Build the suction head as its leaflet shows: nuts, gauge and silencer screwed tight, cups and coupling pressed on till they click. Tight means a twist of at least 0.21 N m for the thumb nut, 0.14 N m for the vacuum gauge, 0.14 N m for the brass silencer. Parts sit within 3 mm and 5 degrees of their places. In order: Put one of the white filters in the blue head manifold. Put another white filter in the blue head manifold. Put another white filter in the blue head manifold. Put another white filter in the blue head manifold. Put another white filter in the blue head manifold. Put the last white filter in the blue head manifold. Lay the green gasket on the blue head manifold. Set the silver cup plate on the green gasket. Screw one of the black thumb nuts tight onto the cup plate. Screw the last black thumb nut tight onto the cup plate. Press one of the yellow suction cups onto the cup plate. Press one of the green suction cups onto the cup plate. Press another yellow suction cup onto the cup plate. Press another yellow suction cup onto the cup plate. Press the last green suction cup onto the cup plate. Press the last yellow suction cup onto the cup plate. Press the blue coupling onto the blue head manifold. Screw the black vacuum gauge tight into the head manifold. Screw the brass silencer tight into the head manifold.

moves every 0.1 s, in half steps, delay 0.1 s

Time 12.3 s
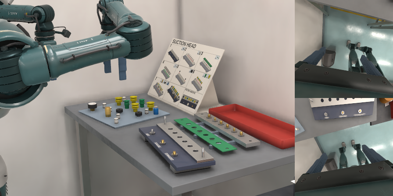C516 R473582627500600500545500411110e492544556 L411593674500600499544499410110e341536701

hold
R502500497
R513496489500502497500
R528488476496506495500e504478478
R545478459494512491500e505466466
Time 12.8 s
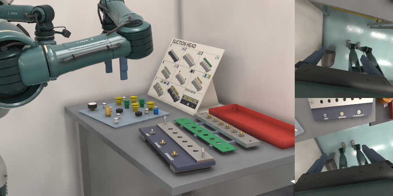C516 R475582625502600500544499410110e492543555 L411593674500600499544499410110e341536701

R561468440492516487500e506458448
R571458420491520486500e504448431
R576448402492524484500e499440417
R575440387492528484500e492440402
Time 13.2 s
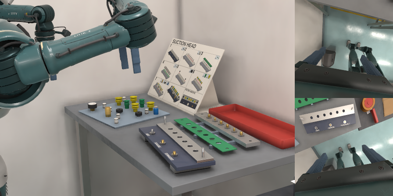C516 R489574611511599493531490406110e493535544 L411593674500600499544499410110e341536701

R570434373492530487500e482440395
R559432362493534490500e472444386
R546432353496536492500e463454378
R530440351500536497500e454468377
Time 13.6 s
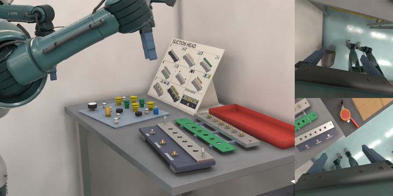C516 R503561583517597485507484402110e490522521 L411593674500600499544499410110e341536701

R515448355504534501500e447480379
R499458363506532505500e445496385
R487470376510528507500e445508395
R480482391511524508500e447520407
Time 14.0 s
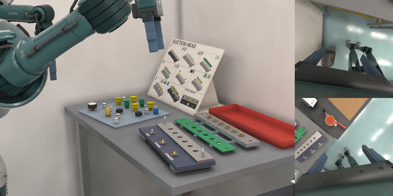C516 R505550553512598486483488402110e479518495 L411593674500600499544499410110e341536701

R475492409513520509500e453530421
R473498426512514511500e460534436
R475504442510510510500e467530451
R480506460510508507500e476530462
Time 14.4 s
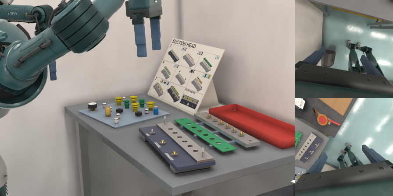C516 R500549535504600495471496404110e469524477 L411593674500600499544499410110e341536701

R484504474508506506500e482522474
R491502486
R496502492500500503500
hold
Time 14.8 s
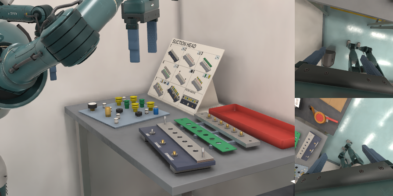C516 R497550530500600500468500405110e465529471 L411593674500600499544499410110e341536701

R500500500500500500500
hold
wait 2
L500500500500498500500
L500498503498494499500
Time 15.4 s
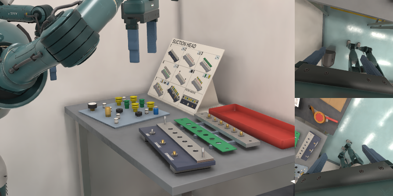C516 R497550530500600500468500405110e465529471 L411593674500600499544499410110e341536701

L501496506498490499500
L501496508498488499500e493504500
L503496510497486498500
L503494510495482496500e491512499
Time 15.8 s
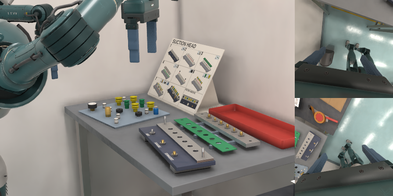C516 R497550530500600500469500405110e465529471 L411592675501600498551498414110e340537701

L503494510495478496500e492508497
L505494511495476496500
L505494511492476497500
L505492514492474497500
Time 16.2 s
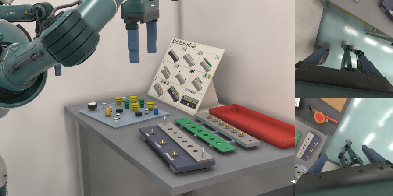C516 R497550530500600500468500405110e465529471 L412591677504600494564493423110e338540701

L506492512491472499500e494516501
L507492510491470499500e496520502
L510490510490470497500e498526503
L510490510487470498500e502528504
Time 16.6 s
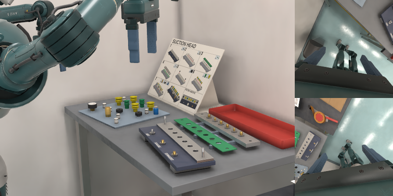C516 R497550530500600500468500405110e465529471 L414589680508599489579487439110e337545701

L513490509487470501500e508528506
L514490508487470501500e510528510
L516490505487470501500e514528508
L519486504487470501500e519526509
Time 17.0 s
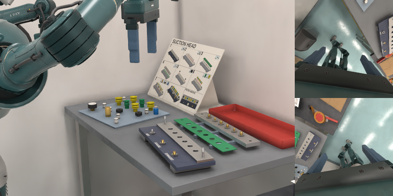C516 R497550530500600500468500405110e465529471 L417587682511598481590482460110e338551702

Re499498502 L519486504488472503500e523520509
L522486504489474505500e526518512
Re500502500 L526480502488472506500e533514512
L527478500490472507500e537506514
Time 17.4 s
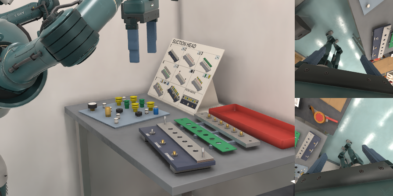C516 R497550530500600500469500405110e465529471 L421584682513596476596482481110e342556704

L524478501492474507500e535502510
Re500500500 L524476501494476508500e536496509
Re500504500 L524474501496478509500e536490509
L523470502497476510500e537486510
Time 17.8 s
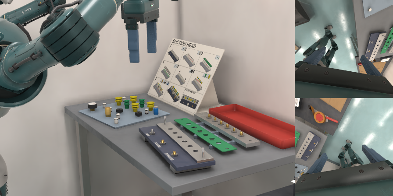C516 R497550530500600500468500405110e465529471 L427579682512596473599488500110e350556706

Re500496500 L520470503499476512500e535480506
Re499498502 L519470501502476511500e532472504
L518466503503476510500e529466501
L515462503505476511500e529468501
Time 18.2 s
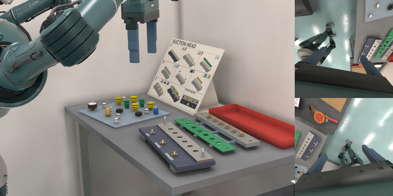C516 R497550530500600500468500405110e465529471 L431573683508596475598496518110e358552708

L512462507507476510500e527468500
L510464507507476510500e520460497
L507462508509474509500e516458495
L506462509510474507500e515460493
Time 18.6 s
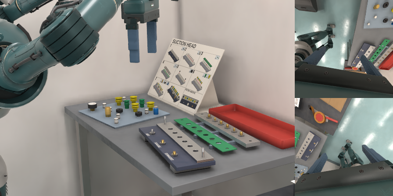C516 R497550530500600500468500405110e465529471 L434564685505598481593502536110e363544708

L504464508510476507500e510460493
L501464508510476507500e509460491
L499464509508476506500e504464491
L496466509509478504500e503466490
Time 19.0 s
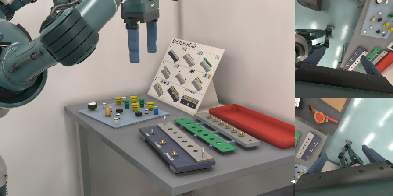C516 R497550530500600500468500405110e465529471 L434556686502599489585504553110e366536706

L496468509509480504500e500468490
L496470509508480503500e500470490
L494474508506482502500e497474490
L495478506506486502500e497476490
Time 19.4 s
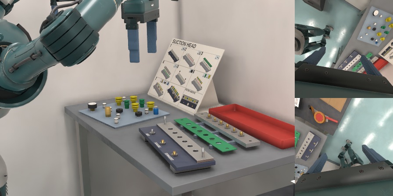C516 R497550530500600500468500405110e465529471 L433549689501600496574502567110e366527704

L496482505506488502500e500482493
L496486505504490501500e499486494
L496488505503492500500e496490495
L496492502502496501500
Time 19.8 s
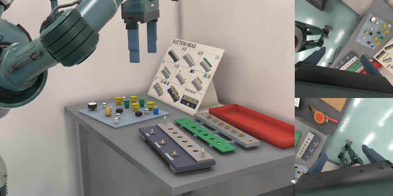C516 R497550530500600500468500405110e465529471 L432546690500600499569500572110e365525703

L498498499502498501500
L500500500
hold
hold
hold
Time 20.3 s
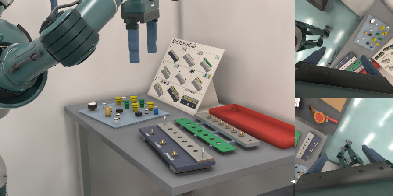C516 R497550530500600500468500405110e465529471 L432545690500600500568500573110e365524702

B504501495
B515505483
B529510467
B543513452
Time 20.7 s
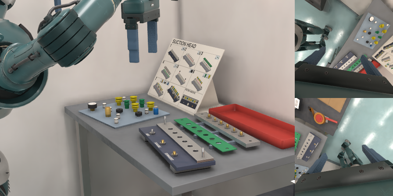C516 R497550528501600500465500406110e465529471 L438545691500600500570500571110e369524704

B552515442
B557516437
B556517437
B552515441
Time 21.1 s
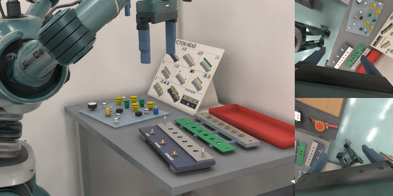C516 R506550525500600500450500413110e463529474 L475545695500600500582500558110e407524719

B544513450
B532509464
B517505480
hold
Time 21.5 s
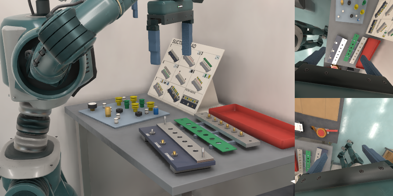C516 R513550521500600500439500421110e462529476 L505546694499600500589501546110e443524727

hold
L496498499
hold
hold
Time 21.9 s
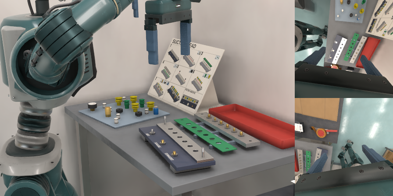C516 R511550520500600500439500421110e462529476 L504545693500600500589500546110e446524727

hold
hold
hold
hold
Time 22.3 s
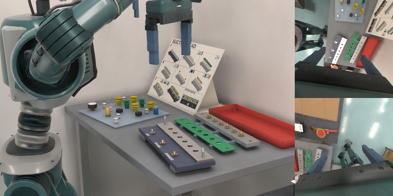C516 R512550520500600500438500421110e462529476 L504545693500600500589500546110e446524727

R500504500 L500504500
R500516500e500518500 L500516500e500518500
R500534500e500536500 L500534500e500536500
R500548500e500546500 L500548500e500546500
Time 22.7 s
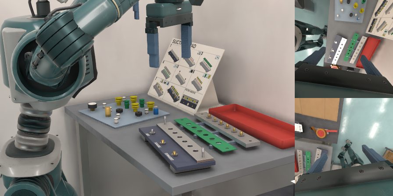C516 R512553520500600500438500421110e462530476 L504548693500600500589500546110e446525727

R500552500e499548498 L500552500e499546502
R500550500e499546498 L500550500e499546502
R500544500e500542500 L500544500e500542500
R500532500e501536502 L500532500e501538498
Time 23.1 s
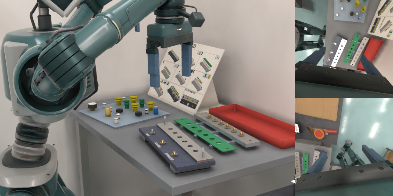C516 R512565520500600500438500421110e462543476 L505560693500600500589500546110e445538728

R500516500e501524502 L500516500e501524496
hold
hold
hold
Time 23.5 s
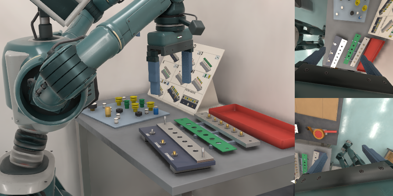C516 R512567520500600500438500421110e462546476 L505562693500600500589500546110e446541727

hold
E501500
E514499
E541497
E571494
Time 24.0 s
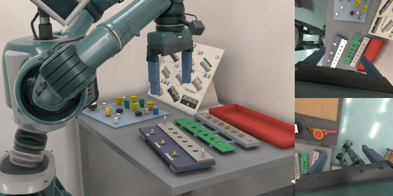C516 R512567520500600500438500421110e462545476 L505562693500600500589500546110e446541727

E587493
E581493
E554495
hold
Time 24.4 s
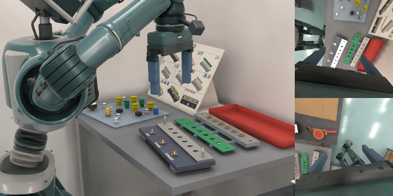C516 R512567520500600500438500421110e462545476 L505562693500600500589500546110e446541727

hold
hold
hold
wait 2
L492516506500502500460e486506507
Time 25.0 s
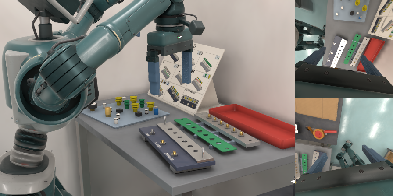C516 R512567520500600500438500421110e462545476 L505562693500600500589500546110e446541727

L482534511500502500460e473514513
L470556519500504500460e461536524
L459574526500506500460e455556530
L454586532500506500460
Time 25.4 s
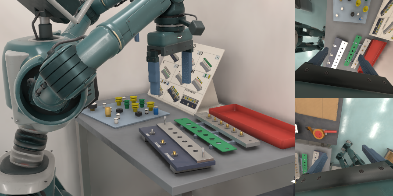C516 R512567520500600500438500421110e462546476 L501569695500600500590500545089e441544730

L451590532500506500460
L450592531500506500460
L450592531500506500468
L451590532500506500500
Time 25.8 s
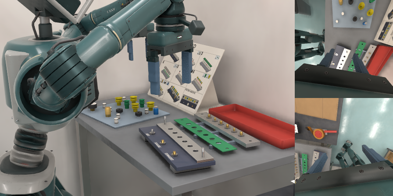C516 R512567520500600500438500421110e462545476 L490588702500600500592500540053e428561736

L451590532500506500500
L451592532502506501500
L451592532502506501500
L450590531500506500500e419548475
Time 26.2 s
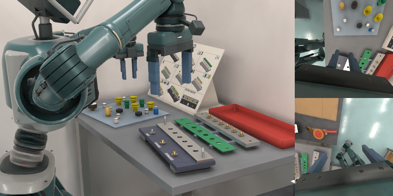C516 R512567520500600500438500421110e462545476 L480607709501600500593499536030e414578735

L450588531500506500500e417530471
L455586530502506501500
L462580525
L474570517500502500500
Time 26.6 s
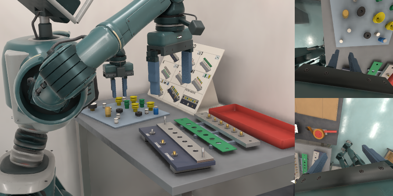C516 R512567520500600500438500421110e462545476 L469627715500600500595500531030e397586729

L487560509e479508487
L495550503e492508493
L499538502
L500522500
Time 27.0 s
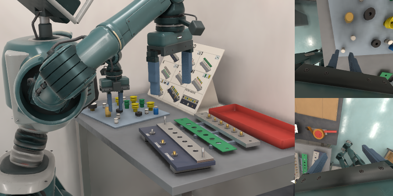C516 R512567520500600500438500421110e462546476 L466640718500600500595500530030e391588726

L500510500
hold
hold
hold
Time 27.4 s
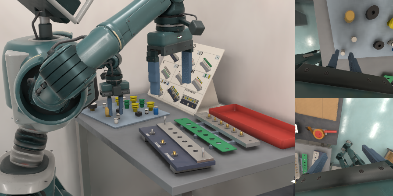C516 R512567520500600500438500421110e462545476 L466643718500600500595500530030e390588726

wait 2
L500512494
L499526489
L499532492
L500530497
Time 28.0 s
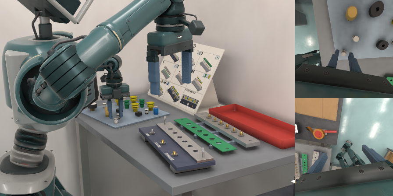C516 R512567520500600500438500421110e462545476 L466647716500600500595500530030e391588726

L500518500
L500506500502500501500
hold
L500500500500500500470
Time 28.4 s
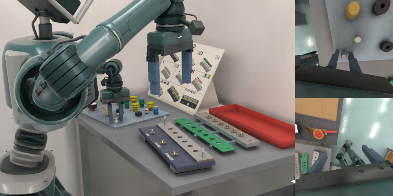C516 R512567520500600500438500421110e462545476 L466650716500600500595500530030e391587727

hold
hold
hold
hold
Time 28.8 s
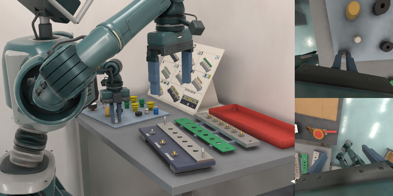C516 R512567520500600500438500421110e462545476 L466650716500600500595500530015e391587727

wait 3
L500482500
L500462500
L500436497
L507418492
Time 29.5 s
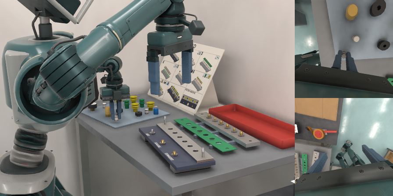C516 R512567520500600500438500421110e462545476 L466646716500600500595500530014e391587727

L528424474
L552444455
L571470440
L579490433
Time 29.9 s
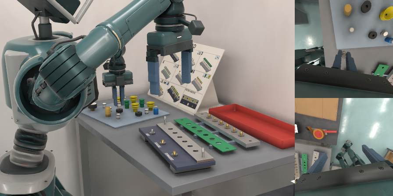C516 R512567520500600500438500421110e462545476 L471631711500600500595500530014e399583731

L580498432
L581498430
L580500429500500497500
L581500427e624446485
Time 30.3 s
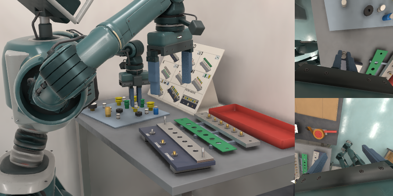C516 R512567520500600500438500421110e462545476 L488630697499600500595501530014e424571737

L581500430e621450473
L580498432e614458463
L577500432e602466459
L573500437
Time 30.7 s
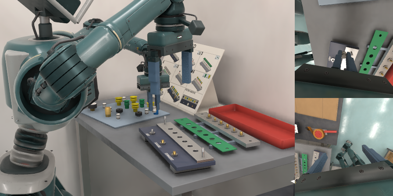C516 R512567520500600500438500421110e462545476 L505630682499600501595500530014e450561732

L555512452
L535524469
L519532487
L508530497
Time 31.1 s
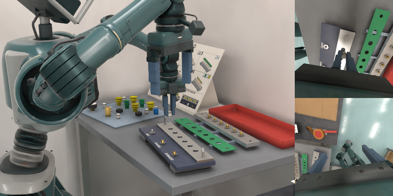C516 R512567520500600500438500421110e462545476 L517632671500600500595500530014e466558724

L501520498
L500508500
hold
hold
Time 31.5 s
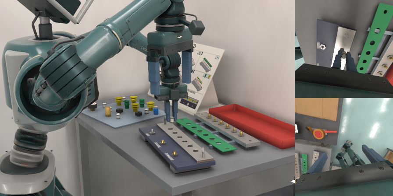C516 R512567520500600500438500421110e462545476 L518637670500600500595500530014e468560723

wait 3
L494504495
L491508489
L492516493
L498524499
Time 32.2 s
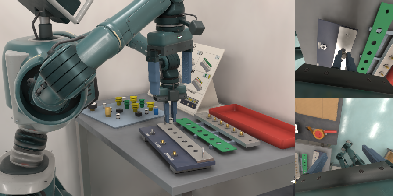C516 R512567520500600500438500421110e462546476 L517638669500600500595500530014e468560723

L500530500
L500526500
L500518500
hold
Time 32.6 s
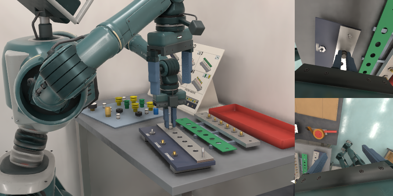C516 R512567520500600500438500421110e462545476 L516642669500600500595500530014e469562723

hold
hold
L500498500500500500513
hold
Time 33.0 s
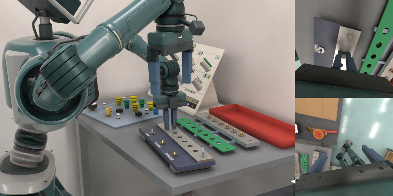C516 R512567520500600500438500421110e462546476 L516644669500600500595500530014e469563723

hold
L500500500
hold
hold
L500482500
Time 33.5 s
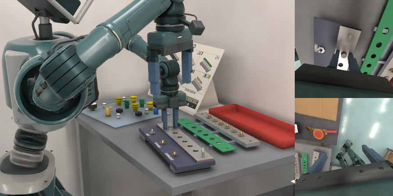C516 R512567520500600500438500421110e462545476 L516644669500600500595500530027e469562722

L497462503
L484446518
L466446539500502500503e440480533
L451464563
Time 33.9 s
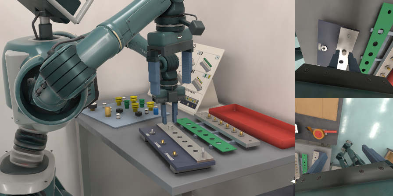C516 R512567520500600500438500421110e462546476 L514635672500600500595500530027e462559726

L438488578
L432502584
L431502586
L432500584
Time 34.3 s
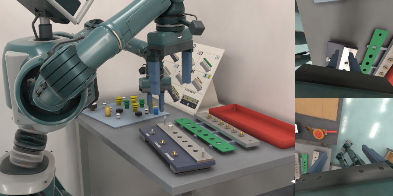C516 R512567520500600500439500421110e462546476 L503632686500600500596500529030e445563734

L432502584
L431502586
L433502587
L434502586
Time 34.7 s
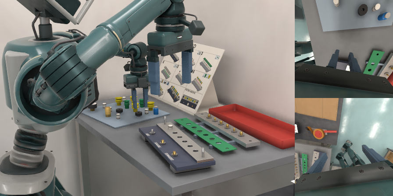C516 R512567520500600500438500421110e462546476 L488632704501600500596499529030e420574736

L434502583499502502500e409548474
L434502583e418546469
L438508578e430538468
L452522562
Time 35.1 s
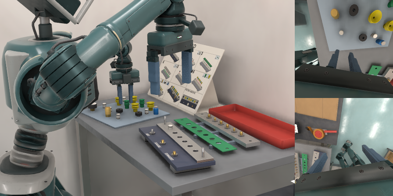C516 R512567520500600500438500421110e462545476 L474632722501600499596500529030e399584731

L472538539
L487542521
L495538509
L499524502
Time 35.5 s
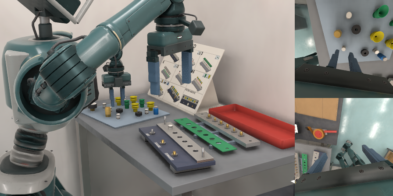C516 R512567520500600500438500421110e462545476 L467639731500600499596500528030e392587727

L500510500
hold
hold
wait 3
L501514496e498506499
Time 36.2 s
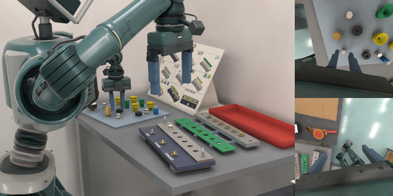C516 R512567520500600500438500421110e462545476 L467642731500600500596500529030e391587727

L501526493e503506500
L501532496e504502501
L501530498
L500518500
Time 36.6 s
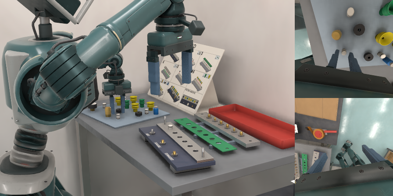C516 R512567520500600500438500421110e462546476 L467647730500600500596500528030e392587727

hold
L500500500
L500500500500500500470
hold
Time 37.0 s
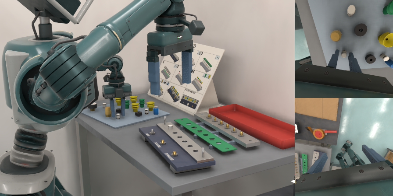C516 R512567520500600500438500421110e462545476 L467649730500600500596500528030e392587727

hold
hold
hold
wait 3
L500484500
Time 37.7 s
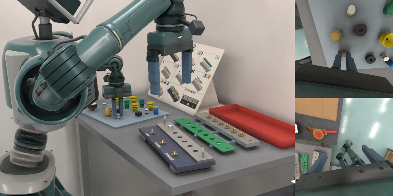C516 R512567520500600500438500421110e462545476 L467649730500600500596500528014e392587727

L500462500
L500438497e498504499
L505422491e506504502
L522428471e525492514
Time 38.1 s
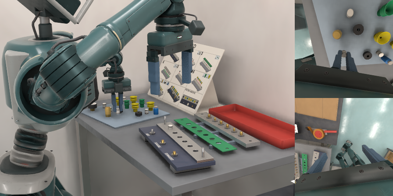C516 R512567520500600500438500421110e462546476 L467641730500600500596500528014e391587727

L541448446e547480525
L554472428e563468531
L559490419e574462530
L560498415500500500500
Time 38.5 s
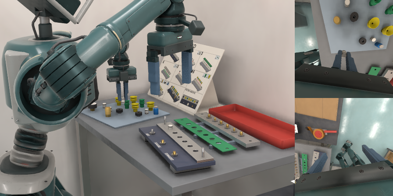C516 R512567520500600500438500421110e462546476 L475630720500600500596500529014e400583731

L563498415
L563500415
L562500416
L562500416
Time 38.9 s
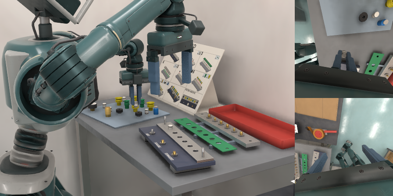C516 R512567520500600500438500421110e462545476 L488630702499600501596500529014e421573736

L562500416e612446483
L562498416e610450474
L562496416
L562500416
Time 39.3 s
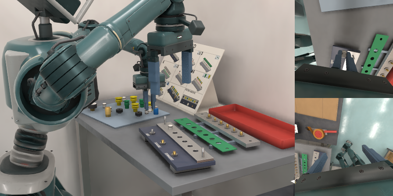C516 R512567520500600500438500421110e462546476 L502630682499600501596501529014e451560731

L563500417
L558500421
L554500425
L541512443
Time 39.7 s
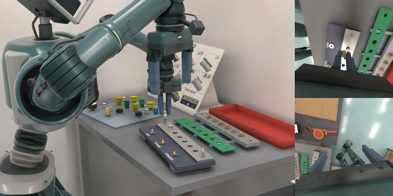C516 R512567520500600500438500421110e462546476 L513630667499600500596501529014e467557723

L524524466
L513530485e520506486
L507528495e512502489
L502520501e504506498
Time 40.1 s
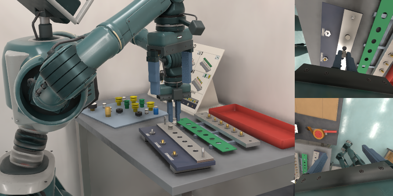C516 R512567520500600500439500421110e462545476 L520634658499600500596501529014e476557716

L500508500501500498500e501502498
hold
L500500500
hold
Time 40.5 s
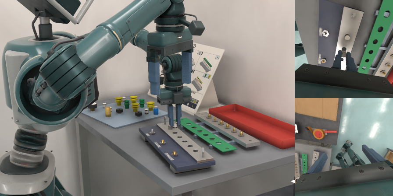C516 R512567520500600500438500421110e462546476 L520637658500600500596500529014e477557715

hold
hold
L499504502
L499508502
L499516502
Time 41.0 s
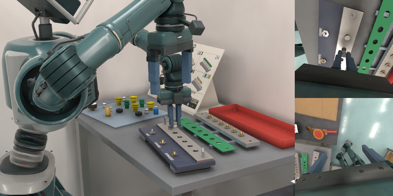C516 R512567520500600500438500421110e462546476 L520637658500600500596500529014e477558716

L500524500
L500528500
L500526500
L500516500
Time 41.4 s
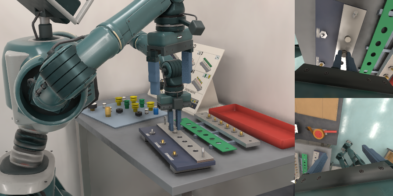C516 R512567520500600500438500421110e462546476 L520642658500600500596500529014e478560715

hold
L500502500
hold
L500502500500500500513
hold
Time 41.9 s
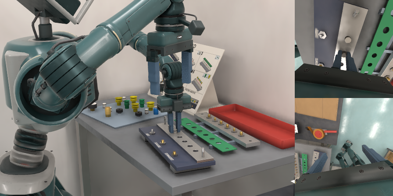C516 R512567520500600500438500421110e462546476 L520643658500600500596500529014e478561715

L500500500
hold
hold
hold
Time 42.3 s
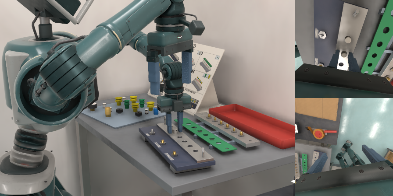C516 R512567520500600500438500421110e462546476 L520643658500600500596500529027e478561715

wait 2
L500482500
L499462504
L485448524
L468448546500500500503
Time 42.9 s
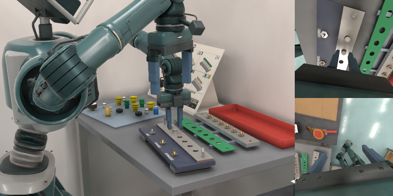C516 R512567520500600500438500421110e462546476 L518637660500600500596500529027e475558718

L454468571
L445490585
L440502591e398516557
L440502594
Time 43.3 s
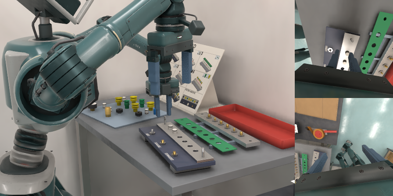C516 R512567520500600500438500421110e462546476 L509632674501600500596499529030e461559727

L441500592
L440502591500500503500
L439502592
L439502592
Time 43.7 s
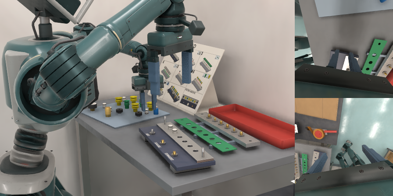C516 R512567520500600500438500421110e462546476 L496632694500600500596500529030e437566736

L441502592
L441502592
L440500594e408554481
L439500592e417550476
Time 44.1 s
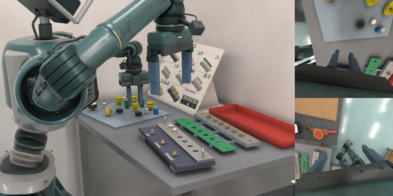C516 R512567520500600500438500421110e462546476 L484632714500600500596500529030e413576735

L441502592e427540474
L440502594e440528475
L441500592e450526475
L439500592500498500500
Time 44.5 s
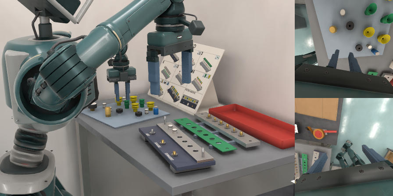C516 R512567520500600500438500421110e462545476 L471632733500600500596500529030e397586730

L441502589
L444506586e473506485
L458520567e485508490
L475534544e494506495
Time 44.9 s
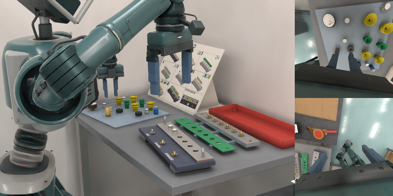C516 R512567520500600500438500421110e462546476 L459633752500600500596500529030e389589725

L488542524e495504496
L495540509
L499524502
L500508500
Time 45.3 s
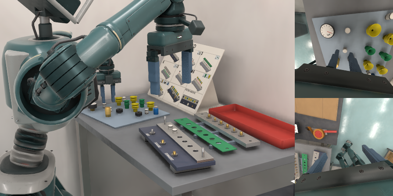C516 R512567520500600500438500421110e462545476 L456641756500600500596500529030e388590724

hold
hold
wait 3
L506514500
L508528499
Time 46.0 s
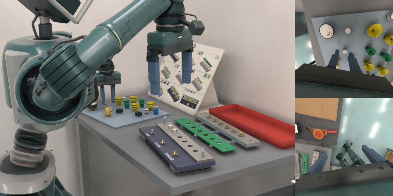C516 R512567520500600500438500421110e462545476 L456642756500600500596500529030e388590724

L506532500
L503530500
L500518500
L500506500
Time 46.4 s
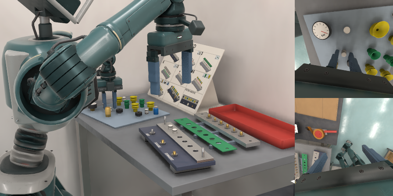C516 R512567520500600500438500421110e462545476 L457649756500600500596500529030e389589725

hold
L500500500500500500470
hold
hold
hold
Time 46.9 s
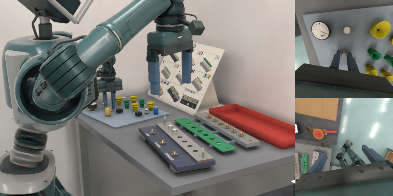C516 R512567520500600500438500421110e462545476 L457649756500600500596500529015e389589725

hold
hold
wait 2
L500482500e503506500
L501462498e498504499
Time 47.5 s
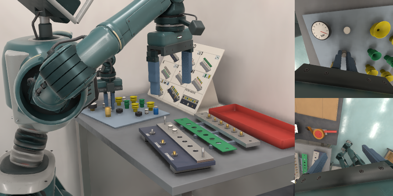C516 R512567520500600500438500421110e462545476 L457649756500600500596500529015e389589725

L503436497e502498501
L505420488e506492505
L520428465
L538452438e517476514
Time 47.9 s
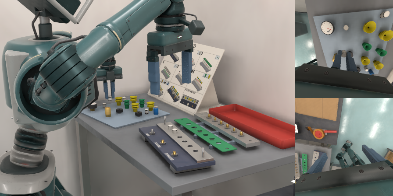C516 R512567520500600500438500421110e462545476 L459634754500600500596499530016e389589725

L551476420
L555492412
L554500410
L554500410
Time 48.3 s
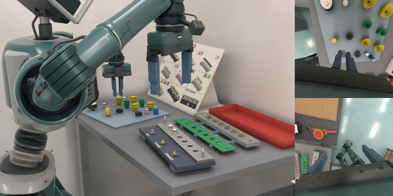C516 R512567520500600500438500421110e462545476 L469630737500600501596500529015e393584728

L554500410
L556500411e565480522
L557500409
L556498411
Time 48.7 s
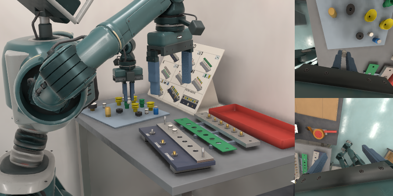C516 R512567520500600500438500421110e462545476 L481630717500600500596500529015e405579733

L554498410500500500500
L556498411
L557500409
L557500409
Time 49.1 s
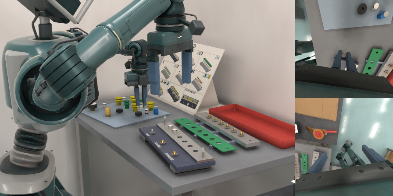C516 R512567520500600500438500421110e462545476 L492630698499600501596500529015e425571737

L554498410e608460479
L554498410e610462468
L557498409e605464461
L557500409
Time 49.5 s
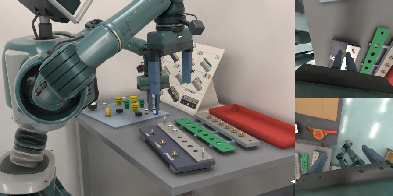C516 R512567520500600500438500421110e462545476 L504630678499600500596501529015e449562732

L554498410
L553498411
L552498413
L549502418
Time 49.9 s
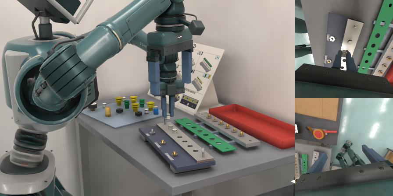C516 R512567520500600500438500421110e462545476 L516630659499600500596501529015e471558721

L538512438
L524522460
L512530484
L504532495e508510494
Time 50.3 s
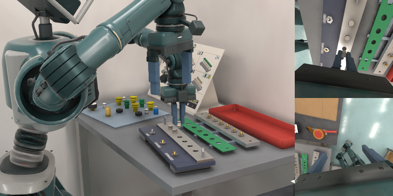C516 R512567520500600500438500421110e462545476 L523633647499600500596501529015e483559710

L503522500e505502494
hold
L500500500
hold
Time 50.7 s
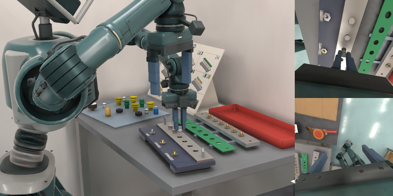C516 R512567520500600500438500421110e462546476 L523637647500600500596500529015e485560708

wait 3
L499508502
L499518502
L500524500
L500524500
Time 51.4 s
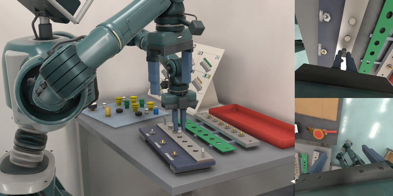C516 R512567520500600500438500421110e462545476 L523639647500600500596500529015e485561708

L500522500
L500520500
hold
hold
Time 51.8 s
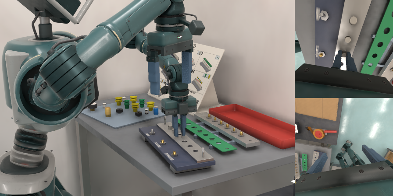C516 R512567520500600500438500421110e462545476 L523643647500600500596500529015e485563708

hold
L500502500500500500512
hold
L500500500
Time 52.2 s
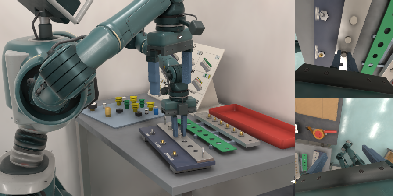C516 R512567520500600500438500421110e462546476 L523643647500600500596500529023e485563708

hold
hold
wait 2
L500480500
L498460506
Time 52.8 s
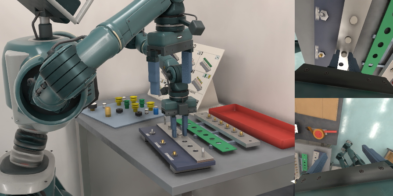C516 R512567520500600500438500421110e462546476 L523643647500600500596500529027e485563708

L485450527
L468450552500500500504
L456468576
L448490590
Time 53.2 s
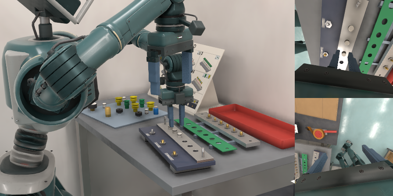C516 R512567520500600500438500421110e462546476 L520634653500600500596500529028e479559714

L443502596e407510568
L443502596e401510560
L443500596
L445500598
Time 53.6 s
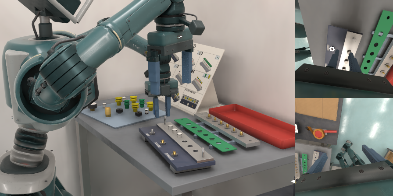C516 R512567520500600500438500421110e462545476 L508632673500600500596500529031e459561728

L443502596
L443502596
L443502596
L445500595
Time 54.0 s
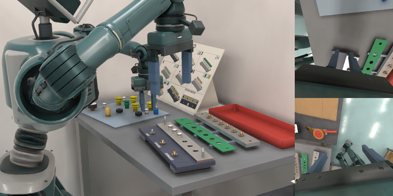C516 R512567520500600500438500421110e462545476 L496632693500600499596500529031e434568736

L444500595
L445502598e407546486
L443502596e416544481
L444500595
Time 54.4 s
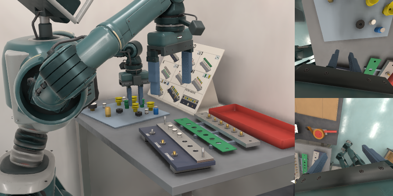C516 R512567520500600500438500421110e462545476 L484632714500600500596500529031e411577735

L443500596
L443502596
L443502596e455518479
L445500595500502500500e468518483
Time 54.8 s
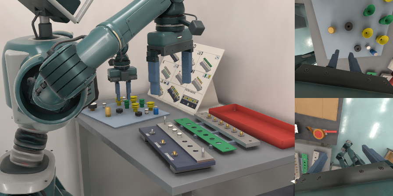C516 R512567520500600500438500421110e462545476 L472632734500600500596500529031e396583730

L443500596e473514485
L445500595e482506490
L446502593e491502495
L448504590e494496498
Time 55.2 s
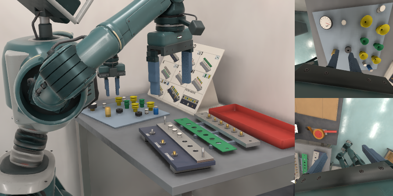C516 R512567520500600500438500421110e462546476 L460632755500600500596500529031e390586726

L460518571e500498500
L472534550e500500500
L488542526e500500500
L496540510e500502500
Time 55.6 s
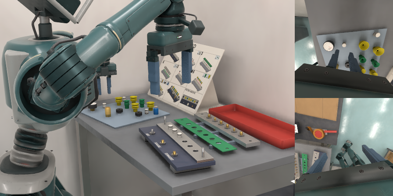C516 R512567520500600500438500421110e462545476 L451636770500600500596500529031e390586726

L502524501e504506501
L502508501e501506498
L500502500
hold
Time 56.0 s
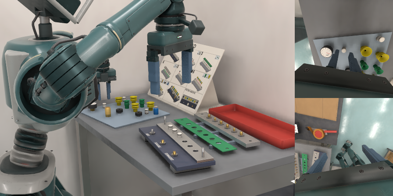C516 R512567520500600500439500421110e462545476 L450642772500600500596500528031e390587726

hold
hold
hold
L500512500
L500526500
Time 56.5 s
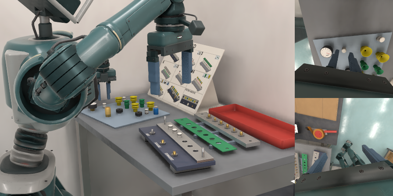C516 R512567520500600500438500421110e462545476 L450642772500600500596500528031e390587726

L500532500
L501530498
L501518498
L500506500
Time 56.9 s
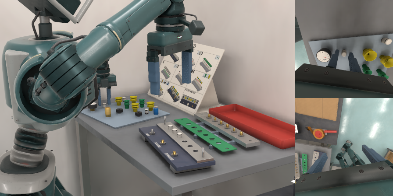C516 R512567520500600500438500421110e462545476 L450649771500600500596500528031e390587726

hold
L500500500500498500469
hold
L500500500500500500500
hold
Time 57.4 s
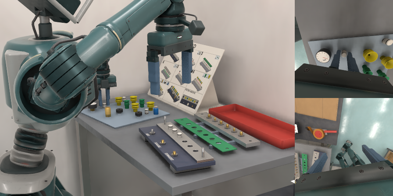C516 R512567520500600500438500421110e462545476 L450649771500600500596500529017e390587726

hold
hold
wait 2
L500482500
L501460498
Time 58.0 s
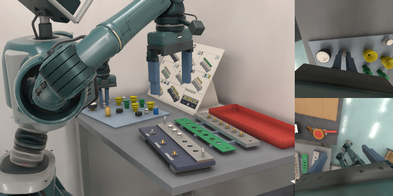C516 R512567520500600500438500421110e462545476 L450648771500600500596500529014e390587726

L501432496e497496500
L506418487e502500501
L523430459
L539456431
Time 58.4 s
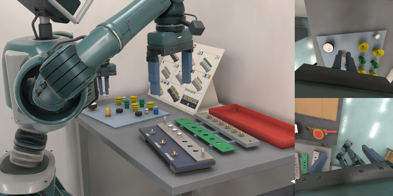C516 R512567520500600500438500421110e462545476 L452634769500600501596499529014e389586726

L548480414e503496503
L552494410e513502506
L554500407e516498509
L555500405e524496512
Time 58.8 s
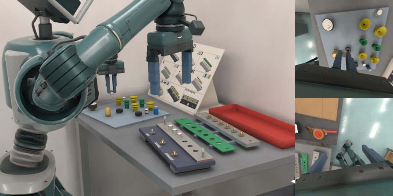C516 R512567520500600500438500421110e462545476 L462630751500600501596500529014e390586727

L554500404e531490516
L556500405e541484520
L554500404e550478522
L554498407e557474523
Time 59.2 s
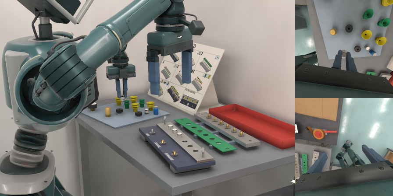C516 R512567520500600500438500421110e462546476 L474630730500600501596500529014e397583730

L553500405e570474520
L554500407500500500500
L556498405
L554500404
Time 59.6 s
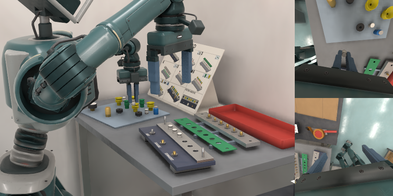C516 R512567520500600500438500421110e462545476 L485630710500600501596500529014e411577735

L556498405
L554498407
L556498405
L555500402
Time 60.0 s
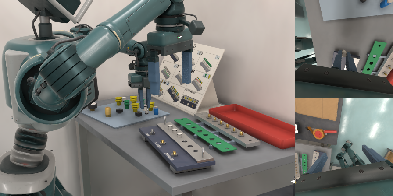C516 R512567520500600500438500421110e462545476 L496630690500600501596500529014e434567736

L556500405
L556498405e611470451
L556498405e605470443
L554498404e597476436
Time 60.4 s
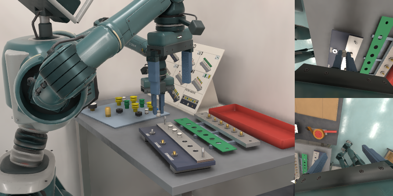C516 R512567520500600500438500421110e462545476 L508630669499600500596500529014e458560729

L554500404
L553498405
L552498410
L548502414
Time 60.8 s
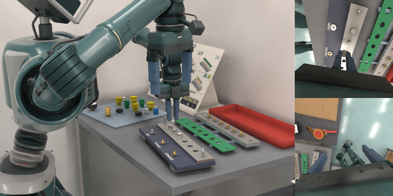C516 R512567520500600500438500421110e462545476 L519630649499600500596501529014e479557714

L538512432
L524522457
L513530479
L505532494
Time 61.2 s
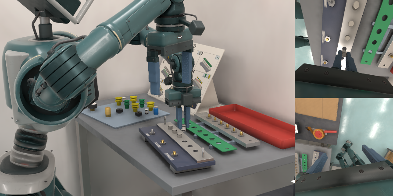C516 R512567520500600500438500421110e462545476 L526633636500600500596500529014e490558701

L503520500
L500508500
hold
hold
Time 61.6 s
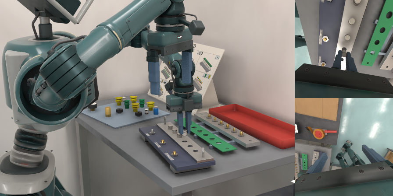C516 R512567520500600500438500421110e462546476 L526637636500600500596500529014e491561700

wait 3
L502504501
L502508501
L502518501e501500498
L500524500
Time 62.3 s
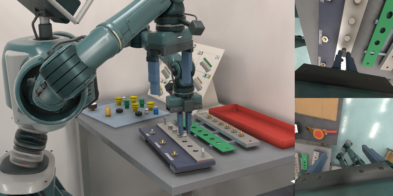C516 R512567520500600500438500421110e462546476 L526638636500600500596500529014e491561700

L500528500
L500528500
L500518500
hold
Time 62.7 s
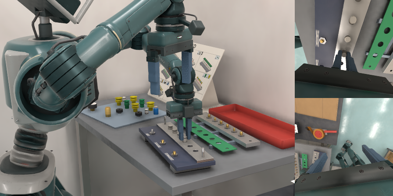C516 R512567520500600500438500421110e462545476 L526643636500600500596500529014e492563699

hold
L499504502500500500513
L499500502
hold
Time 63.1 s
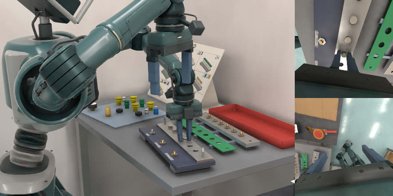C516 R512567520500600500438500421110e462545476 L526644636500600500596500529024e492563699

hold
hold
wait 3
L500482500
L499462504
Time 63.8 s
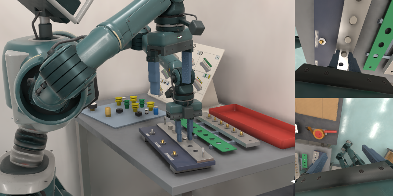C516 R512567520500600500438500421110e462545476 L526643636500600500596500529027e492563699

L491448529
L479450558500500500503
L471468583
L466490597
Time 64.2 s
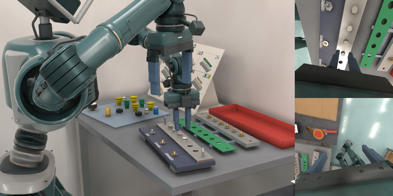C516 R512567520500600500438500421110e462545476 L524634643501600500596500529030e487559706

L465502605e424500572
L462502608
L462502605
L462502605
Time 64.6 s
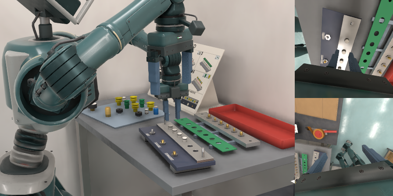C516 R512567520500600500438500421110e462546476 L517633664501600500596499529030e470559721

L464500606502500501500
L462500605
L462502605
L464502603
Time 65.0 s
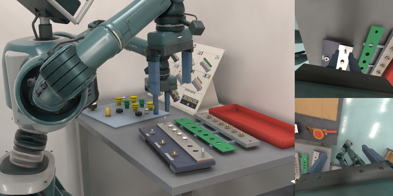C516 R512567520500600500438500421110e462546476 L508632689500600500596500529030e444565734

L465500605
L464500606
L462500605
L462500605
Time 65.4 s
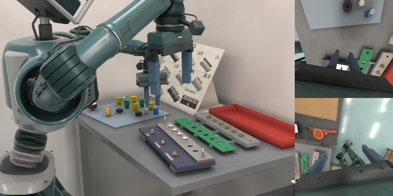C516 R512567520500600500438500421110e462546476 L501633709500600500596500529030e431570736

L464502603
L462502605
L464502603
L464500603500500500500
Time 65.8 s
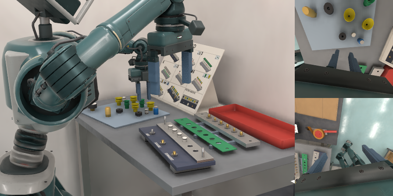C516 R512567520500600500438500421110e462546476 L493633731500600500596500529030e417574736

Re500498500 L464500603e477514496
L464500603e484514497
L465500605
L464502603
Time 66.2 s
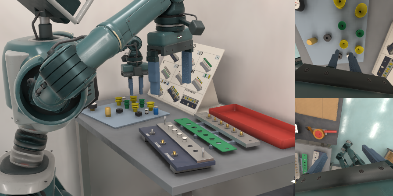C516 R512567520500600500438500421110e462546476 L484632757500600499596500529030e412577735

L464502603
L464500603
L468500602
L470504596
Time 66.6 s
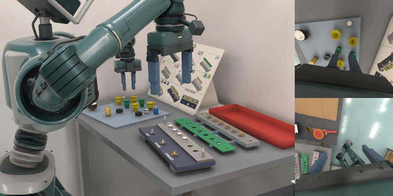C516 R512567520500600500438500421110e462546476 L477633777500600499596500529030e414576735

L476518577
L485534551
L494540529
L500538513
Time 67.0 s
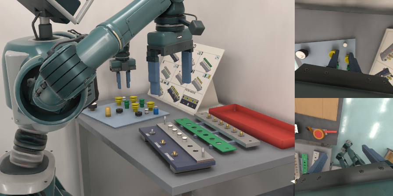C516 R512567520500600500438500421110e462546476 L471638793500600499596501529030e424573737

L502524504
hold
L500502500
hold
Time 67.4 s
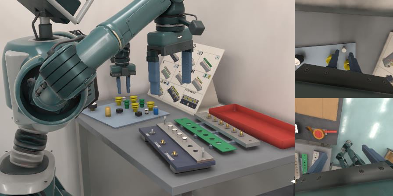C516 R512567520500600500438500421110e462546476 L471642794500600500596500529030e425573737

hold
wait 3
L500512500
L500526503
L500532503
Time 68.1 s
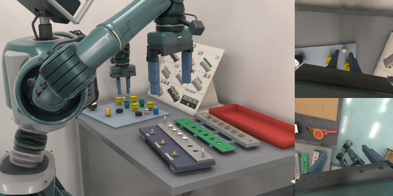C516 R512567520500600500438500421110e462546476 L471644794500600500596500529030e425573737

L502528501501500498500
L500516500
hold
L500500500
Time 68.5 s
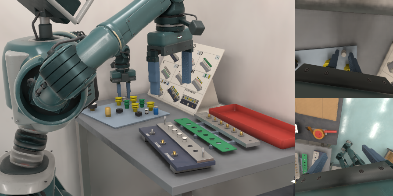C516 R512567520500600500438500421110e462546476 L471649795500600500596500529030e427574737

L501500498500500500470
hold
L500500500
hold
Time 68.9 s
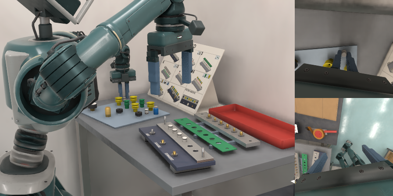C516 R512567520500600500438500421110e462546476 L471649794500600500596500529016e427574737

hold
hold
L500482500
L501460498
L501434496
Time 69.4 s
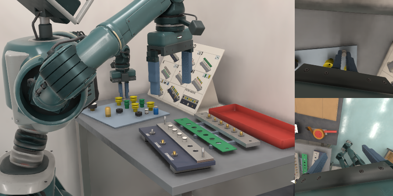C516 R512567520500600500438500421110e462546476 L471646795500600500596500529015e425573737

L503420484499500502500
L514432454
L526456424
L531478406
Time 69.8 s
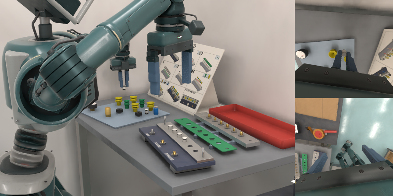C516 R512567520500600500438500421110e462546476 L473633790500600500596500529015e420573736

L535494398
L535502395e478512494
L535502395e487510497
L536500397e498506499
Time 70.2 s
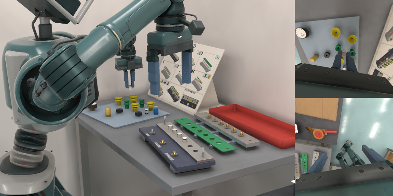C516 R512567520500600500438500421110e462546476 L480630769500600501596500529015e412575735

L536502394
L536502394
L535500395
L538500395
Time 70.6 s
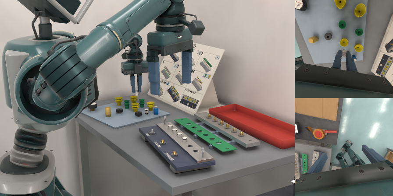C516 R512567520500600500438500421110e462545476 L488630747500600501596500529015e413576735

L538500395
L535500395
L535500398
L536500397
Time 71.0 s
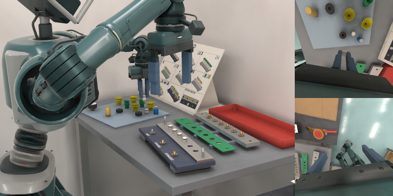C516 R512567520500600500438500421110e462545476 L496630722500600500596500529015e423572737

L538500398
L536500397e577472490
L535500398500500500500
L535498398
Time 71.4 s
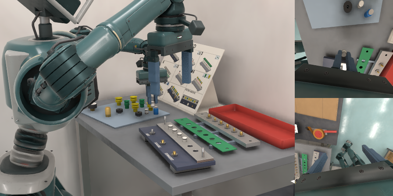C516 R512567520500600500438500421110e462545476 L503630703500600500596500529015e435568736

L535500398
L536498397
L538498395
L535500398e591480449
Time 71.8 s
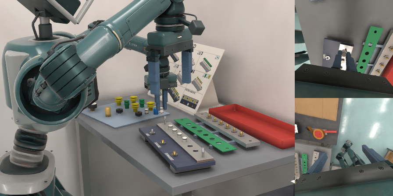C516 R512567520500600500438500421110e462545476 L511630681500600501596500529015e455563730

L536500397e588476441
L536498397e583486437
L535498398e577492432
L534500397
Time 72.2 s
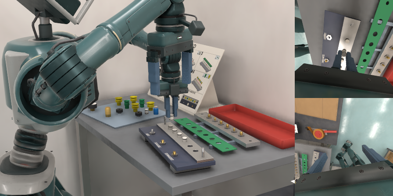C516 R512567520500600500438500421110e462546476 L518630659500600501596500529015e474559718

L535500398
L535498398
L531502406
L525512429
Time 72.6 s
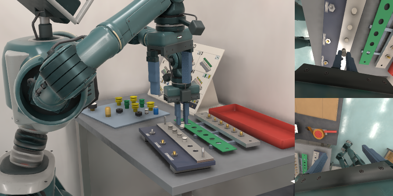C516 R512567520500600500438500421110e462545476 L526630637500600500596500529015e490558701

L516522453
L510530477
L505532494
L500522500
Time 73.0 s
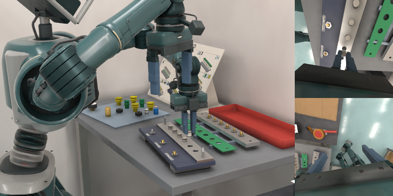C516 R512567520500600500438500421110e462545476 L530634625500600500596500529015e496561691

hold
L500500500
hold
hold
hold
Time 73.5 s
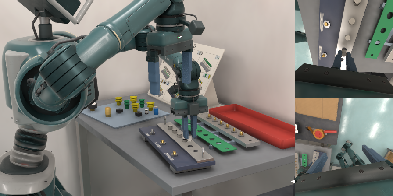C516 R512567520500600500438500421110e462545476 L530637625500600500596500529015e496563691

hold
L502504501
L502508501
L502516501
L500524500
L500530500
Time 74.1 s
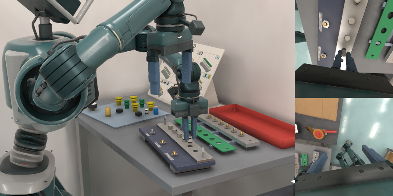C516 R512567520500600500438500421110e462545476 L530638625500600500596500529015e496564690

L500528500e504506493
L500520503e504502493
Le501504498
hold
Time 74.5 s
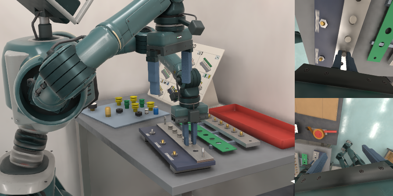C516 R512567520500600500439500421110e462545476 L530643625500600500596500529015e497565690

hold
L500504500502500501512
L500500500
L500500500500500500500
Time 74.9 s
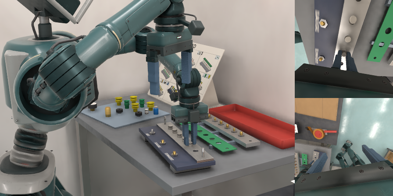C516 R512567520500600500438500421110e462545476 L530643625500600500596500529015e497565690

hold
L500498500
hold
hold
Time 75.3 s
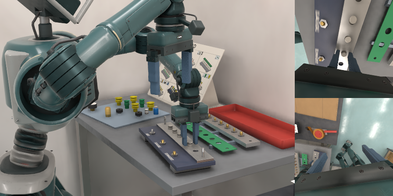C516 R512567520500600500438500421110e462545476 L530643625500600500596500529027e497565690

hold
L499482502
L498464506500498500500
L492452528500494500500
L484454555500492500503
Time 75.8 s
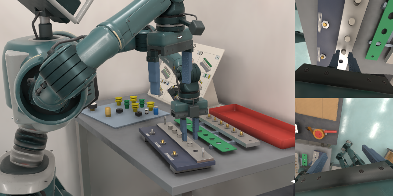C516 R512567520500600500438500421110e462545476 L530638626500600500595500530027e496563691

L478470581500492500500
L473490596500492500500
L471500601499492502500
L471502604502492501500e435498576
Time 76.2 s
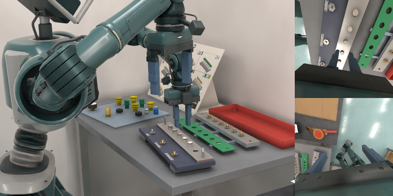C516 R512567520500600500438500421110e462545476 L525632644501600500593499536030e487560705

L472502603502492501500e431496567
L472500603500492500500
L472500600500492500500
L471502601502492501500
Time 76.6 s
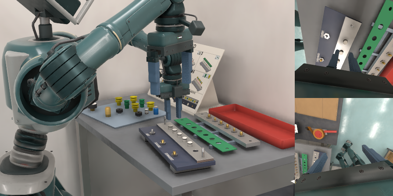C516 R512567520500600500438500421110e462546476 L518632666501600500591500542030e472560720

L471502601502492501500
L472500603502492501500
L472500603500492500500
L471500601500492500500e421512527
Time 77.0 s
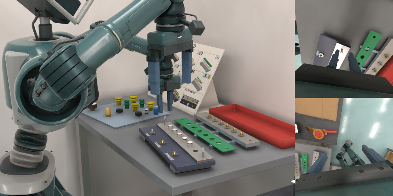C516 R512567520500600500438500421110e462546476 L512633690500600500588500547030e449565733

L471500601502492501500
L471500601502492501500
L471502601500492500500
L472502600500492500500
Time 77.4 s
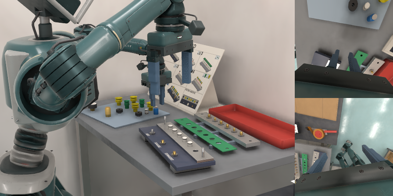C516 R512567520500600500438500421110e462545476 L506632709500600500585500552030e437567736

L471502601502492501500
L472502600502492501500
L472504597500492500500
L475508590500492500500
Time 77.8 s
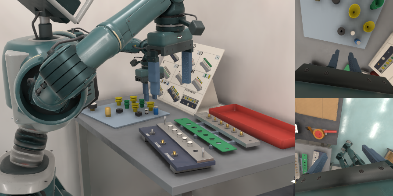C516 R512567520500600500438500421110e462545476 L500633731500600500582500557030e426571737

L482524567500494500500
L490538539
L496542517
L498538506
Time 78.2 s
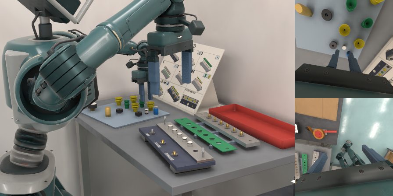C516 R512567520500600500438500421110e462545476 L497639744500600499580500560030e422573736

L502522501
L500510500
hold
L500500500
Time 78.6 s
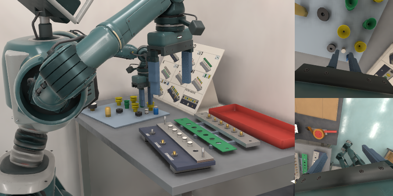C516 R512567520500600500438500421110e462545476 L496643744500600500580500560030e423573736

hold
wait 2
L498512499
L498526499
L500534500
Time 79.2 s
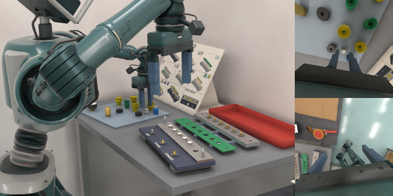C516 R512567520500600500438500421110e462545476 L496645744500600500580500560030e423573736

L500530500
L500518500
hold
hold
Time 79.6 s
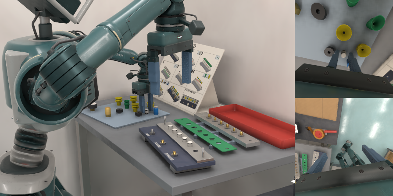C516 R512567520500600500438500421110e462545476 L496650744500600499580500560030e424573737

L500500500502498501470
hold
L500500500500500500500
hold
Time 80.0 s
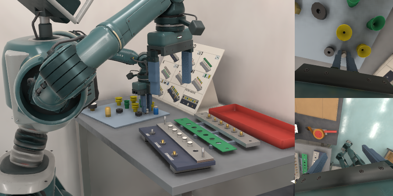C516 R512567520500600500438500421110e462545476 L496650744499600500580500560015e424573737

hold
hold
L500480500500502500500
L500458497
L501430496500504500500
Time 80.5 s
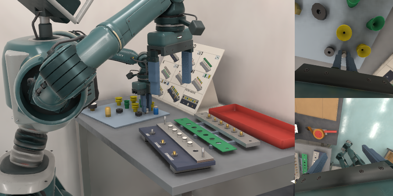C516 R512567520500600500438500421110e462545476 L496647744500600500580500559014e423573736

L503416487500506500500
L512428455500508500500
L523454422500510500500
L530478401500510500500
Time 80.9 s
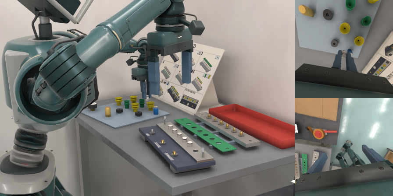C516 R512567520500600500438500421110e462545476 L497633740500600500583500556014e422572736

Re502500501 L529494396499508502500e544482498
L531500394499506502500
L532498396500506500500
L530502391500508500500
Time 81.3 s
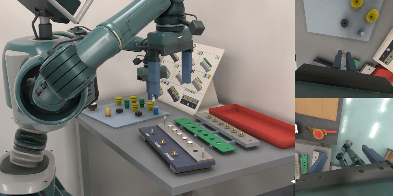C516 R512567520500600500438500421110e462545476 L504630718500600501586500551015e431569736

L532500393498508499500
L531498394498506499500
L532498393500506500500
L530500391500508500500e584474467
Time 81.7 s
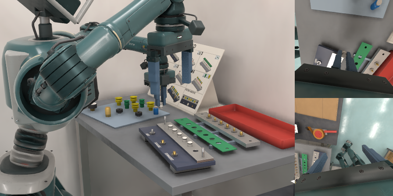C516 R512567520500600500438500421110e462545476 L510630695500600501588500547015e446565734

L532500393498508499500
L531498394498506499500
L531500394500506500500
L531500394500508500500
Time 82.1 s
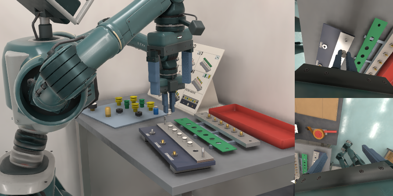C516 R512567520500600500438500421110e462546476 L517630672500600501591500542015e465560725

L530500391497508500500e579488430
L530498391498508499500
L531498394500508500500
L531500394500508500500
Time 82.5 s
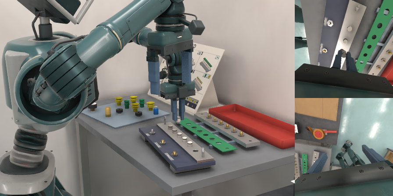C516 R512567520500600500439500421110e462545476 L523630649500600501593500537015e482558710

L531500394498506499500
L529500396498506499500
L527500402498506499500
L521510423498506499500
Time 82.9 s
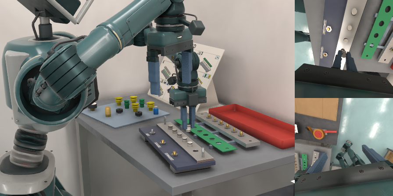C516 R512567520500600500438500421110e462546476 L530630626500600501595500532015e495559692

L515522449
L508530475e511512472
L502534491e505510488
L501522498
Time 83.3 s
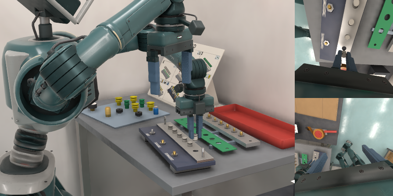C516 R512567520500600500439500421110e462545476 L533634614500600500596500529015e500562680

hold
L502500501
hold
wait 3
L500504500
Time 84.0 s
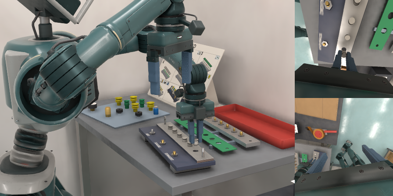C516 R512567520500600500438500421110e462546476 L533637614500600500596500530015e500563680

L499508502
L500516503
L502524501
L500530500
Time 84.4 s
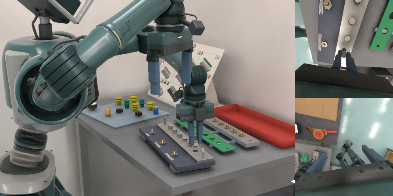C516 R512567520500600500438500421110e462545476 L533639614500600500596500530015e500564680

L500528500
L500516500
L500506500
hold
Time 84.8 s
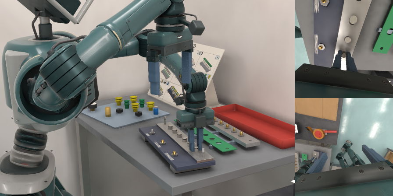C516 R512567520500600500438500421110e462545476 L533644614500600500596500529015e501566679

hold
L500502500502500501512
L500500500
hold
hold
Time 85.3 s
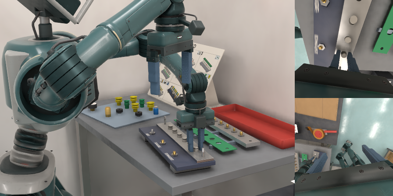C516 R512567520500600500438500421110e462546476 L533644614500600501596500529027e501566679

hold
hold
L500482500
L500464503
L503448521498498499500
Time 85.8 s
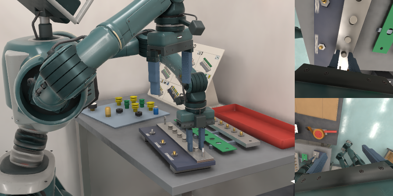C516 R512567520500600500438500421110e462546476 L533642614500600500596500529027e501566679

L508446546500498500540
L512464574500498500540
L515488592500496500540
L517500602500496500532
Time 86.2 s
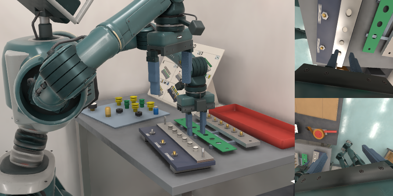C516 R512567520500600500438500421110e462545476 L535633624500600500595500531038e497561687

L518502605
L516502604500498500500
L517500602502496501500e466498552
L519500604502496501500e464496548
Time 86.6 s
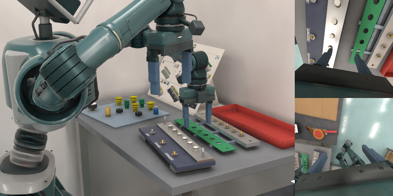C516 R512567520500600500438500421110e462545476 L539633648500600500594500533070e488561704

L519500604500496500500
L516500601
L515502595500498500500
L513514577
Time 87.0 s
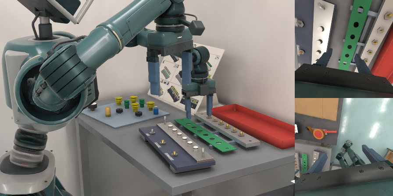C516 R512567520500600500438500421110e462546476 L542633668500600500594500535070e482562711

L508526555500498500500
L506534529
L504534511503498500500
L502522501
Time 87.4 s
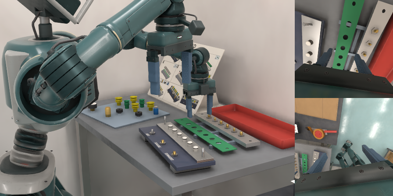C516 R512567520500600500438500421110e462546476 L544637680500600499593500536070e479565715

L500508500
hold
hold
L500500500
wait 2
L497516495
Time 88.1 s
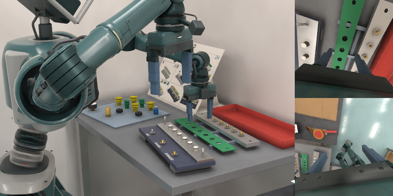C516 R512567520500600500438500421110e462545476 L545640680500600501593500537070e480566715

L495530488499502502500
L496538489
L500536494
L498536499
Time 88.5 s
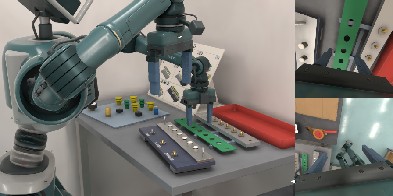C516 R512567520500600500438500421110e462545476 L544645679499600500593501536070e481569714

L500532500
L500518500
L500506500
hold
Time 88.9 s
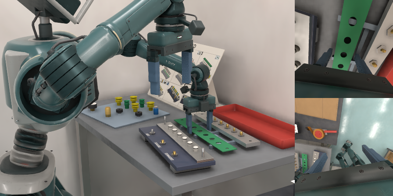C516 R512567520500600500438500421110e462545476 L544651678499600500593501536070e481572713

L500500500501500498470
hold
hold
hold
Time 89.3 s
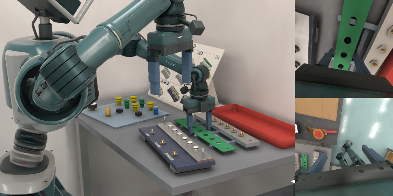C516 R512567520500600500438500421110e462546476 L544651678500600501593500536056e481572713

hold
hold
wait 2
L500482500e500486500
L500460500500502500500e493476505
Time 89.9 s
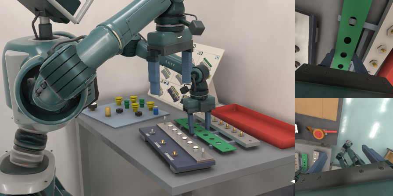C516 R512567520500600500438500421110e462546476 L544651678500600501593500536055e481572713

L500434500e492468506
L497422495499504502500e488466508
L486426477
L469448457500504500500
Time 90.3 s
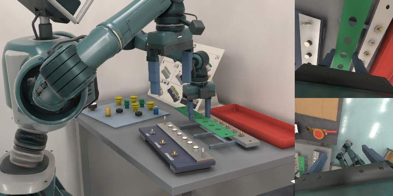C516 R512567520500600500439500421110e462545476 L543637678500600500594500534055e480565714

L460468439500504500500
L454490431500504500500
L449500424500504500500
L450500423500504500500
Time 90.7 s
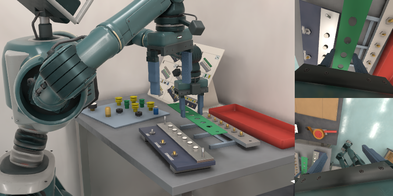C516 R512567520500600500438500421110e462546476 L534632665501600501595499531055e479561715

L452500427
L456504435499502502500
L468512454499502502500e514496483
L483518474
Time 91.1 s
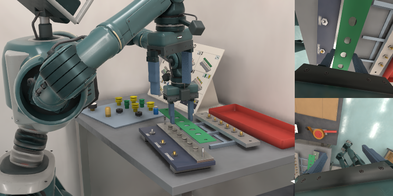C516 R512567520500600500438500421110e462545476 L524632650500600501596500530055e482560711

L494512489500502500500
L497506497
L500502500
hold
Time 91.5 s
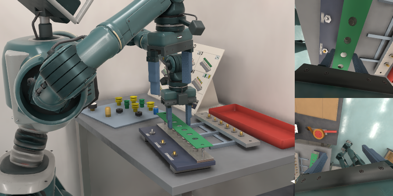C516 R512567520500600500438500421110e462545476 L523635648500600501596500529055e484560709

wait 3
L500502500
L500506500500498500500
L500506500
hold
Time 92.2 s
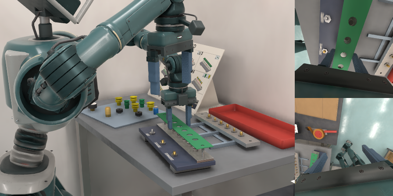C516 R512567520500600500438500421110e462545476 L523636648500600501596500529055e484561709

hold
L500508500
L500518500
L500522500
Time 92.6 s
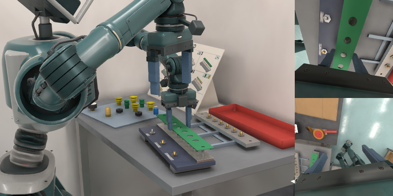C516 R512567520500600500438500421110e462545476 L523637648500600501596500529055e484561709

L500520500
L502520501
L502522501
L500518500
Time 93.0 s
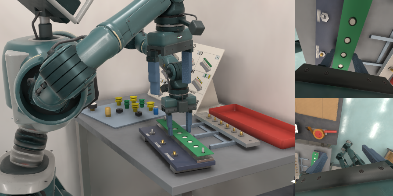C516 R512567520500600500438500421110e462545476 L523642648500600501596500529055e485564709

L500512500
L500506500
L500504500
hold
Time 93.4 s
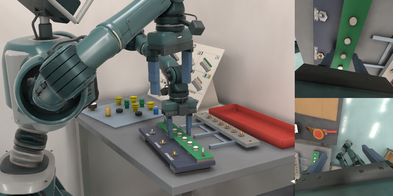C516 R512567520500600500438500421110e462545476 L523644648500600500596500529055e485565709

hold
L500500500
hold
hold
hold
L500500500500500500515
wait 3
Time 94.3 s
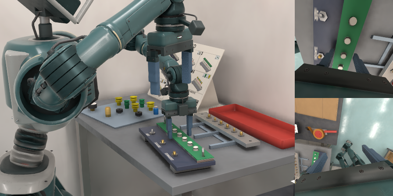C516 R512567520500600500438500421110e462545476 L523644648500600501596500529064e485565709

hold
hold
L500484500
L502468501
L512448510500498500500
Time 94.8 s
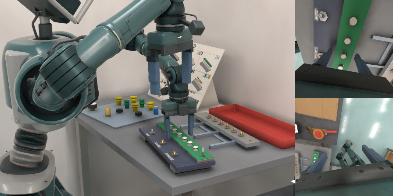C516 R512567520500600500438500421110e462545476 L523643648500600501596500529070e485565709

L529442522500496500500
L553460540499496502500
L570484553499496502500
L578498562
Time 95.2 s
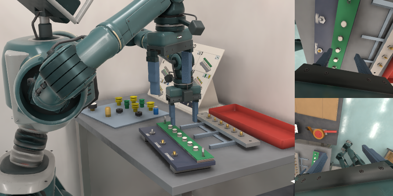C516 R512567520500600500438500421110e462545476 L529633653500600500595500531070e483561710

L581502562500498500500
L580500561501496498500
L580500561501496498500
L580500561498496499500
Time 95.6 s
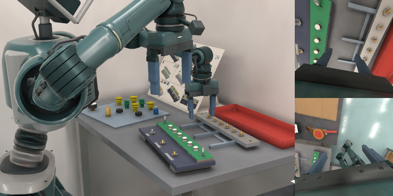C516 R512567520500600500438500421110e462545476 L546633666499600500594501534070e486564708

L577502558
L565510551501498498500
L551520539501498498500
L531528522
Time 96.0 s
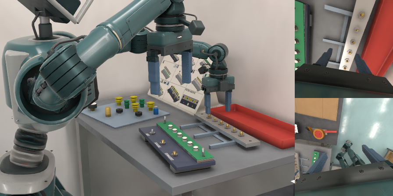C516 R512567520500600500438500421110e462545476 L562633678499600500593501536070e491567701

L515530510
L506520502
L502510501
hold
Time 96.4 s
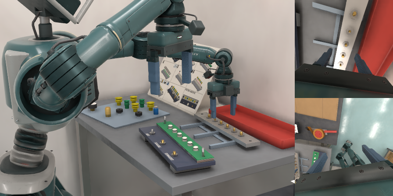C516 R512567520500600500438500421110e462545476 L567639681499600500593501536070e494571697

hold
hold
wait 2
L503516497
L504530495
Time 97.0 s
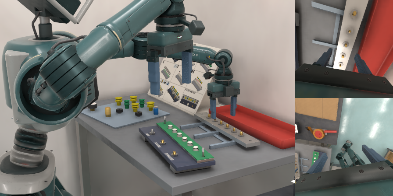C516 R512567520500600500438500421110e462545476 L567639681500600500593500536070e494571697

L503538497
L501536498
L500534500
L500532500
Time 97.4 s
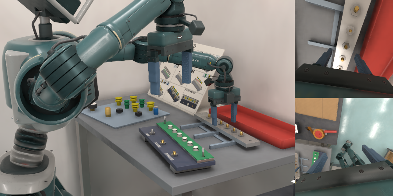C516 R512567520500600500438500421110e462545476 L567646681500600500593501536070e495575695

L500520500
hold
hold
L500500500501502498470
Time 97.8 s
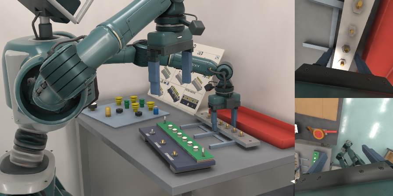C516 R512567520500600500438500421110e462545476 L567650681500600500593500536070e495578694

hold
L500500500500500500500
hold
hold
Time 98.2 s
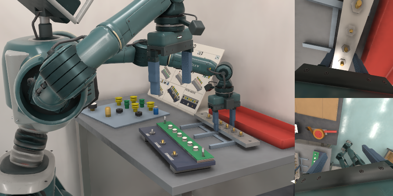C516 R512567520500600500438500421110e462545476 L567650681500600500593500536056e495577694

hold
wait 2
L500480500
L500458500
L503426500498502499500e496456510
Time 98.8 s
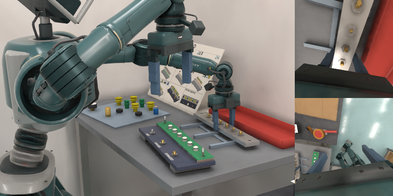C516 R512567521500600500438500421110e462545476 L567647681500600500593500536056e495576695

L495406496
L482412481500502500500
L462438464500504500500
L447466449
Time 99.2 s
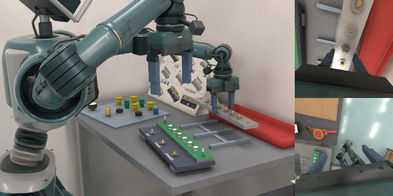C516 R512567520500600500438500421110e462545476 L565633678500600500594500534056e493568698

L436484439500502500500
L432494435500504500500
L432494438
L430496437e485482514
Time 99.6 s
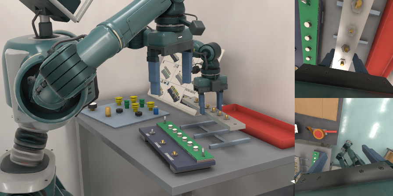C516 R512567520500600500438500421110e462545476 L551630666501600500595499532056e488563705

L433496437500502500500
L432496435502504501500
L433494437
L435496438499504502500
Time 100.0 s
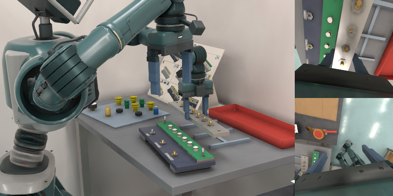C516 R512567520500600500438500421110e462545476 L535630651500600501595499531056e486560707

L441500443
L459508459
L476514476500502500500
L491510492
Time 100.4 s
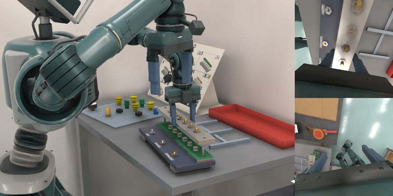C516 R512567520500600500438500421110e462545476 L525632642500600500596500529056e487560705

L497502497
hold
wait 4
L500504500
L500514500
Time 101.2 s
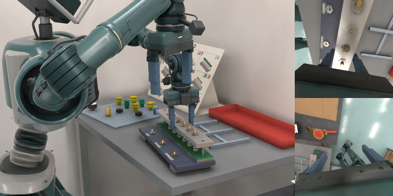C516 R512567520500600500438500421110e462545476 L525633642500600500596500529056e487560705

L500520500
L500520500
L500520500
L500520500
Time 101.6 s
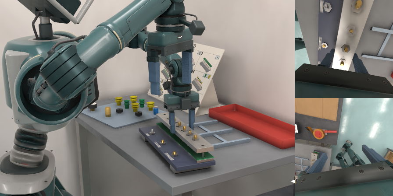C516 R512567520500600500438500421110e462545476 L525638642500600500596500529056e488563705

L500516500
L500510500e501500498
L498504499e501498498
Le500500500
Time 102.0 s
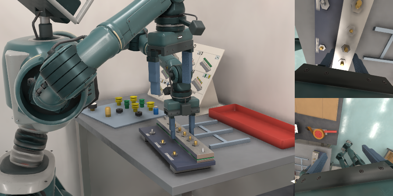C516 R512567520500600500438500421110e462545476 L525642642500600500596500529056e489565704

hold
L499498502
hold
hold
L500496500
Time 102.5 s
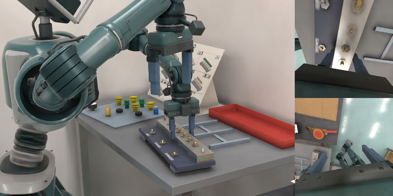C516 R512567520500600500438500421110e462545476 L525643642500600500596500529056e489565704

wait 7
L500500500500500500514
hold
hold
hold
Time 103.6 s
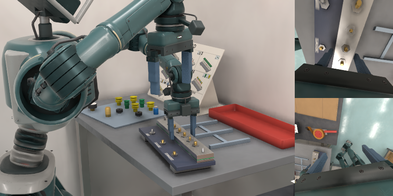C516 R512567520500600500438500421110e462545476 L525642641500600500596500529070e489565704

hold
hold
L499484502
L496466505
L488454529
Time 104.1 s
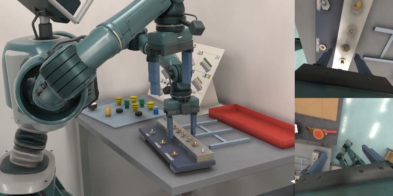C516 R512567520500600500438500421110e462545476 L525640642500600500596500529070e488564705

L479454558500500500474
L468470583
L463490595
L461500601
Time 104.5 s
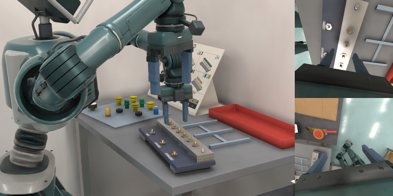C516 R512567520500600500438500421110e462545476 L519633655501600500596500529053e479561714

L461500601e416506560
L461500601502500501500e410504555
L459502602
L461502604
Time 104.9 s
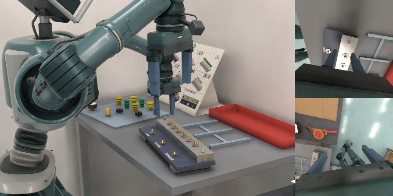C516 R512567520500600500438500421110e462545476 L511633677501600500596499529044e461562728

L461500601
L461500601
L461500601
L461500601
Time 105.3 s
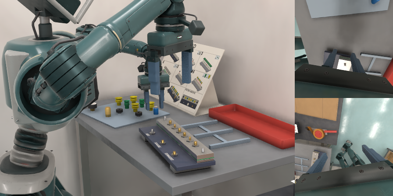C516 R512567520500600500438500421110e462545476 L503633698500600500596500529044e439567735

L461502601
L461502601
L459502602
L462504596
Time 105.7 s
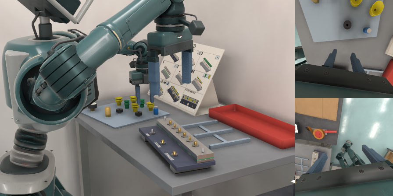C516 R512567520500600500438500421110e462545476 L494633720500600500596500529044e422572736

L466512585
L477528560e477514493
L487542534
L495546515
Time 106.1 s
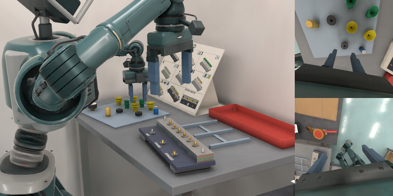C516 R512567520500600500438500421110e462546476 L488637736500600500596500529044e413575735

L499540504
L503524500
hold
hold
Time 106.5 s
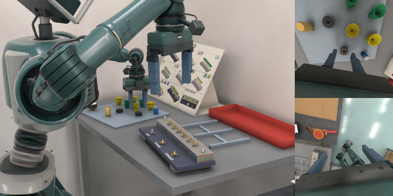C516 R512567520500600500438500421110e462546476 L488644737500600500596500529044e413575735

hold
L500500500
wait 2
L500514500
L500528500
L500534500
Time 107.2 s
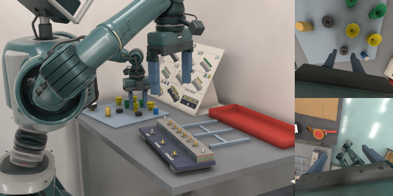C516 R512567520500600500438500421110e462546476 L488645737500600500596500529044e413575735

L499530502
L500518500
L500506500
hold
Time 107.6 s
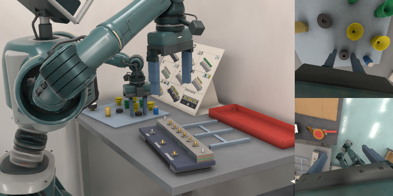C516 R512567520500600500438500421110e462546476 L488651737500600500596500529044e415575736

L500500500500498500475
L500500500
hold
hold
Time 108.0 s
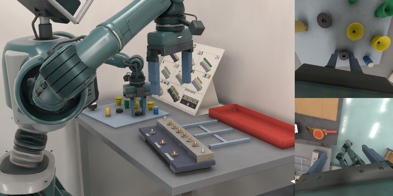C516 R512567520500600500438500421110e462546476 L488651737500600500595500530030e415575736

hold
hold
L500480500500498500500
L500458500500494500500
L501430496500490500500
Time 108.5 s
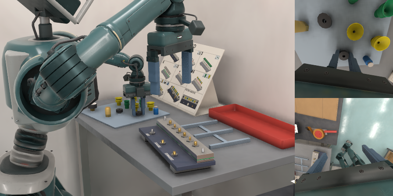C516 R512567520500600500438500421110e462546476 L488650737500600500595500530028e415575736

L504414490499486502500
L516422463499482502500
L529446433499480502500
L542472412500480500500
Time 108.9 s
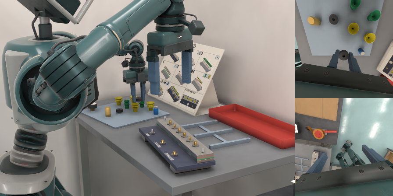C516 R512567520500600500438500421110e462546476 L490633732500600500591500541028e416574736

L545490402500482500500
L546498397500484500500
L546500397500484500500e581472496
L545500399498482499500e586470490
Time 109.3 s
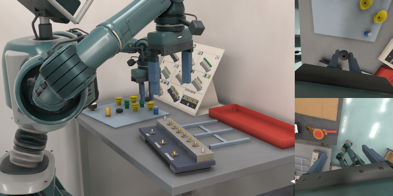C516 R512567520500600500438500421110e462545476 L498630713500600501586500552028e427571737

L547498400498482499500e587466485
L543500405498484499500e588472478
L540502411498486499500e582480476
L528512437500488500500
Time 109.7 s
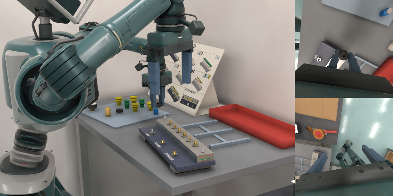C516 R512567520500600500438500421110e462545476 L509630690500600501578500563028e450563732

L517518465
L507514485498498499500
hold
hold
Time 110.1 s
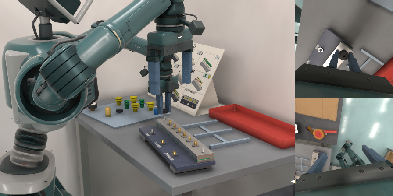C516 R512567520500600500438500421110e462545476 L512633683500600500575500566028e455563730

L500500500
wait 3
L500502500
L503506500
L503512500
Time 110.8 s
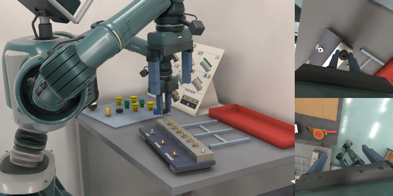C516 R512567520500600500438500421110e462545476 L512633683500600500575500566028e455564730

L501516498
L500518500
L500516500
L500518500
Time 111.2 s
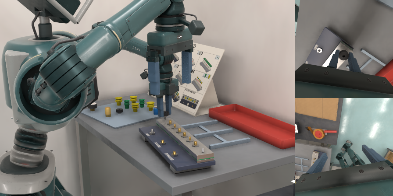C516 R512567520500600500438500421110e462545476 L512635683500600500575499566028e456564730

hold
hold
L501502498500526500500
L501502498500558500500
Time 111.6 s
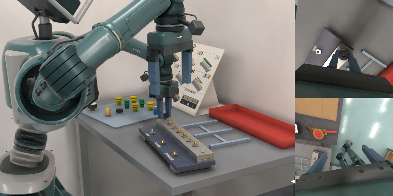C516 R512567520500600500438500421110e462545476 L512637683500600500575500566028e456565730

L501502498500582500500
L501502498500598500500e500494500
L501502498500604500500
L500502497500606500500
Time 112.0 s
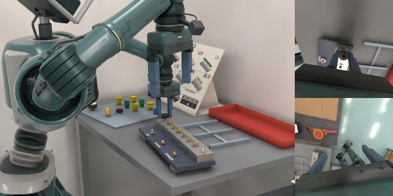C516 R512567520500600500438500421110e462546476 L512637683500600500600500508028e456565730

L500502497500606500500
L498502499500604500500
L498502499500606500500e500496500
L498502499500606500500
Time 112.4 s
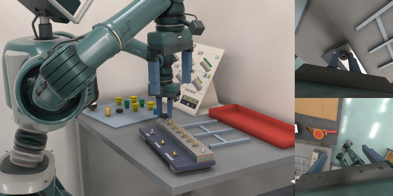C516 R512567520500600500438500421110e462545476 L513638683500600500578500437028e456565730

L498502499501606498500
L498502499501604498500
L498502499500604500500
L497502500500604500500e503496497
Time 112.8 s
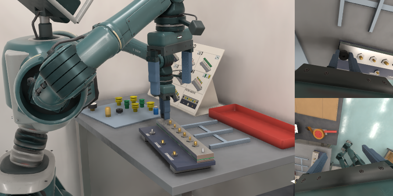C516 R512567520500600500438500421110e462545476 L513638683501600500521500402028e456565730

L497502500500590500500
L497502500502572501500
L497502500502542501500
hold
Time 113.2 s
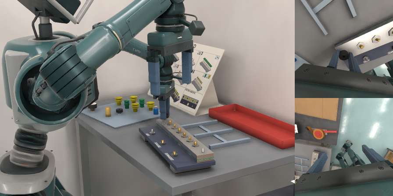C516 R512567520500600500438500421110e462545476 L513638682500600500458500409028e456565730

L499502502500504500500
hold
hold
L499502502502500501510
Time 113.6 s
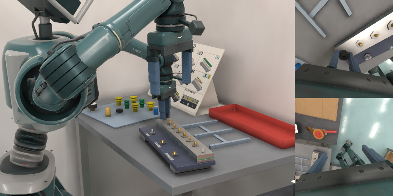C516 R512567520500600500438500421110e462545476 L513638682500600500451500413028e456565730

L499502502502500501509
hold
hold
L500498500498494499500
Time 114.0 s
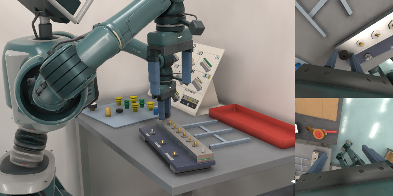C516 R512567520500600500438500421110e462545476 L512638683500600500451500413037e456565730

L500498500498470499500
L500500500500442500500
L500500500502416501500
L500500500500400500500e500498500
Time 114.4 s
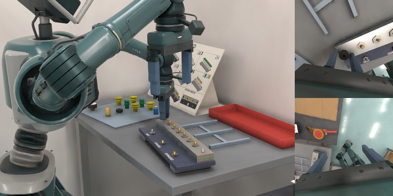C516 R512567520500600500438500421110e462545476 L512638683500600500471500404037e456565730

L500500500500394500500
L500500500500392500500
L500500500500392500500e501494498
L500500500500390500500
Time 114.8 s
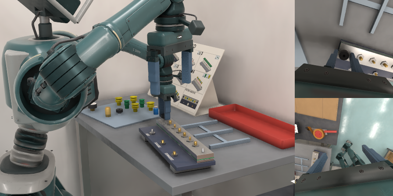C516 R512567520500600500438500421110e462545476 L512638683500600500545500411037e456565730

L500500500500392500500
L500500500498392499500
L500500500498390499500
L500500500500392500500e500494500
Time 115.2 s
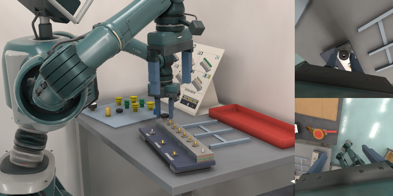C516 R512567520500600500438500421110e462545476 L512638683500600500596500471037e456565730

L500500500500390500500
L501500498500390500500
L500500500499392502500
L500500500500392500500
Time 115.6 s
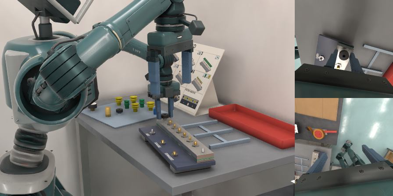C516 R512567520500600500438500421110e462545476 L512638683500600500587500549037e456565730

L500500500500392500500e501494498
L500500500500392500500
L500500500500392500500
L500500500500392500500
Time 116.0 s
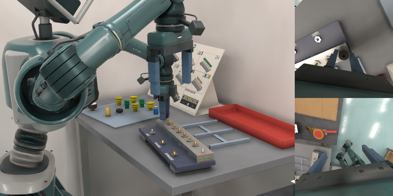C516 R512567520500600500438500421110e462546476 L512638683500600500525500597037e456565730

L500500500500390500500
L500500500500392500500e500496500
L500500500500390500500
L500500500500392500500
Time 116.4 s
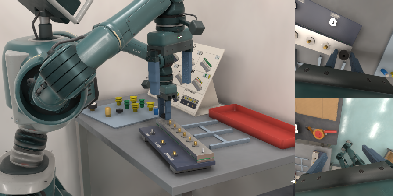C516 R512567520500600500439500421110e462545476 L512638683500600500447500585037e456565730

L500502500500390500500
L500500500500390500500e500496500
L500500500500390500500
L500500500500394500500
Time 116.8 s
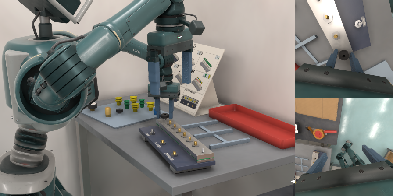C516 R512567520500600500438500421110e462545476 L512638683500600500402500521037e456565730

L500500500500408500500
L500500500500424500500
L500500500500456500500
hold
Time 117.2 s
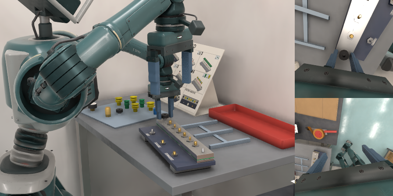C516 R512567520500600500438500421110e462545476 L512638683500600500411500454037e456565730

hold
L500500500500500500485
hold
hold
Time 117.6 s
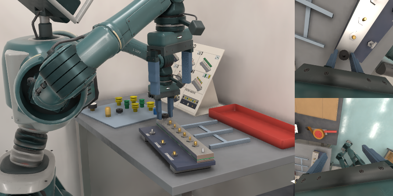C516 R512567520500600500438500421110e462545476 L512638683500600500414500448029e456566730

hold
L500500500500506500500e501494498
L500500500500530500493e501494498
L500500500500558500504
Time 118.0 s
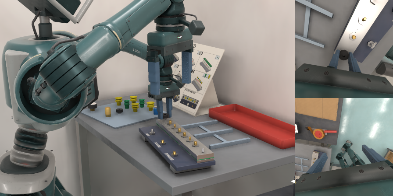C516 R512567520500600500438500421110e462545476 L512638683500600500414500450027e456565730

L500500500500584500500
L500500500500600500500
L500500500500608500500e501494498
L500500500500610500500
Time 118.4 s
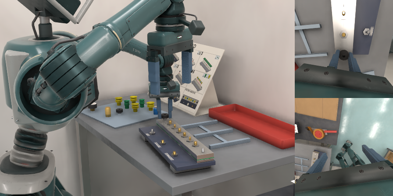C516 R512567520500600500438500421110e462545476 L512638683500600500400500504027e456565730

L500500500500608500500
L500500500500608500500
L500500500500610500500
L500500500500610500500e500496500
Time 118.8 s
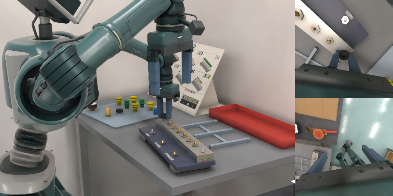C516 R512567520500600500438500421110e462545476 L512638683500600500434500575027e456565730

L500500500500608500500
L500500500500608500500
L500500500500608500500
L500500500500610500500e500496500
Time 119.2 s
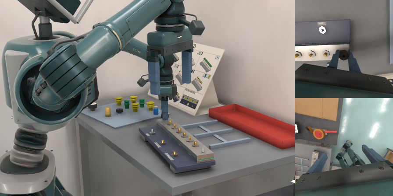C516 R512567520500600500438500421110e462545476 L512638683500600500508500600027e456565730

L500500500500610500500
L500500500500610500500
L500500500500608500500
L500500500501608498500e501496498
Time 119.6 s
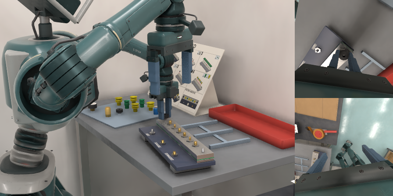C516 R512567520500600500438500421110e462545476 L512638683500600500584500555027e456565730

L500500500501608498500
L500500500500608500500
L500500500500608500500
L500500500501608498500e500500500
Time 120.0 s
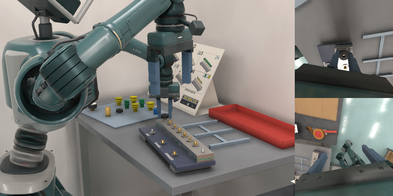C516 R512567520500600500438500421110e462545476 L512638683499600500599501488027e456565730

L500500500500610500500
L500500500500608500500
L500500500498608499500e496498502
L500500500500610500500
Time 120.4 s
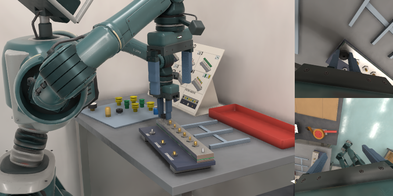C516 R512567520500600500438500421110e462545476 L512638683500600500561500420027e456566730

L500500500501610498500
L500500500498606499500e496496502
L500500500500592500500
L500500500500574500500
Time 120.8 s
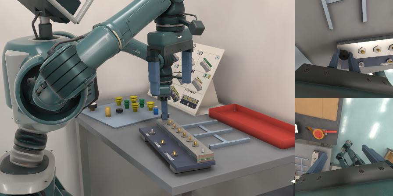C516 R512567520500600500438500421110e462546476 L512638683500600500476500403027e456565730

L500500500500542500500
L500500500500516500500
hold
hold
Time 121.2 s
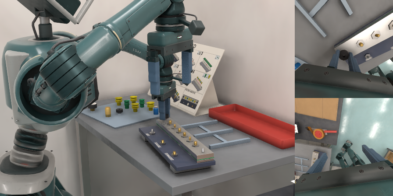C516 R512567520500600500438500421110e462546476 L512638683500600500451500413027e456565730

L500500500500500500510
hold
hold
hold
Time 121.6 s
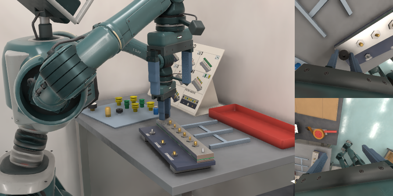C516 R512567520500600500438500421110e462546476 L512638683500600500451500413037e456565730

L500500500500494500500
L500500500500470500500
L500500500500442500500
L500500500500416500500
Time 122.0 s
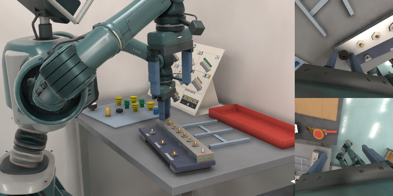C516 R512567520500600500438500421110e462546476 L512638683500600500459500409037e456565730

L500500500500400500500e500496500
L500500500500392500500
L500500500500390500500
L500500500500390500500
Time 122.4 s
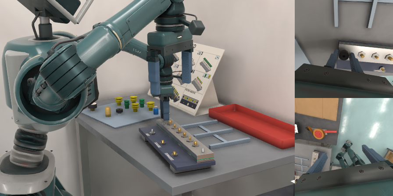C516 R512567520500600500438500421110e462545476 L512638683500600500527500404037e456565730

L499500502500392500500e500498500
L500500500498392499500
L500500500498390499500
L500500500500390500500e500498500
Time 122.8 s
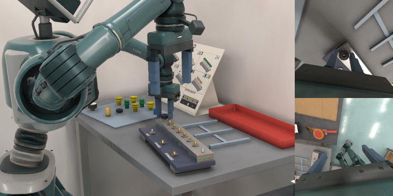C516 R512567520500600500438500421110e462545476 L512638683500600500593500462037e456566730

L500500500500392500500
L500500500500392500500
L500500500499392502500e500498500
L500500500500390500500
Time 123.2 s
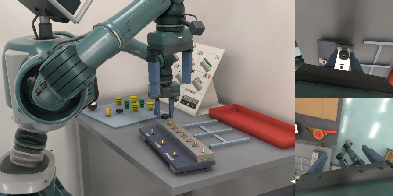C516 R512567520500600500438500421110e462545476 L512638683500600500595500531037e456565730

L500500500500390500500
L500500500500392500500
L500500500500392500500e500498500
L500500500500392500500
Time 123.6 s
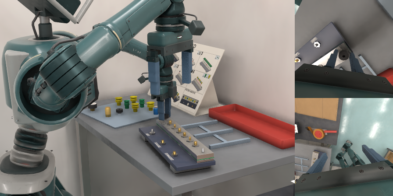C516 R512567520500600500438500421110e462545476 L512638683500600500543500590037e456566730

L500500500500392500500
L500500500500390500500e501494498
L500500500500392500500
L501498498500392500500
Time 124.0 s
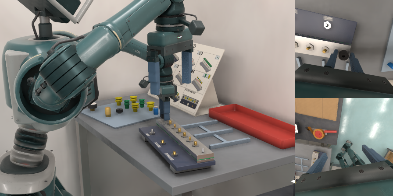C516 R512567520500600500438500421110e462545476 L512638683500600500465500594037e456565730

L500500500500392500500
L500500500500392500500
L500500500500392500500e500498500
L500500500500392500500
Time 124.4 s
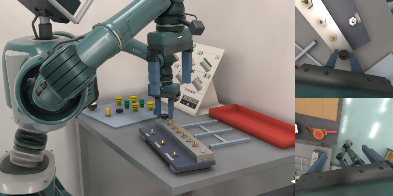C516 R512567520500600500438500421110e462545476 L512638683500600500405500530037e456565730

L500500500500396500500
L500500500500406500500
L500500500500424500500e500496500
L500500500500458500500
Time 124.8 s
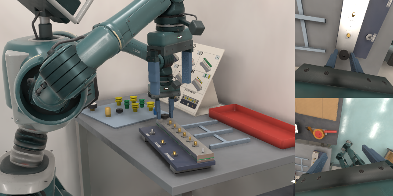C516 R512567520500600500438500421110e462545476 L512638683500600500406500465037e456566730

hold
hold
L500500500500500500485
hold
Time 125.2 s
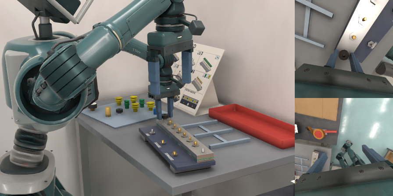C516 R512567520500600500438500421110e462545476 L512638683500600500414500449036e456565730

hold
hold
L500500500500504500500
L500500500500528500491
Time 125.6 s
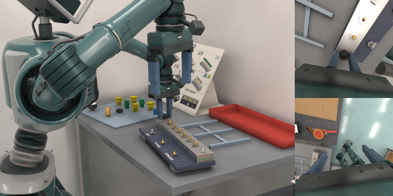C516 R512567520500600500438500421110e462545476 L512638683500600500414500449029e456565730

L500500500500558500500
L500500500500584500500
L500500500500602500500e501494498
L500500500500608500500
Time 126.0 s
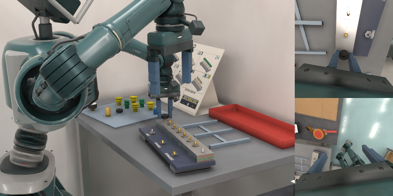C516 R512567520500600500438500421110e462545476 L512638683500600500400500504029e456565730

L500500500500608500500
L500500500500608500500
L500500500500610500500
L500500500500610500500e500496500
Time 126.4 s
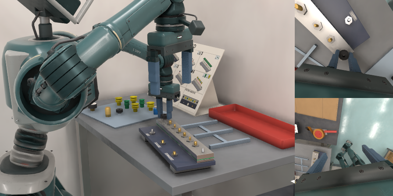C516 R512567520500600500438500421110e462545476 L512638683500600500426500568029e456565730

L500500500500608500500
L500500500500608500500
L500500500500608500500
L500500500500608500500e500496500
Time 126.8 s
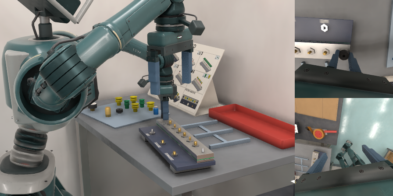C516 R512567520500600500438500421110e462545476 L512638683500600500498500600029e456565730

L500500500501608498500
L500500500501610498500
L500500500500610500500
L500500500500608500500e500496500
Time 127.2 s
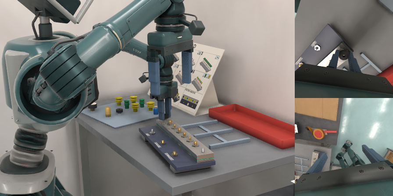C516 R512567520500600500438500421110e462545476 L512638683500600500571500570029e456565730

L500500500501608498500
L500500500501610498500
L500500500500610500500
L500500500500608500500e500498500
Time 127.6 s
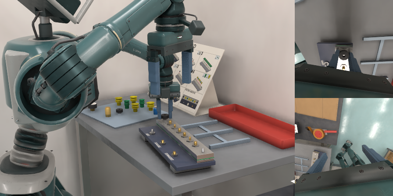C516 R512567520500600500438500421110e462545476 L512638683499600500600501498029e456565730

L500500500501610498500
L500500500501610498500
L500500500498610499500e496496502
L500500500500608500500
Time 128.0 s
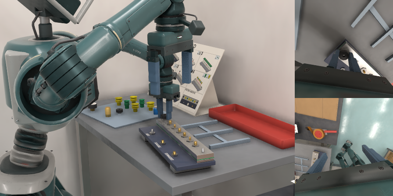C516 R512567520500600500438500421110e462545476 L512638683500600500568500427029e456565730

L500500500500608500500
L500500500498608499500
L500500500500606500500
L500500500500594500500e500496500
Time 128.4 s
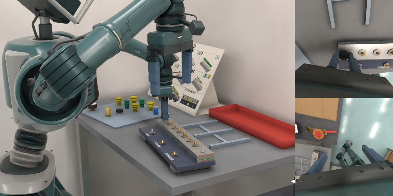C516 R512567520500600500438500421110e462546476 L512638683500600500494500400029e456565730

L500500500500574500500
L500500500500542500500
L500500500500516500500
hold
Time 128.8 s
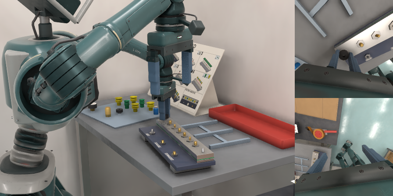C516 R512567520500600500438500421110e462545476 L512638683500600500452500412029e456565730

hold
L500500500500500500510
L500500500500500500508
hold
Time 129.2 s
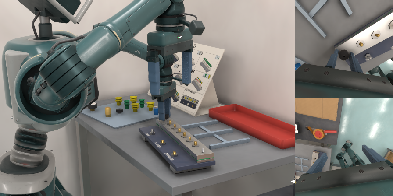C516 R512567520500600500438500421110e462545476 L512638683500600500451500413037e456565730

hold
L500500500500494500500
L500500500500470500500
L500500500500442500500
L500500500500416500500
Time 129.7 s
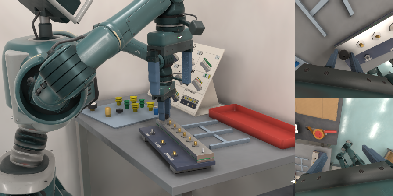C516 R512567520500600500438500421110e462545476 L512638683500600500459500409037e456565730

L500500500500400500500e500496500
L500500500500392500500
L500500500500392500500
L500500500500392500500
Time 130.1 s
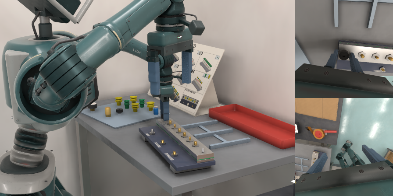C516 R512567520500600500438500421110e462545476 L512638683500600500527500404037e456565730

L500500500498392499500e496496502
L500500500498390499500
L500500500500392500500
L500500500499392502500
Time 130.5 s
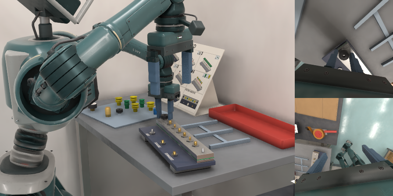C516 R512567520500600500438500421110e462546476 L512638683500600500588500453037e456565730

L500500500500392500500e500496500
L500500500500392500500
L500500500500392500500
L500500500500390500500
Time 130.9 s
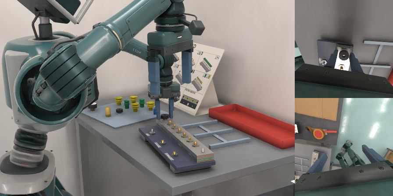C516 R512567520500600500438500421110e462546476 L512638682500600500592500540037e456565730

L500500500500390500500e500496500
L500500500500392500500
L500500500500390500500
L500500500500392500500
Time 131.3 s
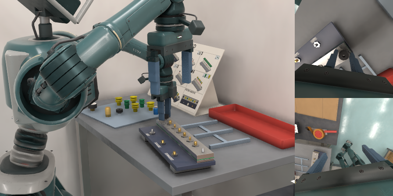C516 R512567520500600500438500421110e462545476 L512638683500600500543500590037e456565730

L500500500500390500500e500498500
L500500500500392500500
L500500500500394500500
L500500500500392500500e500498500
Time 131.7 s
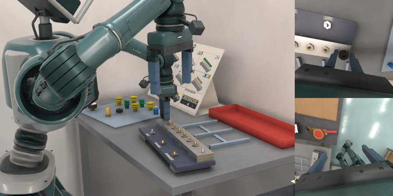C516 R512567520500600500438500421110e462545476 L512638683500600500465500594037e456565730

L500500500500390500500
L500500500500392500500
L500500500500392500500
L500500500500392500500e500498500
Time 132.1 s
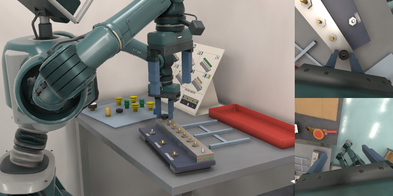C516 R512567520500600500438500421110e462545476 L512638683500600500405500531037e456566730

L500500500500392500500
L500500500500406500500
L500500500500426500500
L500500500500456500500
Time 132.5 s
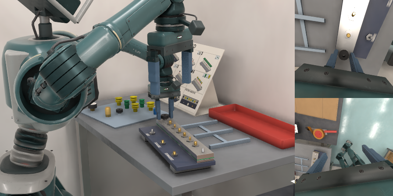C516 R512567520500600500438500421110e462545476 L512638683500600500406500466037e456566730

hold
hold
L500500500500500500485
hold
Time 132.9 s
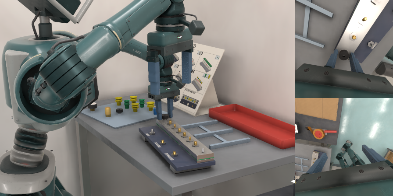C516 R512567520500600500438500421110e462545476 L512638683500600500414500448037e456566730

hold
hold
L500500500500506500500e501490498
L500500500500530500492
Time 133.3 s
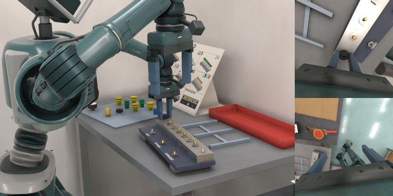C516 R512567520500600500438500421110e462545476 L512638683500600500414500448029e456566730

L500500500500558500500
L500500500500584500500
L500500500500602500500
L500500500500608500500
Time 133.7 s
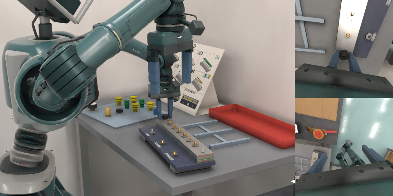C516 R512567520500600500438500421110e462545476 L512638683500600500401500485028e456565730

L500500500500608500500e500498500
L500500500500608500500
L500500500500610500500
L500500500500610500500e501494498
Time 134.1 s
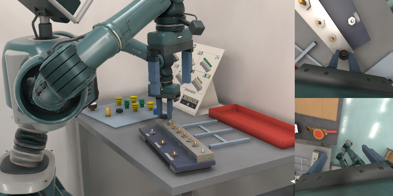C516 R512567520500600500438500421110e462545476 L512638683500600500420500560028e456565730

L500500500500610500500
L500500500500610500500
L500500500500608500500
L500500500500608500500
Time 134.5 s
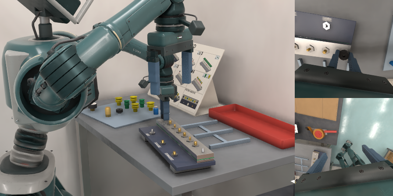C516 R512567520500600500438500421110e462545476 L512638683500600500498500600028e456565730

L500500500500610500500e500496500
L500500500500610500500
L500500500500608500500
L500500500500608500500
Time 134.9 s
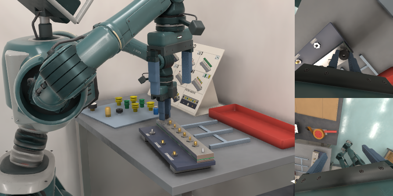C516 R512567520500600500438500421110e462545476 L512638683500600500564500577028e456565730

L500500500500608500500e500496500
L499500502500608500500
L500500500500608500500
L500500500500610500500
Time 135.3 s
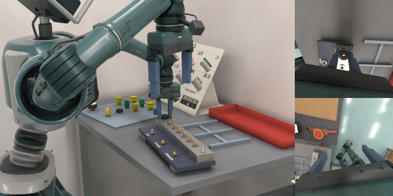C516 R512567520500600500438500421110e462545476 L512639683499600500600501508028e457565730

L500500500498610499500e496494502
L500500500498610499500
L500500500501608498500
L500500500501608498500
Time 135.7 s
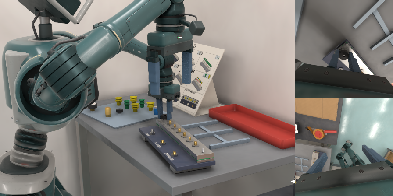C516 R512567520500600500438500421110e462546476 L512639683500600500574500433028e456565730

L500500500500608500500
L500500500500610500500e501494498
L500500500500606500500
L500500500500594500500
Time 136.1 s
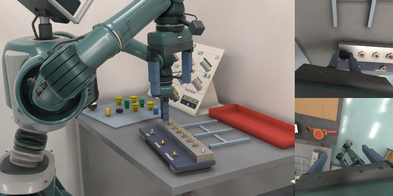C516 R512567520500600500438500421110e462545476 L512639683500600500504500400028e456565730

L500500500500576500500
L500500500500542500500
L500500500500514500500
hold
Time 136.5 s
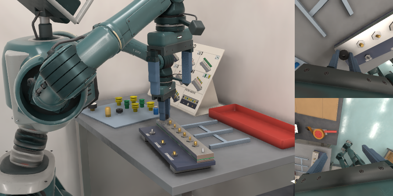C516 R512567520500600500438500421110e462545476 L512639683500600500452500412028e456565730

hold
L500500500500500500510
L500500500500500500509
hold
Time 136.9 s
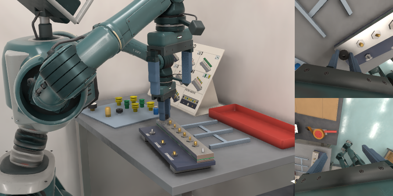C516 R512567520500600500438500421110e462545476 L512639683500600500451500413035e456565730

hold
L500500500500484500500
L500500500500458500500
L500500500500428500500
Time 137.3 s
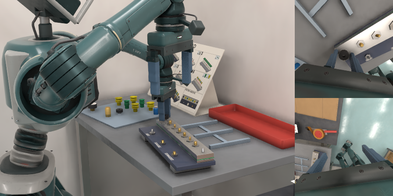C516 R512567520500600500438500421110e462546476 L512639683500600500455500411037e456565730

L500500500500406500500e500496500
L500500500500396500500
L500500500500392500500
L500500500500390500500
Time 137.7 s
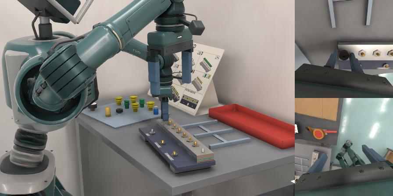C516 R512567520500600500438500421110e462545476 L512639683500600500517500401037e456565730

L500500500500390500500e500496500
L500500500500392500500
L500500500498392499500
L500500500498392499500
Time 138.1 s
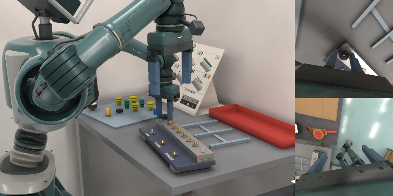C516 R512567520500600500438500421110e462546476 L512639683500600501583500444037e456565730

L500500500500392500500e499498502
L500500500499390502500
L500500500500390500500
L500500500500390500500e500498500
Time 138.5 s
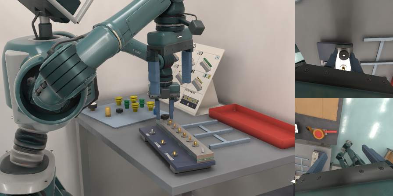C516 R512567520500600500439500421110e462545476 L512639683500600500598500520037e456565730

L500500500500392500500
L500500500500392500500
L500500500500392500500e501494498
L500500500500392500500
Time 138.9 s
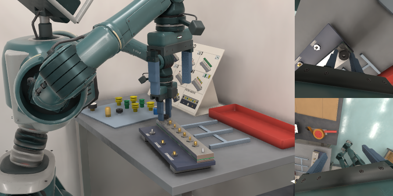C516 R512567520500600500438500421110e462545476 L512639683500600500544500590037e456565730

L500500500500392500500
L500500500500392500500
L500500500500392500500
L500500500500392500500e500498500
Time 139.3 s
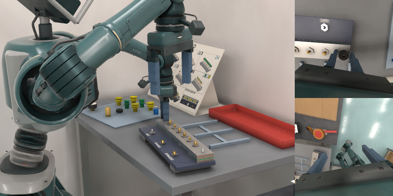C516 R512567520500600500438500421110e462545476 L512639683500600500476500597037e456565730

L500500500500390500500
L500500500500390500500
L500500500500390500500
L500500500500390500500e500496500
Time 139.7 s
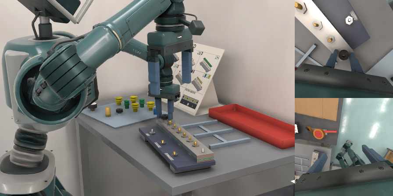C516 R512567520500600500438500421110e462545476 L512639683500600500413500550037e456566730

L500500500500392500500
L500500500500400500500
L500500500500414500500
L500500500500442500500
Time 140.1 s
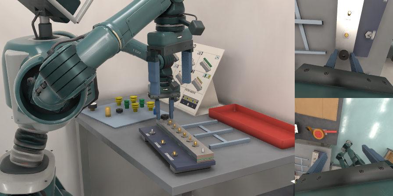C516 R512567520500600500438500421110e462545476 L512639683500600500406500466037e456566730

L500500500500474500500
hold
hold
L500500500500500500482
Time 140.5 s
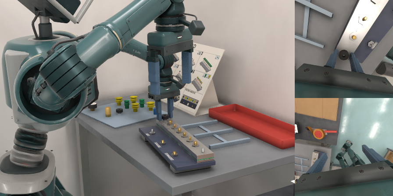C516 R512567520500600500438500421110e462545476 L512639683500600500414500449037e456566730

hold
hold
hold
hold
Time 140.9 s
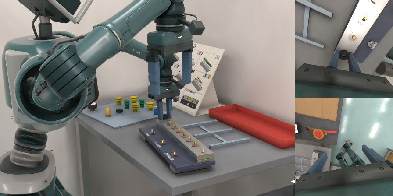C516 R512567520500600500438500421110e462545476 L512639683500600500414500449027e456566730

hold
L500500500500516500490e501492498
L500500500500542500500
L500500500500570500500
L500500500500590500500
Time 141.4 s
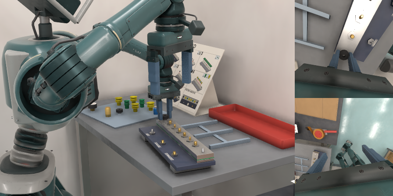C516 R512567520500600500438500421110e462545476 L512639683500600500408500462027e456565730

L500500500500602500500
L500500500500606500500e501494498
L500500500500606500500
L500500500500604500500
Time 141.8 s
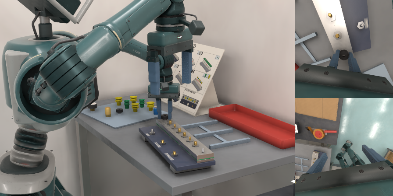C516 R512567520500600500438500421110e462545476 L512639683500600500405500533027e456565730

L500500500500606500500
L500500500500606500500
L500500500500606500500e500496500
L500500500500606500500
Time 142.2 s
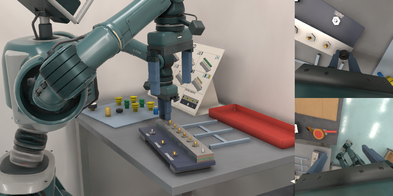C516 R512567520500600500438500421110e462545476 L512639683500600500456500590027e456566730

L500500500500606500500
L499500502500608500500
L499500502500606500500e501496498
L499500502501604498500
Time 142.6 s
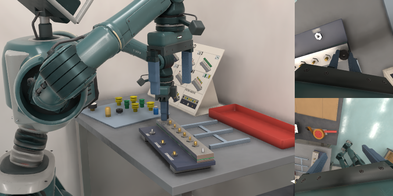C516 R512567520500600500438500421110e462545476 L512639682500600500533500595027e456566730

L499500502501606498500
L499500502500608500500
L499500502500606500500
L499500502501604498500e501496498
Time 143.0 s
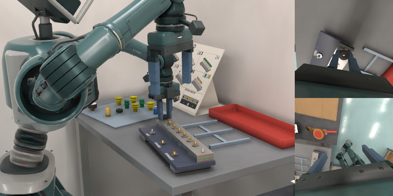C516 R512567520500600500438500421110e462545476 L512639682500600500590500544027e456566730

L499500502501606498500
L499500502501608498500
L499500502501608498500
L500500500501606498500e501494498
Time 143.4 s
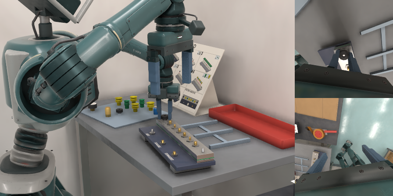C516 R512567520500600500438500421110e462545476 L512639682500600500595500468027e456565730

L502500501501606498500
L502500501501608498500
L502500501500606497500
L500500500500606497500
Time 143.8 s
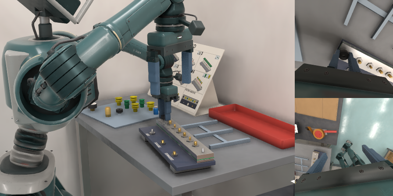C516 R512567520500600500438500421110e462545476 L512639683499600500544500410027e457565730

L500500500498598499500e496496502
L500500500500586500500
L500500500500558500500
L500500500500528500500
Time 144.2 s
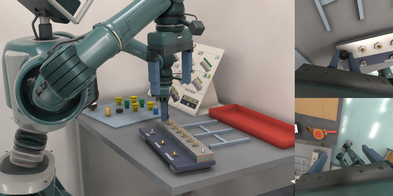C516 R512567520500600500438500421110e462546476 L512639683500600500476500403027e456565730

L500500500500510500500
hold
hold
L500500500500502500513
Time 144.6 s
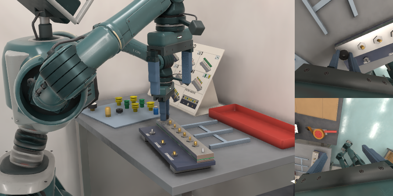C516 R512567520500600500438500421110e462546476 L512639683500600500465500406027e456565730

hold
hold
hold
hold
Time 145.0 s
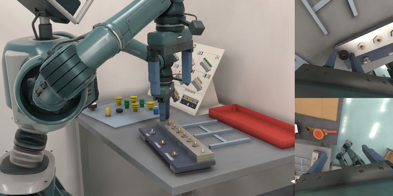C516 R512567520500600500438500421110e462546476 L512639683500600500464500407040e456565730

hold
L497484503500486500500
L492468512500468500500
L477466536500446500500
L460476561500430500504
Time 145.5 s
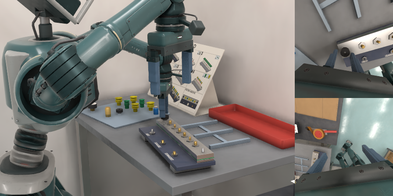C516 R512567520500600500438500421110e462546476 L511635684500600500479500402040e454565731

L446488580500420500500
L441496589500420500500
L439500592499420502500
L440502591499420502500
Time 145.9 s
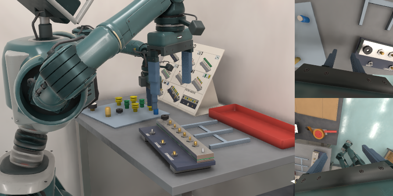C516 R512567520500600500438500421110e462546476 L500632702501600500537500407044e435568736

L440502591502422501500
L439502592502422501500
L440502591499420502500e420532486
L440502591499420502500
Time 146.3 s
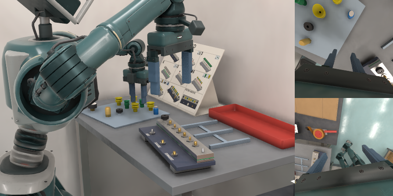C516 R512567520500600500438500421110e462546476 L485632724500600500587500450044e410576735

L440500591500420500500
L438502590502422501500
L444506583502424501500e456516483
L452512574502430501500e468518485
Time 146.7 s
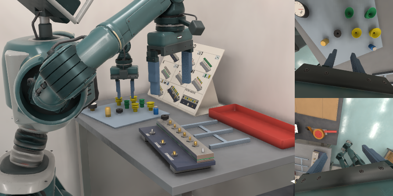C516 R512567520500600500438500421110e462545476 L474632741500600500600500500044e400580732

L466528552500454500500
L481542528500478500500
L492546512
L499540504
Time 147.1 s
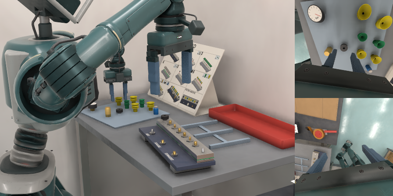C516 R512567520500600500438500421110e462545476 L468639750500600500596500529044e395583729

L502524501
L500510500
hold
hold
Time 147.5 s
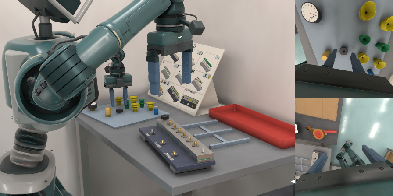C516 R512567520500600500438500421110e462545476 L468644751500600500596500529044e395582729

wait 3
L500514500
L501528498
L500534500e504504501
L500530500e504506501
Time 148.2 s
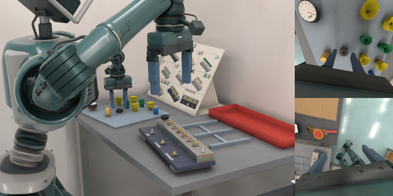C516 R512567520500600500438500421110e462545476 L468647751500600500596500529044e395582730

L500518500
hold
hold
L498500499500500500475
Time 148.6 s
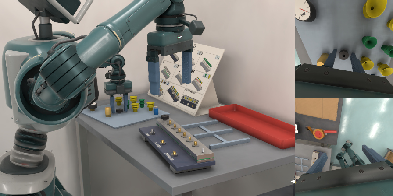C516 R512567520500600500438500421110e462545476 L468651751500600500596500529044e396583730

hold
L500500500
hold
hold
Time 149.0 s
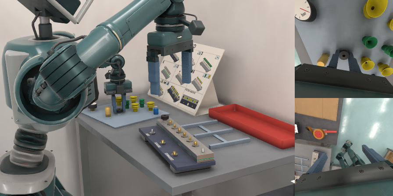C516 R512567520500600500438500421110e462545476 L468651750500600500596500529028e396583730

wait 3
L500482500
L500458500
L500430497500498500500
L504414490e498504499
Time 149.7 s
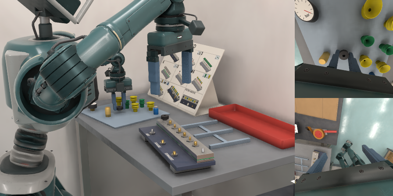C516 R512567520500600500438500421110e462545476 L468646751500600500596500529028e395582729

L517424462499498502500e510502504
L532448432499496502500e519496509
L542472412e534490513
L546490405500498500500e535488514
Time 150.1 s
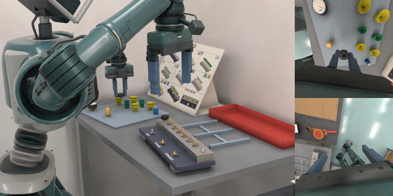C516 R512567520500600500438500421110e462545476 L471631743500600500595500531028e397582730

L548498401500498500500e548480518
L548500401e558476518
L548500402500498500500e567474518
L547500400
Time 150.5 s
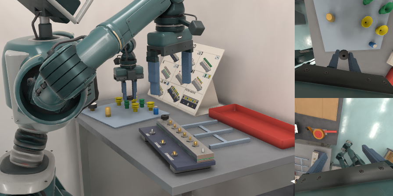C516 R512567520500600500438500421110e462546476 L481630722500600501595500532028e407578734

L547500400498498499500
L548500402498498499500
L548498402498498499500
L547498400498498499500
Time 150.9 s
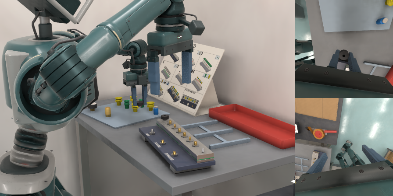C516 R512567520500600500438500421110e462545476 L491630701500600501594500534028e425571737

L548498399500498500500e612458481
L548500399500496500500
L548498401
L548500399
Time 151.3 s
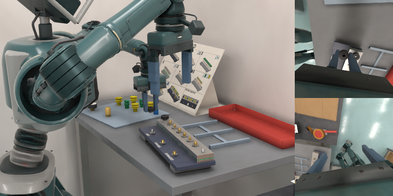C516 R512567520500600500438500421110e462545476 L501630679500600501593500536028e449563732

L548500399498498499500
L548498399e596484435
L545498402498498499500e588482426
L548498402498498499500
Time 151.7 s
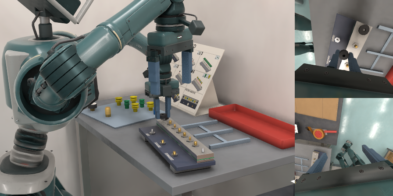C516 R512567520500600500438500421110e462545476 L511630658500600501593500537028e472559720

L548500402
L547500400498498499500
L547498400
L545498402500498500500
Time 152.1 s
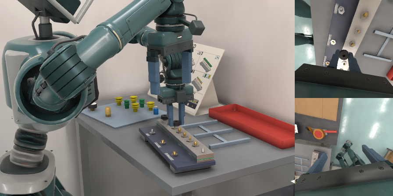C516 R512567520500600500438500421110e462545476 L521630636500600500592500538028e489558702

L545498402500496500500
L546500405
L544500409498498499500
L541502416
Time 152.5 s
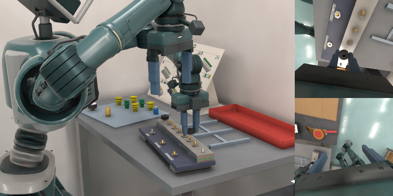C516 R512567520500600500438500421110e462545476 L531630615499600501592501540028e499560682

L530510441
L517518468
L509516489
hold
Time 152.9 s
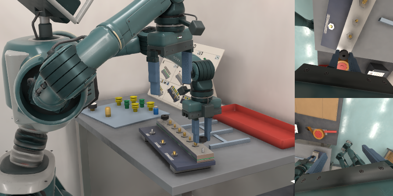C516 R512567520500600500438500421110e462545476 L537632601500600500591500541028e503563667

L502500501
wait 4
L500502500
L501506498
L501512498e500500497
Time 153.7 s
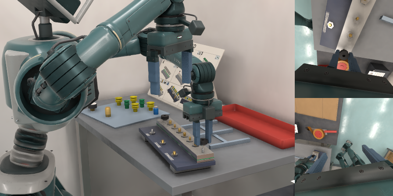C516 R512567520500600500438500421110e462545476 L538633601500600500591500541028e503564667

L500516500e501502496
L500518500
L500518500
L500510500
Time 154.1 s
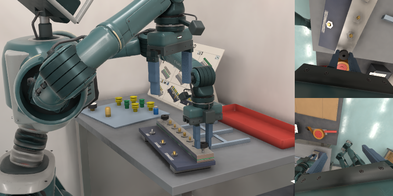C516 R512567520500600500438500421110e462545476 L538636601500600500591500541028e503565666

L500504500
hold
hold
L500502500500528500500
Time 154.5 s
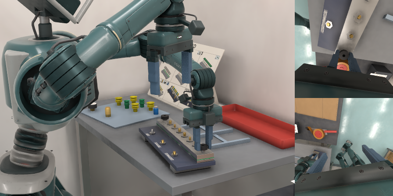C516 R512567520500600500438500421110e462545476 L538637601500600500591500541028e503565666

L500502500500558500500
L500502500500584500500
L500502500500598500500
L500502500500606500500
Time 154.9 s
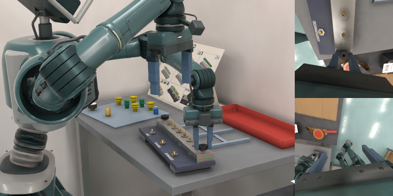C516 R512567520500600500438500421110e462545476 L538637601500600500599500486028e503567666

L500502500500606500500
L500502500500606500500
L500502500500608500500
L500502500500606500500
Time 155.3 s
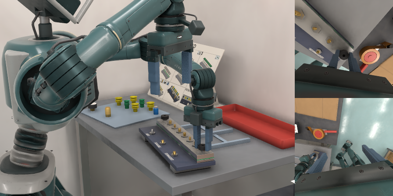C516 R512567520500600500438500421110e462545476 L538637601500600500567500426028e503568666

L500502500500606500500
L500502500498608499500e500502503
L500502500498606499500
L500502500500606500500
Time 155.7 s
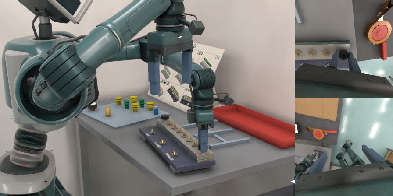C516 R512567520500600500438500421110e462545476 L538637601500600500495500400028e503569667

L500502500500604500500
L500502500500592500500
L500502500500572500500
L500502500500542500500
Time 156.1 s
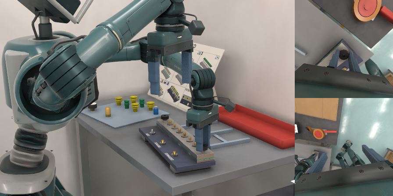C516 R512567520500600500438500421110e462545476 L538638601500600500431500427028e503570667

L500502500500516500500
hold
hold
L500502500500498500510
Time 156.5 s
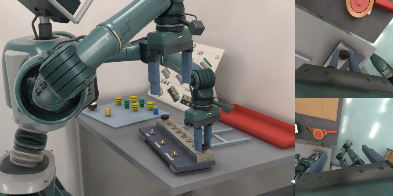C516 R512567520500600500438500421110e462545476 L538638601500600500423500437028e503570667

L500502500500498500509
hold
L500500500500500500500
L500500500500496500500
L502500501500470500500
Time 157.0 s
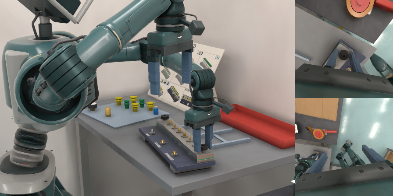C516 R512567520500600500438500421110e462545476 L538638601500600500423500436037e503570667

L502500501500442500500
L500500500500416500500
L500500500500400500500e500488497
L500500500500394500500
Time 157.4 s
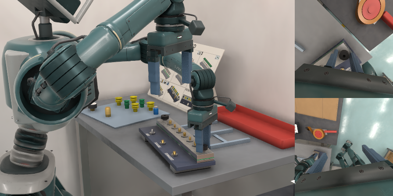C516 R512567520500600500438500421110e462545476 L538638601500600500453500412037e503570667

L500498500500392500500
L500498500500392500500
L500500500500390500500
L500502500500392500500
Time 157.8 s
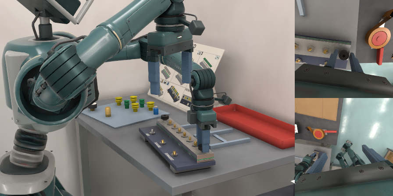C516 R512567520500600500438500421110e462546476 L538638601500600500530500405037e503568667

L500500500500392500500
L498500499500390500500
L498500499500390500500
L500500500500392500500
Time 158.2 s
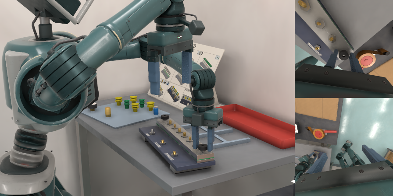C516 R512567520500600500438500421110e462546476 L538638601500600501590500456037e503567666

L500498500498392499500
L500500500498390499500
L500500500500390500500
L500500500499392502500e501486493
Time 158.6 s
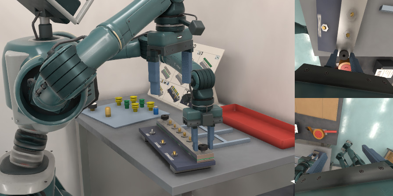C516 R512567520500600500438500421110e462546476 L538638601500600500594500534037e503566666

L501500498499392502500
L500500500500392500500
L500500500500392500500
L500498500500392500500
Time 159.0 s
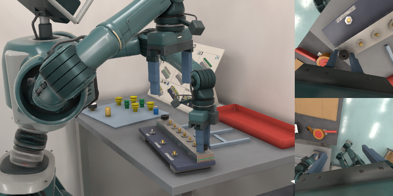C516 R512567520500600500438500421110e462545476 L538638601500600500541500591037e503564665

L500500500502390501500
L498500499500390500500
L500500500500392500500
L500500500499392502500
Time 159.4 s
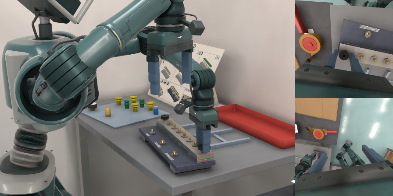C516 R512567520500600500438500421110e462546476 L538638601500600500462500593037e503562665

L501500498499392502500
L500500500500390500500
L500498500500394500500
L498498499500408500500
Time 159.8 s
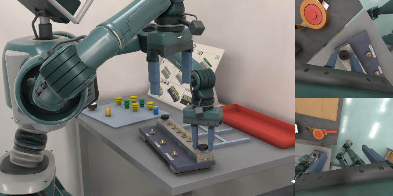C516 R512567520500600500438500421110e462545476 L538638601500600500407500537037e502559664

L500500500500426500500
L500500500499456502500
hold
L500500500500498500500
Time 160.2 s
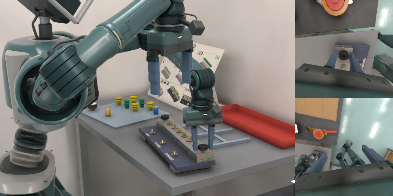C516 R512567520500600500438500421110e462545476 L538638601500600500401500484037e502557663

L500500500500500500485
hold
hold
hold
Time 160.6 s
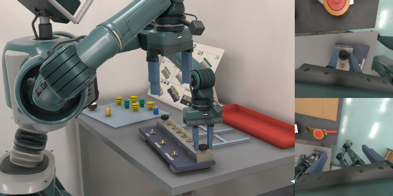C516 R512567520500600500438500421110e462545476 L538638601500600499401500483029e502557663

L500500500500506500500
L500502500500530500493
L500502500501558498500
L500502500501584498500
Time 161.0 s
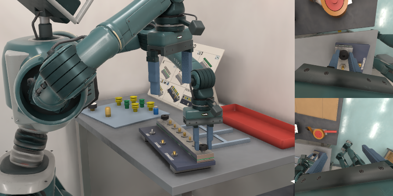C516 R512567520500600500438500421110e462545476 L538638601500600499400500492028e502558663

L500502500500602500500e502506501
L500502500500606500504
L500502500501608498500
L502502501501610498500
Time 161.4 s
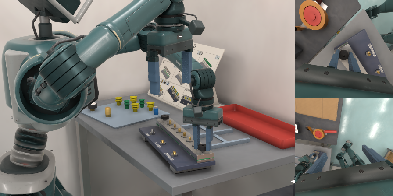C516 R512567520500600500438500421110e462545476 L537638601500600500424500565028e503560664

L502502501500610500500
L502502501498610499500
L503502500498610499500
L503502500500610500500
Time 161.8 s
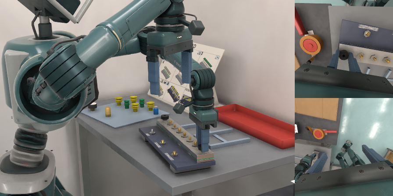C516 R512567520500600500438500421110e462545476 L537638601500600500485500599028e503562665

L501502498500608500500
L501502498498608499500
L501502498498608499500
L500502500500610500500
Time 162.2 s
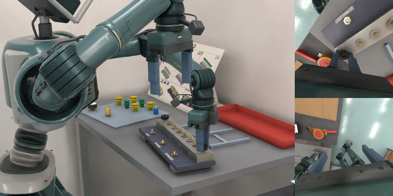C516 R512567520500600500438500421110e462545476 L538638601500600500569500573027e503565666

L500502500500610500500
L500502500500610500500
L500502500500610500500
L500502500500608500500
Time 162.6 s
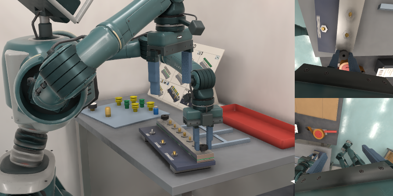C516 R512567520500600500438500421110e462545476 L538638601500600500599500510027e503567666

L500502500500608500500e500502500
L500504500500610500500
L500504500500610500500
L500504500500608500500
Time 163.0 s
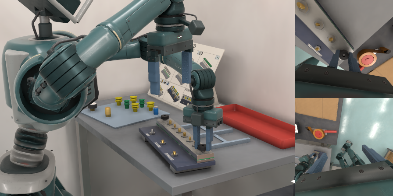C516 R512567520500600500438500421110e462545476 L538638601500600500576500435027e503568666

L500504500500610500500
L500504500500610500500
L500504500500610500500
L500504500500610500500
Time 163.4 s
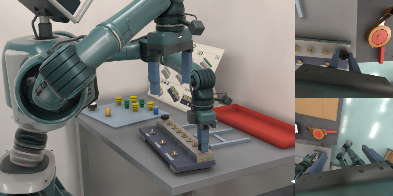C516 R512567520500600500438500421110e462545476 L538638601500600500507500400027e503569667

L499504502500606500500
L499504502500592500500
L499504502500576500500
L499504502499544502500
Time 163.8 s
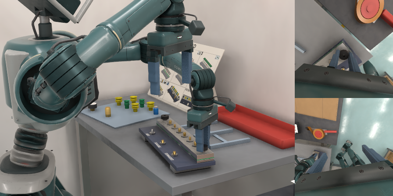C516 R512567520500600500438500421110e462545476 L538638600500600500431500428027e503570667

hold
L499504502500502500500
hold
L500500500
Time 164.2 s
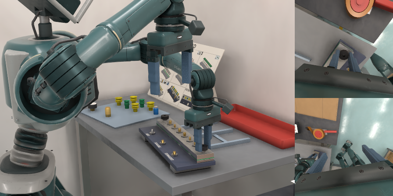C516 R512567520500600500438500421110e462545476 L538638600500600500422500438027e503570667

hold
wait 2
L500500500500498500510
hold
L500500500500500500500
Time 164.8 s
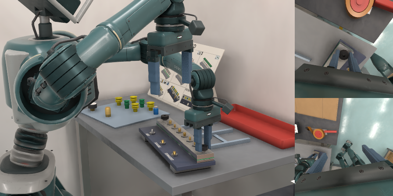C516 R512567520500600500438500421110e462545476 L538638600500600500422500437032e503570667

hold
L500500500500498500500
L500502500500476500500
L499502502500448500500
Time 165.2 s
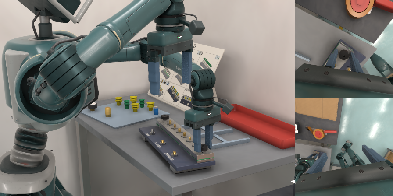C516 R512567520500600500438500421110e462545476 L538638600500600500427500432037e503571667

L499502502500422500500
L500500500500402500500
L500500500500394500500
L500500500500392500500
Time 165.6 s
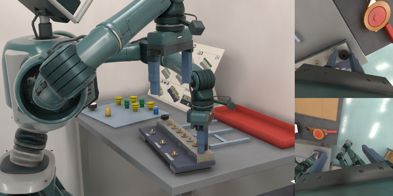C516 R512567520500600500438500421110e462545476 L537638601500600500475500403037e503570667

L500500500500392500500
L500500500500390500500
L500500500500390500500
L500500500500392500500
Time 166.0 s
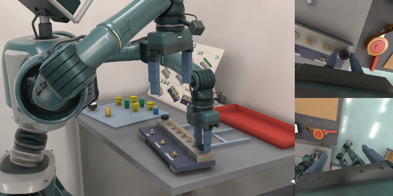C516 R512567520500600500438500421110e462545476 L537638601500600501561501420037e503570667

L500500500500390500500
L500500500500392500500
L500500500500392500500e499492502
L501500498500390500500
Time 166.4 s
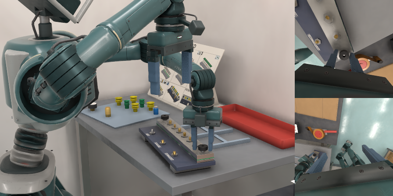C516 R512567520500600500438500421110e462545476 L537638601500600500598500479037e503569667

L501500498500390500500
L500500500500392500500
L499500502500392500500
L500500500500390500500
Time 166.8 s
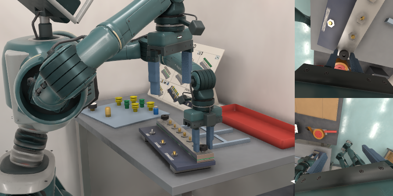C516 R512567520500600500438500421110e462545476 L537638601500600500577500564037e503568666

L500500500500392500500
L500500500500390500500e500488497
L500500500500392500500
L500500500500390500500
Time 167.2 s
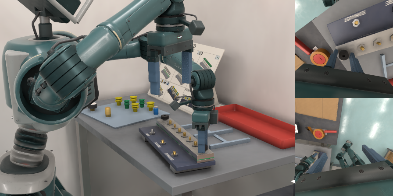C516 R512567520500600500438500421110e462545476 L538638601500600500517500599037e503567666

L501500498500390500500
L501498498500392500500
L500500500500394500500
L497500500500392500500
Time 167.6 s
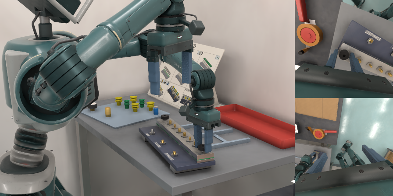C516 R512567520500600500438500421110e462545476 L538638601500600500441500580037e503565666

L498500499499392502500
L501498498499392502500
L502500501502404501500
L500500500502420501500e499488492
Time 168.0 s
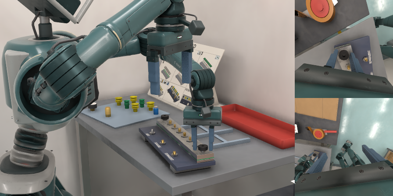C516 R512567520500600500438500421110e462545476 L538638601500600500401500514037e503563665

L498500499500450500500
hold
L502500501500496500500
L502500501500500500485
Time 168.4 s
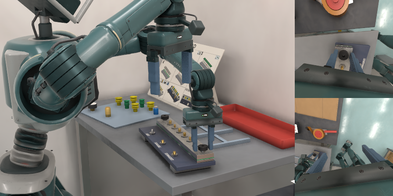C516 R512567520500600500438500421110e462545476 L537638601500600500401500485037e503561664

hold
hold
hold
L500500500500502500500
L500500500500524500491
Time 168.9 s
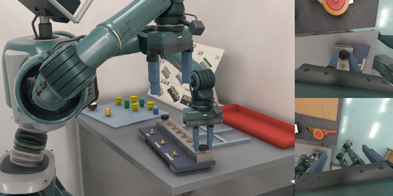C516 R512567520500600500438500421110e462545476 L538638601500600500401500485029e503561664

L500500500500552500500
L500500500500578500500
L500500500500598500500
L500500500500608500500
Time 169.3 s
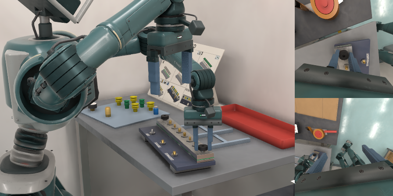C516 R512567520500600500438500421110e462545476 L538638601500600500402500519029e503563665

L500500500500610500500
L500500500500608500500
L500500500500608500500
L500502500500610500500
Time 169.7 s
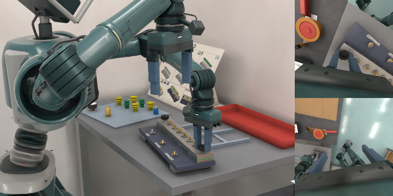C516 R512567520500600500438500421110e462545476 L537638601500600500445500583029e503565666

L500502500500610500500
L500502500500608500500
L500502500500610500500
L500502500500610500500
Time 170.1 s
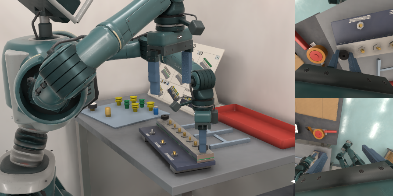C516 R512567520500600500438500421110e462545476 L537638601500600500532500595029e503567666

L500502500500608500500e500502500
L500502500500608500500
L500502500500610500500
L500502500500610500500
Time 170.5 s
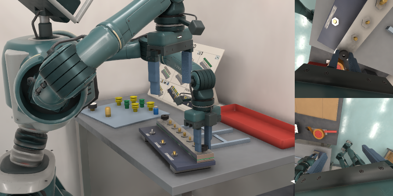C516 R512567520500600500438500421110e462545476 L538638601500600500586500552029e503568666

L500502500500610500500
L500502500500608500500
L500502500500608500500
L500502500500608500500
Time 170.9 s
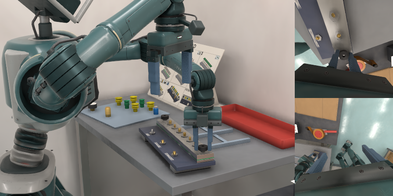C516 R512567520500600500438500421110e462545476 L538638601500600501597500474029e503569667

L500502500500610500500
L500502500499610502500
L500502500499610502500
L499502502500608500500
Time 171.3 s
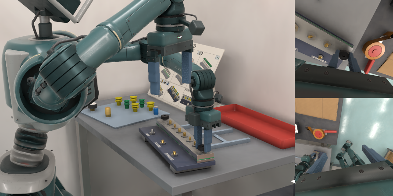C516 R512567520500600500438500421110e462545476 L538638601500600500539500408029e503571667

L499502502500610500500
L499502502500610500500e500498500
L499502502500608500500
L499502502500596500500
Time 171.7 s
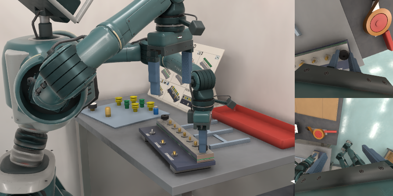C516 R512567520500600500438500421110e462545476 L538638600500600500470500405029e503571667

L499502502500580500500
L499502502500550500500
L499502502500522500500
hold
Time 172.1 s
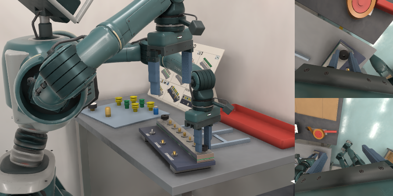C516 R512567520500600500438500421110e462545476 L538638600500600500423500436029e503571667

hold
L499502502500498500510
L499502502500498500508
hold
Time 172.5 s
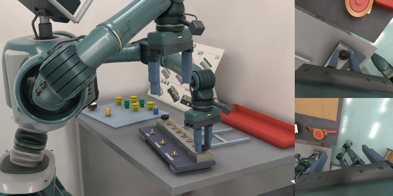C516 R512567520500600500438500421110e462545476 L538638600500600500421500438034e503571667

hold
L500500500500498500500
L500500500500476500500
L500500500500448500500
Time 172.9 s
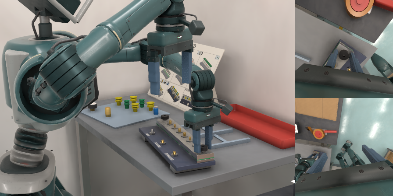C516 R512567520500600500438500421110e462545476 L537639601500600500422500437037e503571667

L500498500500420500500
L500498500500402500500
L500500500500394500500
L500500500500392500500
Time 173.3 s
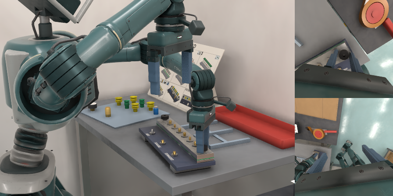C516 R512567520500600500438500421110e462545476 L537638601500600500465500406037e503571667

L500500500500392500500
L500500500500392500500
L500500500500392500500e499492502
L500500500500392500500
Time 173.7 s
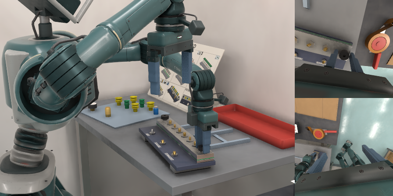C516 R512567520500600500438500421110e462545476 L537638601500600501544500410037e503571667

L501500498500392500500
L501500498500392500500
L500500500498392499500
L500500500498392499500
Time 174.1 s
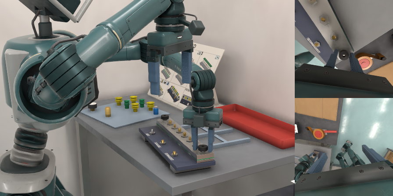C516 R512567520500600500438500421110e462545476 L538638601500600500598500479037e503569667

L500500500500392500500e500490497
L500500500500392500500
L500500500500392500500
L500498500499390502500
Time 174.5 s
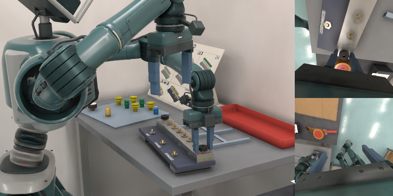C516 R512567520500600500438500421110e462545476 L538639601500600500589500546037e503568666

L500500500499390502500
L500500500500390500500
L500500500502390501500
L500500500502392501500
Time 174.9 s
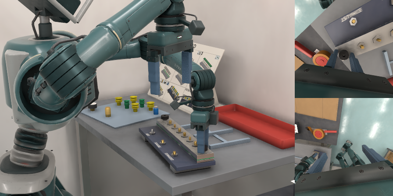C516 R512567520500600500438500421110e462545476 L538638601500600500517500599037e503567666

L500500500500392500500
L500500500500392500500
L500500500500392500500e500484494
L501500498500392500500
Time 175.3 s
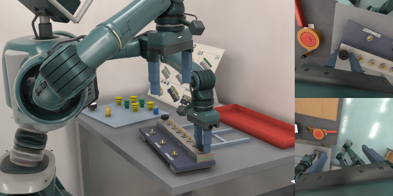C516 R512567520500600500438500421110e462545476 L538638601500600500449500586037e503566666

L500500500500392500500
L500500500500392500500
L500498500500404500500
L498498499499422502500
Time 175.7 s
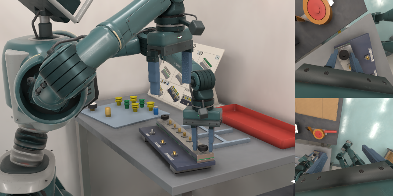C516 R512567520500600500438500421110e462545476 L538639601500600500403500523037e503563665

L500500500499450502500
hold
hold
L500500500500500500485
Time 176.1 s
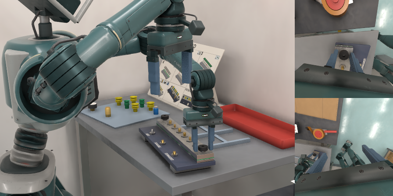C516 R512567520500600500438500421110e462545476 L538638601500600499401500485037e503562665

hold
hold
L500500500
L500500500501502498500
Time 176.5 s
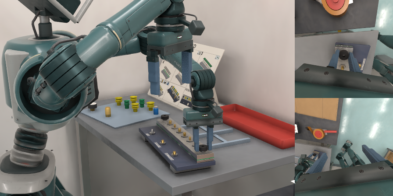C516 R512567520500600500438500421110e462545476 L538638601500600499401500485029e503562665

L500500500501524498492
L500500500500552500500
L500500500500580500500
L500500500500598500500
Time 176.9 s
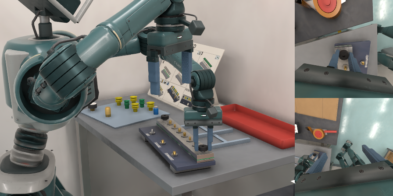C516 R512567520500600500438500421110e462545476 L538638601500600500402500519028e503563665

L500500500500606500500
L500500500500608500500
L500500500500610500500
L500500500500608500500
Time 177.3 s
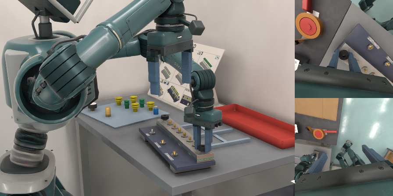C516 R512567520500600500438500421110e462545476 L537638601500600500437500578028e503565665

L500502500498608499500
L500502500498610499500
L500502500498608499500
L500502500500610500500
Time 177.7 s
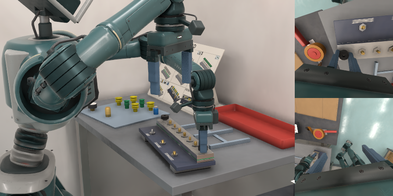C516 R512567520500600500438500421110e462545476 L537638601500600500522500598028e503567666

L500502500500610500500
L500502500500608500500
L500502500500610500500
L500502500500610500500
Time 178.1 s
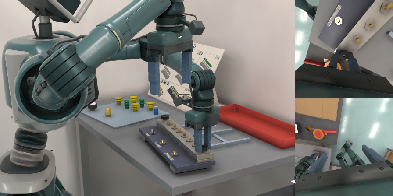C516 R512567520500600500438500421110e462545476 L538638601500600500580500560028e503568666

L500502500500610500500
L500502500500610500500e499496502
L500502500500608500500
L500502500500608500500
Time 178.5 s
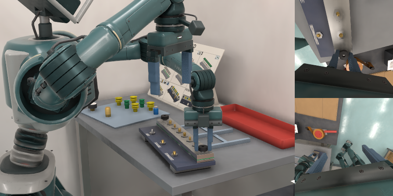C516 R512567520500600500438500421110e462545476 L538638601500600500599500484028e503569666

L500502500500610500500
L500502500500608500500
L500502500500610500500
L500502500500608500500
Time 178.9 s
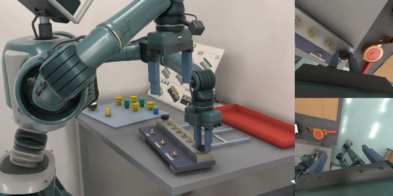C516 R512567520500600500438500421110e462545476 L538638601500600500548500412028e503570667

L499502502500608500500
L499502502500610500500
L499502502500608500500
L499502502500608500500
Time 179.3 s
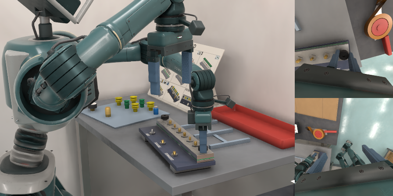C516 R512567520500600500438500421110e462545476 L538638600501600500470500405028e503571667

L499502502500596500500
L499502502500580500500
L499502502500548500500
L499502502500520500500
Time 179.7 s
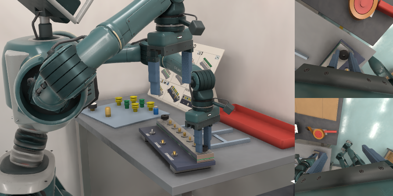C516 R512567520500600500438500421110e462545476 L538638600500600500425500434028e503572667

hold
hold
L499502502500498500510
L499502502500498500509
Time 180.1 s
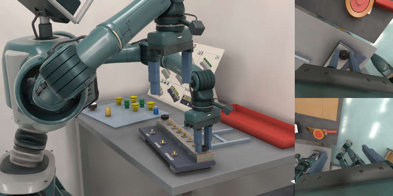C516 R512567520500600500438500421110e462545476 L538638600501600500422500437028e503572667

hold
L500500500500500500500
L500500500500490500500
L500500500500462500500
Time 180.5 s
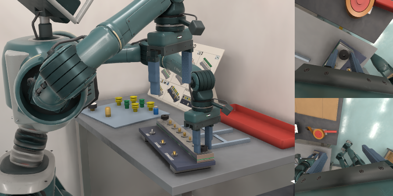C516 R512567520500600500438500421110e462545476 L537639601500600500423500437037e503572668

L500500500500432500500
L500498500500410500500
L500498500500398500500e501492496
L500500500500392500500
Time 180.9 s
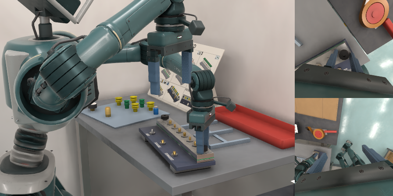C516 R512567520500600500438500421110e462545476 L537639601500600500466500406037e503572667

L501500498499392502500
L500500500499392502500
L500500500500390500500
L500500500500392500500
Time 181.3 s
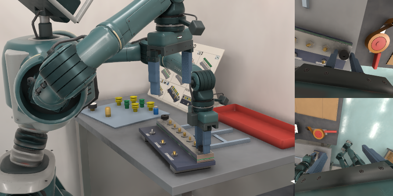C516 R512567520500600500438500421110e462545476 L537639601500600500544500410037e503571667

L500500500500392500500
L502500501500390500500e501492496
L500500500500390500500
L500500500500392500500
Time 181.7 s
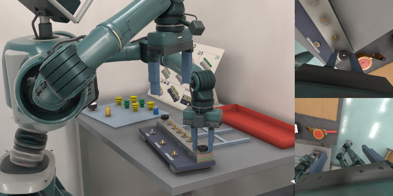C516 R512567520500600500438500421110e462545476 L538639601500600500595500470037e503570667

L500500500500392500500
L500500500500390500500
L500500500500392500500
L500498500500392500500
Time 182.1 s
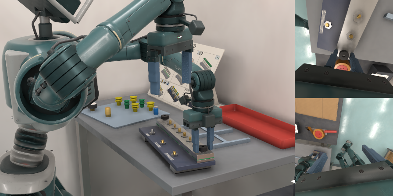C516 R512567520500600500438500421110e462545476 L537639601500600500588500547037e503569667

L500498500500390500500
L500500500500390500500e500488497
L501500498500392500500
L501500498500392500500
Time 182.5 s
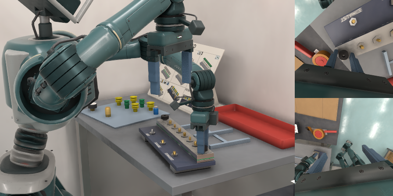C516 R512567520500600500439500421110e462545476 L538639601500600500516500599037e503567666

L500502500500392500500
L500500500500390500500
L498498499500392500500
L498498499500392500500
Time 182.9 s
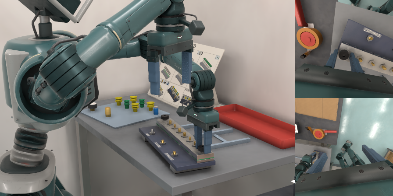C516 R512567520500600500438500421110e462545476 L538639601500600500449500586037e503566666

L500500500499390502500
L500502500499392502500
L500500500500396500500
L500500500500410500500e499482492
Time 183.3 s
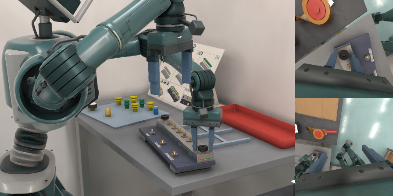C516 R512567520500600500438500421110e462545476 L538639601500600500403500523037e503564666

L500500500500436500500
L500498500500468500500
hold
hold
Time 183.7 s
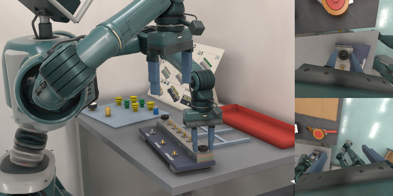C516 R512567520500600500438500421110e462545476 L538639601500600500401500484037e503562665

L500500500500500500482
hold
hold
hold
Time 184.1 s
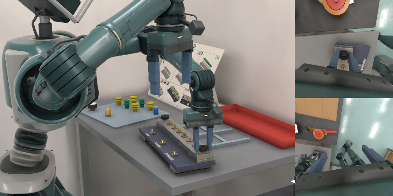C516 R512567520500600500438500421110e462545476 L538639601500600500401500484027e503562665

L500500500500512500500
L500502500500540500500
L500502500500568500490
L500502500500592500500
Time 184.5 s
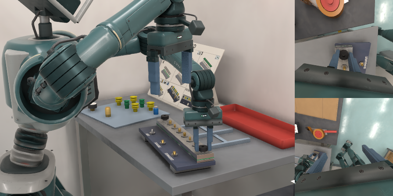C516 R512567520500600500438500421110e462545476 L538639601500600500401500511027e503562665

L500502500500606500500
L500502500500614500500
L500502500500614500500
L500502500500614500500
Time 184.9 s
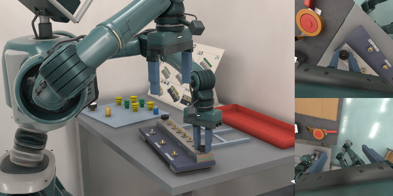C516 R512567520500600500438500421110e462545476 L537639601500600500432500573027e503564666

L500502500500612500500
L500502500500612500500
L500502500500612500500
L500502500500614500500
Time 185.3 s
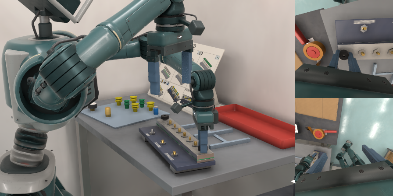C516 R512567520500600500438500421110e462545476 L537639601499600500508500600027e503567666

L500502500500614500500
L500502500498612499500
L500502500498612499500
L500502500500614500500
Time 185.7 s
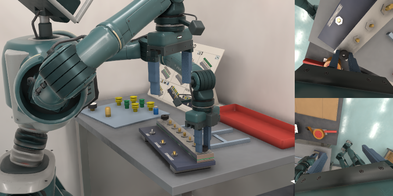C516 R512567520500600500438500421110e462545476 L538639601500600500579500561027e503568666

L500502500500612500500
L500502500500614500500
L500502500500612500500
L500502500500612500500
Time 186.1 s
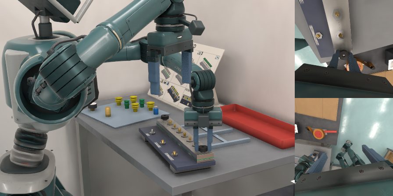C516 R512567520500600500438500421110e462545476 L538639601500600500598500482027e503570667

L500502500500614500500
L500502500500612500500
L500502500500612500500e499496502
L500502500500612500500
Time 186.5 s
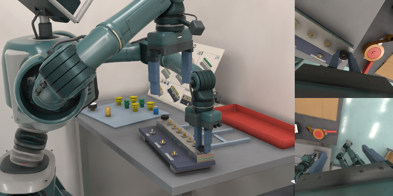C516 R512567520500600500438500421110e462545476 L538639601500600500553500415027e503571667

L499502502500614500500
L499502502500614500500
L499502502500606500500
L499502502500592500500
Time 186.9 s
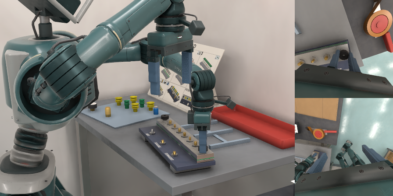C516 R512567520500600500438500421110e462545476 L538639601500600500473500404027e503571667

L499502502500568500500
L499502502500536500500
hold
hold
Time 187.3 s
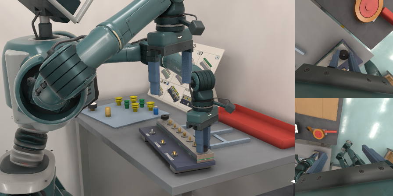C516 R512567520500600500438500421110e462545476 L538639600501600500438500421027e503571667

L499502502500502500513
L499500502
hold
hold
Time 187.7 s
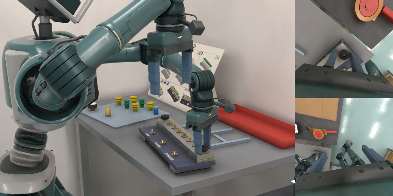C516 R512567520500600500438500421110e462545476 L537639601500600500438500422040e503571667

hold
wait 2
L499482504500490500500
L497468516499478502510
L491468547500464500500
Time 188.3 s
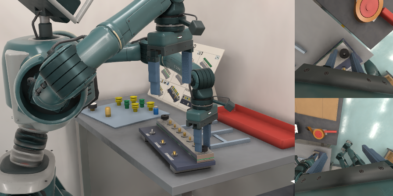C516 R512567520500600500438500421110e462545476 L537636601501600500441500419040e503571668

L482480579500456500500
L477490597500454500500
L476498604499452502500
L477502607500452503500e461488594
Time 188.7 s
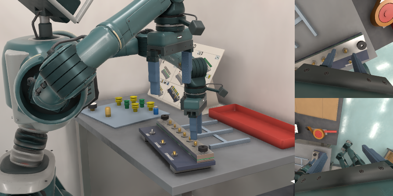C516 R512567520500600500438500421110e462545476 L533632618501600500470500405050e500567683

L477502607502452501500
L475500605502452501500
L474500607500452500500
L475500608500452500500
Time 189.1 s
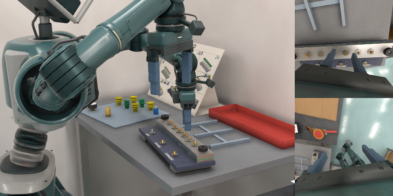C516 R512567520500600500438500421110e462545476 L528633641500600500506500400050e490565702

L477500607502452501500
L477500607502454501500
L477500607500454500500
L474500607500452500500e423500555
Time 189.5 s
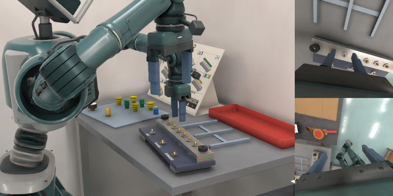C516 R512567520500600500438500421110e462545476 L522632667501600500544500410050e471566722

L474500607500452503500e425498547
L475500605500452503500
L477502607500452500500
L475502605500452500500
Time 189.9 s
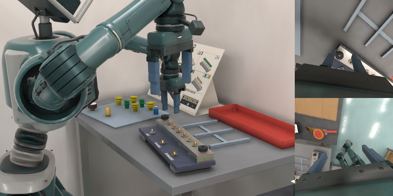C516 R512567520500600500438500421110e462545476 L518632687500600500570500429050e458566729

L475500605500454500500
L474500607502452501500
L474500607502452501500
L476500604500454500500
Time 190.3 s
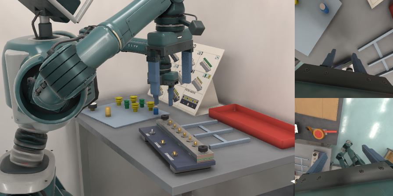C516 R512567520500600500438500421110e462545476 L511633712500600500592500462050e440569735

L476500604500454500500
L475500605502452501500
L474502607502452501500
L475502605500454500500
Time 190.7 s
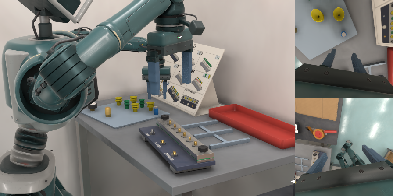C516 R512567520500600500438500421110e462545476 L507632732500600500600500492050e433571736

L476502601501454498500
L479510588501458498500
L485522569500466500500
L492532543502480501500
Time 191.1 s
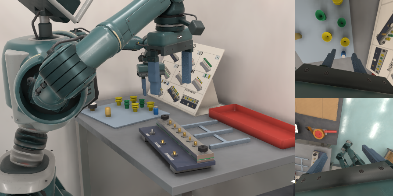C516 R512567520500600500438500421110e462545476 L502634753500600499597500524050e428571737

L497534519
L499524504
hold
L500502500
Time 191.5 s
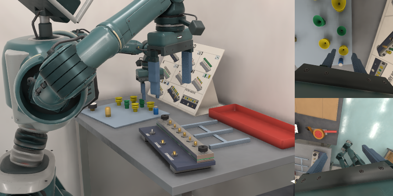C516 R512567520500600500438500421110e462545476 L501640757500600500596500529050e429572736

hold
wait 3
L498512499
L498524499
L498530499
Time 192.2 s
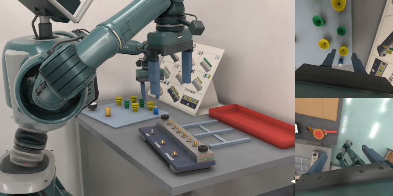C516 R512567520500600500438500421110e462545476 L501641757500600500596500529050e429572736

L500530500
L499530502
L499526502
L500516500
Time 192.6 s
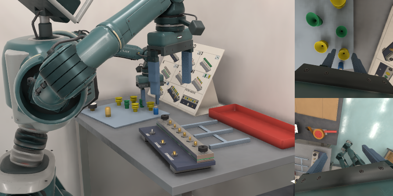C516 R512567520500600500438500421110e462545476 L501647756500600500596500529050e431573736

hold
hold
L500498500500500500460
L500500500500500500460
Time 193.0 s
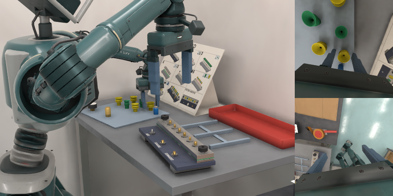C516 R512567520500600500438500421110e462545476 L501650756500600500596500529050e431573736

L500500500500500500460
L500500500500500500462
hold
hold
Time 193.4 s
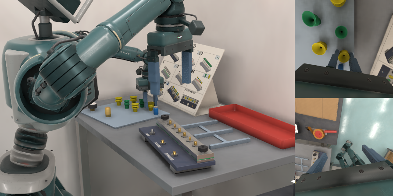C516 R512567520500600500438500421110e462545476 L501649756500600500596500529028e431573736

hold
hold
L500482500
L500462500
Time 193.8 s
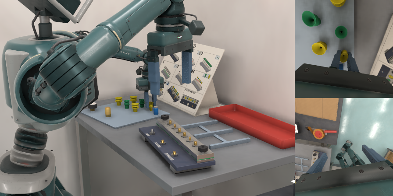C516 R512567520500600500438500421110e462545476 L501649756500600500596500529021e431573736

L498434499
L498418493
L506420468
L511436441
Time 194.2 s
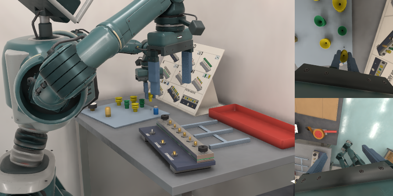C516 R512567520500600500438500421110e462545476 L501637756500600500596500529021e428572737

L514464417
L517488401
L518500397
L521502396
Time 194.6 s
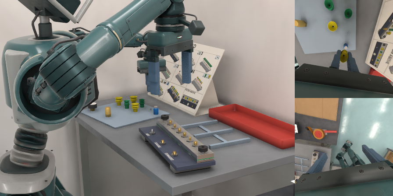C516 R512567520500600500438500421110e462545476 L504628740500600501596500529021e428571737

L519500395
L519500395
Re500500500 L519500395e545490494
L519500395
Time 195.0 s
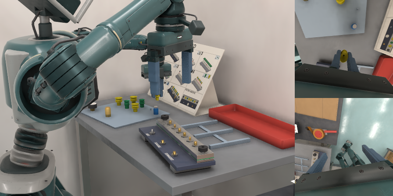C516 R512567520500600500438500421110e462545476 L508628717500600501596500529021e434571736

L518498397
L518502397
L519500395
L519500395
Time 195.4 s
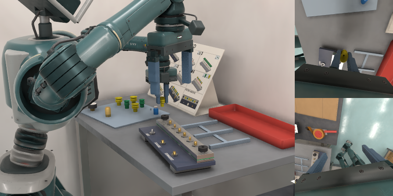C516 R512567520500600500438500421110e462545476 L512628695500600500596500529021e447569734

L518500402e572492469
L516504411e568494467
L512510437e549500474
L506518466e527506484
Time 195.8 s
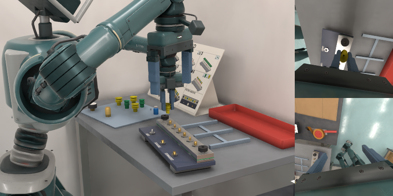C516 R512567520500600500439500421110e462545476 L515628674500600500596500529021e462568728

L502516486e512506492
Le501498498
hold
hold
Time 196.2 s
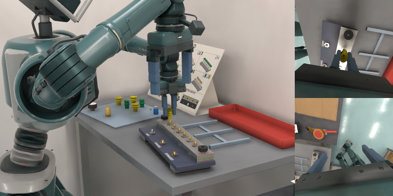C516 R512567520500600500438500421110e462545476 L516631669500600500596500530021e466569725

L500500500
hold
hold
hold
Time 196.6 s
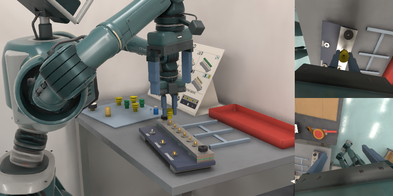C516 R512567520500600500438500421110e462545476 L516631669500600500596500529026e466569726

hold
hold
L501502498
L501506498
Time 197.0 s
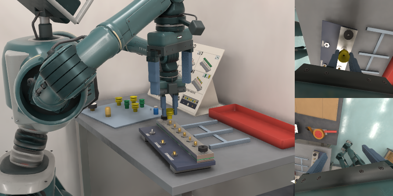C516 R512567520500600500438500421110e462546476 L516631669500600500596500529030e466569725

L501512498
L500516500
L500518500
L502520501
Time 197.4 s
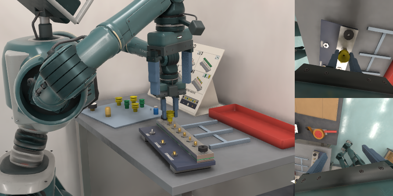C516 R512567520500600500438500421110e462546476 L517633669500600500596500529031e466570725

L500524500
L500526500
hold
L499516502
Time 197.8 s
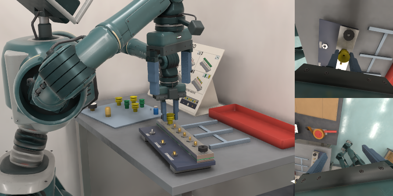C516 R512567520500600500438500421110e462546476 L517636669501600500596500529032e466571725

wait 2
L500506500
L500498500
L500496500
hold
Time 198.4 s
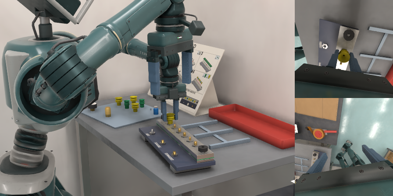C516 R512567520500600500438500421110e462546476 L517636669500600500596500529032e466571725

hold
hold
L500498500500500500515
L500500500
hold
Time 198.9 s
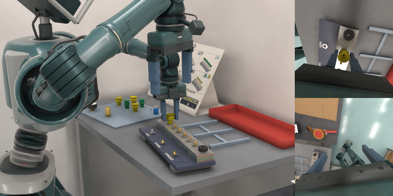C516 R512567520500600500438500421110e462545476 L517635669500600500596500529040e466571725

hold
hold
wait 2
L499482502
L498464509
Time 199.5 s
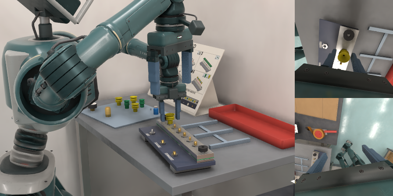C516 R512567520500600500438500421110e462545476 L517636669500600500596500529047e466571725

L491458537
L481462571500500500496
L476478595
L474494604
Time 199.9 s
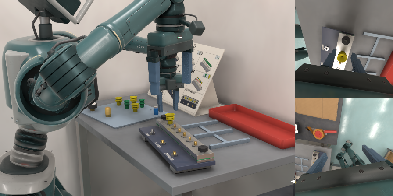C516 R512567520500600500438500421110e462546476 L515628677500600500596500529047e459569729

L472502608
L474500607
L472500608
L474500607
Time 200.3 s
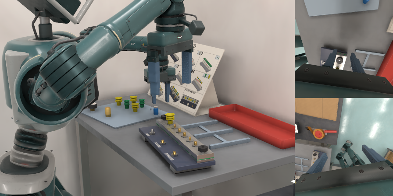C516 R512567520500600500438500421110e462546476 L509627700500600500596500529043e442570735

L474500607
L472500608
L472502608
L474502607
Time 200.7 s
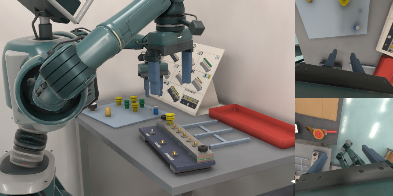C516 R512567520500600500438500421110e462546476 L503627723500600500596500529043e429572737

L474500607
L472500606
L472500606500500500500
L474502604
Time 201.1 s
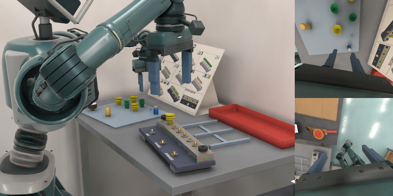C516 R512567520500600500438500421110e462546476 L498627746500600500596500529043e422572736

L477508594
L480518581
L490534552
L495548527
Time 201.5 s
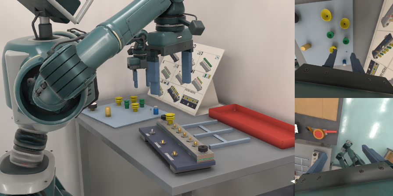C516 R512567520500600500438500421110e462546476 L492629766500600499596500529043e423572736

L499550510
L500542503
L501526498
L501510498
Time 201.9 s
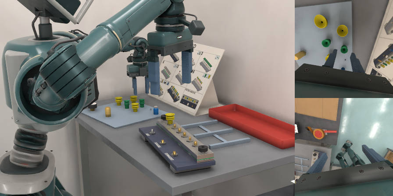C516 R512567520500600500438500421110e462546476 L491639770499600499596501529043e425573737

hold
hold
hold
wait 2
L500512500
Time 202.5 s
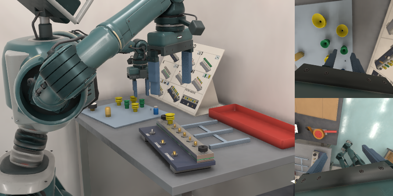C516 R512567520500600500438500421110e462546476 L492640770500600500596500529043e425573737

L500524500
L500530500
L500530500
L500530500
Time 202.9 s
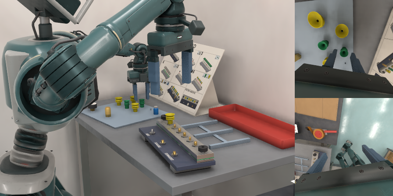C516 R512567520500600500438500421110e462546476 L492645770500600499596501529043e426574737

L500526500
L502516501501500498500
hold
hold
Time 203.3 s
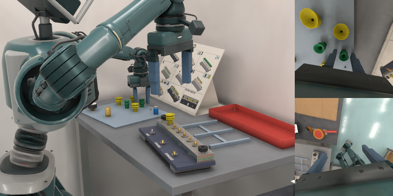C516 R512567520500600500438500421110e462546476 L492649770500600500596500529043e427574737

L500500500500500500460
L500500500500500500460
L500500500500500500463
hold
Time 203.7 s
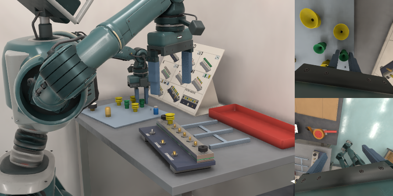C516 R512567520500600500438500421110e462546476 L492649770500600500596500529026e427574737

hold
hold
hold
hold
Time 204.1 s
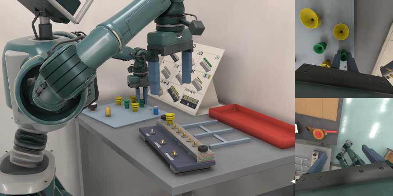C516 R512567520500600500438500421110e462546476 L492649770500600500596500529019e426574737

hold
hold
hold
L500482500
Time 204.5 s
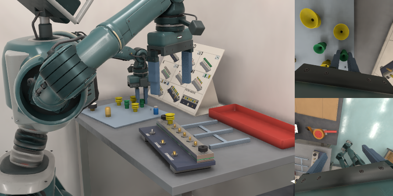C516 R512567520500600500438500421110e462546476 L492649770500600500596500529023e426574737

L498458499
L498432499
L501412496
L506408478499500502500
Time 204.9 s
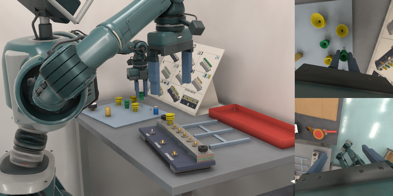C516 R512567520500600500438500421110e462546476 L492639770501600500596499529024e424573737

L510418458
L516448429
L523480406
L528498394
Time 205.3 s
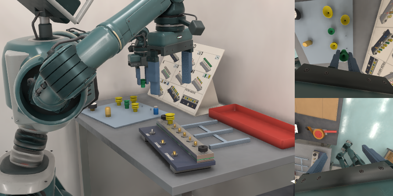C516 R512567520500600500438500421110e462545476 L494624758500600500596500529024e422572736

L529502393
L528500394
L526500393
L526500393
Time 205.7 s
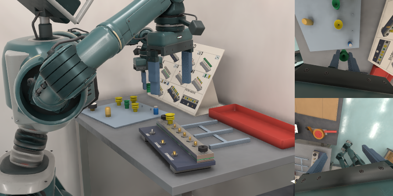C516 R512567520500600500438500421110e462545476 L500624736500600500596500529025e424572737

L528500394
Re500500500 L528500394e551496496
L528502394
L528500394
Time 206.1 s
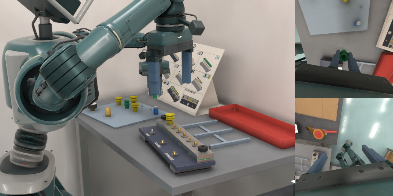C516 R512567520500600500438500421110e462545476 L506624713500600500596500529025e432572736

L526500396
L528500394500500500500
L528500394
Re500500500 L528500394e581494470
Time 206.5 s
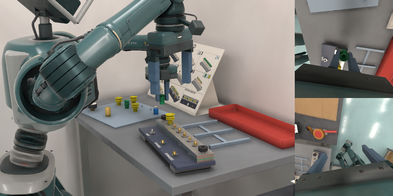C516 R512567520500600500438500421110e462545476 L512624690500600500596500529025e447572734

L526500396
L526500396
L524502402
L519512424
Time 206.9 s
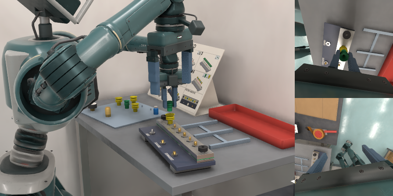C516 R512567520500600500438500421110e462545476 L517624668500600500596500529025e465572726

L513522448
L507530474
L502530491
L501520498
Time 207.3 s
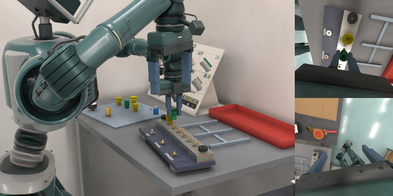C516 R512567520500600500438500421110e462545476 L520629658500600500596500529025e475574719

L500508500
hold
hold
hold
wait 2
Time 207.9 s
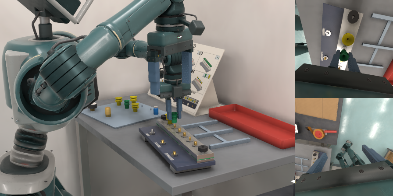C516 R512567520500600500438500421110e462545476 L520631658500600500596500529025e475575719

L502504501
L502506501
L500512500
L500516500
L501520498
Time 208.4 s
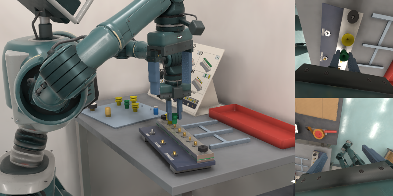C516 R512567520500600500438500421110e462545476 L520632658500600500596500529025e475575719

L500522500
L499524502
L499528502
L499526502
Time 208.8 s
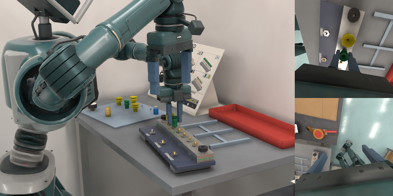C516 R512567520500600500438500421110e462545476 L520635658501600500596499529025e475576719

hold
hold
L499508502
L500498500
L500496500
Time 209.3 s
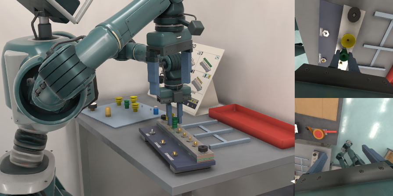C516 R512567520500600500438500421110e462546476 L520636658501600500596499529025e475577719

hold
hold
hold
L500498500500500500515
L500500500
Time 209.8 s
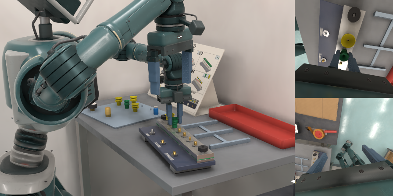C516 R512567520500600500438500421110e462545476 L520635658500600500596500529025e475577719

hold
hold
hold
hold
hold
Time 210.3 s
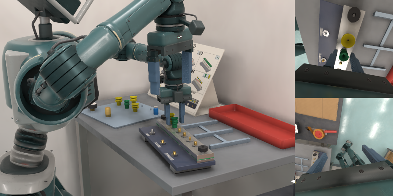C516 R512567520500600500438500421110e462545476 L520635658500600500596500529040e475577719

L499482502
L495464509
L486458538e472474523
L475466568500500500511
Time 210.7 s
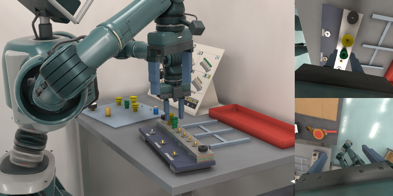C516 R512567520500600500438500421110e462545476 L519631659500600500596500529040e474575720

L467480590
L463492598
L462500599
L461500604
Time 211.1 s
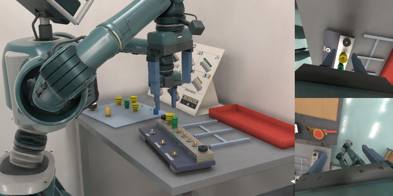C516 R512567520500600500439500421110e462546476 L512627679501600500596500529051e459573729

L461500604
L462500602
L462502602
L462502605
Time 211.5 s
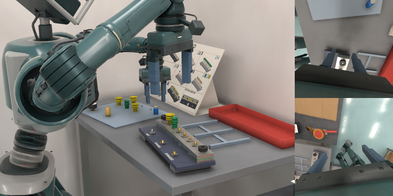C516 R512567520500600500438500421110e462546476 L504627701500600500596500529051e439573735

L461500604
L463500601
L462500602
L462500602
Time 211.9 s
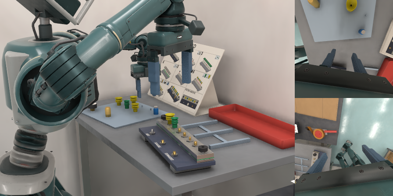C516 R512567520500600500438500421110e462546476 L496627723500600500596500529051e423573736

L462500602
L463502601
L466508592
L470518577
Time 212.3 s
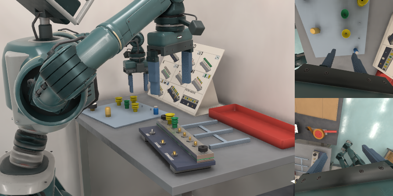C516 R512567520500600500438500421110e462546476 L488627744500600500596500529051e413572736

L480534551
L491546526
L498548511
L500542503
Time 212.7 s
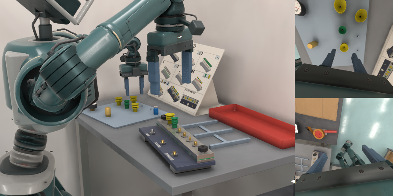C516 R512567520500600500438500421110e462546476 L484635754500600500596500529051e411571735

L501524498
L501508498
L500502500
hold
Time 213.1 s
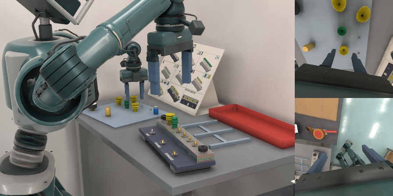C516 R512567520500600500438500421110e462546476 L484640754500600500596500529051e412571735

L500500500
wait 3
L501512498
L500524497
L500530497
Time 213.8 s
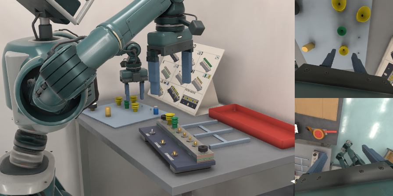C516 R512567520500600500438500421110e462546476 L485641754500600500596500529051e412572735

L500532500
L500530500
L499526502
L499516502
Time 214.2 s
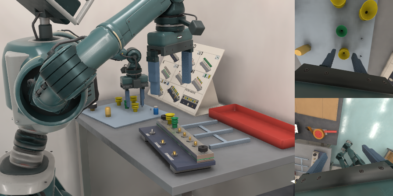C516 R512567520500600500438500421110e462546476 L485647753500600500596500529051e414572736

hold
hold
L501500498500500500460
L500500500500500500460
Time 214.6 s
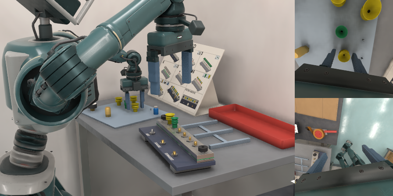C516 R512567520500600500438500421110e462546476 L484649754500600500596500529051e414572736

L500500500500502500460
L500500500500500500460
L500500500500500500466
hold
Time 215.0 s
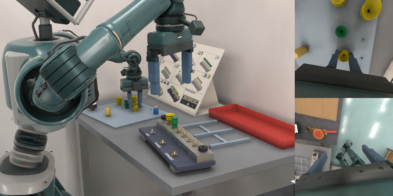C516 R512567520500600500438500421110e462546476 L484649753500600500596500529028e414572736

hold
hold
hold
L500482500
L500460500
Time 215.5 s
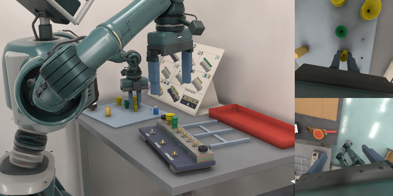C516 R512567520500600500438500421110e462546476 L484649753500600500596500529021e414572736

L500432500
L501414496
L507408480
L514416459
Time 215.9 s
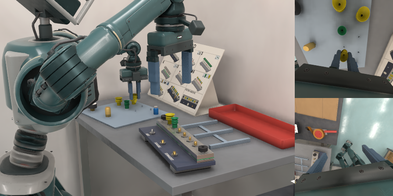C516 R512567520500600500438500421110e462546476 L485636753500600500596500529021e412571735

L525448432
L532482411
L537498399
L538500398
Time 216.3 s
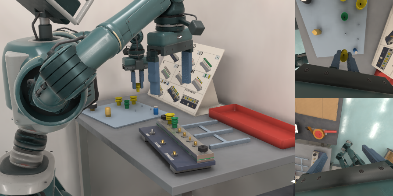C516 R512567520500600500438500421110e462546476 L489624740500600500596500529021e414571736

L537500399
L538500398
L537502399
L538502398
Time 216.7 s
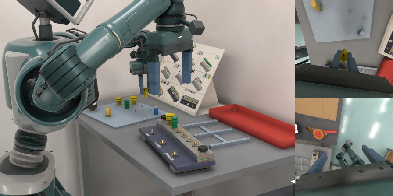C516 R512567520500600500438500421110e462546476 L498624716500600500596500529021e427573737

Re500500500 L538500398e577504493
L538500398
L537498399
L535500398
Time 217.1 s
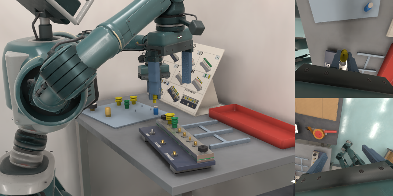C516 R512567520500600500438500421110e462546476 L505624697500600500596500529021e440574735

L536500397
L537500399
L537500399
L537500399500500500500e591498444
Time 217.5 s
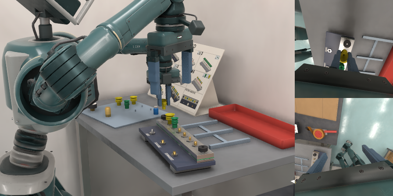C516 R512567520500600500438500421110e462546476 L513624675500600500596500529021e460576729

L537500399
L534502408
L526512427
L518522452
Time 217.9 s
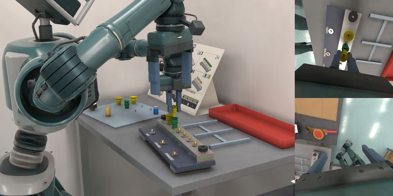C516 R512567520500600500438500421110e462546476 L521624654500600501596500529021e478576716

L510530477
L504532493
L500522500
L500508500
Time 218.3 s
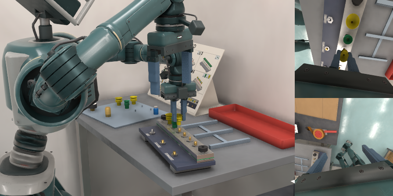C516 R512567520500600500439500421110e462546476 L523630647500600500596500529022e483579711

hold
hold
hold
hold
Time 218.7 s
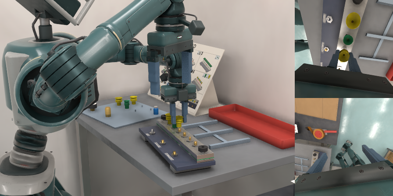C516 R512567520500600500438500421110e462546476 L523631647500600500596500529028e483580711

hold
hold
L501502498
L501506498
L501512498
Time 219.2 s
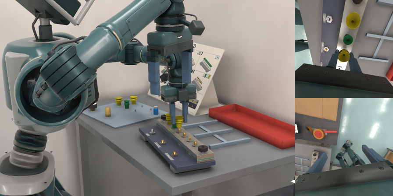C516 R512567520500600500438500421110e462546476 L523631647500600500596500529031e483580711

L501516498
L500518500
L499522502
L499526502
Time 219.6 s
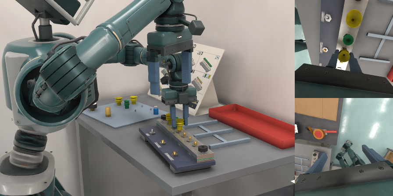C516 R512567520500600500438500421110e462546476 L523634647501600500596500529031e483581711

L499528502
L499526502
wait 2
L499508502
L500500500
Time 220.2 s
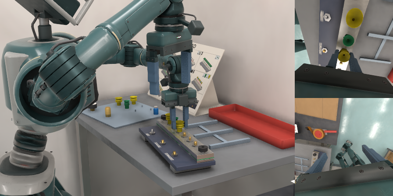C516 R511567520500600500438500421110e462546476 L523635647501600500596499529032e483582711

L500496500
hold
hold
hold
L500498500500500500515
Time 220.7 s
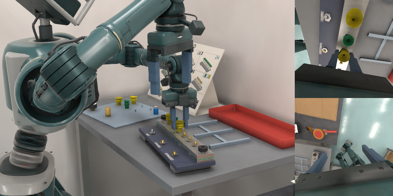C516 R512567520500600500438500421110e462546476 L523635647500600500596500529032e483582711

L500500500
hold
hold
hold
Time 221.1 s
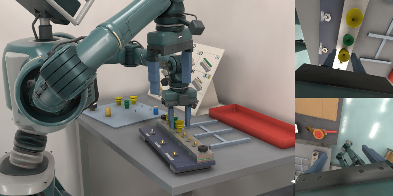C516 R512567520500600500438500421110e462546476 L524635647500600500596500529047e483582711

hold
hold
L499484502
L496466507
L490458533
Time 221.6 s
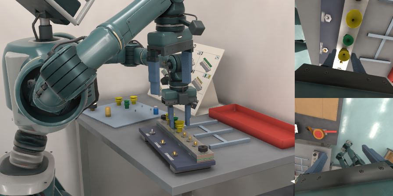C516 R512567520500600500438500421110e462546476 L523633647500600500596500529047e483581711

L482464564500500500504
L475480587
L470492596
L469500600
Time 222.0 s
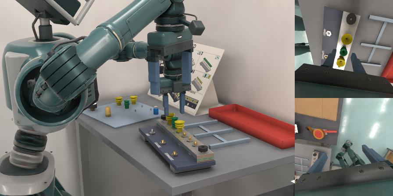C516 R512567520500600500438500421110e462546476 L519627661500600500596500529047e475578719

L469500603
L468500602
L468500602e415486537
L469500600
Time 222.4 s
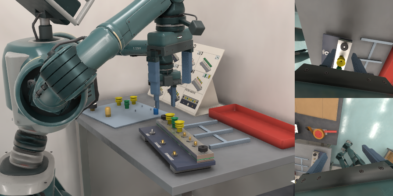C516 R512567520500600500438500421110e462546476 L512627683500600500596500529051e456577730

L471500601
L469502603
L471500601
L471500601
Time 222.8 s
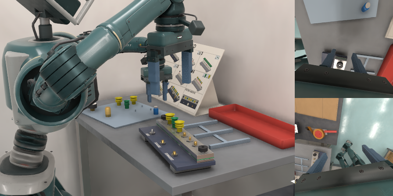C516 R512567520500600500438500421110e462546476 L506627705500600500596500529051e439575735

L469500600500500500500
L469500600
L469500600
L470500599
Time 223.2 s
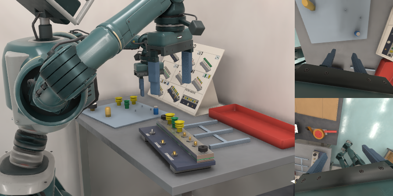C516 R512567520500600500438500421110e462546476 L499627727500600499596500529051e425573737

L469500600
L469500600
L469500600
L469500600501500498500
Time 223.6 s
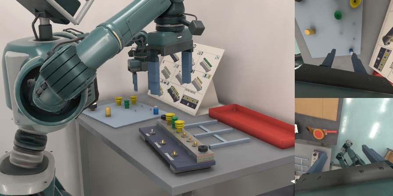C516 R512567520500600500438500421110e462546476 L493627748500600499596500529051e419572736

L470500599
L470500599
L472502597
L474510586
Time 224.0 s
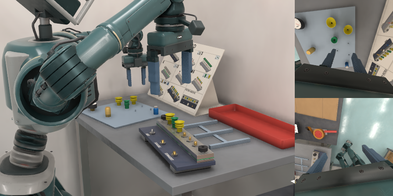C516 R512567520500600500438500421110e462546476 L486627770500600500596500529051e418572736

L479522567
L489536543
L496548523
L499548507
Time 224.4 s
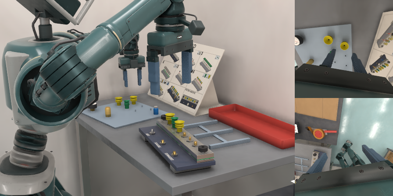C516 R512567520500600500438500421110e462546476 L482633782500600500596500529051e422573736

L499538502
L500522500
hold
L501502498
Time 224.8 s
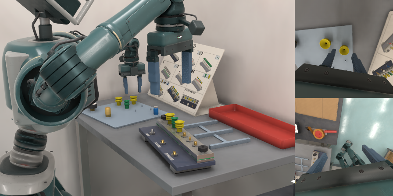C516 R512567520500600500438500421110e462546476 L482640783500600500596500529051e423574737

hold
L500500500
hold
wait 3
L500512500
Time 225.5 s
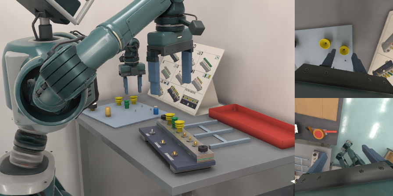C516 R512567520500600500438500421110e462546476 L482640783500600500596500529051e423574736

L500524500
L500530500
L502532501
L502530501
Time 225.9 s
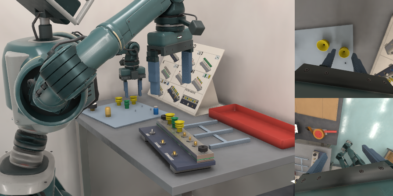C516 R512567520500600500438500421110e462546476 L482645783500600500596500529051e424575737

L500526500
hold
L500504500
hold
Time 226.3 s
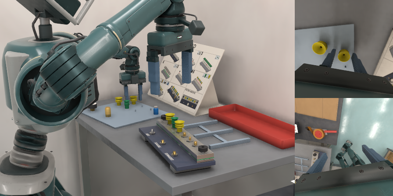C516 R512567520500600500438500421110e462546476 L482649783500600500596500529051e426576736

L500500500500500500460
L500500500500500500460
L500500500500500500460
L500500500500500500460
hold
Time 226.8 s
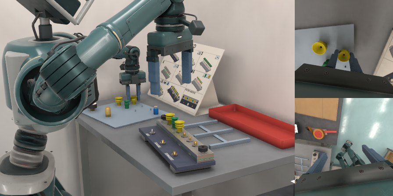C516 R512567520500600500438500421110e462546476 L482649783500600500596500529032e426576736

hold
hold
hold
hold
L500482500
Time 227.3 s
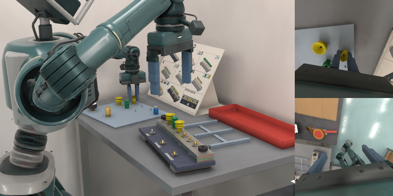C516 R512567520500600500438500421110e462546476 L482649783500600500596500529021e426576736

L500458500
L498428499
L500410494
L507408477
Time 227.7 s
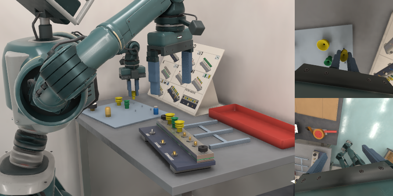C516 R512567520500600500438500421110e462546476 L482641783500600500596500529021e424574736

L512420455
L522450426
L529480406
L533498394
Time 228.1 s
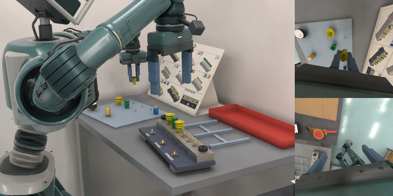C516 R512567520500600500438500421110e462546476 L485624774500600501596499529021e419572736

L532502393
L532502393
L533502394
L533502391
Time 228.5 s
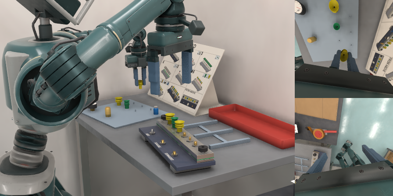C516 R512567520500600500438500421110e462546476 L492624751500600501596499529021e417571736

L533500391499500502500
L532500393
L533502394
L533502394
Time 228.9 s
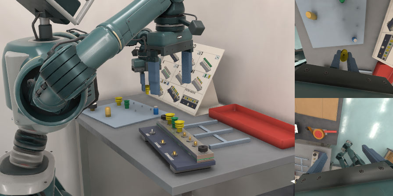C516 R512567520500600500438500421110e462546476 L500624725500600500596500529021e426574737

L532500393e561510497
L532500393e566508494
L532500396e574510488
L532502393
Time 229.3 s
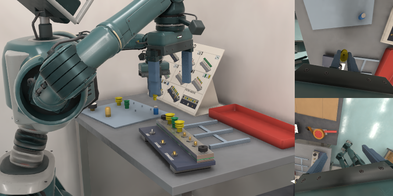C516 R512567520500600500438500421110e462546476 L506624702500600500596500529021e441576735

L532500393
L533500394
L533500394
L532500396
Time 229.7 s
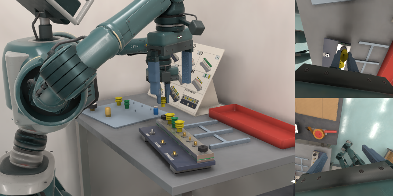C516 R512567520500600500438500421110e462546476 L513624682500600500596500529021e455579731

L531500394
L532500393e585502439
L532500393
L532500396
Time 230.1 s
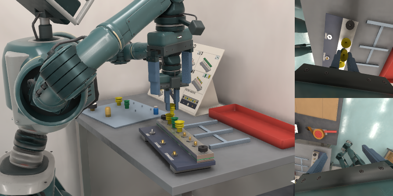C516 R512567520500600500438500421110e462546476 L519624659500600500596500529021e474581719

L529502406
L522512426
L515524449500500500500
L508532475
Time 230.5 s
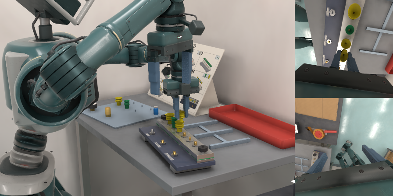C516 R512567520500600500438500421110e462546476 L525625639500600500596500529021e488582705

L502532491
L500522500
hold
L500502500
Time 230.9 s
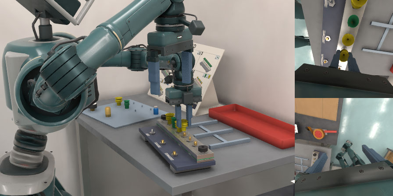C516 R512567520500600500439500421110e462546476 L526631636500600500596500529025e490585702

hold
hold
hold
hold
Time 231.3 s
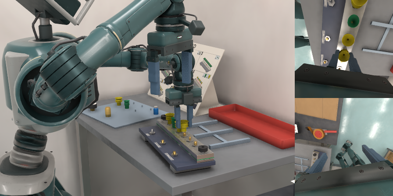C516 R512567520500600500438500421110e462546476 L526631636500600500596500529030e490585702

hold
L501502498
L504506498
L504512498
L500516500
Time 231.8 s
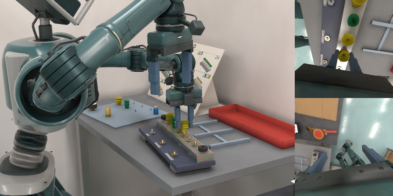C516 R512567520500600500438500421110e462546476 L527632636500600500596500529031e490585702

L500518500
L499522502
L499526502
L499528502
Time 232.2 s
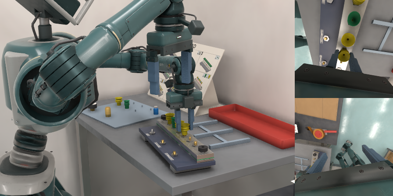C516 R512567520500600500438500421110e462546476 L527634636501600500596500529032e490586701

L499526502
hold
hold
L499510502
L500500500
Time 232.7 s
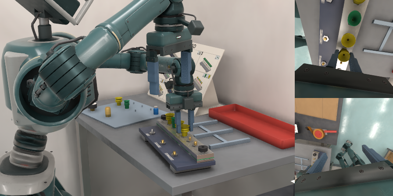C516 R511567520500600500438500421110e462546476 L527635636501600500596499529032e489587701

L500498500
hold
hold
hold
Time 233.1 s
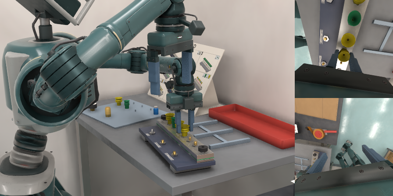C516 R512567520500600500438500421110e462546476 L527635636500600500596500529032e490586701

L500498500500500500515
L500500500
hold
hold
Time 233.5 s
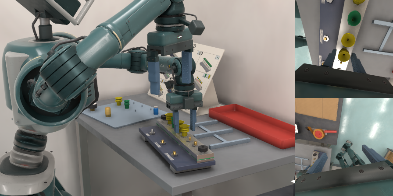C516 R512567520500600500438500421110e462546476 L527635636500600500596500529047e490586701

hold
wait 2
L497482503
L494464510
L484460539
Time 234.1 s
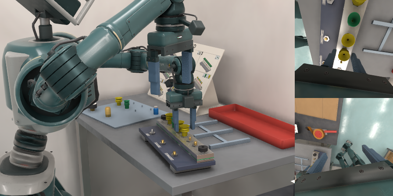C516 R512567520500600500438500421110e462546476 L526631637500600500596500529047e489585702

L473468571500500500496
L464482593
L461494601
L459500602
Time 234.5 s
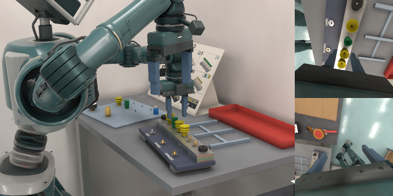C516 R512567520500600500438500421110e462546476 L521627652500600500596500529043e481583713

L459500602
L459500605
L459500605
L459500605
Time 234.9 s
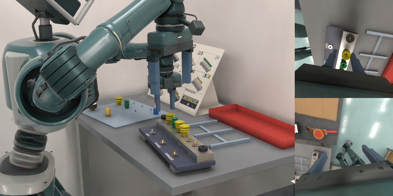C516 R512567520500600500438500421110e462546476 L512627674500600500596500529043e462581727

L459500605
L459500605
L458500604
L459500605
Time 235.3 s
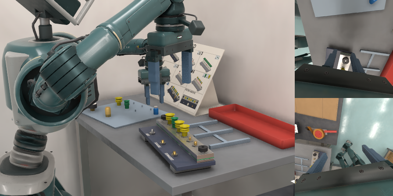C516 R512567520500600500438500421110e462546476 L503627696500600500596500529043e441578735

L461500604
L459500605
L459500602
L458500604500500500500
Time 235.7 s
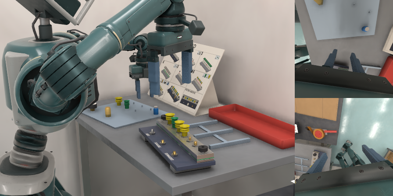C516 R512567520500600500438500421110e462546476 L494627719500600500596500529043e423573736

L458500604
L458500604
L459500605e463494494
L459500605501500498500e473500495
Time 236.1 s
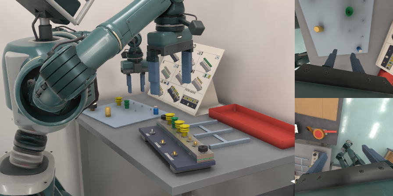C516 R512567520500600500438500421110e462546476 L485627741500600499596501529043e411569735

L459500602
L464506591
L470516577
L481534552
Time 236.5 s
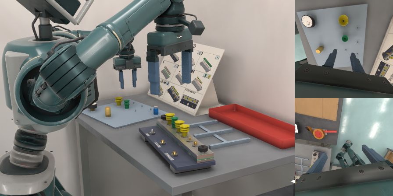C516 R512567520500600500438500421110e462546476 L477629764500600499596500529043e407568734

L489548528
L496550510
L500542503
L500524500
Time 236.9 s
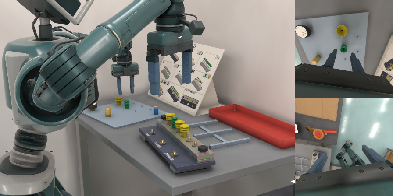C516 R512567520500600500438500421110e462546476 L475637767500600500596500529043e408569734

L500510500
hold
hold
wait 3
L501510498
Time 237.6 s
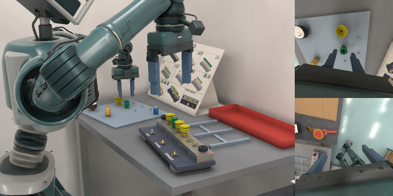C516 R512567520500600500438500421110e462546476 L475640767500600500596500529043e409569734

L501522496
L500530497
L501532498
L500530500
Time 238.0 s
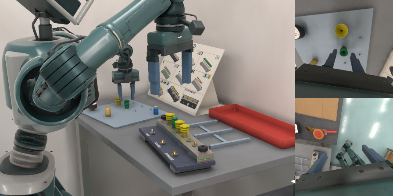C516 R512567520500600500438500421110e462546476 L475645767500600500596500529043e409569735

L500526500
L500516500
hold
hold
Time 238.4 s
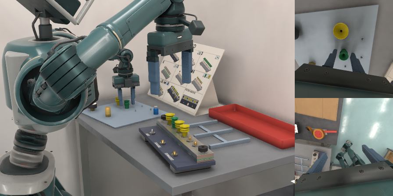C516 R512567520500600500438500421110e462546476 L475649767500600500596500529043e411570735

L500500500500500500460
L500500500500500500460
L500500500500500500460
L500500500500500500467
hold
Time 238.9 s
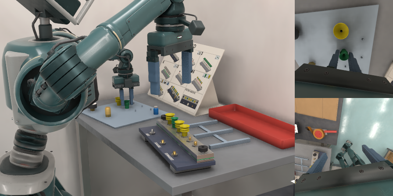C516 R512567520500600500438500421110e462546476 L475649767500600500596500529026e411570735

hold
hold
hold
hold
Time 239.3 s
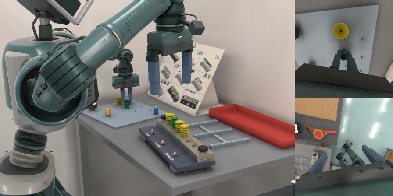C516 R512567520500600500438500421110e462546476 L475649767500600500596500529019e411570735

hold
hold
L500480500
L500458500
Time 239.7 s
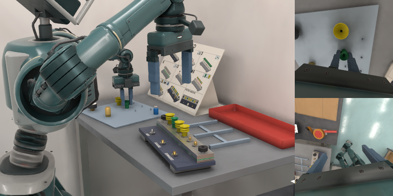C516 R512567520500600500438500421110e462546476 L475649767500600499596500529023e410569735

L498430499
L500412494
L508406478
L518418455e493504499
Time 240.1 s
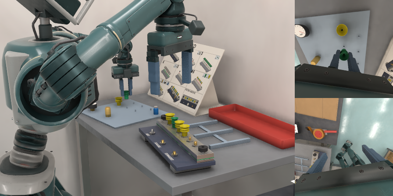C516 R512567520500600500438500421110e462546476 L475636766500600500596500529024e408568734

L527452429
L536482407
L539500399
L541502398
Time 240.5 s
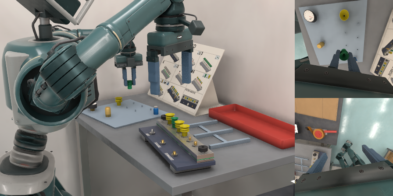C516 R512567520500600500438500421110e462546476 L481624752500600501596499529025e407568734

L541500398
L541500395
L539502396499500502500
L539502396
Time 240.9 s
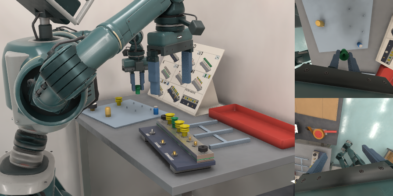C516 R512567520500600500438500421110e462546476 L489624730500600500596500529025e414570735

L541500398
L542500396
L539500396
L539500396e587516491
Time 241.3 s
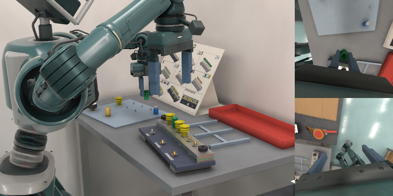C516 R512567520500600500438500421110e462546476 L498624708500600500596500529025e428574736

L541500398
L542500396
L539502396
L539500399
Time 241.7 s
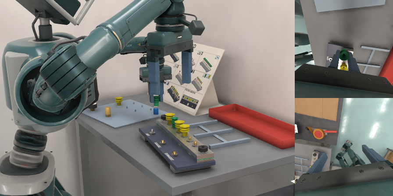C516 R512567520500600500438500421110e462546476 L507624686500600500596500529025e448578733

L539500396
L539500396500500500500
L539500396
L541500398e583498432
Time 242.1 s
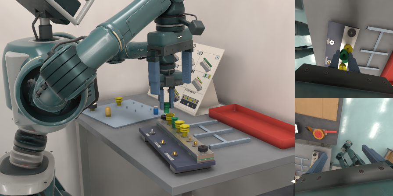C516 R512567520500600500438500421110e462546476 L515624664500600500596500529025e469581723

L541500398e576494428
L538500398e572500417
L537500399
L536502407
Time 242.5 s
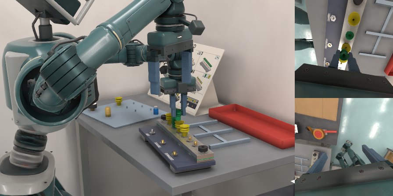C516 R512567520500600500439500421110e462546476 L524624639500600500596500529025e490581702

L527512429
L518524455
L508532478
L504532493
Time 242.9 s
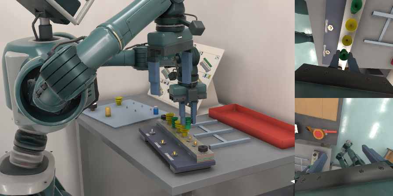C516 R512567520500600500438500421110e462546476 L530626626500600500596500529025e495582693

L501522498
hold
L500502500
hold
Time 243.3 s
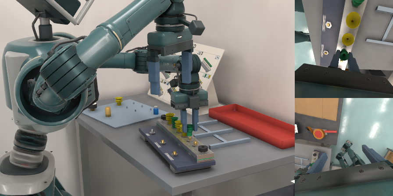C516 R512567520500600500438500421110e462546476 L530631625500600500596500529025e495585692

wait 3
L500504500
L501506498
L501512498
L500516500
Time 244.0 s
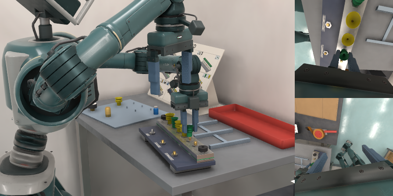C516 R512567520500600500438500421110e462546476 L530632625500600500596500529025e495585692

L499520502
L499524502
L499526502
L499530502
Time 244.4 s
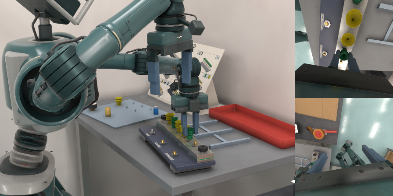C516 R512567520500600500438500421110e462546476 L530634625501600499596499529025e495586692

hold
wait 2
L499516502
L499510502
L500504500
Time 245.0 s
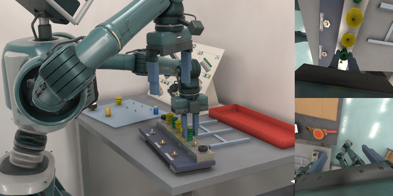C516 R511567520500600500438500421110e462546476 L530635624501600500596499529025e495587692

L500498500
L500496500
hold
hold
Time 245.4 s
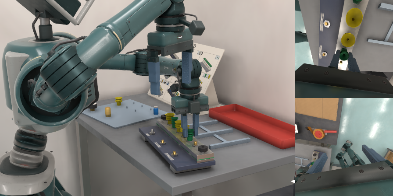C516 R512567520500600500438500421110e462546476 L530635624500600500596500529025e495586691

L500498500500500500515
L500500500
hold
hold
hold
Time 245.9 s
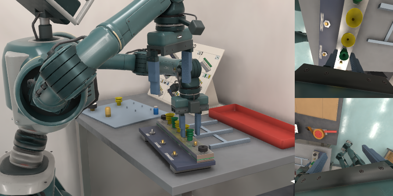C516 R512567520500600500438500421110e462546476 L530635625500600500596500529040e495586691

hold
hold
L499482502
L495466509
L484462537
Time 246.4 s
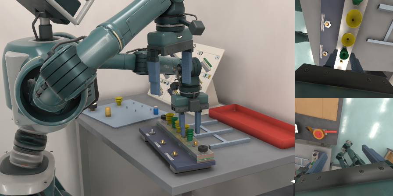C516 R512567520500600500438500421110e462546476 L530632625500600500596500529040e495586692

L472470566502500501510
L465480586500500500500
L461492594
L460500598
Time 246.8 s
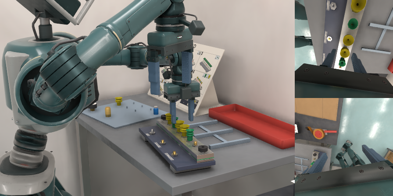C516 R512567520500600500438500421110e462546476 L523627642501600500596499529050e486583707

L459502599
L459502599
L460500598
L459500599
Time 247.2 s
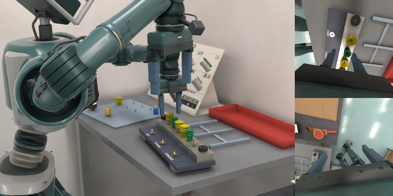C516 R512567520500600500438500421110e462546476 L515627661501600500596500529050e473582720

L459500599
L458500598
L460500598
L460500598
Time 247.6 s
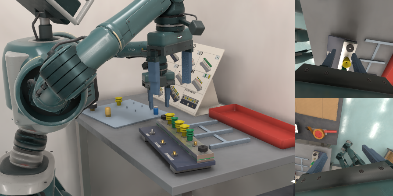C516 R512567520500600500438500421110e462546476 L507627682500600500596500529050e453580731

L459500599
L458500598
L459500599
L459500599
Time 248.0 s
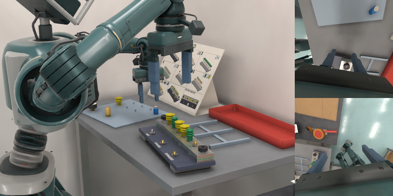C516 R512567520500600500438500421110e462546476 L498627703500600500596500529050e432576736

L459500599
L459500597
L459500597
L459500597e448488492
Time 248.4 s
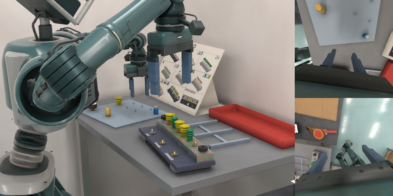C516 R512567520500600500438500421110e462546476 L489627724500600500596500529050e416570736

L459500599
L460498598
L459500599
L459500597
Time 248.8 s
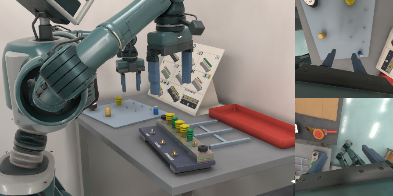C516 R512567520500600500438500421110e462546476 L480627745500600500596500529050e406568734

L459500597
L460500598501500498500
L462502596e502506501
L464508585e506510502
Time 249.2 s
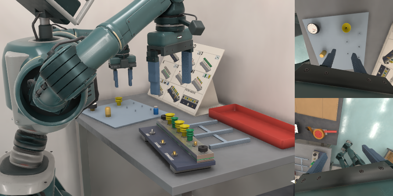C516 R512567520500600500438500421110e462546476 L472627766500600500596500529050e404566733

L471518570
L481534547
L492546525
L498548509
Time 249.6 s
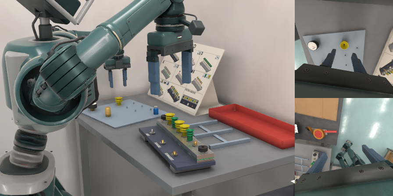C516 R512567520500600500438500421110e462546476 L466634780500600500596500529050e406568734

L500540503
L500524500
hold
hold
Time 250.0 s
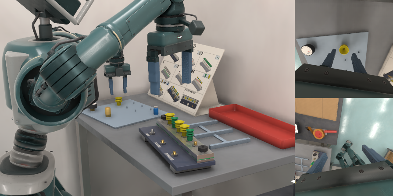C516 R512567520500600500438500421110e462546476 L466639780500600500596500529050e408569734

L500500500
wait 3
L500512500
L499524502
L499530502
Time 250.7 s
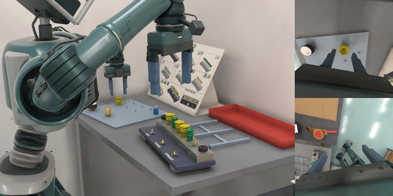C516 R512567520500600500438500421110e462546476 L466641780500600500596500529050e408569734

L502530501
L503530500
L500526500
L499516502
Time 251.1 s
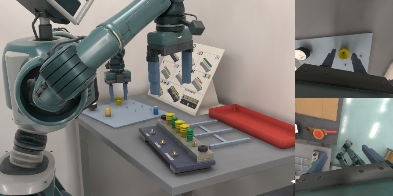C516 R512567520500600500438500421110e462546476 L466648780500600500596500529050e410569735

hold
hold
L501498498500500500460
L500500500500500500460
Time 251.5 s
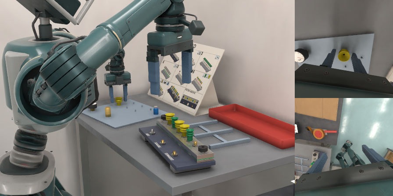C516 R512567520500600500438500421110e462546476 L466649780500600500596500529049e410570735

L500500500500500500460
L500500500500500500465
hold
hold
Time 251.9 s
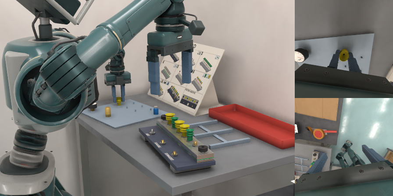C516 R512567520500600500438500421110e462546476 L466649780500600500596500529024e410570735

hold
hold
L500482500
L500462500
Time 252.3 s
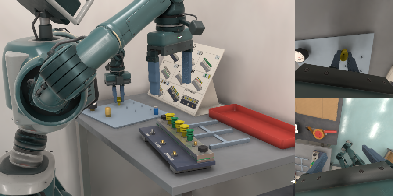C516 R512567520500600500438500421110e462546476 L466648780500600500596500529021e410569735

L498434499
L500414497
L506410481
L514418462e483500496
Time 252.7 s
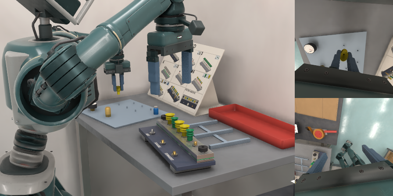C516 R512567520500600500438500421110e462546476 L466633780500600500596500529021e407568734

L527446436
L535478414
L540496402
L540502402
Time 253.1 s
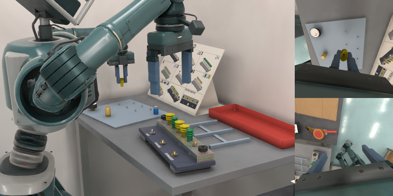C516 R512567520500600500438500421110e462546476 L472624765500600501596500529021e403567733

L540502402
L542502402
L541502401
L541502401
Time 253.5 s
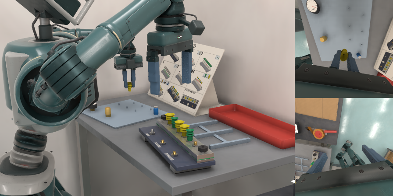C516 R512567520500600500438500421110e462546476 L481624743500600501596500529021e405567733

L541500401
L541500401499500502500
L541500403
L541502403
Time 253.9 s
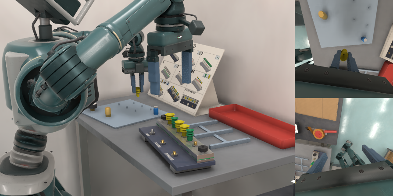C516 R512567520500600500438500421110e462546476 L489624722500600500596500529021e413570735

L540502402
L540500402e581522501
L541500401e589514495
L541500403e590518488
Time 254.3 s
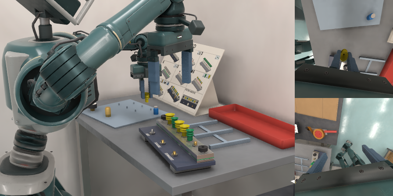C516 R512567520500600500439500421110e462546476 L499624699500600500596500529021e434575736

L540500402e598518479
L538502401
L541500401
L541500401
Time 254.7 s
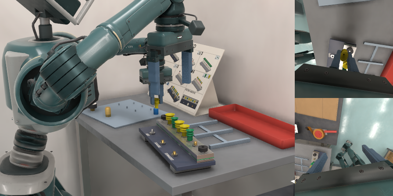C516 R512567520500600500438500421110e462546476 L507624680500600500596500529021e450578733

L540500402
L540500402
L540500402
L540500402
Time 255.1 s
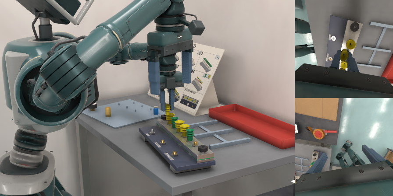C516 R512567520500600500438500421110e462546476 L515624659500600500596500529021e471582722

L540500402
L540500402
L540500402
L540500402
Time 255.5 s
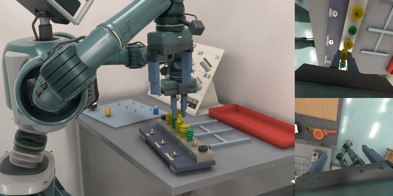C516 R512567520500600500438500421110e462546476 L524624638500600500596500529021e487583706

L539500406
L536502412
L526512433
L518524458
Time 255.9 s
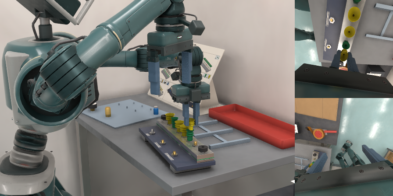C516 R512567520500600500438500421110e462546476 L532624618500600500596500529021e498582687

L510532482
L504532493500500500500
L500520500
L500508500
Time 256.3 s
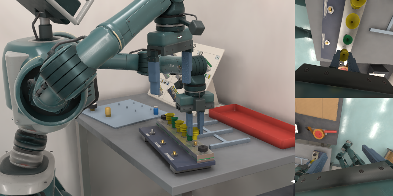C516 R512567520500600500438500421110e462546476 L533631614500600500596500529025e499585681

hold
hold
hold
hold
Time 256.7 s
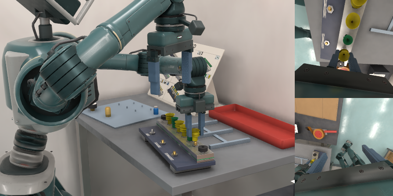C516 R512567520500600500438500421110e462546476 L533631614500600500596500529030e499585681

hold
L500502500
L501506498
L501512498
L501516498
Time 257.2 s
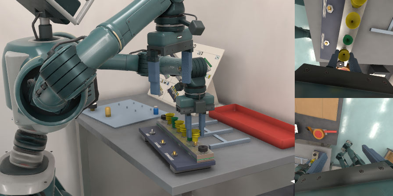C516 R512567520500600500438500421110e462546476 L534632614500600500596500529031e499585681

L500522500
L500530500
L500536500
L500542500
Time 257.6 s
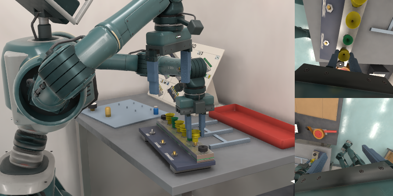C516 R511567520500600500439500421110e462546476 L534632614501600500596499529031e499585681

L500544500
hold
hold
hold
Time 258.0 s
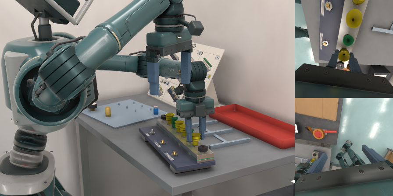C516 R512567520500600500438500421110e462546476 L534635614501600500596499529032e499587681

L500516503
L499510502
L500502500
L500498500
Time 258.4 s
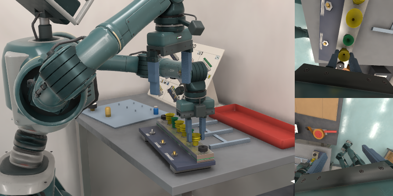C516 R512567520500600500438500421110e462546476 L534635614501600500596499529032e499587681

L500496500
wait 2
L500498500500500500515
L500500500
hold
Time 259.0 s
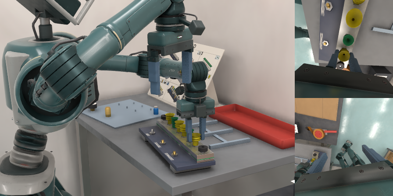C516 R512567520500600500438500421110e462546476 L534635614500600500596500529035e499586681

hold
hold
hold
hold
L500482503
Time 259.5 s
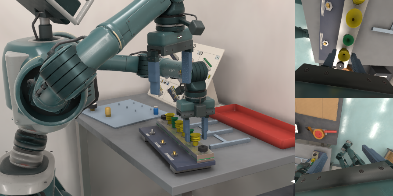C516 R512567520500600500438500421110e462546476 L534635614500600500596500529047e499586681

L498466511
L490462539
L485470569500500500491
L482480591
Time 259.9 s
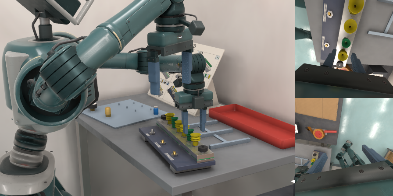C516 R512567520500600500438500421110e462546476 L532628619500600500596500529047e499584684

L479492601
L476502604
L478502602
L478500602
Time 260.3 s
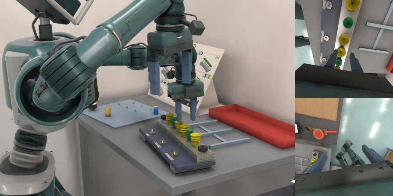C516 R512567520500600500438500421110e462546476 L528627641500600500596500529038e490583702

L478500605
L479500604
L479500604
L478500602
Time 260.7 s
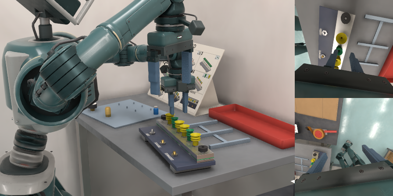C516 R512567520500600500438500421110e462546476 L523627666500600500596500529038e472582721

L476500604
L476500604
L478500605
L479500604
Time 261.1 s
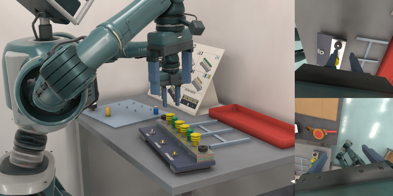C516 R512567520500600500438500421110e462546476 L518627685500600500596500529038e459581728

L478500605
L476500604500500500500
L478500602
L478500602
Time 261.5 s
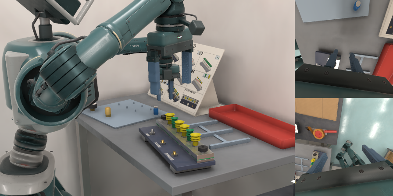C516 R512567520500600500438500421110e462546476 L514627708500600500596500529038e445578734

L478500602
L478500602
L477502599
L482512585
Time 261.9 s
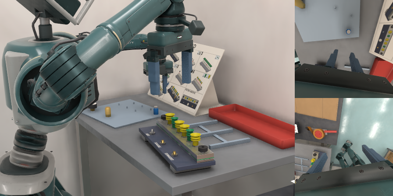C516 R512567520500600500438500421110e462546476 L508627732500600500596500529038e433576736

L486524565
L492538540
L497548519
L500548506
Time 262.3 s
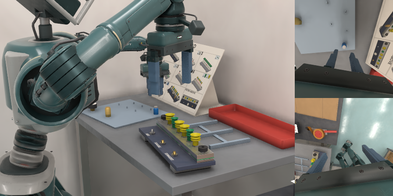C516 R512567520500600500438500421110e462546476 L506633742500600500596500529038e431576736

L500540500
L500524500
L500510500
hold
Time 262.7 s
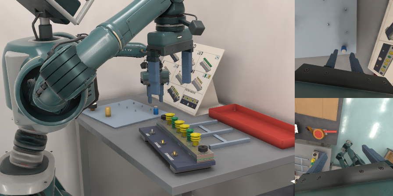C516 R512567520500600500438500421110e462546476 L506640742500600500596500529038e431577736

hold
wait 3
L501512498
L500524497
L500532497
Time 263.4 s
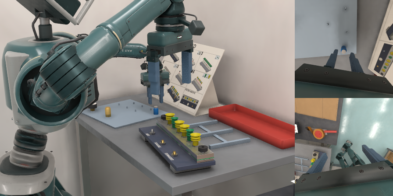C516 R512567520500600500438500421110e462546476 L506642742500600500596500529038e431577736

L500532500
L500530500
L500526500
L500516500
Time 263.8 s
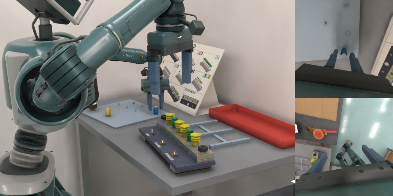C516 R512567520500600500438500421110e462546476 L506649742500600500596500529038e432579736

L500506500
hold
L500500500500498500462
hold
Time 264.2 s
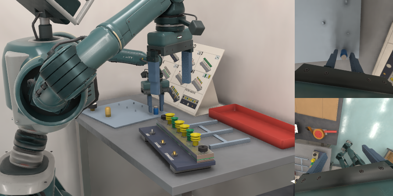C516 R512567520500600500438500421110e462546476 L506650742500600500596500529038e432579736

L500500500500500500500
hold
hold
hold
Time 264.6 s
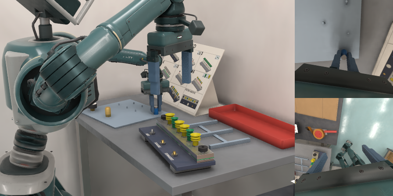C516 R512567520500600500438500421110e462546476 L506650742500600500596500529019e432579736

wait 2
L500480500
L500458500
L500430500
L498412496
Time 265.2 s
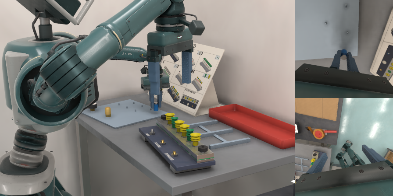C516 R512567520500600500438500421110e462546476 L506644742500600500596500529019e432578736

L498406477
L497416455
L495448427
L493480404
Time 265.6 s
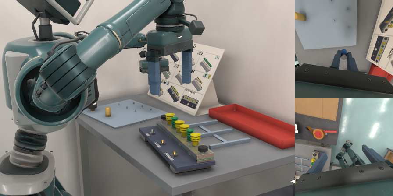C516 R512567520500600500438500421110e462546476 L506625735500600501596500529019e430575736

Re500500500 L494498391e507494501
L493502388
L493500388
L492502390
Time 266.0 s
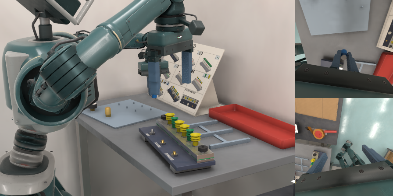C516 R512567520500600500438500421110e462546476 L504624712500600501596500529019e432574736

L492500390
L492500390
L492502390
L492502390
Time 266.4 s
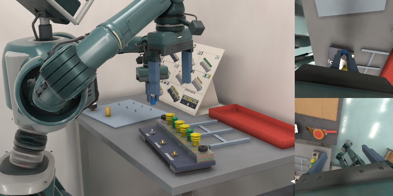C516 R512567520500600500438500421110e462546476 L502624689500600501596500529019e441577735

L494500394
L494502403
L496514425e559510472
L497526455e533506483
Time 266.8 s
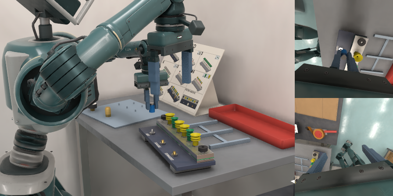C516 R512567520500600500438500421110e462546476 L501625667500600500596500529019e457580730

L498538477e513514491
L499542492e501520496
L500542500e494516500
L500536503
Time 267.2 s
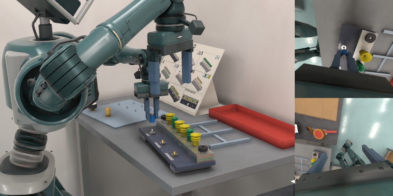C516 R512567520500600500439500421110e462546476 L500633662500600500596500529019e462583727

L500522503
L500508500
hold
hold
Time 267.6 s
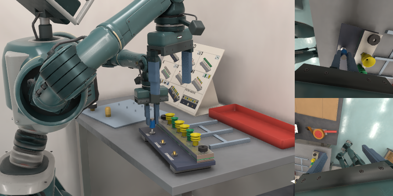C516 R512567520500600500438500421110e462546476 L500637663500600500596500529019e461585727

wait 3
L500502500
L500506500
L498514499
L500518500
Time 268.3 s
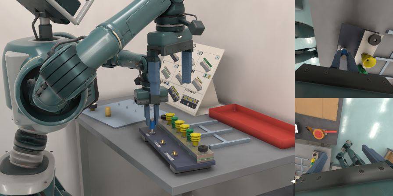C516 R512567520500600500438500421110e462546476 L500638663500600500596500529019e461585727

L500520500
L499524502
L499528502
L500528503
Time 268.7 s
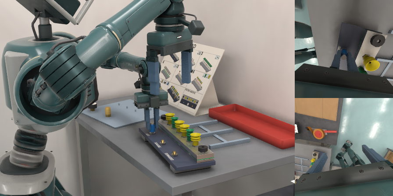C516 R512567520500600500439500421110e462546476 L500640662501600500596499529019e460586727

L500528503
hold
L500522503502500501500
hold
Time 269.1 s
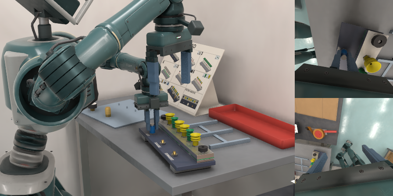C516 R511567520500600500438500421110e462546476 L500641662501600500596499529019e460587727

L499520502
L499514502
L499508502
L500502500
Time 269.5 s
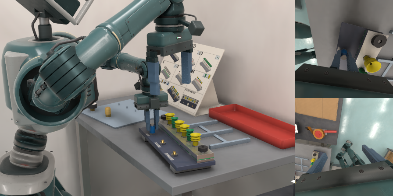C516 R512567520500600500438500421110e462546476 L500641662501600500596499529019e461587727

L500496500
hold
hold
hold
L500496500500500500516
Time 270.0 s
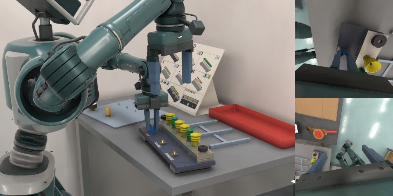C516 R512567520500600500438500421110e462546476 L500641662500600500596500529019e461587727

L500498500
hold
hold
hold
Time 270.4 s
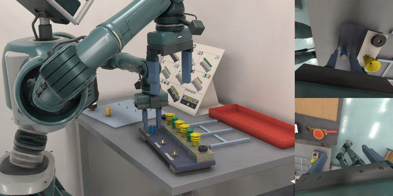C516 R512567520500600500438500421110e462546476 L500641662500600500596500529035e461587727

L500502500
hold
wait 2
L500482500
L499460502
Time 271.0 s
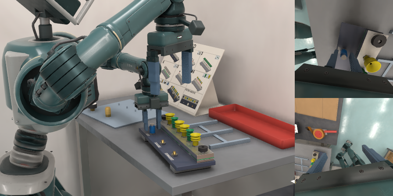C516 R512567520500600500438500421110e462546476 L500641662500600500596500529035e461587727

L492438512
L482428527500500500521
L466448555
L450478579
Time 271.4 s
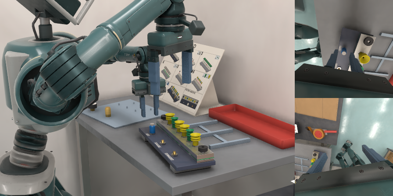C516 R512567520500600500438500421110e462546476 L498628666501600500596499529041e458582729

L444496592
L443500593
L443500593
L444500592
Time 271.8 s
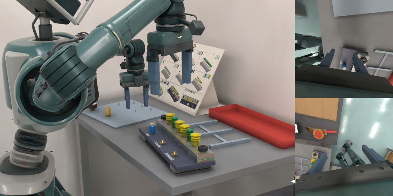C516 R512567520500600500438500421110e462546476 L486627686500600500596500529056e433576736

L442500595
L443500593e384468479
L443500593e393474471
L444500592e405474466
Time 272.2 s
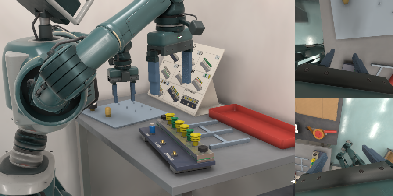C516 R512567520500600500438500421110e462546476 L474627706500600500596500529056e406568734

L443500593500500500500e421476463
L443500591e431484464
L444500592e442486466
L443500593e452490469
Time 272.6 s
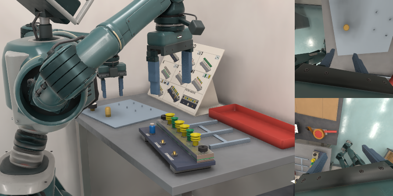C516 R512567520500600500438500421110e462546476 L462627726500600499596500529056e388563726

L443500591e464490474
L441500592e473494479
L443500593e479500485
L444500592e485504490
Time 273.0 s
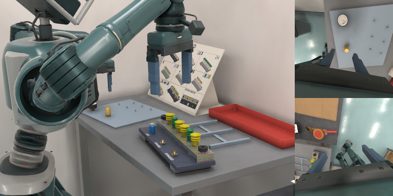C516 R512567520500600500438500421110e462546476 L449627745500600499596500529056e380561720

L451508582
L459518565
L473534543
L488548524
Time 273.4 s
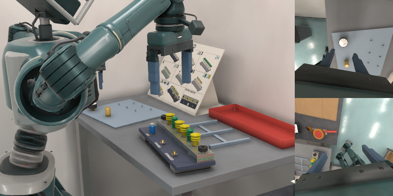C516 R512567520500600500438500421110e462546476 L439629762500600500596500529056e378562719

L498550509
L500540503
L500524500
hold
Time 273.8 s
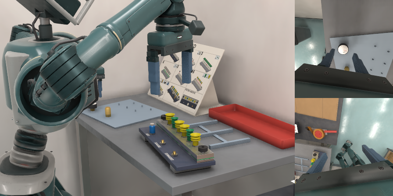C516 R512567520500600500438500421110e462546476 L439639763500600500596500529056e380563720

hold
hold
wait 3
L497512500
L496526502
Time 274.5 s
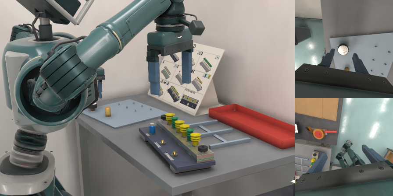C516 R512567520500600500438500421110e462546476 L439640763500600500596500529056e380563721

L496532502
L497532500e505510504
L499530502e506510505
L500526500e506508505
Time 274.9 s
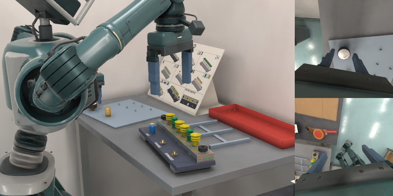C516 R512567520500600500438500421110e462546476 L438646763500600500596500529056e381564721

L500516500e505502504
Le502502501
hold
L500500500500500500473
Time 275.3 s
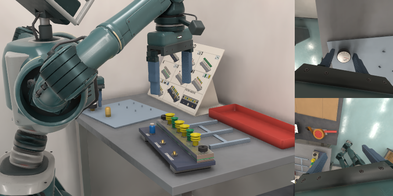C516 R512567520500600500438500421110e462546476 L438649764500600500596500529056e382565722

hold
hold
hold
hold
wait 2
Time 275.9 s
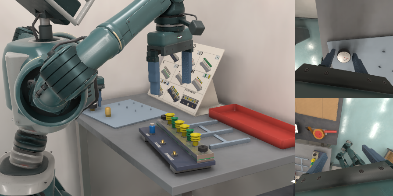C516 R512567520500600500438500421110e462546476 L438649764500600500596500529045e381565722

hold
hold
hold
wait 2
L500480500
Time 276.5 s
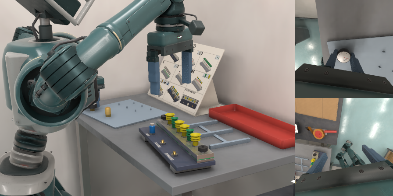C516 R512567520500600500438500421110e462546476 L438649764500600500596500529038e381565722

L500458500
L498430499
L501412496e483486486
L510406482e485488487
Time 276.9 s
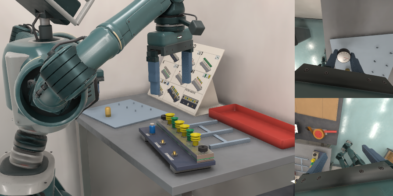C516 R512567520500600500438500421110e462546476 L438638764500600500596500529038e380563720

L520414465e486490488
L532446438e489494491
L545478417
L554496407
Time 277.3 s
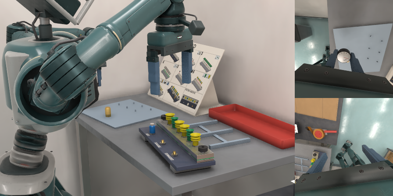C516 R512567520500600500438500421110e462546476 L443624754500600501596500529038e377561718

L557500404
L553500405e518506516
L553502405
L553502405
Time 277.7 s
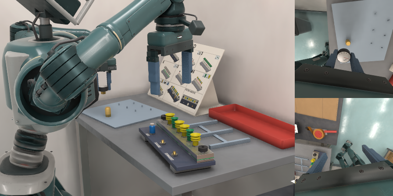C516 R512567520500600500438500421110e462546476 L454623733500600501596500529038e379560720

L554502404
L553500405
L553500405
L554500404
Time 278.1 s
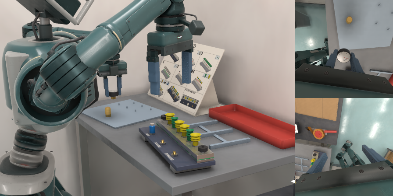C516 R512567520500600500438500421110e462546476 L466623713500600500596500529038e390562727

L554500404
L553500405
L553500405
L553500405500500500500
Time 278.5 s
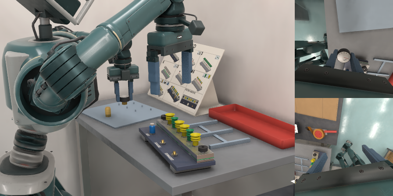C516 R512567520500600500438500421110e462546476 L477623692500600500596500529038e411568735

L554500404e648544493
L554500404
L553500405
L552500403
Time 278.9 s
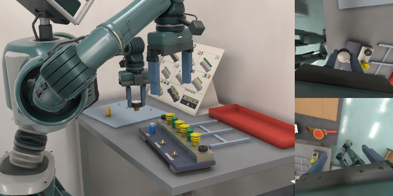C516 R512567520500600500438500421110e462546476 L488623672500600500596500529038e442578735

L553500405
L551500404
L551500404e602502425
L549500410e586480431
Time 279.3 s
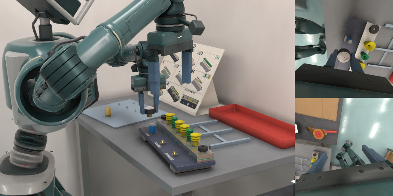C516 R512567520500600500438500421110e462546476 L501623649500600500596500529038e475583718

L544504422e566482438
L531516442e543500453
L517530468
L508540488
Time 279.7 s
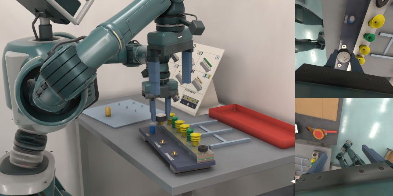C516 R512567520500600500438500421110e462546476 L508626637500600501596500529038e485581709

L503542497
L500542500
L500534500
L499522502
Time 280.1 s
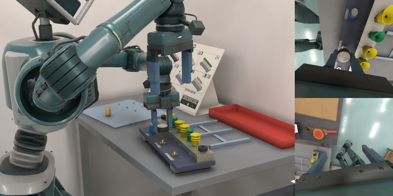C516 R512567520500600500438500421110e462546476 L508635636500600500596500529038e485586708

hold
hold
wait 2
L502500501
hold
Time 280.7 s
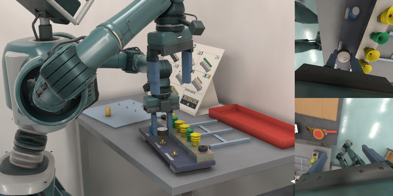C516 R512567520500600500438500421110e462546476 L508636636500600500596500529038e484587708

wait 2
L500502500
L502506501
L502514501
L502520501
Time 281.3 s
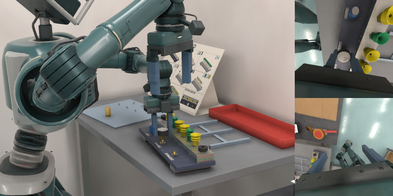C516 R512567520500600500438500421110e462546476 L508637636500600500596500529038e484588708

L500514500
L501506498
hold
hold
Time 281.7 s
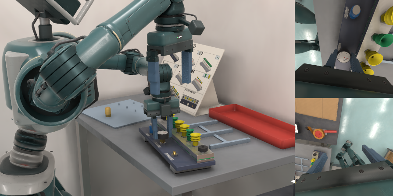C516 R512567521500600500439500421110e462546476 L508640636500600500596500529038e484589708

L501500498500528500500
L503500497500560500500
L503500497500586500500
L503500497500600500500
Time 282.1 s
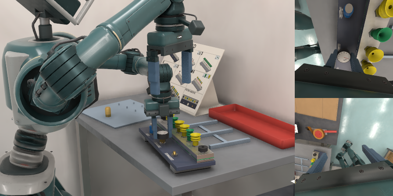C516 R512567520500600500438500421110e462546476 L508640636500600500600500509038e484588708

L501500498500608500500
L501500498500610500500
L501500498500610500500
L501500498500608500500
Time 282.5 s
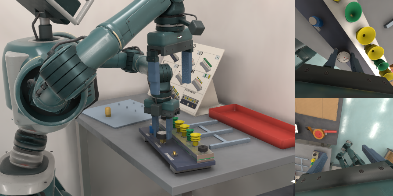C516 R512567520500600500438500421110e462546476 L508640636500600500578500437038e484586708

L501500498502610501500
L501500498502608501500e505484497
L500500500502608501500
L500500500502608501500
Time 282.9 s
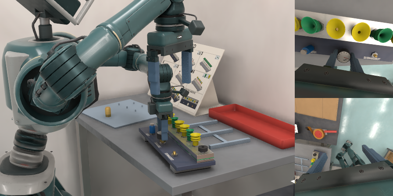C516 R512567520500600500438500421110e462546476 L509640636501600500509500400038e485584708

L500500500502608501500
L500500500502604501500
L502500501502594501500
L502500501500574500500
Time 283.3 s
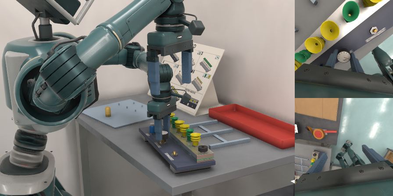C516 R512567520500600500438500421110e462546476 L508640636500600499436500423038e485582708

L502500501501542498500
hold
hold
hold
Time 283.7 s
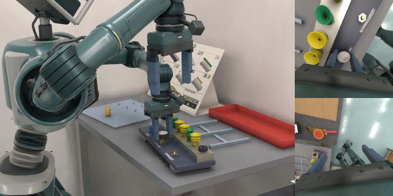C516 R512567520500600500438500421110e462546476 L508640636500600499413500450038e485582708

L502500501500500500510
L502500501500500500508
hold
hold
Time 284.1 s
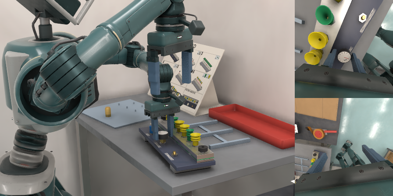C516 R512567520500600500438500421110e462546476 L509640636500600499413500450046e485582709

L500500500501484498500
L500500500501456498500
L500500500500428500500
L500500500500408500500e500502500
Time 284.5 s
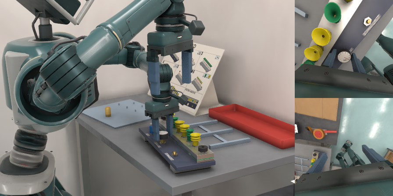C516 R512567520500600500438500421110e462546476 L509640636501600500432500427046e485582708

L500500500500396500500
L498500499500390500500
L497502500500392500500
L500500500500392500500
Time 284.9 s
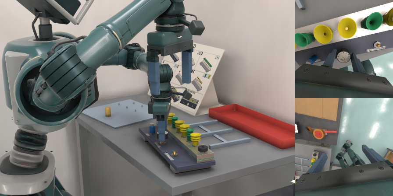C516 R512567520500600500438500421110e462546476 L508640636500600500503500400046e485584708

L500500500500390500500
L500500500498390499500
L500500500498392499500
L499500502500392500500
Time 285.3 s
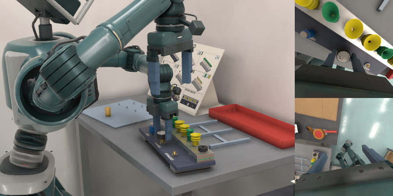C516 R512567520500600500438500421110e462546476 L508640636500600500568500426046e485586708

L500500500500392500500
L500500500500390500500e499504502
L500500500500390500500
L500500500500392500500
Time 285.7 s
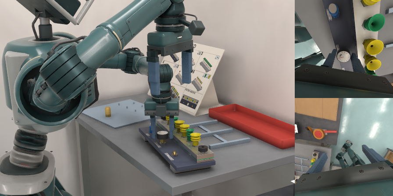C516 R512567520500600500438500421110e462546476 L508640636500600500600500498046e484588708

L500500500500392500500
L500500500501392498500
L500500500501390498500
L497502500500392500500
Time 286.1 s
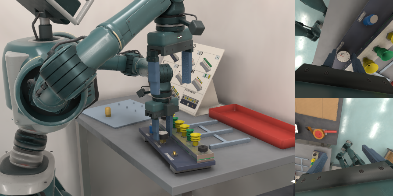C516 R512567520500600500438500421110e462546476 L508640636500600500571500570046e484590708

L499502502500392500500
L500500500500390500500
L500500500500392500500
L500500500501392498500
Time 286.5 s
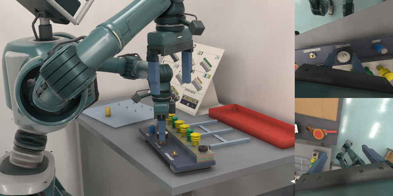C516 R512567520500600500438500421110e462546476 L508640636500600500499500600046e483593707

L500500500501390498500
L500500500500392500500
L500502500500392500500
L500500500500392500500
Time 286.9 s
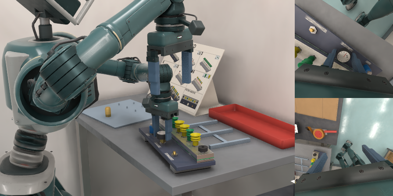C516 R512567520500600500438500421110e462546476 L508640636500600500426500568046e482597707

L500500500500402500500
L500500500500416500500
L499500502500442500500
L500500500500472500500
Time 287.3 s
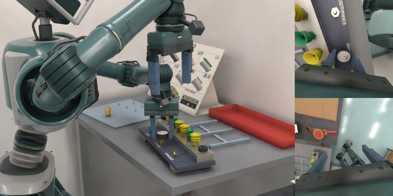C516 R512567520500600500438500421110e462546476 L508640636500600499400500507046e481600706

Le503494500
hold
L500500500500500500488
hold
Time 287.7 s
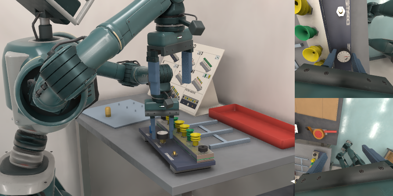C516 R512567520500600500438500421110e462546476 L508640636500600500400500500046e482600706

hold
hold
L500500500500516500500
L500500500500544500494
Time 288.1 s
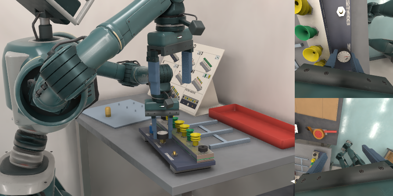C516 R512567520500600500438500421110e462546476 L508640636500600499400500501039e482600706

L500500500500572500500
L500500500500594500500
L499500502500606500500
L497500500500610500500
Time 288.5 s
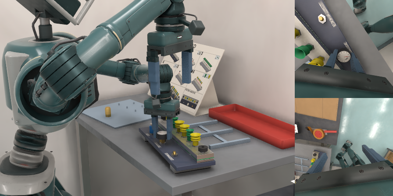C516 R512567520500600500438500421110e462546476 L508640636500600500416500555038e482598706

L497500500500610500500
L497500500500608500500
L497500500502610501500
L499498502502608501500
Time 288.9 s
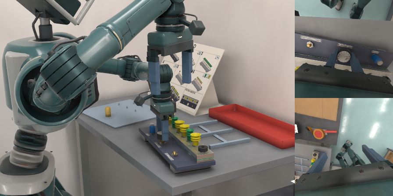C516 R512567520500600500438500421110e462546476 L508640636501600500482500598038e483595707

L499498502500608500500
L499498502502608501500e503480505
L499498502502610501500
L499498502502610501500
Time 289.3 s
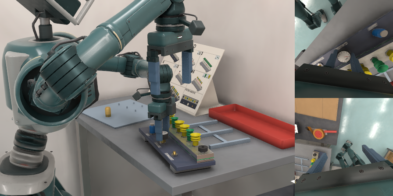C516 R512567520500600500438500421110e462546476 L508640636500600500558500581038e483592708

L499498502502610501500
L499498502502608501500
L499498502502608501500
L500498503502610501500
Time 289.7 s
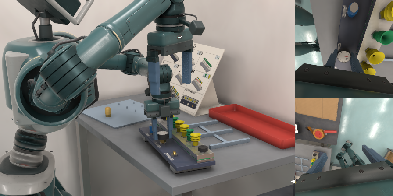C516 R512567520500600500438500421110e462546476 L508640636500600500599500514038e484589708

L500498503502610501500
L500498503502608501500
L500498503502610501500
L502498501502610501500e504482501
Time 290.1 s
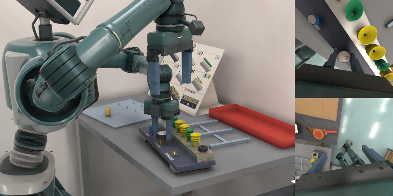C516 R512567520500600500438500421110e462546476 L508640636500600499578499438038e484587708

L502498501502608501500
L502498501502608501500
L502498501502608501500
L502498501501608498500
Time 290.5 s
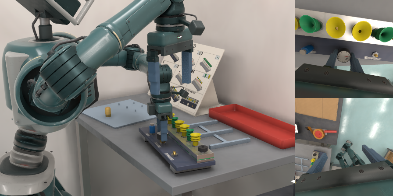C516 R512567520500600500438500421110e462546476 L508641636500600499509499400038e485584709

L502498501501608498500
L503498500501610498500
L503498500501602498500
L501498498501586498500
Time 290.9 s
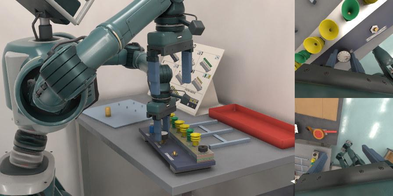C516 R512567520500600500438500421110e462546476 L508641636500600499435500424038e485583709

L501498498501560498500
L501498498501528498500
hold
hold
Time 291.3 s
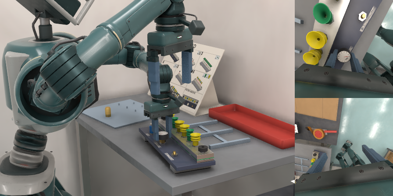C516 R512567520500600500438500421110e462546476 L508641636500600500413500451038e485582709

L501498498501500498510
L501498498501500498508
hold
L500500500500500500500
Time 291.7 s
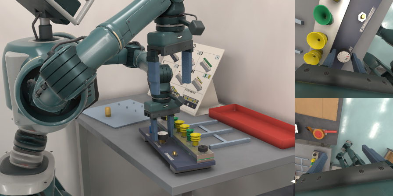C516 R512567520500600500438500421110e462546476 L508640636500600500412500452046e485582708

L500500500500496500500
L500500500500470500500e501494498
L499500502500442500500
L500500500500416500500
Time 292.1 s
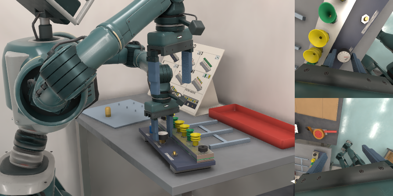C516 R512567520500600500439500421110e462546476 L508640636500600500421500439046e485581708

L500502500500400500500
L500500500500392500500
L499500502500392500500
L500500500500392500500
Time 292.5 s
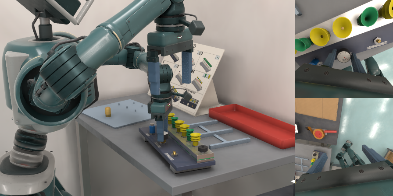C516 R512567520500600500438500421110e462546476 L508640636500600500482500402046e485583708

L500500500500392500500
L500500500500390500500
L500500500500390497500
L500500500500390497500
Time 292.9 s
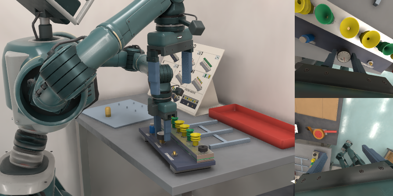C516 R512567520500600500438500421110e462546476 L508640636500600500558500419046e485585708

L499502502500392500500
L500500500500392500500
L500500500500390500500
L498500499500390500500e499506502
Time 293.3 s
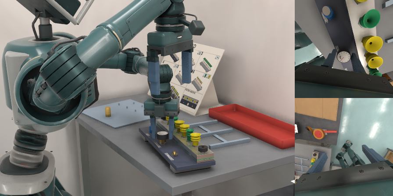C516 R512567520500600500438500421110e462546476 L508640636500600500599500486046e484588708

L500500500500392500500
L500500500500392500500
L500500500501392498500
L500500500501392498500
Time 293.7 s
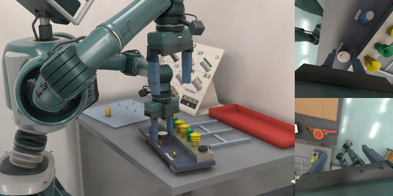C516 R512567520500600500438500421110e462546476 L508640636500600500579500561046e484590708

L500500500500392500500
L500500500500390500500
L500500500500390500500
L500502500501390498500
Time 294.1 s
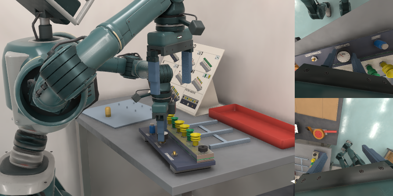C516 R512567520500600500438500421110e462546476 L508640636500600500511500599046e483593707

L500502500501390498500
L498500499500392500500
L500500500500392500500
L500500500501392498500
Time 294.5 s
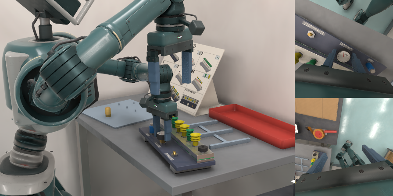C516 R512567520500600500438500421110e462546476 L508640636500600500435500576046e482596707

L500500500501396498500
L499500502500408500500
L500500500500426500500
L500500500500456500500
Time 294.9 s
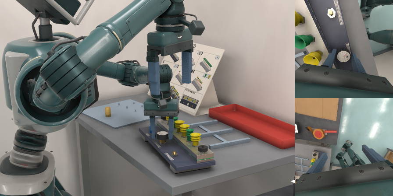C516 R512567520500600500438500421110e462546476 L508640636500600500401500514046e482600706

hold
hold
L500502500500502500488
hold
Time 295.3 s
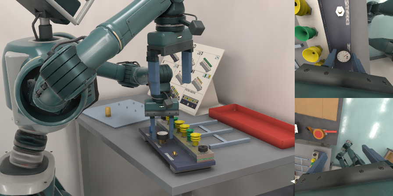C516 R512567520500600500438500421110e462546476 L508640636500600500400500502046e481601706

L500500500500500500500
hold
L500500500500504500500
L500500500500530500494
L500500500500558500500e503482505
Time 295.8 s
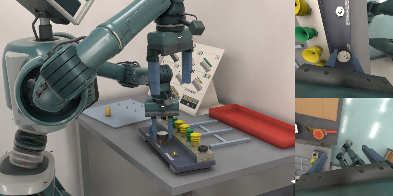C516 R512567520500600500438500421110e462546476 L508640636500600500400501503039e481601706

L500500500500584500500
L498500499500600500500
L497500500502606501500
L497500500500608503500
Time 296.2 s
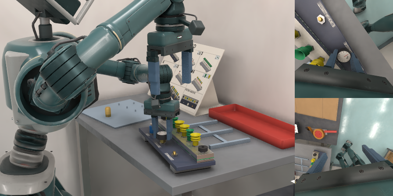C516 R512567520500600500438500421110e462546476 L508640636501600500418501557038e482597707

L497500500500608503500
L497500500502610501500
L497500500502610501500
L499498502502608501500
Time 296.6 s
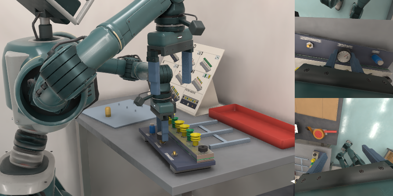C516 R512567520500600500438500421110e462546476 L509641636501600500484501599038e483594707

L499498502502608501500
L499498502502610501500
L499498502502608501500
L499498502502608501500
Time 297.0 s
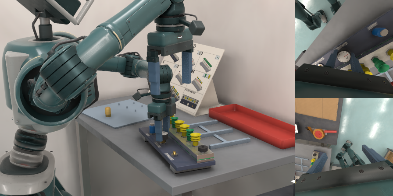C516 R512567520500600500438500421110e462546476 L508641636500600499568500574038e483591708

L499498502502608501500
L499498502502610501500e506480500
L500498503502610501500
L500498503502608501500
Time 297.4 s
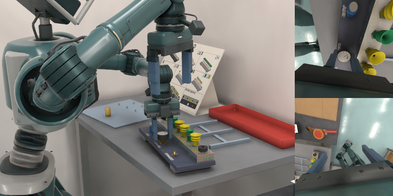C516 R512567520500600500438500421110e462546476 L508641636500600499599500512038e484589708

L500498503501608498500
L500498503500608500500
L502498501502608501500
L502498501501608498500
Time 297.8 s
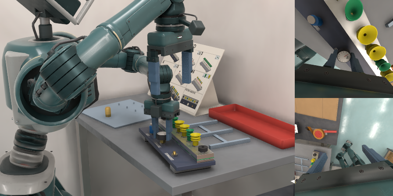C516 R512567520500600500438500421110e462546476 L508641636500600499571500429038e484586708

L502498501500608500500
L502498501500608500500
L502498501501610498500
L502498501501610498500e504482498
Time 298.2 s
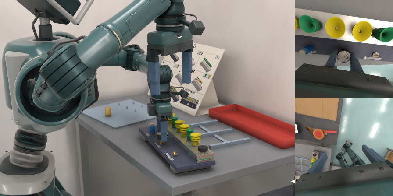C516 R512567520500600500438500421110e462546476 L508641636500600500509500400038e484584709

L503498500500608500500
L503498500500606500500
L503498500500592500500
L501498498500576500500
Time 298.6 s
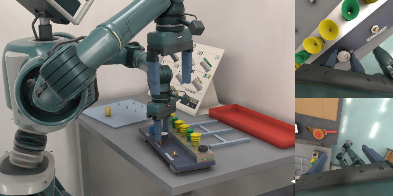C516 R512567520500600500438500421110e462546476 L508641636500600500429500430038e485582709

L501498498500544500500
L501498498500516500500
hold
hold
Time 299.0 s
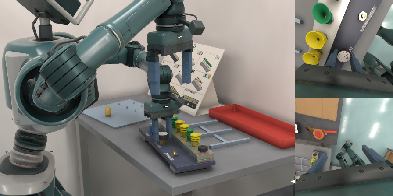C516 R512567520500600500438500421110e462546476 L508641636500600500412500452038e485581708

L501498498500500500510
L501498498500500500508
hold
hold
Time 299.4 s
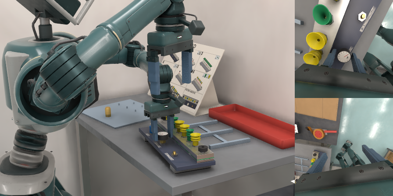C516 R512567520500600500438500421110e462546476 L508641636500600500412500452046e485581708

L500500500500494500500
L500500500500468500500
L500500500500440500500
L500500500500414500500
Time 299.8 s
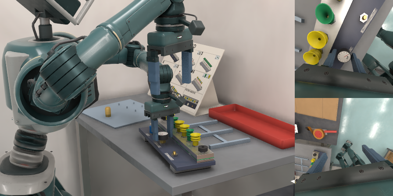C516 R512567520500600500438500421110e462546476 L508641636500600500417500444046e485581708

L500500500500396500500
L499500502500390500500
L499502502501388498500
L500500500501386498500
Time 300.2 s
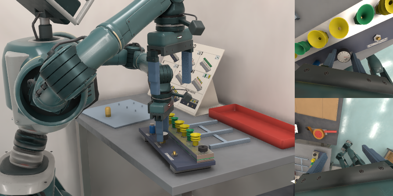C516 R512567520500600500438500421110e462546476 L508641636500600500474500403046e485583708

L500500500500386500500e499504502
L500500500498388499500
L500500500498388499500
L498500499500388500500
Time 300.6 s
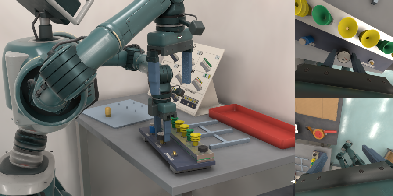C516 R512567520500600500438500421110e462546476 L508641636500600500563500422046e484586708

L500500500500386500500
L500502500500388500500
L500500500500388500500
L500500500500388500500
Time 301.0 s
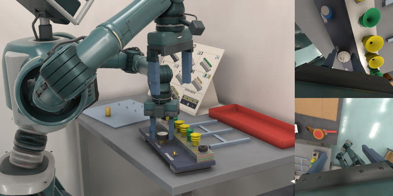C516 R512567520500600500438500421110e462546476 L508641636500600500599500484046e484588708

L500500500501388498500
L500500500501386498500
L498500499500386500500
L500500500500388500500
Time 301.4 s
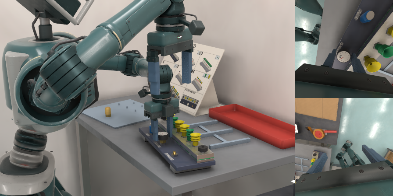C516 R512567520500600500438500421110e462546476 L508641636500600500578500562046e484591708

L500500500500388500500
L500500500501388498500
L500500500501390498500
L500502500500404500500e497506500
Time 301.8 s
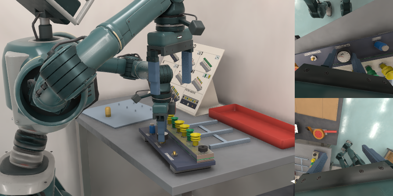C516 R512567520500600500438500421110e462546476 L508641636500600500497500600046e483595707

L499502502500422500500
L499500502500454500500
L500500500
hold
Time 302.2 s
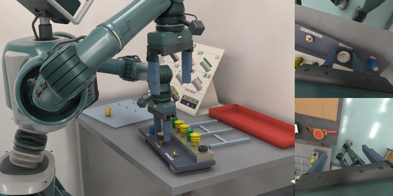C516 R512567520500600500438500421110e462546476 L508641636500600500452500588046e482595707

L500500500500500500488
hold
hold
hold
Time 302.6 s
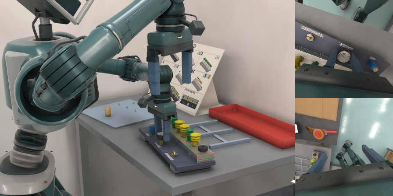C516 R512567520500600500438500421110e462546476 L508641636500600499451500587039e482595707

L499500502500506500500
L499500502500530500494
L499500502500558500500
L499500502500584500500
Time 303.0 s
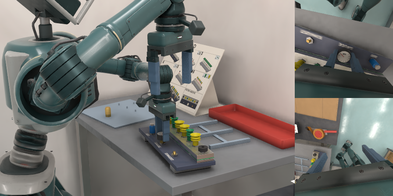C516 R512567520500600500438500421110e462546476 L508641636500600499464501593038e483595707

L499500502500600500500
L499500502500608500500
L499500502500610500500
L499500502500608500500
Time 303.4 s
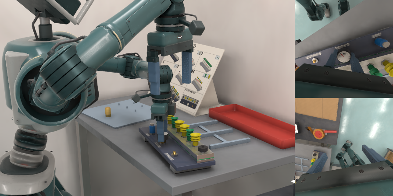C516 R512567520500600500438500421110e462546476 L508641636500600500536500593038e483593708

L499500502500608500500
L499498502502608501500
L499498502502608501500
L499498502500610500500
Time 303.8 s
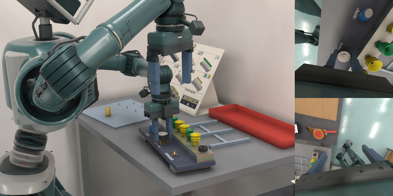C516 R512567520500600500438500421110e462546476 L508641636500600500595500531038e484590708

L499498502500610500500
L500498500502610501500
L500498500502608501500e506482500
L500498500500608500500
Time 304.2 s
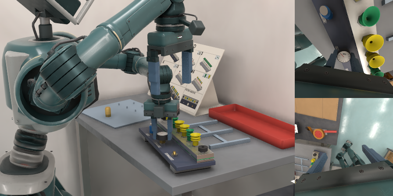C516 R512567520500600500438500421110e462546476 L508641636500600500593500462038e484588708

L500498500502608501500
L500498500502608501500
L500498500502608501500
L500498500502608501500
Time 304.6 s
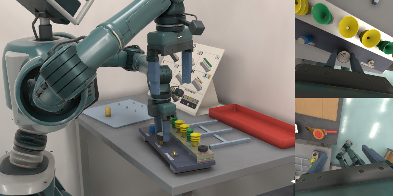C516 R512567520500600500438500421110e462546476 L508641636501600500537500407038e484585708

L500498500502606501500
L500498500502608501500
L500498500502606501500e504484498
L500498500502594501500
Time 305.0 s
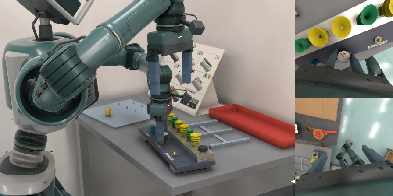C516 R512567520500600500438500421110e462546476 L508641636500600499460500408038e485584709

L500498500500574500500
L500498500501544498500
hold
hold
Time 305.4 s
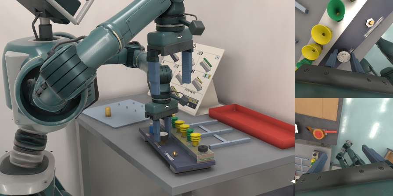C516 R512567520500600500438500421110e462546476 L508641636500600500426500433039e485582709

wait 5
L500498500500506500511
hold
hold
hold
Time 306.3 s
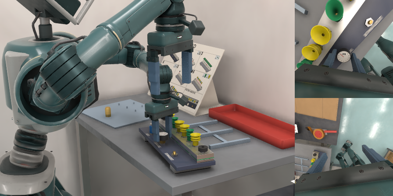C516 R512567520500600500438500421110e462546476 L508641636500600500425500434049e485581709

hold
hold
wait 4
L500484500500488500500
L499462502500476500500
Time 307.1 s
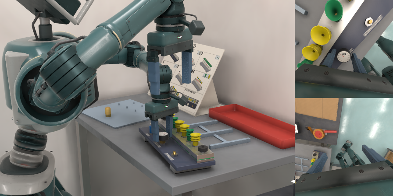C516 R512567520500600500438500421110e462546476 L508641636500600500424500435049e485581708

L495440512500458500500
L486430525500440500491
L471448555500432500500
L460478579500434500500
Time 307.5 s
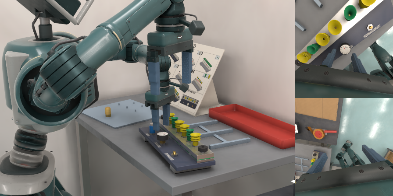C516 R512567520500600500438500421110e462546476 L507630639501600500447500415049e483576711

L453496594499434502500
L453500597499436502500
L453502594502438501500
L453500594502438501500
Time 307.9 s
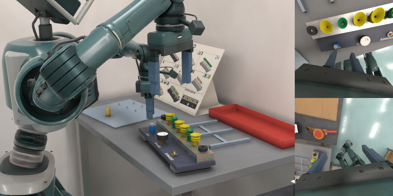C516 R512567520500600500438500421110e462546476 L498627657501600499493499400040e465575726

L453500594500438500500
L453500594500438500500
L453502594502438501500
L454500593502438501500
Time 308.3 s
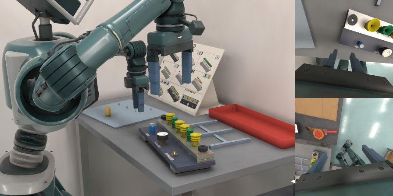C516 R512567520500600500438500421110e462546476 L488627678501600500539499408040e438574736

L453500594500438500500
L452500596500438500500e382490490
L453500594500438500500e392496481
L454500593500438500500e406498474
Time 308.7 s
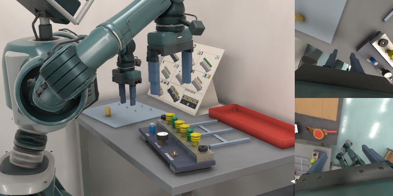C516 R512567520500600500438500421110e462546476 L478627698501600500577500436040e412571735

L453500594500436503500e414498474
L453500594502436501500
L453500594500438500500
L453502591500440500500
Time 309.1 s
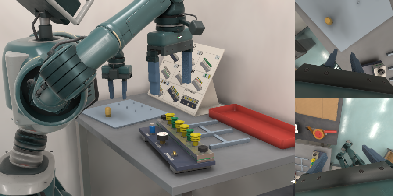C516 R512567520500600500438500421110e462546476 L467627720500600500599500484040e389570727

L458506585500440500500e463496479
L463512576502442501500e473504485
L473528553502464501500
L484542531502486501500
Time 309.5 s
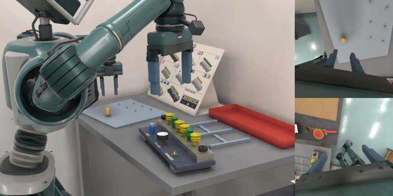C516 R512567520500600500439500421110e462546476 L458629738500600500597500526040e383570724

L494544513
L500538503501500498500
L503524500
hold
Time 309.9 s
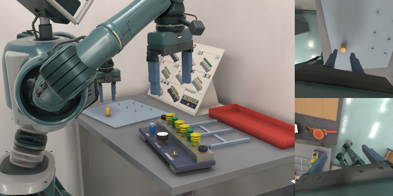C516 R512567520500600500438500421110e462546476 L457637740500600500596500529040e384570724

L500500500
hold
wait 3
L497516500
L496530499
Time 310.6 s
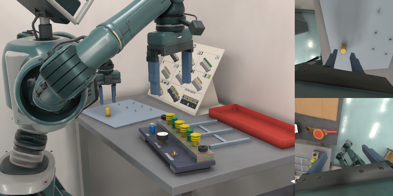C516 R512567520500600500438500421110e462546476 L457638740500600500596500529040e384570724

L497536500
L500536500
L500536500
L500532500e509508505
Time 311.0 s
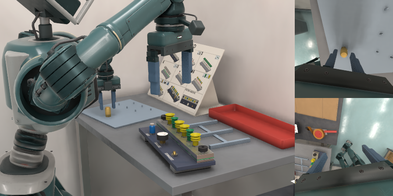C516 R512567520500600500438500421110e462546476 L456645740500600500596500529040e385570725

L500520500
hold
hold
L500498500500500500472
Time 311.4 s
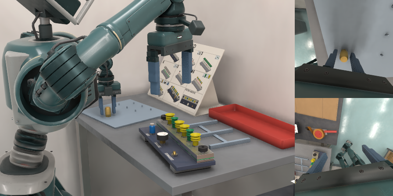C516 R512567520500600500438500421110e462546476 L456650740500600500596500528040e386570725

hold
hold
hold
hold
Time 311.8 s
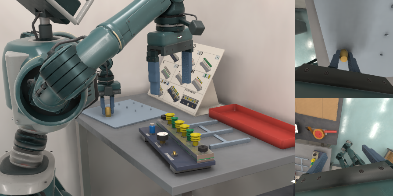C516 R512567520500600500438500421110e462546476 L456649740500600500596500528024e386570725

hold
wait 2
L500482500
L500460500
L498434499
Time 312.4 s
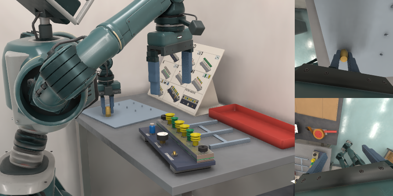C516 R512567520500600500438500421110e462546476 L456648740500600500596500528023e385570725

L501414496e487502491
L507406482e494502495
L517412465e503504503
L528444437e519504511
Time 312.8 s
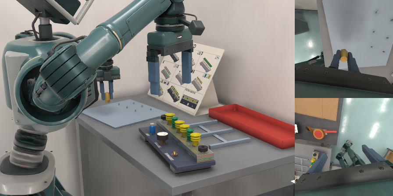C516 R512567520500600500438500421110e462546476 L457631739501600500596499528023e383570723

L541478416
L546496405
L547500403
L547500400
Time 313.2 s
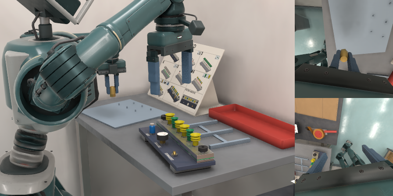C516 R512567520500600500438500421110e462546476 L464624723500600501596500529023e389570727

L547500403
L545500402
L545500402
L547500403
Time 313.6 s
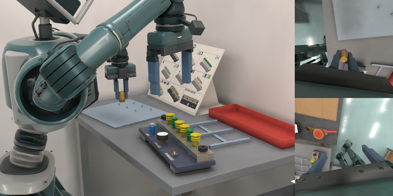C516 R512567520500600500438500421110e462546476 L474624701500600500596500529023e406570734

L548500402
L547500400
L545500402e638508484
L544500403e634502470
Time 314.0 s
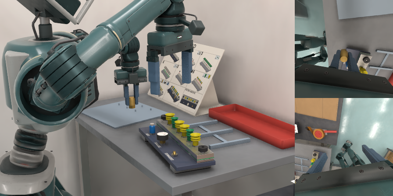C516 R512567520500600500438500421110e462546476 L485624678500600500596500528023e441574735

L545498402
L545498402
L545500402
L544500403
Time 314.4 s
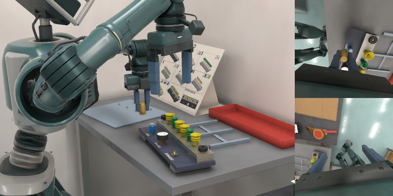C516 R512567520500600500438500421110e462546476 L495624657500600500596500529023e468574724

L545500402
L545500402500500500500
L545500402
L544498403
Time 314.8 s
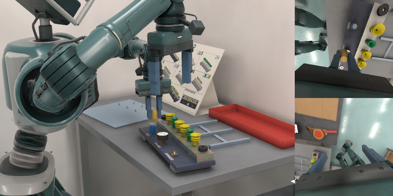C516 R512567520500600500438500421110e462546476 L504624636500600501596500529023e487575706

L544498403
L543500410
L538504422
L527518444
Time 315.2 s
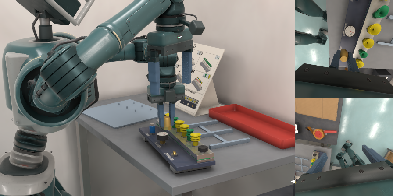C516 R512567520500600500438500421110e462546476 L512624618500600501596500529023e496575691

L516532469
L508540488
L503542497e499514502
L500540503
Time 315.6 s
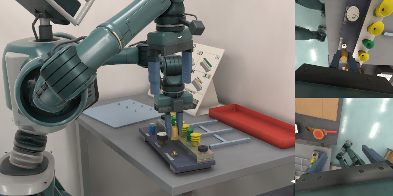C516 R512567520500600500439500421110e462546476 L516630609500600500596500529023e500578683

L500534503
L502522501
hold
L500500500
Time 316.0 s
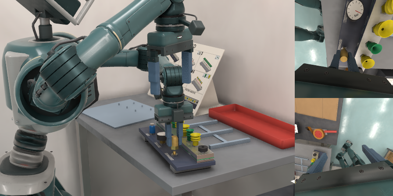C516 R512567520500600500438500421110e462546476 L516637610500600500596500529023e499580683

hold
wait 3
L499502502
L499508502
L499516502
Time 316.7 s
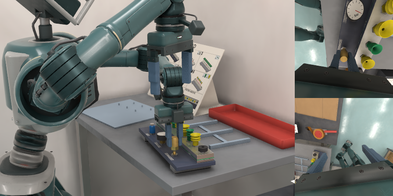C516 R512567520500600500438500421110e462546476 L516638610500600500596500529023e499581684

L500520500
L500514500
hold
hold
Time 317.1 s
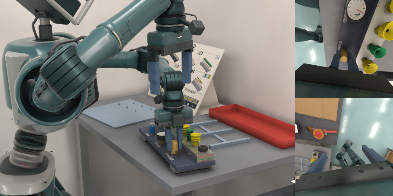C516 R512567521500600500439500421110e462546476 L516640610500600500596500529023e499582684

L500500497499528502500
L500500497499562502500
L500500497499588502500
L500500497499604502500
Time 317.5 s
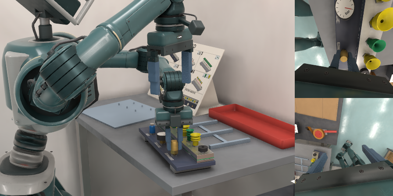C516 R512567520500600500438500421110e462546476 L516640610500600500600500500023e499582684

L500500497499612502500
L500500497499614502500
L500500497502612501500
L500500497502612501500
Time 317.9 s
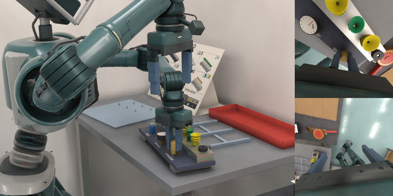C516 R512567520500600500438500421110e462546476 L516640610501600500562500421023e499580684

L500500497500614503500
L500500497502614501500
L500500497502612501500
L500500497502614501500
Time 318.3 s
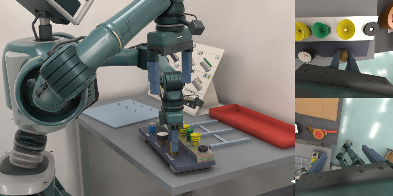C516 R512567520500600500438500421110e462546476 L516640610501600500494500400023e499579684

L500500497502612501500
L500500497502610501500
L500500497502598501500
L500500497502578501500
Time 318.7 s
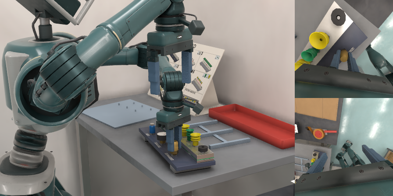C516 R512567520500600500438500421110e462546476 L516640610500600499424500435023e499578684

L500500497503546500500
hold
hold
L500500500500500500500
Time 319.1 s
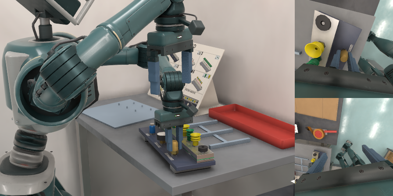C516 R512567521500600500438500421110e462546476 L516641610500600500409500458023e499577684

hold
hold
hold
L500500500500500500510
hold
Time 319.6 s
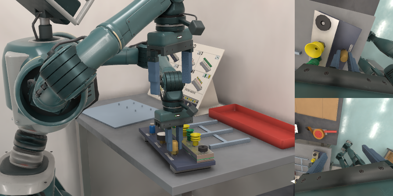C516 R512567520500600500438500421110e462546476 L516641610500600500409500458023e499577684

L500500500
hold
L500500500500498500500
L500500500500478500500
L500500500502448501500
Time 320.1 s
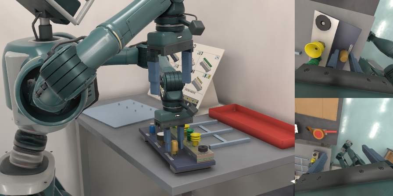C516 R512567520500600500438500421110e462546476 L516640610500600499409500458033e499578684

L500500500502420501500
L501500498501404498500
L500500500501394498500
L498500499500390500500
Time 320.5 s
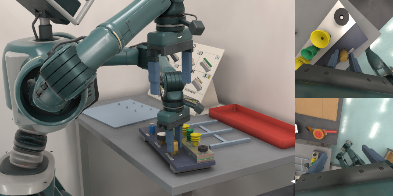C516 R512567520500600500438500421110e462546476 L516641610500600501443501418033e499578683

L500500500498392499500
L500500500498392499500
L499500502500392500500
L499500502500390500500
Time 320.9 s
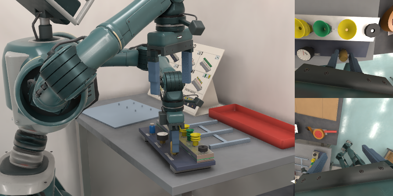C516 R512567520500600500438500421110e462546476 L516640610500600500520500402033e499580684

L500500500500390500500
L500500500500392500500
L500502500500392500500
L500502500500392500500
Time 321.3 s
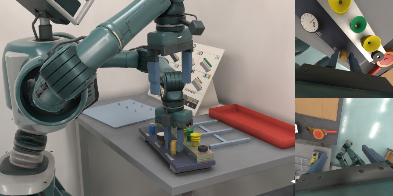C516 R512567520500600500438500421110e462546476 L516640610500600500584500447033e499582684

L500500500500392500500
L500500500500390500500
L500500500501390498500
L502500501501390498500
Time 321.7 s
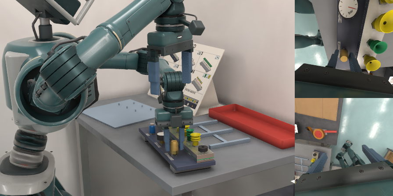C516 R512567520500600500438500421110e462546476 L516641610499600500594501534033e499584684

L500500500500392500500
L499500502500390500500
L500500500500390500500
L500500500501392498500
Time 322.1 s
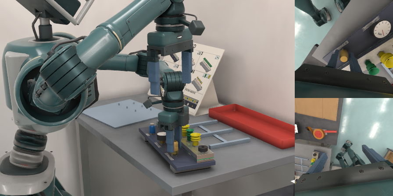C516 R512567520500600500438500421110e462546476 L516640610500600500541500591033e498587684

L500500500501392498500
L500500500500392500500
L500502500500392500500
L500502500500392500500
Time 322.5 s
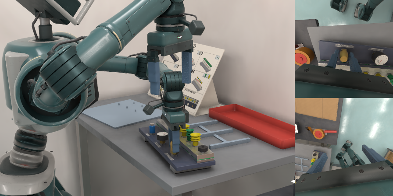C516 R512567520500600500438500421110e462546476 L516640610500600500472500596033e498589684

L500500500501392498500
L499500502501392498500
L499500502500402500500
L500500500500420500500
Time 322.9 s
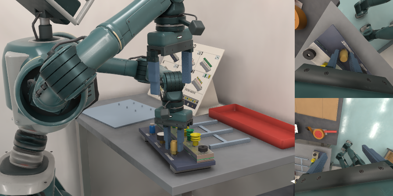C516 R512567520500600500438500421110e462546476 L516641610501600500408501539033e497593683

L500500500500450500500
hold
hold
L502500501500500500483
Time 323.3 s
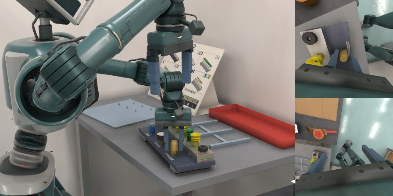C516 R512567520500600500438500421110e462546476 L516640610500600500400500509033e497594683

hold
hold
hold
L500502500500502500500
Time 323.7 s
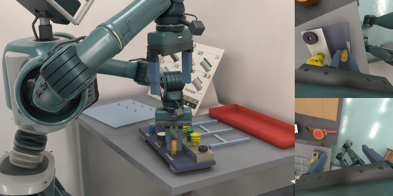C516 R512567520500600500438500421110e462546476 L516640610500600500400500509023e497594683

L500502500500524500500
L500502500500554500491
L500502500500580500500
L498502499500598500500
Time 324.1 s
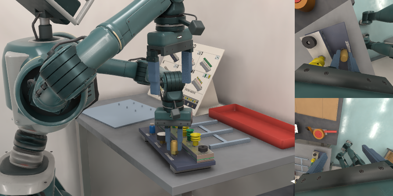C516 R512567520500600500438500421110e462546476 L516640610501600500406501535023e497592683

L498500499500608500500
L498500499502608501500
L497500500502610501500
L497500500500610500500
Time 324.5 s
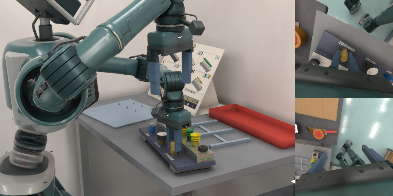C516 R512567520500600500438500421110e462546476 L517641610501600500449500586023e498590684

L497500500502610501500
L497500500502610501500
L497500500500608503500
L499500502502608501500
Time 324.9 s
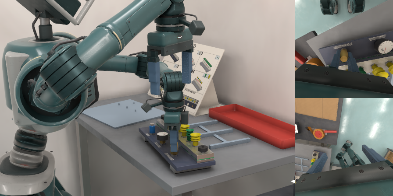C516 R512567520500600500438500421110e462546476 L517641610501600500528500596023e498587684

L499500502502610501500
L499500502502610501500
L499500502502608501500
L499500502502608501500
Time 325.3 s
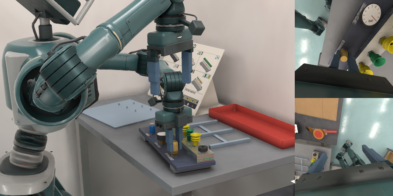C516 R512567520500600500438500421110e462546476 L516641610500600499589500547023e499585684

L499500502502610501500
L500500503502610501500
L500500503502610501500
L500500503502610501500
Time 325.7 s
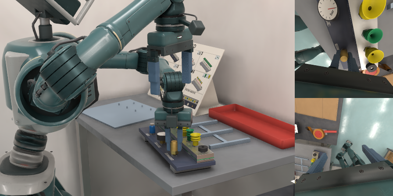C516 R512567520500600500438500421110e462546476 L516641610500600500591500459023e499582684

L502500501502610501500
L502500501501608498500
L502500501501608498500
L502500501502608501500
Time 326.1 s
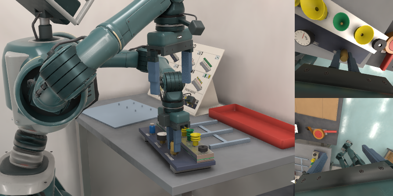C516 R512567520500600500438500421110e462546476 L516641610500600500543500409023e499581684

L502500501500608500500
L503500500501610498500
L503500500501610498500
L503500500500608500500
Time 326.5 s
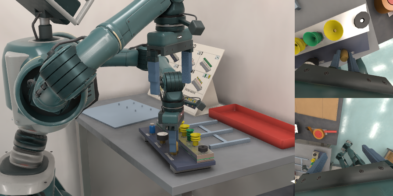C516 R512567520500600500438500421110e462546476 L516641610500600500464500407023e499580684

L501500498500596500500
L501500498500578500500
L501498498500548500500
L501498498500520500500
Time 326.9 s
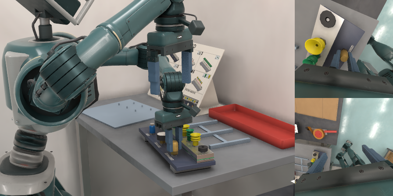C516 R512567520500600500438500421110e462546476 L516641610500600500410500456023e499578684

hold
hold
L501498498500498500510
hold
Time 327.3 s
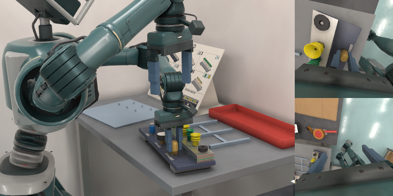C516 R512567520500600500438500421110e462546476 L516641610500600500408500460023e499578684

hold
hold
L500500500500498500500
L500502500500476500500
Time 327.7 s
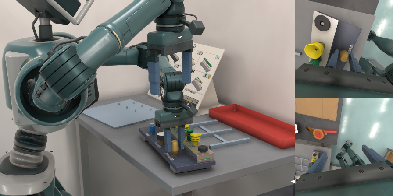C516 R512567520500600500438500421110e462546476 L516641610500600500408500460033e499578684

L500502500500448500500
L500500500500420500500
L500500500501402498500
L500500500501394498500
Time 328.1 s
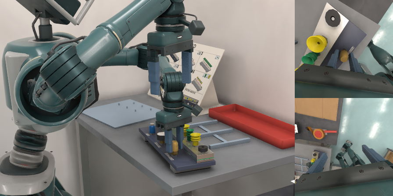C516 R512567520500600500438500421110e462546476 L516641610500600500428500431033e499579684

L498500499500392500500
L499500502500392500500e500500500
L499500502500392500500
L500500500498390499500
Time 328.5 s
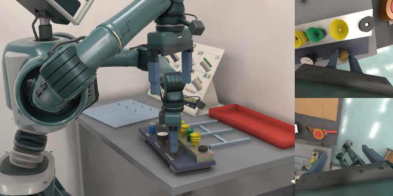C516 R512567520500600500438500421110e462546476 L516641610500600501498501400033e499580683

L500500500498392499500
L500500500500392500500
L500500500500390500500
L500500500500390500500
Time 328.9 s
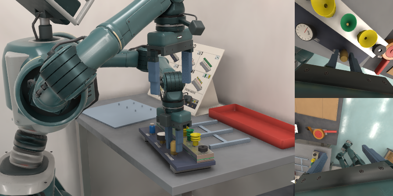C516 R512567520500600500438500421110e462546476 L516641610500600500571500429033e499581684

L500500500500392500500
L500502500500390500500
L500502500500390500500
L500500500500392500500
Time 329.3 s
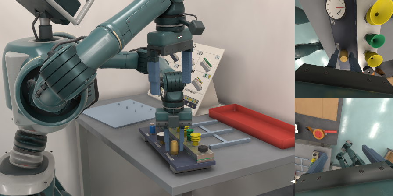C516 R512567520500600500438500421110e462546476 L516641610500600500600500503033e499583684

L500500500501394498500
L500500500501392498500
L498500499500392500500
L500500500500390500500
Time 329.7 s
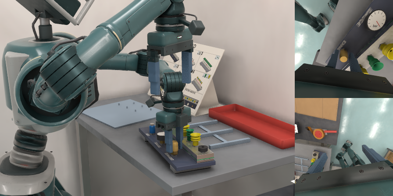C516 R512567520500600500438500421110e462546476 L516641610500600500568500574033e498585684

L500500500500392500500
L500500500500390500500
L499500502500390500500
L499500502501390498500
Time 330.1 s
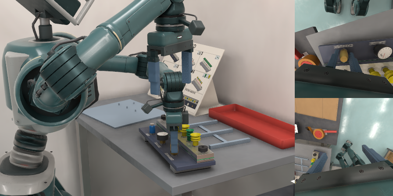C516 R512567520500600500438500421110e462546476 L516641610500600499494501600033e498588684

L500500500501392498500
L501500498500392500500
L500502500500394500500
L500502500500404500500
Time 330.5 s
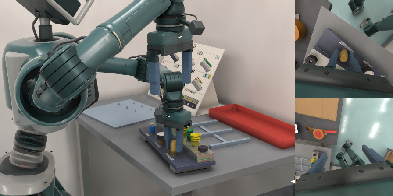C516 R512567520500600500438500421110e462546476 L516641610500600500423501564033e497591684

L500500500500420500500
L500500500500450500500
hold
hold
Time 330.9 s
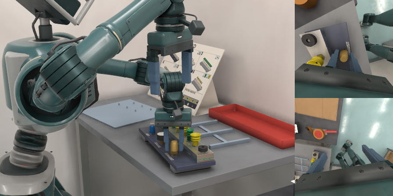C516 R512567520500600500438500421110e462546476 L516641610500600500401500512033e497593683

L500500500500500500483
hold
hold
hold
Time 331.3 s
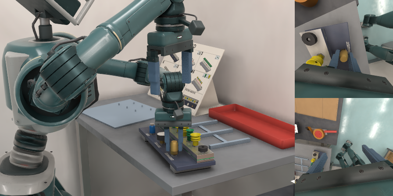C516 R512567520500600500438500421110e462546476 L516641610501600500401501511025e497593683

L499500502500502500500
L499500502502524501500
L499500502502552501500
L499500502500580500500
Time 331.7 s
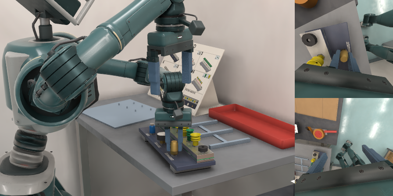C516 R512567520500600500438500421110e462546476 L516641610501600500403501523025e497593683

L499500502499598502500
L499500502502606501500
L499500502502610501500
L499500502500610500500
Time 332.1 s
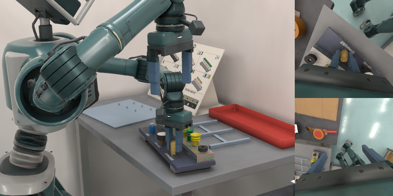C516 R512567520500600500438500421110e462546476 L516641610501600500441501581025e498590684

L499500502502610501500
L499500502502610501500
L499498502500608500500
L499498502500608500500
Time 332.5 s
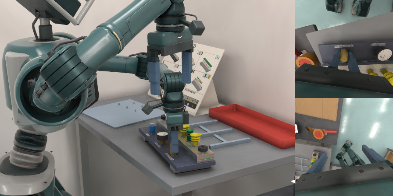C516 R512567520500600500438500421110e462546476 L516641610500600500509500600025e498588684

L499498502502610501500
L499498502502608501500
L499498502502608501500
L499498502500608500500
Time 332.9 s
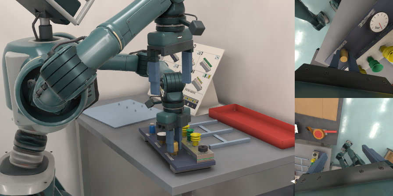C516 R512567520500600500438500421110e462546476 L516641610500600500578500563025e498585684

L499498502500608500500
L499498502502608501500
L499498502502608501500
L500498500502608501500
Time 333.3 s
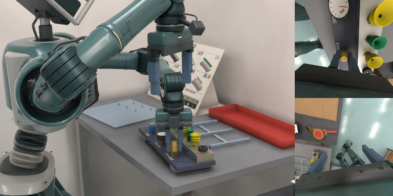C516 R512567520500600500438500421110e462546476 L516641610500600500598500478025e499583684

L500498500502608501500
L500500500500610500500
L500500500500608500500
L500498500502608501500
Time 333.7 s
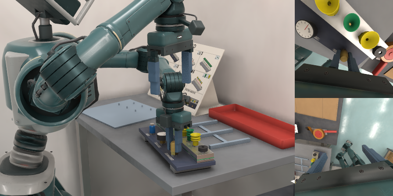C516 R512567520500600500439500421110e462546476 L516641610500600500560500420023e499581684

L500498500502608501490
L500498500500610500500
L500498500500608500500
L500498500502608501500
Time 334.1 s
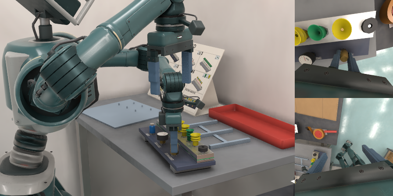C516 R512567520500600500438500421110e462546476 L516641610500600500485500401023e499580684

L500498500502608501500
L501498498500596500500
L501498498500578500500
L501498498500550500500
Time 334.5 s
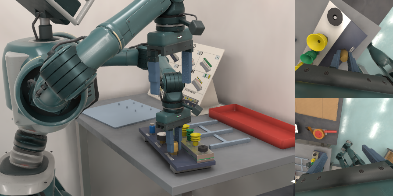C516 R512567520500600500438500421110e462546476 L516641610500600500421500439023e499579684

L500498500500520500500
hold
hold
hold
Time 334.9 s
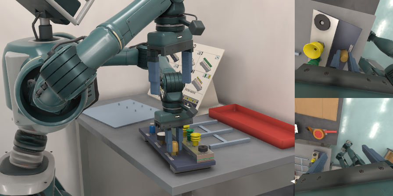C516 R512567520500600500438500421110e462546476 L516641610500600500409500459023e499578684

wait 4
L500496500501500498510
hold
hold
L500502500
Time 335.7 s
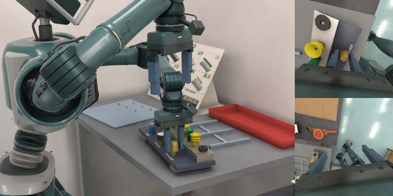C516 R512567520500600500438500421110e462546476 L516641610501600500409501459033e499578684

L500502500499488502500
L500502500499462502500
L500500500500432500500e500498500
L500500500500408500500
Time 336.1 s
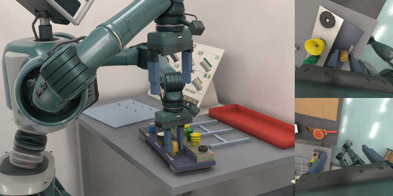C516 R512567520500600500438500421110e462546476 L516641610500600500419500442033e499578684

L500500500500394500500
L500500500500386500500
L500498500500388500500
L500500500500388500500
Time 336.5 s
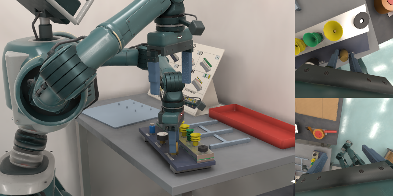C516 R512567520500600500438500421110e462546476 L516641610500600500484500401033e499579684

L500502500500388500500
L500502500500386500500
L500500500500388500500
L500498500500388500500
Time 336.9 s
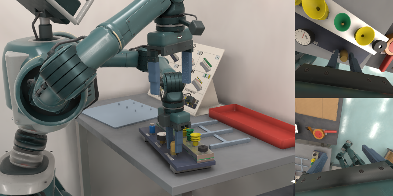C516 R512567520500600500438500421110e462546476 L516641610500600500569500428033e499581684

L499500502500386500500
L499500502500386500500
L500500500500388500500
L501500498501388498500
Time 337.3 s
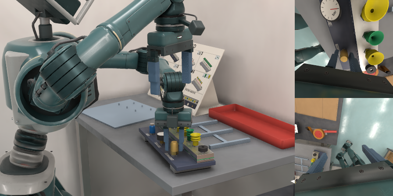C516 R512567520500600500438500421110e462546476 L516641610500600500600500493033e499583684

L500502500501388498500
L498500499500388500500
L500500500500386500500
L500500500500388500500
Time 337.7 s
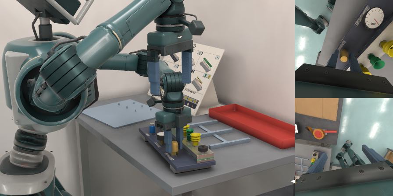C516 R512567520500600500438500421110e462546476 L516641610500600500573500569033e498585684

L500500500500388500500
L500500500501386498500
L500500500501392498500
L500502500500408500500
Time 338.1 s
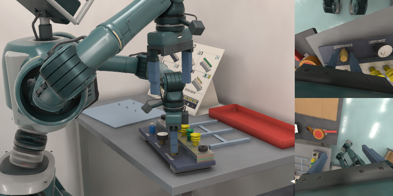C516 R512567520500600500438500421110e462546476 L516641610500600500498500600033e498588684

L499500502500432500500
L499500502500466500500
L500500500500490500500
hold
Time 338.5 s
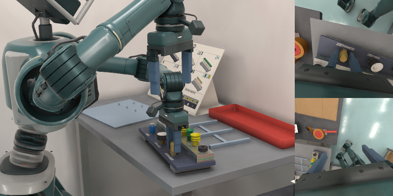C516 R512567520500600500438500421110e462546476 L516641610500600500459500591033e497590684

L500500500500500500479
hold
L500500500
hold
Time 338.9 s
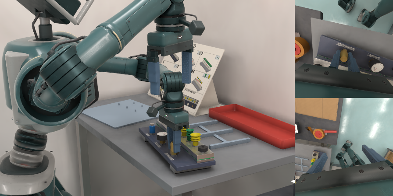C516 R512567520500600500438500421110e462546476 L516641610500600499458501591023e497590684

L499500502500512500500
L499500502500538500500
L499500502502564501500
L499500502500588500500
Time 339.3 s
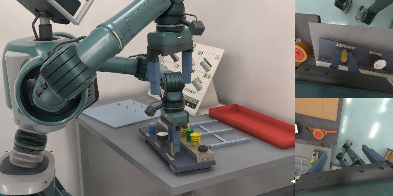C516 R512567520500600500438500421110e462546476 L516641610500600499476501597023e498589684

L499500502500602500500
L500500500502604501500
L500500500500606500500
L500500500500606500500
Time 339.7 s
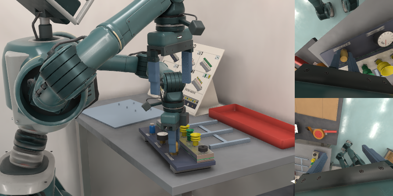C516 R512567520500600500438500421110e462546476 L516641610500600500547500588023e498587684

L500500500500606500500
L500500500500606500500
L500500500500606500500
L500500500500606500500
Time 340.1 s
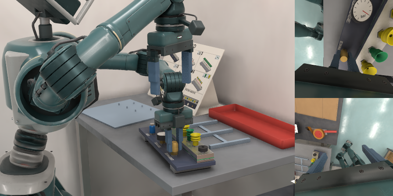C516 R512567520500600500438500421110e462546476 L516641610500600500596500529023e498585684

L500500500500606500500
L500500500500606500500
L500500500500606500500
L500498500502606501500
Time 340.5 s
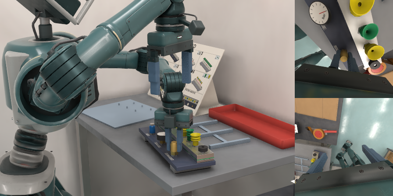C516 R512567520500600500438500421110e462546476 L516641610500600500588500453023e499583684

L500498500502606501500
L500498500500606500500
L500498500500604500500
L500498500502606501500
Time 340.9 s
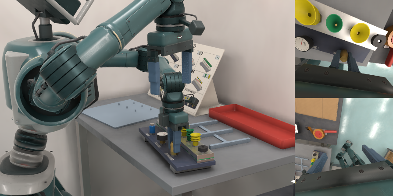C516 R512567520500600500438500421110e462546476 L516641610500600500530500405023e499581684

L500498500500608500500
L500498500500606500500
L500498500502600501500
L500498500500588500500
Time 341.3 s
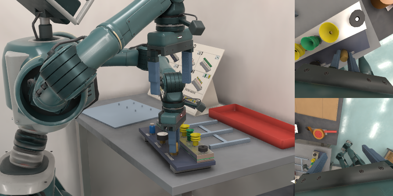C516 R512567520500600500438500421110e462546476 L516641610500600500455500411023e499579684

L500498500500564500500
L500498500500534500500
hold
hold
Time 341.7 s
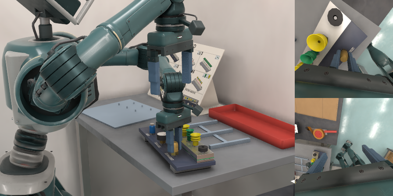C516 R512567520500600500438500421110e462546476 L516641610500600500426500433023e499579684

L499498502501504498512
hold
hold
hold
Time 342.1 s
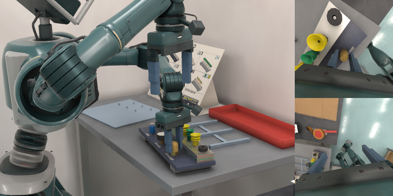C516 R512567520500600500438500421110e462546476 L516641610501600500425501434035e499578684

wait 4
L501502498
hold
L500502500
hold
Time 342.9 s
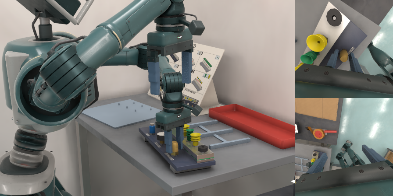C516 R512567520500600500438500421110e462546476 L516641610501600500424501435035e499579684

hold
L500482500
L500460500
L500438500499500502500
Re500502500 L498424499499500502525e500454503
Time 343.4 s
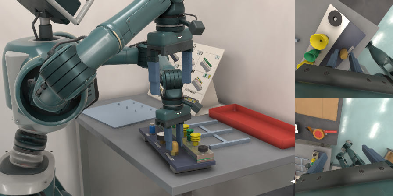C516 R512567520500600500438500421110e462546476 L516636610501600500424501435035e499575684

L498408499
L498400499
L498398499
L500402500
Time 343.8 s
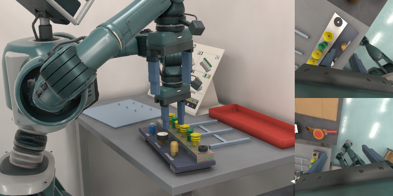C516 R512567520500600500438500421110e462546476 L516619610501600500424500434058e499566684

L500424500
L497450500
L500474500
hold
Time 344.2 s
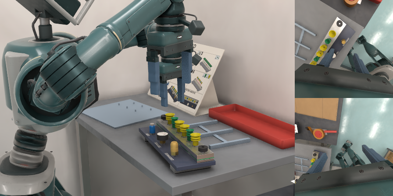C516 R512567520500600500438500421110e462546476 L516602610500600500424500434060e498558683

L500500500
hold
L500500500
hold
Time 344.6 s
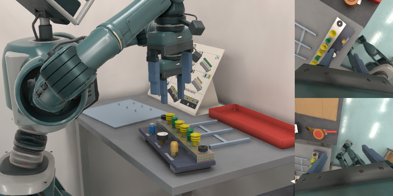C516 R512567520500600500438500421110e462546476 L516601610500600500424500434060e498558683

hold
hold
hold
hold
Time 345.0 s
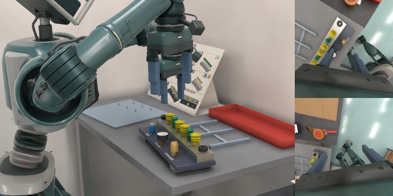C516 R512567520500600500438500421110e462546476 L516601610500600500425500434060e498558683

done
